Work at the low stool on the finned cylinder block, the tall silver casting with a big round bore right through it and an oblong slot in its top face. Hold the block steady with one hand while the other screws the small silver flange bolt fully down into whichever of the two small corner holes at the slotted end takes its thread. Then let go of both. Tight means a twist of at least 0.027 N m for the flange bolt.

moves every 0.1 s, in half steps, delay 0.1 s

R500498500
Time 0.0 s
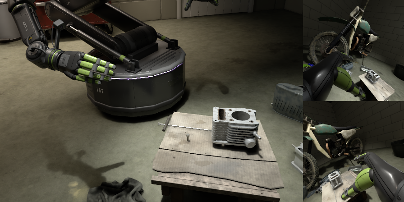C529 R470570425589544511530460413096t515488623i521606624m504606625r487607622l472604602e389521495 L549549544484544412412534533096t515512623i521394624m504394625r487393622l472396602e505537664

Lt507496501i500497499m500499500
L503500500t537474501i501491496m500491499r500496499
Lt558443487i503475486m500478495r499487495l497496497
Lt550418467i505470479m500461483r497472485l494491493
Lt511412453i505470475m500464479r496469480l490484486
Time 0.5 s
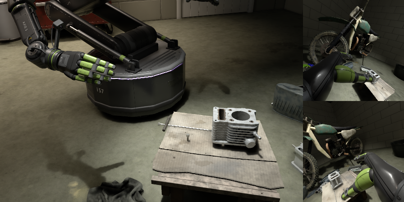C529 R469570425589543511530460413096t515488623i521606624m504606625r487607622l472604602e389521495 L549549544484544412412535533082t564476619i523379617m504378623r487384619l471395602e505537663

Lt486438463i503484485r496479484l491484485
Lt480468481i501492491m501491491r498489489l493487487
Lt486488493l497495494
Lt492495498l499497496
Li500497496
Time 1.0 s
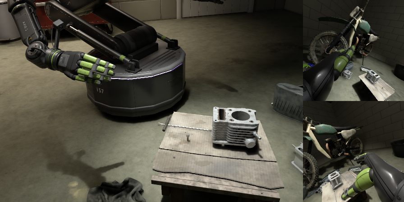C529 R469570425589543511530460413096t515488623i521606624m504606625r487607622l472604602e389521495 L549549544484544412412535533030t559398576i526359601m505347602r483356598l460378586e505537663

Ri501500500r500489501l500498501
Ri502500500m501500500r500458494l502476507 Lt499499499
Rm502500500r502437467l506446496
Rm502500500r503449447l507439468
Ri501500500r502476456l505461455
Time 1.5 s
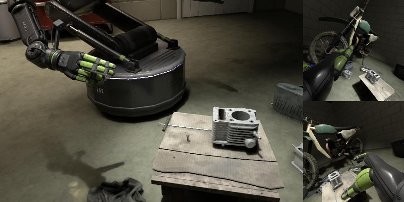C529 R469570425589543511530460413096t515488623i523605624m505606625r488551603l476563606e389521495 L549549544484544412412535533028t556396574i526359600m505347602r483355597l460377585e505537663

Rr501496479l501489465
Rl500501483
Rr500500498
R503502500r500501496l501500497 L500502500
R503508500e500508500 L500508500e498508501
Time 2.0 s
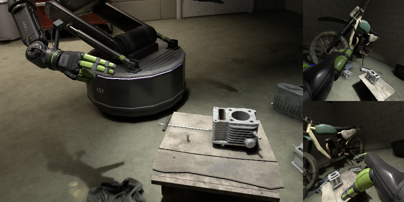C529 R469570425589543511530460413096t515488623i524605624m506606625r490539569l478539561e389521495 L549549544484544412412535533028t556396574i526359600m505347602r483355597l460377585e505537663

R501510502r500500498e498512501 L501512502e498512501
R500506500r500500499 L503506500
hold
hold
hold
R528498502500504506500t500505501i500493501m500494500
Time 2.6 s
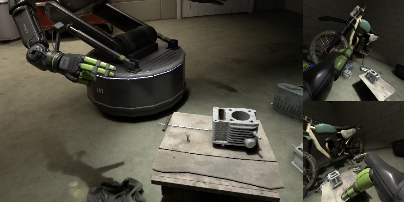C529 R469572425589543511530460413096t515488623i524605624m506606625r490540566l479539560e389523495 L549550544484544412412534533028t556396574i526359600m505347602r483355597l460377585e505539663

R557496502499506514500t500512501i500485501m500488500
R584496503498510520500t500512501i500486501m500488500
R598498504497512524500t500513500i500489500m500488500
R605498506497514524500t500512500i500489500m500488500
R606498504497514524500t500513500i500489500m500488500
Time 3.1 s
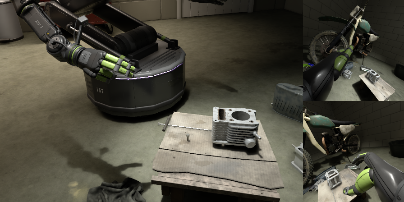C529 R485572426584555505529463412075t515501624i524590626m506593625r490540566l479539560e391525493 L549550544484544412412535533028t556396574i526359600m505347602r483355597l460377585e505539663

R605500503496514527500t500511500i500495500m500488500
R603500501496514527500t500509500i500498500m500497500r500500499l500500499
R605502503498516528500t500502500i500497500m500496500r500500499e572532452
R605506503496516529500t500505499i500495499m500496499
R603508501496516529500t501516497i499489498m500489497r500501498l500500498
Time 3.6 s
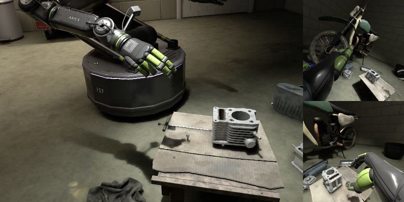C529 R513572426569572493526466409049t515516624i524580626m506580625r490540566l479539559e406534483 L549550544484544412412535533028t556396574i526359600m505347602r483355597l460377585e505539663

R603510501496516529500t500505500i500497500m500497500r500501500l501500500
R603514501496518532500t500495501i500503501m500503501r500500501l500500501
R602518503496518532500
R596522502496518532500
R588526502496518532500e639508506
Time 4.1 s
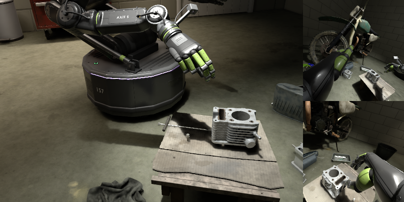C529 R540576426544588481520469407043t515519624i523577626m506577625r490540566l479539559e439545478 L549550544484544412412535533028t556396574i526359600m505347602r483355597l460377585e504539663

R575532502496518532500 L500500500
R564538501496518532500
R552542503497518531500
R538544502498516528500
R523546502497508518500
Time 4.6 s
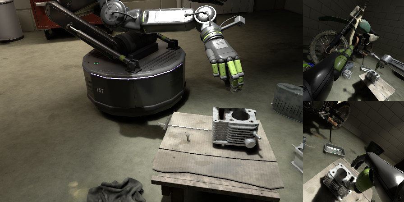C529 R557584426515595473514471405046t515516624i523577626m506578625r490540566l478539560e474544482 L549550544484544412412535533028t556396574i526359600m505347602r483355597l460377585e504539664

R511544501498502507500
R503528500
R500510500
hold
hold
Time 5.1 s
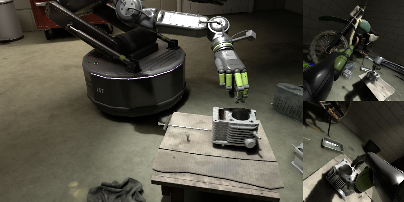C529 R562593426503596471512471405046t515516624i523577626m506578625r490540566l478539560e483542485 L549550544484544412412534533028t556396574i526359600m505347602r483355597l460377585e504539664

hold
R503512497
R506524498
R504536499
R502542499
R500544500
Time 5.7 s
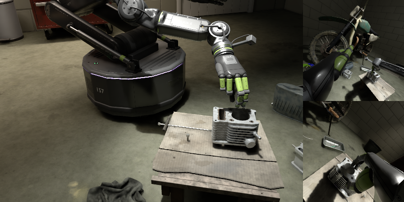C529 R562598426504596471512471405046t515516624i523577626m506578625r490540566l478539560e485541486 L549550544484544412412534533028t556396574i526359600m505347602r483355597l460377585e504539664

R500538500
R501528502502502499500
R501518502
R500510500
hold
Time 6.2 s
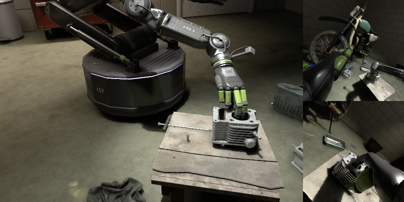C529 R562607426504596471512471405046t515516624i523577626m506578625r490540566l478539560e490539488 L549550545484544412412534533028t556396574i526359600m505347602r483355597l460377585e504539664

R500500500
Rt500506500i500494500m500495500
hold
Rt500506500i500494500m500495500
Rt500505500i500494500m500495500
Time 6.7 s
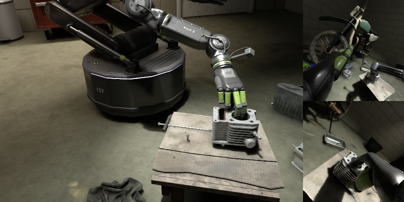C529 R562608426504596471512471405037t515521624i523572626m506573625r490540566l478539560e490539488 L549550544484544412412534533028t556396574i526359600m505347602r483355597l460377585e504539664

Rt500504500i500494500m500495500
Rt500504500i500494500m500495500
Rt500504500i500499499m501500500
Rt500504500m500501500
Rt500505500
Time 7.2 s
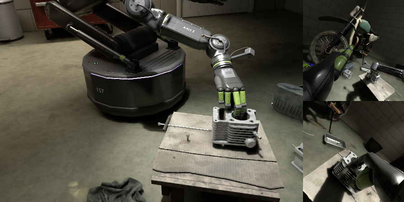C529 R562608426504596471512471405027t516527625i524568626m506569626r490540566l478539560e490539488 L549550544484544412412534533028t556396574i526359600m505347602r483355597l460377585e504539664

Rt500504499i500496499m500497499
Rt501516495i499489498m500490497r500500498l500500498
Rt502526490i498483496m499485495r500500497l501500497
Rt503530488i498482495m499484494
Rt502527490i498484495m499486495r500500497l501501497
Rt501521493i499487496m500489496r500500497
Rl500500498
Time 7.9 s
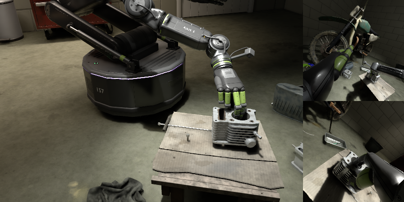C529 R562608426504596472512471405022t516530624i523567625m506567625r490540562l479540556e490539488 L549550544484544412412534533028t556396574i526359600m505347602r483355597l460377585e504539664

Rr500500497l500500498
Rt502526490i498485495m499487495l500500498
R501494504t503529488i498484495m499485494r500501497l500501498
R502490512498504501500t503530487i498483494l500501498
R505486525498506501500r500501498
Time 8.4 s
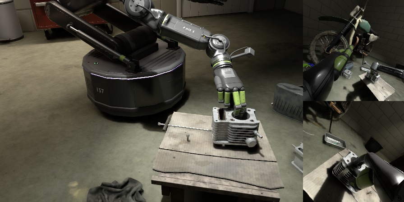C529 R562608427503596472511472405022t515530624i524566625m507568625r490541558l479540553e490539488 L549550544484544412412534533028t556396574i526359600m505347602r483355597l460377585e504539664

R508484538500508500500m499484493l500501499
R508486543500506500500
R507486542497506500500t505530488i497484495r499501499l500501499
R508488543497506500500
R508492543498506501500
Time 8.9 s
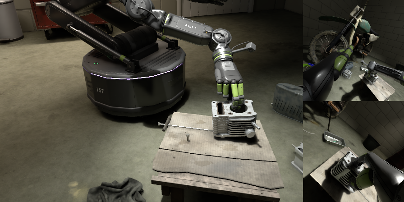C529 R564606437502596472505472404022t515530624i524566625m508568626r490542556l478542551e490542492 L549550544484544412412534533028t556396574i526359600m505347602r483355597l460377585e504539664

R505496537498506501500r500502499
R505500530497506500500
R502504521
R502510514498502501500t504523492i499488496m498487495
Rt501508498i500496499m499496499r500499500
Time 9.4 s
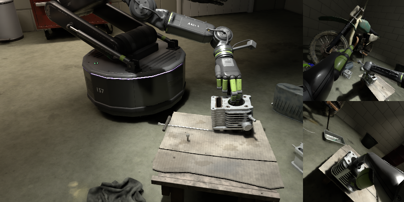C529 R565607445501596471501471404021t515531624i523566625m507568625r490543556l478542551e493542497 L549550544484544412412534533028t556396574i526359600m505347602r483355597l460377585e504539664

Rt500499500i500502500m500501500
Rt500497499i500504500m501504500
Rt500496500i500506500m501506500
Rt500486500i500512500m500512500r500498503l500498504
Rt500488500i500508500m499511499r500498506l500499503
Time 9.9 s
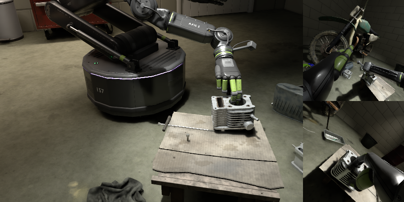C529 R565607445500596471501471404031t515526624i523571625m508573626r490542556l478542551e494542498 L549550545484544412412534533028t556396574i526359600m505347602r483355597l460377585e504539664

Rt500492500m498509499r500499505l501498506
Rr500500503l501500503
Rm498502500r500500502l500500503
R500498500r500500502l500500502
R500488500m499499500r500500502
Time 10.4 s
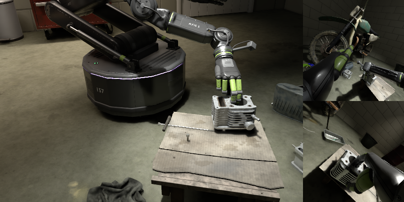C529 R565607446500596471501471404050t515516624i523577625m506583625r490541562l478540557e494542498 L549550545484544412412534533028t556396574i526359600m505347602r483355597l460377585e504539664

R499476498m499498500r500500502
R500458497r500500502l500500501
R500442497m500498500r500500502e479506484
R500438497m501497500e482504481
R500444500m501496500l501499501
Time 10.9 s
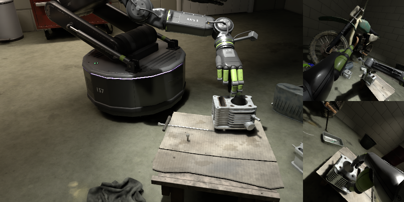C529 R565597445500596471500471404049t515516624i523577625m505581625r490540565l478540559e490543496 L549550545484544412412534533028t556396574i526359600m505347602r483355597l460377585e504539664

R500462500
R502480499
R502492499
R502496499
hold
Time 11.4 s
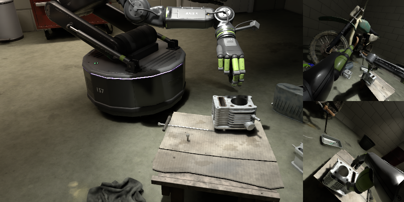C529 R565590445500596471500471404047t515516624i523577625m506578625r490540566l479539560e488544494 L549550545484544412412534533028t556396574i526359600m505347602r483355597l460377585e504539664

hold
Ri500501500m500499500
Rt500494502i498509502m499490497
Rt500484501i495516501m499473479
Rt501476499i495523499m500471463
Rt501479497i494519497m501479458
Ri496512497m501493475
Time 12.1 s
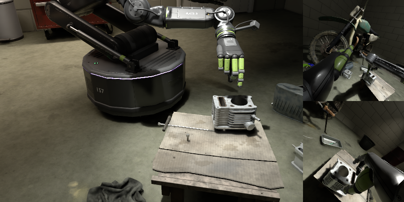C529 R565590445500596471500471404061t515497625i519598626m505548596r490540566l479539560e488544494 L549550545484544412412534533028t556396574i526359600m505347602r483355597l460377585e504539664

Rt500494499m501497490
Rm500499494
hold
hold
R491498492503494500500t500505501i500498501
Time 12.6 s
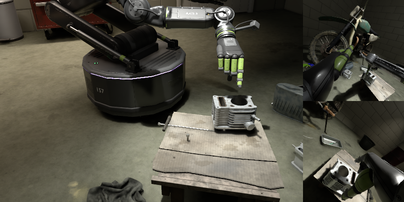C529 R565590445500596471500471404071t515488623i515603624m506544575r490540566l479539560e488544494 L549550545484544412412534533028t556396574i526359600m505347602r483355597l460377585e504539664

R479494484504486502500t500516501i500488501 L502498496
R466494476504480502500t500516500 L502498477505504496500
R463492471504478502500t500513495i500489496 L504500455510508494500
R460494468505476503500t500510489i500490488 L507502434516510491500
R460496468505476503500t500511484i500488483 L509504421518512487500
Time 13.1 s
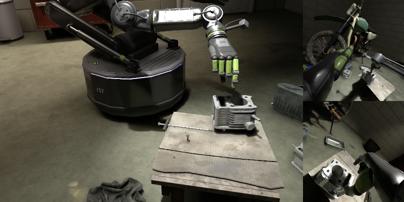C529 R558589440502597475515475405045t516506622i515588624m506544574r490540566l479539560e478547489 L550551538482549415415535538028t555396574i526359600m505347602r483355597l460377585e508543660

R461498470505476503500t501510487i501489486 L510506416520514486500
R463498471505476503500t501513492i501490493 L510510416520516486500
R464500473505474503500t501510497i501490498 L510514416520516486500
R464504473505474503500t501509499i501494500 L508516417522514486500
R464506473505476503500t500502499i501497499m500500499r500500499l500500499e445482463 L508520417522514486500
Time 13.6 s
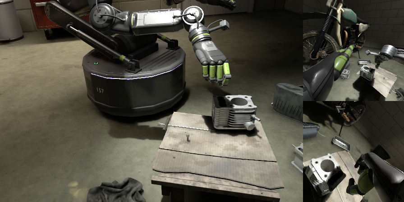C529 R547589433504598480538480410019t517523606i517570608m506544574r490540566l479539560e461547481 L552555516478566428426537556028t555396574i526359600m505347602r483355597l460377585e524554637

R465506474505476503500t500498500i501496500m501500500r500500501l500501500 L508524420520514486500
R468508475505476503500t500501500i500498499m501500500l500500501 L509528421520514486500
R469510476508476504500t500504498i501491497m500500498r500500499l500500499 L508530423521516485500
R468514477508476504500t500503500i500498500m499500500r500499500l500499500 L508532425521516485500
R471514478505476503500t500502500i500500501r500499500 L507536428521514485500
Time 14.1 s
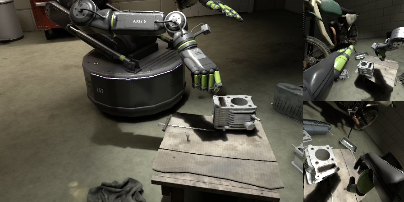C529 R538592426504599487558487420011t517527605i518563606m507544573r490540566l479539559e448542472 L554563495479581446440533573028t555396574i526359600m505347602r483355597l460377585e538554613

R473518481505476503500t501507499i501496499m500500499r500500499l500500499 L507540431521514485500
R476520481505476503500t501502501i500501501m500500501r500501500l500501500 L507542434520516486500
R477522483505476503500t500503499i500496499m500500499r500501499l500501499 L506544440520516486500
R480524483504476502500t500498501i499503502m500500501r500500501l500500501 L505546444521514485500
R481528484505476503500m500500501 L504546449521514485500
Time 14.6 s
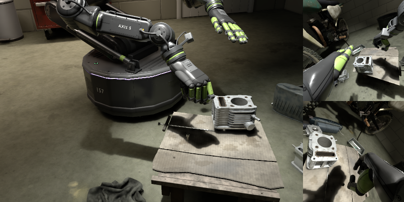C529 R531598421503600493575493434006t518532605i518562607m506543573r490540565l478540559e441535465 L556575478485593466455524586028t555396574i526359600m505347602r483355597l460377585e546548592

R484530487505476503500t500498501 L501548455521516485500e516464432
R485532489505476503500 L500552460521516485500e521456435
R487534490507476502500 L501552467520514486500e519450436
R491538492504480502500 L502552475518512487500e510452441
R493540495501484502500 L503550482515510490500e500462448
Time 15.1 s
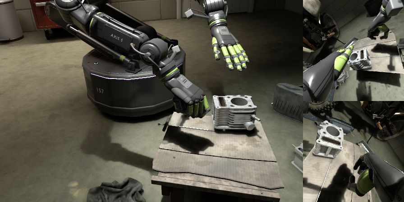C529 R527608418501600499588499452009t518530606i518565608m506543574r490540566l478539560e442530461 L557589467494599487470511595028t555396574i526359600m505347602r483355597l460377585e551537574

R494538500 L502546490508506494500e495476463
R499530498 L502536496e495486478
R498516501500500500500 L502520499e498492488
R500504503 L500506500e499498496
hold
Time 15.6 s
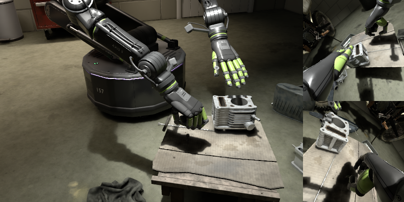C529 R526616418500600500590500457009t518530606i518565608m506543574r490540566l478539560e447532462 L558599465498600492474507596028t555396574i526359600m505347602r483355597l460377585e550531565

hold
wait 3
R500494503 L500496503
hold
hold
L500498500
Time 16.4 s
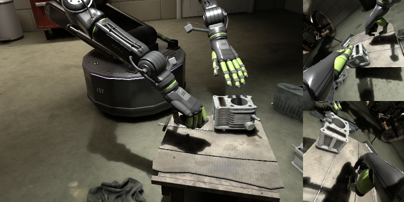C529 R526616418500600500590500457009t518530606i518565608m506543574r490540566l478539560e447532462 L557599465498600492474507596028t555396574i526359600m505347602r483355597l460377585e551531565

hold
R497498500 L498500501
R494502500 L497508500
R493508498 L496516501500498500500e497494490
R496514501 L496522501e497490487
R498518501 L498524501e493492485
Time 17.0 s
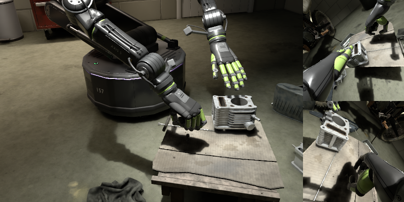C529 R525617417500600500590500457009t518530606i518565608m506543574r490540566l478539560e447532462 L557602465498600492473507596028t555396574i526359600m505347602r483355597l460377585e550531564

R500520500 L500524500e487494485
R500520500 L501522502500498500500e486496486
R498520501 L501518502e485500489
R501518502 L500516503
R501516502 L498512501
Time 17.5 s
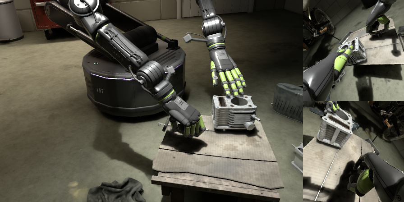C529 R525623418500600500591500458009t518530606i518565608m506543574r490540566l478539560e451534464 L557609465498600493472506596028t555396574i526359600m505347602r483355597l460377585e547530561

R500512500 L500510500
R500508500 L500512500i501498497
R500504500 L500512503i501498497
L498512504
L500512506i501499497r499501502
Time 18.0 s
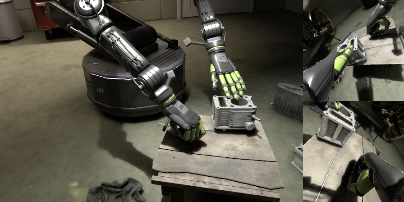C529 R525626417500600500591500458009t518530606i518565608m506543574r490540566l478539560e454536466 L557611464498600490473509596029t555396574i526357598m505346602r483354596l460377585e544530559

hold
Li501500498
Li501500498m499500500r499502503
Li501500498r499502502
Li500503501
R500498500 Li500500497r499504504
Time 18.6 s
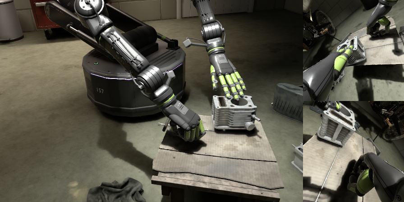C529 R525626418500600500591500458009t518530606i518565608m506543574r490540566l478539560e454536466 L557612464499599489473510596030t555396574i527356596m504346602r482353595l460377585e543530558

hold
Li501497495r500504505
R500498500 L498506510i500498499r500503503
Lr500505505
Li500501502r500504503
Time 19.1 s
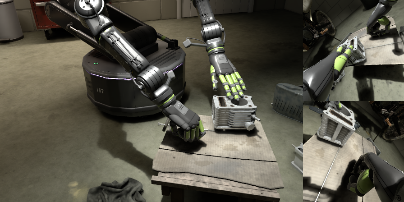C529 R525626417500600500591500458009t518530606i518565608m506543574r490540566l478539560e454536466 L557612464499599489473510596031t555396574i527354592m504346602r482353596l460377585e542530558

Ri500499500 Li500503504r500505505
R503498500500502503500t500503499i500497499m500500499r500500499l501500499 Lr500504503
R504500502t500505500i501495500m500501500r499500500l501500500 Lr500505504
Ri501495500m500501500 Lr499503501
Ri501495500m500500501r500500501 Li499501502r499503502
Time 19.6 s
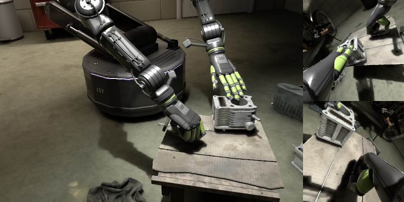C529 R525626417499600500590501457006t518532606i518562608m506543574r490540566l479539559e455536465 L557611464500599489473510596030t555396574i527356595m504346602r482354596l460377585e542530558

Ri500495500 Lr499502500
Rt500501500i500495500 Li499501502m501500500r500502500
R500496500t500499499i500499499 Li500502503m501501501r500503502
Rt501502498i501497498m500500498r500500498l500500499 Li500503504r500504503
Rt501506496i501495496m500500497r500500497l500500497 Li500504505r500504505
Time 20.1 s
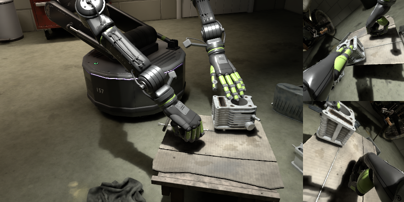C529 R525627417499600500590501457001t517534607i518557608m506543575r490540566l479539560e455536465 L557612464499600490473509596031t555396574i527354594m504346601r482353592l460377585e542530558

Ri501494497m500500497l501500497 Lr500504505
R500492500t500507497i501493497m500500497r500500497 Li500504505r500504506
R500484500m500500497r500500497l501501497 Lm501501502
R500472503m500500497 Li500504505r501504506
R503458503t501506499i501494498m500500497r500500497l500500498
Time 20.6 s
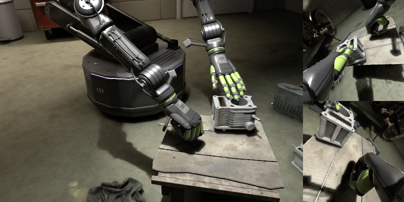C529 R525625417499600500590501457000t518537604i519553606m506543570r490540562l479539556e454535465 L557612464499599490473509596030t555396574i527355595m504346601r482354594l460377585e543529558

R503438500t501504499i501497499m500500497r500500497l500500498 Li499505505m500504504r501505506
R504420502500498500500t500501500i500498500m500500497l500500498 Li499505505m500505504
R510416505500494500500t500502499i500498499m500500497r500501498 Lm500503503r500505506
R516422510503488500500m500501498l500501499 Li499503503m500500499r500505507
R525436511503476500500r499502499 Lr501505507
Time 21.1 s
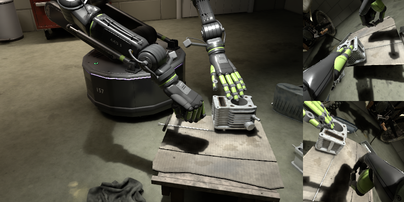C529 R526609418499600499591500458000t518537605i519553607m506544565r490540558l479540553e444529459 L557611464499599489473510596028t555396574i527357597m505349604r482355596l460377585e542529558

R532452513500468500500i501497499 Lm500499498
R538466517500466500500t501503499
R545476522500464500500m500500501 Lm500499499r501505506
R552486524502464499500
R555496524502464499500
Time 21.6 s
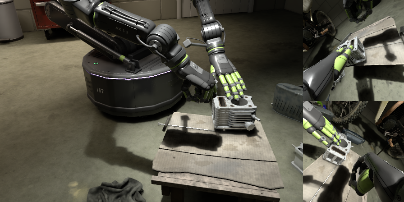C529 R535597422499600500599501484000t518537606i520553608m506544564r490542557l479541552e448525456 L557611464499599489473510596029t555396574i527357597m505347602r482354596l460377585e542530558

R553504523500464500500 Lr501505505
R548510522500466500500t500504499i500497498 Lr501505506
R538514517500470500500 Lr501505505
R526514512498474501500 Lr501507507
R515514508497484500500
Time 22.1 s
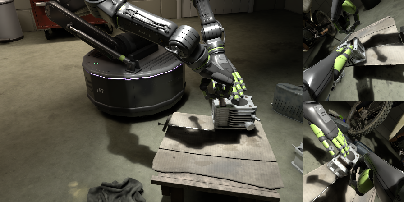C529 R548598427499600501599501516000t517537606i519553608m506544565r490542557l479541552e466526459 L557611464499599489473510596029t555396574i527356596m505347602r482354596l460377585e542530558

R507512505499492498500t501503498
R504506502l500500501 Lr501507508
Li500503504
Lr501508508
R498498501 Lr501508508
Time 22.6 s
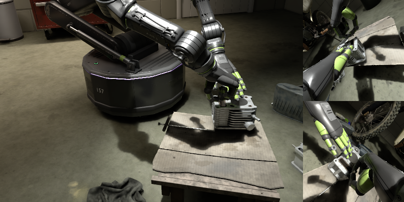C529 R551601428499600500597500524000t518537606i519553608m506544565r490542558l478541553e472526461 L557611464499599489473510596029t555396574i527356597m505347602r482354596l460377585e542530558

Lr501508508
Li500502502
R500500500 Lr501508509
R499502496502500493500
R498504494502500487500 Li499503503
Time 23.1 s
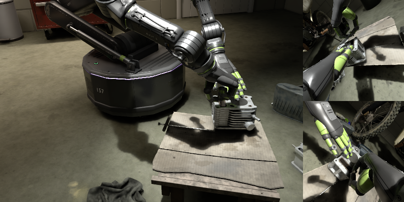C529 R550601428500600500597500524000t518537605i519553608m506544565r490542558l478541553e471527461 L557611464499599489473510596029t555396574i527356597m505347602r482354597l460377585e542530558

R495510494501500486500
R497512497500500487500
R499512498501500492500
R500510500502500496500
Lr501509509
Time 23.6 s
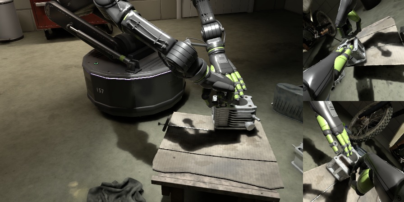C529 R550604427511599502596489524000t518537605i519553608m506544565r490542558l478541553e471529463 L557611463499599489473511596029t555396574i527357597m505347602r482355597l460377585e542529558

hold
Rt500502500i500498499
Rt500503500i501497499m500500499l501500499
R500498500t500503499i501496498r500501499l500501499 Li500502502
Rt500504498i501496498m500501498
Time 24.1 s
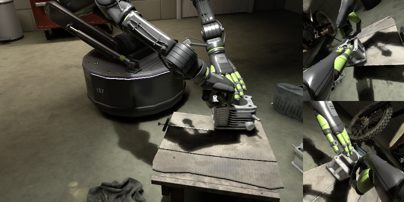C529 R550604427511599502596489524000t518540605i520551607m506544565r490542558l478541552e472529463 L557611463500599489473511596029t555396574i527357597m505347602r482355597l460377585e542529558

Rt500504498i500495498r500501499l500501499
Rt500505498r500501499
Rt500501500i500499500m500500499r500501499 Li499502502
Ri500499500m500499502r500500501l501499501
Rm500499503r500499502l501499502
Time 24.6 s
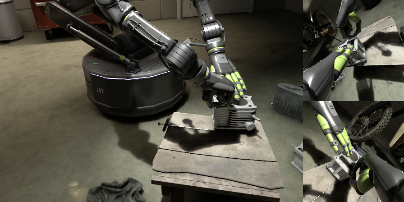C529 R550604427511599502596489524000t518539606i519551607m507545563r490543556l478542551e472529463 L557611463500599489473511596029t555396574i527357597m505347602r482355597l460377585e542529558

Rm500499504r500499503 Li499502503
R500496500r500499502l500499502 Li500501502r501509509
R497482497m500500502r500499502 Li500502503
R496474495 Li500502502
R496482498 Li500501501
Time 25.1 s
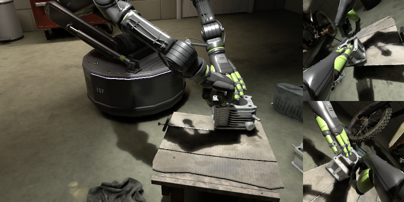C529 R550602427511599502596489524000t518539606i519551608m507544567r490541560l478540554e471529463 L557611463500599489473511596029t555396574i527357597m505347602r482355597l460377585e542529558

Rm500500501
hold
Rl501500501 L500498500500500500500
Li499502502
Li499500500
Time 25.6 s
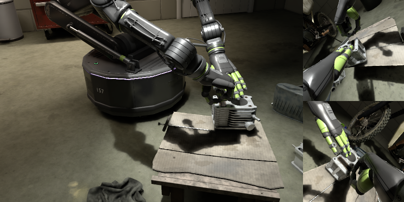C529 R550601427511599502596489524000t518539606i519551608m507544568r490541560l478540555e469529462 L557611463501599487473513595029t555396574i527357598m505347602r482358601l460377585e542530558

Li500499499r501506505
Lr501505505
hold
R494484500t500498505i499502504m500500501r500500501
R483464496500498500500t498479517i496522517m500500502r500500502l500500502 Lr501504504
R459450498497490503500t496458518i494546517m500500505r500499505l500500503 Lr501503503
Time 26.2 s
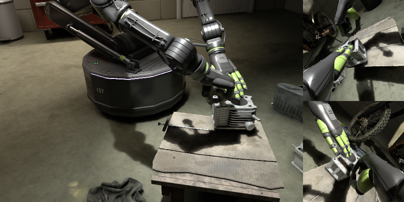C529 R549600427511599502596489524000t518539607i519552609m507544568r490541561l479540555e468528461 L557611463500599487473513595029t555396574i527357597m505347602r483358600l460377585e542530558

R433444507495480507500t498458512i496545510m499500505r500499505 Lr501502502
R411454518495474510500t500470502i500528500r500499503l500500502
R401470526495474510500t501485498i502513497m500500502 Lr501502502
R401486534494476508500l500499501
R401498544495478507500e408472494 Lr500502502
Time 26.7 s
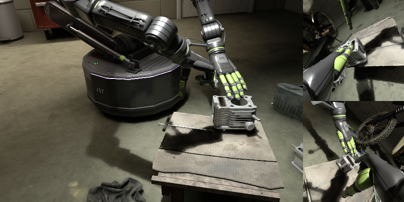C529 R530589429505600499591496540067t516491624i515602625m506544574r490540566l478540558e446524456 L557611463500599487473512595029t555396574i527357597m505347602r483357599l460377585e542530558

R406510551496478508500 Lr500502502
R410520555496478508500
R417530560495478507500 Lr500501502
R423542560495478507500
R433554560496478508500 Lr500501502
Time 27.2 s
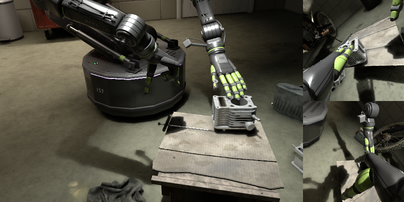C529 R505593443499600494581504558071t516488623i515604624m506544574r490540566l478539559e424517456 L557611463500599488473512596029t555396574i527357597m505347602r483356598l460377585e542530558

R441566558495480510500 Lr500501501
R451576557494480508500 Lr500501500
R463584555495478507500 Lr500501501
R477588553496478508500
R490592556495480510500
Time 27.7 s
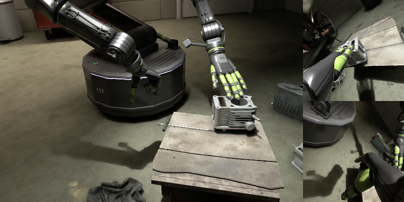C529 R490612458494599489568512573071t516488623i515604624m506544574r490540566l478539559e419520461 L557611463500599488473512596029t555396574i527357597m505347602r482356599l460377585e542530558

R504590557494480508500
R518588558495478507500 Lr500500499
R530582561495482507500 Lr500500499
R542576562495490504500 Lr500500499
R548568566498496501500 Lr500500498
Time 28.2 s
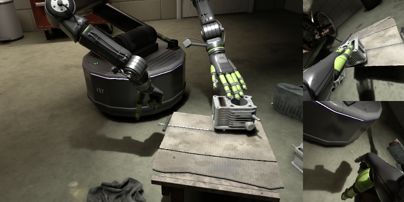C529 R492636473489598483551520583071t516488623i515604624m506544574r490540566l478539559e431537470 L557611463500599488473512596029t555396574i527357597m505347602r482356599l460377585e542530558

R553562568 Lr500499497
R552550571 Lr500498496
R548536569e552526537 Lr500498495
R538524560 Lr500497494
R529516544 Lr499497493
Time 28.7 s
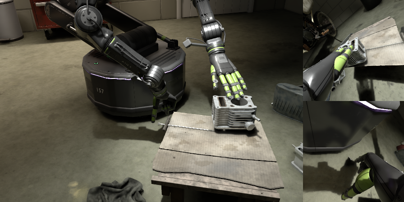C529 R506651491489598483550521584071t516488623i515604624m506544574r490540566l478539559e447548482 L557611463500599488473512596029t555396574i527357597m505347602r483354597l460377585e542529558

R516508528 Lr500499498
R508502512 Li501500500r500500501
Lr500503505
Lr500501503
Lr500502503
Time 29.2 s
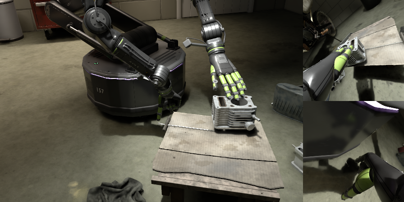C529 R510654498489598482550521584071t516488623i515604624m506544574r490540566l478539559e452550485 L557611463500599489473511596029t555396574i527356596m505347602r482353594l460377585e542529558

hold
Ri501502499m499500507r500500503l501500501 Li500501500r500502502
Ri503502500m499505527r500498518l502496509
Ri505502500m498538547r497518546l500505534 Lr500501502
Rm502559541r496556552l495535547 Lr500502503
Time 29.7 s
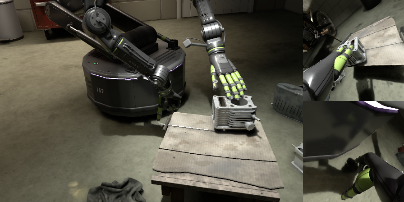C529 R510654498489598482550521584072t516488623i519605624m504544592r490538578l480536565e452550485 L557611463500599489473511596029t555396574i527357596m505347602r482354596l460377585e542529558

Ri499498501m500556523r497562536l490563533
Rm497531504r500547510l493554512 Li499500501r500502502
Rm498512500r501520498l498530496
Rr501509498l501511496 Lr500502502
Rl501507496
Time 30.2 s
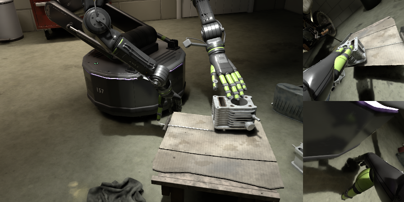C529 R510654498489598482550521584096t516488623i521605625m504605626r487603622l472598605e452550485 L557611463500599489473511596029t555396574i527357597m505347602r482355597l460377585e542529558

hold
hold
Rl500501500
Rl500499501 Lr500502503
Rl500500501
hold
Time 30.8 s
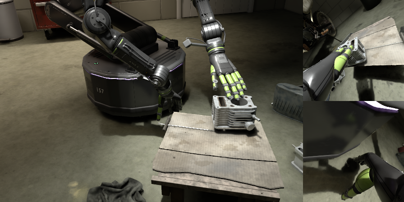C529 R510654498489598482550521584096t516488623i521604625m504607626r488607622l472604603e452550485 L557611463500599488473511596029t555396574i526357597m505347602r482354597l460377585e542529558

Rl500501499 Lr500503503
Lr500504504
Lr500503503
L500500503r500502502
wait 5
Li501500500r500503503
hold
hold
hold
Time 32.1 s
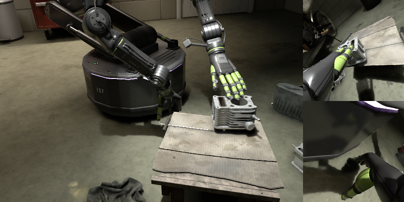C529 R510654498489598482550521584096t516488623i521604625m504607626r488607622l473601604e452550485 L557611463500599488473511596029t555396574i527356597m505347602r482355597l460377585e542529558

hold
hold
hold
Lr500503504
hold
hold
hold
Lr500503503
Li499500500
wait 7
Lr499503504
hold
hold
Lr500504504
Lr500505504
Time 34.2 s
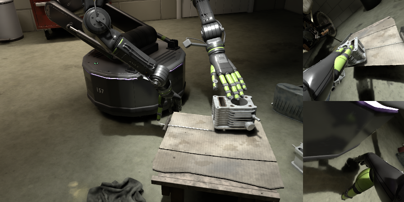C529 R510654498489598482550521584096t516488623i521604625m504607626r488607622l473601604e452550485 L557611463500599488473511596029t555396574i526356597m505347602r482355598l460377585e542529558

R498502501 Lr500504504
R498510504 Lr500503503
R497520505
R498526507 Lr500503503
R498532504
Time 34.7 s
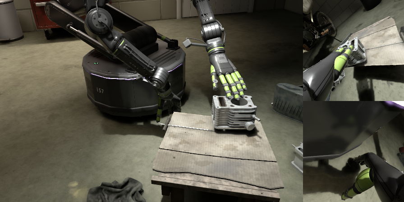C529 R509657499489598482550521584096t516488623i521604625m504607626r488607622l473601604e453551487 L557611463500599488473511596029t555396574i526356597m505347602r482355597l460377585e542529558

R500534503
R500532500
R500526500
R500518500
R498512501
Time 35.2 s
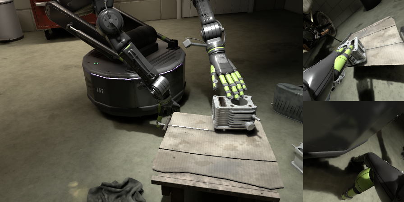C529 R509665499489598483550520584096t516488623i521604625m504607626r488607622l473601604e461553494 L557611463500599488473511596029t555396574i526356597m505347602r482355597l460377585e542529558

hold
R497504500m499501500 Lr500503504
hold
R497504500497500503500
Rm499502500
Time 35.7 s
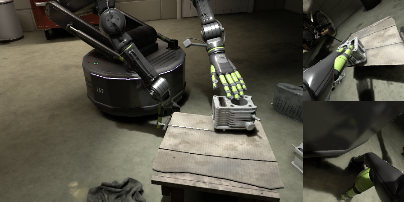C529 R510666499490598483550519585096t516488623i521604625m504605625r488607622l473601604e464553495 L557611463500599488473511596029t555396574i526356597m505347602r482355598l460377585e542529558

Lr500503503
hold
R496502498
R492500494498504501500m499503500
R488498489498506501500
R484498485498506501500
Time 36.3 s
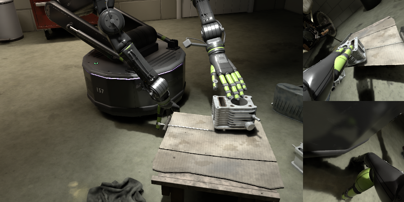C529 R509666499490598483551519584096t516488623i521604625m504609625r488607622l473601604e463553495 L557611463500599488473511596029t555396574i526356597m505347602r482355597l460377585e542529558

R483500486498508501500m500499500
R483500486500508500500m500498501
R480500483500508500500
R477500483500510500500m501497501
R477500485500510500500m501496501
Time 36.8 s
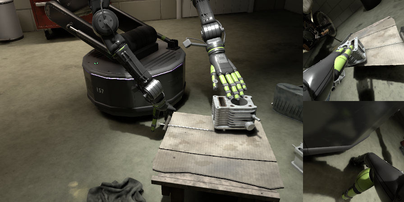C529 R504666495489598484557519580096t516488623i521605625m503609625r488607622l473601604e458553493 L557611463500599488473511596029t555396574i526356597m505347602r482355597l460377585e542529558

R477500483500510500500
R477500485500510500500m500496500
R476500484500510500500
R478500487502508499500m500497500
R482500489502508499500m500499500
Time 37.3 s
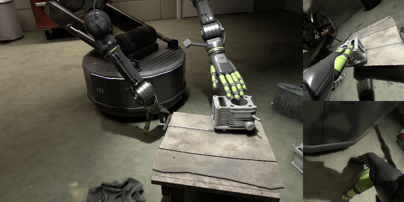C529 R498666491488598486564518574096t516488623i521605625m504605625r488607622l473601604e451553491 L557611463500599488473511596029t555396574i526356597m505347602r482355597l460377585e542529558

R485500492500506500500m500501500
Rm500502500
hold
hold
hold
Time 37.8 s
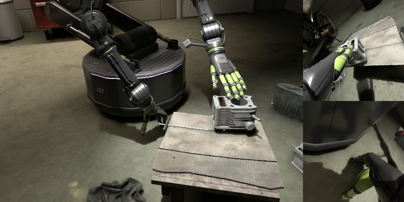C529 R495667489488599487567517572096t516488623i521605625m504605625r488607622l473601604e449553491 L557611463500599488473511596029t555396574i526356597m505347602r482355597l460377585e542529558

Rm500502500
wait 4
Rm500502500
hold
Rm500503499
hold
hold
hold
Lr500502503
hold
Rm500500501
Rm500499501 Lr501504504
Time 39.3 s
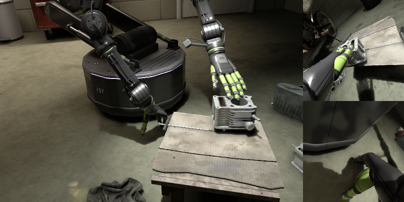C529 R495667489488599487567517572096t516488623i521605625m504608625r488607622l473602604e449553491 L557611463500599488473511596029t555396574i526356597m505347602r482355597l460377585e542530558

Lr501505505
Rm500499500 Lr500504504
Rm500498500 Lr500502501
hold
Rm499498500
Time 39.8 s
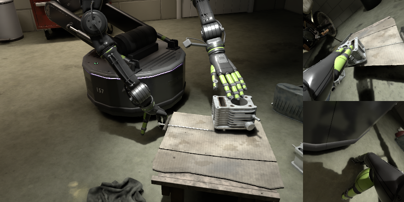C529 R496667489489599487567517572096t516488623i521605625m504607625r488607622l473602604e449553491 L557611463500599488473511596029t555396574i526356597m505347602r483355597l460377585e542530558

hold
Lr500501502
hold
R493498495500504500500 Li501500500r500502503
R485498492500508500500 Lr500503504
R479500491500510500500
R478500490502512499500m501500500
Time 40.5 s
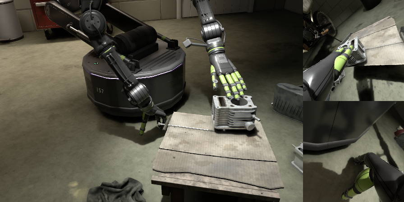C529 R494667489488599488569517570096t516488623i521605625m503606625r488607622l473602604e447553491 L557611463500599488473511596029t555396574i527356597m505347602r483355597l460377585e542529558

R473498486502514499500m501500500 Lr499502502
R470498489500514500500
R473500489500514500500
R471500491502514499500 Lr500503502
R470500489500516497500
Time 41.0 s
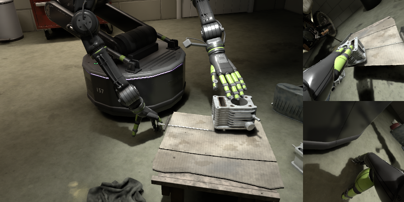C529 R487667486488599490577516562096t516488623i521605625m504606625r488607622l473602604e441552491 L557611463500599488473511596029t555396574i527356597m505347602r482355597l460377585e542529558

R469500492500516497500 Lr500503503
R471498491502514499500 Lr500504504
R471498491500514500500
R471500493500514500500
R472500495502514499500
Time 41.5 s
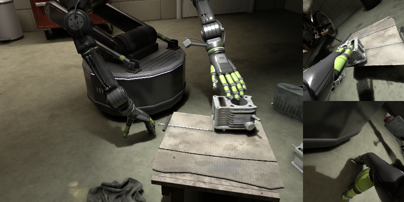C529 R479667484488599493585514550096t516488623i521605625m504606625r488607622l473602604e434552493 L557611463500599488473511596029t555396574i527356597m505347602r482356597l460377585e542529558

R475498495502512499500 Lr500503504
R479498494499510498500
R483500496499508498500
R487500498500506500500 Lr500502503
R498496504e492496494
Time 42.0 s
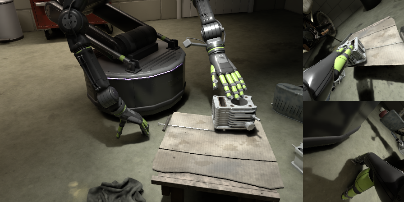C529 R473667482489599495590512541096t516488623i521605625m504606625r488607622l473602604e429551495 L557611463500599488473511596029t555396574i527356597m505347602r482356598l460377585e542529558

R510492505
R518482506 Lr500502502
R523470509 Lr500501502
R527466514502500496500
R530468514505500490500
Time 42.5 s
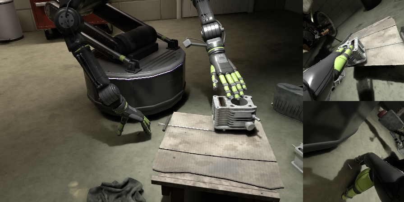C529 R475664484489599495591512540096t516488623i521605625m504606625r488607622l473602604e426549492 L557611463500599488473511596029t555396574i527356597m505347602r482355598l460377585e543530558

R519480510504500492500 Lr500503503
Lr500504504
hold
R502498499 Lr500502502
hold
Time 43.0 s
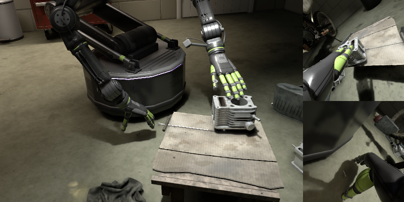C529 R480660486494600497591507540096t516488623i521605625m504606625r488607622l473602604e423548491 L557611463500599488473511596029t555396574i527356597m505347602r482355598l460377585e543530558

hold
Lr500502502
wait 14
Lr500502503
hold
hold
Lr500501501
Lr500501501
hold
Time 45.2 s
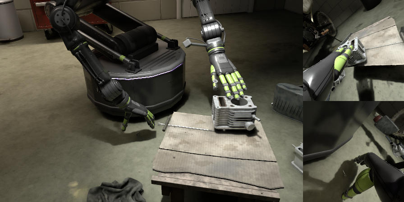C529 R480660486494600497591507540096t516488623i521605625m504606625r488607622l473602604e423548491 L557611463500599488473511596029t555396574i527356597m505347602r482355597l460377585e543530558

Lr500502502
hold
hold
Lr500503503
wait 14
Lr500502503
Rm500499500
Ri499501499m500485500r500493501l499501500
Ri497501499m500453485r500461496l501482506 Lr500502502
Ri495502499m501445465r501437470l505450497 Lr500501501
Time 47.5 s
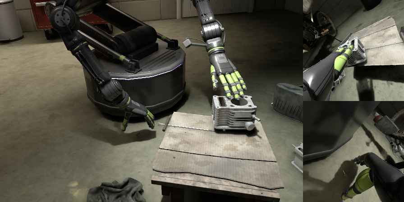C529 R480660485494600497591507540096t516488623i520603625m504597625r488602623l472602604e423548491 L557611463500599488473511596029t555396574i527356597m505347602r482355598l460377585e543530558

Rm502458453r502446449l507438471
Rm502482464r502474454l505459452 Lr500502502
Rr500497475l502486463
Rr501500491l500502483
Rr500500495l500501496 Lr500503503
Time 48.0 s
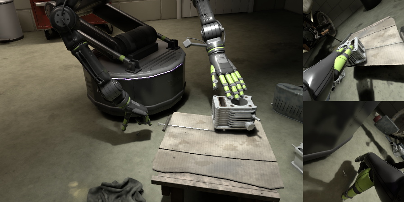C529 R480660486494600497591507540072t516488623i516606624m506544575r490541570l479538564e423548491 L557611463500599488473511596029t555396574i527356597m505347602r482355597l460377585e543530558

R500500500502504499500t499516502i499488502l500500496
R500500500504510499500
R498502501507516499500t500514501i500487501
R497502497507522499500t500509500i500489500
R497504500510526499500t500509499i500490499
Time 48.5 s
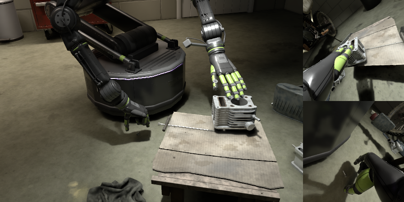C529 R480660486494600501595505532048t515504625i515591626m506543574r490540566l479539559e423549493 L557611463500599488473511596029t555396574i527356597m505347602r482355597l460377585e543530558

R497504500512528498500t500511500i500489500
R497506500510528497500t500510500i500488500
R496506498509526498500t500510500i500488500
R496506498509526498500t500508500i500488500
R497506497510526499500t500509500i500489500
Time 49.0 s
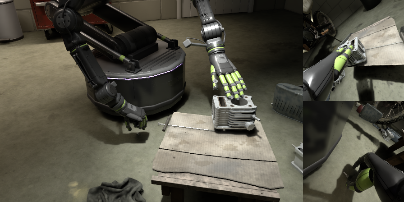C529 R479662486498599512600501508025t515519625i515573625m506543574r490540566l479539559e424551498 L557611463500599488473511596029t555396574i527356597m505347602r482355597l460377585e543530558

R497506500510524499500t500509500i500495500
R499506498507522499500t500504500i500496500
R498506501504518499500
R497506500504512499500t501504499i501493499m500500499r500500499
R498504501503508500500t500501500i500499500m500501500r501500500 Lr500502503
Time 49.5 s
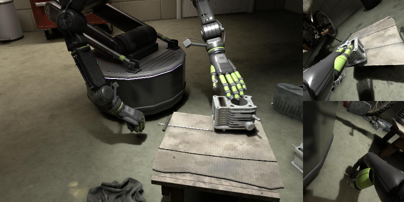C529 R479664486502598519599500488012t515527625i515565626m506543574r490540566l479539559e425552502 L557611463500599488473511596029t555396574i527356597m505347602r482355597l460377585e543530558

Rt500502500r501500500
R500498500500500500500m500500501r500500501
Rr499500500
Lr500501502
hold
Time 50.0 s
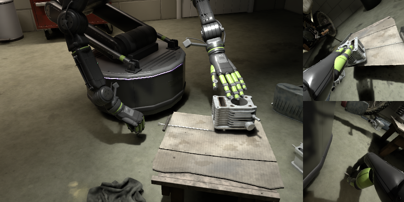C529 R479664486503598520599500486010t515529625i515564626m506544575r490540566l479539559e426553503 L557611463500599488473511596029t555396574i527356597m505347602r482355598l460377585e543530558

hold
R500504500 Lr500502502
R500510500 Lr500503503
R501514502 Lr500501501
R501516502498500501500
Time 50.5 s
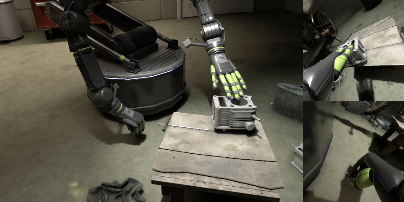C529 R478666486503598520599500486010t515529625i515564626m506544575r490540566l479539559e428554503 L557611463500599488473512596029t555396574i527356597m505347602r482356599l460377585e543530558

R500514500
R500512500
R500508500 Lr500500499
R500506500 Lr500500499
Lr500500499
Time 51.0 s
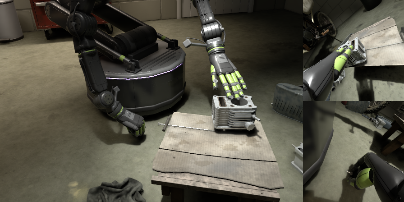C529 R479669486503598520599500486010t516529625i515564626m506544575r490540566l479539559e434555503 L557611463500599488473512596029t555396574i527356597m505347602r483356599l460377585e543530558

R500504503 Lr500500498
Lr500499497
Lr499498496
Rt498506500i500495500 Lr499497495
Rt499506500 Lr499497494
R497502503i501494500 Lr499497493
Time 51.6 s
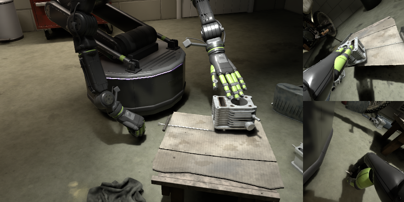C529 R479669486503598520599500486010t516528625i515563626m506544575r490540566l479539559e435555503 L557611463500599488473511596029t555396574i527356597m505347602r482355597l460377585e542530558

Rt499508499i501493500 Lr499497493
Rt499508499i501494500 Lr500497495
Ri501494499 Li499501501r501501503
Rt499509499i500498499 Lr501505507
Rt499506498i500497499 Lr500505506
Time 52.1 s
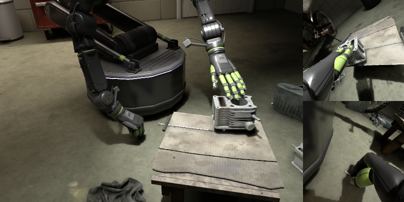C529 R478669486502598520599501486002t516532626i517554626m506544575r490540566l479539559e434555503 L557611464500599489473511596029t555396574i527356597m505347602r482352593l460377585e542530558

Rt499510497i501494498m500500498r500500499l500501499
Rt499511496i501492497m500500497r500500497l501501498 Lr500501502
R504500502i501493498m500500497l501501497
R504496502m500500497r500500497
R504490502t500511497m500500497r500500497l500500498
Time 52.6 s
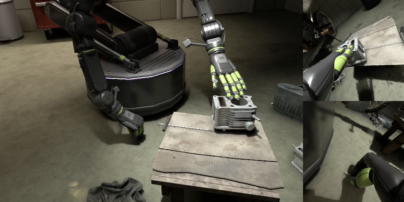C529 R478669486502598520599501486000t515534625i517552625m506544572r490540563l479540557e434555503 L557611463500599489473511596029t555396574i526357597m505347602r482355597l460377585e543530558

R501486502m500500497r500500497l500500498
R500484500t502505499m500500497r500500497l500500498
R500484500t500502500i500498499m500500497r500501498l500501498
R500482500t500503499i500497499e475490489
R500482500t501505499i501496499m500501498r500501499
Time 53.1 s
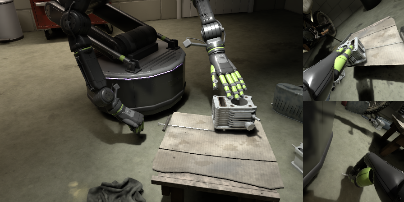C529 R479666486503598520599500486000t515538624i517550625m506544567r490540560l478540554e429554503 L557611463500599488473511596029t555396574i526357597m505347602r483355597l460377585e543530558

Rt501506498i501495498m500501498r500501499l500501499
Rt501507498i501493497m500501498r500501498l500501498
Rm500500498r500501498
R500498500t500503499i500497499m500500498r500501498
Rt500502500i500498500m500499500r500501500
Rt500499500i500502500m500499503r500500502l501500501
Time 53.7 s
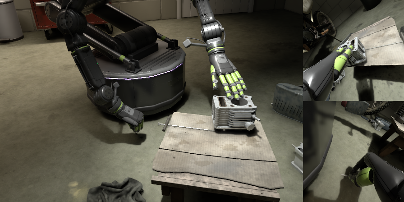C529 R479664486503598519599500486000t515539624i517551625m507545563r490542557l478542552e425552502 L557611463500599488473511596029t555396574i526357597m505347602r482355597l460377585e542530558

Rt500494500i499508500m500500506r500499504l501497503
Rt500492501i498514501m500501508r500498507l501497505 Lr500502501
Rt500493501i498515501m500500506l500498506
Ri499507500m500499504r500499505 Lr500502502
Ri500501499m500499503r500500502l500501503 Lr500503503
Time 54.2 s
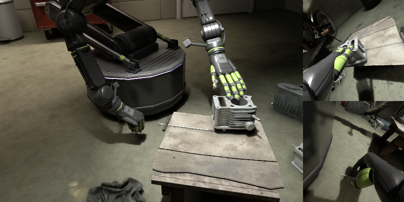C529 R479664486503598519599500486008t515531625i515564626m507544572r490540564l479539557e425552502 L557611463500599488473511596029t555396574i526357597m505347602r482355597l460377585e542530558

Rr500500502
Rr500500501 Li501500500
Lr500503503
hold
R498498504500498500500 Lr500502503
R496500508500494500500
R493506511500490500500
R495510510498488501500 Lr499502502
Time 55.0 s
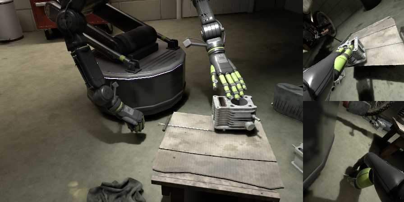C529 R478664487502598520599500489008t515530625i515563625m507543575r490540566l479540560e425552502 L557611463500599488473511596029t555396574i527357597m505347602r482355597l460377585e542529558

R498514507498490501500 Lr499501502
R500516503500492500500
R500514500500494500500
R498510501500494500500 Lr500503504
R500506500 Lr500505505
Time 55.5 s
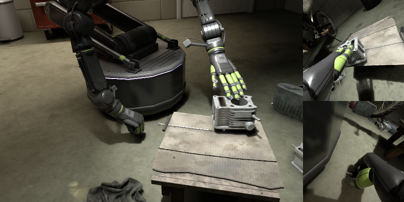C529 R477668488501598519600500497008t515530625i515563625m507543575r490540566l479540560e432554502 L557611463500599488473511596029t555396574i527357597m505347602r482355597l460377585e542530558

R501504502
Lr500501500
hold
Lr500499498
Rt501499499 Lr500499498
Rt501506499i501495500 Lr500499498
Lr500500497
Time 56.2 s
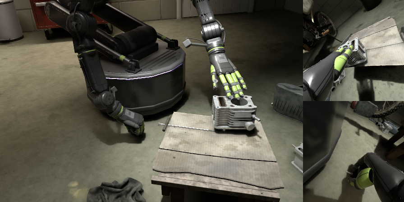C529 R477669488500598519600500498008t515530624i515563625m507543575r490540566l479540560e434555501 L557611463500599488473512596029t555396574i527357597m505347602r483356599l460377585e542530558

Rt500504500
R498500501t500503501i501494500 Lr500503501
Rt499503501i500494500 Lr500502499
Rt500504500i500493500 Li499500500r499500499
Rt500503499i500496499 Lr500501500
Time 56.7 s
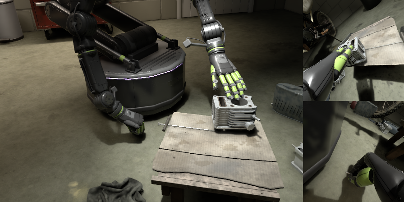C529 R478669488501598519600500498000t515536625i516558627m507543575r490540566l479540560e435555501 L557611463500599489473511596029t555396574i527356597m505347602r483356596l460377585e542530558

Rt501507498i502492497m500500498r500500498l500500499
Rt501508497i502491496m500500497r500500497l500500497 Lr500500502
Rt501509497i502489496m500500497 Lr500499502
Rm500500497r500500497
Ri501490497m500500497r500500497l501501498 Lr500501502
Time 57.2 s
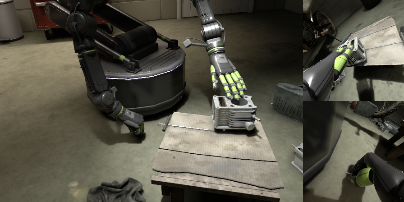C529 R478669488501598519600500498000t515537624i516557626m507544572r490540563l478540557e435555501 L557611463500599489473511596029t555396574i526356596m505347602r482355596l460377585e542529558

Rm500500497r500500497l501501498 Lr500501502
hold
Rm500500497r500501498l500500498 Lr500501502
hold
R497498500 Lr500502502
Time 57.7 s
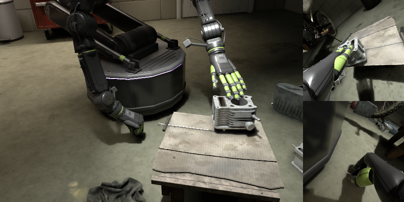C529 R478669488501598519600500498000t515537624i516557626m507544567r490541560l479541554e435555501 L557611463500599489473511596029t555396574i526356596m505347602r482354597l460377585e542529558

R498494501m500501499r499501499 Lr500503504
R498490501 Lr500503503
R500488500 Lr500502502
R500486497 Lr500502502
R499484498 Lr500501500
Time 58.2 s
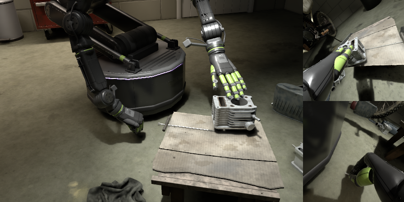C529 R478667488500598519600500498000t516541623i517552625m507545566r490542559l478540553e431554502 L557611463500599488473511596029t555396574i526356596m505347602r482355597l460377585e542530558

R500482500t500506498i501494498m500500499r500501499l500501499 Lr500501501
R501482502t500501501i500499501m500499508r500499507l500499506
Lr500502502
Rt500502501
Rt500503499i501495498
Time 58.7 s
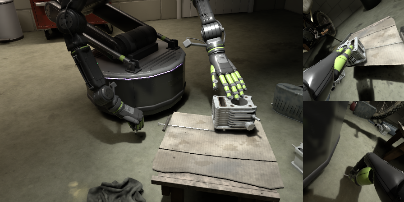C529 R478664488500598519600500498000t515540624i516553626m507543572r490541564l478539558e425552501 L557611463500599489473511596029t555396574i526356596m505347602r482355597l460377585e542530558

Rt501508497i502491497m500500498r500500499l501500499 Lr500502503
Rt500505498i501494498m500500497r500500497l501500497 Lr500503503
Rm500500497
Rm500500497 L500500500500500500500r500502503
Rt501501500i500501500r500500499
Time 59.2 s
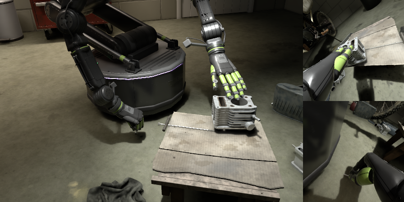C529 R478664488500598519600500498000t515540624i517551626m507544571r490540563l479539557e425552501 L557611463500599488473511596029t555396574i526356596m505347602r482355597l460377585e542529558

Rt500485503i499518503m499500500 Lr500502503
Rt500473503i497539502m500500503r500500501
Rt501460501i499543500m500500504r500500502l500500502 Lr500503503
Rt501465498i500536495m500499503
Rt500472495m500500502r500500502 Lr500501501
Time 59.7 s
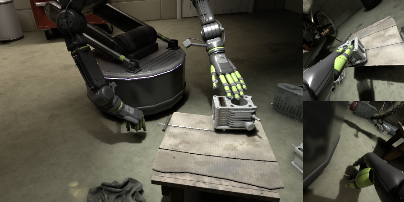C529 R478664488500598519600500498044t515508627i515591628m506544573r490540564l479539557e425552501 L557611463500599488473512596029t555396574i526356596m505347602r482356598l460377585e542530558

Ri500511497r500500502l500500502 L500500503r500502501
hold
Rt499500500i500499500 Lr500502502
R500498500497496500500t500515501i500488501 Lr500503503
R500500500492488499500t500516500i500488501
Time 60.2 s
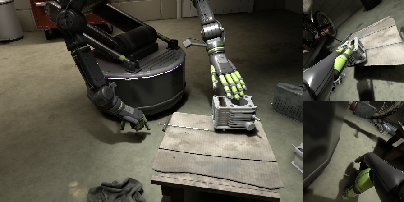C529 R478664488500598519600500498068t515489623i515601625m506544574r490540566l478539560e425552501 L557611463500599488473511596029t555396574i526356596m505347602r482355597l460377585e542530558

R500500503486482499500t500513498i500491499
R500500503484480500500t500509493i500491490 Lr500501502
R500500503484480500500t501511485i500489484
R501500502485478497500t501510485i501490484
R500502503487480498500t501511489i501491490
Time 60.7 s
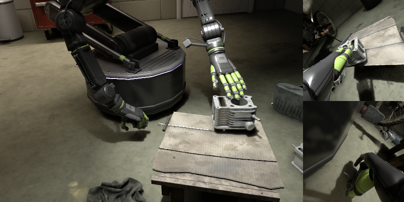C529 R477664488499600506599500515034t516513614i515580614m506544574r490540566l478539560e424552501 L557611463500599488473511596029t555396574i526356596m505347602r482355597l460377585e542530558

R500500500489486499500t501511496i501490497 Lr500502503
R500498500493492501500t501510498i501489499
Rt500501499i500499499l501500499 Lr500501502
R500504500t500502499i500499499m500500497r500500497l501500498 Lr501505505
R500508500t500504500i500497500m500500501r500499500l501500500 Lr500502502
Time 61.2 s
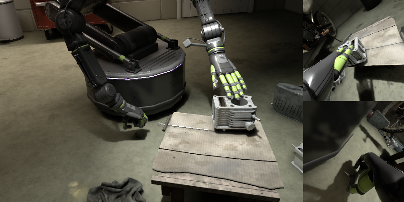C529 R477665488500600499597501524018t517524606i517569607m506544574r490540566l479539559e424552502 L557611463500599488473512596029t555396574i526356596m505347602r483355598l460377585e542530558

R500512500t500497500i501496500m499500500r500500501 Lr500501501
R500514500t500501501i500497501m500500502l500500501 Lr500500499
R500516500t500501500i500499500 Lr500500499
R500516500t500505499i500498499m500500498r500500498l500500498 Lr500500498
R500512500t500500499i500499500m499500500r500500499l500499500 Lr500500498
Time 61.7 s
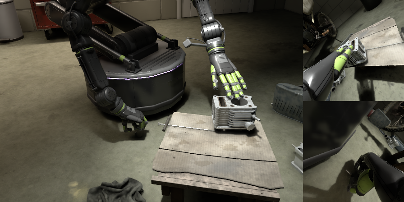C529 R477669488500600500597500524014t517526607i517566608m506543574r490540566l479539560e429554503 L557611463501599487473512595029t555396574i526356596m505347602r483357600l460377585e542530558

R500508500t500501499i500497499m500500499r500500499l500500499 Lr500500498
R501504502t501500501i500501501m500500501r500500501l500500501 Lr499500497
R498502501t500502500i500499500
Rt501501501i500501501m500500501 Lr499500496
R500498500 Lr500501498
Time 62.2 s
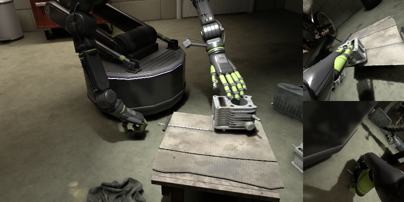C529 R477671488500600500597500524011t517528606i518565607m506543574r490540566l478539559e434555504 L557611463500599488473512596029t555396574i526356596m505347602r482356596l460377585e542530558

Lr500499498
Lr500500502
R499502498 Li501500501r500500503
R497506497 L500498500
R499510496 Lr500502503
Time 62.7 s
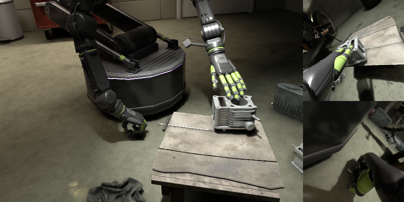C529 R477671488500600499597501524011t518528607i518565608m506543574r490540566l478539559e434555503 L557611463500599489473511596029t555396574i526356596m505347602r482355596l460377585e542530558

R499512498 Li500501500r500501502
R500510500
R501508502
R501504502 Lr500500501
Rt500501500i500499501
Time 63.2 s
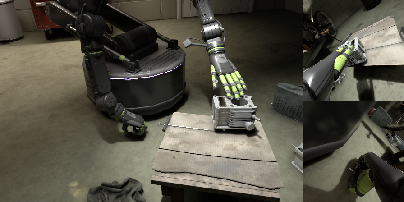C529 R477674488500600500597500524011t518528606i518565607m506543574r490540566l478539559e442556502 L557611463500599488473511596029t555396574i527357597m505347602r482355597l460377585e542530558

Rt499505500i500496501
Lr501501501
Rt500505500i500496501
Ri500496501
Ri500495501 Lr500500499
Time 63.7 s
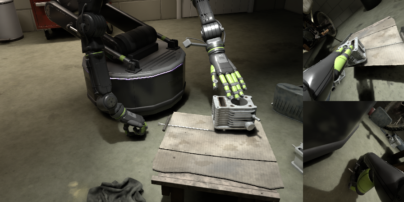C529 R478674488501600500597499524005t517533607i518562607m506543574r490540566l478539559e443556502 L557611463500599488473512596029t555396574i527357597m505347602r482355598l460377585e542530558

Rt500497500
Ri501495500
Ri501495500 Lr500499498
Ri501495500
Ri500495500 Lr500499498
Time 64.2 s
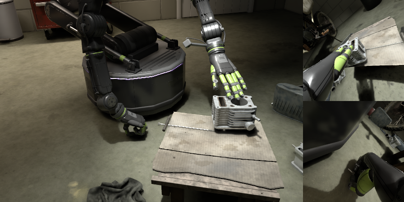C529 R478674488501600500597499524005t517531607i519558608m506543574r490540566l478539559e443556502 L557611463500599488473512596029t555396574i527357597m505347602r482356599l460377585e542530558

Ri500495500 Lr500499497
Ri500495500 Lr500499497
Rt500501500i500499500 Lr500498496
Rt500504499i500497499m500500499r500500499l500500499 Lr500498495
Rt501505498i501496498m500500497r500500497l501500497 Lr500497494
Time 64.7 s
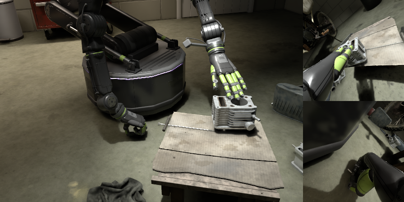C529 R478674488501600500597499524004t517531607i519556608m506543574r490540566l478539559e443556502 L557611463500599488473512596029t555396574i527357597m505347602r482355598l460377585e542530558

Lr500497494
Rm500500497r500500497 Li500501501r500500499
Rt500502499m500500497r500500497l501500498 Lr500501502
Rm500500497l500500498 Li500500501r500501503
Rm500500497r500500497l500500498 Li500499500r500501503
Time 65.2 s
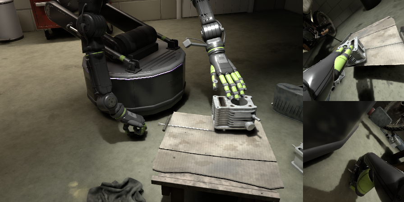C529 R478674488501600500597499524000t518534606i519556607m506543569r490540561l479539556e443556502 L557611463500599489473511596029t555396574i527357597m505347602r482353594l460377585e542530558

Lr500502503
R492500499m500500497r500501498l500501498
R494494500
R494488500
R499482498t500501500i501495499m500501499r500501499l500501499 Lr500501502
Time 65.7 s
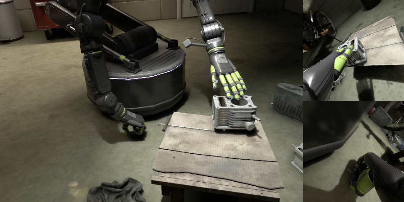C529 R477673488500600500597500524000t518535606i519554607m506543565r490541559l479540553e441556502 L557611463500599489473511596029t555396574i527356596m505347602r482354596l460377585e542530558

R500480500i500497499m500501501r499501500l500501500
R500478500l500500501 Lr500502502
R501484502m500500502r500500502 Lr500503503
Rm500500502l501499501
R501496502 Lr500501501
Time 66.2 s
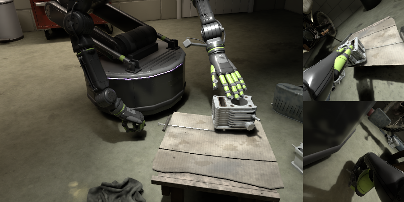C529 R477669488500600499597501524000t518534606i519554608m506544566r490541559l478540554e431554503 L557611463500599488473511596029t555396574i527356597m505347602r483355597l460377585e542530558

hold
hold
R500496497
R502486493 Lr499502501
R504470486
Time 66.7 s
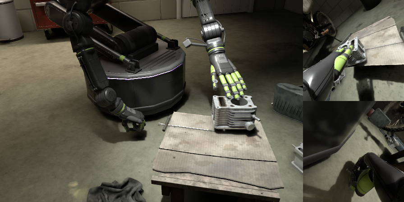C529 R477668487500600500597500524000t518534606i519554608m506544567r490541560l479540554e430554503 L557611463500599488473511596029t555396574i527356597m505347602r483355597l460377585e542530558

R505446475e442470465 Lr499502502
R507426468e432458448 Lr500500501
R508416467502500499500e437450438
R508416467e450446438 Lr500502503
R510416465499498498500 Lr500502502
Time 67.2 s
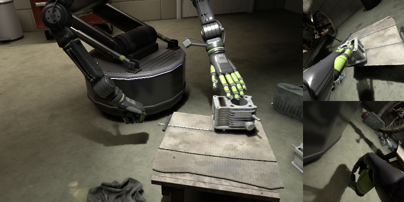C529 R479652480500600499597500524000t518534606i519554608m506544567r490541560l479540554e416546493 L557611463500599488473511596029t555396574i527356597m505347602r482355597l460377585e542530558

R508416467497496500500 Lr500502502
R511416464497492500500
R513418463496490501500
R518422459493488501500
R521426453492484499500
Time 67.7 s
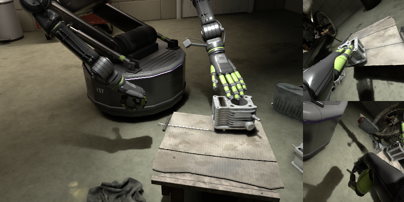C529 R481632471500600496596502529000t518534606i519554608m506544567r490541560l479540554e408529476 L557611463500599488473511596029t555396574i527356597m505347602r482355597l460377585e542529558

R527434448490482501500
R530440443488482502500
R538448439488482502500
R542454435490482501500
R547466434490482501500
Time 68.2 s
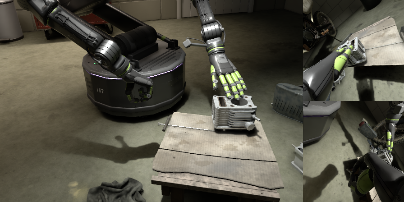C529 R489614454500599485589507545000t518534606i519554608m506544567r490541560l479540554e410520466 L557611463500599488473511596029t555396574i527356597m505347602r482355597l460377585e542529558

R551476433488482502500
R556490437488482502500 Lr501502502
R560502438488484502500
R563516444490486501500
R563526447492488499500 Lr500502503
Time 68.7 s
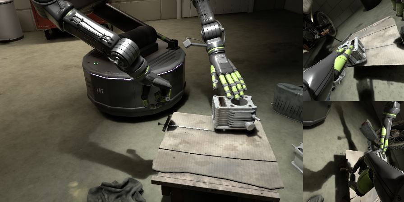C529 R504611436502597476581513558000t518534606i519554608m506544567r490541560l479540554e424526462 L557611463500599488473511596029t555396574i527356597m505347602r483355597l460377585e542529558

R558540451493490501500
R553548458494494500500t499501499l500500501
R539552469t499503499i501496498
R524550479i501495498m500500499r500501499l500501499 Lr500501502
R512540487m500500498
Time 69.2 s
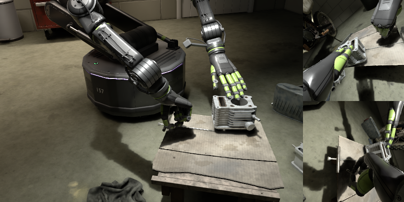C529 R517623425504596473577514563000t517534606i519554608m506544567r490541560l479540555e450535464 L557611463500599488473512596029t555396574i527356597m505347602r483355598l460377585e542529558

R506526492498500501500t501504498r500501498l500501498 Lr500502502
R500516497t501503498 Lr500504504
R500508500t500502499i500497498 Lr500503503
R497504500m500500501r500499501l501499501 Lr499502501
Rm500500502 Lr499502501
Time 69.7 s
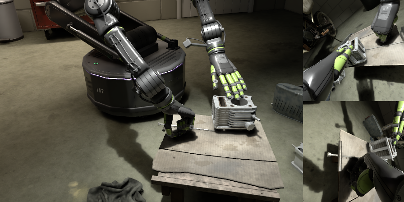C529 R519629423504596472576515563000t517534606i519553608m506544565r490542558l478541553e463535466 L557611463500599488473512596029t555396574i527356597m505347602r483355598l460377585e542529558

hold
Rt501503499l500500501 Lr500503503
Rt501502499
Rt500501500i500499500
Rt500499500i500501500l500500499
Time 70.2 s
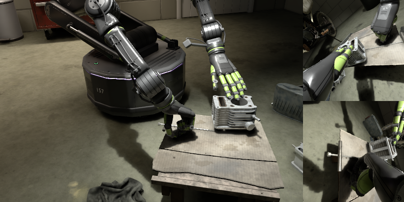C529 R519629423504596472576515563000t517534606i519553607m507544567r490541559l479540554e463535466 L557611463500599488473511596029t555396574i527356597m505347602r482356597l460377585e542529558

Rt500497500i500503500
Rt500495500i499506500
Rt500491501i498514501m500500502r500500502l501499502
Rt500494500i498515501m500499504r500500503l501498503 Lr501502504
Rt500499500i498515502r500500504
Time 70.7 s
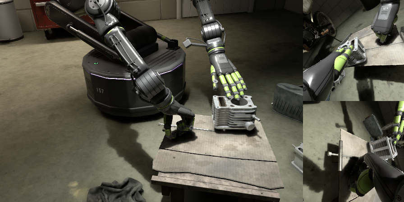C529 R519629423504596472576515563007t517529607i519557606m507544568r490541560l479540554e463535466 L557611463500599488473511596029t555396574i527356597m505347602r482356597l460377585e542529558

Ri498511502m500499504l500500502 Lr501502503
R500494503501504502500m500500503l500500502 Lr501504504
R500488503504508502500i499506503r499500502 Lr500505506
R494480502508514501500i499501502l500500502 Lr500501500
R490478503514520498500i500495500 Lr500500499
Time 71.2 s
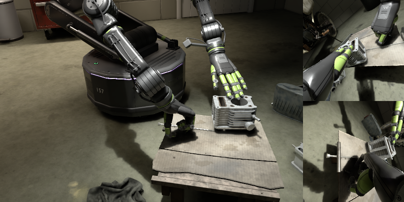C529 R519627424502597474579514560016t517528607i516573608m507543574r490541564l479538558e461535466 L557611463501599487473512595029t555396574i527356597m505347602r483357600l460377585e542529558

R488484502519524497500i501493499m500500501r500499501 Lr500500499
R488492502517528496500i501494499
R493496501513548497500
R497498500507570499500e434510506 Li500501500
R500498500504578499500 Lr499502502
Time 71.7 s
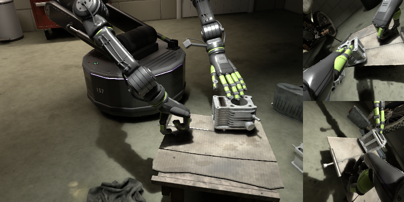C529 R516625424499599488595505531012t517528607i517566608m507543574r490540566l479539559e454536466 L557611463500599488473511596029t555396574i527356596m505347602r483355597l460377585e542529558

R503496503505570496500
R503496503505562496500e467506510 Lr500502503
R501498502504558499500
R501498502503560497500
R501498502505562496500
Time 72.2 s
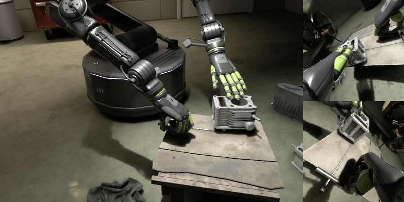C529 R516625424494600493596504472012t517528607i517566608m507543574r490540566l479539559e441538468 L557611463500599488473511596029t555396574i527357596m505347602r482355597l460377585e542530558

R501498502505564496500 Lr500502502
R499500498503570497500
R497500497502584496500
R496502498502596496500
R494502500499604496500
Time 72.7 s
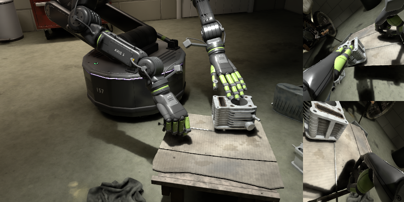C529 R517625425497600500557502418012t517528607i517566608m507543574r490540566l479539559e443548482 L557611463500599488473511596029t555396574i527357596m505347602r482355597l460377585e542530558

R496504501499608496500e587524562
R498504504499610496500e582502520
R500500503498610494500e585484488
R498498501496610495500
R503498503496600498500
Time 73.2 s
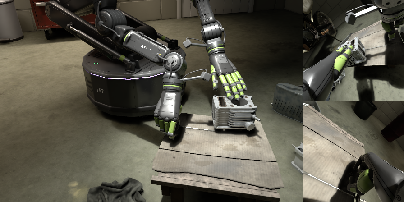C529 R516626424504600499462500408012t517528607i517566608m507543574r490540566l479539559e463553493 L557611463500599488473511596029t555396574i527357596m505347602r482355597l460377585e542530558

R504498505497560500500 Lr500502503
R503496503498522501500
hold
hold
R502504499502502499500 Lr500502502
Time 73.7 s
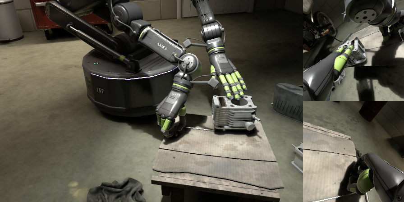C529 R516626425503600495431499428012t517528607i517566608m507543574r490540566l479539559e478547491 L557611463500599488473512596029t555396574i527357596m505347602r482355598l460377585e542529558

R500510497503506497500
R500512497 Lr500501501
R500510500 Lr500501501
Lr500502501
hold
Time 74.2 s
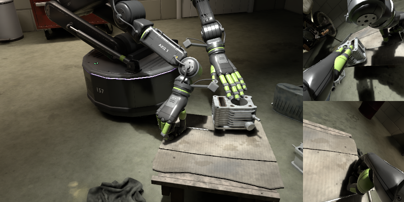C529 R516629424504600497429501430012t517528607i518566608m507543574r490540566l479539559e481545489 L557611463500599488473512596029t555396574i527357596m505347602r482354597l460377585e542529558

Lr500503502
Lr500504503
hold
R501502502 Lr500503503
R501504502
R501506502t500498499
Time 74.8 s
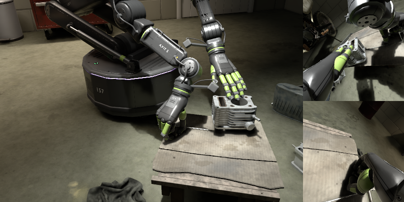C529 R516629424504600497429500430012t517528607i518566607m507543574r490540566l479539559e481545489 L557611463500599488473511596029t555396574i527357596m505347602r482356597l460377585e542529558

Rt500501499i500497499m500500498r500500499l500501499 Lr500502503
R500506503t501502499i501496499m500500497r500500497l501501498 Lr500502504
R500506503501500502500m500500497l501501497 Lr500503504
Rt501502500m500500497r500500497
Rt501502500i500498500m500500497r500500497l500500498 Lr500502502
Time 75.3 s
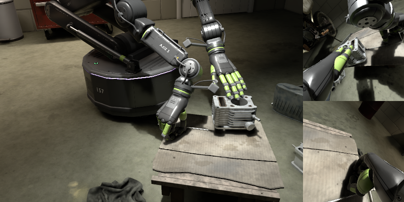C529 R517629424504600496429500430009t517529605i518562606m507543571r490540563l479540557e482544488 L557611463500599488473512596029t555396574i527357596m505347602r482356598l460377585e542529558

Ri500498501m500500497l500500498 Lr500502503
Rt501502500i500498501m500500497r500500497l500500498
Ri500498501m500500497l500501498 Lr500501502
hold
R498502504t500500501i500499501m500500501r500500501l501500500 Lr500501501
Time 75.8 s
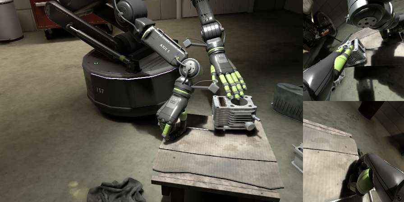C529 R516629424503600496429500430005t518532605i518561606m507543567r490540559l478540553e482544488 L557611463500599488473512596029t555396574i527357596m505347602r482355598l460377585e542529558

R498498504t500499501i500502502m500500505r500501503l500500502
Rt499498501i499503502m500500506r500499504l500499506 Lr500501501
R500502503i499504502m500500506l500499505 Lr500501501
Ri499504502r500499503
Rt500504501i500497502r500501503
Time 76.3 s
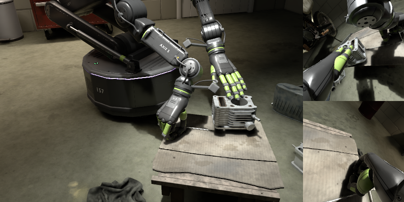C529 R517629424503600497429500430007t517531606i518561606m507543572r490539563l478539558e482544488 L557611463500599488473512596029t555396574i527357596m505347602r482355597l460377585e542529558

Rl501500501 Lr500502502
Ri500496501
Rt500503500i500496501
Ri500495501 Lr500502502
Rt500501500
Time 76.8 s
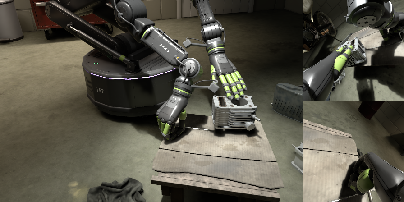C529 R516629424503600496429500430001t517535607i518558608m507543574r490540566l479539560e482544488 L557611463500599488473511596029t555396574i527357596m505347602r482355597l460377585e542529558

Rt500500499i500499499
Rt501502498i501498498m500500497r500500497l500500497
hold
Rt501504498i501496499m500500497r500500497
Rt500503499i500497500m500500497r500500497l501500498
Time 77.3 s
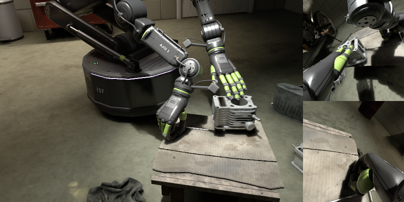C529 R516629424503600496429500430000t518535606i519557606m507543571r490540563l479539557e482544488 L557611463500599488473511596029t555396574i527357596m505347602r482355597l460377585e542529558

Rm500500497r500500497l501501498
Rm500500497l500501498
Rt500501500i500499500m500500499r500500499 Lr500502503
Rt501500500i501500500m500500502r500500502l500499501
Rt500497501i500502500r500500502l500499501
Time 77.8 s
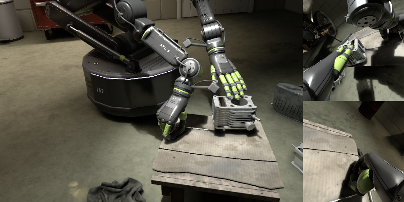C529 R516629424503600496429500430000t517535606i519557607m507543568r490540560l479540555e482544488 L557611463500599488473511596029t555396574i527357596m505347602r482355597l460377585e542529558

Rt500496501i500503500 Lr500501501
Rt500497501l500500501
Rt500498500
R498500504 Lr500502502
R497496505t500498500
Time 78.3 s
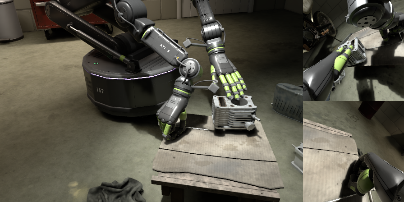C529 R517629424504600497429500430003t518533605i519559606m507543570r490540562l478539556e482544488 L557611463500599488473511596029t555396574i527357596m505347602r482355597l460377585e542529558

R495496504t500498501i499502501 Lr500503503
R498500501t500500501
Rt500501500
Ri500501501
Rt500504501i500498502m499500504r500500504l500500503
Rt500504501i500497502
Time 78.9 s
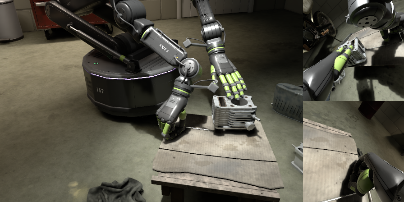C529 R516629425503600497429500430004t517533605i518560606m507543570r490540562l478539556e481545489 L557611463500599488473512596029t555396574i527357596m505347602r482355597l460377585e542529558

hold
Rt500499500i500501500
Rt500501499i500498499m500501499r500500499l501500499
Rt501502498m500500497r500500497l501500497
R500502503i500497499
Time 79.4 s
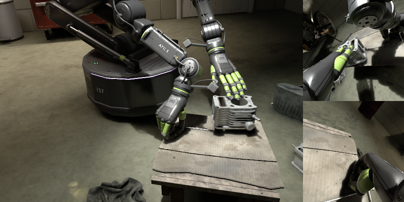C529 R516629425503600497429500430001t517535606i519559607m506543574r490540566l478539559e481545489 L557611463500599488473511596029t555396574i527357596m505347602r482355597l460377585e542529558

Rm500500497r500500497
Rt500502499m500500497r500500497l500500498
Rm500500497l500500498
Rm500500497r500500497l500501498 Lr501502503
R501500502m500500497r500500497l500501498
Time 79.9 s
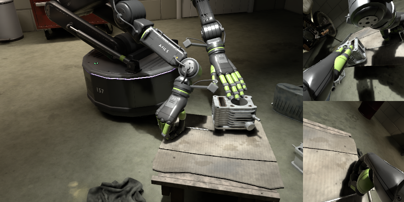C529 R516629425503600497429500430000t518536605i519558606m506543569r491540561l479539555e481545489 L557611463500599488473511596029t555396574i527357596m505347602r482355597l460377585e542529558

R501496502r500501498l500501498
R500492500i500497500m500501498l500501498 Lr500502502
R500486500r499501499
R500480500t500503499r499501499
R500478500
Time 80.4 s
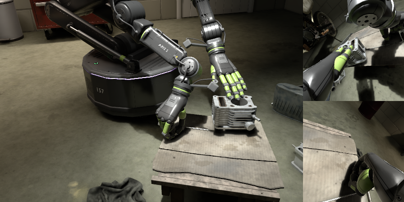C529 R516628425503600497429500430000t518535606i519557607m506544565r490541559l478541552e480546490 L557611463500599488473512596029t555396574i527357596m505347602r483355597l460377585e542529558

R498480501r500501499
R500486500r500501499
hold
Lr500503503
hold
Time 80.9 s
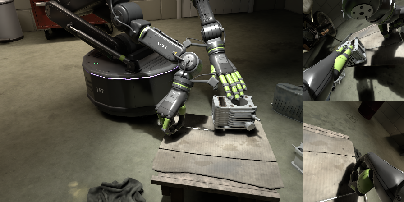C529 R516624425503600497429500430000t517535606i519557607m506544565r490542557l478541552e478547491 L557611463500599488473512596029t555396574i527357596m505347602r483355597l460377585e542529558

R500496500499498498500
R500484500496494493500
R502470499494492484500e449526517
R503456497493488477500e431528514
R507450499492484472500e423524511
R513450502490482469500e428518511
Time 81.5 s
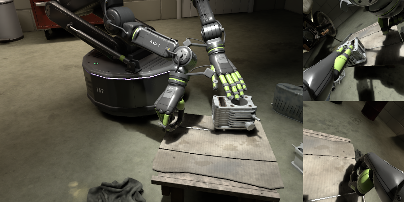C529 R517619424514599494433505426000t517535606i519557607m506544565r490542557l478541552e469552494 L557611463500599488473512596029t555396574i527357596m505347602r482355597l460377585e542530558

R517454501490482469500
R521458503490482469500
R523460502490482469500 Lr500502503
R524464503490482469500
R525466502490482469500
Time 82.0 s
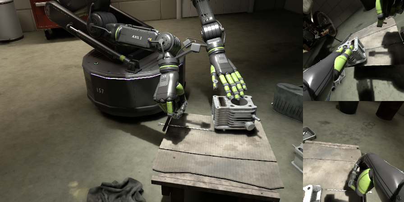C529 R523607425542590490450515415000t517535606i519557607m506544565r490542557l478541552e453555497 L557611463500599488473511596029t555396574i527357596m505347602r482355597l460377585e542529558

R528470502490482469500i500497499 Lr500502502
R529472504490482469500 Lr500501501
R529476504490482469500
R529480504490482469500 Lr500502502
R531482503491484468500
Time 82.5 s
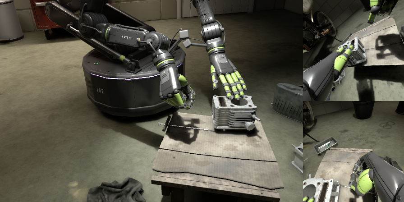C529 R531599426567574492470518406000t517535606i519557607m506544565r490542557l478541552e445555499 L557611463500599488473511596029t555396574i527357596m505347602r482355597l460377585e542529558

R531484503493484470500 Lr500503503
R529488504490482469500
R529490504490482469500
R529494504490482469500
R528494502490482469500
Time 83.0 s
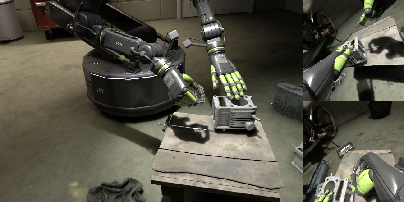C529 R540596427586551500490516402000t517535606i519557607m506544565r490542557l478541552e441554497 L557611463500599488473511596029t555396574i527357596m505347602r482355597l460377585e542529558

R525498502490484469500i501496498
R523498502490484469500
R523500502490482469500
R520504502491482471500
R518508503492486475500
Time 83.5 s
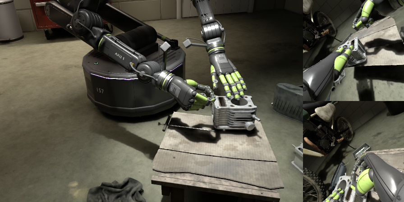C529 R548595428596526511510506401000t517535606i519556607m506544565r490542557l478541552e444551487 L557611463500599488473511596029t555396574i527357596m505347602r482355597l460377585e542529558

R515508503494490481500
R514512504
R510512502
R505508503500500500500
hold
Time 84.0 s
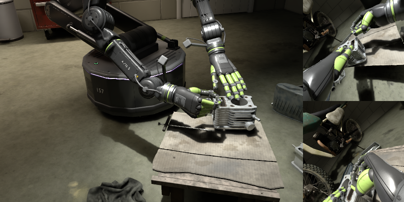C529 R551597429597513518518501402000t517535606i519556607m506544565r490542557l478541552e455549483 L557611463500599488473512596029t555396574i527357596m505347602r482355597l460377585e542529558

hold
hold
R503502503501500502500
R505506503505500503500 Lr500502503
R505508503
R504508502504500502500
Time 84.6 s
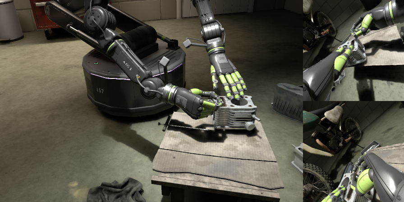C529 R552599429597514519518503402000t517535606i519556607m506544565r490542557l478541552e456549483 L557611463500599488473511596029t555396574i527357596m505347602r482355597l460377585e542529558

R503506503 Lr500501501
R501504502 Lr500501501
hold
Lr500502502
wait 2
Lr500503503
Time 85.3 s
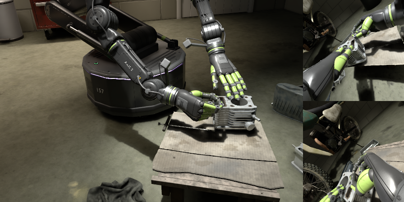C529 R553601429597514519518505402000t517535606i519556607m506544565r490542557l478541552e458549483 L557611463500599488473511596029t555396574i527357596m505347602r482355597l460377585e542529558

R498500501
R498502501
R501502502
hold
hold
R500500503500512500500
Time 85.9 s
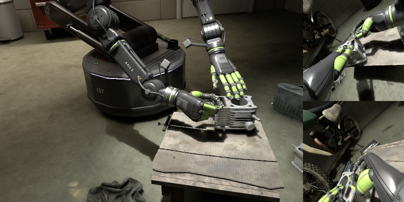C529 R553601429597514519518505402000t518535606i519556607m506544565r490542557l478541552e458548483 L557611463500599488473511596029t555396574i527357596m505347602r482355597l460377585e542529558

R500500503500524500500
R500500503500532500500
R500500503500536500500
R497500503500538500500
R497500503498538501500 Lr500502503
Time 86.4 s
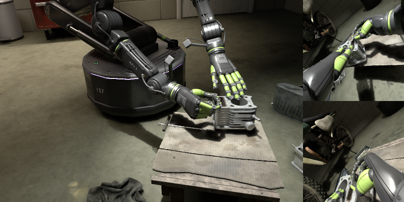C529 R553601429599514495494505400000t518535606i519556607m506544565r490542557l478541552e459554495 L557611463500599488473511596029t555396574i527357596m505347602r482355597l460377585e542529558

R497502503498532501500
R497502503500524500500
Lr500502502
Lr500503503
hold
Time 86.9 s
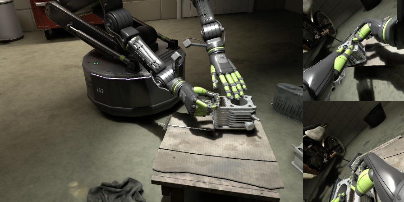C529 R553601428596514475474504404000t518535606i519556607m506544565r490542557l478541552e468556508 L557611463500599488473512596029t555396574i527357596m505347602r483355597l460377585e542529558

hold
R498498501t500502499i500499499
Rt501500500i500499500
R498498501t500498500i500502500
R500496500t500495501i500504500 Lr499502502
R500486500t499494501i499507500m500500502r500500502l500500502
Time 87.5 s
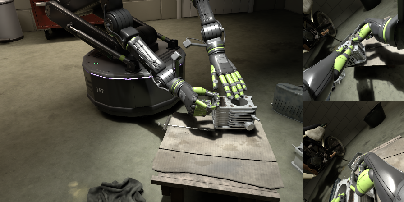C529 R553601429596514475474504404002t518534606i519557607m506544565r490542557l478541552e468556508 L557611463500599488473512596029t555396574i527357596m505347602r482355597l460377585e542529558

R500476500498500501500t500496500i499506500m500499505l501498503
R501476502498496510500t500499499m500500506r500498506l501498503
R500484500497492518500m500500506l500499502 Lr500503503
R500488500496488527500i500501501m500500504r500500504l500500502
R500488500495484531500m500500502r500500502l500500502
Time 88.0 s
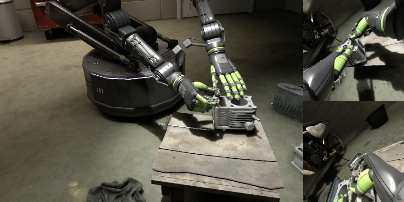C529 R552597429595522478477501403010t518529606i518564607m506544572r490540563l478539556e465557512 L557611463500599488473511596029t555396574i527357596m505347602r482355597l460377585e542529558

R500488500494484534500m500500502r500500502
R500488500494484534500r500500502l500500502 Lr501503504
R500490500495484531500r500500502
R500490500495484531500l500500502
R500492500494484534500 Lr500503503
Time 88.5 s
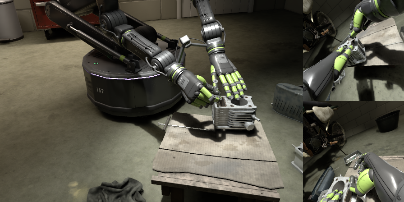C529 R552596429586549490493491401010t518529606i518565608m506544574r490541566l478539558e462557512 L557611463500599488473511596029t555396574i527357596m505347602r482355598l460377585e542529558

R500492500494484534500l501500501
R500492500496484532500
R500494500496484532500e487498469
R500494500495484531500
R500496500493482532500e482492455
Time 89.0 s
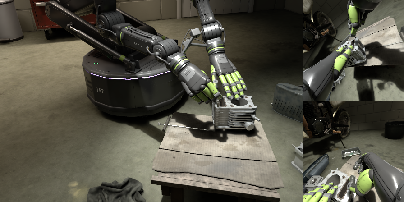C529 R551596429568573498511487401010t518529606i518565608m506544574r490540566l479539560e460557508 L557611463500599488473511596029t555396574i527357596m505347602r482355597l460377585e542530558

R501496502494482534500
R500498500494484534500
R501498502496484532500
R501498502496484532500
R500500500494484534500
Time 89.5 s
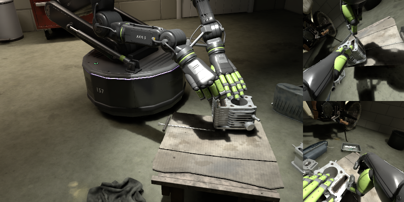C529 R549596429543590503530489405010t518529606i518565608m506544574r490540566l479539560e459555498 L557611463500599488473511596029t555396574i527357596m505347602r482355597l460377585e542530558

R501500502494484534500
R501500502496484532500
R501502502496484532500
R500502500495484531500
R500502500493480529500
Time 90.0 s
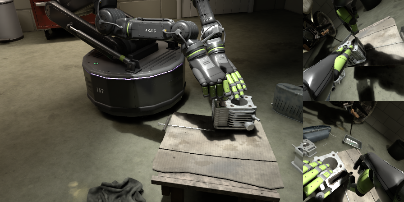C529 R548598429513599502546496411010t518529606i518565608m506544574r490540566l479539560e464551490 L557611463500599488473512596029t555396574i527357596m505347602r482355597l460377585e542530558

R503500500494454521500
R503498500495428510500
R502496499495416504500
R503494500496412501500
R504494499494410500500 Lr501502503
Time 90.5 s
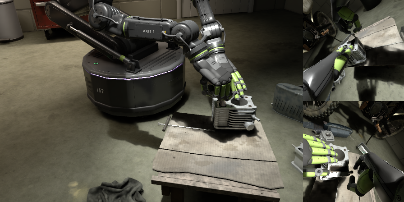C529 R548598429498600499586501449010t518529606i518565608m506544574r490540566l479539560e462545479 L557611463500599488473512596029t555396574i527357596m505347602r482355597l460377585e542530558

R502496499494412500500
R502496499496412498500
R504494499495418497500 Lr500502502
R504494502496448495500
hold
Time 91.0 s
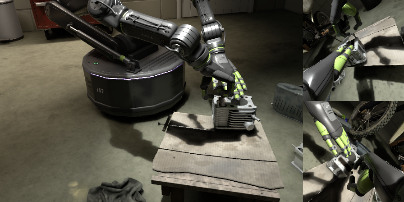C529 R549598428501600493597500523010t518529606i518565608m506544574r490540566l479539560e465535466 L557611463500599488473512596029t555396574i527357596m505347602r483355597l460377585e542530558

Lr500503503
R501496502500500500500
R501498502500498500500
R503504500500492500500
R503512500498486501500 Lr500503504
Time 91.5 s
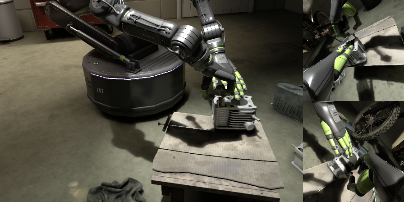C529 R549598428502600494596500527010t518529606i518565608m506544574r490540566l479539560e467534466 L557611463500599488473512596029t555396574i527357596m505347602r483355597l460377585e542530558

R502514499498484501500
R502514499500486500500
R501510502t500503500i500497499m500500499r500500498l500500499 Lr500502503
R500504500t500501500i500499499m500500501r500500499l500499500 Lr500502502
R500500500t500502499i500497499m500500499l500500499
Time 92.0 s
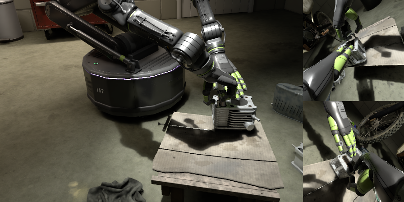C529 R549602428502600494592500538009t518530606i518564608m506544574r490540566l479539559e474531466 L557611463500599488473512596029t555396574i527357596m505347602r483355598l460377585e542530558

Rt499500500i499500500m500500501r500500501l500500501 Lr500503503
Rt500501500i500498500m500500499r499500500l501500500 Lr499502502
Rt500503499i501497499m500500497r500500497l500500498 Lr500503503
Rt500504501i501496501m500500501r500500501l500500501
R498498501497494500500t500504501i500496501r500500501l500500501 Lr500503503
R498498501497496500500i500496501m500500502r500500502
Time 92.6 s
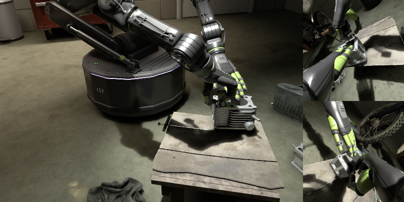C529 R549602428502600494592500538005t518533605i518561607m506543572r490540564l479539558e474531466 L557611463500599488473512596029t555396574i527357596m505347602r482355597l460377585e542530558

R498498501501528502500t500502500i500495500
R497498500504566502500t500500499i500500499e442542521
R494498500506584500500t500500498i500497498m500500499r500500499l500500499 Lr500503504
R494498500504586499500t501504497i501494496m500500497r500500497l500500497
R497498500506586498500t501506496i502491495l501500497
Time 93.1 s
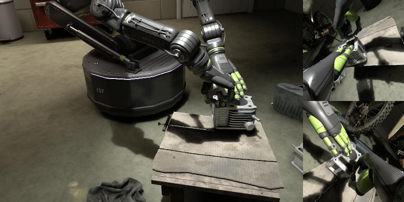C529 R549602428499600495600501502001t518535606i518558608m506543574r490540566l479539560e465538469 L557611463500599488473512596029t555396574i527357596m505347602r482355597l460377585e542530558

R498498501506590498500m500500497r500500497
R496498501506594498500t500507497i501492496m500500497r500500497l501501497e513542562 Lr499502503
R496498501505600496500m500500497 Lr499503503
R496500501505606496500m500500497r500500497
R496500501502610496500i501493497m500500497r500500497l500500498 Lr500504504
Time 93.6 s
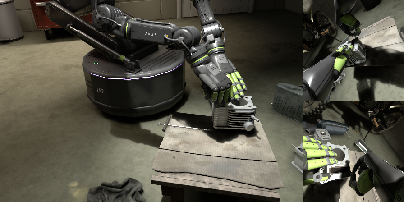C529 R549602428500600500575500433000t518537605i519556607m506543570r490540562l479540555e465548483 L557611463500599488473512596029t555396574i527357596m505347602r482354597l460377585e542530558

R495502504502612496500m500500497l500500498e580496551
R497502505502612496500m500500497r500501497l500501498e580476516
R498502504499610496500t501506497
R500500503497578497500t501503499i501497499r500500499 Lr499503503
R501498504499528498500t500499500i500501500m500500502r500499501l500499501
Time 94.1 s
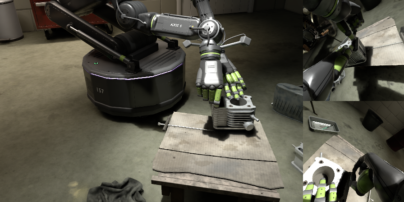C529 R548602429507600498473500404000t517536605i519556607m506543565r490541557l479541552e485545493 L557611463500599488473512596029t555396574i527357596m505347602r483355597l460377585e542530558

R497500500500474503500t500498501i500502500m500500502e472512492 Lr498503503
R499500496501430504500t500496501i499504500r500500501e429528479
R500498497500406506500
R502496499500398506500
R504494499498396504500t500499500i500502500m500500501r500500501l500500501e419502451
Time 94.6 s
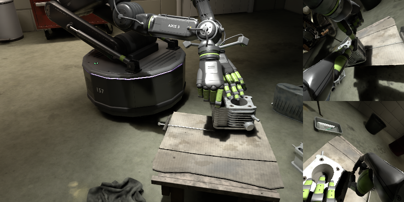C529 R548603429504600499500499400004t518532606i518560608m506543566r490540559l478540553e478547490 L557611463500599488473511596029t555396574i527357596m505347602r481355597l460377585e542530558

R504492499498398504500i500502500m500500504r500500503l500500502 Lr500503504
R504492499495398504500m500500506r500500504
R504494502494398502500r500499503l500500502
R503494500494402500500m500500504r500500502 Lr500503503
R503494497496410498500r500500502l500500502
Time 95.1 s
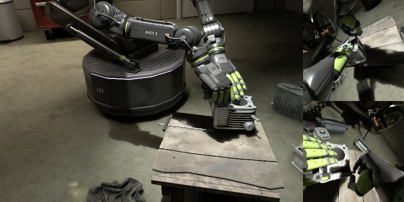C529 R548603429498600499580501440006t518531606i518562608m506543572r490540562l478540555e461544476 L557611463500599488473512596029t555396574i527357596m505347602r482355598l460377585e542529558

R503494497496418498500
R503492500494420500500r500500502l500500502 Lr500503503
R503494500493420498500r500500502l501499503
R504494502497440497500
R503496503500472497500
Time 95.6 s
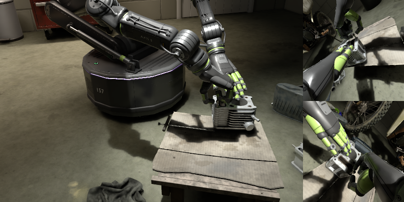C529 R549603428500600494599501513006t518531606i518562608m506543574r490540565l478540558e465534465 L557611463500599488473512596029t555396574i527357596m505347602r482355597l460377585e542530558

R500496500499492498500 Lr501503504
hold
Rt500501500i500499500
R498496501500502500500t500505500i500495500 Lr500503503
R498496501501506502500
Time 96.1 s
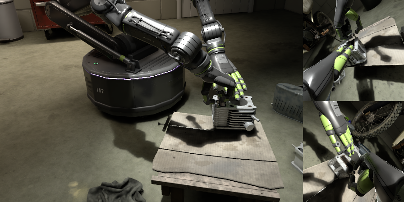C529 R549602428502600493597500525006t518532606i518562608m506543574r491540566l479539560e468532465 L557611463500599488473512596029t555396574i527357596m505347602r483355598l460377585e542530558

R498498501501528502500i501495500e483520514
R498498501503558500500i501495500e466538528 Lr500503503
R496498501506576500500t500497500i500499499
R496498501506582500500t501502498i501496497m500500499r500501499l500500499
R497500500504584499500t501507496i501493495m500500497r500500497l500500497e487538543
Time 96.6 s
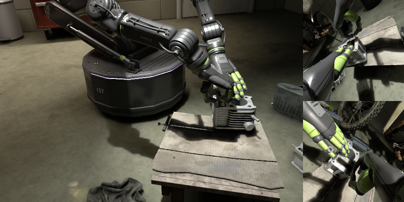C529 R549602428499600496599501489000t517535606i519557608m506543574r491540566l479539560e462538469 L557611463500599488473512596029t555396574i527357596m505347602r483355597l460377585e542529558

R498500501503590497500t501509495i502490494l501500497
R496500501505598496500m500500497r500500497
R496500501505600496500t501508497i502490496m500500497r500500497l501501497
R497500503503602497500m500500497e558518559 Lr499503504
R497500505503602497500m500500497r499500497l500500498e556496526
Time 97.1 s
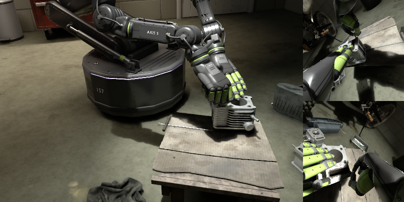C529 R548602429501600501557500418000t518537605i520555607m507543570r491540562l479539556e466548484 L557611463500599488473511596029t555396574i527357596m505347602r483355597l460377585e542530558

R498502504502602496500t501509496i500491495m500500497r499500497l500500498e560482506
R498504504499602496500 Lr500503503
R500502506499598496500t501508496i500492495m500500498l500500498
R500502506499562498500t501503499i501497499m500501500l501500500
R500502503500516500500t500499500i501500500m500500501r500500501l500500501 Lr499503503
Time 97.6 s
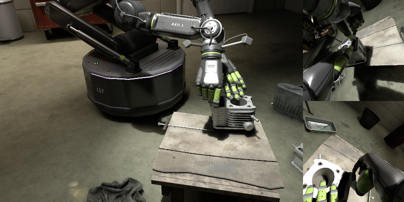C529 R548602429507600497469500405000t517536605i519555607m507543566r490540558l479540553e484544490 L557611463500599488473512596029t555396574i527357596m505347602r483355597l460377585e542530558

R499502498503464503500t500497500i501502500
R499502498502424506500t500496500i501504500e428526480 Lr499504504
R499500498501404507500t500496500
R502496499500398506500i501503500
R504494499498398504500t500500501i500503500m500500503r500500502l501500502
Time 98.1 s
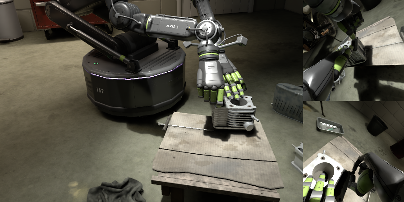C529 R548603429504600500504500400004t518532605i520559607m507543567r490540559l478540554e475546487 L557611463500599488473511596029t555396574i527357596m505347602r482355597l460377585e542530558

R503494500498398504500i499503501m500500505r500501504l501499503 Lr500503504
R503494500497398503500i498502501m500500506e445468432
R504492499496398501500i498501500r500501503l500499502
R504492499496406501500m500500503r500500502l500500502 Lr500503503
R504494499494416500500r500500502
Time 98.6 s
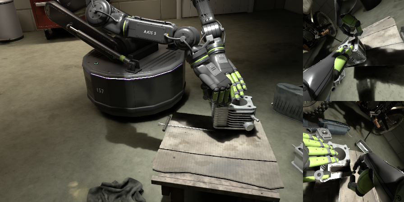C529 R548603429498600499582501443006t518532606i519562608m507543573r490540563l479539557e460541472 L557611463500599488473512596029t555396574i527357596m505347602r482355598l460377585e542530558

R502494499496420498500r500500502l500500502
R502494499496422498500
R504494499496424498500
R504494502496444498500 Lr501503503
R503494500497472497500
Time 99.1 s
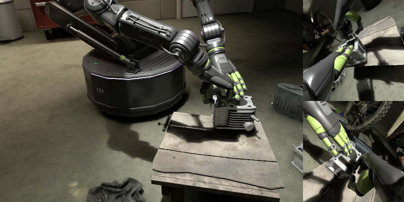C529 R549603428499600494599501513006t518532606i518563608m507543574r490540566l478539559e465532464 L557611463500599488473512596029t555396574i527357596m505347602r482355597l460377585e542530558

hold
R500496500500500500500
Lr500503504
Rt500501500i500499500
R498498501500498500500t500505500i500495500
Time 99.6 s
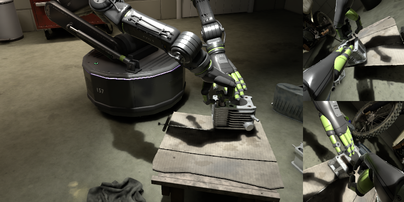C529 R549602428501600494597501525006t518532606i518563608m507543574r490540566l478539559e468531463 L557611463500599488473512596029t555396574i527357596m505347602r483355597l460377585e542530558

R498498501500496500500
R497498503500518500500i501495500 Lr500503503
R498498504503554500500e460530518
R497498503506576500500t500499499i500498499e460548536
R497498500506582500500t501503497i501494497m500500498r500500498l501501498
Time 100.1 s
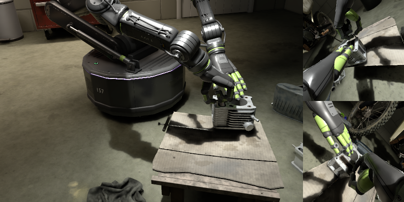C529 R549602429500600494600501509000t517536607i519558608m507543574r490540566l478539559e464534465 L557611463500599488473512596029t555396574i527357596m505347602r483355598l460377585e542529558

R497500500504584499500t502508494i502491494m500500497r500500497
R497498500503588497500m500500497l501501497e500540552
R496498501505594496500t501509496i501490495m500500497r500500497
R496498501505600496500i501491496m500500497r500500497l500500498
R496500501505604496500m500500497l500500498
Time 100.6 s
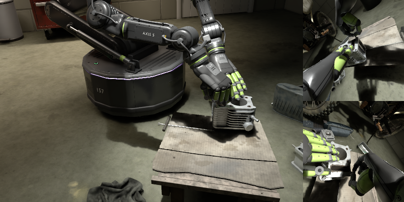C529 R548603429500600500575500434000t518537605i519556606m507543571r490540563l479540556e461545478 L557611463500599488473511596029t555396574i527357596m505347602r483355597l460377585e542529558

R497502503503606497500m500500497r500500497l500500498e562508542 Lr499503504
R498502504502604496500m500500497l500501498e564488514
R498502504499604496500
R498502504499604496500m500500497r500500498l500500498 Lr499504504
R500502506499574498500t501504498i500496498m500500499r500500499l500500499 Lr499505504
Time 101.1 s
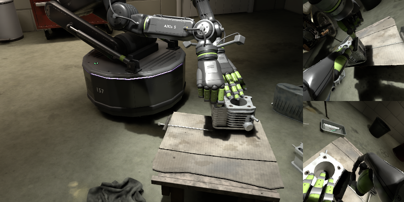C529 R548602429506600499490500401000t518537605i520555607m507543566r490540559l479540553e478546488 L557611463500599488473512596029t555396574i527357596m505347602r482355598l460377585e542529558

R500502503500526500500t500499500i500501500m500500501r500500501l500500501
R498502501501474502500t500497500i500502500m500500502e473510489 Lr500503503
R499500498501430504500t500496501i500504500 Lr500504503
R499498498501406507500t500496501 Lr500504504
R502496499500398506500 Lr500503503
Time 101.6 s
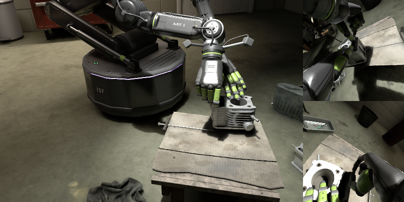C529 R548603429506600498481499402002t518534605i520558607m507543566r490540560l478540554e480545488 L557611463500599488473512596029t555396574i527357596m505347602r482356598l460377585e542529558

R502494499498396504500t500500499i499503500m500500503r500500502l500500501 Lr500501502
R502494499498398504500t500501500m500500505l501498503 Lr500502503
R503494500497398503500t500500501m500500506
R506494500496400501500i499501501r500500502l501499503 Lr500503504
R504494499496408501500m499500503r500500502
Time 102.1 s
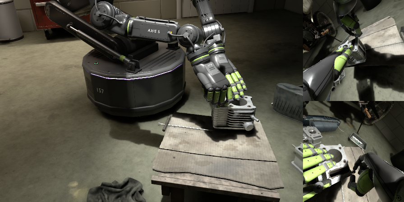C529 R548603429499600500567501426006t518532606i519562607m507543571r490540562l479539556e462544477 L557611463500599488473511596029t555396574i527357596m505347602r482355597l460377585e542529558

R502494499496416501500r500500502l500500502
R503494500494420500500r500500502
R503494500496422498500r500500502l500500501e520464465
R503494497496424498500
R502494499496436498500 Lr499502502
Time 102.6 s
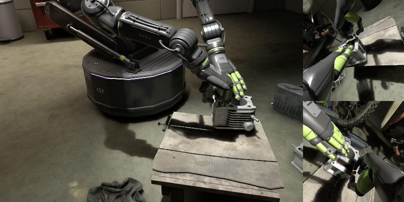C529 R548603429498600495600501495007t518531607i518563608m506543574r490540565l479539559e461534464 L557611463500599488473512596029t555396574i527357596m505347602r483355598l460377585e542530558

R504496502497462497500l500500501
R501498502
Rr500500501 Lr499503503
hold
R498496501500498500500t500505500i500495500
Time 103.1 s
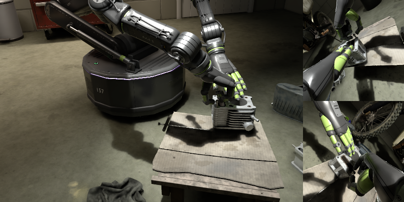C529 R549603429501600494597500525007t518531607i518563608m506543574r490540566l479539560e467531463 L557611463500599488473512596029t555396574i527357596m505347602r482355597l460377585e543530558

R497496500500492500500
R499496498500498500500i500495500
R498498501503534500500i500499500e475518511 Lr500503503
R497498503504570502500e455542530
R496498501504584499500t500498499i501497499
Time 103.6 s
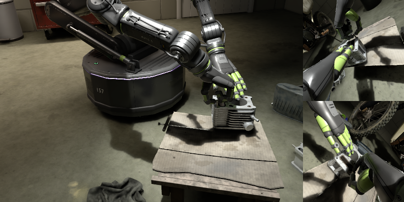C529 R548603429500600495599501511000t518536607i518559609m506543574r490540566l479539560e466532464 L557611463500599488473512596029t555396574i527357596m505347602r482355597l460377585e542530558

R497498500504584499500t500502497i501493496m500501498r500500498l500501498e471540537
R497498500504584499500t501507495i502489494m501500497r500500497l501500497
R497500500506590498500t501508495i502489494m501500497l501500497
R497498500505596496500t501509496i502490495m500500497r500500497l501501497
R496498501503600497500m500500497r500500497l501500497
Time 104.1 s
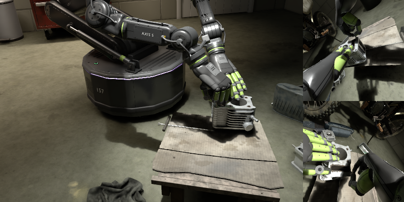C529 R548603429500600500577500436000t518536605i519555607m507543571r491540563l479539557e460543475 L557611463500599488473512596029t555396574i527357596m505347602r482355597l460377585e542530558

R497500503503604497500m500500497l500500498
R498502504503606497500m500500497r499500497l500500498e569502538 Lr499503504
R498502504502608496500m500500497l500500498e572482510
R497502503499608496500m500500497r500501497l500501498
R498502504497598497500t501507497i501493497
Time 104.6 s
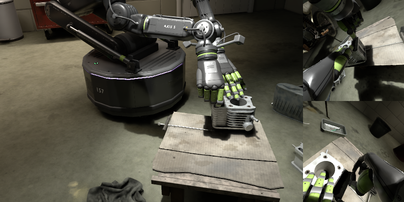C529 R548602429506600500490500400000t517536605i519555607m506543566r490540559l479539553e475547487 L557611463500599488473511596029t555396574i527357596m505347602r482355597l460377585e542530558

R501502504499558498500t500502499i500498499m500500501r500500501l500500501 Lr499503503
R500500503501506502500t500499500i500501500m500500502
R499500498501454504500t500497502i500503500
R497500497501418504500t500496501i500504500e418528478
R499498498500400506500
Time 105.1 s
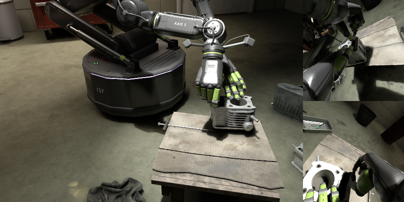C529 R548602429507600498469500405000t517535606i519557607m507543566r490540560l479540554e484544489 L557611463500599488473512596029t555396574i527357596m505347602r482355597l460377585e542530558

R502496499500396506500t500498500
R504496499498396504500t500500499i499502500m500500501r500500501l501500501
R504494499498396504500i499502500m500500504r500500502l501499502
R503494500495396504500m500500506l500499504
R503492500494400502500t500500501i500501500r500500502
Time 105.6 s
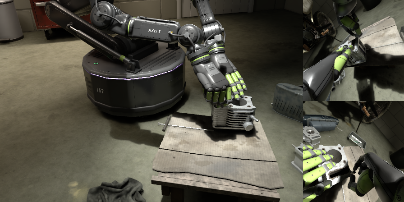C529 R548603429499600501564501424006t517532606i518562607m507543569r490540561l479539555e463545478 L557611463500599488473512596029t555396574i527357596m505347602r482355597l460377585e542529558

R502494499494408500500r500500502l500500503
R502494499496416498500m500500502r500500502
R502494499496422498500r500500502e511458457
R502494499494424500500r500500502l500500501
R502496499494424500500r500500502
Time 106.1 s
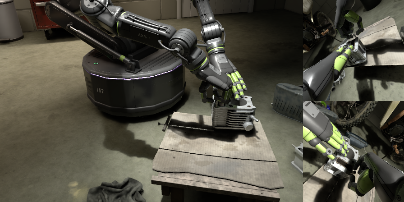C529 R548603429499600496600501492006t517532607i518562607m507543574r490540564l479539559e460534465 L557611463500599488473512596029t555396574i527357596m505347602r482355597l460377585e542529558

R503496500497442497500
R503494500
R500496500499494498500
hold
hold
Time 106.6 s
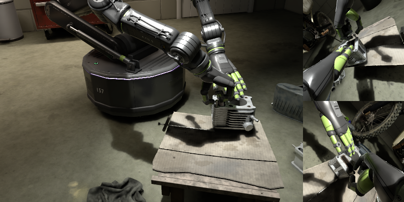C529 R549603429502600494597500525006t517532607i518562607m507543574r490540566l478539560e467531463 L557611463500599488473512596029t555396574i527357596m505347602r482355597l460377585e542530558

Ri500499500
R498498501500498500500t500505499i500495500
R500498503498500501500
R500498503501530502500t500504500i500495501e478516508
R497498503504562502500i500495500e460536524
R496498501506578500500t500499499i500498499e460546536
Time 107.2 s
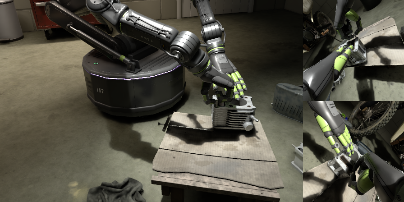C529 R548603429500600494598501517000t517535606i518558608m507543574r490540566l478539560e465532463 L557611463500599488473512596029t555396574i527357596m505347602r482355597l460377585e542530558

R497498500504582499500t501503497i501495496m500501498r500500498l501501498
R497498500504584499500t502507495i502492494m500500497r500500497
R497498500504588499500t501509495i502491494m500500497l501501497
R497498500505596496500t501509496i502490495m500500497r500500497
R497498500503602495500m500500497r500500497l500500498
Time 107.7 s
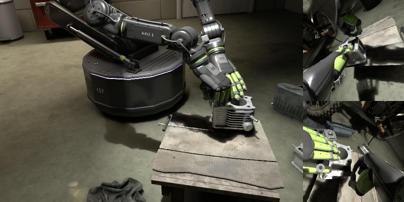C529 R548603429499600500578501438000t518537605i519556607m507543571r490540563l479540557e460542474 L557611463500599488473511596029t555396574i527357596m505347602r482355597l460377585e543530558

R497500503502606496500m500500497r500500497l500500498
R498502504503606497500t501509496m500500497r500500497l500500498e573506549
R498502504502606496500m500500497l500501498e574484516
R500502503499606496500m500500497r500501497l500501498
R500502503497604497500t501508496i501492496
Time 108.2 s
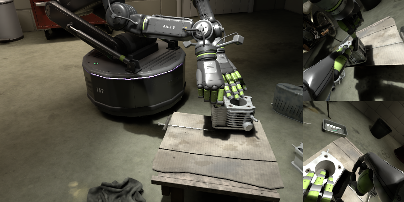C529 R548602429506600500493500400000t517536605i519555607m507543566r490540559l479540554e474547487 L557611463500599488473511596029t555396574i527357596m505347602r483355597l460377585e542529558

R500502506499566498500t500503499i500497499m500500501r499500500
R500502503500516500500t500499500i500501500r500499502l500499501
R500502500503464503500t500497501i500503500e463516487
R499500498502422506500t500496501i500504500
R499498498501400507500
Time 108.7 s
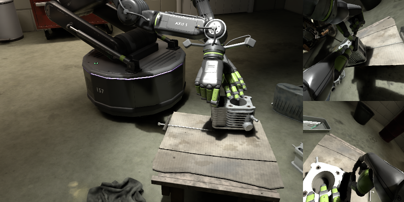C529 R548603429506600498473500404002t517534606i519558607m507543566r490540559l478540554e484543488 L557611463500599488473512596029t555396574i527357596m505347602r482355597l460377585e542530558

R502496499500396506500
R503496500498396504500t500500499i500502500m500500501l500500501
R503494500498396504500m500500504r500500503l501499502e430478442
R503494500495396504500t501500500i499502500m500500506l501499503
R504494499494398502500t500500501r500501503
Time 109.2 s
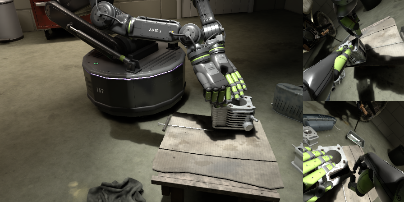C529 R548603429500600500561501421005t517532605i519561607m507543569r491540561l479539555e463545478 L557611463500599488473512596029t555396574i527357596m505347602r483355598l460377585e542530558

R503496500496406501500m500500504r499501504l500500502
R502494499497414500500l500500502
R502494499497420500500r500500502
R502494499494424500500r500500501l500500502
R502494499494426500500
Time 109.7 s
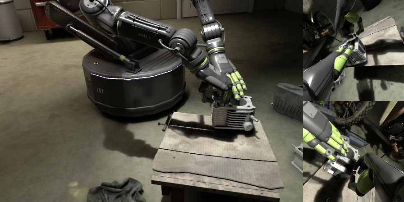C529 R548603429498600496599501489006t517532606i518562607m507543574r490540565l479539559e459534465 L557611463500599488473512596029t555396574i527357596m505347602r482355598l460377585e542529558

R503496500496438498500
R503496500497466497500 Lr498503503
hold
R500496500500498500500
Lr499502503
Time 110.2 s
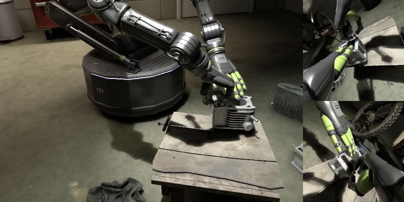C529 R548603429501600493597501525006t517532607i518562607m507543574r490540566l478539560e467531463 L557611463500599488473512596029t555396574i527357596m505347602r482356598l460377585e542529558

hold
R498498501500502500500t500505500i500496501
Lr499501501
R496498501502516499500i500495500 Lr499502502
R497498503503548500500t501500500i501494500e462530517
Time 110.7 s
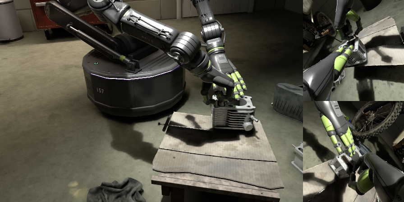C529 R548603429501600494597501523001t517535607i518559608m507543574r490540566l478539560e467531463 L557611463500599488473512596029t555396574i527357596m505347602r482355597l460377585e542529558

R498498501506574500500t500497499i500499499e461552541 Lr499502501
R497498500504584499500t501501498i501496497m500500499r500500499l501500499e474556553 Lr499502502
R496498498504586499500t501507496i501493495m500500497r500500497l501500497 Lr500503503
R496498498504590499500t501510495i502490494
R496500501506596498500t501508496m500500497r500500497l501500497
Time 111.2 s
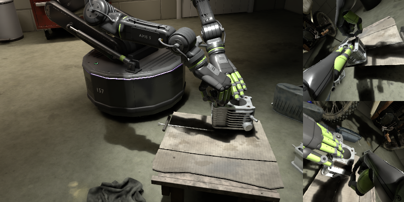C529 R548603429499600499590500455000t518536605i519556607m507543572r490540564l479539558e459541472 L557611463500599488473511596029t555396574i527357596m505347602r482355597l460377585e542529558

R496500501505602496500t501509496i502490495m500500497r500500497l501501497
R496500501503604497500m500500497
R497500503503604497500m500500497r500500497l500500498e562506539
R500502506502602496500m500500497r500501497l500500498e559484502 Lr499503504
R500502503499604496500e572472499
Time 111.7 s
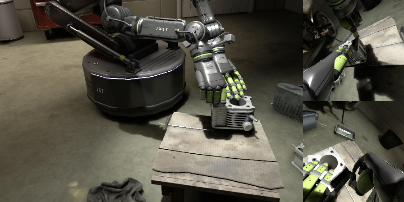C529 R547603429504600502517501401000t518537605i519555607m507543568r490540560l479539554e470548488 L557611463500599488473511596029t555396574i527357596m505347602r482355597l460377585e542530558

R500502503499604496500m500500497r500501497l500501498
R501502504499578498500t501505498i501495498m500500499r500500499l500500499 Lr499503503
R500502503500532500500t500501500i500500501m500500501r500499501l500500501 Lr499502502
R498502501501478502500t500498500i500502500m500500502
R499502498501432504500t500496501i499504499 Lr500503503
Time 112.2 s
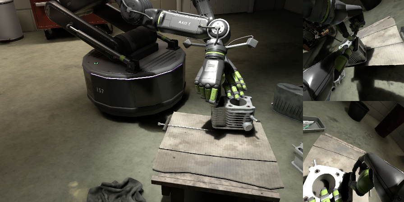C529 R548602429507600496458500409000t518536606i519556608m507543566r490540558l479540553e487542489 L557611463500599488473512596029t555396574i527357596m505347602r482355597l460377585e542529558

R499500498501406507500t500496500e409528473
R502496499500398506500
R502494499498396504500
R503494500498394504500t500501500i500502501m500500503r500500502l500500502
R503494500497396503500t500501500i500503501m500500505r500500504l501498503
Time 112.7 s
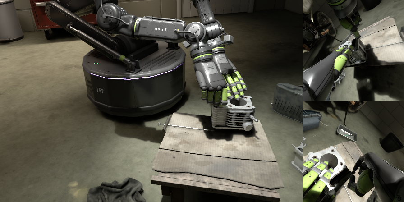C529 R547603429501600501540500408005t518531606i518560607m507543567r490540559l479540554e467546482 L557611463500599488473512596029t555396574i527357596m505347602r482355597l460377585e543530558

R503494500496400501500t500500501m499500506r500500504
R503494500496404501500r500501503l501499503
R504494499496414501500r500500502
R504492499496422498500m500500501r500500502e505454454
R502494499496426498500r500500502l500500501e517460465
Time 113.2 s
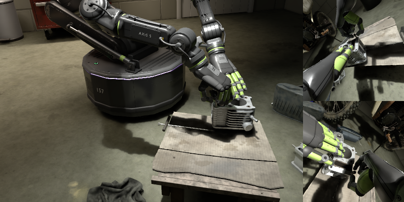C529 R548603429498600497596501471007t518532607i518563608m506543573r491540564l479538558e458537467 L557611463500599488473511596029t555396574i527357596m505347602r482355597l460377585e543530558

R500496497495426497500
R503496500495430497500l500501501
R504494502497454497500
R503494500499482498500
Lr500503504
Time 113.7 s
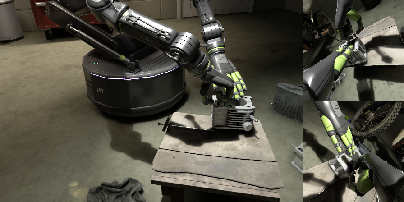C529 R548603429501600494597500525007t518531607i518563608m506543574r491540566l479539559e465531462 L557611463500599488473512596029t555396574i527357596m505347602r482355597l460377585e542530558

R500496500
hold
Lr500503503
Rt500505500i500495500 Lr500504503
R498498501500502500500 Lr500503503
R496498501501516502500i500495500
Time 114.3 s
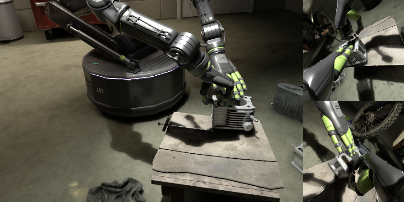C529 R548603429502600494597500525003t518534607i518561608m506543574r491540566l479539559e466530462 L557611463500599488473512596029t555396574i527357596m505347602r482355597l460377585e542530558

R497498500501542502500i501495500 Lr500504504
R497498500503562500500i500499500e460518508 Lr500503504
R497498500504570499500t500498499i500498499
R497500503506572500500t501503497i501495497m500500499r500500498l500500499
R497498503506574500500t501507495i502491494m500500497r500500497l500500497 Lr499503502
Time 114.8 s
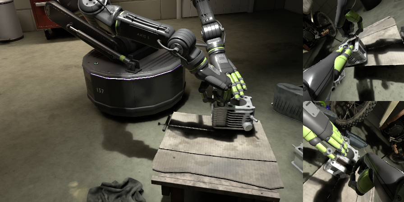C529 R548603429499600496598500478000t518535606i518558608m506543574r491540566l479539559e459533464 L557611463500599488473512596029t555396574i527357596m505347602r483355598l460377585e542529558

R498498501506580498500t501508495i502490494 Lr499504503
R497498500505588496500t501509496i502490495m500500497r499500497l501501497 Lr499503503
R497498500503594497500m500500497r499500497l501501498 Lr500504504
R498500501502600496500i501491496m500500497l501501498 Lr500503504
R497502503502604496500m500500497r500500497l500500498 Lr500504504
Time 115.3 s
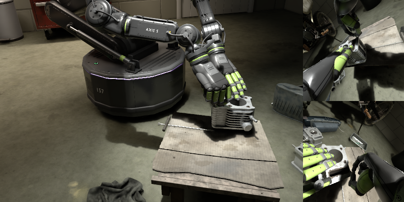C529 R547603429501600501553500415000t518537605i521555607m506543569r490540561l479540555e460543474 L557611463500599488473511596029t555396574i527357596m505347602r482355597l460377585e542529558

R497502503502604496500m500500497l500500498 Lr500504504
R500502503500604497500 Lr500503504
R501502504499604496500m500500497r500501498l500501498 Lr499504504
R500502506499578498500t501505498i500495498m500500499r500500499l500500499 Lr499503504
R498502504500532500500t500501500i500499500m500500501r500500501l500500501 Lr499503503
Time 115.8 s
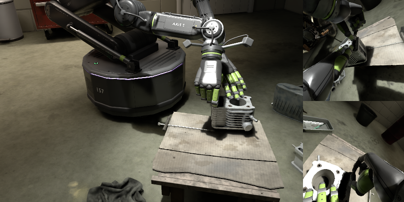C529 R547602429508600497463500407000t518536605i520555607m506543565r490541558l478541552e482544487 L557611463500599488473512596029t555396574i527357596m505347602r483356598l460377585e542529558

R498502501500478503500t500498500i500502500m500500502
R499502498501432504500t500496500i500504500e434524480
R499500498501406507500t500496501i500504500
R502498499501398507500 Lr499502503
R503496500500396506500t500499500
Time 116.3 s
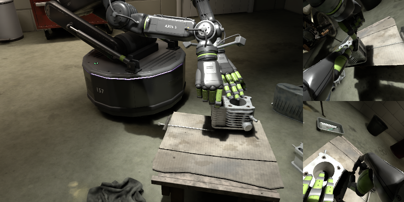C529 R547603429504600500504499400005t518532606i519560607m506543566r490540559l478540554e475545485 L557611463500599488473512596029t555396574i527357596m505347602r482356598l460377585e542529558

R503494500498396504500t500501500i499502500m500500504r500500502l500500502e425482440
R503494500497396503500t500501500i499502500m500500506r500500504l500500503 Lr500504504
R503494500497398503500i499502500m500500506r500500504 Lr500505504
R503496500496404501500t500499500r500500504 Lr500504504
R502496499494414500500m500500502r500500502l500500502 Lr499502502
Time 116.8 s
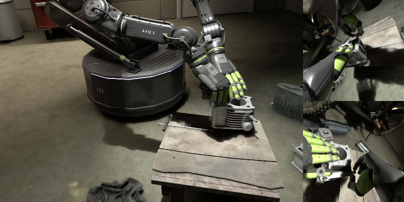C529 R547603429498600499582501443006t518532606i518562608m506543572r490540563l478540556e458540471 L557611463500599488473512596029t555396574i527357596m505347602r482356598l460377585e542530558

R502494499494422500500r500500502
R502494499494426500500 Lr499502502
R502496499496426498500
R502496499496430498500l501499502
R503494500496454498500m500501501
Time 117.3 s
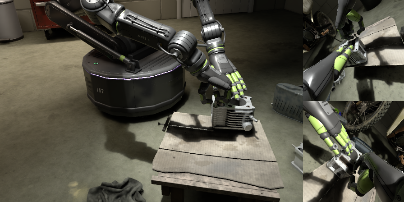C529 R548603429500600495599501511007t518531606i518563608m506543574r490540566l478540558e461531462 L557611463500599488473512596029t555396574i527357596m505347602r482355597l460377585e542530558

R503496500499482498500l501499501
R500498500500496500500
hold
Rt500505500i500495500
R498496501 Lr500502503
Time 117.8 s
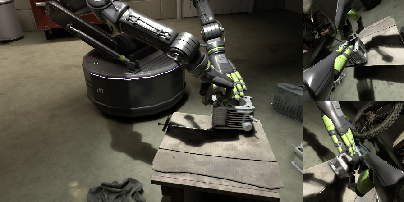C529 R548603429501600494597500525007t518531606i518563608m506544574r490540566l479539560e466530462 L557611463500599488473512596029t555396574i527357596m505347602r482355597l460377585e542530558

R498496501500504500500i500495500
R497498503501526502500t500502500i501495500
R498498501503554503500i500499500 Lr500501501
R497498500503568500500t500500498i500497498m500500499
R496498501504570499500t501504497i501494496m500500497r500500497l500500498
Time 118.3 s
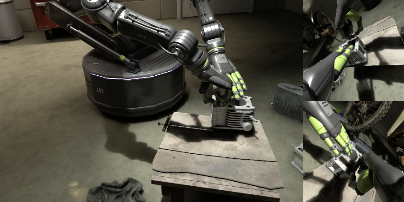C529 R548603429499600495600501499000t517535607i518558608m506544574r490540566l479539560e462531462 L557611463500599488473512596029t555396574i527357596m505347602r483355597l460377585e542530558

R497498503506570498500t501508495i502490494e480526522 Lr499502502
R498498501506574498500m500500497r500500497l501500497
R498498501503582497500t501509496i502490495m500500497r500500497 Li500499500r499503503
R498498501503592497500m500500497r500500497l501501497 Li500500501r499503503
R497498500505600496500m500500497r500500497 Lr499504503
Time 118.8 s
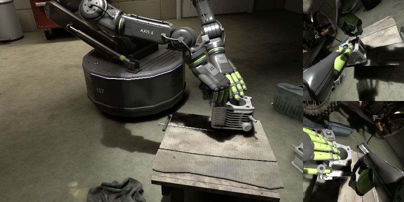C529 R547603429499600500576500435000t517536605i519555607m506544570r490540562l479539556e457538468 L557611463500599488473511596029t555396574i527356596m505347602r482355597l460377585e542529558

R498500501503602495500m500500497r500500497l500500498
R497502503502604496500m500500497l500500498 Lr500504504
R498502504502604496500m500500497r500501497l500500498e586504545
R498502504500606497500
R500502506500600497500t501508496i501493496m500500498
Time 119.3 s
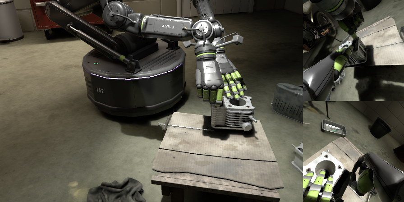C529 R547603429506600499491500400000t517536605i519555607m506544565r491540558l479540553e472545483 L557611463500599488473511596029t555396574i527357597m505347602r482356598l460377585e542529558

R500502506499560498500t500503499i500497499m500500501r500500501 Lr500504504
R500502503498512501500t500499500i500501500r500499501l500500501
R500500500501460504500t500497500i500503500r500499501
R500500500502420506500t500496500i500504500 Lr500503504
R499500498501400507500t500496500e405518462
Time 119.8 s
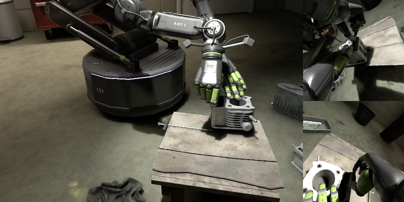C529 R547603429506600498475499403002t517534605i519557607m506544566r491540558l479540553e482543487 L557611463500599488473512596029t555396574i527357597m505347602r483357598l460377585e542529558

R500496500500396506500i500502500
R501494502500396506500t500500501i499503500m500500503r500500503l500500502 Lr500502503
R503494500498396504500m500500506r500500504l500500503 Lr500501502
R503496500495398504500m500500506r500499503l500500503
R503496500494400502500m500500502r500500502l500500503
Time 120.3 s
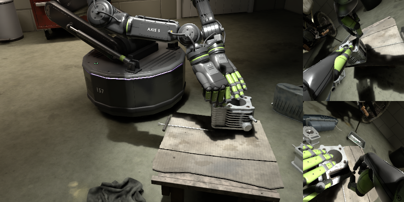C529 R547603429500600501556500417006t517531606i518562607m506544569r491540561l478540555e461543475 L557611463500599488473512596029t555396574i527357597m505347602r483355598l460377585e542530558

R503496500496408501500m500500502r500500502 Lr500504504
R502494499497418500500m500500502l500500502
R502494499497424500500r500500502e512458461 Lr499504504
R502494499494428500500m500500502 Lr499501501
R502494499494430500500r499501502l501499501
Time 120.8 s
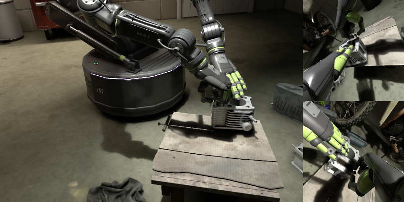C529 R547603429498600495599501490006t517532606i518562607m507544573r491539564l478540558e458532462 L557611463500599488473512596029t555396574i527357597m505347602r482356598l460377585e542530558

R504496502496438498500
R503496500499464498500
hold
R500496500500498500500 Li500500499
hold
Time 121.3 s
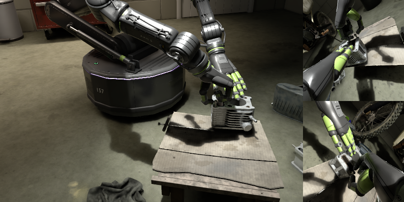C529 R548603429501600494597501525006t517532606i518562607m507543574r490540566l479539559e465529461 L557611463500599488473512596029t555396574i527357597m505347602r482355597l460377585e543530558

hold
R498498501t500505500i500495500 Li499500500
R497500503500506500500 Li500500501
R496500501502530499500
R497498500504556499500i500495500
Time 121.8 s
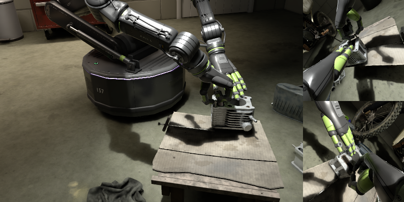C529 R548603429501600494598501521000t517536606i518559608m507543574r490540566l479539559e465529461 L557611463500599488473512596029t555396574i527356596m505347602r482355597l460377585e543530558

R497498500504566499500t501498499i501498499
R498498501504568499500t501503497i501494497m500500497r500500498l500501498e471518512
R497498503506568500500t501507495i502492494r500500497l501500497
R498498501504570499500t501508496i502491495m500500497 Li500500499r500502502
R498498501503580497500t501509496i502490495m500500497r500500497l501500498
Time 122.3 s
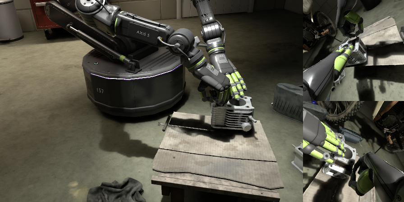C529 R547603429499600498592501461000t518537605i519556607m507544572r490540563l479539557e456533463 L557611463500599488473512596029t555396574i527356597m505347602r482355597l460377585e542530558

R498498501505590496500m500500497r500500497l500500498 Lr500503502
R498500501505598496500m500500497l500500498 Li500500501
R497500503505602496500m500500497r500500497l500500498 Li500500501
R497500503502604496500m500500497l500501498 Lr500501501
R497502503502604496500e583506548
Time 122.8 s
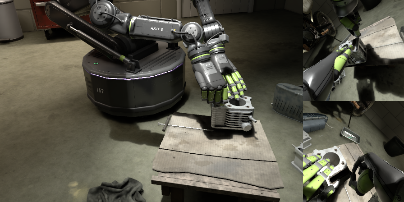C529 R547603430504600501530500405000t517537605i520555607m507544567r490540560l479539554e463544477 L557611463500599488473511596029t555396574i527356597m505347602r482355597l460377585e542530558

R500502503500604497500m500500497r500501498l500501498 Lr499501501
R501502504500602497500t501508496i500492496 Lr499501501
R501502507499564498500t501503499i500497499m500500499r500500499l500500499
R498502504498516501500t500499500i500501500m500500502r500499501l500500501 Li500499499
R498502501500464503500t500497500i500502500
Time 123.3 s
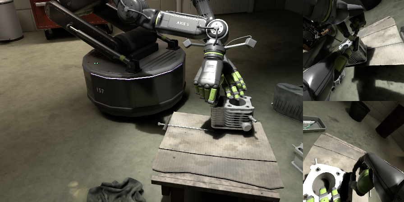C529 R547603430508600496456500410000t517536605i519556607m507544564r490540557l478541552e485542486 L557611463500599488473511596029t555396574i527356597m505347602r482355596l460377585e542529558

R499500498501422504500t500496500i500504500 Li500501500r499501502
R499498498502402506500e407518461
R502496499500396506500i501502500 Li500499499r500502503
R503496500497394505500i501502500r500500501l500499501 Li500500501r500504505
R504494502497394505500i499502500m500500504r500500503l501498503 Li500501501
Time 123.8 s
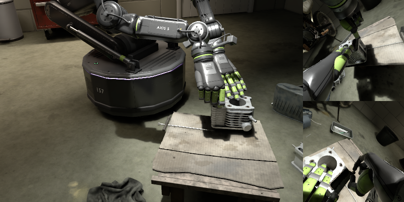C529 R547603429503600500528500404005t517532605i520560607m507544566r490540559l478541553e468545480 L557611463500599488473511596030t555396574i527355595m505347602r482355597l460377585e542530558

R503494500497398503500t500500501m500500506r500500503l501499504 Li500501500r500503504
R503494500497400503500m500500506l501500504 Li500499498
R503494500496408501500i499501501m500500504r500500502 Li500499498
R503494500494418500500r500500502l500500502 Lr500502502
R502496499494426500500m500500502r500500502l500500502e509456461 Lr500503503
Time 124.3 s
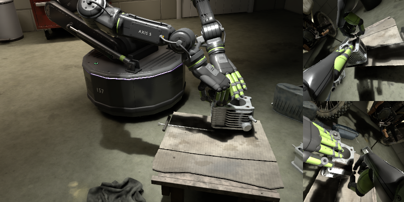C529 R547603430498600498592501461006t517532606i518562608m507543573r490539563l479539558e457536466 L557611463500599488473512596028t555396574i527358599m505347602r482356599l460377585e543530558

R500494497496430498500r500500502 Li500498497r500501502
R500494497496432498500
R503496500496436498500r500501502 Li500498496r500501501
R504496502497456497500 Li500498496r500503503
R501496502499482498500 Li500498496
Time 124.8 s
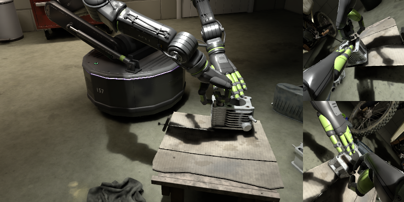C529 R548603429501600494598500521007t517532606i518563608m507543574r490540566l479539560e463529461 L557611463500599488473512596028t555396574i527358599m505347602r482356598l460377585e542530558

Li500498495r500501501
Li500497494
Rt500505500i500495500 Li500497494r500501500
R500496500500502500500i501495500 Li500500501
R498496501500508500500i501494500 Li500502504
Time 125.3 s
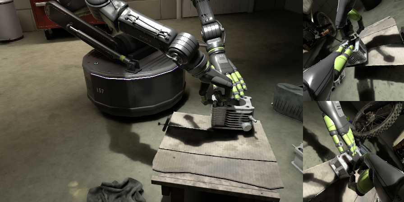C529 R547603429502600494597500525003t517534606i518560608m507543574r490540566l479539560e465529461 L557611463500599488473512596030t555396574i527354593m505347602r483355597l460377585e542530558

R497498500501530502500i501494500 Li500502504r500502503
R497498500504554502500t500498499i500498499 Lr500501502
R496498501504564502500t501501498i501496497m500500498r500500498l500500499e463510503
R497500503504568499500t501506496i501493495m500500497r500500497l501500497 Lr499503503
R498498501504568499500t501507496i501492495m500500497
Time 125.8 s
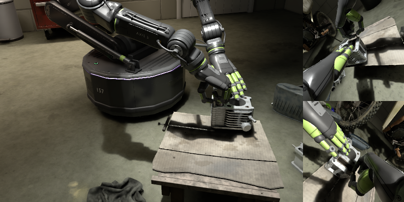C529 R547603429498600496599501486000t518535606i519557608m507543573r490540565l479539559e459530460 L557611463500599488473511596029t555396574i527356596m505347602r483354596l460377585e542530558

R498498501504570499500t501507497i502491496m500500497r500500497
R498498501503580497500t501507497m500500497r500500497l500500498
R498498501505590496500t501508497m500500497l500500498 Lr500503503
R498500501505598496500m500500497r500500497l500500498
R497500503503602497500i500492495m500500497r500500497l500501498 Lr500503504
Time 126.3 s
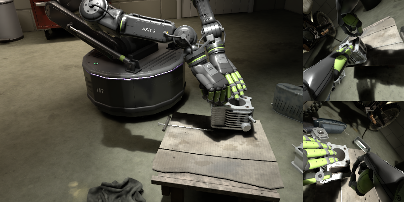C529 R547603429501600501563500423000t517536605i521555608m507544569r491540561l479539555e457538469 L557611463500599488473511596029t555396574i527356597m505347602r482355597l460377585e542529558

R497502503502604496500 Lr500504504
R500502503500606494500m500500497r500501497l500501498 Lr500503504
R500502506499604496500
R500502506500600497500t501507497i500493497e601476530
R501502504500564500500t501503499i500497499m500500501r500500501
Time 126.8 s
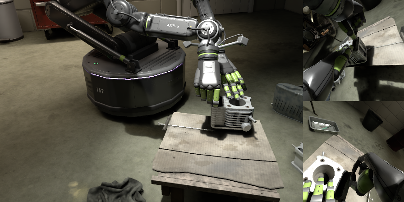C529 R547603430507600498474500403000t517536605i520555607m507544564r491541557l479541552e476544483 L557611463500599488473512596029t555396574i527356597m505347602r482355598l460377585e542529558

R500502503500520503500t500499500i500501500r500499501l500500501
R500502503501498502500t500497500i501503500 Lr500502503
Rt500495500i500504500
hold
Rt500498500i500503500m500500501r500500501 Lr500506506
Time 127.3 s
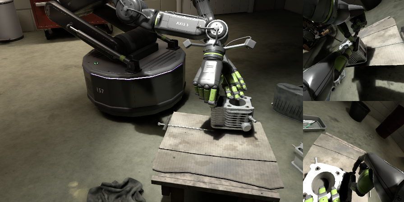C529 R547603430507600496458500409005t517532605i520559608m507544566r491540558l478541553e484541485 L557611463500599488473512596029t555396574i527356597m505347602r482355598l460377585e542530558

Rt500501501i499503500m500500504r500500502l500500502
Rt501501501i499503500m500500506r499501505l500500503 Lr500505505
R501498502500496500500m500500506r499500504l501499505 Lr500502501
R500496500500466500500i499501500m499500504r500499503l501498503 Lr500501500
R500494500500426503500m499500503r500500502l501499503
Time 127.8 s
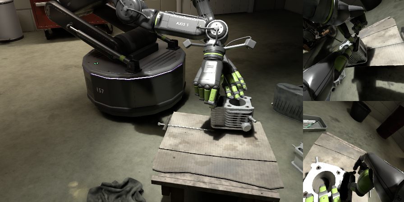C529 R547603430507600497462500408007t518531606i518562608m507543572r490540563l479540557e484541485 L557611463500599488473512596029t555396574i527356597m505347602r483356598l460377585e542530558

R500494500500404506500r500500502 Lr500502502
R503494500500398506500m500500501r500500502
R503494500498398504500r500500502l500500501e421484447 Lr500503503
R503494500497398503500
R500496500495400504500
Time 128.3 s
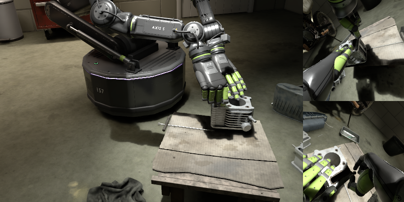C529 R547603430502600501547500411007t518531606i518563608m506543574r490540566l479539560e464543476 L557611463500599488473511596029t555396574i527356597m505347602r482355597l460377585e542530558

R500496500495404504500 Lr500503503
R500496500496412501500
R502496499496422498500
R502496499497428500500 Lr500502503
R502496496496432501500
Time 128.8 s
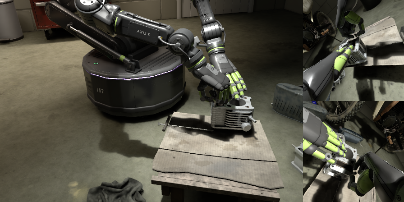C529 R547603430499600497596500473007t518531606i518563608m506543574r490540566l479539560e456533463 L557611463500599488473511596029t555396574i527356597m505347602r482356597l460377585e542530558

R502494496494434500500 Lr500503504
R501496502496436498500 Lr500502503
R501496502497452497500
R501498502499476498500
hold
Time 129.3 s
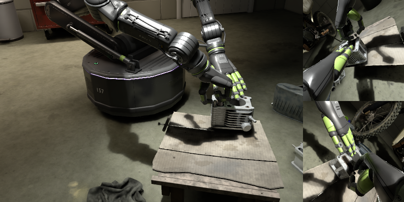C529 R548603430502600494597500525007t518531606i518563608m506543574r490540566l479539560e464529460 L557611463500599488473512596029t555396574i527356597m505347602r482355597l460377585e542530558

R501496502
Rt500501500i500499500
R498496501499498498500t500505500i501495500
Lr499502502
R496498498500514500500i501495500
R497498500503542503500t500501500i500495500
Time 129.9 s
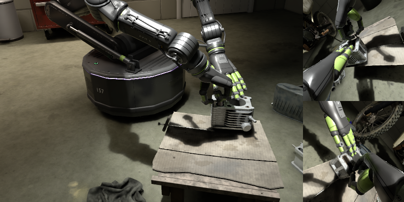C529 R547603430502600494597500526001t518535607i519559608m506543574r490540566l479539560e464529460 L557611463500599488473512596029t555396574i527356597m505347602r482355597l460377585e542530558

R498498501504560502500t500496500i500497500
R498498501504564499500t500501498i500496498m500500499r500500499l500500499
R497498503504564499500t501506496i501494495m500500497r500500497l500500497
R498498501504566499500t501510495i502491494l501500497
R498498501504570499500t501508496m500500497r500500497
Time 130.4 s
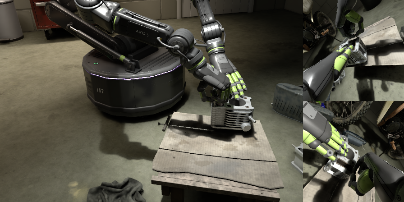C529 R547603430499600497596500472000t518536605i519556607m506543572r490540564l479539558e457530460 L557611463500599488473512596029t555396574i527356597m505347602r482355597l460377585e542530558

R498496501506578498500t501508497i502491496m500500497r500500497l501501497
R499496498505588496500t501506498i501493497m500500497
R499498498503596497500t501506497i501492496m500500497r500500497 Lr500503503
R497498500502602496500i500494496m500500497r500500497l500500498
R497500500502606496500i501493496m500500497l500500498
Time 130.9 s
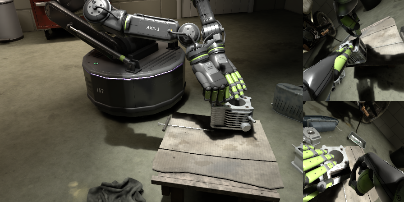C529 R547603430502600501548500412000t518537605i520555607m506543568r490540560l479540554e459540470 L557611463500599488473511596029t555396574i527356597m505347602r482355597l460377585e542530558

R497500500500606494500t501508496i501492495m500500497r500501497l500500498
R498500501499604496500l500501498e593492539
R500500503499600496500t501507497i501493496
R500498503499560498500t500502499i501497499r500500501l500500501 Lr498503504
R500498503500510500500t500499500i501501500m500500501r500499501
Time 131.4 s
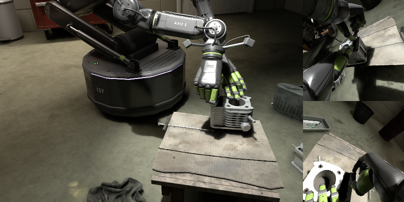C529 R547603430507600497458500409000t519538605i520554606m506543564r491541557l479541552e482541483 L557611463500599488473511596029t555396574i527356597m505347602r483355597l460377585e542529558

R499498498500458503500t500496501i500504501r500499501
R499498498500420503500t500495500i500506500 Lr499503503
R499498498500402506500i499505500 Lr499503503
R500496500500396506500t499497500e412496452 Lr499502503
R503494500498396504500 Lr500503503
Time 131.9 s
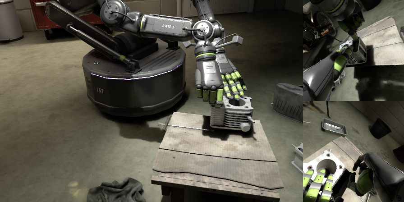C529 R547603430504600500502500400004t519532605i520559607m506543565r491540558l478540553e471544479 L557611463500599488473511596029t555396574i527356597m505347602r482355597l460377585e542529558

R501494502497396503500
R503494503496398501500t500501500i500502500m500500504r500500503l500500502 Lr500502502
R503494503496402501500i499502501m500500506r500500504 Lr500503503
R503494500496412501500t500501501i499502501m500500506r500499503
R502494499494424500500m500500505r500500502l500500502
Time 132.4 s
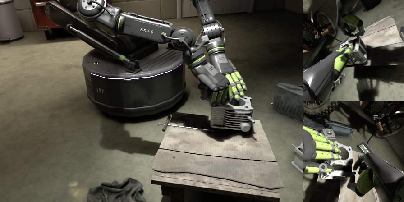C529 R547603430498600499585501448006t518532605i519562607m506543570r491540561l478540555e456536466 L557611463500599488473511596029t555396574i527356597m505347602r482355597l460377585e542530558

R502494499496430498500r500500502e508460467 Lr500503504
R500494500496434498500
R502494499496436498500m500501501r499501503l501499503
R502496499496436498500l501499503 Lr500503503
R503496500496450498500m500500501r500500502
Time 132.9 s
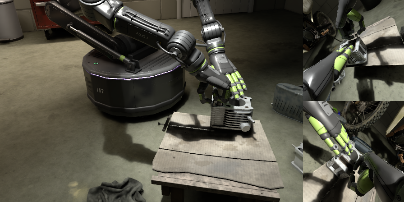C529 R547603429500600495600501508006t518532606i518563608m506543574r490540565l479540558e460528459 L557611463500599488473512596029t555396574i527356597m505347602r482355598l460377585e542530558

R501496504497474497500r500500501
R500496503499492498500
R498498501
hold
R500498500500514500500
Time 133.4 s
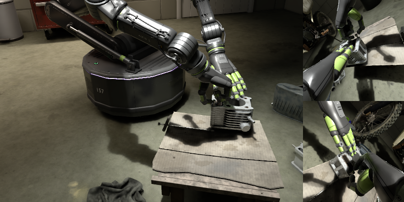C529 R547603430502600494597500525006t518532606i518563608m506543574r490540566l479539559e464528459 L557611463500599488473511596029t555396574i527356597m505347602r482355597l460377585e542530558

R498498501501536502500 Lr499503504
R497498503504552502500
R497498503504558502500
R497498503503554500500t499505500i500495500 Lr500504504
R498496504504546499500 Lr500505505
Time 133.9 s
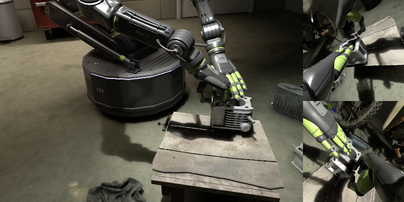C529 R547603430498600496599501487006t518532606i518562608m506543574r490540566l479539559e458528459 L557611463500599488473512596029t555396574i527356597m505347602r482355598l460377585e542530558

R500498503504550499500i501495500 Lr500504504
R501498502504564499500i501495500e495536531 Lr500503503
R498498501504576499500t500497499i500499499
R497498500503584497500t501502497i500496497m500500499r500501499l500500499 Lr500503502
R499500498503590497500t502507495i501493495m500500497r500500497l500500497
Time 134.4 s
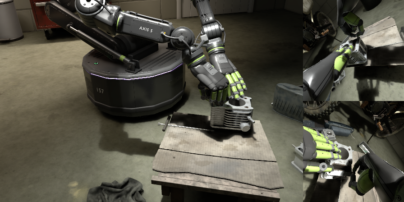C529 R546603430499600500581501442000t517535607i519557608m506543574r490540566l479539559e456534464 L557611463500599488473512596029t555396574i527356597m505347602r482355598l460377585e542530558

R498500501502594496500t502509495i502491495
R498500501502596496500m500500497r500500497 Lr500502503
R500500503500594497500t501509496i502491496m500500497r500500497l501501498 Lr500502502
R500500503500594497500m500500497l501501498 Lr500502503
R501500504499594496500m500500497r500500497l501501498e590488531 Lr500504504
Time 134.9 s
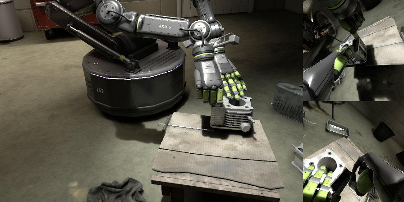C529 R546603430505600500501500400000t517536605i520555607m506543570r490540562l479540556e468543477 L557611463500599488473511596029t555396574i527356597m505347602r482355597l460377585e542530558

R501500504500584497500t501507497i500494497l500500499 Lr500504505
R501500502500546500500t501502499i499498499m500500501r500500501l500500501 Lr500504504
R501500502500500503500t501498500i500501500m500500502 Lr500504504
R500500500501450504500t501496501i500503500e451510479 Lr500503504
R500500500502414506500t500496500i500504499 Lr500504504
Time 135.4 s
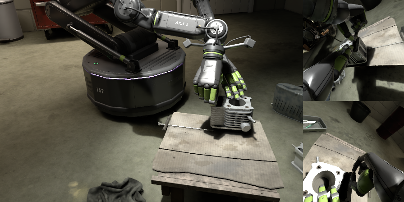C529 R547603430507600497464499407000t517535605i520556607m506543569r490540561l479540555e482541482 L557611463500599488473512596029t555396574i527356597m505347602r482356598l460377585e542529558

R498498501501400507500t500497500 Lr500503504
R501496502500398506500t500499500i499504500m500500501r500500501l500499501 Lr500503503
R500496500498398504500i499503501m500500503r500500502l500500502e425476446 Lr500502503
R500496500498398504500i498502501m500500504l500500502
R500496500498402504500t501500501r500500502l500500502
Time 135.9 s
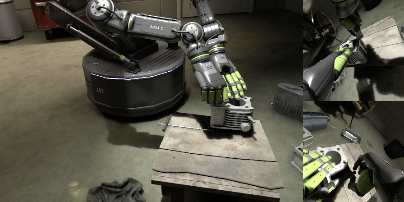C529 R546603430500600500551500414006t517531605i519562607m506543571r490540563l479540557e461540471 L557611463500599488473512596029t555396574i527356597m505347602r482355598l460377585e542529558

R503496500497408503500i499501501r500500502 Lr500502502
R502496499496418501500
R502494499497428500500m500500501l500499501
R502496499497434500500r500500501
R502496496496438498500e520472480
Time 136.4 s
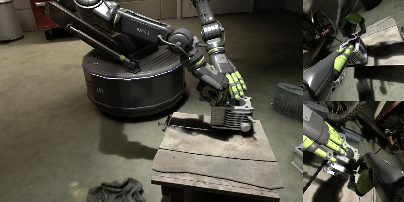C529 R546604430498600497595501469007t518531606i518563608m506543574r490540565l478540558e456530460 L557611463500599488473512596029t555396574i527356597m505347602r482355598l460377585e542530558

R500496497496438498500
R500496497496438498500
R503496503497452500500
R503496503499476498500
hold
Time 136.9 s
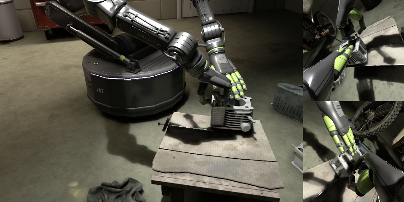C529 R547603430501600494597501524007t518531606i518563608m506543574r490540566l478539559e463526458 L557611463500599488473512596029t555396574i527356597m505347602r482355598l460377585e542530558

hold
hold
R500498500498486501500t499505500i500495500
R500498500497478500500
R500496500500506500500t500504500i501495500 Lr500502502
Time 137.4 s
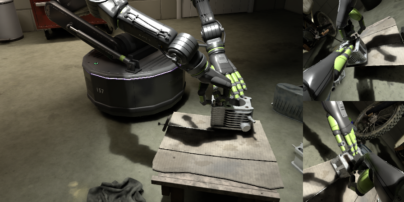C529 R547603430501600493595501531003t517533606i518560608m506543574r490540566l478539559e464526459 L557611463500599488473512596029t555396574i527356597m505347602r483355598l460377585e542530558

R497496500504544502500i501494500
R497498500504562502500t500497499i500499499
R498498501503562500500t501501498i501495497m500500499r500501499
R497498503504562499500t501506496i501492495m500500497r500500497l501501497 Lr499503502
R500496503504560499500t501509496i502490494e480514507
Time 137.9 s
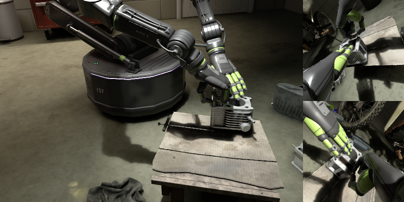C529 R546603430498600495600501490000t518535605i519557608m506543574r490540565l478539559e459526457 L557611463500599488473512596029t555396574i527356597m505347602r483355597l460377585e542530558

R500496503504562499500m500500497r500500497
R500496503504570499500t501509496i502490495m500500497r500500497l500500498 Lr499503503
R500496500503580497500m500500497l500500498 Lr500504504
R500498500503588497500m500500497r500500497l500501498
R500498500503600495500t501510495m500500497r500500497l501501498 Lr500502503
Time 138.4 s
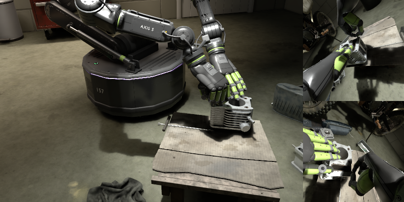C529 R546603430499600500573501432000t517536605i519555608m507543569r491540561l479540555e456532462 L557611463500599488473511596029t555396574i527356597m505347602r482356597l460377585e543530558

R498498501503610495500 Lr500503504
R500500503502612496500i502490494m500500497r500501498l500501498e578526555 Lr500502503
R500500503499612496500 Lr500503504
R501500502499612496500
R502500506500594497500t502506497i498494496
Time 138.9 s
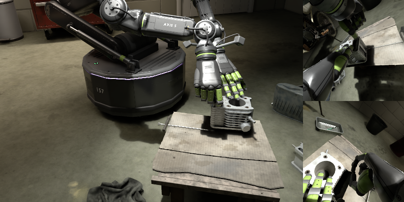C529 R546603430506600499493500400000t516537605i523554608m507543565r491541558l479542552e471541476 L557611463500599488473511596029t555396574i527356597m505347602r482356598l460377585e543530558

R502500506500546500500t501501500i497499499m500500501 Lr500502503
R500500503500492503500t501498500i498502500r500499501l500500501
R500500500501440504500t501495501i499504500e440512475 Lr499502502
R500498500502408506500t501495501i500504500 Lr499502502
R498496501500398506500
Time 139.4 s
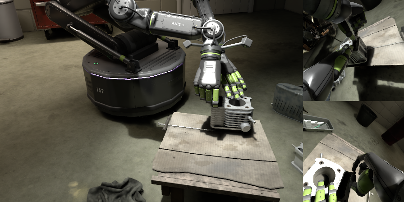C529 R546603430506600498480499402002t516533605i521558608m507543565r491540558l478542553e478540479 L557611463500599488473512596029t555396574i527356597m505347602r483355598l460377585e542530558

R501496502500396506500t501500500i499504500m500500503r500500502l501499502
R501496502498396504500t501501500i498503500m500500506r500500503l501498503e429472447
R503494500498398504500r500500503l500499503 Lr499502502
R502494499497404503500i498501500m500500505r499501503
R503496500496410501500t500499500r499501503l500500502
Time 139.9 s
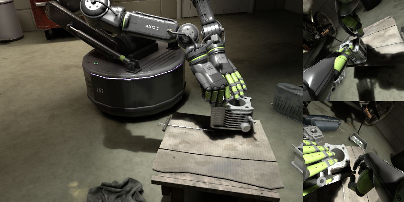C529 R546603430499600500567501426006t517532606i519562608m507543571r491540562l479540556e458536466 L557611463500599488473512596029t555396574i527356597m505347602r482355598l460377585e542529558

R500496500496420501500i499500500m500500502r500501503
R500494497497430500500i499500500r500500502l500500502
R500496497497436500500m500500501r500500502
R502496499497440500500l500500501e520476483
R502496499496440498500l500499501
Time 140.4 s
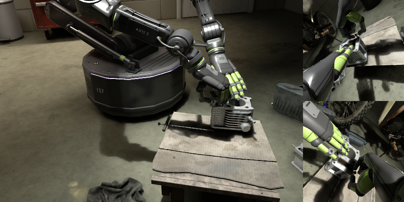C529 R546604430498600497598501480007t517531606i518563608m507543574r490541565l478540558e457526458 L557611463500599488473512596029t555396574i527356597m505347602r482355597l460377585e542529558

R502496499496440498500
R501496502496450498500
R503496503499472498500
Rl501500500 Lr500503503
hold
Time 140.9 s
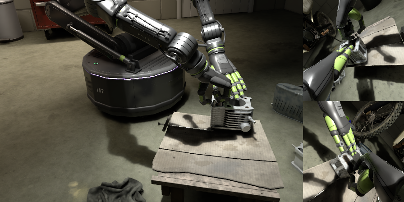C529 R547603430501600494597500525007t517531606i518563608m507543574r490541566l478539559e463525458 L557611463500599488473512596029t555396574i527356597m505347602r482355597l460377585e542530558

hold
R500496500497492500500
R499496498497484500500t500505500i500495500
R500498500497474500500
R500498500499474498500i500495500
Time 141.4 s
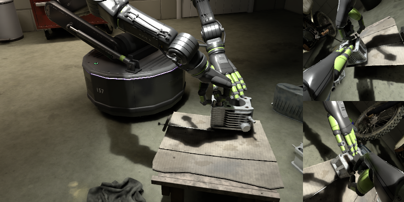C529 R546603429502600493595501533004t517533606i518560608m507543574r490541566l479539559e465525458 L557611463500599488473512596029t555396574i527356597m505347602r482355597l460377585e542530558

R500498500500508500500i500501500
R499496498501548502500t500498500i500498499
R498496501504564502500t501502498i501494497m500501498r500500498l500500499
R500496503506562500500t501506496i502490495m500500497r500500497l500500497
R498498501504560499500t501508495i502490494m500500497
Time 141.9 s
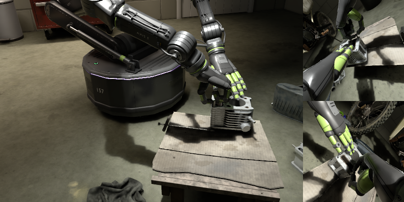C529 R547603429500600494599501513001t517535606i518558608m507543574r490541566l479539559e461525457 L557611463500599488473512596029t555396574i527356597m505347602r482355597l460377585e542530558

R498498504504558499500t501509496i502490495m500500497r500500497l501500497
R498496504504560499500m500500497r500500497
R500496503504564499500m500500497l501501498
R501496502503566497500t501509496i502490495m500500497r500500497l500500498
R501498502505576496500m500500497l500500498
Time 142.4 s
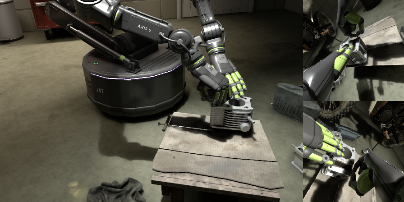C529 R546603430498600498588501453000t518536605i519555607m507543568r490540561l479540555e456527458 L557611463500599488473512596029t555396574i527356597m505347602r482355597l460377585e542530558

R500498503505590496500
R500498503503598497500t502510495m500500497r500501497l500501498
R501500502502600496500
R501500502502600496500
R500500503502600496500t503510495m500501499r499501499l500501499e580512545
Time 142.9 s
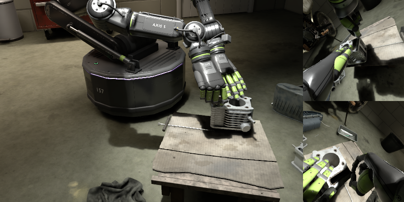C529 R546603430503600501532500405000t516536605i522554607m507544564r490541557l479541552e463538469 L557611463500599488473511596029t555396574i527356597m505347602r482355597l460377585e542530558

R500502503499600496500
R497502503497596497500t503508496i499491495
R497500505499560498500t501503499i499497499r501500500
R498500504500514500500t499498501i500502501m500499501l500499500
R499500498503464503500t499496501i501505501
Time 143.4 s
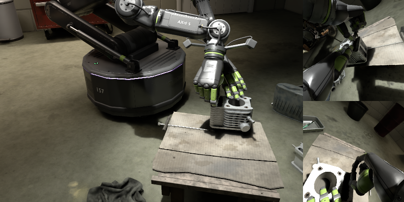C529 R547603430507600495454499411000t518538605i521553607m507544563r490542556l478541551e483538479 L557611463500599488473512596029t555396574i527356597m505347602r483355597l460377585e542529558

R499498498502422506500t499494500i501506500e422512464 Lr499503504
R499496498500400506500t500494501i500509500m500500504r499500503l501499502
R498496501500396506500t500494501i497506500m500500506r499499504l501499505
R501496502500394506500t501497501i498503501m500500506r500497504 Lr500503503
R503496503498394504500t500501500i497501501m500500506r500499506e435464448 Lr500502503
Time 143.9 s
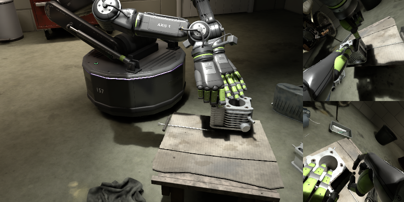C529 R546603430502600500526500403009t517529606i520562607m507543569r490541560l479540554e466539471 L557611463500599488473512596029t555396574i527356597m505347602r482355598l460377585e543530558

R503494503497398503500t500503500l500500502
R503494503496402501500t500502500m499500503l500500502 Lr499502503
R501494502496412501500i499500500r500500502 Lr499502502
R502494499497426500500m500500501l500500502 Lr499503503
R502494499497434500500r500500501 Lr499502502
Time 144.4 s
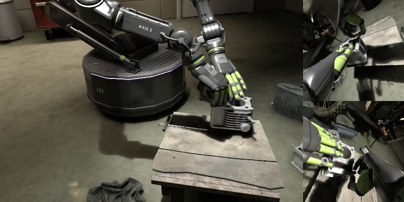C529 R546604430498600498590501457007t517531607i518563608m506543574r490540565l478540558e456529459 L557611463500599488473512596029t555396574i527356597m505347602r483355598l460377585e542530558

R502494499496440498500e516470481
R502496499496444498500l501500501
R502496499496444498500
R503498503496444498500
R503498503496456498500 Lr499500500
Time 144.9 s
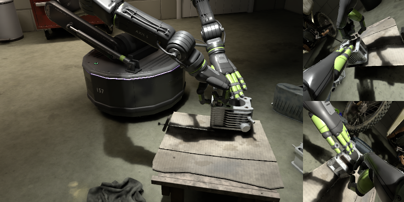C529 R546603429500600494599501510007t517531607i518563608m507543574r490540566l479539559e460523456 L557611463501599487473512596029t555396574i527356597m505347602r482356599l460377585e542529558

R501498502499476498500 Lr499500499
R500496500 Lr499500499
Lr499500499
Lr499500498
R498498501498514501500 Lr499500497
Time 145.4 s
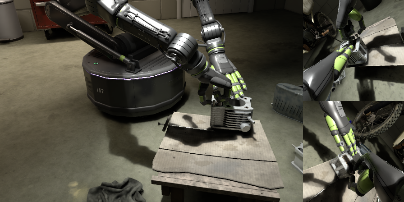C529 R547603429502600494597500526007t517531607i518563608m507543574r490540566l479539559e464524457 L557611463501599487473512596029t555396574i527356597m505347602r482356599l460377585e542529558

R498498501501538502500 Lr499499496
R498498504504552502500t500505500i500495500 Lr499499496
R498498504503550500500 Lr499500497
R500496503503544500500i501495500 Lr500501501
R500498503504548499500i501495500e484512506 Li500501501r501502504
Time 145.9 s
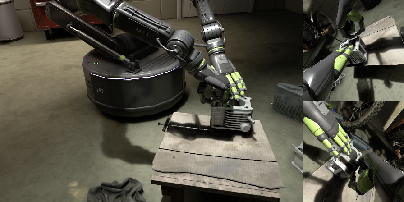C529 R546604429499600495600501490001t517535607i518559608m507543574r490540566l479539559e459523455 L557611463500599488473511596030t555396574i527356596m505347601r481355594l460377585e542529558

R498498504504556499500t501497500i501494500 Lr501500503
R498498504504560499500t501499499i500498499
R498498501504570499500t501504497i500496497m500500498r500500498l500500498 Lr501501502
R500500500503584497500t501510494i501493494m500500497r500500497
R500500500502596496500t501510494i502492494m500500497l500500497
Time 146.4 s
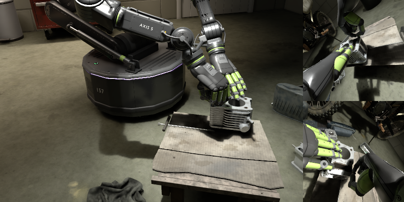C529 R546603430498600500583501445001t518534606i519556608m507543574r490540566l479539559e456529459 L557611463500599488473511596029t555396574i527356596m505347601r482354596l460377585e542529558

R500498500502602496500t501511495i502490495m500500497r500500497 Lr501502502
R500498500502604496500i502491496m500500497r500500497l501501498
R501500502500606494500m500500497r500500497l501501498e577520547 Lr501502503
R501500502499606496500m500500497r500500497l500501498
R503500503499604496500m500500497l500500498
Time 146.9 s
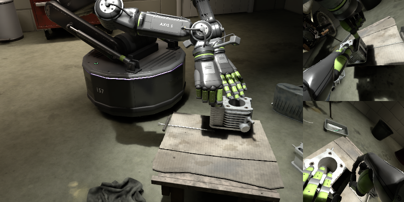C529 R546603430505600499496500400000t516536605i521554607m507543568r490540561l479540555e468539472 L557611463500599488473511596029t555396574i527356597m505347601r482355597l460377585e542529558

R501502504499582496500t502506498i500495497m500500499r500500499l500500499
R501502504500538500500t501500500i500499500m500500502r500500501l500500501 Lr500501501
R498500501500486503500t500496501i500504501
R499498498501436504500t500494502i500505501
R497498500502406506500t500494501i500506500e407508455 Lm500501502
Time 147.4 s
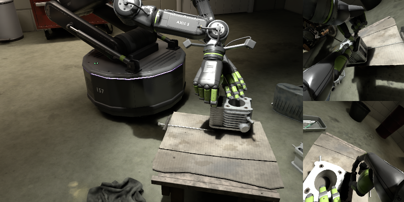C529 R547603430507600497464499407000t517535605i521555607m507543568r490540560l478541555e482538478 L557611463500599488473511596029t555396574i527356597m505347601r483354597l460377585e542529558

R500494500501396507500t500496500 Lm500499500r500502503
R501494502500394506500i500502500 Lm500500501
R501496502498394504500t500501500i498503501m500500502r500500502l501499502e430470449 Lr500503503
R500496500497396505500m500500504r500501503l501498503
R500494500497402503500t501501500i498502500m500500504r500501503 Lr500504504
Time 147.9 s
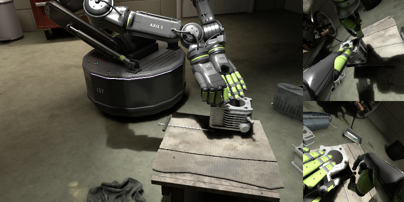C529 R546604430500600500554500416007t517531606i520561608m507543570r491540562l479540556e461536466 L557611463500599488473512596030t555396574i527356597m505346602r482355597l460377585e542529558

R501494502496408501500t501500501i498501500m500500503r500500503l500500502 Lr500502502
R503494500496422501500l500500502 Lm500499499
R502494499497434500500 Lm499500500
R500494497497438500500m500500501r499500501e513464476 Lm500500499
R500494497496442498500 Lm500500499r500503503
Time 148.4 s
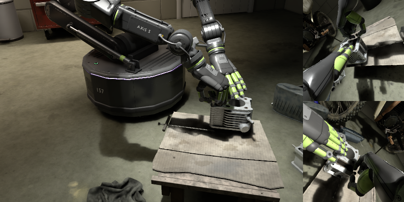C529 R546604430498600497595501469007t517531607i518562608m507543573r491540565l479539559e457525457 L557611463500599488473511596030t555396574i527356597m505346601r482355597l460377585e542529558

R500494497496444498500 Lm500501500
R501498502497444500500
R503496503496448498500
R503496503499468498500
hold
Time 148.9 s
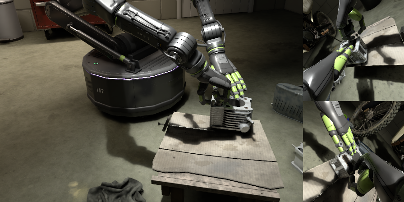C529 R546604430500600494598501520007t517531607i518563608m507543574r490540566l479539559e462524456 L557611463500599488473511596029t555396574i527356597m504347601r482355597l460377585e542529558

Lr500503504
hold
R498498501498506501500
R497498503500526500500
R496498501503546500500t500505500i500495500
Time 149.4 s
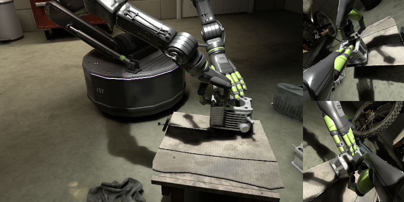C529 R547603430500600494598501520007t517531607i518563608m507543574r490540566l479539559e463524457 L557611463500599488473512596029t555396574i527356597m504347601r482355597l460377585e542529558

R497498503503550500500e474482485 Lr500503503
R498496504502544499500i501495500
R500496506504546499500i501495500e481506503
R498498504504552499500t500498499i500498499e480532520
R500498503504556499500t501502497i501495497m500500498r500500498l500500499e483550533
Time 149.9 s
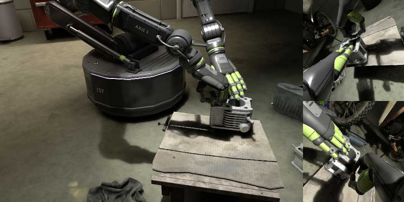C529 R546603430499600497597501477000t517535607i519557609m507543574r490540566l479539559e457522454 L557611463500599488473512596029t555396574i527356597m504347601r482355597l460377585e542530558

R500500500504564499500t501508495i501492495m500500497r500500497l501500497e491556542
R499500498503578497500t502509495i502491495m500500497 Lr501503503
R497500500503592497500t501510495i502491495m500500497r500500497l501501497
R496500498503602497500t501509496i502491496m500500497r500500497l501500497
R497500500502606496500m500500497
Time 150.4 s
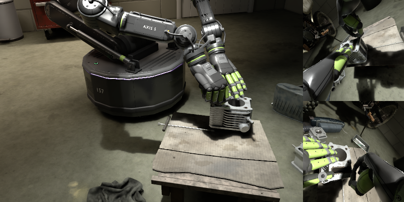C529 R546604430501600501559500419000t518537604i520555607m507543570r490540562l479539556e457535465 L557611463500599488473512596029t555396574i527356597m504347601r483355597l460377585e543530558

R497500500500606494500m500500497r500501497l500500498 Lr499503504
R497502500500606494500t501509496i500491495m500500497l500500498e584510547
R498502501499606496500m500500497r500501497 Lm500499500
R500502503497594497500t501506498i500494497r500500499l500500499e595480532 Lm500500501
R498500504499552498500t501502499i500499499m500500501r500500501l500500501
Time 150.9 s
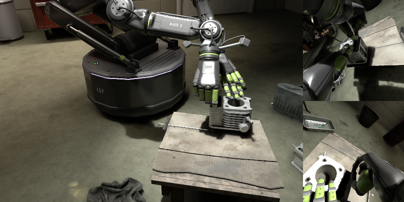C529 R546603430507600497466500406000t517538604i521551606m507543566r490541558l479539553e477541479 L557611463500599488473512596030t555396574i527356597m505346601r483355597l460377585e542529558

R497498500498500501500t500496501i500507502m500500503 Lm500501501r498503503
R497498497500448503500t500491501i500513502m500500505r500499503l501499502 Lm499500500
R500496497501412504500t499490501i498514502m500500506r500498503l500500502e412510462 Lr498503503
R499496498501396504500t499490502i497507501r500498503l500500502 Lr499503503
R501494502500394506500t499496502m499500504r500500502l500501504 Lm500501501
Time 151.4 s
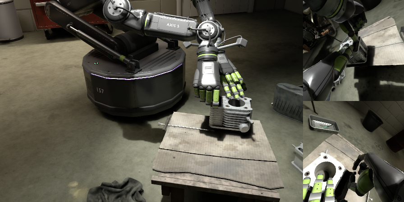C529 R546604430505600498484499401006t518532605i521561607m507543570r490539561l479539555e474541477 L557611463500599488473512596030t555396574i527356597m504346601r482355597l460377585e542530558

R503494503498394504500t500502500r500500502
R503494503498394504500t500504499i499499500e438462445
R501494502495398504500t500503500r500500502l500500501
R503492503496402501500i500499500r500501501
R501494504497414500500r500501501l500499501 Lr500503504
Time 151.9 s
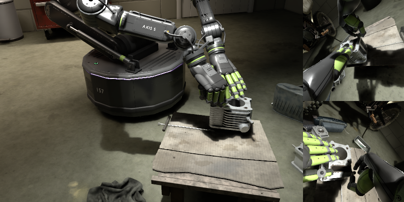C529 R546604430498600499576501436008t517531606i518563608m506543574r490539564l478539559e457534464 L557611463500599488473511596029t555396574i527356597m504346602r482355597l460377585e542529558

R500492500496428498500r500501501 Lm501500500
R501494502496434498500
R502494499494438500500e517470480 Lr500503503
R502496499494442500500 Lr500504503
R500494500496442498500r500500501 Lr500503503
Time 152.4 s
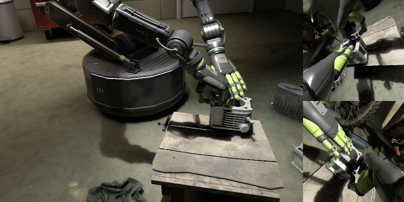C529 R546604430499600494600501494007t517531607i518563608m506543574r490540565l478539560e457524456 L557611463500599488473512596029t555396574i527356597m505346602r482355598l460377585e542529558

R501496504499446498500 Lm499500500
R503496503499466498500 Lr500503504
R501498502499486498500 Lr500503503
hold
Lr500503503
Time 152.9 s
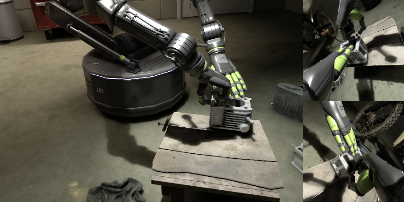C529 R546604430502600494597500525007t517531607i518563608m506543574r490540566l478539560e463525457 L557611463500599488473512596029t555396574i527356597m504346602r482355597l460377585e542529558

R500496503500504500500
R500496503501518502500
R498498501501534502500t500505500i500495500
R497498500501542502500
R498498501503542500500i500495500 Lr500503504
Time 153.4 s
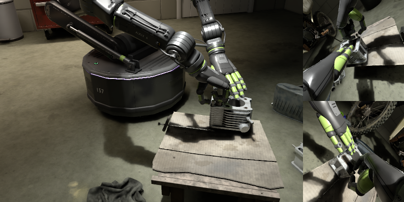C529 R546604430500600494599501513006t517532607i518562608m506543574r490540566l478539560e460524456 L557611463500599488473512596029t555396574i527356597m504346602r482355597l460377585e542529558

R500496503504546499500i501495500e482502500
R498498504504554499500t500500499i501494500e481520511
R500498503504558499500t501499498i501497498r500500499
R500500503504564499500t501504496i501495495m500500498r500500498l501501498 Lr500503503
R500500500504576499500t502509495i502492494m501500497r500500497 Lr500502502
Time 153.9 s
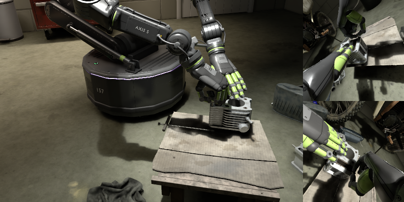C529 R546604430499600498593501462001t517534606i519556608m506543574r490540566l478539560e455526457 L557611463500599488473512596029t555396574i527356597m504346602r482355597l460377585e542529558

R500498500503586497500i501492495r500500497l501501497 Lr500503503
R500498500502596496500t501510496i501491496m500500497r500500497
R500498500502604496500m500500497r500500497l501500498
R498500501502610496500m500500497r500500497l500500498
R500500503500612494500t502510495m500500497r500500497l500500498e585520551
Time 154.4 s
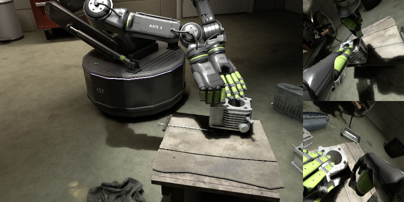C529 R546604430503600501532500405000t517536605i519555607m506543569r490540561l479540556e460538469 L557611463500599488473511596029t555396574i527356597m504346601r482355597l460377585e542529558

R501500504500612494500m500500497r500500497l500500498
R501502504499608496500t502509496i502493496
R501502504499570498500t501504499i501497499m500500501r500501500
R501500504500518503500t500499500i500501500r500500502l500500501
R501500502501462504500t500496501i499502500
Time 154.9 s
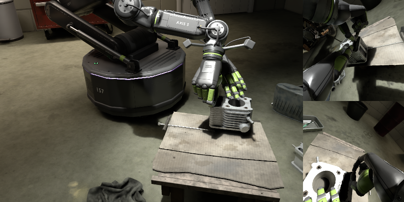C529 R546603430507600495453499412000t517536605i520556607m507543567r491540559l479540553e482539480 L557611463500599488473512596029t555396574i527356597m504346601r483355597l460377585e542529558

R500500500502422506500t500495501i499504499e423512465
R498498501502402506500
R500496500500396506500t500499500
R501496502500396506500i499503501m500500503r500500502l500500502 Lr499503503
R501496502500398506500m500500504r499500503l500499503e438466448
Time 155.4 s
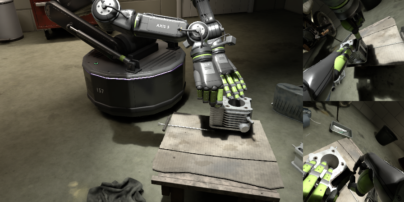C529 R546604430502600500527499404006t517531606i519560607m507543568r491540561l479540555e466540472 L557611463500599488473512596029t555396574i527356597m504346601r482355597l460377585e542529558

R500494500497402503500m500500505r499501503l500499504
R502494499497406503500m500500502r500501503
R502496499497414503500t501500500m500500502r500500502
R500494497497428500500m500501502r500500502 Lr500503503
R500494497497436500500l501500501
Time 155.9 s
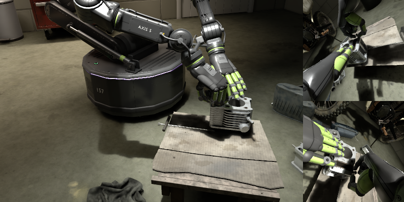C529 R545604431498600498590501457006t517531606i518562608m507543573r490540565l478539559e455530460 L557611463500599488473512596029t555396574i527356597m504346601r482355597l460377585e542530558

R500494497497440500500e517466477
R503496497496442498500 Lr500503504
R500496497496442498500 Lr500504504
R501496502496442498500 Lr500503504
R503494503496458498500
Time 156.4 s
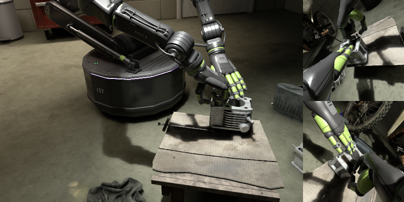C529 R545604430500600494599501511007t518531606i518562608m507544574r490540566l479539560e459524456 L557611463500599488473512596029t555396574i527356597m504346601r482356598l460377585e542529558

R503496503499480498500
hold
Lr500502503
R498498501t500501500i500499500
R498500501498496501500t500505500i501495500 Lr500503503
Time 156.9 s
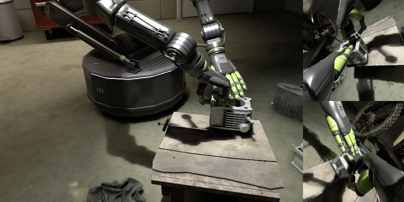C529 R546603430501600494597500525007t518531606i518562608m507544574r490540566l479539560e463525457 L557611463500599488473512596029t555396574i527356597m504346602r482355598l460377585e542529558

R500500500498490501500 Lr500506506
R500498500500504500500i501495500 Lr500505505
R499498498503532500500 Lr500502501
R497498500504554502500t500499499i500498499 Lr500502501
R498498501504560502500t501503497i501494496m500500497r500500497l500500498e468498493
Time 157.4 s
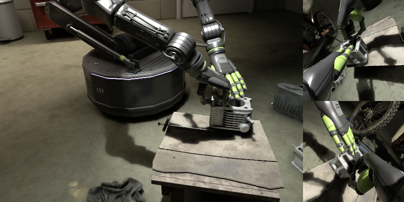C529 R546604430500600495599501513000t518536606i519558608m507544574r490540566l479539560e461525457 L557611463500599488473512596029t555396574i527356597m504346602r483356598l460377585e542529558

R498498501503560500500t501508495i502491494e473510502
R498498501504558499500m500500497r500500497l501500497 Lr499501502
R498498501504558499500t501509496i501491495m500500497r500500497l501501497
R500498503504564499500i500491496m500500497r500500497 Lr499502503
R500498503503576497500m500500497r500500497l500500498 Lr499503504
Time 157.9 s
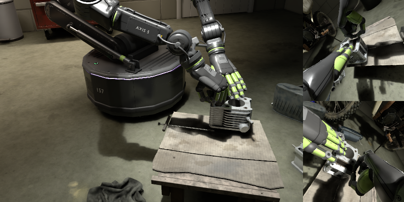C529 R545604430498600499591501459000t518537605i519556606m507544570r490540562l479539556e455527457 L557611463500599488473511596030t555396574i527356597m504346601r482355597l460377585e543530558

R500498500503588497500m500500497r500500497l500500498 Lm501501501
R500500500503598497500m500500497l500500498 Lm500501501r500503503
R500500500502606496500i502491495m500500497r500501497l500501498
R498502501500610494500
R500502503500610494500m500500497l500501498e587516553
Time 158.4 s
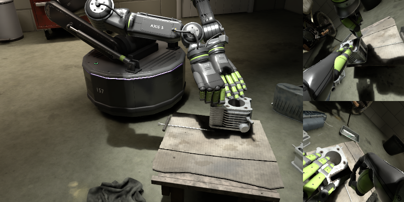C529 R546604430503600501528500404000t518536605i519556607m507544565r490541558l479540553e461538469 L557611463500599488473512596029t555396574i527356597m504347602r482355597l460377585e543530558

R500502503499610496500
R501502504497604497500t501507497i501493497m500501499r500501499
R501502504500564500500t500503499i500497499m500500501l500500501
R501502504501512502500t500499500i500501500r500500501
R501502502503458503500t501497500i500503499r500499501
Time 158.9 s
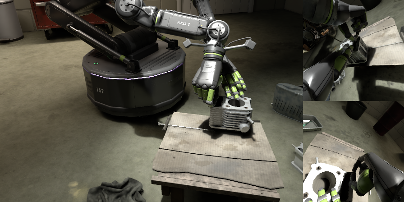C529 R546603430507600495452499412000t517536605i519556607m507544564r490542556l478541552e483538480 L557611463500599488473512596029t555396574i527356597m504347602r482355597l460377585e542529558

R500500500502418506500t501496500i500504500e418514465
R498498501501398507500
R498496501500394506500t500498500
R501496502500394506500i499502500m500499504r500500502l501499502e422476448
R501496502500396506500t500500501i499502500m500500506r499501504l501498503
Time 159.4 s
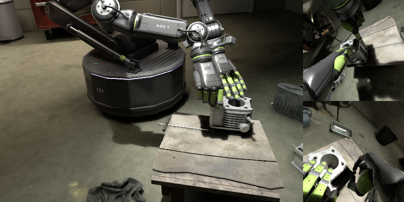C529 R546604430502600500528499404006t518532605i519560607m507544564r490541558l478541552e465540472 L557611463500599488473512596029t555396574i527356597m504347602r482355597l460377585e542530558

R501496502498398504500m500499507r500500505l501499506
R501496502497402503500m500500506
R502494499496414501500r500500502
R500494497497426500500r500500502l500500502
R500496497497434500500
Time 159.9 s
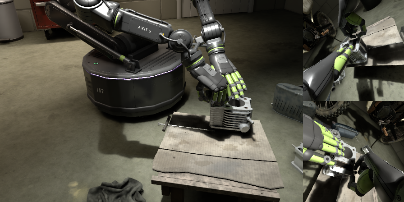C529 R546604431498600498588501453006t518532606i518562607m507543573r490541563l479539558e455530460 L557611463500599488473512596029t555396574i527356597m504347602r482355597l460377585e542529558

R500496497496440498500m499500501r500500502e517468477
R503494497496442498500
R502494496496442498500
R501496502497444500500r500499501
R500498503497462500500
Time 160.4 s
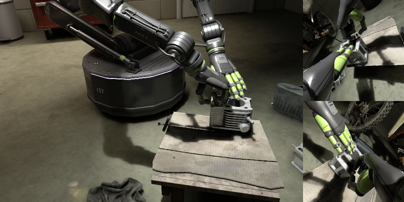C529 R546604430499600494600501508006t518532606i518562607m506543574r490541565l479539560e460524456 L557611463500599488473512596029t555396574i527356597m504347602r482355597l460377585e542530558

R501496502499484498500
hold
hold
R500498503t500503500i500497500
Rt500505500i500496500
Ri500496500
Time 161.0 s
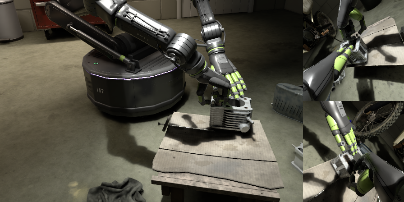C529 R546604430501600494597501525005t518532606i518562607m506543574r490540566l479539560e463525457 L557611463500599488473512596029t555396574i527356597m504347602r482355597l460377585e542530558

Ri500496500
Rt499497500i500495500
Rt500499499i500498499
R500498500500504500500t500504497i501495497m500500498r500500498l500500498
R498498501500524500500t501509495i502492494m501500497r500500497l501500497 Lr499502503
R498498501503546500500t501509496
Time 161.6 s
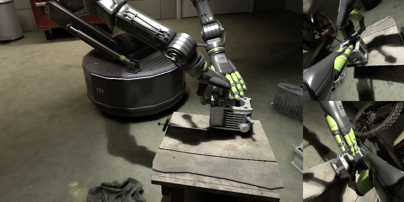C529 R546604430501600494597501524000t518535605i518557607m506543574r490540566l479539559e463525457 L557611463500599488473512596029t555396574i527356597m504347602r482355597l460377585e542530558

R498498501504556499500t501509496i502491495m500500497r500500497l501501497
R498496501504558499500i501491496m500500497r500500497e474512504 Lr499501501
R498496504504560499500m500500497l500500498e475536524 Lr500501502
R500498503504564499500m500500497r500500497l500500498e482546534
R500498500503556500500t502509496m500500497l500500498
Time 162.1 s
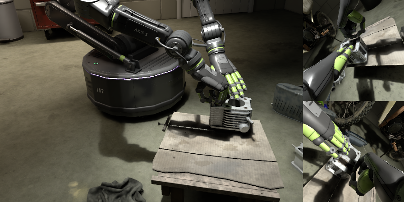C529 R546604430499600497597500475000t517537605i519556607m507543569r491540561l479540555e456527458 L557611463500599488473512596029t555396574i527356597m504347602r482354597l460377585e542529558

R499498498502534499500
R500498500500512500500m500500497r499501498l500501498 Lr500502503
Lr500501501
Lr500502502
R498498501500510500500m500501499r500501499l500501499 Lr499501500
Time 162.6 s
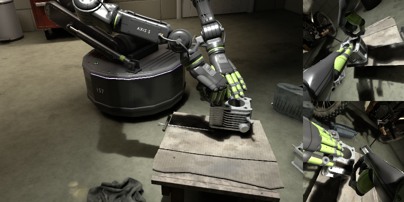C529 R546604430499600498587500450000t517537605i519556607m507543564r490540558l479541552e455532462 L557611463500599488473512596029t555396574i527356597m504347602r482355598l460377585e542530558

R498498501503546500500
R498500501506578498500 Lr500502501
R498500501503596495500m500501499r500501499 Lr500503502
R498500501502596496500 Lr500503503
R498500501502562499500 Lr500501501
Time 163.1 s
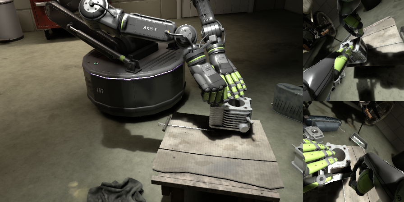C529 R546604430502600501553500415000t518537605i519556607m507544563r490541557l478542551e458539469 L557611463500599488473511596029t555396574i527356597m504346602r482355597l460377585e542530558

Lr500500501
R498500501498504501500
hold
Lr500503504
R500500500500506500500
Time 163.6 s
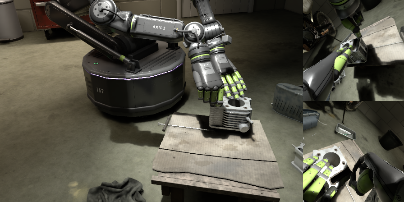C529 R545604430503600501528500404000t518537605i519556607m507545562r490542556l478542551e463542474 L557611463500599488473511596029t555396574i527356597m504346601r482355597l460377585e542529558

R500500500500542497500
R500502503502582496500
R500502503500600494500e592496540
R498502504499596496500 Lr500502502
R498502504499562498500
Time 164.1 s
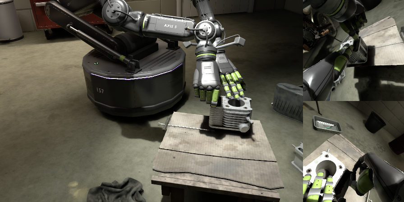C529 R546604430506600500489500401000t518537605i519556607m507545562r490542556l478542551e475542480 L557611463500599488473512596029t555396574i527356597m504347602r482355598l460377585e542529558

R500502503500524500500
R500502503500506500500
hold
hold
R501502502500494500500t501507497i501493497r500501500
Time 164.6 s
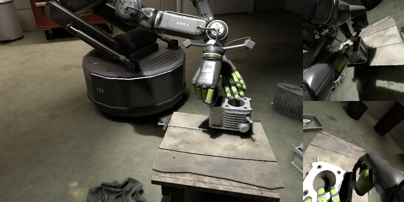C529 R546604431507600496453500412000t518537605i519556607m507545562r490542556l478542551e483540483 L557611463500599488473512596029t555396574i527356597m504347602r482355597l460377585e542529558

R501502502501488502500t500502499i500498499
R498502501t500499500i500501500r500499500
R498502501500496500500t500496502i500503500r500499500
Rt500496501i499504500
hold
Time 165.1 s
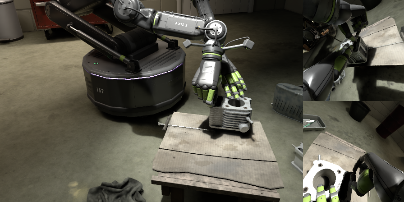C529 R546604431507600497458500409001t517535605i519558607m507545562r490541556l478542551e482541482 L557611463500599488473512596029t555396574i527356597m504347602r482355597l460377585e542529558

R501496502t500500499m500500501r500500501l500500501
Rt500500499i500502500m500499505r500499504l500499501
R500496500500494500500t500499500m500499506l501498505
R500496497501460502500i500501501m500500506r500499507l500499503
R499494496501426504500t500499501i500501501m500500506l500499502
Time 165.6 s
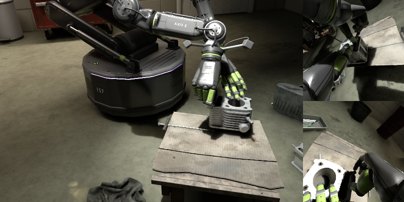C529 R546604431507600497463500407006t517532606i518562607m507544568r490540560l479540554e481541482 L557611463500599488473512596029t555396574i527356597m504347602r482355597l460377585e542529558

R500494497500408506500m500500505l501498503e413504459
R502494499498404504500m500499504r500500502
R500496500498404504500
R501496502498404504500l500500501
R501496502497404503500
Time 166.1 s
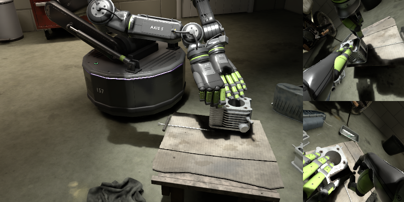C529 R545604430501600500545500411007t517531606i518563608m507543574r490540565l479538558e462541472 L557611463500599488473512596029t555396574i527356597m504347602r482355597l460377585e542530558

R501496502497406503500r500500501l500501501e466452445
R502496499496416501500
R500496497497426500500l500501501
R502496499497432500500
R502494499497436500500 Lm500501501
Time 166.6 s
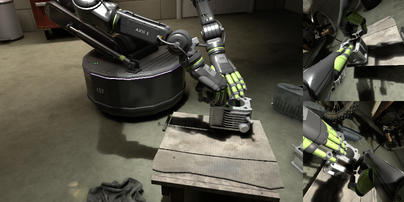C529 R545604430498600497595501469007t517531606i518563608m507543574r490540566l479539559e455530460 L557611463500599488473512596029t555396574i527356597m504347602r482355597l460377585e543530558

R502496499496438498500 Lr501502502
R502496499496444498500
R501496502497466500500
hold
Lr500502503
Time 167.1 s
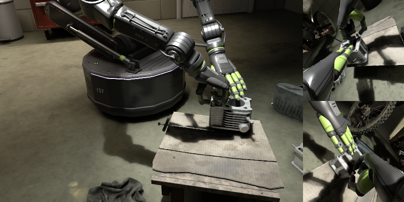C529 R546604430500600494599501513007t517531606i518563608m507543574r490540566l479539559e460527458 L557611463500599488473512596029t555396574i527356597m504347602r483355597l460377585e543530558

Lm500500501
R500496500499498498500t500505500i500495500
R500496500499496498500 Lr500502502
R500496500500500500500i500495500 Lm500503503r500501501
R500498500503524500500i501495500 Lm500504504
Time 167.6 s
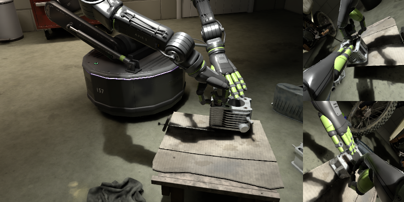C529 R546604430501600494599500514001t517535606i518559608m507543574r490540566l479539559e460527458 L557611463500599488473512596030t555396574i527356597m504346602r482355598l460377585e543530558

R500498500503546500500t500497499i500499499 Lm500503503r500502502
R498498501504558499500t501502497i501496497m500500499r500500498l500500499 Lm500499499
R500498503504560499500t501507496i501493495m500500497r500500497l500500497 Lm500500499
R500498503504562499500t501509496i502491495l501500497 Lm500500499
R501498502504564499500m500500497r500500497
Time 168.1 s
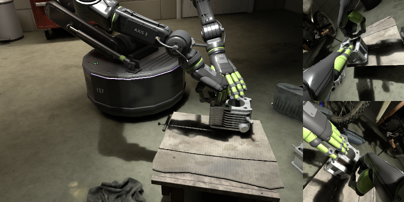C529 R545604430499600497595500470000t518536605i519556607m507543572r490540564l479539557e455527458 L557611463500599488473512596029t555396574i527356597m505347602r482355597l460377585e543530558

R500498500504574499500t501509496i502490495m500500497r500500497l501501498 Lm499500501
R500496500505588496500m500500497l500500498 Lm499500501
R500498500505596496500m500500497r500500497l500500498
R500498500505600496500m500500497r500500497l500500498
R501498502502600496500 Lm500501500
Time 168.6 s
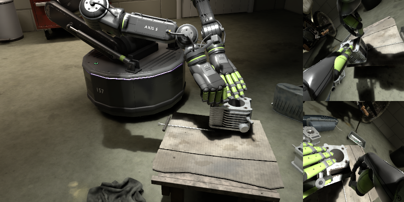C529 R546604430502600502548500412000t517536605i520555607m507543567r491540560l479539554e458537467 L557611463500599488473512596030t555396574i527356597m504346602r482355597l460377585e543530558

R500500503500600497500t502510495i501491495m500500497r499501497l500501498
R500500503500600497500
R500500503499598496500t502509496i501492496m500501498e595488538 Lm500501501
R500500506500566497500t501504498i501496498m500500501r500500501
R501500504500522500500t500499500i501500500r501499501l500499501 Lm500501502r500502503
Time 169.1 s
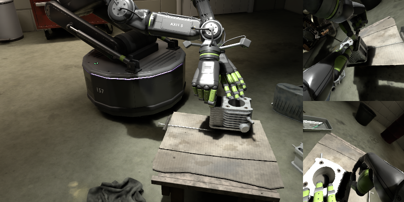C529 R546603430508600496463500407000t517536605i519555607m507544564r490541557l479540552e478541480 L557611463500599488473511596029t555396574i527356597m505347601r482355597l460377585e543530558

R501500502501470504500t500497500i500502500
R500498500502426506500t500495500i500504499
R500498500500404506500 Lm500501501r500501501
R501498502498400504500t500499500e416490453 Lr500501501
R501496502498400504500i499503500m500500503r500500502l501500502
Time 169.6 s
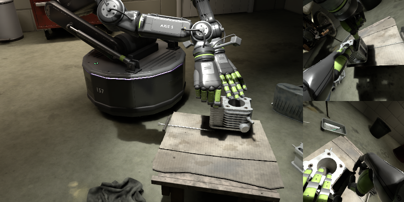C529 R546604430504600500511499401006t517531605i519559607m507543565r491540558l478540553e469542476 L557611463500599488473512596029t555396574i527356597m505347602r483355598l460377585e542530558

R500496500497400505500i499503501m500500505l501500503
R500496500495402504500t500500501m500500506r499500505l500499503 Lm499500501
R501496502497404503500m500500505r499501504l500499503
R500496500497414503500r499500503
R502494499497428500500m499501502r500500502l500500502 Lm499503503
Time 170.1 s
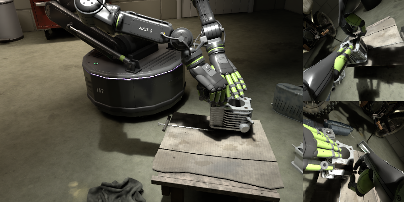C529 R546604430499600499585500447006t517532606i518562608m507543572r490540563l479539557e455533463 L557611463500599488473512596030t555396574i527356597m504346602r482355597l460377585e542529558

R502496499496436498500r500500502 Lm500504504
R500496497496438498500m500500501l500500502e517468477 Lm500503503r500501501
R500496497494440500500m500500501 Lm500500499
R502494499494442500500
R501496504497444500500r500500501 Lr500502501
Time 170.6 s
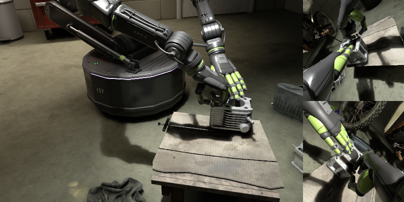C529 R546604430500600495600500503007t517531607i518563608m506543574r490540565l478538559e458525457 L557611463500599488473512596029t555396574i527356597m504347602r482355597l460377585e542529558

R501496502499462498500 Lm499501501r500502502
R503498503499484498500
Lr500503503
Lm500502502r500503503
Rt500505500i500495500
R499496498498494501500 Lr500503504
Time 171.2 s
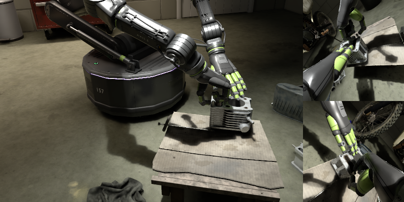C529 R546604430502600494597500525007t517531607i518563608m506543574r490540566l478538559e463526458 L557611463500599488473511596029t555396574i527356597m504347602r482355597l460377585e542529558

R499496498498492501500i500495500 Lm500502502
R500496500501516502500i501495500
R500498500504546502500t500498499i500498499 Lm500502503r500503503
R498498501504560502500t501502497i501495497m500500498r500501498l501501499
R498498501503562500500t502507495i502492495m500500497r500500497l501500497e467510502 Lm499501502r500502502
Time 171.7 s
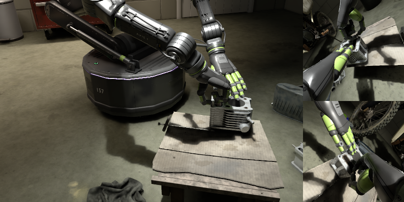C529 R546604430500600495599501513000t517535607i519557608m506543574r490540566l478538559e461525457 L557611463500599488473512596029t555396574i527356597m505348603r482356598l460377585e542529558

R498498501504562499500t502509495i502491494m500500497l501501497 Lm499500500
R498498501504562499500i502490495m500500497r500500497
R500496500504562499500t501509496m500500497r500500497l501500497
R498498501503572497500m500500497r500500497l500500498
R500498500503584497500m500500497r500500497l500500498 Lm499500501
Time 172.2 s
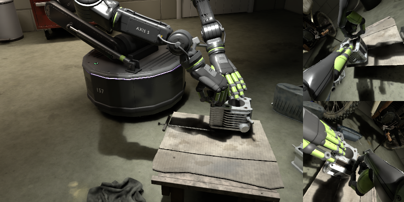C529 R546604430498600499590501457000t518536605i521555607m506544570r490540562l479539556e455529459 L557611463500599488473512596029t555396574i527356597m504347602r482355597l460377585e542530558

R500498500503594497500t502510496i499491495m500500497r500500497l500500498
R499498498503600497500
R496500498502606496500t502507497i500492496m500500497r500501498l500501498 Lm500503503
R494500500500606494500t502508496i502491495 Lm500504504
R496500501499606496500m500501498r500501498 Lm500503503
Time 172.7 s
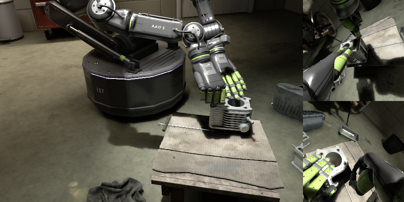C529 R546604430503600502526501403000t518538605i519554607m506544565r490540558l479540553e464540472 L557611463500599488473512596029t555396574i527356597m504346602r483355597l460377585e542530558

R497500503499606496500t501505498i500495497l500501499 Lm500499499
R497498503497572497500t500502499i499498499r499500500 Lm499499499
R498498501498522501500t500499500i500501500m500499501r500500501l500500501 Lm499499499r498502502
R499498498500468503500t500498500i500503500l500499501e466504482 Lm500499498
R499498498501424504500t500496501i500505500 Lr498502503
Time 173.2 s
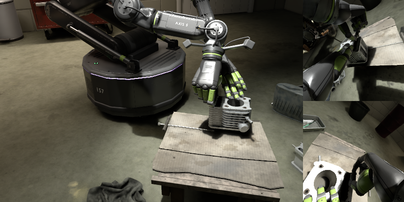C529 R546603430507600496457500410000t518537605i520553607m506544564r490541557l478541552e482540481 L557611463500599488473512596030t555396574i527356597m504346601r483355597l460377585e542529558

R499500498501402504500t499494501i499509500m500500504r500500502l500500502 Lm500501501
R501498502500398506500t499493502i498507501m500500506r500500504l500500503
R501496502498396504500t499494502m500500506r500499503l501499503e422478448 Lr499501502
R503494503498394504500t500499500m500500506l501498503
R503494503497398503500t500503499i499500500r500500502l501499503 Lr499502503
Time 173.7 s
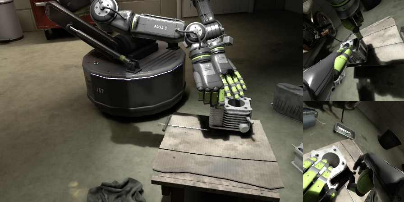C529 R545604429501600501535500406010t518528607i519562608m506543570r491540561l478540555e462540471 L557611463500599488473512596030t555396574i527356597m504346601r482354597l460377585e542530558

R504494505496406501500r500500502l501499502 Lm500501501r499503503
R503494503497414500500l500500502 Lr499502502
R503494503497424500500r500500502 Lr499501501
R501494502496430498500m500500501 Lm500501501
R501496502496436498500r499500502l500500501e515468477
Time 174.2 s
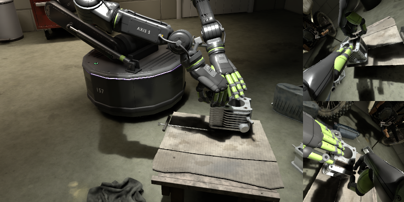C529 R545604430498600498592501462007t518531606i518563608m506543573r491540564l479539558e456529459 L557611463500599488473512596029t555396574i527356597m504346602r482355597l460377585e542529558

R502496499496440498500 Lr499501501
R502494499496440498500
R501496502496442498500r500500501
R500496503496460498500 Lr500502501
R501496504499482498500 Lr500502502
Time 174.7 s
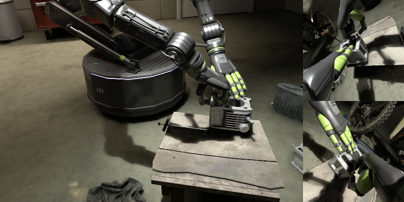C529 R546604429500600494598501517006t517531606i518563608m506543574r490540565l478539559e462525457 L557611463500599488473511596029t555396574i527356597m505346601r482354597l460377585e542529558

Lr500503502
Lm500501502r500503503
R500498500500502500500t500501500i500499500
R499498498501522502500t500502499i500498499m500501500l500501500 Lr500502502
R499498498501546502500t500501500i500499500 Lm499504503
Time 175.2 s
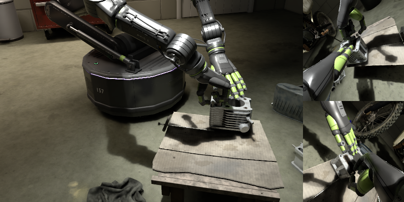C529 R546604430501600494597500525006t517531606i518562608m506543574r490540566l479539559e463526458 L557611463500599488473511596030t555396574i527356597m505346602r482355597l460377585e542529558

R498498501503546500500t500502499i500498499 Lm499505504
R500498503502524499500t501505498i501495498m500500497r500500497l501500498 Lm499503502r500501502
Rt501507497i502493497l501500497 Lm499501501
Rt500499501i500501501m500500501r500500501l500500501 Lm499500500
Ri499502502r500500502 Lr500503503
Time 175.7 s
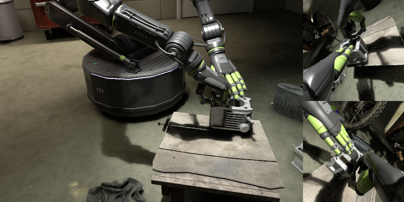C529 R546604429499600495600500498000t518536604i519558606m506544572r490540564l479539558e458525457 L557611463500599488473511596029t555396574i527356597m505347602r482355597l460377585e542529558

Rt500501500i500498500m500500501r500501501l500500501 Lm499501501
Rt501507497i501492497m500500497r500500497l501500497 Lr501502503
Rt501510495i502490495r500500497l501500497 Lr501503504
Rt501509496m500500497r500500497 Lm499501502r501502503
Rt501509496i502492496m500500497r500500497l501501498
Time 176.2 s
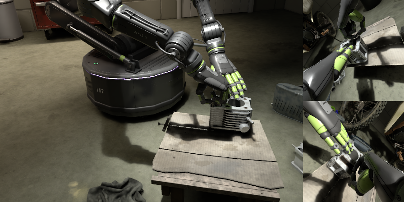C529 R546604429500600495600500498000t518537605i519556606m506544571r490540563l479539557e458525457 L557611463500599488473512596029t555396574i527356597m504347602r482355598l460377585e542529558

R500496500500514500500i501492496m500500497l501501498e494506502
R498498501503536500500t501509496m500500497r500500497l500500498 Lr500502502
R500498503504552499500i500491496m500500497r500500497l500500498
R500498503504558499500 Lr500501501
R500498503504566499500m500500497r500501498l500501498 Lr500502502
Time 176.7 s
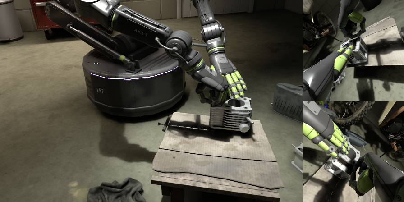C529 R546604430499600497597500476000t518537605i519556607m506544567r490540559l479540554e456526457 L557611463500599488473512596029t555396574i527356597m504347602r482355598l460377585e542530558

R501500502504576499500
R500500500504584499500
R500500500503594497500t502510495m500501499r500501499l500501499 Lm500501501r501502502
R500500500502604496500
R498500501502610496500
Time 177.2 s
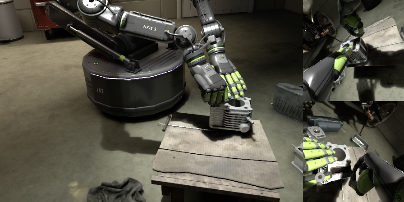C529 R546604430501600501557500418000t517537605i519556607m506544564r490541557l478541552e458536466 L557611463500599488473512596029t555396574i527356597m504347602r482355598l460377585e542530558

R500500503502610496500r499501499
R500500503499610496500 Lm499501501
R498502504499600496500t501507497i501494497
R500500506499556498500t500502499i500498499r501500500
R500500503500502503500t500499500i500501500e506494495
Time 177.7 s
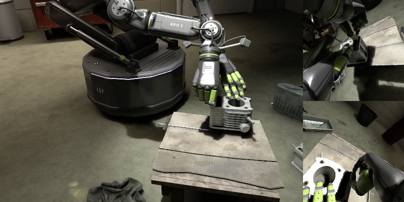C529 R546603430507600498471500404000t518537605i519556607m506545563r490542556l478542551e480540480 L557611463500599488473512596029t555396574i527356597m505347602r483355597l460377585e542529558

R500500500501450504500t500496502i499503500
R502500499502416506500t500495501i499504500 Lr500501502
R500498500501402507500
R501496502500398506500t500499499i500503500m500500501r500499501e419486451
R501496502498398504500m500499505r499499502l500500503 Lr500501501
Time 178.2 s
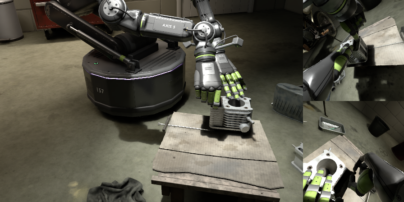C529 R546604430503600500507500400006t517532607i518560607m506545563r491542556l478542551e468541474 L557611463500599488473512596029t555396574i527356597m505347602r483355597l460377585e542530558

R500496500498400504500m500498507r499499506l500498505
R502494499497402503500t500499500m500499507r499499505l500499503
R503494500496408501500m500500506l501498505 Lm499501501r499501501
R502496499497420500500r500500502
R502494499497432500500r500500502 Lr500502501
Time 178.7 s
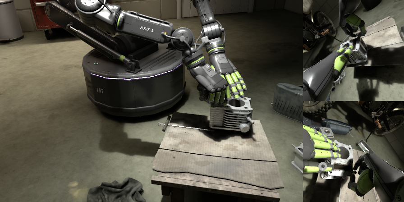C529 R546604430498600498583501445006t517532606i518562607m506543571r490540562l478540556e455532462 L557611463500599488473512596029t555396574i527356597m504347602r482355597l460377585e543530558

R500494497497438500500m500500501r500500502l500500502e514462473 Lr500502502
R500496497497440500500r500500502
R502494496496442498500r500500502 Lr500503503
R503496503496442498500 Lr500502502
R503496503496448498500 Lr500502502
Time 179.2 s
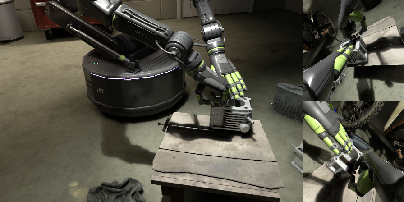C529 R546604429499600495600501500006t517531606i518562607m507543574r490540565l478539560e459525456 L557611463500599488473511596029t555396574i527356597m504347602r482355597l460377585e542530558

R501496502497468500500 Lr500503503
R500496500499488498500
Lr500503504
Lr500502503
Rt500505500i500496500
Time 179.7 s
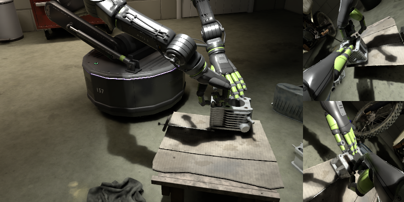C529 R546604429502600494597500525006t517531606i518562607m507543574r490540566l478539560e463525458 L557611463500599488473512596029t555396574i527356597m504347602r482355597l460377585e542529558

R501498502500506500500
R501498502501518502500i500496500
R497498500503536503500t500501500i500495500
R498498501504552502500t500497500
R500498503503560500500t500498499i500499499e472508501
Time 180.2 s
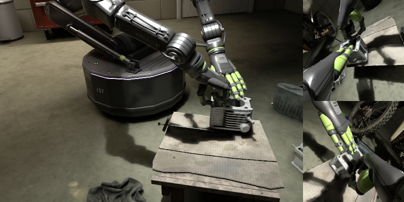C529 R546604429500600494599501516000t517535606i518558608m507543574r490540566l478539560e461525457 L557611463500599488473512596029t555396574i527356597m504347602r482355597l460377585e542530558

R500498503504564499500t501504497i501496497m500500499r500500498l501500498e473532520
R498498501504568499500t501509496i501493495m500500497r500500497e479544534 Lm499501502
R499498498504570499500t502510496i502491495l501500497
R499498498503580497500t501508497i502491496m500500497r500500497
R497498497503590497500t500506498i501492497m500500497r500500497l501500497 Lm500503503
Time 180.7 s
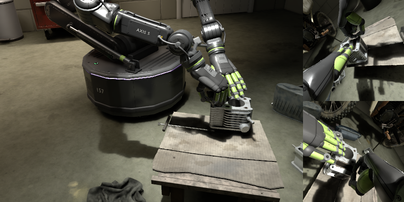C529 R546604430498600499589501454000t518538604i519555606m507543571r490540563l479539558e455532462 L557611463500599488473512596030t555396574i527356597m504346602r482355598l460377585e542529558

R497498500503598497500t500504498i501494497m500500497 Lm500504504
R496500498500600497500t501505497i501494496m500500497r500500497l500500498
R497500500499600496500t501507496i502493495m500500497l500500498 Lm499500500
R497500500499598496500t501506497i501494496m500500497r500501497l500500498
R498498501499600496500t500502499i499497499m500500497l500501498e586496537
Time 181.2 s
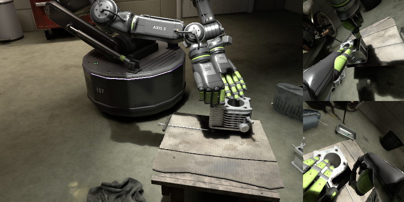C529 R546604430504600501520500402000t518538604i520554606m507543567r490540559l479539554e466543476 L557611463500599488473512596029t555396574i527356597m505347603r483355598l460377585e542529558

R497500503499594496500t500501500i499499500 Lm499500499
R498498501499556498500t500501500m500500501r500500501l501500500e554482512
R500498503500510500500t500500499i501500500r500499501l500499501 Lm499501500
R500498500500460503500t500498501i501502500 Lr499503503
R499498498501420504500t500496501i501505500 Lm500502502
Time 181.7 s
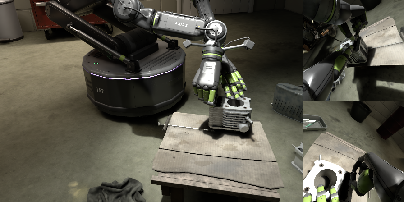C529 R546604430506600497461500408000t518536605i520554607m507543565r490540558l479540553e481541481 L557611463500599488473512596029t555396574i527356597m504346601r483355597l460377585e542530558

R499498498501402504500e408504457 Lr499503503
R502496499500398506500
R504496502498398504500t500499500 Lm500502502
R503494503497398503500t500500499i500502500m500500502r500500502l501500501
R501494502497402503500i499502501m500500505r500500503l501499502e453458445
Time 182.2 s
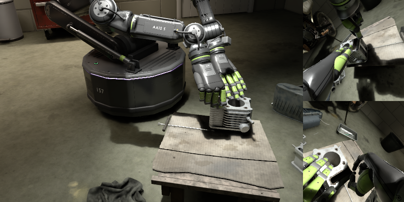C529 R546604429501600501541501409004t518532606i521559607m507543566r490540559l478539553e462540472 L557611463500599488473512596029t555396574i527356597m504347602r482355597l460377585e542529558

R503494500496408501500t500500501i498503501m500500506r500500503l501499503
R503494500497416500500t500499501m500500505l500500502
R501494502497426500500i498501500m500500504r500500502l500500502 Lm500501502
R503494500496432498500r500500502l500500502
R502494499496436498500r500500502 Lm501501503
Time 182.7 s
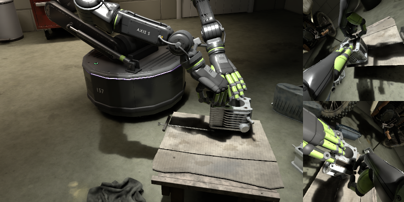C529 R546605430497600498594502466006t518532606i519562608m507543573r491540562l479539556e456530460 L557611463500599488473512596029t555396574i527356597m504347602r482355597l460377585e543530558

R502494499496438498500r500500502l500500502 Lm501501501
R500496500496440498500
R503496503496446498500r500500502 Lm500504505r500502502
R501496502499468498500r499501501l500501501 Lm499500500
R501496502 Lm500499499r500501502
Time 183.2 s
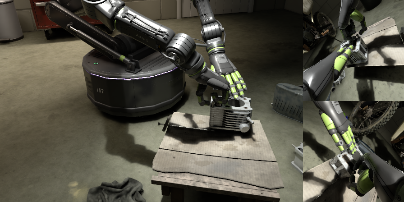C529 R546604429500600494598501520006t518531606i518562607m507543574r491539565l479538559e462527459 L557611463500599488473512596029t555396574i527356597m505348604r482356598l460377585e543530558

hold
Lm499502501
R500498500500508500500t500501500 Lm499503502r500501501
R500498500500532500500t500504499i500497499m500501499r500500499l501500499e477494491 Lm499501501
R498498501503554500500t500501500i500499500m500501500r501500500l501500500 Lm499500499
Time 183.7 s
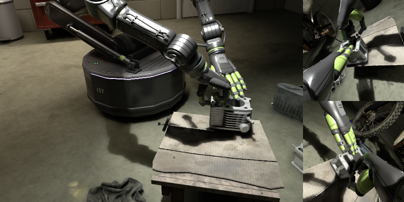C529 R546604429501600494597501523006t518532606i518562607m507543574r490540566l478539560e463527459 L557611463500599488473512596029t555396574i527356597m505347602r482355598l460377585e543530558

R498496501503554497500t500503499i501497499m500500499r500500499l500500499e467506499
R501496502502532499500t500499501i500500501m499500501r500500501l500500501 Lr500502502
R501496502 Lm499500500
Rm500500501 Lm499499499
Rt499504500i500495500 Lr500503503
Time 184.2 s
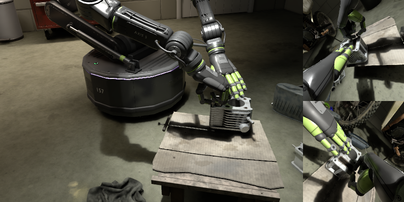C529 R546604429499600496599500490004t518533606i518560608m506543574r490540566l479539560e457527458 L557611463500599488473511596029t555396574i527356597m504347601r482355597l460377585e542529558

Rt500505500 Lm500501501
Rt500502500i501495500
Rt500499500i500499500
Rt501502498i501497498m500500499r500500499l500500499 Lm500500501
Rt501507495i501493495m500500497r500500497l500500497 Lm500501502r499502503
Rt501511494i502490494l501500497 Lm500500501
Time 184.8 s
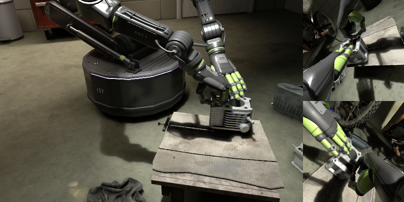C529 R546604429499600496599500490001t518534607i519557608m507543574r490540566l479539560e457527458 L557611463500599488473511596029t555396574i527356597m504346601r483355597l460377585e542529558

Rm500500497r500500497
R498496501500508500500t501510495i502491495m500500497r500500497l501501497 Lr500502502
R498496501502532499500m500500497e487514509 Lr500503503
R498498501504554499500t501510495i501491495m500500497r500500497 Lr500503502
R500498503504564499500m500500497r500500497l500500498
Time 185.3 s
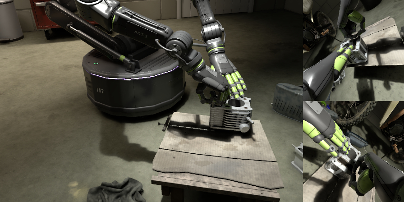C529 R546604429499600496599500485000t517536606i520555607m507543570r490540562l479540556e456528459 L557611463500599488473512596030t555396574i527356597m504346601r482355597l460377585e542529558

R500498503504574499500
R501498502503584497500t502510495m500500497r500501497l500500498 Lr500503504
R501498502505594496500
R500498503503600495500m500501498l500501498
R500498503502604496500 Lr500502503
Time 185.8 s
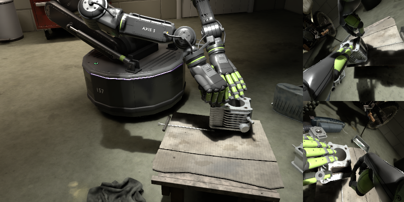C529 R546604429501600501561500420000t517536606i519555607m507544565r490541558l479540553e458538468 L557611463500599488473511596030t555396574i527356597m504346601r482355597l460377585e542529558

R500500503502604496500m500501498r500501499
R500500503500604494500e590502544
R501500504499602496500t502509496i501492496 Lr500503503
R501500504499568498500t501504498i501496498m500500501 Lr500504503
R501498504500522500500t500499500i500501500r500499500
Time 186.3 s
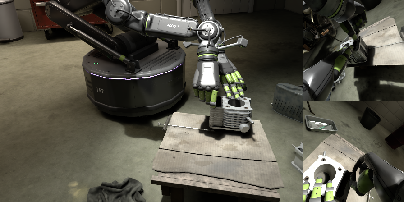C529 R546604429508600497470500405000t517536606i519555607m507545562r490542556l478541551e478542481 L557611463500599488473512596030t555396574i527356597m504346601r483355598l460377585e542529558

R501498502500470503500t500497501i500502500 Lr499502502
R500498500500428506500t500495501i499504500 Lr500503503
R500498500501404507500
R500498500500400506500t500499499e416494451 Lr500503503
R503496500498400504500i500502500m500499503r500499502l500499501 Lr500503504
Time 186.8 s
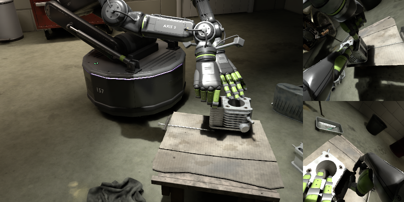C529 R546604430505600499503499400006t516531607i518559607m507545564r490541557l478541551e470543478 L557611463500599488473512596030t555396574i527356597m504346601r482356597l460377585e542529558

R501496502497400505500t501501500i500502500m500499506r500499503l501497503
R500496500495402504500t501500500i500502500m500499507r499501505l501498505 Lr500503504
R500496500497406503500m500500506r500500506 Lr500502503
R500496497497414503500m500500505l500500503
R500494497496426501500r500500504 Lr500502502
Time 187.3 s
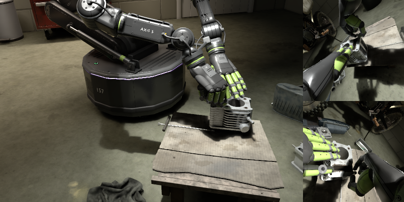C529 R546604430499600499580500441006t517532606i518562608m507543571r490541562l479539556e455535465 L557611463500599488473512596030t555396574i527356597m504346601r482355598l460377585e542529558

R500494497497434500500r500500502l500500502 Lr500505504
R500496497497438500500r500500502e519468476 Lr500504504
R502496496496440498500l500500502 Lr500502502
R502496499494440500500
R503496503496444498500 Lr500502502
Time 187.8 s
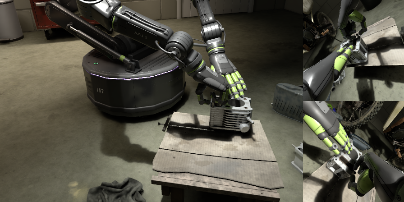C529 R546604429499600495600501499006t517532606i518562608m507543574r490540566l479539559e458526458 L557611463500599488473512596030t555396574i527356597m504346601r482355598l460377585e542529558

R503496503499466498500
hold
hold
hold
R498498501498498501500t500505500i500495500
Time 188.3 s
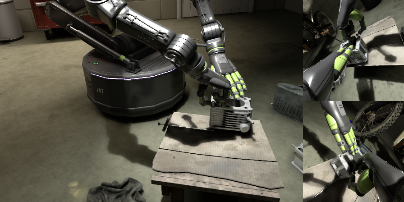C529 R546604429502600494597500525006t517532606i518562608m507543574r490540566l478539559e463527459 L557611463500599488473512596030t555396574i527356597m504346601r482355597l460377585e542529558

R497498500500502500500
R497496500500524500500i500495500
R497498500503546500500t500497500i500495500
R498498501504558502500t500499499i500498499
R498498501506560500500t501504497i501495496m500500498r500500498l501501498 Lm501501501
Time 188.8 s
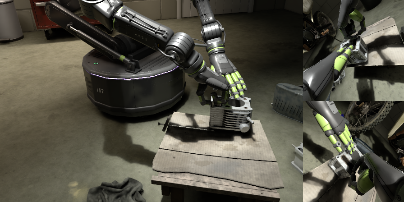C529 R546604429500600495600500503001t517534606i518557608m507543574r490540566l478539559e460527458 L557611463500599488473512596030t555396574i527356597m504346601r482355597l460377585e542529558

R500498503504560499500t501509496i502492494m500500497r500500497e480512507
R500498503504560499500t501509496i502491495m500500497l501501497
R501496502503564497500t501509497i502491496m500500497r500500497 Lm500501501
R500496500503574497500i501491496m500500497r500500497l500500498
R500498500503586497500t502509496m500500497l500500498
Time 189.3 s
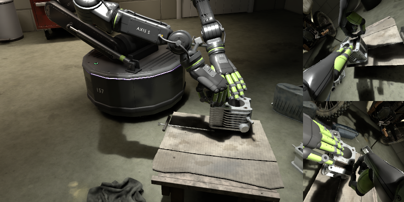C529 R545604429499600499585500448000t517536605i520555607m507544570r491540562l479540556e455530460 L557611463500599488473512596029t555396574i527356597m505347602r482355597l460377585e542529558

R501498502505594496500i501490495m500500497r500500497l500500498 Lr500502503
R501498502503600495500t502510495m500500497l500501498 Lm499501501
R500500503502604496500m500500497r500500497l500501498
R500500503502604496500e580516548 Lr500501502
R500500503500604494500m500501498r499501498l500501498 Lr500502503
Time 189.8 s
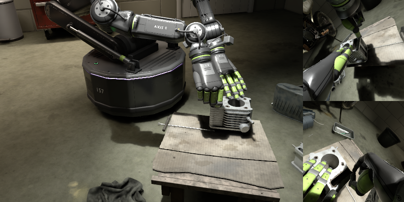C529 R546604429504600500523500403000t517536606i519555607m507544566r491540559l479541553e464541473 L557611463500599488473512596029t555396574i527356597m505347602r482355598l460377585e542529558

R501500504499598496500t501508496i501492496 Lr500504504
R500500506500560500500t500503499i500497499m499500500r500500501l501500500 Lr500502502
R501500504501512502500t500499500i500501500m500499501l500499501 Lr500504504
R501500502501460504500t501497500i500503499 Lr500501501
R500500500501422504500t500495500i499504499e426508466
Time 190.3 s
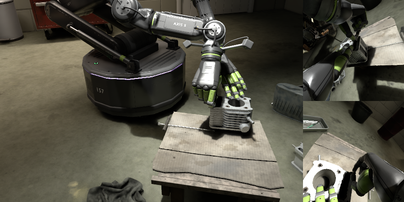C529 R546604430507600497465499406000t517535606i518557608m506544565r490540558l479541552e480541481 L557611463500599488473512596029t555396574i527356597m504347602r482355598l460377585e542529558

R500498500500404506500
R501496502500400506500t500499500i500503500m500500501 Lr500502502
R501496502498400507500i499503500m500500505r500500503l501499502
R500496500497400505500m500500506r500500504l501498503
R500496500497402503500t500500501m499500506r500499503l500499505e456456445
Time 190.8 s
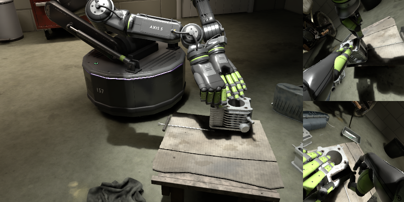C529 R546604430501600500550500414006t517532606i518562607m507543568r491540560l479540554e461540471 L557611463500599488473512596029t555396574i527356597m504347602r482355597l460377585e542529558

R502496499497408503500m499500505r500500502l500500504
R500494497496418501500m500500502r500500502
R502494499497430500500m500500502l500500502 Lm499501501
R502494499497436500500r500500502 L500498503
R500496497497440500500
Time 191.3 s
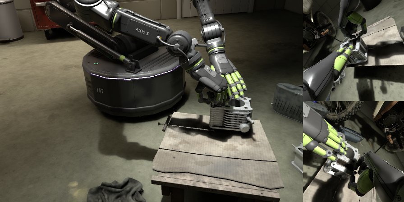C529 R546604430498600497596501473007t517532607i518563607m506543573r491540564l478539559e456528459 L557611463500599488473512596029t555396574i527356597m504347602r482355597l460377585e542529558

R499496496494442500500r500500502
R501496502496442498500
R503496503496446498500
R503496503499466498500
hold
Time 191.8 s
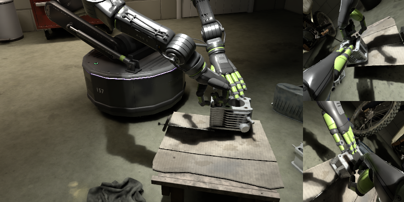C529 R546604429501600493597500523006t517532607i518563607m506543574r491540566l478539559e462526458 L557611463500599488473511596029t555396574i527356597m504347602r482355597l460377585e542529558

Lr500503503
hold
R500498500498498501500t500505500i500496501
R500498500497494500500
R501496502499498498500i500495500 Lm500501502
R500498500501522502500i501494500
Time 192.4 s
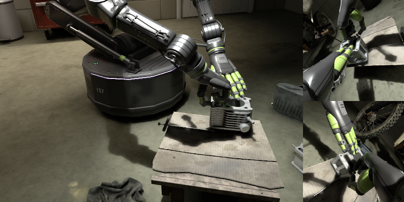C529 R546604429501600493596501527002t517535607i518561608m506543574r491540566l478539559e464526458 L557611463500599488473511596029t555396574i527356597m504347602r482355597l460377585e543529558

R500498500504548502500t500496500i501494500 Lr501502503
R498498501504560502500t500498499i500499499
R497498503504562499500t501504497i501496497m500501499r499501498l501500499e469508500
R498498501504562499500t501509495i501493494m500500497r500500497l501500497 Lm499502502
R500498500504562499500t501509496i501491495 Lr500502502
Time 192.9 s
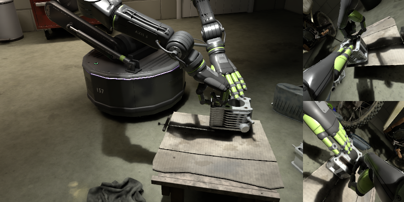C529 R546604429499600496599501488001t517534606i519557608m506543574r490540566l478539559e458526457 L557611463500599488473512596029t555396574i527356597m505346602r483355598l460377585e543529558

R500498500503568497500t501508496i502491495m500500497r500500497
R500496500503578497500t501505498i501495497m500500497r500500497l501501498 Lm499500500r499502501
R499496498503586497500t500501499i500498499m500500497l501501498 Lr499502502
R499498498503596497500t500502499i500497498m500500497r500500497l500500498
R499498498502602496500t500501499m500500497l500500498
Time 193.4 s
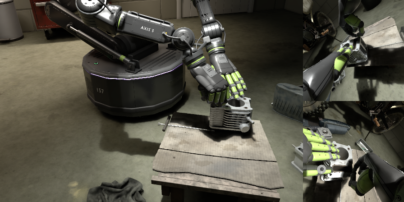C529 R546604430500600500570500429000t518536605i519555607m506543569r491540561l479540555e457535465 L557611463500599488473512596029t555396574i527356597m505346602r483355597l460377585e542529558

R498498501500604494500t501503499m500500497r500500497l500500498 Lm499500500
R498500501500604494500t501504498i501496498m500500497r500501498l500501498
R498500501498606494500t501506497i501495497
R498498504499598496500t500505498i501496498
R498498504499556498500t500501500i500499500m500500501
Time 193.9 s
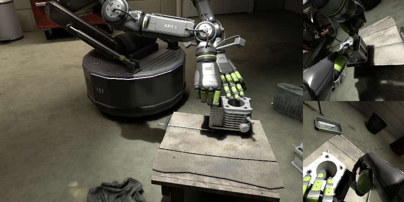C529 R546604429506600499482500402000t518536605i519554606m506543564r491540558l479541552e475542479 L557611463500599488473511596030t555396574i527356597m504346601r482355597l460377585e542529558

R500498503498506501500t500498500i500502500r500499501l500499501e505496496
R499498498500454503500t500495502i499504500e451508476
R500498497501418504500t500495501i499505500
R502496499500402506500t500496501 L498498501m499501500
R501496502500396506500t500498499 Lr500503503
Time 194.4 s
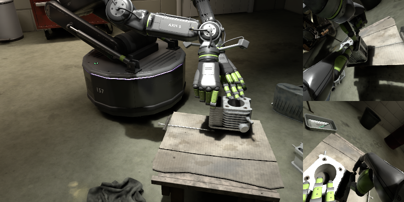C529 R546604429506600498479499402002t518533606i519557606m506543565r491540558l478540553e474541478 L557611463500599488473511596030t555396574i527356597m504346601r482355597l460377585e542529558

R501494502498396504500e425476448 Lm499502501
R503494500497398503500t500501500i500502501m500500504r500500502l500500502
R501494502497402503500m500500506l500500504 Lm500502502
R501496502497406503500m500500506r499501504l501499503 Lr500503503
R502494499496416501500t499500501m500500505r499501504l501499503
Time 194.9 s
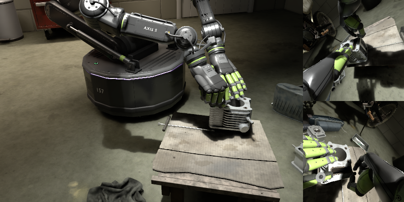C529 R546605430499600500565500424006t518531605i518561607m506543567r491539560l478540554e457535465 L557611463500599488473511596029t555396574i527356597m504347601r482355597l460377585e542529558

R502494499496428498500r500500502l501499502 Lr500503504
R502494499496434498500i499501500r500500502l500500502
R500494497496438498500r500500502e517472480
R500494497496440498500 Lr500503503
R500496500496442498500m500500501r500500502l500500501 Lm501501502
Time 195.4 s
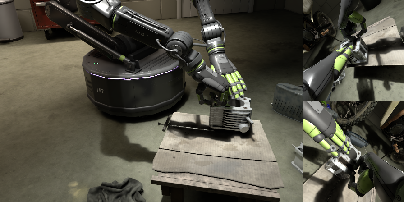C529 R546605429499600495600501490007t517531606i518563608m506543573r490540564l479539559e458526457 L557611463500599488473512596029t555396574i527356597m504347602r482355598l460377585e542529558

R501496504496448498500
R503496503497468500500 Lr500502503
R501496502 Lm500501501
Lm500500501
Lr500502502
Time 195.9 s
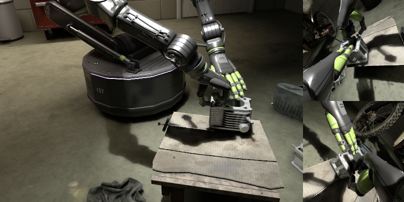C529 R546604429501600493597501526007t517531607i518563608m506543574r490540566l479539560e464526458 L557611463500599488473512596029t555396574i527356597m505347602r482355598l460377585e542529558

R498498501500508500500t500501500i500499500
R498498501503532500500t501504498i501497498m500500499r500500499l500501499 Lm500501501r500501501
R497498503506554500500t500501500i500499500m500501500r500501500l501500500
R498498504504562499500t501504498i501497498m500500499r500500499l501500499e463510503 Lm499500500
R500498503504562499500t501506497i501494498m500500497r500500497l501500497e470528517 Lm499499499r500501501
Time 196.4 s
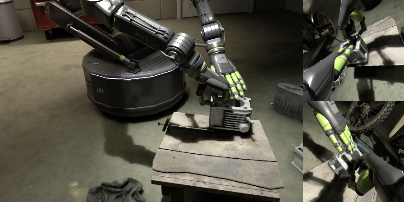C529 R546604429499600495600501504004t518534606i518561607m506543574r490540566l479539559e459525457 L557611463500599488473512596029t555396574i527356597m505346602r482355597l460377585e542529558

R500496500503546497500t501507497i501493497
Rt499497502i499502502m500500499r500500499l500500499 Lm500501501
R502496499500504500500i499504503m500500502r500500502l500500502 Lm500501500r500502502
Ri499503502m500500503r500500503l500500503 Lm500501501r500503502
Rt500503499i500496499m500500501r500500501l500500501
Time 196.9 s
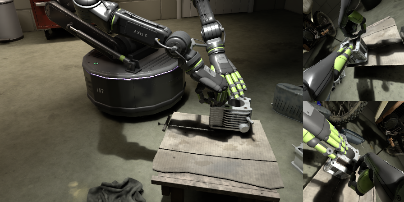C529 R545604429500600497596500473003t518534606i518560607m507543572r490540564l479539557e455529459 L557611463500599488473511596030t555396574i527356597m504346601r482355597l460377585e543530558

Rt501509496i502491496m500500497r500500498l500501498 Lm500501501r500503503
Rt501511494i502489494r500500497l501500497 Lr500501502
Rt501509495i501493496m500500497r500500497l501500497
Rt501509496i501493497m500500497r500500497l501500498 Lr500502503
R500496503500502500500m500500497r500500497l500500498
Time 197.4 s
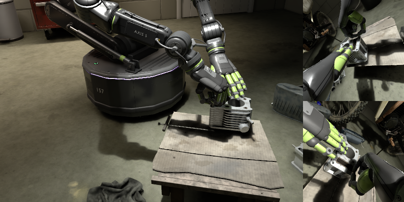C529 R545605429499600497596500473000t517537605i519556606m507543570r490540563l479539556e455529459 L557611463500599488473511596029t555396574i527356597m504346601r482355597l460377585e543530558

R500496503502522499500t501509496i501492497m500500497r500500497l500500498e496524520 Lm500501501
R500498503503550500500t502510495i502491496m500500497r500500497l500500498 Lr501503503
R500500503504568499500
R501500502504582499500t502510495m500500497r499501498l500501498 Lm500501501
R501500502503592497500 Lr500502502
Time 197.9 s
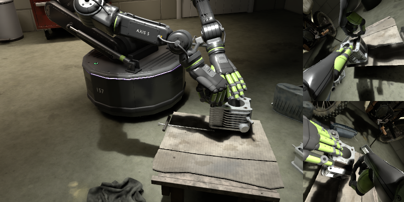C529 R545604430500600500583500445000t517537606i520556607m507543566r491540558l479540553e455535465 L557611463500599488473512596029t555396574i527356597m505347602r482356598l460377585e542529558

R501500502502596496500
R501500502502596496500m500501499r500501499l500501499 Lm499501502
R501500502502596496500
R500500503500596497500
R501502504500596497500m500501500r500502499e590488531 Lm500501501
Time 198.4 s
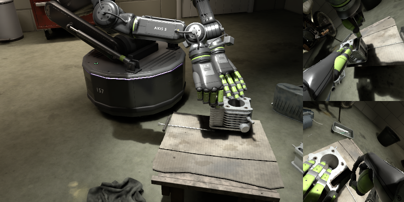C529 R546604429505600501512500401000t516537606i520555607m507544563r490541557l478541551e467544479 L557611463500599488473512596029t555396574i527356597m504346602r482356598l460377585e542529558

R501500504499584498500t502507497i500494497r500501500
R501500504499546498500t501502499i500498499 Lm499500500
R500500503498500501500t500499500i500501500m500499500r500499500 Lm500501501r501502502
R500500500501450504500t500496500i500503500r500499500
R502498499501416507500t500495500i500504500e422512467 Lm500501501
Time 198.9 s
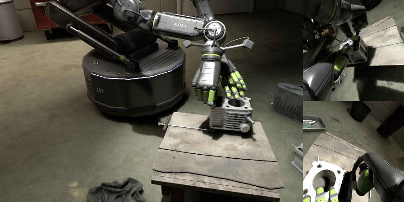C529 R546604430508600497459500409000t516537606i520556607m507545563r490542556l478541551e481542484 L557611463500599488473512596029t555396574i527356597m504346602r482356598l460377585e543530558

R502498499500402506500 Lr501502503
R501496502498400504500t500499500i500503500m500500502r500500502l500499501
R500496500498398504500t501500500i499502500m500500506r500498503l501498503
R500496500497398505500r500499506l500498505
R500496500495404504500t501499501i498501501m500500506r500499504l500499503e456456443 Lr500502502
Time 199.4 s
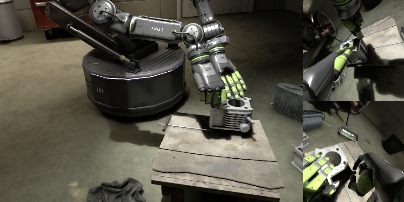C529 R546604430502600501544500410006t516532606i520562607m507544565r490541558l478540552e461542474 L557611463500599488473512596029t555396574i527356597m504347602r483355598l460377585e543530558

R500496500496408501500m500500506r500499503l500500502
R499496498497418500500r500500502l501500502
R499496498497428500500r500500502
R499496498494432500500r500500502
R499496498494436500500r500500502l500500502 Lr500501502
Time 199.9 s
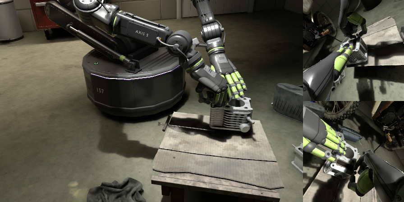C529 R546605430498600498595501470007t517531607i518563608m507544573r490540563l479539557e455531461 L557611463500599488473512596029t555396574i527356597m504347602r482355598l460377585e542530558

R500496497496438498500
R501498502497438500500l500500502 Lm500501501r501501501
R501496502496454498500r500501501
Lr501502502
R500498503500496500500 Lr500501500
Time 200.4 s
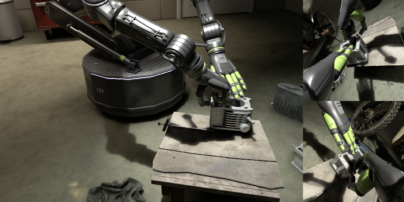C529 R546604429501600494597500523007t517531607i518563608m507544574r490540566l479539559e462528460 L557611463500599488473512596029t555396574i527356597m504347602r483356598l460377585e543530558

R500498503
Rt500502500i500497500 Lm500500499r500500499
R500498500500496500500t500505500i500495500 Lr500500499
R503498500500494500500i501494500 Lr500500498
R504496499500514500500i501494500 Lm500499500r500500498
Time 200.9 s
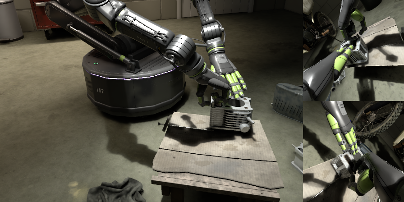C529 R546604429502600494597500525006t517532607i518561608m507544574r491540566l479539559e463528460 L557611463500599488473512596029t555396574i527356597m504347602r483356599l460377585e543530558

R502496499501542502500t500499500i501494500 Lm500500501r500500498
R499498498504558502500t501501498i501497498r500500499 Lm500500501r500499496
R498498501504562502500t501506495i501495495m500500497r500500497l500500498 Lr499498495
R498498501504562499500t502510493i502492493 Lr499498495
R500498503504562499500t501509495m500500497r500500497l501500497 Lm500501500r499497495
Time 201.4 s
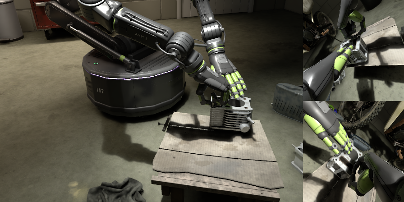C529 R546605429498600496600501490000t518535606i519556608m507544573r491540565l479539559e458528459 L557611463500599488473512596030t555396574i527356597m505346601r483355596l460377585e542530558

R500496503504566499500t501510496i501490496m500500497r500500497 Lm499500500r500500501
R501496502504576499500m500500497l501501497 Lm500501501r500502504
R500496500503586497500m500500497r499500497
R499498498503596497500t501508497i502492496m500500497r499500497l500500498 Lm500502502r500502503
R499500498502602496500t501508496i502492495m500500497l500500498 Lr500501502
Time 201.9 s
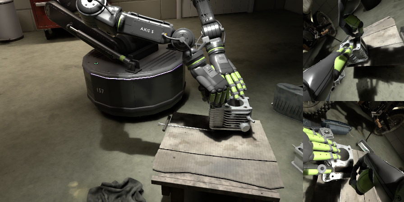C529 R546604430500600501572501431000t518540604i519551606m507544568r490540561l479540555e457536466 L557611463500599488473511596030t555396574i527356596m505346601r482354595l460377585e543530558

R497500500502604496500t501507497i502492496m500500497r500501497l500500498
R496500501500604494500t501509496i502491495m500500497l500501498 Lr500502502
R497500503499598496500m500501498
R497500503499560498500t501510495i502490494r500501499l500501499 Lm498501502r500503503
Rt501507497i502492496r500501499l500501499
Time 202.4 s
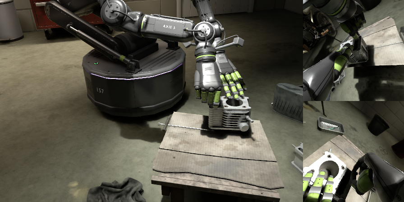C529 R546604430506600500487500401000t518540605i519551607m507544563r490541557l479541552e474543480 L557611463500599488473511596029t555396574i527356597m505347602r483354596l460377585e543530558

Ri501493496m500501499
R500498500500500500500t500506497i501494496 L500498500500500500500m498500500r500503504
Rt500503498i500498497m500500501r500500501l500500501 Lm498501501
Rt500496500i499507499m499498507r500498503l501499504
Rt500490502i498514500m499498510r500499506l501498507 Lm498500500r500503503
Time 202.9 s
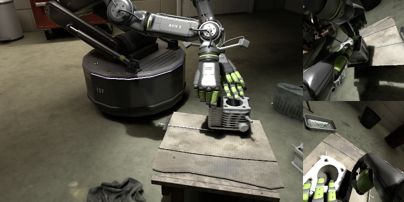C529 R546604430506600499478500402000t518540606i519551608m507545562r490542556l478542551e477542481 L557611463501599488474512596029t555396574i527356597m504346602r482355597l460377585e542529558

Rt500488501i498515501m499499509
Ri498513501m500500505r500500503l500499504
Ri499505500r500500502 Lm500501500
Ri500501500m500500501r500500502l500500502 Lr500502503
Rr500500502
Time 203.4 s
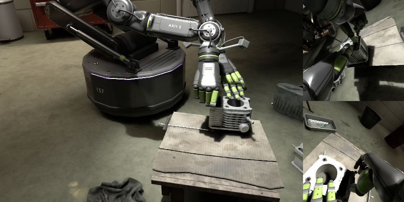C529 R546604430506600499478500402013t518528606i517568608m506543573r490540563l479539558e477542481 L557611463500599488474512596029t555396574i527356597m503346602r482356598l460377585e542529558

R501494502i500499500r500500502 Lm501502501
R501492502i500499500r500500502 Lm501503502r500501502
R498490501 Lm501501502r500502502
R498490501 Lm500500501r501503504
R500492500 Lr501505505
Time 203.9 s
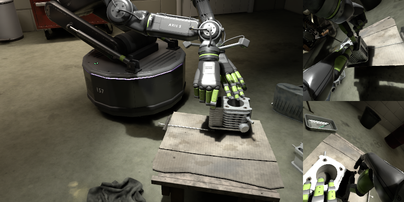C529 R546603430506600499478500402013t518527606i517567608m506543574r490540566l479539560e476542481 L557611463501599488473512596029t555396574i527356597m504348602r482356599l460377585e542529558

Lm500499499r501500500
hold
Lr501502501
Rt500502500i500498500
R497500500i501497499r500500499l500500499 Lr500502501
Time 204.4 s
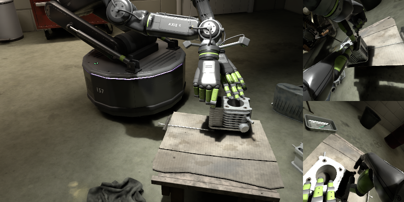C529 R546603430506600499478500402013t518527606i517567608m506543574r490540566l479539560e476542480 L557611463501599488473512596029t555396574i527356597m504347602r482355598l460377585e542529558

R495502497i500498500r499500500 Lr500501501
R496504495i500498499 Lr500502502
R499504498i500498500r500500501
Rt500501499r501500500
Rt500501500l501500500 L500498503r501502503
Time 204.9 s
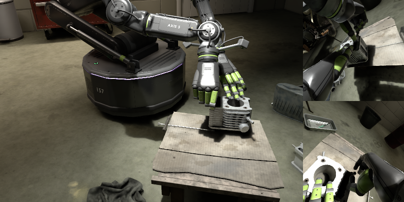C529 R545604429506600499478500402009t518529606i518564607m506543574r490540566l478539559e476542480 L557611463500599488473512596029t555396574i527356597m504347602r482356597l460377585e542529558

Rt500503499i500497499r500500499
Rt500501501i500499501r499500500
R501498502500498500500t500502499i500497499r500500499 Lr500501501
R500498500498472501500t500499500i500500501r500500501
R500496500500442503500t500503499i501496499m500500499r500500499l500500499
R500496500500448503500t500500501i500499500m500500501r500500501l500499500
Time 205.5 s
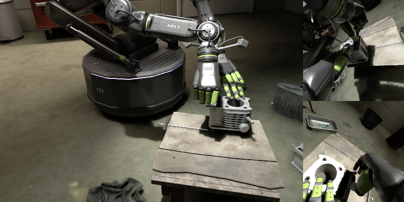C529 R546604429506600499481500402006t518532606i518562607m506543574r490540565l479539559e474543480 L557611463500599488473512596029t555396574i527356597m504347602r483355598l460377585e542530558

Rt500504499i500496498m500500499r500500499l500500499
Rt500500501i500501501m500501501r500500501l500500501
Rt500502501i500497501
Rt500503501i501496501
Rt500504500
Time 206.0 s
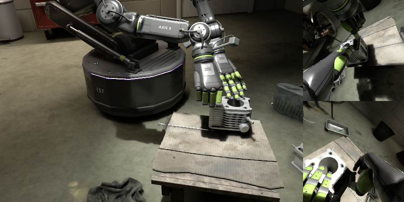C529 R546604429504600501509500400003t518534606i518560608m506544574r490540566l479539559e468543477 L557611463500599488473512596029t555396574i527356597m504346602r482355597l460377585e542530558

Rt500499500i501495500
Rt500501498i500497498r500500499
Rt501505496i501495496m500500497r500500497l500500497
Rt501510495i501493495l501500497
R498496501499524498500m500500497r500500497
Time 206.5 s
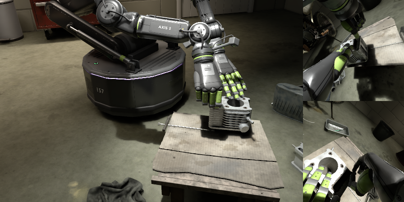C529 R546604429504600501509500400000t518535606i519556608m506544574r490540565l479539559e468543477 L557611463500599488473512596029t555396574i527356597m504346602r482355597l460377585e542530558

R498496501499554496500i501492496m500500497r500500497l501501498
R498498501499570496500t500506498i501494498m500500497r500500497l500500498
R500498503500572497500t500503499i500497499l500500498
R500498503499546498500t500502499i500499499m500500501r500500501l500499500
R500498503500508500500t500499500i500501500m500500502l500500502
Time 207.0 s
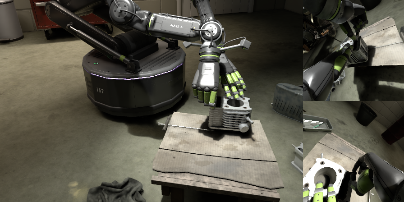C529 R546604429507600497464500407000t518536606i519555608m506544569r490540561l479540555e481542483 L557611463500599488474512596029t555396574i527356597m504346602r483355597l460377585e542529558

R499498498500460503500t500497500i500502500e459508482
R500496497501422504500t501496500i500504500
R500496500500404506500i500503499
R501496502498400504500t500498500 Lr499501502
R503496500498396504500t499500500i499503500m500500501r500500501e423482447
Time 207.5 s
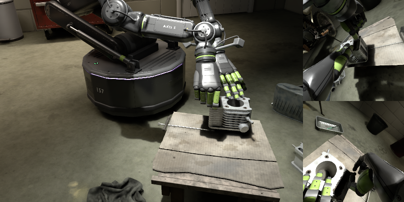C529 R546604429505600500502500400005t518532606i519559607m506544571r490540563l479540557e470543478 L557611463500599488474512596029t555396574i527356597m504346601r482355597l460377585e542529558

R503494500497396503500m500500502r500500502l500500501
R501494502494402502500l500500502 Lr500503504
R501494502496408501500m500500502r500500502 Lr500504505
R501494502496416501500 Lr500505505
R500494500496426501500 Lr500500499
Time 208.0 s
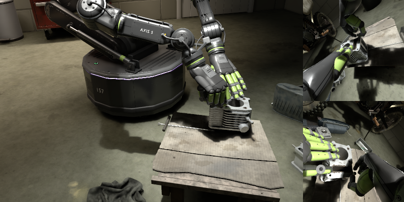C529 R546605429499600499580500440007t517532606i518562607m506544573r490540565l478540558e456536465 L557611463501599488473512596029t555396574i527356597m504346602r482356599l460377585e543530558

R500496500494434500500m500500501r500500501l500499501
R502496499496436498500e517468477
R502496499496436498500
R502494499496438498500
R501496504496444498500
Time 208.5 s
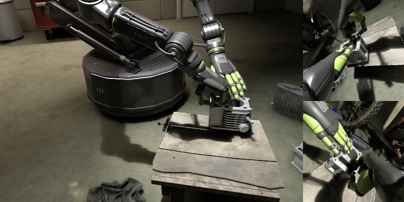C529 R546605429499600495600500493007t517532606i518562607m506544574r490540566l478539560e459527458 L557611463500599488474512596029t555396574i527356597m504346601r482355597l460377585e542529558

R501496502497468500500
R501496502499488498500
hold
R498500501500500500500 Lr500501502
hold
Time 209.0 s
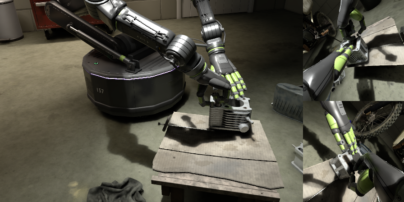C529 R546604429502600494597499525007t517532606i518562607m506544574r490540566l478539560e463527459 L557611463500599488473512596029t555396574i527356597m504346601r482355597l460377585e542530558

hold
R498496501501514502500t500501500 Lr500500501
R497494503501526502500t500503499i500497499m500500499r500500499l501501499
Rt500505500i500495500m500500501r499500500l501500500 Lr500501501
R498496501500506500500m500500501
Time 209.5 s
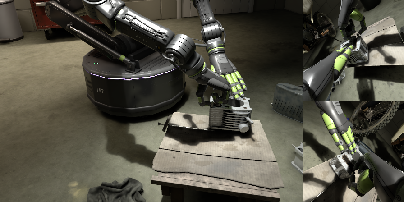C529 R545604429501600494599500516006t517532606i518562607m506544574r490540566l479539560e461527459 L557611463500599488473512596029t555396574i527356597m504346601r482355597l460377585e542530558

Ri500496501m500500501 Lr500501501
Rt500497500i500495500
Rt500496500i501495500 Lr500500499
Rt501501499i501498498m500500499
Rt501506497i501495496m500500497r500500497l500500498 Lr500500498
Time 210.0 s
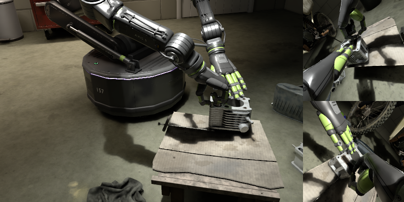C529 R545604429501600495599500513002t517533606i518556608m506544574r490540566l479539560e460527458 L557611463501599488473512596029t555396574i527356597m504346602r483356599l460377585e542530558

R498498501498504501500t501509496i501493495l501500497 Lr500500498
R498498501501526502500m500500497 Lr500500498
R498498501503548500500t501508497i502492496m500500497r500500497l501501497 Lr500499497
R498498501504558499500m500500497 Lr500499496
R500498503504560499500t501508497m500500497r500500497l500500498e481516508 Lr499498495
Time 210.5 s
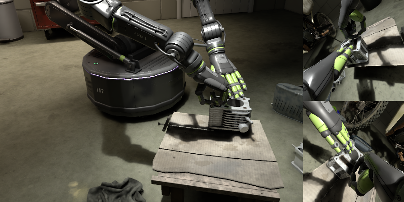C529 R545604429499600495600501495000t518536605i519555607m507544570r490540563l479539557e458527458 L557611463501599488473512596029t555396574i527356597m504346602r483356599l460377585e542530558

R500498503504564499500m500500497r500501497l500500498 Lr499498494
R501498502504566499500 Lr500499498
R500498500503576497500i500492496m500500497r500501497l500501498 Lr500499501
R501498502503590497500 Lm500501501r500499501
R500498500505598496500 Lr500502504
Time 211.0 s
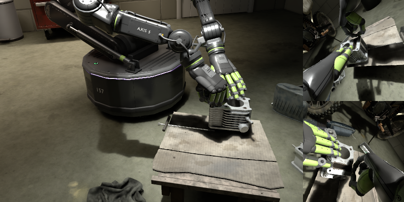C529 R545604429499600500579500439000t517536605i520555607m507544566r490540559l478540553e455533463 L557611463500599488473512596030t555396574i527356597m504346601r482353593l460377585e543530558

R500500500503598495500m500501498r500501499l500501498
R500500500502598496500 Lm500501502
R500500503500600497500e580512545
R500500503500598497500r500501499l500501500
R501500504499596496500t502507497i501494497 Lm499500500
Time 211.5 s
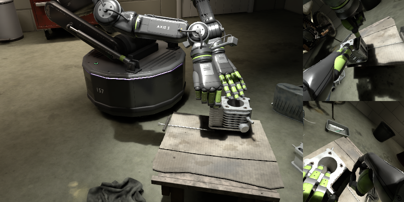C529 R545604429505600500501500400000t517536605i519554607m507545563r490541557l478541551e469542476 L557611463500599488473512596029t555396574i527356597m505346602r482354597l460377585e543530558

R500500506499562498500t501503499i500497499
R501500504501514502500t500499500i500501500r500499501l500499500
R501500502503464503500t500497500i500502500
R501498502502424506500t500495500i500504499
R501498502501404507500e413502459
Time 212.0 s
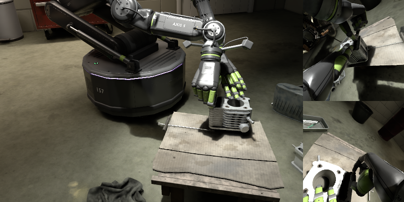C529 R545604429507600497469500405001t517535606i519556608m507545563r490541557l478541551e478541480 L557611463500599488474512596030t555396574i527356597m504346601r482354597l460377585e543530558

R501496502500400506500t500499500i500503500 Lm500501501
R500496500498400504500i499503500m500500501r500500501l501500501
R501496502498400504500m500499505r500500502l501500503
R500496500497404503500i499502500m500498507r500501504l501499503
R500494500497410503500t501500501m500499507r500499504l501498505e473452450
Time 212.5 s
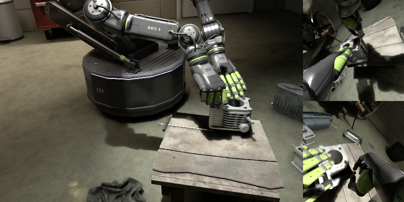C529 R545604429500600500556500417006t517532606i518561607m507544565r490541558l478541552e458539469 L557611463500599488473512596029t555396574i527356597m504346602r482354597l460377585e543530558

R500496500497418503500m500500506r500499503l500500503 Lr501501500
R502496499497428500500r500500502l500500503 Lm500501500
R502496499497434500500m500500503r500500502l500500503
R500494497497438500500r500500502
R500494497496438498500r500500502 Lr500499500
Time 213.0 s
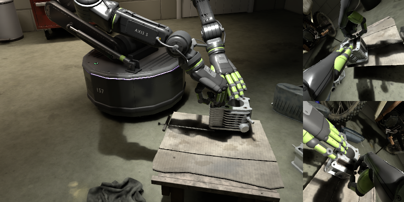C529 R545605429498600497597501476006t518532606i518562607m507543573r490541563l478540558e456528458 L557611463500599488474512596029t555396574i527356597m504347601r483355596l460377585e542529558

R501498502496438498500r500500502 Lm501500500
R503498503496444498500 Lr500501502
R503496503499466498500 Lr500501502
Lm499500501r500501500
Lm499500501r500501501
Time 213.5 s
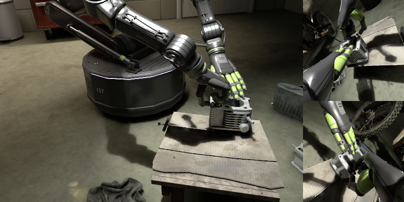C529 R546604429501600494597500524006t518532607i518563607m507543574r490540565l478539559e463527459 L557611463500599488473512596029t555396574i527356597m505347601r483354597l460377585e542529558

Lr499501501
Rt500505500i500496501
R500498500497496500500
R499498498497498500500i500495500
R499498498500522500500t500497500i501495500e484494493
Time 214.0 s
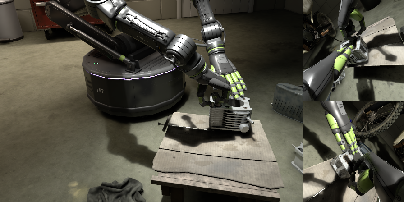C529 R545604429501600494597501526002t518535607i518560608m507543574r490540566l478539559e463527459 L557611463500599488474512596029t555396574i527356597m504346602r482355597l460377585e542529558

R499498498503550500500i501495500
R498498501506562500500t500500499i500498499e465504496
R497498503506562500500t501505497i501496496m500500498r500500498l501500498e470518507
R498498501504560499500t501509496i501493495m500500497r500500497
R499498498503560497500m500500497l501500497
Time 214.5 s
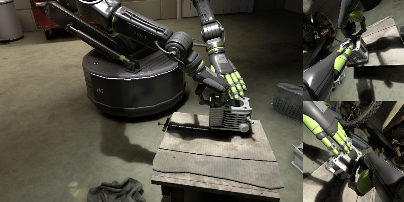C529 R545605429499600496599501486000t518534606i519556608m507543574r490540565l479539559e457527458 L557611463500599488474512596030t555396574i527356597m504346601r482354597l460377585e543530558

R499498498504568499500t500507497i501492496m500500497r500500497
R497496500504580499500t500503499i501495498m500500497r500500497l500500498 Lm500501501
R497496500503590497500t500501500i501497499m500500497l500500498
R499498498502596496500m500500497r500500497l500501498
R499498498502602496500t500503499i501495498m500500497l500501498
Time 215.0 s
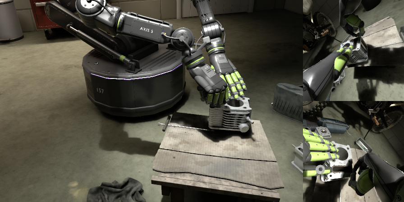C529 R545604429500600501568501427000t518537605i519555607m507543569r491540561l479539555e456536466 L557611463500599488474512596029t555396574i527356597m505346602r482354597l460377585e543530558

R497500500500604494500t500503499i500496498m500500497r500501497l500501498 Lm499501501
R497500500500604494500i500496498m500500497l500501498
R498500501499604496500t500505498i500495497r499501498l500501498 Lr500502500
R498498504499594496500t500504498i501496498l500500499e590484531
R498498504497550497500t500501500i500499500m500500501r500500501l500500501 Lr500502501
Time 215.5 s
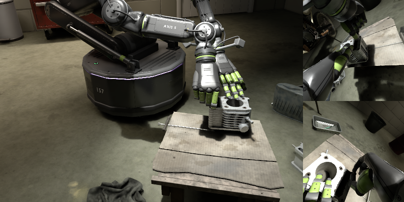C529 R545604429506600499479500402000t518536606i519554607m507543564r490541557l478541552e475542480 L557611463500599488474512596029t555396574i527356597m505347602r482355597l460377585e543530558

R498496501498500501500t500498500i500502500 Lr500503502
R499496498501450504500t500496502i499504500 Lr500502502
R500498497501416504500t500495501i499505500 Lm498501501
R502498499500400506500t500496501i500504500l500499500 Lr500501502
R503494500498396504500t500497500i500502500e416486451 Lr500500501
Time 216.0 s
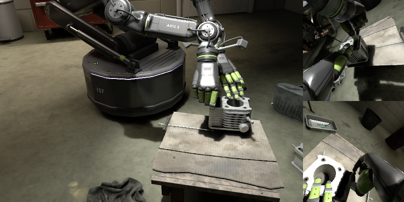C529 R545604429506600499481500402002t518533607i519557607m507543565r490541558l478541553e473543478 L557611463500599488474512596029t555396574i527356597m505347602r482357597l460377585e543530558

R504494502498396504500t500501499i500503500m500500503r500500502l500500502 Lr500501502
R501496502497398503500m500500506l500500502 Lr500502503
R501494502496402501500m500500506r500499506l501498503 Lr500501502
R501494502496406501500m499500505l501498503 Lr501502503
R501494502496418501500m499500503r500499504l501499503
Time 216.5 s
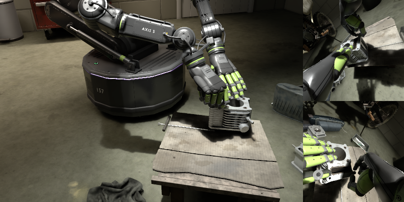C529 R545605429499600500567500426006t518531606i518562607m507543569r490541560l478540554e456536466 L557611463500599488474512596029t555396574i527356597m504347602r482356598l460377585e542529558

R503494500494430500500m500500502 Lm500500501r501501501
R503494500496436498500r499500502l500500502 Lr500500501
R502496499497438500500e520472480
R500496497497438500500 Lr500500501
R500496500496440498500l500500501 Lm500501501r500500499
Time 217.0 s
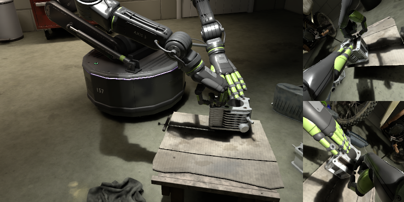C529 R545605429499600495600501491006t518532606i518562607m507543574r490540566l479539559e457527458 L557611463501599488473512596030t555396574i527356597m504346602r482355598l460377585e542530558

R503496503496450498500m500500501 Lr501500500
R503496503497472500500 Lm500501500r500501501
Lm500500499r500500499
hold
Lm500501500
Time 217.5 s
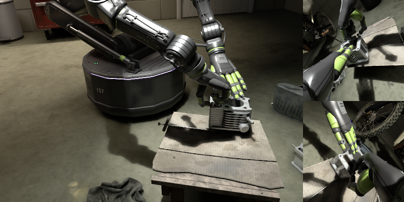C529 R545605429501600493597501525006t518532606i518562607m507543574r490540566l478539560e463526458 L557611463500599488473512596029t555396574i527356597m504347602r483356598l460377585e543530558

R498498501502512499500t500501500i500499500 Lm500500501
R497498500503536500500t500504499i500496499m500500498r500500498l501501499 Lr500499498
R497498500503556500500t500501500i500499500m500501500r501500500l501500500
R500498503504562499500t500504499i500497499m500500498r500501498l500500499e466506500 Lr500499497
R500496503504552499500t500499501i500501501m500500501r500500501l500500501 Lm500500499r500499497
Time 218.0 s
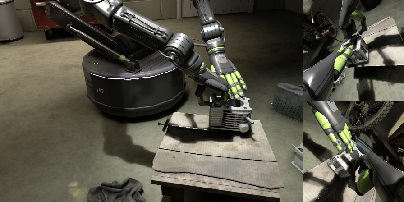C529 R545605428499600495600501502003t518534605i518560607m507543573r490540565l479539559e459526457 L557611463501599487473512596029t555396574i527356597m504346602r483356599l460377585e543530558

R500496500502528499500e489512509 Lr500499497
Lm500501500r499498496
Lr499497494
R500498500500500500500t499505500i500495500 Lm500500501r499497493
Lr499496493
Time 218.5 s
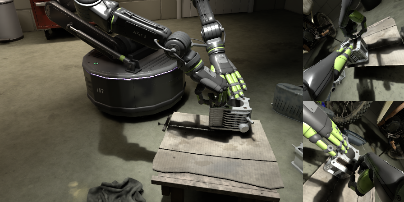C529 R545605428499600496598500479004t518533606i518561608m507543574r490540566l479539560e456528459 L557611463501599488473512596029t555396574i527356597m504347601r482355598l460377585e542529558

Rt500504500i501495500
Rt500499499i500499499 Lr500501502
Rt501502497i501496497m500500499r500500498l500500499
Rt501507495i501493495m500500497r500500497l501500497 Lm500502501
R500498503500514500500t501509495i501492495e496512508 Lr500502503
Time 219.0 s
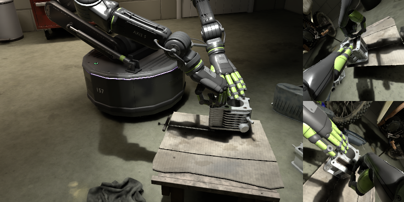C529 R545605428499600496598500479000t517535606i518557608m507543574r490540566l479539560e456528459 L557611463500599488473512596030t555396574i527356597m504346601r482353594l460377585e542529558

R500496503503540500500i502492496m500500497r500500497l501501497e491530523
R500496503504560499500m500500497r500500497l501500497
R498498501506576498500m500500497 Lm500502502
R500498500505588496500m500500497r500500497l500500498 Lr501501501
R500498500503596497500m500500497l500500498
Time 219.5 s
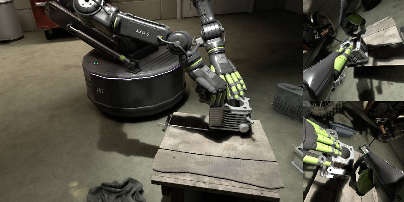C529 R545605429500600500581500442000t517537605i520556607m507543569r490540561l479539555e455535465 L557611463500599488474511596029t555396574i527356597m505347602r482354597l460377585e542529558

R501498502503600497500
R500498503502600496500m500500497r500501498l500501498 Lm499501502r500501501
R500498503500600494500e576512546
R500498503500600494500
R500500503500598497500t502508497m500501498r500501499e594482528 Lm499500501r500501501
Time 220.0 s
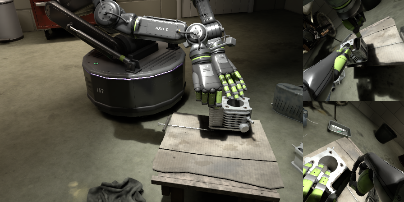C529 R545604429506600500505500400000t517536605i520555607m507543565r490540558l479540552e468544479 L557611463500599488474512596029t555396574i527356597m505347602r482355597l460377585e542529558

R501498504499570498500t501504499i500497499m500501500 Lm499500500
R500496503498524501500t500499500i500500501m500500501r500500501 Lr500501501
R501496502500474503500t500498500i500502500r500499501 Lm499500500r500501502
R500498500501430504500t500496499i500504499 Lm500500501
R502496499501406504500e412508462 Lm500499499
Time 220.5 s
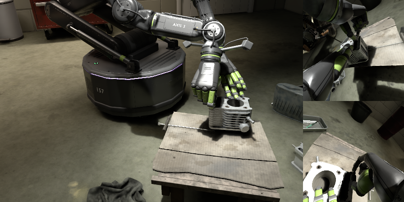C529 R545604429507600497466500406000t516535606i520557608m507544565r490541558l479541552e479542482 L557611463500599488474512596029t555396574i527356597m504347603r482356598l460377585e543530558

R502496499500400506500 Lm500499499r499500500
R501496502497398505500t500499501i499502501m500500503r500500502l500499502 Lr500500499
R501496502497398505500t501500502i499502501m500500506r500500504l501498503 Lm500499498
R500496500497402503500t501500501i498502500m500500506r500499504l500499505e449460443 Lr500501501
R500494500496408501500i499501500m500500506r500500502 Lm500501501
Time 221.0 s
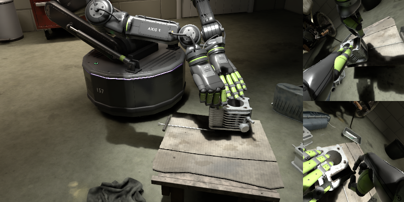C529 R545605429501600500553500415006t517532606i519561608m507543568r490540560l479539554e459541471 L557611463500599488474512596030t555396574i527356597m504346601r483355597l460377585e542530558

R500496500496416501500i499501500r500500502l500500502 Lm500501501
R503496500496426501500r500500502l500500502 Lm500500499
R502494499497432500500 Lm500501500
R499494498497436500500r500500502l500500502 Lm500499498
R500496497496438498500
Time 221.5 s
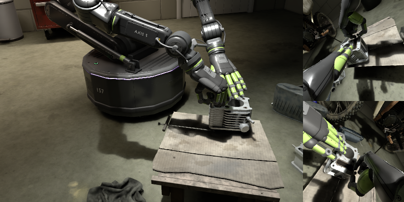C529 R545605429499600497597501474006t517532606i518563608m507543574r491540564l478539558e455529460 L557611463500599488474512596029t555396574i527356597m504347603r483355598l460377585e542530558

R500498500494438500500 Lm500499497
R501498502494442500500r499501501 Lm500499497
R501496502496462498500 Lm500499497
R503496503499484498500 Lm500498496
Lm500498495
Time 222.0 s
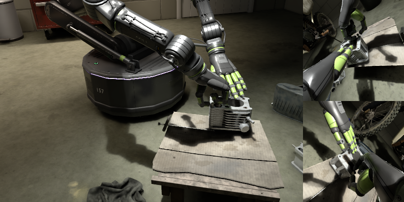C529 R545605429502600494597500524006t517532606i518563608m507543574r490540566l478539559e462528459 L557611463500599488473512596029t555396574i527356597m504347603r483355598l460377585e543530558

Lm500497494r499500500
R500498500t500504500i500496500m499500501 Lm500497494
R499498498500492500500i500495500 Lm500501501
R500498497500486500500 Lm500502504
R502498499500496500500t500502500i500495500
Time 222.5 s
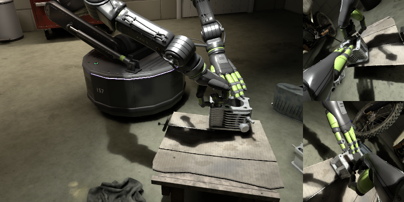C529 R545605428502600494596500527002t517535606i518560608m506543574r490540566l478539559e464528460 L557611463500599488474512596031t555396574i527356597m504344597r482355597l460377585e542530558

R500498500501514502500i500495500 Lr500501501
R500498500501538502500t500497500i500499500e471496491 Lm500501501
R497498500503558503500t501501498i501497497m500500499r500500499l501500499 Lr500502502
R498498501504564502500t501506496i501494495m500500497r500500497l501500497e461512504
R498498501504564499500t501510495i502490494
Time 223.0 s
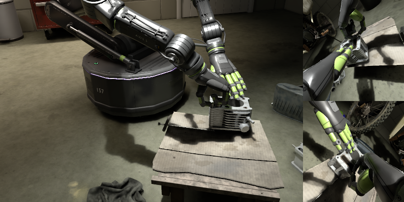C529 R546605428500600494599501512001t517534606i518557608m506543574r490540566l478539559e460527458 L557611463500599488474512596029t555396574i527356597m504346601r482355597l460377585e542529558

R498498501504564499500i502491495m500500497r500500497
R498496501504564499500t501509497i502491496m500500497r500500497l501501497
R498496501504572499500m500500497
R499498498503580497500t502509496i501491495m500500497r500500497
R497498500503588497500t502509496i501490495m500500497r500501497l500500498
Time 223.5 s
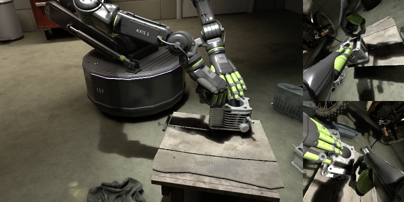C529 R545605428498600499585501447000t517537605i520556607m506543569r490540561l479540555e455533463 L557611463500599488474512596029t555396574i527356597m504347602r482355597l460377585e542529558

R498498501505596496500
R498500501502602496500t502510495m500500497r500501497l500500498
R498500501502604496500
R497500503502604496500
R498500504499602496500m500501498r500501499l500501499
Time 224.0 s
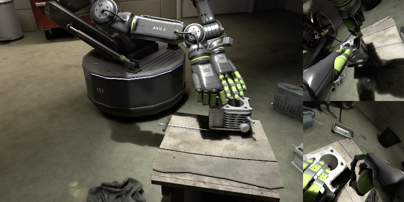C529 R545604428505600501514500401000t516537605i525554607m506543565r490541557l479540552e466543476 L557611463500599488474512596029t555396574i527356597m505347601r483355597l460377585e542529558

R500500506499580498500t502505497i496493495m500501499
R500498506498536501500t500501500i499499500m500500501r500500501l500500501 Lr499501501
R500498503500484503500t500498500i501502500r500499501l500499501 Lm500500501
R500496500501438504500t500496501i502503500
R500496500501410504500t500495501i502504499e415508462
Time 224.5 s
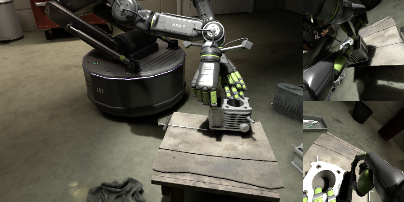C529 R545604428507600497463500407000t516536605i524555608m506544564r490542557l478541552e479542482 L557611463500599488474512596029t555396574i527356597m505346601r483355597l460377585e542529558

R500496500500402506500 Lm500501500
R501496502498400504500t501499500i499505500m500500504r500500503l501499502
R503496500498400504500i495504501m500500506r500500504l501498503 Lm500501500r499501502
R503496500497404503500i494503501m500500506r500499503l501499505 Lm499500500
R503494500496408501500t501500500i495501500m500500505r500500502e466454445
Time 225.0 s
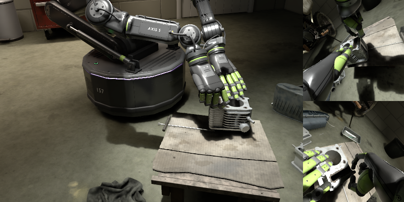C529 R545605428500600501551500414006t516531606i524562608m506543568r490541560l479539554e459541471 L557611463500599488474512596029t555396574i527356597m505347602r482355597l460377585e542529558

R500496500496412501500r500500502 Lr499500500
R500494497497424500500i498500500m500500502r500500502l500500502 Lr499501501
R502494499497432500500r500500502
R502494499497436500500i499500500m500500501r500500502 Lr500501501
R502496499496438498500r500500502l500501501 Lr500501500
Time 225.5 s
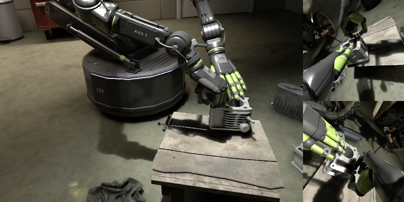C529 R545605428498600497596501473007t517531606i519563608m506543573r490540563l479538559e455529460 L557611463500599488474512596029t555396574i527356597m504347602r482355597l460377585e542529558

R502498499496440498500r500500502 Lm500500501r500500499
R503498500496440498500 Lr500501501
R501498502496458498500 Lr500502502
R501498504499482498500 Lm500501500
R501496502500496500500
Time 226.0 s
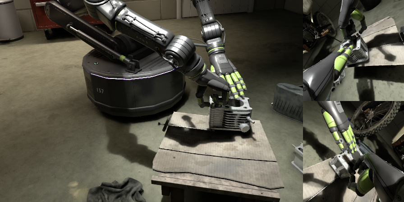C529 R545605428501600494597500523007t517531606i518563608m506543574r490540566l478539560e463528459 L557611463500599488474512596030t555396574i527356597m504346601r482355597l460377585e542529558

Lm500501500r501502503
R500498500498502501500 Lm500499499r501501502
R497498500500520500500 Lm500499498
R499496498501542502500
R499496498503554500500 Lm499499498r500501501
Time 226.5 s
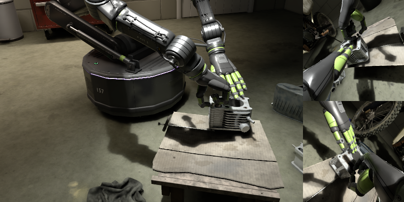C529 R545605428501600494597500523007t517531606i518563608m506543574r490540566l478539560e463528459 L557611463500599488474512596029t555396574i527356597m505347603r482356598l460377585e542529558

R500496500503556500500t500503500i500497500
R498498501503550500500t500505500i500495500 Lm499499497
R500498503504542499500 Lm499499497
R498498501502534499500i500495500e491504502 Lm499498496r501500500
R503496500502530499500i500499500 Lm499498495
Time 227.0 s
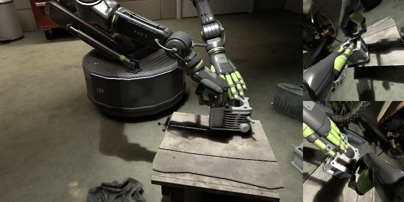C529 R545605428498600497596501474001t517535606i518559608m506543574r490540566l478539560e456528459 L557611463501599488474512596029t555396574i527356597m504347603r482356598l460377585e542529558

R501498502503542500500t500498500i500499499 Lm499497493
R498500501504562499500t501503498i501495497m500500498r500500498l500500498 Lm500496493
R498498501503576497500t502507495i502491495m500500497r500500497l501500497 Lm500500501r500501501
R497498500503590497500t502509495i502491495m500500497 Lm501502505
R497498500503602495500t501509495i502490495m500500497r500500497l501501497 Lm500503505r499501501
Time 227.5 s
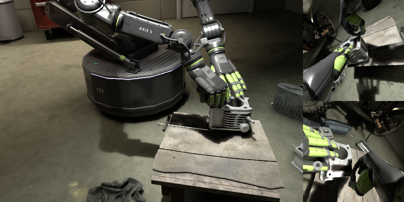C529 R545605428499600499579501438000t517535606i519557607m506543573r490540565l478539559e456534464 L557611463500599488473512596031t555396574i527356597m504343596r483355597l460377585e542529558

R498498501502608493500t501510496i501491496m500500497r500500497e561534550 Lm500502503
R498498501500608494500m500500497l500500498
R497498503499608496500t501510495m500500497r500500497l500500498 Lm500501501
R498500504499602496500t501508496i501494497
R500498506499560498500t500503499i500498499m500500501r500501500l500501500 Lm500499499r500501502
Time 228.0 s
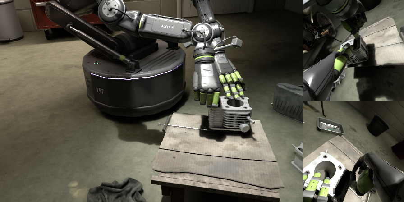C529 R545604428506600499496500400000t518536606i519555607m506543568r491540561l479540555e473541477 L557611463500599488473512596030t555396574i527356597m504346601r482355597l460377585e542529558

R500496506500506503500t500499500i500501500r500500502l500500501 Lm500501500
R501496502501454504500t500496500i500503499e455506478 Lm499500500
R502496499501420504500t500495500i500504499 Lm500501501r500504504
R500496500501404504500 Lr501505504
R500496500500400506500t500499500i499503500m500500502r500500501l500500502 Lr501504503
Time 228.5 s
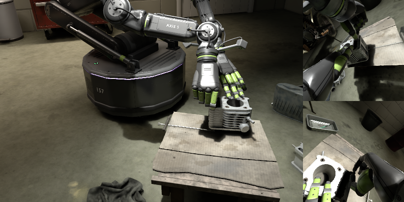C529 R545604428505600499491499400003t518533606i519558607m506543569r491540561l479540555e472541476 L557611463500599488473512596030t555396574i527356597m504346601r482355598l460377585e543530558

R500496500498400504500i499502501m500500504r500500502l501499502e432472450 Lr500500499
R503496500498400504500i499502501m500499503l500499504
R503494500497404503500m500500502r499500502
R501496502497410503500m500500502r499500502
R500496500496422501500t500500501r500500502 Lr500500501
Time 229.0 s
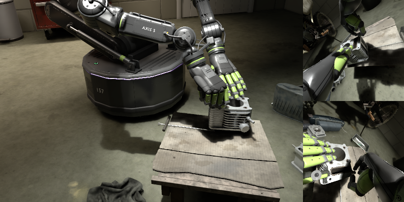C529 R545604428499600500573501432006t518532606i518562608m506543572r490540563l479539558e456534464 L557611463500599488474512596030t555396574i527356597m505346601r482355597l460377585e542529558

R503494497496432498500m500501502r500500502
R502494499497436500500 Lr500501502
R502494499497440500500 Lm499501501
R502496499496442498500
R501500502496442498500 Lr500501501
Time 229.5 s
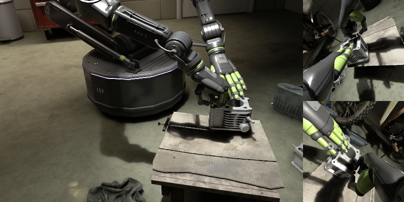C529 R545604428498600496599501489007t518532607i518563608m506543574r490540566l478539559e458526457 L557611463500599488473512596030t555396574i527356597m505346601r482355597l460377585e542529558

R501498502496446498500
R503498503497466500500 Lm500501501
R501498502
hold
Lr500501501
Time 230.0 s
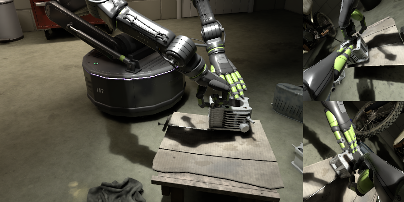C529 R545605428501600493597501525007t518532607i518563608m506543574r490540566l478539559e464526459 L557611463500599488474512596029t555396574i527356597m504347602r482355597l460377585e542529558

R498496501500498500500t500505500i501495500
R498496501500490497500
R501496502500488497500i501495500
R503496503500500500500i500499500 Lm499501501
R501496502501520502500t500497499i500499499e485494492
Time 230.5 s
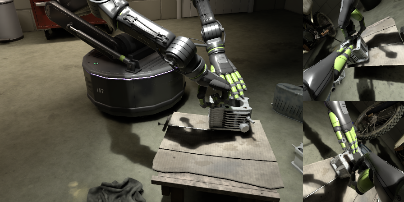C529 R545605428502600494595500530000t518536607i519558608m506544574r490540566l478539559e465526459 L557611463500599488474512596029t555396574i527356597m505347602r482355597l460377585e542529558

R500498500501540502500t500502497i500495497m500500498r500500499l501500499
R500498500503554500500t501506495i501492495m500500497r500500497l501500497
R498498501504560499500t501510495i502490495m500500497e466504497
R498498501506562500500m500500497r500500497e472520510
R500496503504562499500t501509496i502491496m500500497r500500497l501501498e477538525
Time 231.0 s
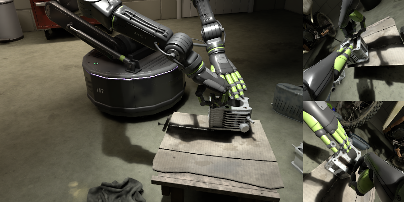C529 R545605428499600496599500488000t517536605i519555606m506544571r490540563l479539556e459525457 L557611463500599488474512596029t555396574i527356597m504347602r482355597l460377585e542529558

R498496501504564499500m500500497l501501498
R498498501504570499500m500500497r500500497l500501498
R498498501504580499500t502510495i500491495m500500497r500500497l500500498
R498498501505590496500
R497500500505598496500m500500497r500501498l500501498
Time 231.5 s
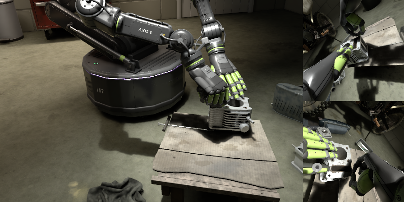C529 R545604428500600500571500430000t517536605i519555607m506544566r490540559l479540553e456535465 L557611463500599488474512596029t555396574i527356597m504347602r482355597l460377585e543530558

R497500500503602497500
R497500503502602496500
R497500503502602496500m500501498r500501499l500501499
R497500503500604497500
R498500507499586498500t501506497i501494497m500501500e584480525
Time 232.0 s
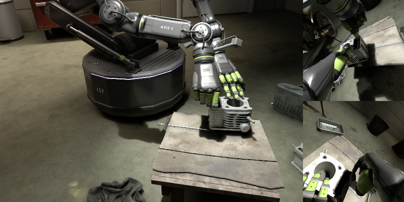C529 R545604428507600499487500401000t517536606i519555607m506544563r490541557l478542551e470543479 L557611463500599488474512596029t555396574i527356597m504347602r482355597l460377585e543530558

R499498508500542500500t500501500i500499500m500499501l500499500
R500496506501490502500t500498500i500502500r500499501l500499501
R500496503501442504500t500496500i500503500
R500498500501412507500t500495501i500504499
R500498500500402506500t500497500e416498456
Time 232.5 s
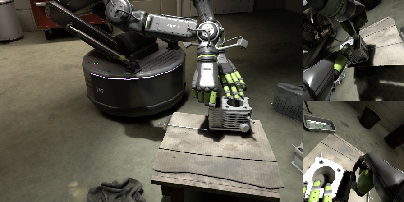C529 R545604428506600499486500401003t517533606i519558608m506544564r491540558l478541552e475542480 L557611463500599488474512596029t555396574i527356597m504347602r482355597l460377585e542529558

R500496500498400504500t500500499
R500496500498400504500t500501499i499502500m500500502r500500501l501500501
R503496500497402505500m500500504r500500502
R502496499495408504500t500500501m500500505l500500502
R502494499496414501500i500501501m500500506r500500502l500499502
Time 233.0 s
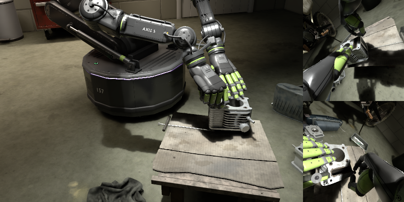C529 R545604428499600500570501429005t517532605i518561607m506543567r491540559l479541553e457538468 L557611463500599488474512596029t555396574i527356597m504347602r482355597l460377585e542530558

R499496498497424500500m500500505r500500502
R500496497497432500500m500500504l501498503
R500496497497436500500t501499500r500500502l501499503e516464473
R502496496496438498500m500500502l501499503
R502496499494440500500r499500502l500500502
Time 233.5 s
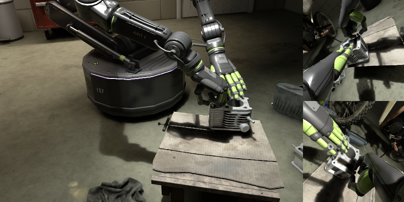C529 R545605428499600497598501482006t517532606i518562608m507543573r491540562l479539556e456528459 L557611463500599488474512596029t555396574i527356597m504347602r482355597l460377585e542529558

R503498503496440498500r499500502l500500502
R503498503497454497500r500500502
R501498502499478498500r500500502
Rr500500502
hold
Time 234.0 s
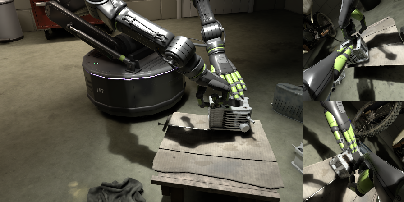C529 R545605428502600494597500525007t518531606i518562608m507543574r490540565l479539559e464527459 L557611463500599488474512596029t555396574i527356597m504347602r482355597l460377585e542529558

Rt500501500i500499500
R498498501498498501500t499505500i500495500
R498498501498496501500
R501498502500502500500t500504500i501495500
R503498500500514500500i500500499
R500498500501532502500t500497499i500499499 Lm499500501
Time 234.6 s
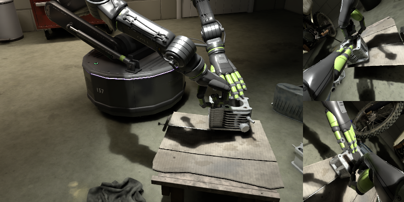C529 R545605428501600494597500525000t517535606i518558608m507543574r490540566l479539559e464527459 L557611463500599488474512596029t555396574i527356597m504347602r482355597l460377585e542529558

R500498500504548502500t501502497i501495497m500500499r500500498l500500499
R498498501503556500500t501506496i502491496m500500497r500500497l501500497
R498498501503558500500t501509496i502490495 Lm499503503
R498496501504560499500m500500497r500500497l501501497 Lm499504505
R498496501506560498500t501509496i501491495m500500497r500500497l501500497 Lm499503503
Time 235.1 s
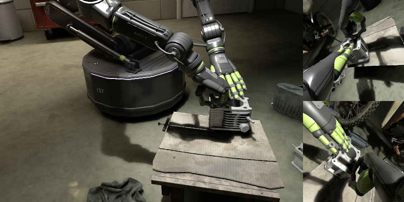C529 R545605428498600496599501484000t518536605i519555607m507543572r490540563l479539557e458527458 L557611463500599488474512596029t555396574i527356597m504346602r482355597l460377585e542529558

R498498501503562497500i501491496m500500497 Lm499501501
R498498501503574497500m500500497r500500497l500500498 Lm499502502
R497498500503588497500m500500497l500500498 Lm499500500
R497498500505596496500 Lm499499499
R497498500502600496500m500500497r500501498l500501498
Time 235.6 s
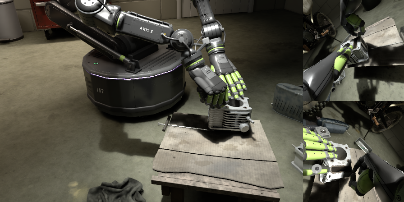C529 R545605428500600500569500427000t517536605i519555607m507543567r490540559l479539553e456535464 L557611463500599488474512596029t555396574i527356597m504347602r482355598l460377585e542529558

R497500500502600496500 Lm499499498
R497500503502602496500 Lm499500500
R497500503500602497500t501510495i502491495m500501498r500501499l500501499 Lm500499499
R498500504497594497500t501508496i501493496m500501499 Lm500501502
R500498506499556498500t500503499i500497499 Lm501501501
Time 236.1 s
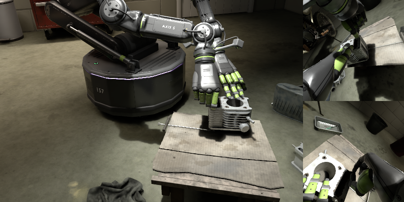C529 R545604428506600499483500401000t518536605i519555607m507544564r490541557l479540551e474541478 L557611463500599488474512596030t555396574i527356597m504345600r483355597l460377585e542529558

R501496504500510500500t500499500i499501500m500499501r500499501l500499501 Lm501500500
R500496500500460503500t500497500i500503500e458506478 Lr499501502
R500496500501420504500t500495500i499504499 Lm500501501
R500496500501402504500 Lm500501501
R503494500500398506500t500498500i499504500m500500501 Lr499501501
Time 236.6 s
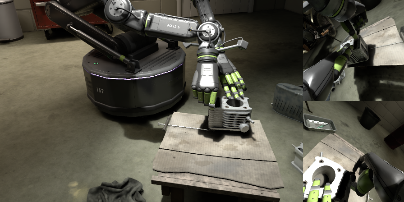C529 R545604428505600499487499401003t517533606i518558607m507543564r491540558l478540552e473541477 L557611463500599488473512596030t555396574i527356597m505345601r482355597l460377585e543530558

R503496500498398504500t500501500m500500505r500500502l501499503 Lm500501501r499501501
R503496500498400504500m500500506r499501505e443464449 Lr499501501
R501496502497404503500i500501500m500500506 Lr499500500
R501494502496408501500m499500505r500500503l500501504
R503494500496418501500m499500504r500500502 Lr500500499
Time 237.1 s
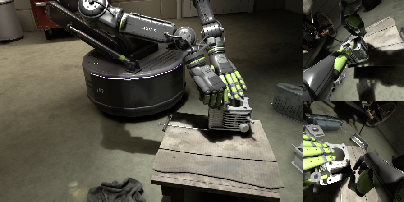C529 R545605428499600500571501429006t517532606i518562607m507543570r490541562l479539555e456535465 L557611463501599488474512596029t555396574i527356597m505347602r482356599l460377585e543530558

R503494497497430500500t500499501m500500502r500500502 Lr500500499
R500494497497438500500m500501502r500500502l500500502 Lr500501500
R500496497496440498500m500501501r500500502e517474483 Lm499500500r500500498
R502496499496440498500 Lr500500498
R503498500496442498500 Lr499499497
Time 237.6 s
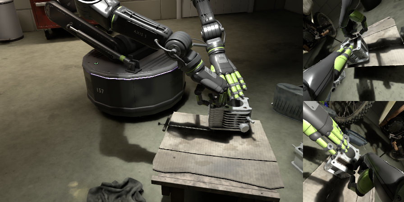C529 R545605428498600496599501487007t517531607i518563607m506543574r490541565l478540559e457526457 L557611463501599488474512596029t555396574i527356597m505346602r483356599l460377585e543530558

R503498503496444498500 Lr499498496
R503498503497462500500 Lr499497494
R501496502499484498500 Lr499497493
Lr499496493
Lm500501501
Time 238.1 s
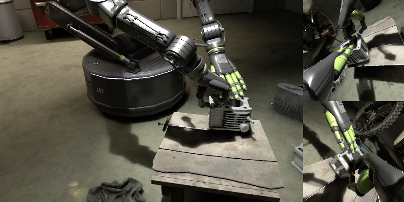C529 R545605428501600494597500525007t517531607i518563607m506544574r490541566l478540559e464526458 L557611463501599488474512596030t555396574i527356597m504346601r482354596l460377585e543530558

Rt500505500i500496501 Lr500501502
R498498501500494500500
R498498501500486500500i500495500
R501498502500496500500t500502500i501494500 Lm499502502r501502503
R501498502500516500500i500499499
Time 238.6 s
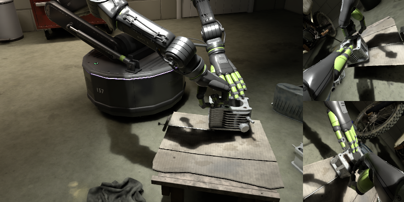C529 R545605428502600494596500529002t517535607i518560609m506544574r490541566l478540559e465526459 L557611463500599488474512596030t555396574i527356597m505346601r482354595l460377585e543530558

R500498500501536502500t500499499i500498499
R498498501503552503500t501503497i501495496m500500498r500500498l501500498
R498498501503560500500t502507495i502491495m500500497r500500497
R498498501504562499500t502509495i502491495m500500497l501500497e469510503
R498496501504562499500t501510495i502490495m500500497r500500497 Lr500501501
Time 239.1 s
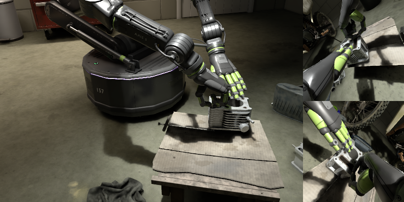C529 R545605427499600495600501502000t517535606i519557607m506544573r490541565l479540558e459525457 L557611463500599488474512596029t555396574i527356597m504347602r482355597l460377585e543530558

R498496501504562499500m500500497r500500497l501500498
R498496501504564499500i501491496m500500497l500500498
R498496501503574497500m500500497r500500497l500500498 Lr500501501
R498498501503586497500m500500497l500500498
R498498501505596496500
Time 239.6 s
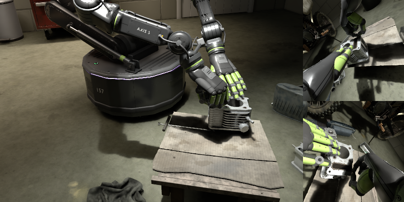C529 R545605428499600500580501440000t517536605i519555608m506544568r490541560l479540555e455532462 L557611463500599488474512596029t555396574i527356597m504347602r482355597l460377585e543530558

R498498501502602496500t502510495m500500497r500501498l500501498
R498498501502604496500
R497498503502604496500 Lm499501502
R498500504499604496500m500501498r499501498l500501499
R500500506497600497500t502508496i501492496m500501499r500501499 Lr500501502
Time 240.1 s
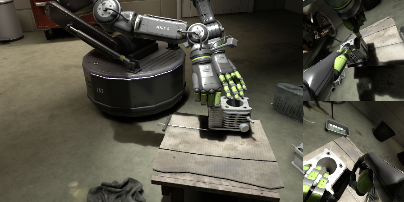C529 R545604428506600500501500400000t517536606i519555608m506544564r490541557l478541552e469542475 L557611463500599488474512596029t555396574i527356597m504346602r482355597l460377585e543530558

R500496506499560498500t500503499i500497499 Lm499502502
R501494504501510502500t500499500i500501500m500499501r500499501l500499501 Lm499503503
R501496502501458504500t500497501i500503500r500499501e460504481
R502496499501420504500t500495500i500504499 Lm499501501r500502502
R500496500501404504500t500496501
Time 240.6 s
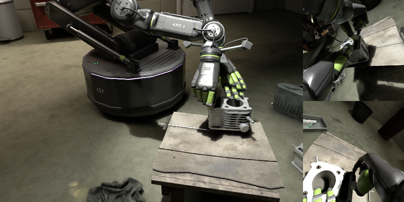C529 R545604428506600497469499405001t517535606i519557608m506544564r490541557l478541552e478541479 L557611463500599488474512596029t555396574i527356597m504347603r482355598l460377585e542530558

R500496500500400506500t500499500i500504500m500500502r500500501l501500501 Lr500502502
R500496500498398507500m500500506r500499504l501499504 Lr500500499
R502496499498398504500i499502500m500500506e441464445 Lm500501500
R502496499497402503500m500500506l500500502
R500496500496408501500t500499500m500500505r500500502l500500502 Lr500501501
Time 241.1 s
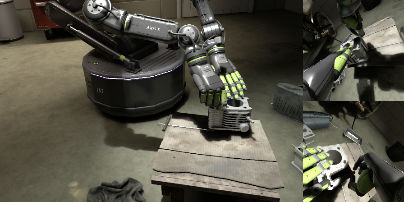C529 R545604428500600501556501417006t517532606i518562608m506543569r490540561l479539555e458538468 L557611463500599488474512596029t555396574i527356597m504347602r482355597l460377585e542530558

R501496502496418501500m500500502r500500502 Lm499502502r500502502
R500496497497430500500m500500502
R502494496497438500500r500500502l500500502 Lm499502503r500502503
R502496496497440500500m500500502r500500502
R502496499497440500500r500500502
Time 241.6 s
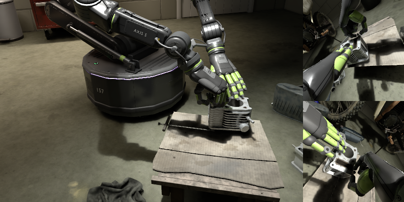C529 R544605428498600497597501475007t517531606i518563608m506543573r490540563l478539558e456527458 L557611463500599488474512596029t555396574i527356597m505347602r482355597l460377585e542529558

R501498502496440498500r500500502l501500501 Lm499500501r500501501
R501498502496444498500
R503498503496462498500
R503496503499484498500 Lm499503503r500500501
R498498501 Lm499504504
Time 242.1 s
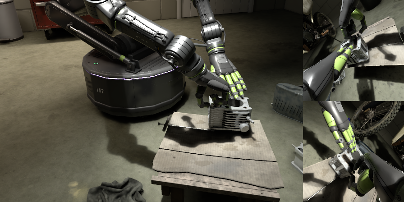C529 R545605428501600494597500523007t517531606i518563608m506543574r490540566l479539559e463527459 L557611463500599488474512596029t555396574i527356597m505346602r482355598l460377585e543530558

Lm499503503
Rt500505500i500495500 Lm499500500r501503503
R501498502500504500500 Lm499499499r501504504
R501498502500510500500 Lm499499499r501503503
R500498500500516500500i501495500e486494493 Lm499500499r500500499
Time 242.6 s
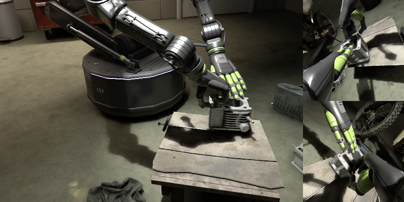C529 R545605428501600494597500524002t517534606i518559608m506543574r490540566l479539559e464527459 L557611463500599488474512596029t555396574i527356597m504347602r483355598l460377585e542530558

R500498500501522502500t501497500i501495500
R500498500501538502500t500498499i500499499
R498498501503552500500t501504497i501496497m500500498r500500498l500500499e470504499 Lr500501501
R496498501504558499500t501509496i501493495m500500497r500500497l500500497e471516509 Lm499501501
R498496501504560499500t501509496i501492495m500500497 Lr500501501
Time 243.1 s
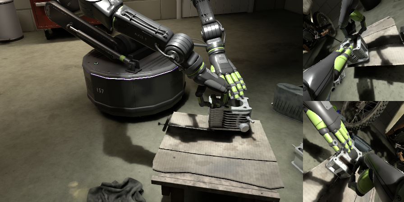C529 R545605428499600495600501495001t517534606i519556607m506543574r490540566l479539559e459526457 L557611463500599488474512596030t555396574i527356597m504346601r483355596l460377585e542529558

R498496501504562499500t501506497i501493496m500500497r500500497l501500497 Lm499502502
R498496501504564499500t501507496i502492495m500500497r500500497 Lr499501501
R498498501504574499500m500500497l500500498
R499498498503586497500t501509496i502490495m500500497r500500497l500500498 Lm499502502
R499498498502594496500m500500497l500500498
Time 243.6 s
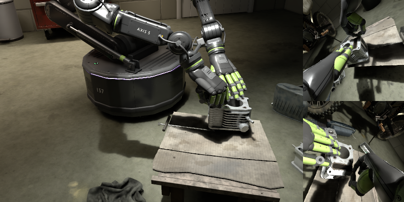C529 R545605428499600500580501440000t518536605i520555607m506543569r491540561l479540555e455533463 L557611463500599488474512596029t555396574i527356597m504347601r482355597l460377585e542529558

R498498501502598496500m500500497r499500497l500501498 Lm500502503r500500502
R497498503502600496500
R497498503502598496500t502510495m500500497r500501498l500501498 Lr500501502
R498500504499598496500 Lm499501501r500501501
R500500506497598497500m500501498r500501499e595488535
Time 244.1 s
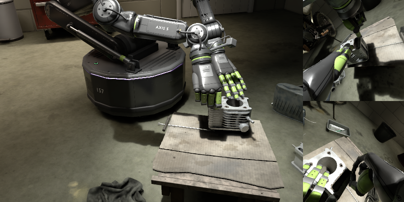C529 R545605428505600501503500400000t517536605i521554607m506543565r490540558l478541552e468542476 L557611463500599488474512596029t555396574i527356597m505347602r482355598l460377585e542529558

R500498506499570498500t501505498i500496498m500501500
R501496504500524500500t500499500i500500501m500500502r500499501l500500501 Lm499500501
R501494502501472502500t500497501i500502500m500499502r500499501 Lr501501502
R502496499501428504500t500495501i500504499
R502496499500406506500t500496500 Lr501501501
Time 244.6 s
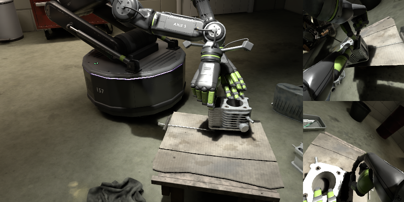C529 R545604428506600497464500407000t517534606i521556608m506544565r490540558l478541552e479541480 L557611463500599488474512596030t555396574i527356597m504346602r482355597l460377585e542529558

R502496499500400506500t500499500
R502496499498398504500i499503501m500500504r500500503l500500502e422480448
R500496500498398504500i498503501m500500506r500500504l500500503 Lr500501500
R500496500498400504500m500500506r500499503l500499503 Lr500501501
R503494500497406503500t500499500i498501500m500500505r500501504 Lm500501500
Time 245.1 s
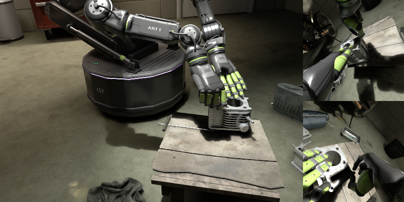C529 R544605428500600500551500414005t517532606i520561608m506543569r490540560l478541554e459538469 L557611463500599488474512596029t555396574i527356597m504346602r483355597l460377585e542530558

R502494499496416501500i499501500r500501504l500500502 Lr500502502
R500496497497426500500l500500502 Lm500500499r500501501
R500496497497436500500m500501501 Lm499500499
R500496497496440498500t501500500r500500501l500500502e515470477 Lm499500498r500501501
R502498499496440498500l501499502 Lm499500498
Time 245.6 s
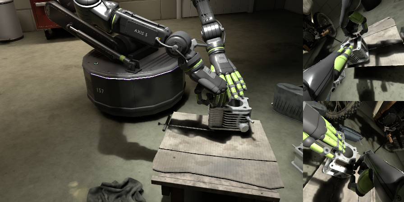C529 R544605428498600497596501472007t517531606i518563608m506543573r490540565l478540557e456528459 L557611463500599488474512596029t555396574i527356597m504347603r483356598l460377585e543530558

R502498496496440498500 Lm500499497
R504498502497440500500 Lm500499497
R503496503497456500500 Lm500498496
R500496503499478498500 Lm499497494
Lm499497493
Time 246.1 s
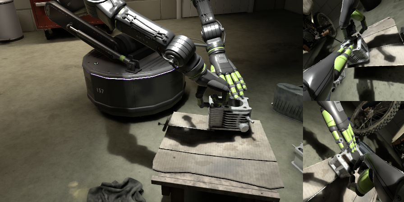C529 R545605428500600494598501520007t518531606i518563608m506544574r490540566l479539559e464526458 L557611463500599487474512596029t555396574i527356597m505347603r483356598l460377585e543530558

R501496502 Lm499496493r499501501
Rt500501500i500499500
R501498502497492500500t500505500i500495500 Lm500501502
R500498503497478500500 Lm501502504r499502502
R500496503i501495500 Lm501503505
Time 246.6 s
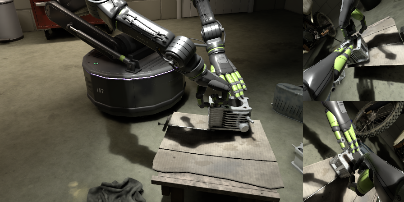C529 R545605428501600493596501527006t518532606i518562608m506544574r490540566l479539559e464526459 L557611463500599488474512596031t555396574i527356597m504343597r482355597l460377585e543530558

R503496503500504500500i501495500 Lr500502503
R502496499500528500500t500497500i501495500
R500498500503546500500t500500498i500498498
R497498500504556502500t501506496i501495496m500500497r500500498l500500498 Lr499501502
R497498500503560500500t501511494i501493494r500500497
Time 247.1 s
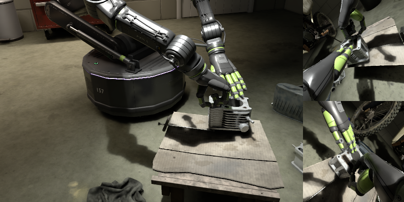C529 R545605428500600494599501516002t518533606i519556608m507544574r490540566l479539559e462527458 L557611463500599488474512596030t555396574i527356597m505346601r483356598l460377585e543530558

R498496501504560499500t501509496i501492495m500500497l501500497 Lr499500500
R500496503506558498500t501509496i502491495m500500497r500500497
R500496503504558499500i502491496m500500497r500500497l501501498 Lr500501502
R500496503504562499500m500500497l500500498 Lr500501500
R498498501503572497500t502510496i501490495m500500497r499500497l500500498
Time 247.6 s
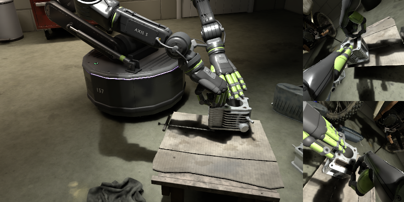C529 R545605428498600497593501463000t517536605i520555607m507544569r491540562l479539556e456527458 L557611463501599488474512596030t555396574i527356597m505346601r482355598l460377585e543530558

R498498501503584497500 Lr500500499
R498498501505594496500m500500497r500501497l500501498 Lr500501501
R500498503503602495500 Lr500502502
R497498500502608496500t502508496i496494497m500500497r500501498l500501498 Lm499501501
R496498501500610494500t502508496m500501498r499501498 Lr500502503
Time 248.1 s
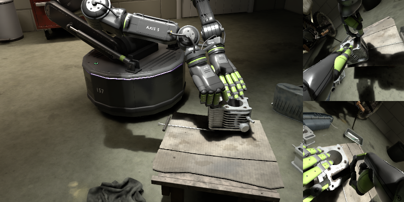C529 R545605428502600501549500413000t517539605i525551606m507544565r490540558l479540553e460538469 L557611463500599488474512596030t555396574i527356597m505346601r482355597l460377585e542530558

R497500503499610496500l500501499e594502546 Lr500502503
R495500504499606496500t502505497i498494497m500501499r500501499
R500496506499566498500t502503498i498496497m500500501r500500501l500500501 Lm498501501r499502502
R500496506498516501500t502498499i498503499m500499506r500498503
R500496500500462503500t501494502i498509500m500497509r500499506l501499504
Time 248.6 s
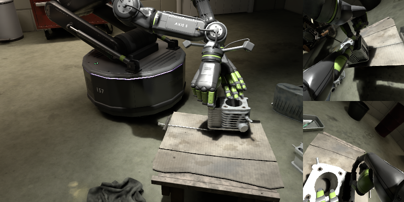C529 R545604429507600496454500411000t517538605i520552607m507545563r490542556l478541551e483539480 L557611463501599488474512596029t555396574i527356597m505346602r483355598l460377585e542529558

R499496498501422504500t500493503i498510501m500499508r500499505l501498507 Lm498501501
R499496498501402504500t499494503i498509501m500500506
R502494499501394504500t500498500i499504501r500500502e409490449
R503494500498394504500i500501500r500500502l500500502 Lr500501501
R501496502497394505500i500499500r500500502l500500501 Lm498501502
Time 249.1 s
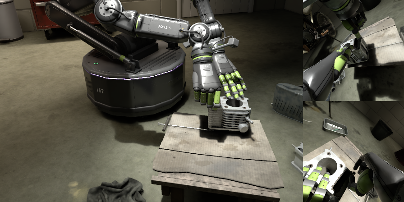C529 R545604428503600500516500401008t517531608i518564608m507543574r490540563l479539559e465540472 L557611463500599488474512596029t555396574i527356597m504346601r482355598l460377585e543530558

R503496503497398503500r500500502
R504494502497404503500r500500502 Lm498502503
R501494502496414501500e488450455
R502494499496428498500 Lm499504504
R502496499496436498500 Lm499505505
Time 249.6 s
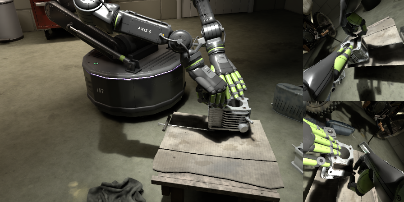C529 R545605428498600499583501444008t518531607i518563608m507543574r490540566l479539560e455530460 L557611463500599488474512596030t555396574i527356597m504346601r482355597l460377585e542529558

R503498500497440500500 Lm499504504
R502496499497442500500 Lm498501500
R503496500496442498500
R501496502496442498500 L500498503
R500498503496454498500 Lm498502502
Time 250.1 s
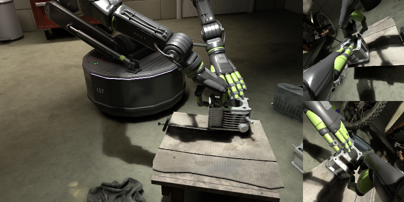C529 R545605428499600495600501504008t518531607i518563608m507543574r490540566l479539560e460525457 L557611463500599488474512596029t555396574i527356597m504346601r482356598l460377585e542529558

hold
Lr501500501
R500496500500498500500 Lm499503503
hold
hold
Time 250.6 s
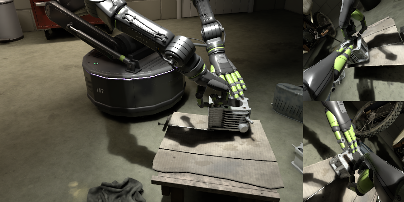C529 R545605428501600493597500525008t518531607i518563608m507543574r490540566l479539560e463526458 L557611463500599488474512596029t555396574i527356597m504347601r482355597l460377585e542529558

Lm498503504
R500498500500514500500
R498498501501538502500e473490486
R497498503504554502500 Lm498502503r500500499
R498496504504556499500t500505500i501495500e469500495 Lr500501500
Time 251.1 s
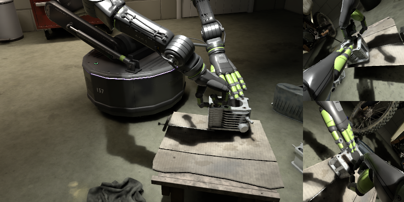C529 R545605428500600494599501513008t518531607i518563608m507543574r490540566l479539560e461525457 L557611463500599488474512596029t555396574i527356597m504347602r483355598l460377585e543529558

R497496503504548499500 Lm498502502r499499498
R498498501503540500500i501495500 Lm498501501r499500500
R500498500502530499500i501495500
R501498502502532499500i501495500e493520514 Lm498502502
R500498503503550500500t500498499i500499499e492538528
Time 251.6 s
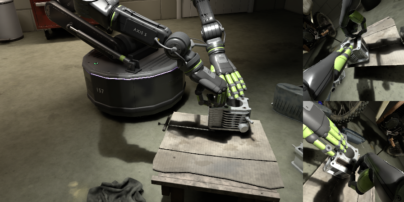C529 R544605428499600497596500472000t518535607i519558608m507543574r490540566l479539560e456525457 L557611463500599488474512596030t555396574i527356597m504346601r482355597l460377585e543529558

R498500501504566499500t500503497i500496497m500500499r500500498l500500499 Lm498503503r501500500
R497500500503580497500t501508495i501493495m500500497r500500497l501500497
R497498500503588497500t502510495i502491495
R497498500502594496500m500500497r500500497l501501497
R498498501502596496500t501510495i501490495m500500497r500500497l501500497
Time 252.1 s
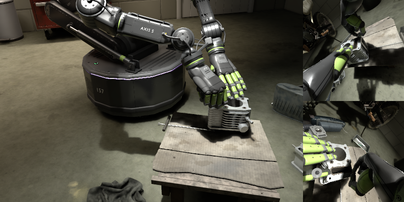C529 R544605428500600501562500421000t517536605i520555607m507543572r490540563l479539557e457536466 L557611463500599488474512596029t555396574i527356597m504347602r483355597l460377585e543530558

R498498501502596496500t501510495m500500497
R497498503500596494500m500500497r500500497l500500498e576510540
R498498504499596496500m500500497l500500498
R498500504497594497500t502509496i502492496
R500498506499562498500t501504498i501496498m500500499e564482514
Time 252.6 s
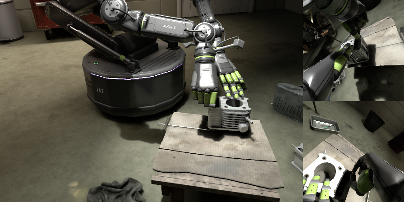C529 R544604428507600498478500402000t518536606i519555607m507544567r490540559l479539554e474541478 L557611463500599488474512596029t555396574i527356597m504347602r483355597l460377585e542529558

R501494504500518500500t500499500i499500500m500500502r500500501l500500501 Lm498502503
R501494502501466502500t500497500i499502500
R502496499501424504500t500496500i499504500
R500496497500402506500t500496500
R502496499500396506500t500499500i500504499r500500501l501500501e410492453 Lm499503504
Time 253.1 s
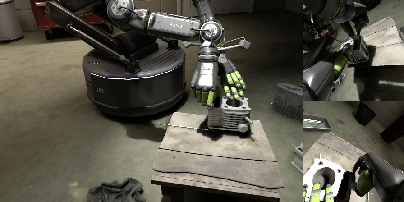C529 R544604429506600498477500403003t518533606i519557608m507543568r490540560l479539554e475541477 L557611463500599488474512596029t555396574i527356597m504346602r483355597l460377585e543530558

R500496500498396504500i500504500m500500503r500500503l500500502
R500496500498396504500m500500504r500501504l501499502 Lm499504505
R503494500497400503500m500500505l500500502 Lm498506506
R503494500497406503500r500500503l500500502 Lm498502501
R502496499497414503500t500499500i499500500l500500502 Lm498505504
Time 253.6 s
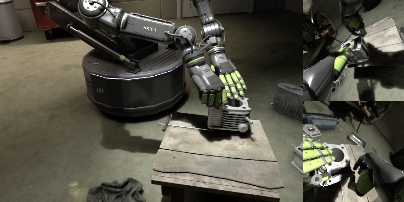C529 R544604429499600500566500425006t518532606i518562608m507543572r491540564l479539556e456535465 L557611463500599488474512596029t555396574i527356597m505347603r483355597l460377585e543530558

R502496499497426500500l500500502 Lm498501500
R502496496496436498500
R500496497496442498500m499500501l500500501e516466476 Lm498502502
R502496499497442500500
R502496499497444500500
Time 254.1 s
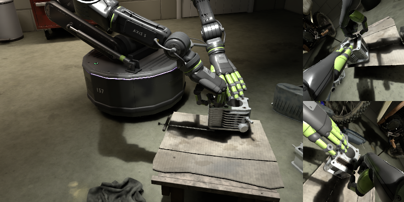C529 R544605428498600496598501482007t518531606i518562608m507543574r491540565l479539559e456525456 L557611463500599488474512596029t555396574i527356597m505347602r483355597l460377585e543530558

R504498502496442498500 Lm498503503
R503496503496452498500
R501496502499474498500
Lm498503504
hold
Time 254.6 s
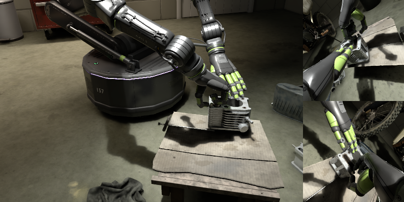C529 R545605428501600494597500524007t518531606i518562608m506543574r491540565l479539559e463525458 L557611463500599488474512596029t555396574i527356597m504347602r483355597l460377585e543530558

hold
R498496504497496500500t500505500i501495500 Lm498502502
R500496506497492500500
R500498503500502500500i501495500 Lm498501502
R503496500503518500500i500495500
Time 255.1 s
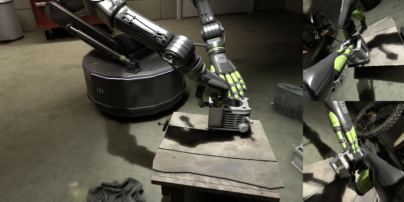C529 R544605428501600493596501528002t518534606i519559608m506543574r491540565l479539559e463525458 L557611463500599488474512596029t555396574i527356597m504347602r483355597l460377585e543530558

R500498500503538500500t500497500i500495500
R498498501503552500500t500499499i500498498 Lm498504505
R497498500503560500500t501504497i501496496m500500497r499501498l500501498e469502497 Lm498505505
R497498500504560499500t501509495i502492494r500500497l501500497 Lm498505505
R498496501504560499500t501509496i502491495m500500497r500500497l501501497 Lm498504504
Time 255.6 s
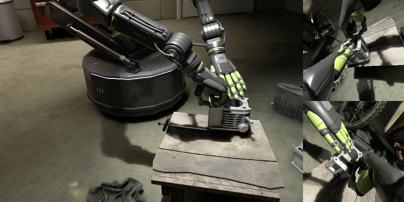C529 R545605428499600495600501492000t518535605i519556607m506543574r490540565l479539559e457525457 L557611463500599488474512596029t555396574i527356597m504347603r483355597l460377585e543529558

R498496501504560499500t501509497i502490495m500500497r500500497l501501498 Lm498500500
R498496501504564499500m500500497r500500497l501500498
R498496501503576497500t501510496i501490495m500500497r500500497l500500498 Lm498500499
R498498501503590497500i500489494m500500497r500500497l500500498 Lm498500499
R498498501503598495500t502510495m501500497l500500498 Lm498501500
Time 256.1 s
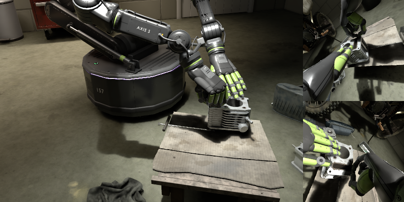C529 R544605429499600500578501437000t517536606i521555608m506543569r490540560l479540555e455532462 L557611463500599488474512596029t555396574i527356597m504346602r483355597l460377585e543529558

R498498501503604495500
R498500501500606494500m500500497r500501498l500501498 Lm498502502r499501501
R497500503499606496500 Lm498501501
R498500504499606496500
R498500504499600496500t502509496i500491495m500501499r500501499 Lm499501501
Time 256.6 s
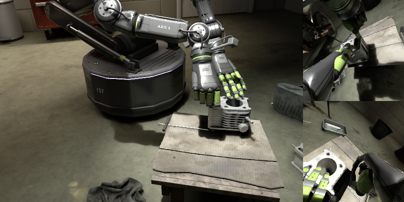C529 R544604429505600500505500400000t517536606i521555608m506543565r490540558l479540552e469541475 L557611463500599488474511596029t555396574i527356597m504346601r483355597l460377585e543529558

R500498506499560498500t501503498i500497498r499500500
R500496506498510501500t500499500i500501500m500500501r500500501
R501496502500458503500t500497500i500503500e455510481
R502496499501418504500t500495500i500505500 Lm499501502
R502496499502398506500t500494501i499507500m500499504r500500503l500499502 Lr500501501
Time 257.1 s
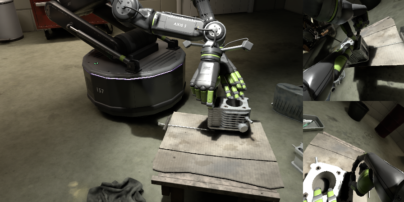C529 R544604429506600496463499407001t517535606i521557608m506544564r490541557l479541552e479541479 L557611463500599488474512596029t555396574i527356597m504347601r482355597l460377585e543529558

R500496500500394506500t500498501i497505500m500500506r500500504l500498505
R500494500498396504500m500500506r500499503l500499504e421476447 Lm499502503
R502494499498396504500m500500505r500500502
R502494499497398503500i499500500m500500504r499500502l500500502
R503496500497402503500
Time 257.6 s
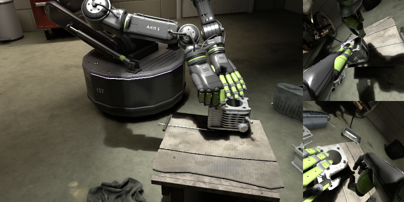C529 R544604429500600500553500415007t517531607i519563608m506543571r491540561l478539556e458537467 L557611463500599488474512596029t555396574i527356597m504346602r482356598l460377585e543530558

R503496500496416501500r500500502 Lm499503503
R502496499496430498500r500500502l501500502
R502496499497436500500r500500502 Lm499502502
R502496496496440501500r500500502e522468479 Lm499501501r500499500
R503496497494442500500l500500501
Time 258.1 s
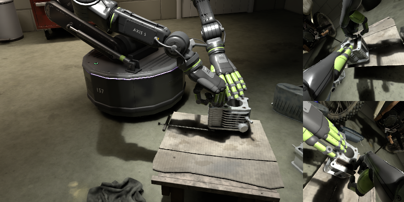C529 R544605429498600497597501475007t517531607i518563608m506543574r490540564l479539559e455527457 L557611463500599488474512596029t555396574i527356597m504347603r482356598l460377585e543530558

R500496497496444498500r500500501
R501498502496444498500
R503496503499458498500
R503496503499480498500 Lr501503503
hold
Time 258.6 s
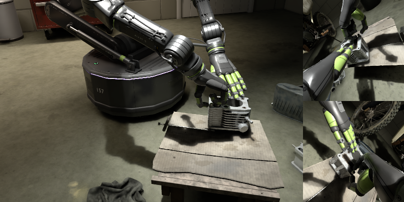C529 R544605428501600494597501523007t517531607i518563608m506543574r490540566l479539560e462525457 L557611463500599488474512596029t555396574i527356597m504346602r482354597l460377585e543530558

Lr501502502
Rt500503500i500497500 Lr500499498
R498498501500490500500t500505500i500495500
R498498501500478500500i500495500 Lr500500499
R501498502500486500500i500494500 Lm499502501
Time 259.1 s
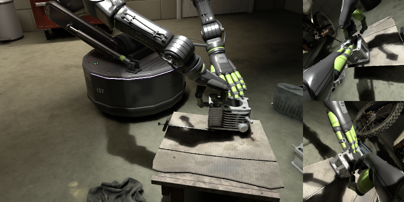C529 R544605428502600493596500527004t517533607i518560608m506543574r490540566l479539560e463526458 L557611463500599488474512596029t555396574i527356597m504347602r483355597l460377585e543530558

R501498502500506500500t500502499i500500499 Lr500500501
R498498501501530502500t500500499
R497498500503550503500t501500498i501496498
R500496500504558502500t501504497i502491496m500500497r500500497l500500497 Lm499501501r499500500
R500496503504560499500t501508495i502488494l501500497e469500495 Lm499500501r500499499
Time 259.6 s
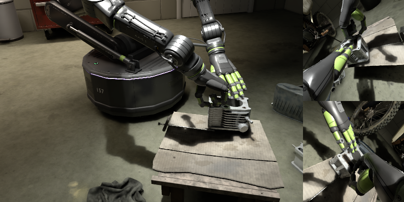C529 R544605428500600494599501514000t517535606i518558608m506543574r490540566l479539560e461525457 L557611463500599488474512596029t555396574i527356597m504347601r482354597l460377585e543530558

R497498503504560499500m500500497r500500497e473510505
R498496501504560499500t501510496i502490495m500500497r500500497l501501497 Lm498501502r500501501
R500496500504560499500m500500497 Lm498503503r500500499
R498496501503566497500t501510495i502490495m500500497r500500497 Lr500500499
R498498501503578497500t501510495i501490495m500500497r500500497l500500498 Lr500501501
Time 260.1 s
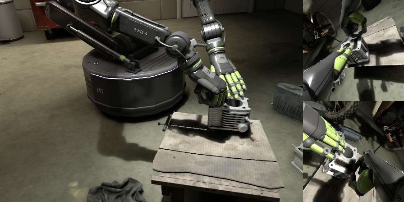C529 R544605428498600499592501460000t518536606i520555608m506543569r490540561l479540555e455528458 L557611463500599488474512596029t555396574i527356597m504346602r482354597l460377585e542529558

R498498501503588497500 Lm499502503
R498498501503598497500m500500497r500501497l500500498 Lm499503503
R498498501502606496500 Lm499502503
R498498501502610496500e574528550
R498500504500612494500i502490494m500501498r499501499l500501499
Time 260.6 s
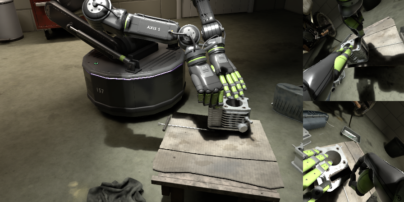C529 R544605429503600501533500405000t517536606i519554608m506543565r490541557l479540552e461539470 L557611463500599488474512596029t555396574i527356597m504347602r482355597l460377585e542529558

R498500504499612496500 Lm499501501
R500500506499602496500t501508496i501493496m500501499r500501499
R501498507500560500500t500503499i500497499m500500501r501500500
R502496506501508502500t500499500i499501500m500499501l500499501
R501494502501452504500t500496501i500503500 Lm498502502
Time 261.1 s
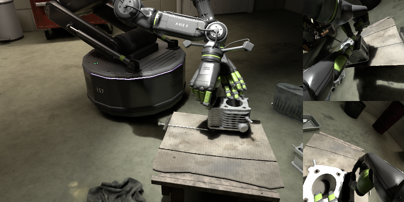C529 R544604429507600495449500414000t517536606i519555608m506544563r490542556l478541551e483539481 L557611463500599488474512596029t555396574i527356597m505346602r482355597l460377585e543530558

R500496500501414504500t500495501i499504499e411514463
R499496498501398504500t501494502i500507499m500499505r499500503l501499503
R500496500500394506500t500499500i499506500m500500506r499499504l501499504
R500496500500392506500i500503500m500500506r500499507l500500503
R500496500498394504500t500501499m500501506r500499505l500500502e436464447
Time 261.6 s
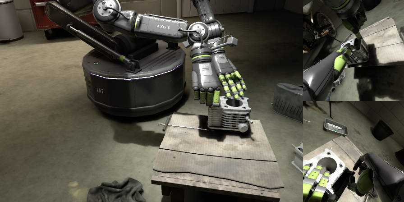C529 R544604429503600500517500401008t517530608i518563608m506543568r490541559l479539555e464540472 L557611463500599488474512596029t555396574i527356597m504347602r482355597l460377585e543530558

R502496499497400503500r500500504l500500502
R502496499497406503500
R500496497496416501500r500500502l500500502
R500496497496430498500
R500496497497438500500l501500502 Lm499501501
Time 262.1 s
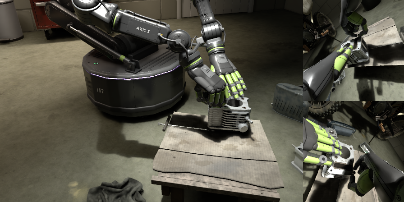C529 R544605429498600499588501452008t517531607i518563608m506544574r490540565l478539558e454530460 L557611463500599488474512596029t555396574i527356597m504347602r482355597l460377585e543530558

R502496496496440501500e522470479
R502496496494442500500
R500498497496442498500
R501498502497442500500
R503496503499458498500
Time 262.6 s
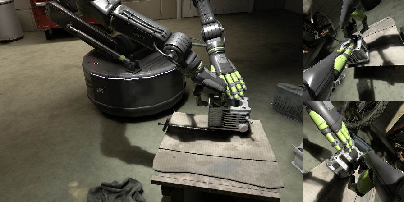C529 R544605428499600495600501506008t517531607i518563608m506544574r490540566l479539560e459525456 L557611463500599488474512596029t555396574i527356597m504347602r482355597l460377585e543530558

R503496503499480498500
hold
hold
Rt500501500i500499500
R498496501499508498500t500505500i500495500
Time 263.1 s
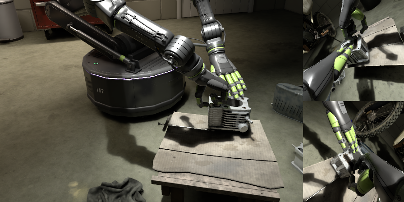C529 R544605428501600494597501525008t517531607i518563608m506544574r490540566l479539560e463525458 L557611463500599488474512596029t555396574i527356597m504347602r482355597l460377585e543530558

R501496502499516498500
R501498502502522499500i500495500
R503498500503526500500i500495500
R500498500503538500500t500497500i500495500
R498498501503552500500t500499499i500499499
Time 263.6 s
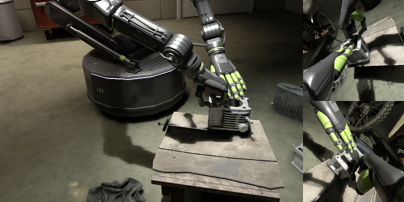C529 R545605428500600495600500507000t517535607i518557608m506544574r490540566l479539560e460525457 L557611463500599488474512596029t555396574i527356597m504347602r482355597l460377585e543530558

R497498503504558502500t501505497i501496497m500500498r500500498l500500498e475512505
R497498503506560500500t502509495i502492494m500500497r500500497
R498498501504564499500t502509495i502491494m500500497l501500497
R500496500503566497500t501510495i502489494m500500497r500500497
R500496500503574497500m500500497r500500497l501500497
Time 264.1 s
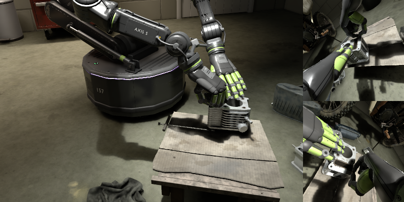C529 R544605429498600499588501453000t518536605i519556607m507544571r490540563l479539557e454528459 L557611463500599488474512596029t555396574i527356597m504347602r482355597l460377585e543530558

R500496500505588496500i502490495m500500497r500500497
R500496500503598495500m500500497r500500497l500500498
R498498501502600496500m500500497r500500497l500500498
R498498501502600496500 Lr501501501
R500498503502600496500m500500497r500501498l500501498
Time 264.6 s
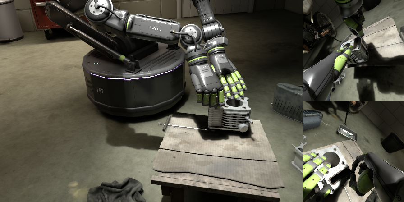C529 R544605429504600501525500403000t517536606i522555608m507544566r491540559l479539553e461540470 L557611463500599488474512596029t555396574i527356597m504347602r482355597l460377585e543530558

R500498503499602496500e592500543
R500500506499602496500m500501498
R500498506499572498500t501505498i499495497m500501500 Lr500501500
R501496507498524501500t500499500i500501500m500500502r500499501l500499501 Lm499501502
R501494502500472503500t500497500i500502500m500499502
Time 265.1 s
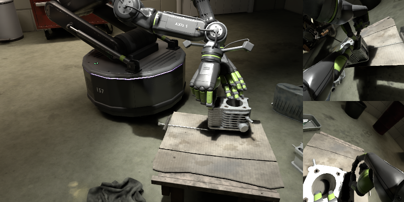C529 R544604429507600495450500413000t517536606i522555608m507545564r491541558l479540552e482540480 L557611463500599488474512596029t555396574i527356597m504347602r483356597l460377585e543530558

R502494499501428504500t500495502i501504500 Lr500499500
R500496500501402504500t500495500i500507499m500499503r500500502l500500502e407508458 Lm499504504r499499499
R500496500500396506500t501498500i498506500m500500505r500500502l500500503 Lm499505505r500500501
R500496500500394506500m500500506r499501504l500499503 Lm499504504
R500496500498394504500i497501500m500500505r499500504l501499503 Lm499500500r500500501
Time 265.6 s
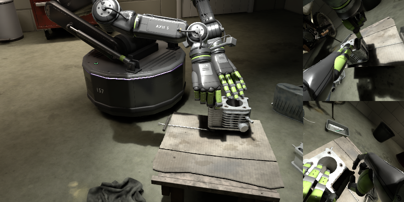C529 R544604429504600500511499401007t517531606i522562608m507543568r491540560l479539554e466541474 L557611463500599488474512596029t555396574i527356597m504348604r482355597l460377585e543529558

R500496500495398504500i498500500m500500504r500500504e446458446 Lm499500499
R501496502495402504500i498500500r500500502l501500502 Lm499500499
R502496499497410503500r500500502 Lr500501501
R500496497497424500500l500500501 Lr500502502
R500496497496436498500l500500501 Lr500502501
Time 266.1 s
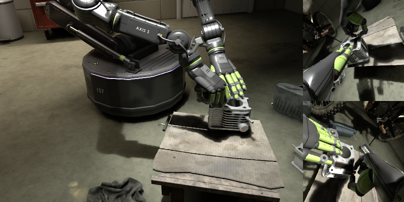C529 R544605429498600498589501455007t518531606i518563608m507543574r490540565l479538558e454531461 L557611463500599488474512596029t555396574i527356597m504347602r483355597l460377585e542529558

R500496497497440500500r500500501 Lr500501500
R502496496496442501500l500501501
R502496496494442500500 Lr500501501
R501498502496442498500 Lm499501501
R503498503497452497500
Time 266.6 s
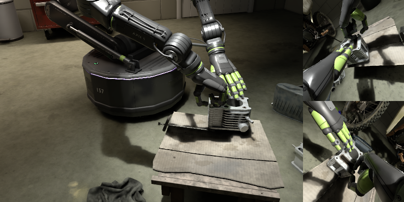C529 R544605428499600495600501503007t518531606i518563608m507543574r490540566l479539559e458525457 L557611463500599488474511596029t555396574i527356597m504347602r483355597l460377585e542529558

R503498503499474498500 Lr500501502
Lm499501502
hold
R498496501 Lr499501501
hold
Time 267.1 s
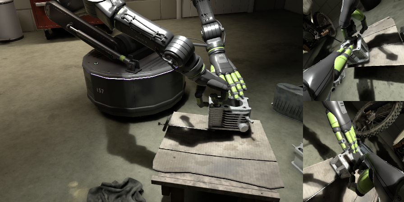C529 R545605429501600494597500524007t518531606i518563608m507543574r490540566l479539560e463526458 L557611463500599488474512596029t555396574i527356597m504347603r483355598l460377585e542529558

Lr499500500
R500498500498494501500t500505500i500495500
R502498499497484500500 Lm499500501
R502498499499482498500i500495500
R502498499500498500500i501495500 Lm499500500
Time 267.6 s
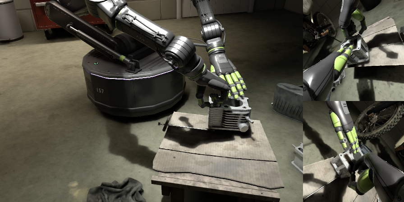C529 R545605428502600493595500531001t518535606i518559608m507543574r490540566l479539560e464526458 L557611463500599488474512596029t555396574i527356597m504347602r482355597l460377585e542529558

R501496502501522502500i500499500e482494491 Lm499502502r500501500
R500498500501544502500t500498499i500499499
R497498500503556500500t501503497i501496497m500500499r500501498l500500498 Lm499501500
R498498501504558499500t501507496i502491495m500500497r500500497e466500494 Lm499500499r501501502
R498496501504558499500t501509495i502490494l501500497e473512505 Lm499500500
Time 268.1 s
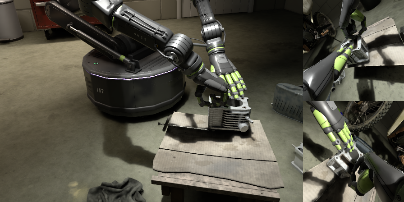C529 R545605428499600494600501501000t518536605i519557608m507544573r490540565l479539559e460524456 L557611463500599488474512596029t555396574i527356597m504347602r482355597l460377585e543530558

R498496501504560499500i502489494m500500497r500500497 Lm499501501
R498496501504560499500t501509496m500500497r500500497l501501498 Lr500501501
R501496502504560499500m500500497r500500497l500500498
R500498503505572496500m500500497r500500497l500500498
R498498501505586496500t502510495m500500497l500500498 Lm498501502
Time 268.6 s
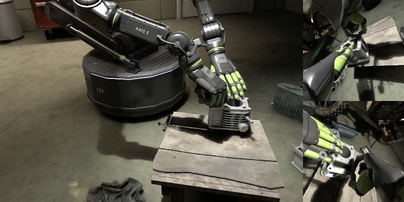C529 R544605428498600498589501454000t517536605i522555608m507544569r490540561l479540555e455529459 L557611463500599488474512596029t555396574i527356597m504347602r482355598l460377585e543529558

R498498501505596496500m500500497r500501497l500501498
R500498500502604496500 Lm499501501
R500498503500608494500m500500497l500501498 Lm499501501
R500498503500610494500m500501498r499501498e584520549
R500500506500610494500
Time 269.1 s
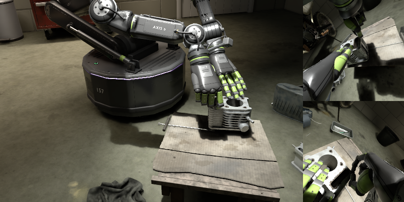C529 R544605428505600500510500401000t517536606i522555608m507544564r490541557l478541552e464540472 L557611463500599488474512596029t555396574i527356597m504347602r482355598l460377585e543530558

R500500506499610496500m500501499
R501498507499578498500t501505498i498495497 Lr501500500
R501496507498528501500t500499500i500501500m500499500r501500501
R500494503500474503500t500497500i501502500m500499501
R500494500501428504500t500495502i502504500e424514470 Lr500500501
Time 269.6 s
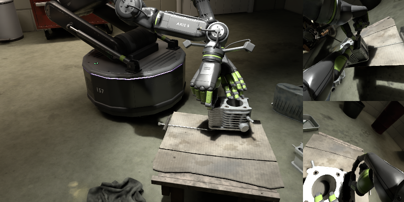C529 R544604429507600495451499413000t518536606i522557608m507544563r490541557l478541552e483539481 L557611463500599488474512596029t555396574i527356597m504347602r483355597l460377585e543530558

R499496498502402506500t500495500 Lm500501501
R500498500501394507500t500498500i500504500m500500501r500499501l500500501
R500498500500394506500i498503500m500499505r499500503l500500503 Lr500502502
R500496500498394504500i497502500m500500506r499499503l500499503e431470446 Lr500503503
R500496500497396505500i496501500m500500506l501497504
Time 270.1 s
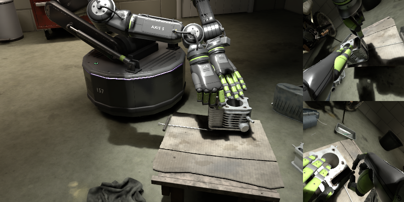C529 R544604429503600500529500404006t517531606i523561608m507543565r491541558l478541553e462540471 L557611463500599488474512596029t555396574i527356597m504347602r483355598l460377585e543529558

R500496500495402504500m500500506r500501504l501498503 Lr499500499
R502496499496412501500r500501504l501499503
R500496497497426500500i499500500r500500504
R500496497497436500500r500499503l500500502
R500496497496440501500 Lm499500500
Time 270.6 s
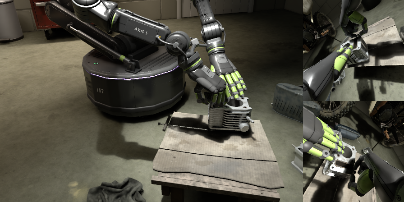C529 R544605429499600498591500459006t517532606i518562608m507543574r490541564l479539558e454529459 L557611463500599488474512596029t555396574i527356597m504347602r482355597l460377585e543530558

R500498497496442501500e522476486
R500498497497442500500 Lr500500501
R503496500496444498500 Lr500501502
R503498503496448498500 Lr500500501
R501496502499468498500l500500501 Lm500501501
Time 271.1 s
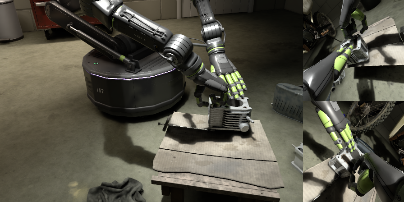C529 R544605428500600494599501516006t517532606i518562608m507543574r490540566l479539559e460525457 L557611463500599488474512596029t555396574i527356597m504346602r482355597l460377585e542529558

R501496502499488498500
Lr501503503
hold
R498498501t500505500i500495500
R500498500501498502500 Lr500500499
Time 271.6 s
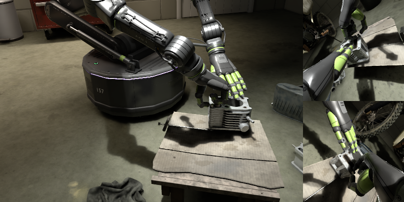C529 R545605428502600493597500525006t517532606i518562608m507543574r490540566l478539560e463525458 L557611463500599488474512596029t555396574i527356597m504347602r483355598l460377585e543529558

R500498500501500502500i501495500
R503498500501510502500i500500499
R500498500501522502500
R500498500501540502500t500499499i500496498
R500498500503552500500t501504496i502491496m500500498r500500498l501501498
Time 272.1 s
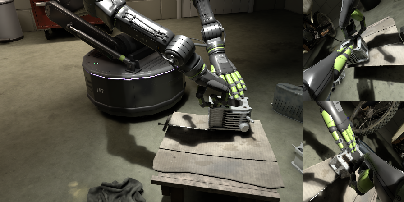C529 R545605428500600495599501515000t517536606i518559608m507543574r490540566l478539560e463525458 L557611463500599488474512596029t555396574i527356597m505347602r483355597l460377585e542529558

R498496501504558499500t502510494i503487493m500500497r500500497e471504496 Lm499500501r500500501
R497496503504560499500t502511494i503487493m500500497l501501497
R497498503504560499500t501512494i501487493m500500497r500500497l501500497e482520513
R500498500504560499500t501513494i499487493m500500497r500500497 Lm499503503
R500498500503564500500t501513493m500500497r500500497l500500498 Lm499504504
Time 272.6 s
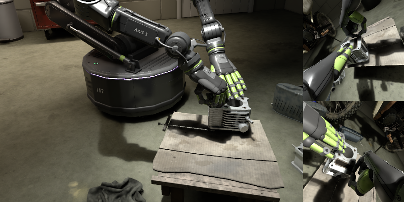C529 R545605428498600498594501467000t518536606i518557608m507543570r490540563l479540557e456527457 L557611463500599488474512596030t555396574i527356597m504346602r483354597l460377585e543530558

R498498501502578499500i503487492m500500497r500500497l500500498 Lm499503503
R497500500503592497500m500500497l500500498 Lm499499499
R497500500503600495500m500500497r500501497l500501498 Lm499499499
R497500500502606496500 Lm499499499
R498500501502606496500m500501498l500501498e574524547 Lm499501500r500500499
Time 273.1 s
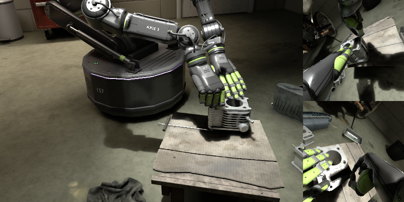C529 R544605428503600501538500407000t518535606i518556608m507543565r490540558l479540553e459537467 L557611463500599488474512596030t555396574i527356597m504346602r483355597l460377585e542529558

R498502504500606497500 Lm499501500
R498502504499606496500r499501499l500501499 Lr499500500
R500500506499598496500t501510495i502490494m500501499r500501499
R501500507499556498500t501504498i501496498m499500500r500501500 Lm499501501r500501501
R501498507500506503500t500499500i500501500m500499501r500499501l500499501
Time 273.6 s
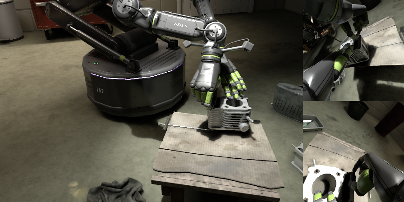C529 R545604428508600496450500413000t518535606i518556608m507545563r490542556l478542551e481539479 L557611463500599488474511596029t555396574i527356597m504346601r482354597l460377585e543530558

R501498502501452504500t500496500i500503500m500499501 Lm499501502
R502496499502414506500t499494500i499505500e414514463 Lm499501502
R500496500502398506500t500495500 Lr500501502
R500496500501394504500t500499500i499504500m500500502r500500502l501500501 Lm499501501
R500496500498394504500m500500506e420476449 Lr500501501
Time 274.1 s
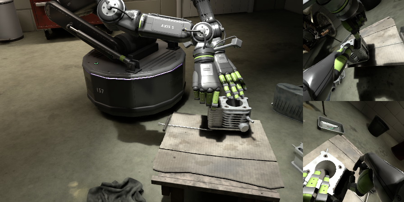C529 R544604428503600500508500400008t518530606i518561608m507544564r490540558l478540552e470541474 L557611463500599488474512596029t555396574i527356597m504347602r482355597l460377585e543530558

R500496500498394504500m500500506r500501504l501499505
R503496500498398504500m500500506r500500504
R503494500497404503500m500500505
R502494499496418501500r500500502l500499502
R500496497496432498500r500500502l500500502 Lr500501501
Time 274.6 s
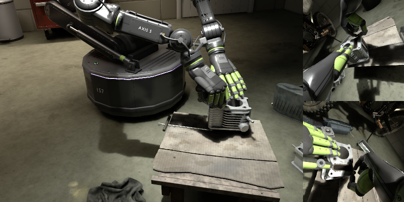C529 R544605429498600499584501446007t518531606i518563608m507543573r490540563l479539557e455532462 L557611463500599488474512596029t555396574i527356597m504347602r482355597l460377585e543529558

R500496497497438500500r500500502l500500502
R500496497497440500500r500500502e519470479 Lr500501502
R503496497496442498500
R502498499496444498500 Lr501501501
R501498502497444500500 Lr501500501
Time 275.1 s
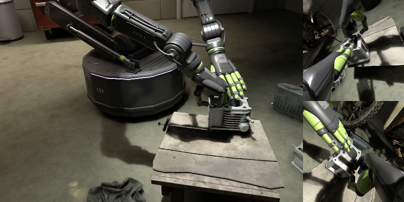C529 R544605428499600495600501499007t518531606i518563608m507543574r490541565l479539559e458524456 L557611463500599488474512596029t555396574i527356597m504347602r482355598l460377585e543530558

R501496502497454500500
R503496503499476498500 Lm500500501
Lr500501501
Lr500502502
Lm500503503
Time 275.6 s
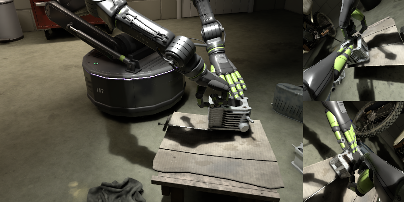C529 R545605428501600494597501525007t518531606i518563608m507543574r490541566l479539559e464525458 L557611463500599488474512596030t555396574i527356597m504346602r483355598l460377585e543530558

R497498500500508500500 Lm500504504r499500500
R497496500500522500500 Lm500503502
R497496500500532500500t500505500i501494499 Lm499499499
R500496500502536499500 Lr500500499
R501496502502532499500 Lm499499499r500500499
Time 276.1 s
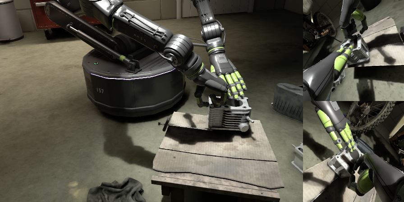C529 R544605428500600494600501508004t518533606i518560608m507543574r490541566l479539559e460525457 L557611463500599488474512596029t555396574i527356597m505347602r482355597l460377585e543530558

R501496502502528499500i500501500 Lr500501500
R501498502503532500500i500501500
R500498503503544500500t500497500i500499500e487510506
R498498501504552499500t500502498i501494497m500500499r500500499l500500499 Lr500499500
R498498501504556499500t501508495i502489494m500500497r500500497l501500497 Lm499501500
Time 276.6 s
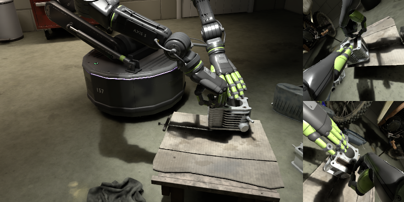C529 R544605428499600497597500474001t518535606i518559608m507543574r490541566l479539559e456525456 L557611463500599488474511596030t555396574i527356597m505346601r482355596l460377585e543530558

R498498501504566499500t501512493i502486492 Lr500500501
R498498501504578499500m500500497r500500497
R500498500503588497500t501512494m500500497r500500497l501500498 Lm499500500r500501501
R500498500502598496500t501513493i498487493m500500497l500500498
R498498501503608495500m500500497r500500497l500500498 Lm499499500r500499499
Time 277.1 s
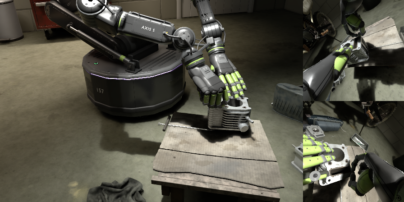C529 R544605428501600501558500418000t518535606i524555607m507543569r490540561l479539556e456534464 L557611463500599488474511596029t555396574i527356597m504346601r482354597l460377585e543529558

R497500503500612494500t502514492m500500497l500500498 Lm499500500r500501500
R497500503499612496500i500488492m500500497r500501497l500501498 Lm500501502r500501501
R498500504499612496500
R498500507499600496500t502510495i500491494r500500499 Lm500502502
R499498508499554498500t501503499i501497499m500500501r500499501l500499501
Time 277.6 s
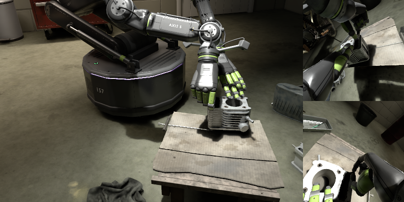C529 R544604428507600496461499408000t517535606i519556608m507544565r490541558l479540553e477541478 L557611463500599488474512596030t555396574i527356597m504346601r482355597l460377585e543529558

R501498504501502502500t500499500i501501500e503496495 Lm499502502
R502498499503448503500t500496501i502503500e447510474
R502496499501410504500t499494501i500505500 Lm499502502
R500496500500396506500t500495501i501504500
R500496500500394506500t500499499i500504500m500500503r500500502l501500502
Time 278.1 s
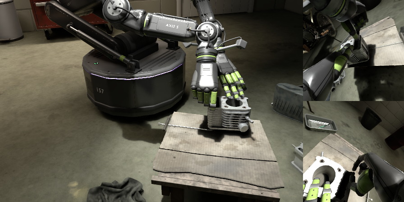C529 R544604428506600498480500402005t517532607i520559608m507544566r491540559l478539554e474541476 L557611463500599488474512596029t555396574i527356597m504347602r482355597l460377585e543529558

R502494499500392506500t500501499i499502500m500500505r500500503l500500503e421474447 Lm499502503
R500494500497394505500m500500506r500500503l500500503 Lm499501502
R502494499495398504500i498501500m500500505l500500503
R503496500496404501500r500500502
R503494500497418500500r500500502
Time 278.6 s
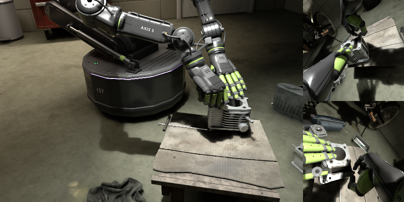C529 R544605428498600499575501434007t517531606i519563608m507543573r491540562l479539558e456535464 L557611463500599488474512596029t555396574i527356597m504347602r482355597l460377585e543530558

R502494499497432500500l500500502
R502494499496438498500r500500502
R500496497496440498500e517468480
R502498499494442500500r499500502
R502496499494442500500 Lm499501501
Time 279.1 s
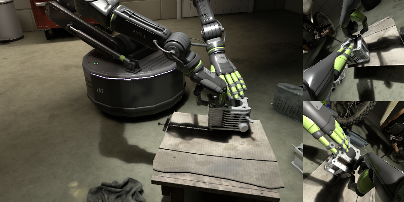C529 R544605428499600496599501485007t517531606i518563608m507543574r491540565l478539560e457525456 L557611463500599488474512596029t555396574i527356597m504347602r482355597l460377585e543529558

R503498503497442500500
R501496502499458498500
R503496503499480498500
hold
hold
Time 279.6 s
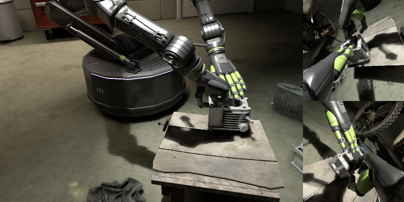C529 R545605428501600494597500525007t517531606i518563608m507543574r490540566l478539560e463525458 L557611463500599488474512596029t555396574i527356597m504347602r482355597l460377585e542529558

R498498501
R498498501500508500500
R497498503502518499500t500505500i500494499
R497498503503528500500
R498496501503534500500
R500496500503530500500i501500500 Lr501501501
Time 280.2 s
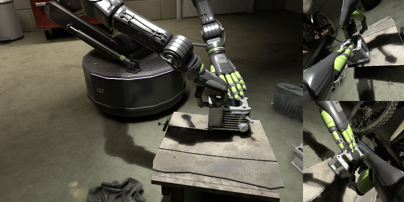C529 R544605428501600495599500513002t517534606i518559608m507543574r490540566l478539560e460525457 L557611463500599488474512596029t555396574i527356597m504347602r482355597l460377585e542529558

R502498499501528502500t500501500i500501500
R500498500501538502500t500501500
R500498503503548500500t500498500i499499500e480514507
R500496503504554499500t501503497i501494497m500500499r500500499l501500498
R498498501504562499500t501509494i502490494m500500497r500500497
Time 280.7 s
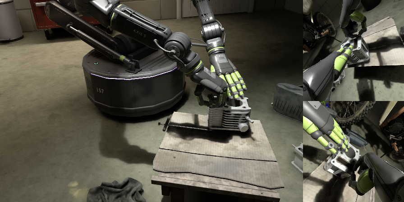C529 R544605428499600497598501479000t517536607i518559608m507543574r490540566l478539560e456525456 L557611463500599488474512596029t555396574i527356597m504347602r483355597l460377585e543530558

R500496500503570497500t502512493i503487493l501500497 Lr500501501
R498498501503578497500m500500497r500500497
R498498501503586497500t502512494i503487493m500500497r500500497l501501497
R498500501505592496500t501513493i503487492m500500497r500500497 Lm499502501
R498500501503594495500m500500497r500500497l500500498 Lr499501501
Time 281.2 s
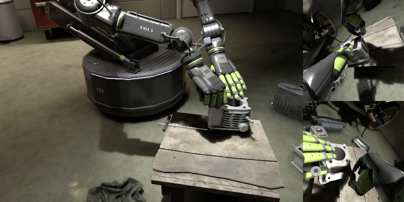C529 R544605428500600501563500423000t519536606i518557608m507543570r490540562l479539556e456535464 L557611463500599488474512596029t555396574i527356597m504347602r483355597l460377585e543530558

R500500503502594496500m500500497r500501497l500500498
R500500503500594497500 Lm499503502r499500500
R498500504500596497500t500513493m500500497r500501497l500501498e586502540 Lm499502502
R500502506499596496500
R500500506497582497500t500509496i502491495r500501499 Lm499500501
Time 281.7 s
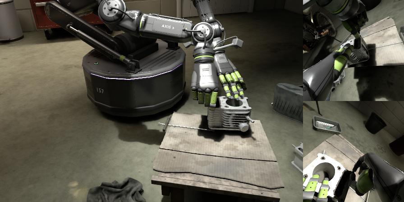C529 R544604428507600499482500402000t519536606i518557608m507544565r490541558l478540553e473541476 L557611463500599488474512596028t555396574i527356597m504348602r482355597l460377585e543530558

R501498507500542500500t500502499i500498499m500500501r500500501l500499501
R501498504501494502500t500498500i500501500m500500502 Lm499501502r501500500
R500498500503442503500t500496500i499504500
R502496499501408504500t500495501e410512461 Lr501500501
R500496500500396506500t500497500i499504500r500500501 Lm499500501
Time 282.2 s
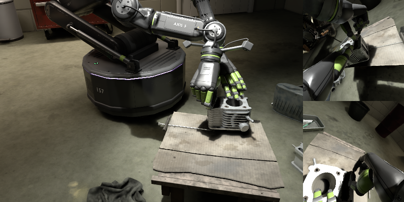C529 R544604429507600497464500407001t518535606i518558608m507543566r490541558l478540553e478540479 L557611463500599488474512596029t555396574i527356597m505347602r482355597l460377585e543530558

R500496500500394506500t500499500m500500504r500500502l500500503
R500496500500394506500m500500506l501500504 Lm499500500r500501500
R502494499498396504500m499500506r500501504e439462447 Lm499503503r500503503
R502494499497400503500t499499501m499500504r500500504l501500503 Lm499501500r500504504
R502496499496406501500r500500503 Lr499499498
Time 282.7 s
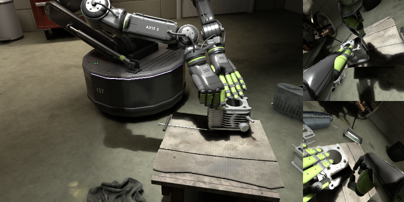C529 R544604429501600501548501413006t518532606i518562608m507543570r490541560l478539556e457536466 L557611463500599488474512596029t555396574i527356597m504347603r483355598l460377585e543529558

R502498499496418501500m500500502r500500502l500500502 Lm499498497r499497496
R500496497494432500500r500500502 Lm499498496r499497495
R500496497496440498500 Lm499498496r500497495
R500496497497442500500e519472482 Lm499498496r500498495
R500496497496444501500 Lm499498495r500498495
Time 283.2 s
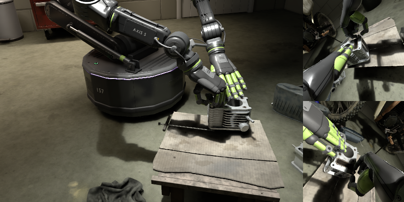C529 R544605428499600497597500475007t517531607i518563608m506543574r490541565l479539559e455526457 L557611463501599487474512596028t555396574i527356597m504348604r482356599l460377585e543530558

R502496499496444498500 Lr500501499
R503498503496444498500 Lr500500499
R503498503496458498500 Lm500501500r500500501
R503496503499480498500 Lm500502503r500500501
Lm501501503r500500502
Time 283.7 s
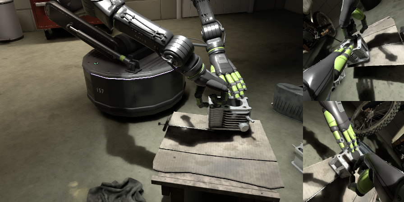C529 R544605428501600494597500523007t517531607i518563608m506543574r490541565l479539559e462525457 L557611463500599488474511596029t555396574i527356597m504346599r482355596l460377585e543530558

hold
R498498501
R498498501500502500500 Lm500501502r500500499
R500498500501504502500t500501500i500498500 Lr500499499
R502498499501514502500t500505500i501494500 Lr500500499
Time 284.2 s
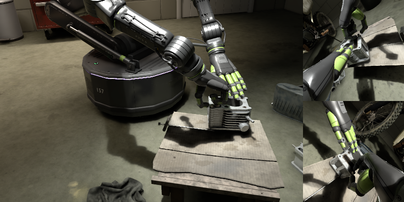C529 R544605428502600494597500525007t517531607i518563608m506543574r490541565l479539559e463525458 L557611463500599488473512596029t555396574i527356597m505347602r482355597l460377585e543530558

R502498499501528502500 Lr500501501
R498498501501532502500i501494499
R501496502500528500500i500499499
R500498500500532500500t500501499
R498498501503546500500t501500498i501496498e480502498 Lm499500500
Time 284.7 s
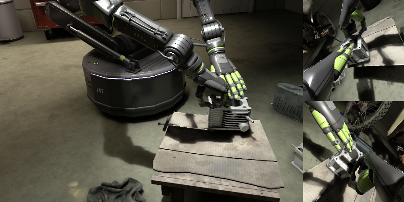C529 R545605428499600495600501504000t517536607i519558609m506543574r490541565l479539559e460525456 L557611463500599488474512596029t555396574i527356597m505347602r482355597l460377585e543530558

R498498501504556499500t501505496i501491496m500500498r500500498l500500498e480514507
R498498501504560499500t502510494i503486493m500500497r500500497l501500497
R498496501504564499500t501511493i502487492m500500497
R498496501504568499500t501513493i503486492m500500497r500500497l501501497
R500498500503576497500m500500497r500500497
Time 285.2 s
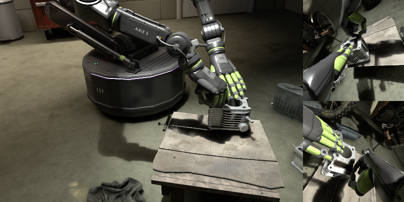C529 R544605428498600499590501455000t518535606i519556608m506543571r490541563l479539557e455528458 L557611463500599488474512596029t555396574i527356597m505346602r482355597l460377585e543530558

R500498500503586497500m500500497l500500498
R498498501502594496500m500500497r500500497l500500498
R498500501502598496500
R498500501502598496500t502514492i503486491m500500497r500501497l500501498
R500500503502598496500
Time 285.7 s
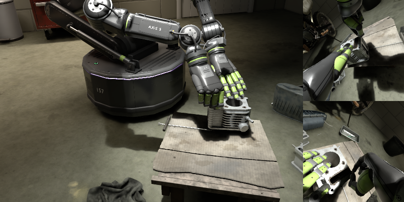C529 R544605428503600501531500405000t517535606i519556609m506543567r490541559l479540554e462539469 L557611463500599488474511596029t555396574i527356597m505346602r482355597l460377585e543530558

R498500504499598496500e589498540 Lm499501501
R500500506499598496500m500501498r499501499l500501498
R501500507499572498500t501507497i502493496m500500499l500500499
R502498506500530500500t499500500i500499500m500500501r500500501l500500501
R503496503501478502500t500498500i500502500r501499501
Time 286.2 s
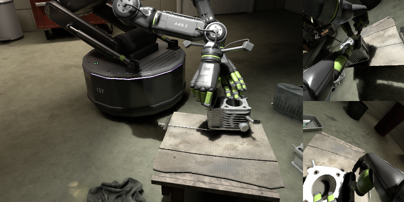C529 R544604428507600495450499413000t518535606i519556609m506544564r490542557l478541551e483538479 L557611463500599488474512596029t555396574i527356597m505347602r482355597l460377585e542529558

R503496500503430503500t500495500i499504500
R500496500502402506500t500493502i499507499m500500502r500500502l500500501e405512460
R500496500501396507500t500498500i499506499m500500505r499500504l501498503 Lm499501500
R500496500500394506500i499503499m500500506r499499503l500499503
R500496500498394504500m500500506r500500502e426470447 Lr500501501
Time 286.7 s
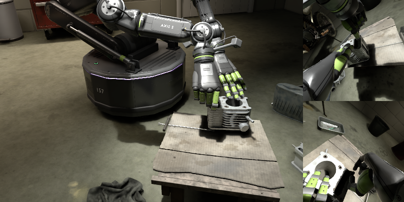C529 R544604428505600500498500400008t517530607i518561608m506543566r491541559l478541553e467540473 L557611463500599488474512596029t555396574i527356597m504347602r482355597l460377585e542529558

R499496498497396503500m500500504r500500502l500500502
R502496499497402503500i500499500r500500502 Lm499500500
R502496499497410503500r500500502l500500502
R500494497496424501500r500500502l500500502
R500496497496436498500r500500502
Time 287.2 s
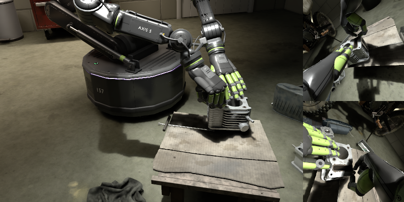C529 R544605429498600499584501446007t517531606i518563608m506543573r490541563l478540557e455530460 L557611463500599488474512596029t555396574i527356597m504347601r482355597l460377585e543529558

R502496496497440500500m500500501r500500502
R502496496497442500500e522476486
R502496499496444498500l501499501
R501498502496444498500 Lm499500501
R503498503496446498500
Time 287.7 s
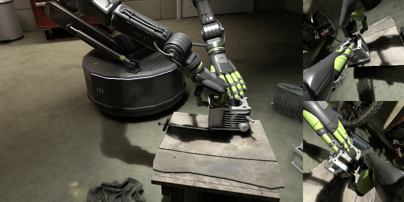C529 R544605428499600495600501499006t517532606i518563608m506543574r490541565l478539559e459524456 L557611463500599488474512596029t555396574i527356597m504347601r482355597l460377585e543529558

R501496502497464500500 Lm499501502
hold
hold
Lr500500501
hold
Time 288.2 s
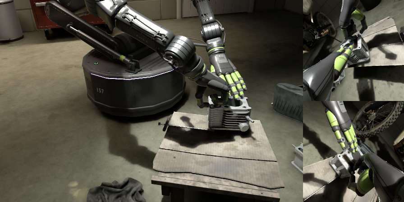C529 R545605428501600494597501525006t517532606i518563608m506543574r490541566l479539560e464525458 L557611463500599488474512596029t555396574i527356597m504347602r482355597l460377585e543529558

R501498502499504498500
R500496500500510497500t500505500i501495500 Lm500501502
R499498498502522499500
R500498500503530500500i500495500 Lm500501501
R501496502503530500500i500495500
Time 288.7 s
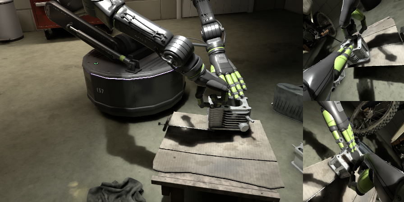C529 R545605427501600494599500517001t517535606i518559608m506543574r490541566l479539560e462525457 L557611463500599488474512596029t555396574i527356597m504346602r482355598l460377585e543529558

R501496502501530502500i500499500 Lm499500500
R501498502503538500500t501501498i501496497m500501499l500500499
R498498501504550499500t501507495i502491494m500500497r500500497l500500498e477514507
R500498503504558499500t502511493i503488492l501500497e477536522 Lm500501501
R500498503504562499500m500500497r500500497e483546533 Lr500501500
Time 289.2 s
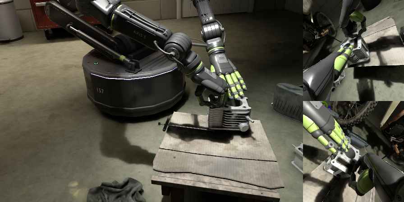C529 R545605427499600497598500482000t518536606i519557608m506544573r490541565l479539559e457525457 L557611463500599488474512596030t555396574i527356597m504346602r482355597l460377585e543530558

R498498501504570499500t502513493i503487493m500500497r500500497l501501497
R498498501504576499500m500500497 Lm500500499
R498498501503586497500m500500497r500500497l500500498 Lm500501500r500499498
R498500501505598496500i503487492m500500497r500500497l500500498 Lr500499498
R498500501503606495500 Lr500499497
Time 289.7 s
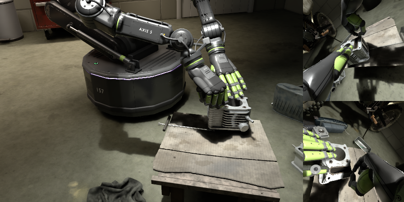C529 R544605428501600500566500425000t518535606i519556608m507543568r490541560l479540555e456537466 L557611463501599488474512596029t555396574i527356597m504347602r482356599l460377585e543530558

R498500504503608495500m500500497r500501497l500501498 Lm500499500r500499497
R500502506502610496500e591508549 Lr500498496
R500502506502610496500i503488492m500500498 Lr500498495
R501500507500576497500t501506497i501494497m500501500r499500500 Lr499497494
R502498509500528500500t500499500i500500501m500500501r500499501l500499501 Lr499496493
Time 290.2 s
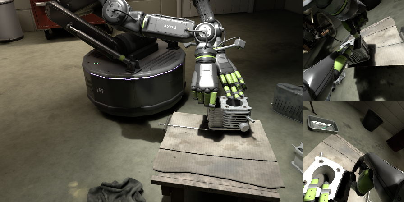C529 R544604427508600498474500403000t518535606i519556608m507543564r490541557l479540552e476542479 L557611463500599488473512596030t555396574i527356597m504346601r483354597l460377585e543529558

R502496506501476504500t500497500i500502500m500500502 Lm500501501r500500501
R501496504502432506500t500495502i499505500l500500501 Lr500502504
R498498501501408504500t500496500
R499498498500400506500e415492452
R500496500497400505500i500503499m500500502r500500502l501500501 Lm500500499r500501501
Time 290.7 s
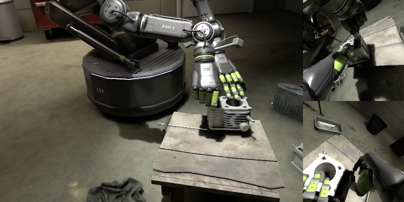C529 R545604428505600500502500400006t518532607i518560609m507544566r490540558l478540553e469543477 L557611463500599488473511596029t555396574i527356597m505346602r482354596l460377585e543529558

R500496500498402504500m500500505r500499503l501499502 Lm499500500
R500496500498404504500m500500506r500501504l501498503
R502496499497408503500m500500505r500500504
R502496499496418501500r499501503l500500502 Lm500501501
R500496497496428501500m500500502r499500502l500500502 Lr500501501
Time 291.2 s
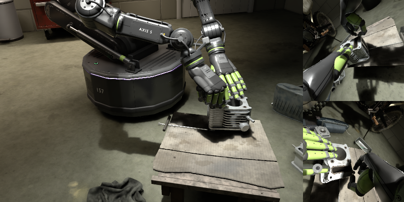C529 R545604428499600500579501439007t518531606i518563608m507543572r491540562l479538556e455535464 L557611463500599488473511596030t555396574i527356597m504346601r482355597l460377585e543530558

R500496497497436500500r500500502 Lm501500500
R500498497496440498500r500500502l500500502e517468477
R500498497496440498500r500500502
R500496497494440500500 Lm500501500
R503498503496442498500l500501501
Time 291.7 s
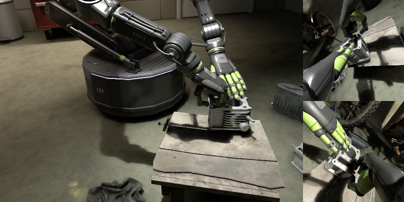C529 R544605427499600495600500496007t518531606i518563608m507543574r490540565l479538559e458526458 L557611463500599488474512596030t555396574i527356597m505346602r482355597l460377585e543529558

R501498504497460500500 Lr500501501
R500496503499482498500
hold
Lr500501502
Rt500503500i500497500
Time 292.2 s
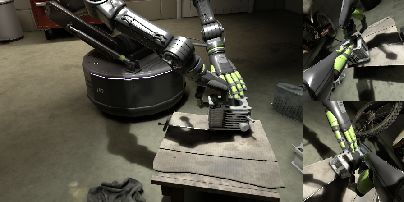C529 R545605428502600494597500525007t518531606i518563608m507543574r490540566l478539560e463527459 L557611463500599488473512596029t555396574i527356597m505347601r482355597l460377585e543529558

R502498499t500504500i500495500
R502498499500502503500 Lr500500501
R503496500500510503500t500503500i501495500
R503496500501518502500i501495500
R500498500503536500500i501495500
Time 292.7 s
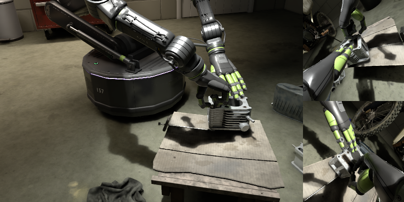C529 R545605427501600494598501522001t518535606i518558608m507543574r490540566l478539560e464527459 L557611463500599488473512596029t555396574i527356597m505347601r482355598l460377585e543529558

R498500501503554500500t500498500i500499499e466504497 Lr500501501
R497500503503562500500t501504497i501495496m500500498r500500498l501500498e465514506 Lm499500501r501500500
R498498501504564499500t501510494i502490493m500500497r500500497 Lr500501500
R498498501504562499500t501512493i502488492m500500497l501500497 Lr500500499
R498498501504566499500i502488493m500500497r500500497 Lr500500499
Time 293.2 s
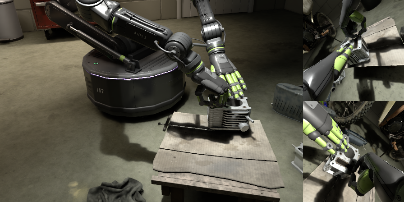C529 R545605427498600497597501476000t518535606i519556607m507543572r490540565l479539558e456529459 L557611463500599488474512596029t555396574i527356597m504347602r483355598l460377585e543529558

R500498503504576499500t501513493i501487492m500500497r500500497l501500497 Lr500499498
R498498501503582497500m500500497r500500497 Lr500499498
R498500501503584497500m500500497r500500497l500500498 Lr500499498
R498500501503584497500m500500497r500500497l500500498 Lr500499497
R498500501502584496500 Lr500499496
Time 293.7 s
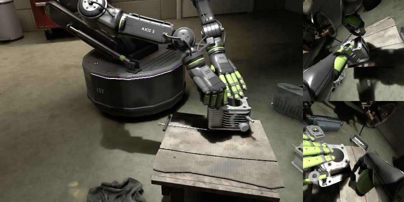C529 R545605427501600501559500419000t517535606i519556608m507544568r490540560l479539555e458537468 L557611463501599488474512596029t555396574i527356597m504347602r483356599l460377585e543529558

R500500503502584496500m500500497r500501498l500501498 Lr499498495
R500500503500584497500 Lr499498495
R498502504500584497500 Lr500499499
R500502506500584497500m500501499r500501499l500501499
R501500507499558498500t501506497i501494497 Lr500501503
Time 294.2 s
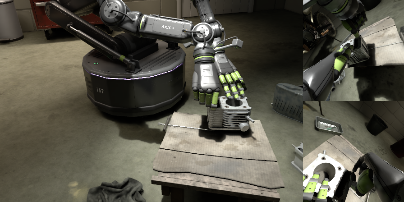C529 R545604427506600499486500401000t517535606i519556608m507544564r490541558l479540552e473542479 L557611463500599488474512596029t555396574i527356597m504346601r482353594l460377585e542529558

R502498506500520500500t500499500i500500501m500500501r500499500l500500501 Lr500502503
R503496503503474503500t500497500i500502500m500499501r500499501l500499501e474502485
R501496502502432506500t500495502i499505500
R498496501500408506500t500497500
R500496500501400504500i499504500m500500501r500500501
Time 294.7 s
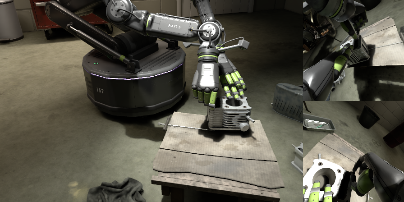C529 R545604428505600499485499401003t517533606i518558608m507543564r490540558l478540553e474542478 L557611463500599488473512596029t555396574i527356597m504346602r482355597l460377585e543530558

R500496500500400506500m500500505r500500503l501499502e427478451
R502496499498402504500m500500506r500499504l501498503 Lr500501501
R502496499497404503500t500500501m499500506l501499505
R502494499497408503500m499500505
R499494498496416501500m500500502r500500502l500501503 Lr500501501
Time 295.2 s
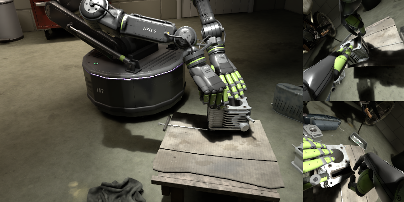C529 R545605428499600500568501427006t517532606i518562608m507543570r491540562l479538556e457537467 L557611463500599488474511596029t555396574i527356597m504347602r482355597l460377585e542529558

R500496497497428500500m500500502r500500502l500500502 Lr500501502
R500498497497434500500m500501502
R502496496496438498500r500500502l500500501e519472479
R503496497494438500500 Lr501501501
R502496499494438500500 Lr501500500
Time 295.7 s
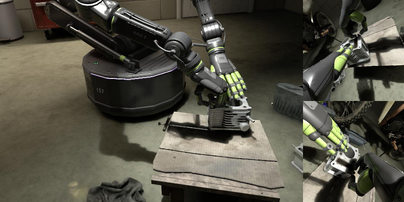C529 R545605428499600496599501486007t517532607i518563608m506544574r491539564l479539559e457527458 L557611463500599488474512596029t555396574i527356597m504347602r482355598l460377585e543529558

R503496503496442498500r499501501
R501496502499464498500
R501496502500486500500
hold
Lr499500500
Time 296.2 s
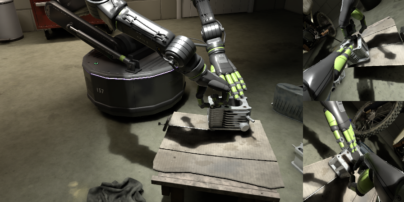C529 R545605427501600494597501525007t517532607i518563608m506544574r490540566l479539560e464527459 L557611463500599488473512596029t555396574i527356597m504347602r483355597l460377585e543529558

Rt501505500i501494500
R500498503499510498500
R500500503500520497500i501494500
R498500501502524499500i501494500
R500498500503526500500t500498499i500497499
R500500500503540500500t500504496i501493495m500500498r500500498l500500498
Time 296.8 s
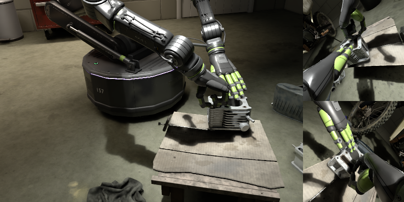C529 R545605427501600494599500513000t518536607i519557609m506544574r490540566l479539560e461527459 L557611463500599488474512596029t555396574i527356597m504347602r482354597l460377585e543529558

R497500500504554502500t501510493i502489492m500500497r500500497l501500497e474510504
R496498501506560500500t502512493i503488492m500500497
R498498501504564499500t502513493i503486492m500500497r500500497l501501497e480524517
R498498501503566497500t501514493m500500497r500500497 Lr501500500
R498498501504570499500m500500497l501500498
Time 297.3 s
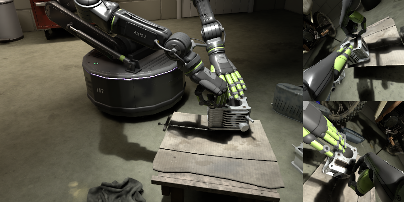C529 R545605427499600498596500472000t518535606i518556608m506544571r490540563l479539557e456530460 L557611463500599488474512596029t555396574i527356597m505346602r482354597l460377585e543530558

R498498501504580499500i503486491m500500497r500500497l500500498
R498500501503588497500 Lr500501501
R498500501503592495500m500500497r500501497l500500498
R498500501503592495500
R497502503502592496500m500500497r500501498l500501498
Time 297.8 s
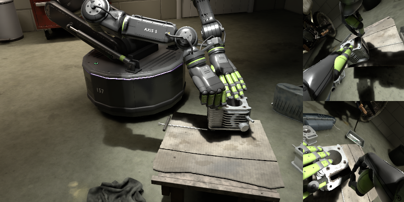C529 R545605427503600501546500411000t517535606i519556609m506544567r490540559l479540553e459540471 L557611463500599488474511596029t555396574i527356597m505346602r483355597l460377585e543530558

R498502504502592496500e576506540
R500502506500592497500
R501500507500576497500t501509496i501491495
R502498509t500502499i500498499m500500501
R502498506501490502500t500498500i500502500l500499501
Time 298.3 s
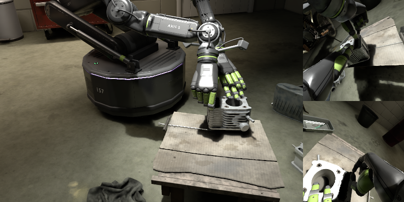C529 R545604428508600497469499405000t517535606i518556609m506544564r490541557l478541551e478542481 L557611463500599488474512596029t555396574i527356597m504346602r483355597l460377585e542529558

R501496502501444504500t500496500i500504500
R502496499501414507500t500493500i499507499m500500502r500500502e421504462
R500494500500402506500t500497500i499507499m500499505r500499504l501499504 Lr499501501
R500494500498402504500i499503499m500500506l501500503
R500496500498402504500m500500506r500500506l501500502
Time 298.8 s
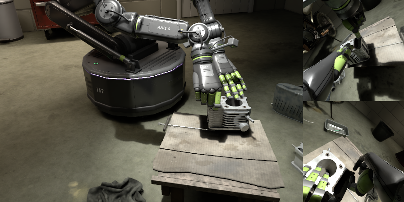C529 R545604428504600500518500402008t517530606i518563608m506544567r490541559l478540553e465542475 L557611463500599488473512596029t555396574i527356597m504346602r482355597l460377585e543530558

R502496499495404504500i500499500m500500505r500500504l500500502
R502496499496410501500m500500502r500501503
R502496499497414503500m500500502r500500502l500500502 Lr500501501
R502494499496424501500r500500502l500500502
R500494497494434500500
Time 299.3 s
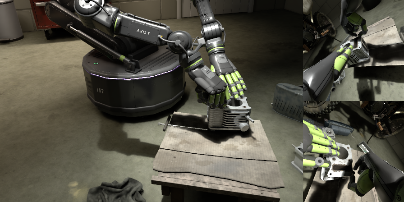C529 R545605428499600499582500443008t517531606i518563608m506543573r490540564l478539557e455533463 L557611463500599488474512596029t555396574i527356597m504347602r482355597l460377585e543530558

R500498497497438500500l500500502e519468476
R502498496497440500500l501500501
R502496499494440500500
R503498503496440498500
R501496502497456497500
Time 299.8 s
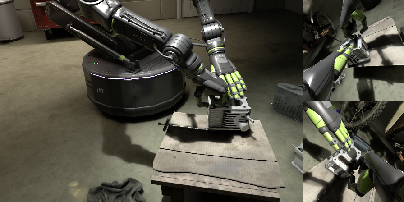C529 R544605427500600494600501506008t517531606i518563608m506543574r490540566l479539559e460527458 L557611463500599488474512596029t555396574i527356597m504347602r482355597l460377585e543529558

R501496502499480498500
hold
hold
R498500504498498501500t500502500i500497500
Rt500505500i500495500
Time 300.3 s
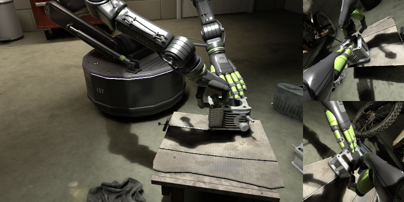C529 R545605427502600494597500525008t517531606i518563608m506543574r490540566l479539559e464527459 L557611463500599488474512596029t555396574i527356597m504347602r482355597l460377585e543529558

R500500503501508502500 Lr501501501
R500498500503522500500i501495500
R499498498503540500500i501495500
R498498501504556502500t500501500i501495500
R498498501504564502500t500500499i500497498e467512504
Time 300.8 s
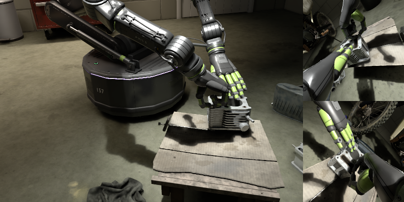C529 R545605427500600495599500510000t517535606i519557609m506543574r490540566l479539559e461527459 L557611463500599488474512596029t555396574i527356597m504347602r483355597l460377585e543529558

R498498501504566499500t501505496i501493495m500500498r500500498l500500498 Lr500501501
R498498501504566499500t502511493i502489491m500500497r500500497 Lr499501501
R498496501504568499500t502512493i503488492m500500497l501500497
R498496501503576497500t501513493i502486492m500500497r500500497 Lr499501502
R500496500503586497500m500500497r500500497l501501498
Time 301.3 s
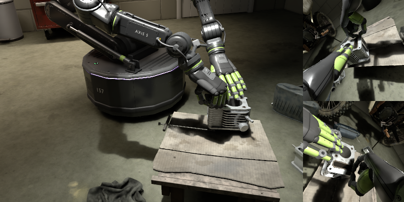C529 R544605428498600499588501452000t518535606i520556608m506543571r490540564l479539557e455532462 L557611463500599488474512596029t555396574i527356597m504346602r482355597l460377585e543530558

R499498498502594496500m500500497l500500498 Lr500501501
R498498501502596496500t501514492m500500497r500500497l500500498 Lr500501501
R498500501502598496500
R500500503502598496500m500500497r500500497l500501498
R498500504500598494500
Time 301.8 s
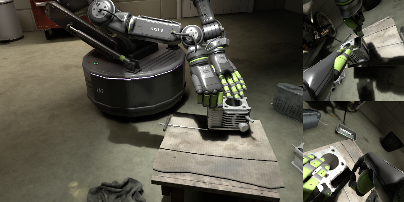C529 R544605428504600501522500403000t517535606i519556609m507544567r491540560l479540554e464542475 L557611463500599488474512596029t555396574i527356597m504346602r482355598l460377585e543530558

R500500506499590496500t502511494i502490493l500500499
R501498507500552500500t501504498i501496498m500500501r500500501l500499501
R502496506501506502500t500499500i500501500m500500502
R501494502503456503500t500496500i500503500
R502494499501420504500t499494501i499505500e426506466
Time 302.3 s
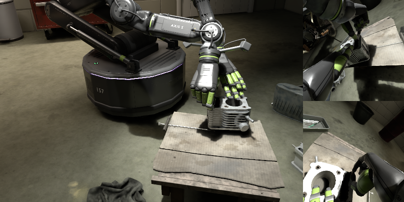C529 R544604428507600497467499406000t518535606i519556609m507543566r491540559l479539553e479542482 L557611463500599488474512596029t555396574i527356597m504347602r482355598l460377585e543530558

R500494500500406506500t500496500i499507499m500500504r500500503l500500502
R500496500500402506500t500499500i499504499m500500505r500500504
R500498500498402504500m500500505
R500496500498404504500m500500504r499501503l500500502 Lr500501500
R500496500497408503500r500500502e463456444
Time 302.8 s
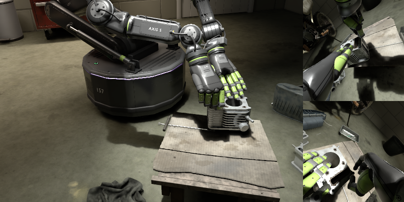C529 R544604428501600501547500412008t517531606i518563608m507543571r491540563l478539555e460541472 L557611463500599488474512596029t555396574i527356597m504347602r482355598l460377585e543530558

R502494499496412501500r500500502
R500496497496420501500r500500502l500500502 Lr500501502
R502496499496430501500
R500496497497436500500
R500498497497436500500l501500501 Lr500500501
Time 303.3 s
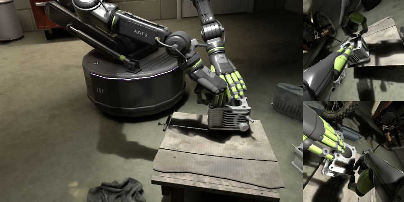C529 R544605428498600497595501469007t517531606i518563608m507543574r490540566l478539558e455530460 L557611463500599488474512596029t555396574i527356597m504347602r482355598l460377585e543530558

R502498496496436498500
R504498502496438498500 Lr499500499
R503496503496454498500 Lr500502502
R501496504499476498500 Lr500501501
Lr500501500
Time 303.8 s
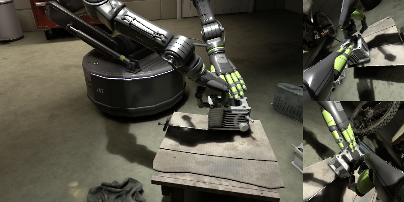C529 R545605428501600494597501522007t517531606i518563608m507543574r490540566l479539559e463528459 L557611463500599488474512596029t555396574i527356597m504347602r482355597l460377585e543530558

hold
Rt500501500i500499500
R500498500t500505500i500495500 Lr500499500
Lr500499499
R502498499498506501500i500495500 Lr500500501
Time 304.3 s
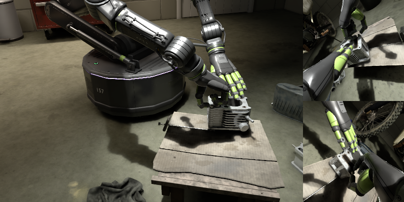C529 R545605428501600494597500525007t517531606i518563608m507543574r490540566l479539559e464528460 L557611463500599488474512596029t555396574i527356597m504347602r482355597l460377585e543530558

R502498499500516500500i501495500
R500498500501530502500t500501500i501495500
R498498501503546500500t500497500i500499500
R498498501503558500500t501503497i501495496m500500499r500500499l500500499 Lr500500499
R497498503504560499500t502509494i502491493m500500497r500500497l500500497
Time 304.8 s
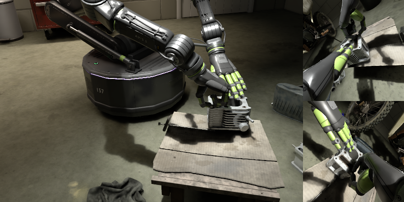C529 R545605427499600494600501509000t517535607i519556609m507543574r490540566l479539559e460528459 L557611463500599488474512596029t555396574i527356597m504346602r482355597l460377585e543530558

R498498501504562499500t502512493i503488491 Lm499501500r500501500
R500498503504562499500i502488492m500500497r500500497
R500498503504566499500t501513493i502486492m500500497r500500497l501501498 Lm499501501
R500498503505578496500m500500497l501501498 Lm499502502r500500501
R500498503505590496500m500500497r500500497l501501498
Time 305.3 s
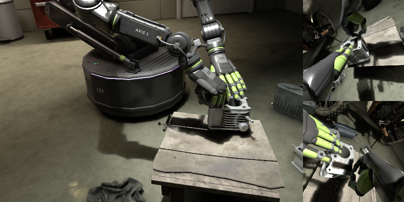C529 R544605427498600498586501449000t518535605i520556608m507543570r490540562l479540556e455531461 L557611463500599488474511596029t555396574i527356597m504347601r482355597l460377585e543529558

R500500503505596496500m500500497r500500497l500500498
R500500503502598496500 Lm500502502
R500502506502598496500m500500497r500501497l500500498
R500502506502598496500 Lm500502502
R501502507500598494500
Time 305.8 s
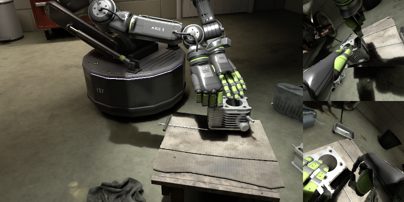C529 R544605427504600500518499402000t518535606i520555608m507543565r490540558l479540553e465542474 L557611463500599488474512596029t555396574i527356597m504348602r482355597l460377585e543530558

R501502507499584496500t501509495i500491494m500501499
R502500509t500502499i500498499m500500501r500500501 Lm499501502
R502496506503496503500t500498500i500501500l500500501
R503494503502448506500t501496501i502503500e452504475
R501494502502416506500t500494501i500507500m500500501r500500501 Lm499500501
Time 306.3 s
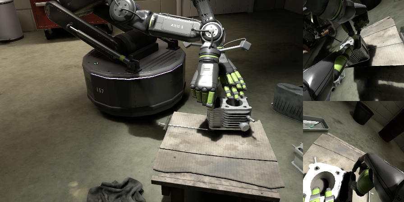C529 R544604428507600497468499405000t518535606i520556608m507544565r491541558l479540552e478542481 L557611463500599488474512596029t555396574i527356597m504348603r482355597l460377585e543529558

R497498500500404506500t500497500i499508499m500500505r500498503l500500502 Lm499499500
R499496498500402506500i498505500m500500506r500498503
R500496500498402504500t500501500m500500506r500500505l500499505e436470449 Lm500502502
R502494499497404503500i499499500m500500505 Lm500503504
R502496499497406503500r499501503l500499504 Lm500504504
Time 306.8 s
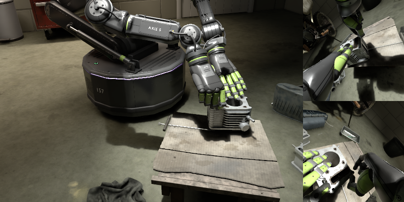C529 R544604428501600500549500413008t518531606i518564608m507543571r491539562l478540555e459539470 L557611463500599488474512596029t555396574i527356597m504347603r482355597l460377585e543530558

R502496499497410503500r499500502 Lm500498497
R500496497496422501500r500500502
R500496497496432501500
R500496497496438501500r500500501l501500501
R500496497496440498500
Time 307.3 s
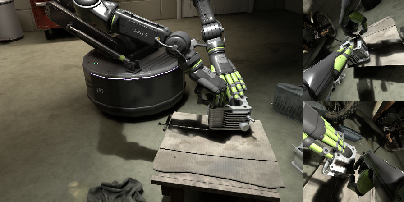C529 R544605428498600497596501472007t518531606i518563608m507543574r490540566l478539559e455528459 L557611463500599488474512596029t555396574i527356597m504346602r482355597l460377585e542529558

R502498499496438498500 Lm500501501
R503498500496440498500 Lr500501501
R503496503497456500500
hold
hold
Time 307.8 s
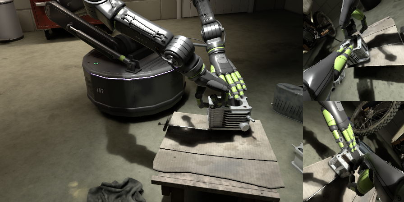C529 R545605427501600493597501523007t518531606i518563608m507543574r490540566l479539560e463527459 L557611463500599488473512596029t555396574i527356597m504347602r482355597l460377585e542529558

Lr500501501
Rt499502500i500498500
R501498502502502499500t499505500i500495500
R501500502502504499500
R503500500502512499500t500503500i500495500
R503500500502520499500i500499500
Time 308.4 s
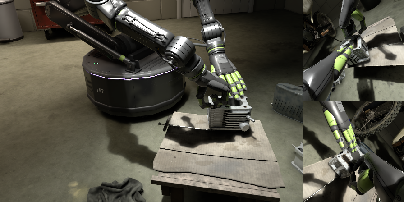C529 R545605427501600494598500522000t517536606i518559608m507543574r490540566l479539560e464527459 L557611463500599488474512596029t555396574i527356597m504347602r482355597l460377585e543529558

R500498500501534502500t500501500e478494490
R498498501503550500500t501500498i501497498l500500499
R498496501504558499500t502505496i502491495m500500498r500500497l500500498e470510502
R500498503504562499500t502510493i503487492m500500497l500500497e474532522 Lr500501502
R500498503504566499500t501511494m500500497r500500497l501500497e483546535
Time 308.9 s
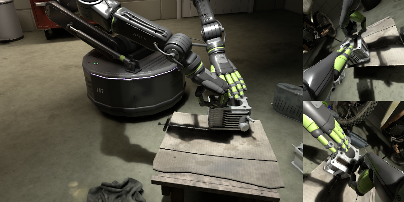C529 R545605427499600497598500482000t518536605i519557607m507543573r490540565l479539558e458527458 L557611463500599488474512596029t555396574i527356597m504347602r482355597l460377585e543530558

R500498503504572499500t501513494i503487493m500500497r500500497
R498498501506580498500m500500497r500500497l501501498 Lr500501501
R498498501506590498500t501513493m500500497r500500497l500500498
R498500501505594496500i503487492m500500497r500500497l500500498
R498500501503594497500m500500497l500500498 Lr500500499
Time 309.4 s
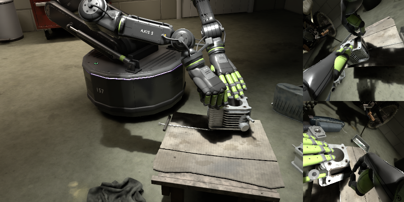C529 R545605427501600501561500421000t518536606i518556608m507543568r490540560l479539555e457539469 L557611463500599488473512596029t555396574i527356597m504347602r482355598l460377585e543530558

R500500503502596496500m500500497r500501497l500501498
R500502506502596496500 Lr500501501
R500502506502596496500m500501498l500501498 Lr500501501
R501502507500586497500t501510495i502490494l500501499e585482523
R501500507500550500500t501504498i501496498m500500501l500500501
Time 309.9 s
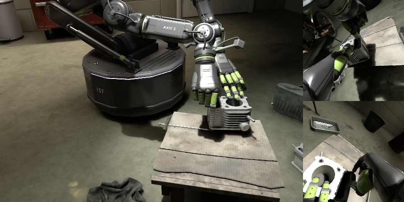C529 R545605428507600498479500402000t518536606i519556608m507544564r490541557l478541552e473544482 L557611463500599488473512596029t555396574i527356597m504347602r482355597l460377585e543530558

R502496506501504502500t500499500i500501500r500500501
R503494503503456503500t500496500i500503500l500499501
R501494502501422504500t500494501i499505500 Lr500501501
R500496500500406506500t500497500e417500458
R500496500500402506500t500499500i499504500m500500504r500500502l501500502 Lr500501502
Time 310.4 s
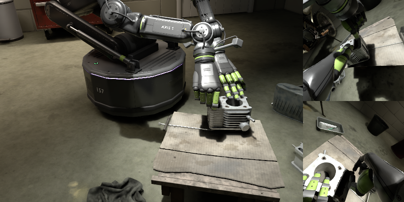C529 R545604428505600500504500400005t518531606i518560608m507544565r490541558l478540553e471544480 L557611463500599488473512596029t555396574i527356597m504347602r482355597l460377585e542529558

R499496498497402505500m500500506
R500496500495404504500m499500506r500501504l501499505
R500496500497408503500m499500505r500500504l500499504 Lr500501501
R500496500497410503500i500500499m500500502l500499504 Lr500500499
R499496498496420501500m500500502r500500502 Lr500500499
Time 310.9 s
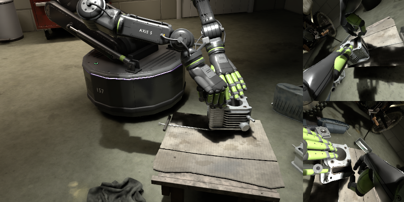C529 R545604428499600499580500440007t518532606i518563608m506543573r490541563l479539558e456537467 L557611463500599488473512596029t555396574i527356597m504347602r482355598l460377585e543530558

R500496497496432498500r500500502 Lr500500501
R500498497497438500500e515464471 Lr500501502
R500498497496438501500r500500502 Lr500501502
R502496496494438500500 Lr500500499
R501498502496438498500 Lr500500499
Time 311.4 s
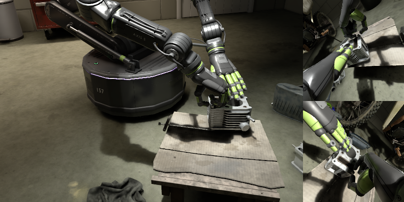C529 R545605427499600495600501499007t518532606i518563608m506543574r491541566l479539559e458528459 L557611463500599488473512596029t555396574i527356597m504347602r482355597l460377585e543530558

R501496502497454497500
R503496503499478498500 Lr500501502
Lr500501501
Lr500501501
R497498500t500501500i500499500
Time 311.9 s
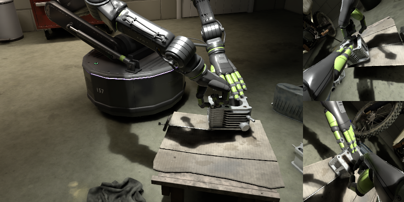C529 R545605428502600494597500525007t518532606i518563608m506543574r490541566l479539559e464528460 L557611463500599488473512596029t555396574i527356597m504347602r482355597l460377585e543530558

R497498500500498500500t500505500i501495500
R499500498498494501500
R502500499498498501500i501495500
R503498500500512500500i499500500
R500498500503532500500 Lr500501501
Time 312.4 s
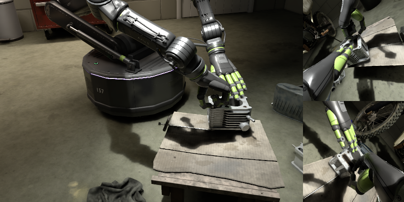C529 R545605427501600494596500527000t518536606i519559608m506543574r490541566l479539559e465528460 L557611463500599488473511596029t555396574i527356597m504347602r482355597l460377585e543530558

R497498500503550500500t500497500i500499500
R498498501503560500500t500502498i501493497m500500499r500500498l500501499
R498498501504562499500t501508495i502488494m500500497r500500497l501500497
R498498501504562499500t502512493i503487492m500500497l501500497 Lr500501502
R498498504506564500500m500500497r499500497l501501497e486524520
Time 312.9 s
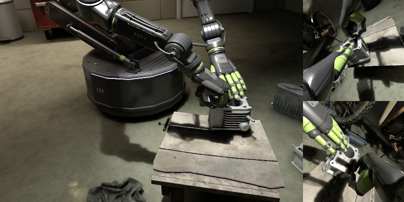C529 R545605427499600496598500478000t518536606i518557608m506543572r491541564l479539557e457528459 L557611463500599488474512596029t555396574i527356597m504347602r482355597l460377585e543530558

R500498503504570499500t501513493i503487492m500500497r499500497l501500497
R500498503505576496500m500500497l500500498 Lr500500501
R498498501505580496500m500500497r500500497l500500498
R498500501503582497500m500500497l500500498
R501500502503584497500
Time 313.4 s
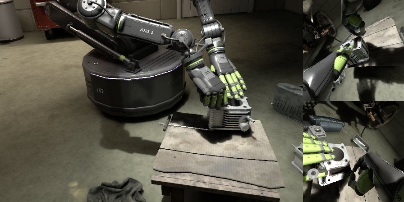C529 R544605427501600501562500422000t519536606i519556607m506543567r490540560l479539554e456537466 L557611463500599488473512596029t555396574i527356597m504347602r482355598l460377585e543530558

R500500503502586496500m500500497r500501497l500501498 Lr500501501
R501500504502586496500e562516539 Lr500500499
R501500504502586496500 Lr500501500
R501500504500584497500m500501499r500501499l500501499 Lr500499498
R501500507500576497500t500509495i502491495 Lr500499498
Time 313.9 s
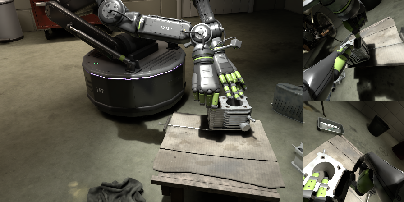C529 R544605427506600499490500401000t518536606i519556607m506543564r490541557l478540551e470543477 L557611463501599488473512596029t555396574i527356597m504347602r482356599l460377585e543530558

R502498506t500503499i501497499m500500501
R502496506501498502500t500499500i500501500m500499501r500499500l500499501 Lr500499497
R503494503501452504500t500496502i499503500 Lr500499497
R501494502502418506500t500495501i499504500e425504464 Lr500498496
R499496498500404506500t500497500i499504500r500500501 Lr499498495
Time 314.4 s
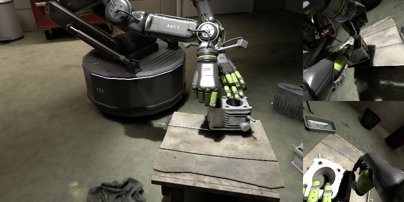C529 R545604428506600499487499401002t518534607i518559608m506543565r490541557l478540552e475542480 L557611463501599488473512596029t555396574i527356597m504347602r483356599l460377585e543530558

R499496498500402506500m500500504r500500503l501499503 Lr499497494
R500496500498402504500t500499500i500502500m500500506r500499504 Lr499497494
R500496500497404503500m500500506r500499507 Lr500499499
R500496500497408503500t499499500m500500505l500500505e466456448 Lr500502503
R502496499497414503500m500500504r500501503 Lr500502504
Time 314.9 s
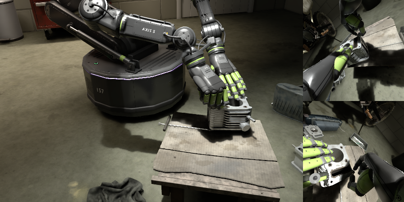C529 R545604428500600500563500423006t518532607i518562608m506543570r490540561l479539554e457538468 L557611463500599488473511596029t555396574i527356597m504347602r482352593l460377585e543530558

R500496497496424501500r500500502 Lr500502503
R500496497496434501500l501500502
R500496497497440500500m500501501
R500498497497440500500r500500501
R500498497496440498500
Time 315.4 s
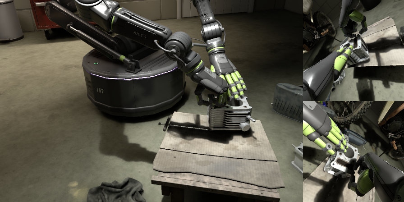C529 R545605427498600496599501485007t517531606i518563608m506543574r490540566l479539560e456528459 L557611463500599488473511596029t555396574i527356597m504347602r482355597l460377585e543529558

R501496502496438498500
R503496503496450498500 Lr500501501
R503498503499474498500
hold
Lr501501502
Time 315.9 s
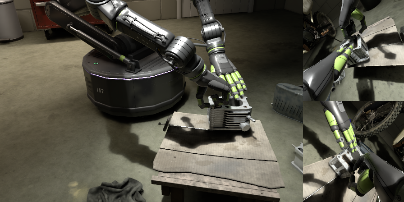C529 R545605427501600494597500525007t517531606i518563608m506544574r490540566l479539560e464527459 L557611463500599488473511596029t555396574i527356597m504347602r482355597l460377585e543529558

hold
R500498500497496500500t500505500i500495500
R500498500497488500500 Lr500501501
R503498500i500495500
R503498500500504500500i501495500 Lr499500500
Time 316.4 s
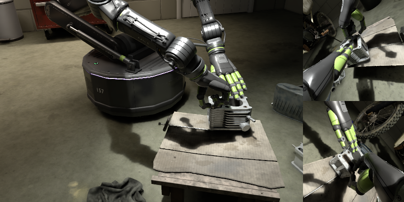C529 R545605427502600493595500530001t517535606i518559608m507544574r490540566l479539560e466527460 L557611463500599488473512596029t555396574i527356597m504347602r483355598l460377585e543529558

R503498500501526502500t500501500i500500499e481496493 Lr500501501
R499498498501548502500t500497500i500499500
R497498500503560500500t501502497i501495497m500500499r500501499l500500499 Lr500501501
R498498504504564499500t501507495i502490495m500500497r500500497l500500497e464514504
R498498501504564499500t502512493i503487492
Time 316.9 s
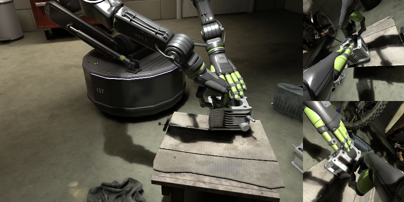C529 R545605427499600494600501495000t518535605i519557608m507544574r490540566l479539559e460526458 L557611463500599488473512596029t555396574i527356597m504347602r482355597l460377585e543530558

R498498501506564498500m500500497r500500497l501500497e483526520
R500498503506568498500t501513494i503486492m500500497r500500497l501501497
R500498503504574499500m500500497
R500500503503578497500m500500497r500500497l500500498
R500500503505584496500t501513493m500500497r499500497l500500498
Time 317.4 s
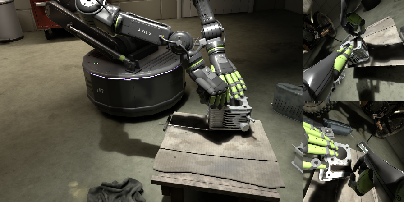C529 R545605427499600499577500436000t518536606i519555608m507544569r491540561l479540555e456534464 L557611463500599488474512596029t555396574i527356597m504347602r482355597l460377585e542529558

R498500504505586496500
R498502504502588496500m500500497r500501498l500501498
R500502503502588496500e561520540
R500502506502588496500m500500497r500501498 Lr500501501
R500502506502586496500
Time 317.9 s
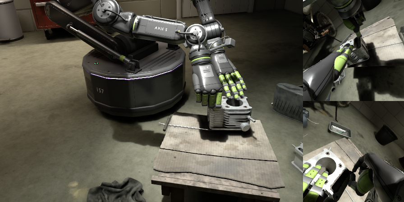C529 R545605427505600499509499400000t518536606i519555608m507544565r490541558l479541552e466542475 L557611463500599488473512596029t555396574i527356597m504347602r482355597l460377585e543529558

R501502507500584497500t501511494i503488492m500501499r500501499l500501499
R502500509500554500500t500505498i501495497
R504498507501512502500t500499500i500501500m500500501r500500501l500500501
R503496503503464503500t500497500i500503500l500499501
R501494502501426504500t500494500i499505500e427510470
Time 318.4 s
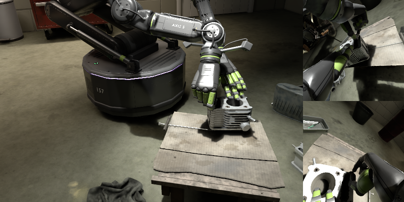C529 R545604427507600497468499405000t518536606i518557609m507545564r491541557l478541552e480541481 L557611463500599488473512596029t555396574i527356597m504347602r482355597l460377585e543530558

R498494501500408506500t500496500i499507499m500499504r500500502l501499502
R500496500500402506500i500505499m500500506l501498503
R500498500500400506500i500502500m500499507r500499505l500499505
R500496500498402507500m500500506
R500496500497406505500l500500503e459456446
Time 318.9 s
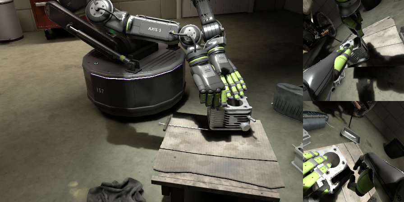C529 R545604427501600500550500414007t518531606i518563608m507543571r491540561l479539556e461541472 L557611463500599488473512596029t555396574i527356597m504347602r482355597l460377585e543530558

R502496499497410503500t500500501r500500502
R500496497496418501500m499500501r500500502l501500502
R500496497497430500500
R500496497497436500500r500500502
R500496497497438500500
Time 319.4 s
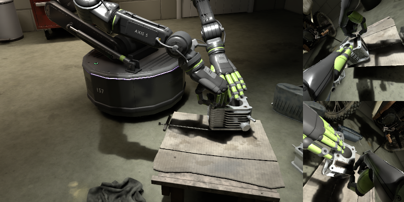C529 R545605427498600497596501472007t518531607i518563608m506543574r491540565l479539559e456530460 L557611463500599488473512596029t555396574i527356597m504347602r482355597l460377585e543530558

R502498499496438501500
R500498500494438500500
R501496502496446498500
R501496502499468498500
R501496502
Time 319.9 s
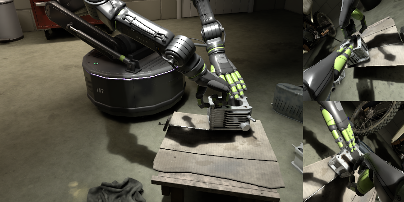C529 R545605427501600493597501523007t518531607i518563608m506543574r491540566l479539559e463527459 L557611463500599488473512596029t555396574i527356597m504347602r482355597l460377585e543530558

Lr501501501
hold
R500498500t499505500i500494500
R500502500500498500500
R503502500t500504500i501494500
R503500500500508500500i500499499 Lr500500501
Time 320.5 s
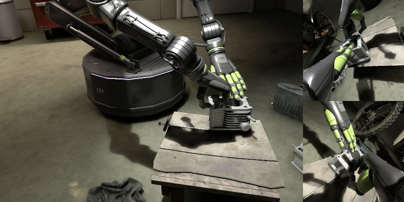C529 R545605427501600494597500526002t517535607i518559609m506543574r491540566l479539559e465527460 L557611463500599488473512596029t555396574i527356597m504347602r483355597l460377585e543530558

R502498499501524502500
R499498498503544500500t500497499i500498499
R498498501503558500500t500503497i501493497m500500499r499501499l500500499 Lr500503503
R498498504504562499500t501509494i502488494m500500497r500500497l500500497e466510503 Lr500504504
R497498503504562499500t502512493i503487492r500500497 Lr499503503
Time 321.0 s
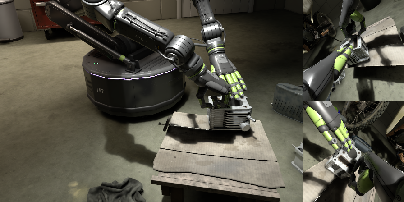C529 R546605426499600495600501497000t518535606i518557608m506543573r490540566l479539559e460528459 L557611463500599488473512596029t555396574i527356597m504347602r483355598l460377585e543530558

R498498501504564499500i503487492m500500497r500500497 Lr499500499
R500498503504570499500t501513493i503486492m500500497r500500497l501501498 Lr499500499
R500498503506576498500m500500497r500500497l501501498
R500500503505580496500m500500497r500500497l501501498
R500500503503584497500m500500497r500500497l500500498
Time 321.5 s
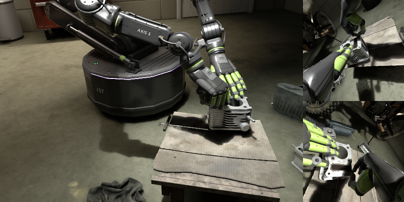C529 R545605427499600499580500440000t519535606i519556608m506543568r490540561l479540555e456534464 L557611463500599488474512596029t555396574i527356597m504347602r482355597l460377585e542529558

R500500503503586497500 Lr500500501
R500500503502586496500m500500497r500501498l500500498
R500502506502584496500 Lr501501502
R500502506502586496500 Lr501501501
R501502504502586496500i503486491m500501499r499501499l500501499
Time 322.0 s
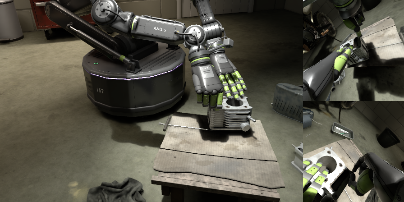C529 R545605427504600500515499401000t518535606i519555608m506543564r491541558l479540552e467542476 L557611463500599488473512596029t555396574i527356597m504347602r482355597l460377585e542529558

R501502507500582497500t500511494i502488493
R502500509502552499500t500505498i501495497r500500499
R504498507501512502500t500499500i499501500m500499501r501499501l500499501
R502496506503464503500t501497501i498503500
R500494503501424504500t501494501i499505500e424514470
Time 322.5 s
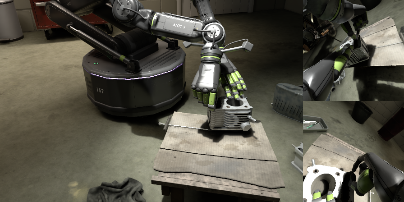C529 R545604427507600496463499407000t518536606i519556609m506544563r490541557l478541552e481541482 L557611463500599488473512596029t555396574i527356597m504347602r483355597l460377585e542529558

R499494498500406506500t500496500
R500496500500402506500i499504499m500500501r500500501l501500501
R500496500500402506500m500500505r499500503l500500503
R500496500498402504500t499500500m500500506r499499504e442468444 Lr500501501
R500496497497406503500m500500506
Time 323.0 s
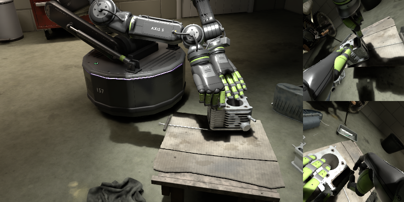C529 R545604427501600501542500409007t518531606i518562608m506543566r491540559l479540554e461541473 L557611463500599488473512596029t555396574i527356597m504347602r483355597l460377585e542529558

R500496497497412503500m500501505r500500502l500500502
R500496497496420501500r500500502
R500496497496430501500m500500502r500500502l500500502
R500496497496436501500m500500502r500500502
R502496496497440500500r500500502l500500502
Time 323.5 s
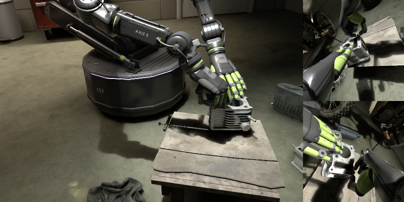C529 R545605427498600497594501466007t518531606i518563608m506543573r490540563l478540557e456531461 L557611463500599488473512596029t555396574i527356597m504347602r483355597l460377585e543530558

R500496497496440498500 Lr499500501
R501498502496438498500r500500502l501500501
R501498502496444498500l501499501
R503496503497466500500 Lr500503503
Lr501504504
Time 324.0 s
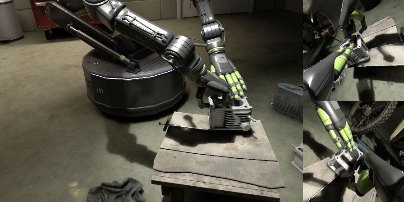C529 R545605427501600494598500520007t518531606i518563608m506543574r490540566l479540559e464528460 L557611463500599488473512596029t555396574i527356597m504347602r482355597l460377585e543530558

R500496500500498500500 Lr501503503
Lr500499499
Lr500500499
Rt500505500i501495500 Lr500500499
R501500502500494500500
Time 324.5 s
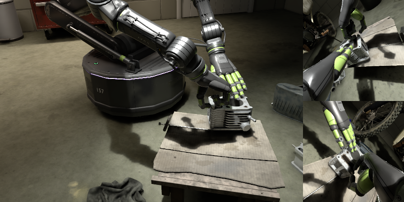C529 R546605427501600494597500525007t518531606i518563608m506543574r490540566l479539560e465528460 L557611463500599488473512596029t555396574i527356597m504347602r482355597l460377585e543530558

R501502502499492498500i500495500
R501500502499500498500i500495500
R500498500500514500500t500501500i500495500
R500496500501534502500t500501500i500500499e474496491
R500498500504552502500t501501498i501496497m500500499r500501499
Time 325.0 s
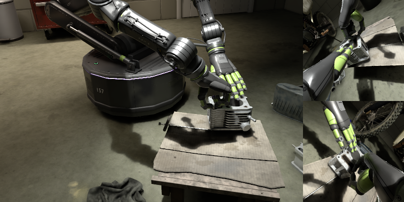C529 R546605427502600494597500524000t517536607i518557609m506543574r490540566l479539560e466528460 L557611463500599488473512596029t555396574i527356597m504347602r482355596l460377585e543530558

R499498498506558500500t501508495i502490494m500500497r500500498l500500498 Lr500500501
R498498501504560499500t502513491i503485491r500500497l501500497e470512502
R497498503504562499500t502515491i503485491m500500497r500500497 Lr500501502
R498498501504556499500t501511494i502489494 Lr500501501
R498496501t500503498i500497498m500500501r500500501l500500501
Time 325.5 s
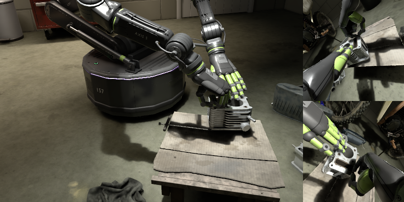C529 R546605426499600497598500478000t518535606i519556608m506543572r490540564l479539557e457529459 L557611463500599488473511596029t555396574i527356597m504347602r482354597l460377585e543530558

R497496503500506500500t500499500i500502500r500500502
R498494501498494501500t500496501i499504500
R500492500498492501500t500495500i499504500l500500501
R501492502499494498500t500497500i499505500
Rm500500501r500500501l500500501
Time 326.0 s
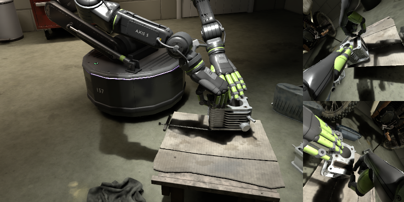C529 R545605427498600497593501463004t517532606i518559608m506543572r490540565l479539558e456529460 L557611463500599488474512596029t555396574i527356597m504347602r482355597l460377585e543530558

Rm500500502
R500496500
R500496500500498500500 Lr501501501
R500498500501490502500
R498500501500480503500t500505500i501495500
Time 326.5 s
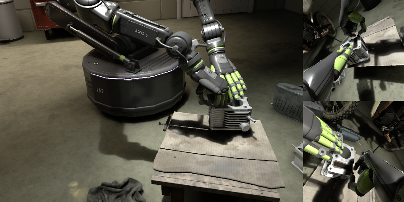C529 R545604427499600497594500465007t517532606i518563608m506543574r490540566l479539559e456529459 L557611463500599488474512596029t555396574i527356597m504347602r482355597l460377585e543530558

R498500501498472501500
R500500500497470500500i501495500
R500500500499486498500i500495500 Lr500501502
R501498502500508500500i500495500
R500498503503534500500t500496500i500499500
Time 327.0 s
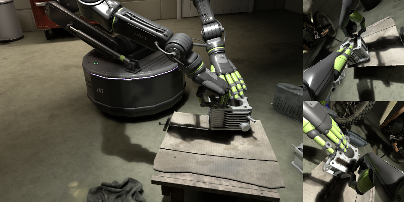C529 R545605427499600497599500484000t517536606i519557608m506543574r490540566l479539559e458528458 L557611463500599488473512596029t555396574i527356597m505347602r483355597l460377585e543530558

R498500501503552500500t501504497i501494496m500500499r500501499l500500499 Lm499499500r500503502
R498500501504560499500t502510494i503489492m500500497r500500497l500500498 Lr500503503
R500496500504562499500t502515491i503485489l501500497 Lr499502501
R498498501503562497500i503486490m500500497r500500497 Lm500501500r499500500
R498498501502554499500t502512494i502489494 Lm501500499
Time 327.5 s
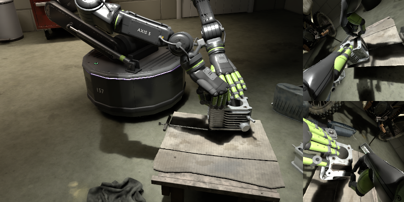C529 R545605427499600500582501443000t517535606i519556608m506543572r490540563l479539557e456532462 L557611463500599488474512596030t555396574i527356597m504346602r483356598l460377585e543530558

R500498503500530500500t501504498i500497498m500500501r500500501l500500501 Lm501500500r500501501
R501496504500506500500t501498500i499501500 Lr500501501
R501494504500492500500t500496501i497504500
R500492503500490500500t501495500i499505500l500500501
Rt500498500i498506500
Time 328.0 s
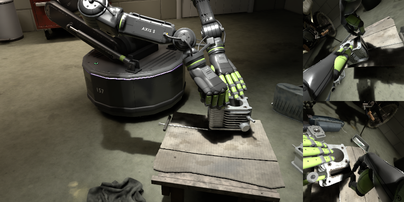C529 R545605427500600501567501426000t517534606i519556608m506543572r491540563l479539557e457535465 L557611463500599488474512596030t555396574i527356597m505346602r482355597l460377585e543530558

R500496500i499504500m500500501r500500501l500500501
Rm500500502r500500502l500500501
Rt501500500l500500501
R500496500500506500500l500500501
R498498501500532500500 Lr500501502
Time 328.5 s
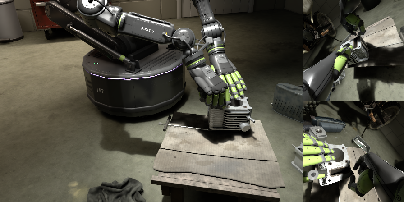C529 R545604427500600501569501428007t517531606i518563608m506543574r491540565l479539559e457535465 L557611463500599488474512596030t555396574i527356597m505346602r482355597l460377585e543530558

R498500504500556497500
R500504506500552497500
R500504503499534498500 Lr501500500
R498502501500516500500 Lr501500500
Lr500500499
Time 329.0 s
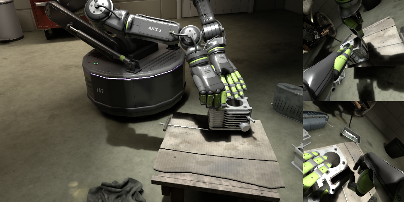C529 R545605427502600501540500409007t518531606i518563608m506543574r491540565l479539559e461539470 L557611463500599488473512596029t555396574i527356597m505346602r482355598l460377585e543530558

hold
Rt500505500i501495500 Lr499501501
hold
Ri501495500
Ri500495500
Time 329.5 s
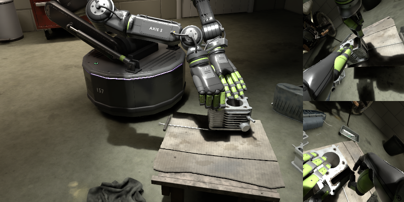C529 R545605427502600501538500408002t518535606i519559608m506543574r491540565l479539559e462540471 L557611463500599488473512596030t555396574i527356597m505346602r482355597l460377585e543530558

Ri500495500 Lr500501501
Rt500497499i500499499
Rt501505496i502494495m500500499r499501499l500500499
Rt502512493i503488492m500500497r500500497l501500497
Rt502516491i503485490r500500497
Rm500500497r500500497
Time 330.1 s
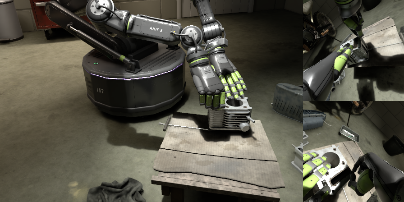C529 R545605427502600501538500408000t518535605i519556607m507543573r490540564l479539558e462540470 L557611463500599488473512596029t555396574i527356597m505346602r482355597l460377585e543530558

Rt502517490i504483489m500500497r500500497l501501498
Rm500500497r500500497l501501498
Rm500500497r500500497l500500498
R500500500500504500500m500500497r500500497l500500498 Lr501501501
R500500500500518500500
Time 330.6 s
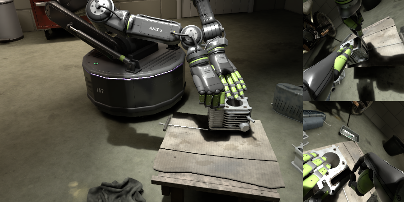C529 R545605427502600501538500408000t518535606i519556608m507544568r491540560l479540554e461540470 L557611463500599488474512596029t555396574i527356597m505346602r482355597l460377585e543530558

R500500500499532498500m500500497r500501498l500501498
R498500501499536498500
R498500501500538497500
R498500501500538497500m500501498r499501499l500501499 Lr500501502
R498500501500536500500
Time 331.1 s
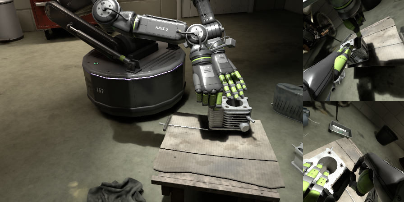C529 R545605427504600500514500401000t516535606i519556608m507544564r491541557l479541552e467541474 L557611463500599488473512596030t555396574i527356597m505346602r483355597l460377585e543530558

R501500502500522500500 Lm499499499r499502502
Rm500501500r500502499 Lm499501500r499501501
R500502500 Lm500501500
Lr500501501
Rt503513493i502488493 Lr500501500
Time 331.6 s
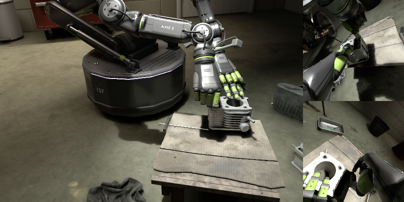C529 R545605427505600500498500400000t516535606i519556608m507545563r490542556l478541551e471542476 L557611463500599488473512596029t555396574i527356597m504346602r482355598l460377585e543530558

R501500502t501504498i501496498r500499500
R503500503500498500500t499499500i499501500 Lr500501501
R503496503500494500500t499496501i498504500 Lr500502502
R500494503t500494501i499506500m500499500r500500501
Rt501496500i499507500m500499505r500499502l501498503
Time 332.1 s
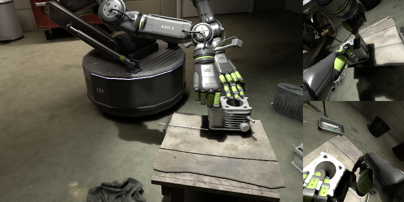C529 R545605428505600500500500400002t515534606i519557608m507545563r490542556l478541551e470542476 L557611463500599488473512596029t555396574i527356597m505347601r482355597l460377585e543530558

Rt502499499i499504500m500499506r500499506l500498505 Lr500501501
R500496500m500500506r500499504
Rt501501500m500500506
Rm500499505r500500502l501500502
R500496500500498500500
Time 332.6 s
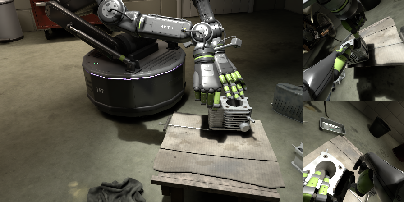C529 R545604428505600500500500400008t517531606i518563608m507544570r490541561l478539556e470542476 L557611463500599488474512596029t555396574i527356597m505347601r482356597l460377585e543530558

R500498500500484500500r500500502e487494488 Lr501501502
R501500502498464501500m499500501r500500502l500500502
R501502502500458503500
R501502502501464502500r500500502l500500502
R500500500500478500500
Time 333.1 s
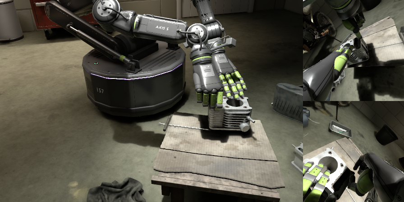C529 R545605428504600500517500401007t517531607i518563608m506543574r490541564l479539558e465541473 L557611463500599488474512596029t555396574i527356597m505347601r483355598l460377585e542529558

R500500500499490498500r500499502 Lr500501501
R500498500
R498498501500500500500t500501500i500499500
Rt500505500i500495500
hold
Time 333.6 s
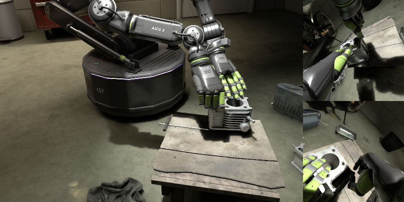C529 R545605428503600501531500405007t517531607i518563608m506543574r490540566l479539560e463540472 L557611463500599488473512596029t555396574i527356597m505347601r483355598l460377585e542529558

Ri501495500
Ri501494500
Rt500499500 Lr499501501
Rt500497499i500499499
Rt501505496i501494495m500500499r500501498l500500499
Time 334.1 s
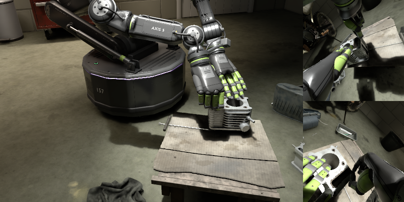C529 R545605428503600501531500405000t517535607i519556609m506543574r490540566l479539560e463540472 L557611463500599488473512596029t555396574i527356597m505347601r482355598l460377585e542529558

Rt502512492i503488491m501500497r500500497l500500497
Rt502516491i503485489l501500497
R501496502m500500497r500500497
Rt502517490i504483489m500500497r500500497l501501498
Rm500500497l500500498 Lr500500501
Rm500500497r500500497l500500498
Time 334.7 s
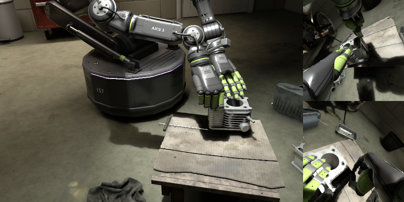C529 R545605428503600501531500405000t518535606i519556608m506543570r491540562l479540556e463540472 L557611463500599488473512596029t555396574i527356597m505347601r482355598l460377585e542529558

Rm500500497l500500498 Lr501501501
Rm500500497r500500497l500501498 Lr501503503
R500498500500508500500
R500498500500522500500m500501498r499501498l500501498 Lr501500500
R500498500499530498500
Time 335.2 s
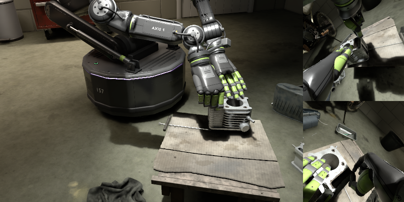C529 R545605428503600501529500404000t517535606i519556608m507543565r491540558l479540553e464540472 L557611463500599488473512596029t555396574i527356597m505347601r482356598l460377585e542529558

R500498500500532497500
R498498501502534499500m500501498r500501499l500501499 Lr500501501
R498498501500534500500
R498500501499534498500
R498500501499534498500t506517490r500502499
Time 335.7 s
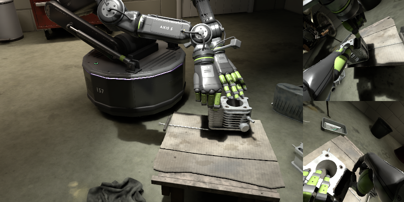C529 R545605428505600500500500400001t514535606i518556608m507545563r490541557l478542551e470542476 L557611463500599488473512596029t555396574i527356597m505347601r483355597l460377585e542529558

R498500501500524500500
R499500498500512500500 Lr499501501
hold
R497500500 Lm499501502
Lm499500501
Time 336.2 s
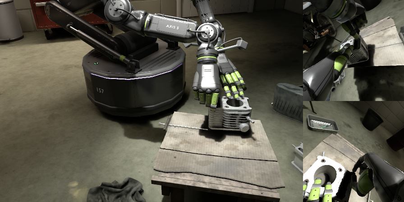C529 R546605428506600499483500402001t514535606i518556609m507545562r490543556l478542551e475542478 L557611463500599488474512596029t555396574i527356597m505347601r482355597l460377585e542529558

hold
R498500501t503508496i502491495 Lr500501501
R498500501500496500500t499500500i500501500
R498496501500494500500t499497500i499502500 Lm500500499
R500492500500494503500t499495502i499505500
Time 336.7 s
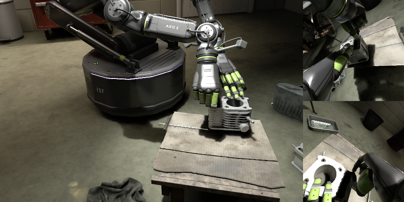C529 R545605428507600499484500401001t514535606i519557609m507545562r490543556l478542551e474542478 L557611463500599488474512596029t555396574i527356597m504346602r482355597l460377585e542529558

R500492500t501492500i499509499m500499503r500498502l500499502 Lm500501500
R501492502500498500500t502497500i499507499m500498507r500499504l501498503
Rt503499499i500504499m500499509r500497505l501498506 Lm500500501
Rm500499507r500499506 Lm500501502
R500498500t502499500i500501500m500500505l500500503 Lm500500501r501501501
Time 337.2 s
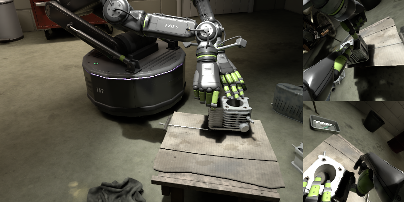C529 R545604428506600499486500401010t516529606i518565608m507543570r490541560l479540555e474542478 L557611463500599488474512596030t555396574i527356597m505346601r482355597l460377585e542529558

R500490500t499488501i498513500r500500504l500500502e495496491 L500484506
R500478500t499486502i498514501l500500502 L498462513
R500464500497494500500m500501501r500500502 L499446530
R498454501494484500500 L499440548r500499499e573508574
R497448503493476498500l500499501 L500442565e570504582
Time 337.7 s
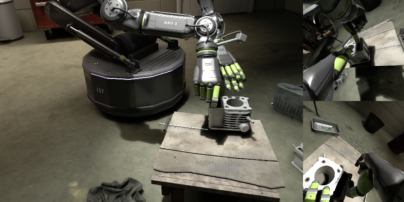C529 R545599428506600498489499401031t516515608i516579609m507543574r490540565l479540559e472541476 L557603467501599488473512596029t555396574i527356597m505346602r483356598l460377585e551532566

R497448503490470498500 L498446578e561504587
R498452504490468498500 L497452586e551504591
R497456505490468498500 L497460589e544502589
R495460507490468498500 L500464592e537498590
R494470508490470498500 L499468595e531494589
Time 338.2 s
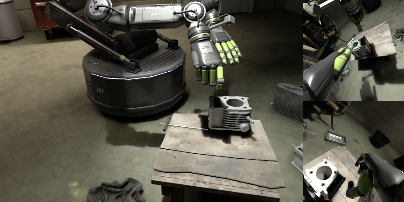C529 R545587429509599492517490402032t516515608i516579609m507544574r490540566l478539560e461540471 L557590489501599488473512596029t555396574i527356597m505346602r483355597l460377585e567533590

R495478507492472496500 L499470595e527490590
R494486505493478498500 L498476596e521486590
R495490504494484500500 L499476595
L499478595
L499482595
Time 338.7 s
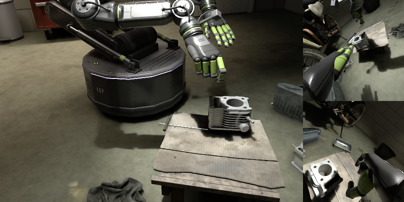C529 R544583430512598488537484408032t516515608i516579609m507544574r490540566l478539560e451538467 L558583515501599488473512596029t555396574i527356597m505346602r483355597l460377585e573530614

L500482589
L501484578
L501488562501500502500
L499492545
L500496521
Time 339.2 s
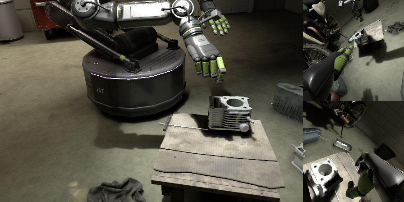C529 R543583430512598488537484408032t516515608i516579609m507544574r490540566l478539560e451538467 L558579534501599488473512596029t555396574i527356597m505346602r483355597l460377585e573524636

R500498500
hold
L500500500
hold
hold
L501500502
hold
L500500500
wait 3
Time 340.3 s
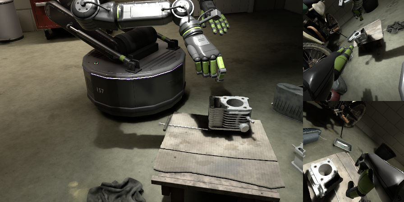C529 R543583430512598488536484408032t516515608i516579609m507544574r490540566l478539560e451538467 L558579537500599488473511596029t555396574i527356597m505346602r483355597l460377585e573523639

Rt500498502i500502504m499500502
Rt501493510i501510512m499502518
Rt501484515i504519516m498517539
Rt500478512i504523510m500550546
Rt499481505i506514503m501555532
Rt500490501i505505500m502544512
Rt499496500i504501500m501521501
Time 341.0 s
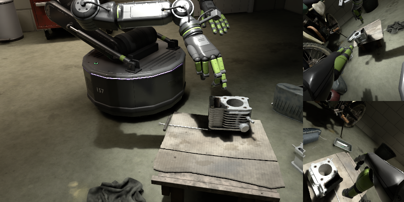C529 R543583430512598488536484408088t516492624i520605624m505585625r490540566l478539560e451538467 L558579537500599488473511596029t555396574i527356597m505346602r483355597l460377585e573523639

Rt499498500
Rm500503499
R503498503t500511501i500490501m500490499
R509494508499502498500t500514501i500488501m500488499
R517490514497504497500t500514501i500487500m500488500
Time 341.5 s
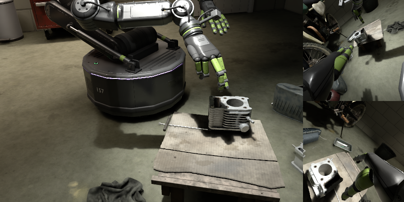C529 R544583430512598488536484408096t515489623i524603625m506604625r490540566l478539560e451538467 L558579537500599488473511596029t555396574i527356597m505346602r483355597l460377585e573523639

R523490517497504497500i500489500m500488501
R527492522497506497500i500488500m500488500
R528496524497506497500t500502498i500487500m500488500
R528498524495506497500t500509500i500495500m500495500
R527500522495506497500t500511500i500495500m500495500
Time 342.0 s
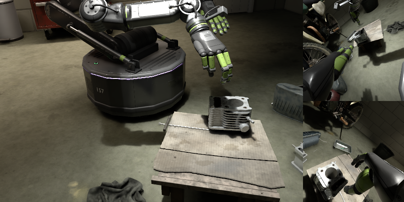C529 R550581435514598485532481407064t515504624i524582625m506583625r490540566l478539560e457540470 L558579537500599488473511596029t555396574i527356597m505346602r483355597l460377585e573523639

R528504524496508495500t500503500i500498500m500498500
R527510522496508495500t500510499i499491499m500492498r500500498l501501498
R527514522496508495500t500503500i500499500m500498500r500500501l501500500
R524518519496508495500t500512499i500495500m500494499r500500499l500500499
R521522519495508497500t500499500i500503500m500502501r500500501l500500501
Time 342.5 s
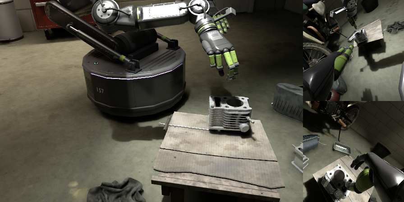C529 R557582440517597480525476406045t515515624i523574625m506576624r490540565l479539559e465543476 L558579537500599488473511596029t555396574i527356597m505346602r483355597l460377585e573523639

R519526516495506497500e523504517
R516528513496506495500e520504514
R509528508497506497500t500498500
R505526506499506498500
R503520503
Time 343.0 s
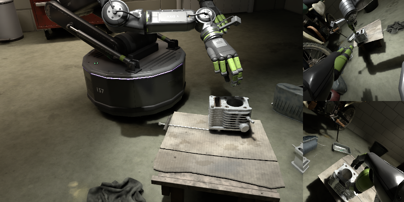C529 R562590444519595475518472406046t515516624i523577625m506577625r490540566l479539560e471545482 L558579537500599488473511596029t555396574i527356597m505346602r483355597l460377585e573523639

R501514502
R498506501
hold
hold
hold
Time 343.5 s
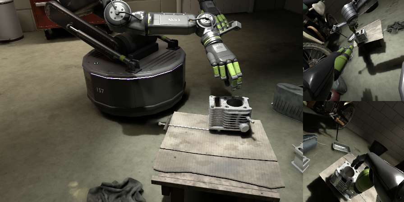C529 R562593445519595474516471406046t515516624i523577625m506577625r490540566l479539560e472546483 L558579537500599488473511596029t555396574i527356597m505346602r483355597l460377585e573523639

R499512498
R499526498
R500538500
R500544500
R500544500
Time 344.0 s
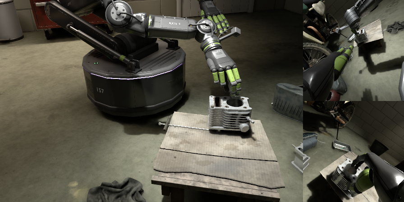C529 R562599444519595474517471406046t515516624i523577625m506577625r490540566l479539560e473546485 L558579537500599488473511596029t555396574i527356597m505346602r483355597l460377585e573523639

R498538501
R498526501499500498500
R499518498
R500510500
hold
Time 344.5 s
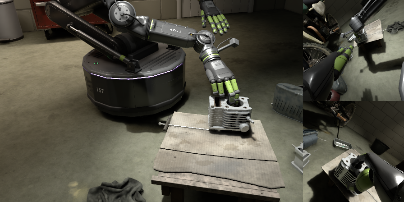C529 R562608444519595474516471406046t515516624i523577625m506577625r490540566l479539560e475547487 L558579537500599488473511596029t555396574i527356597m505346602r483355597l460377585e573523639

hold
Rt500505500i500496500m500495500
hold
Rt500505500i500496500m500495500
Rt500504500i500496500m500495500
Rt500504500i500496500m500495500
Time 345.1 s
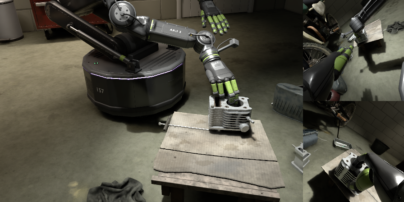C529 R562608445519595474516471406036t515521624i523573625m506572625r490540566l479539560e475547487 L558579537500599488473511596029t555396574i527356597m505346602r483355597l460377585e573523639

Rt500504500m500495500
Rt500504500i500497500m500495500
Rt500504500i500496500m500499500
Rt500504500
Rt499504500i500501500m500501499
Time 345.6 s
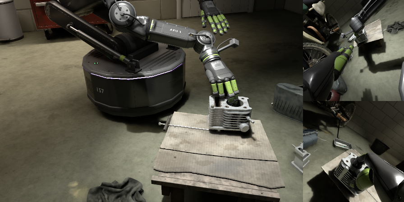C529 R562608444519595474516471406026t516527624i523568625m506568626r490540566l479539560e475547487 L558579537500599488473511596029t555396574i527356597m505346602r483355597l460377585e573523639

Rt500505499i500498500m500495499
Rt501517495i499491498m500489496r500500498l500500498
Rt503527490i498484496m499484494r500500497
Rt502522492i499488496m499487495l501500497
Rt501520493m499488495r500500497
Ri499490497r500500497l501501497
hold
Rr500500497l500500498
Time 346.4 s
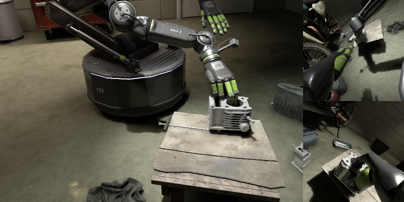C529 R562608444519595474516471406022t516529624i523567625m506566625r490540562l479539556e475547487 L558579537500599488473511596029t555396574i527356597m505346602r483355597l460377585e573523639

Rl500500498
Rr500501497l500500498
R500492494500504500500
R500488487500506500500l500501498
R501486470500508500500t502521492i499489497r499501499
R502486456497510500500t502525491i499488497m500487495r499501499
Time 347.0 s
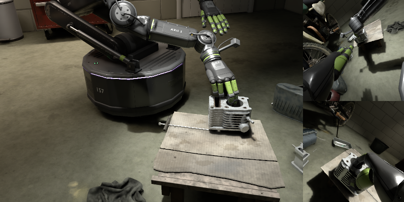C529 R562607444518595474514471405022t515529624i523567625m506566625r491541557l479540552e476547487 L558579537500599488473511596029t555396574i527356597m505346602r483355597l460377585e573523639

R501488449497510500500t502528489i499486496m500486494l500501499
R501490452499510498500t501529488i499485495m500485493r500501499
R501494457500510500500m499485493
R503498466498508501500r500501499
R502502477497506500500
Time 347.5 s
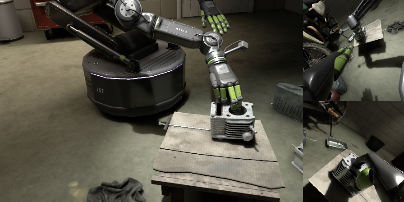C529 R562606432516595473506472404022t516529624i523567625m507566626r490542556l478542551e482543485 L558579537500599488473511596029t555396574i527356597m505346602r483355597l460377585e573523639

R498508486497504500500t501522493i499489497m499488495
R496506493t500508498i500496499m500496498
Rt500499500i500501500m500501500
Rt500497499i500504500m500504500
Rt500496499i500506500m500506500
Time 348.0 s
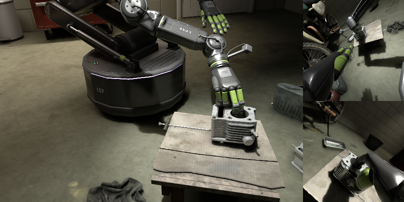C529 R563607428515595472503471404024t516527624i523566625m507566625r490543556l478542551e486541485 L558579537500599488473511596029t555396574i527356597m505346602r483355597l460377585e573523639

Rt499489500i500511500m500512500r500500503l500499504
Rt499489501i500507501m500509500r500499504l500499503
Rt499492501r500498507l501498506
Rt500498500i500501500m500501500r500499504l500500503
Rt500501500r500501504l500500503
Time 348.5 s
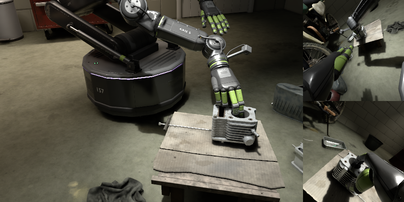C529 R563607428515595471503471404047t515516624i523577626m507577626r490542559l478541554e486541485 L558579537500599488473511596029t555396574i527356597m505346602r483355597l460377585e573523639

Rt500502500r500500502l500500502
R501488502r500500502
R500474500
R499454498r500499501l500500501e478500480
R499440498r500499501
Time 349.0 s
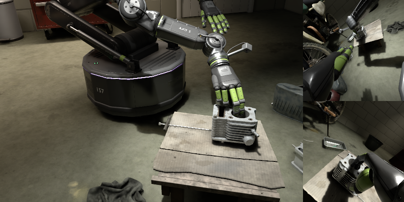C529 R563605428515595471503471404046t515516624i523577625m507578626r490541564l478540558e484541485 L558579537500599488473511596029t555396574i527356597m505346602r483355597l460377585e573523639

R500436500
R500440500r500500501l501499501
R494440502r500500501
R488438508
R475436516
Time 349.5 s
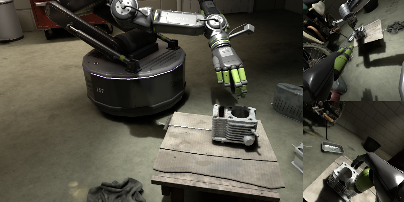C529 R562589428515595471502471404046t515516624i523577625m507578626r490540566l479539560e478541480 L558579537500599488473511596029t555396574i527356597m505346602r483355597l460377585e573523639

R464434523
R452442527e449506483
R446450532e446506483
R445458534e447506490
R448466531
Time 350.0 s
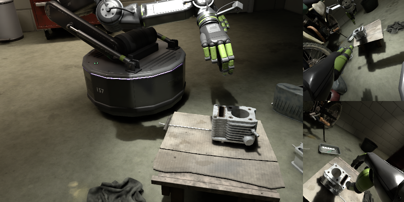C529 R552574435515595471502471404046t515516624i523577625m507578626r490540566l479539560e466543476 L558579537500599488473511596029t555396574i527356597m505346602r483355597l460377585e573523639

R455474528
R466482521 L500500500
R481490511498500501500
hold
hold
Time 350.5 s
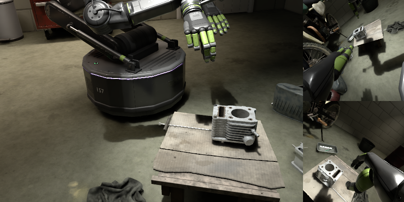C529 R541568441515595471502470404046t515516624i523577625m507578626r490540566l479539560e457544476 L558579537500599488473511596029t555396574i527356597m505346602r483355597l460377585e573523639

hold
hold
hold
hold
hold
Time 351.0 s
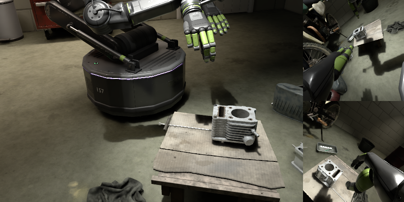C529 R541568441515595471502470405046t515516624i523577625m507578626r490540566l479539560e457544476 L558579537500599488473511596029t555396574i527356597m505346602r483355597l460377585e573523639

hold
hold
hold
hold
hold
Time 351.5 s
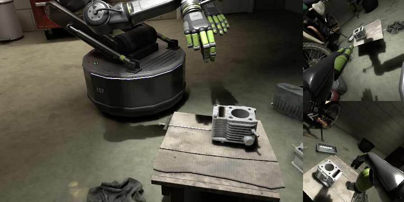C529 R541568441515595471502470405046t515516624i523577625m507578626r490540566l479539560e457544476 L558579537500599488473511596029t555396574i527356597m505346602r483355597l460377585e573523639

done
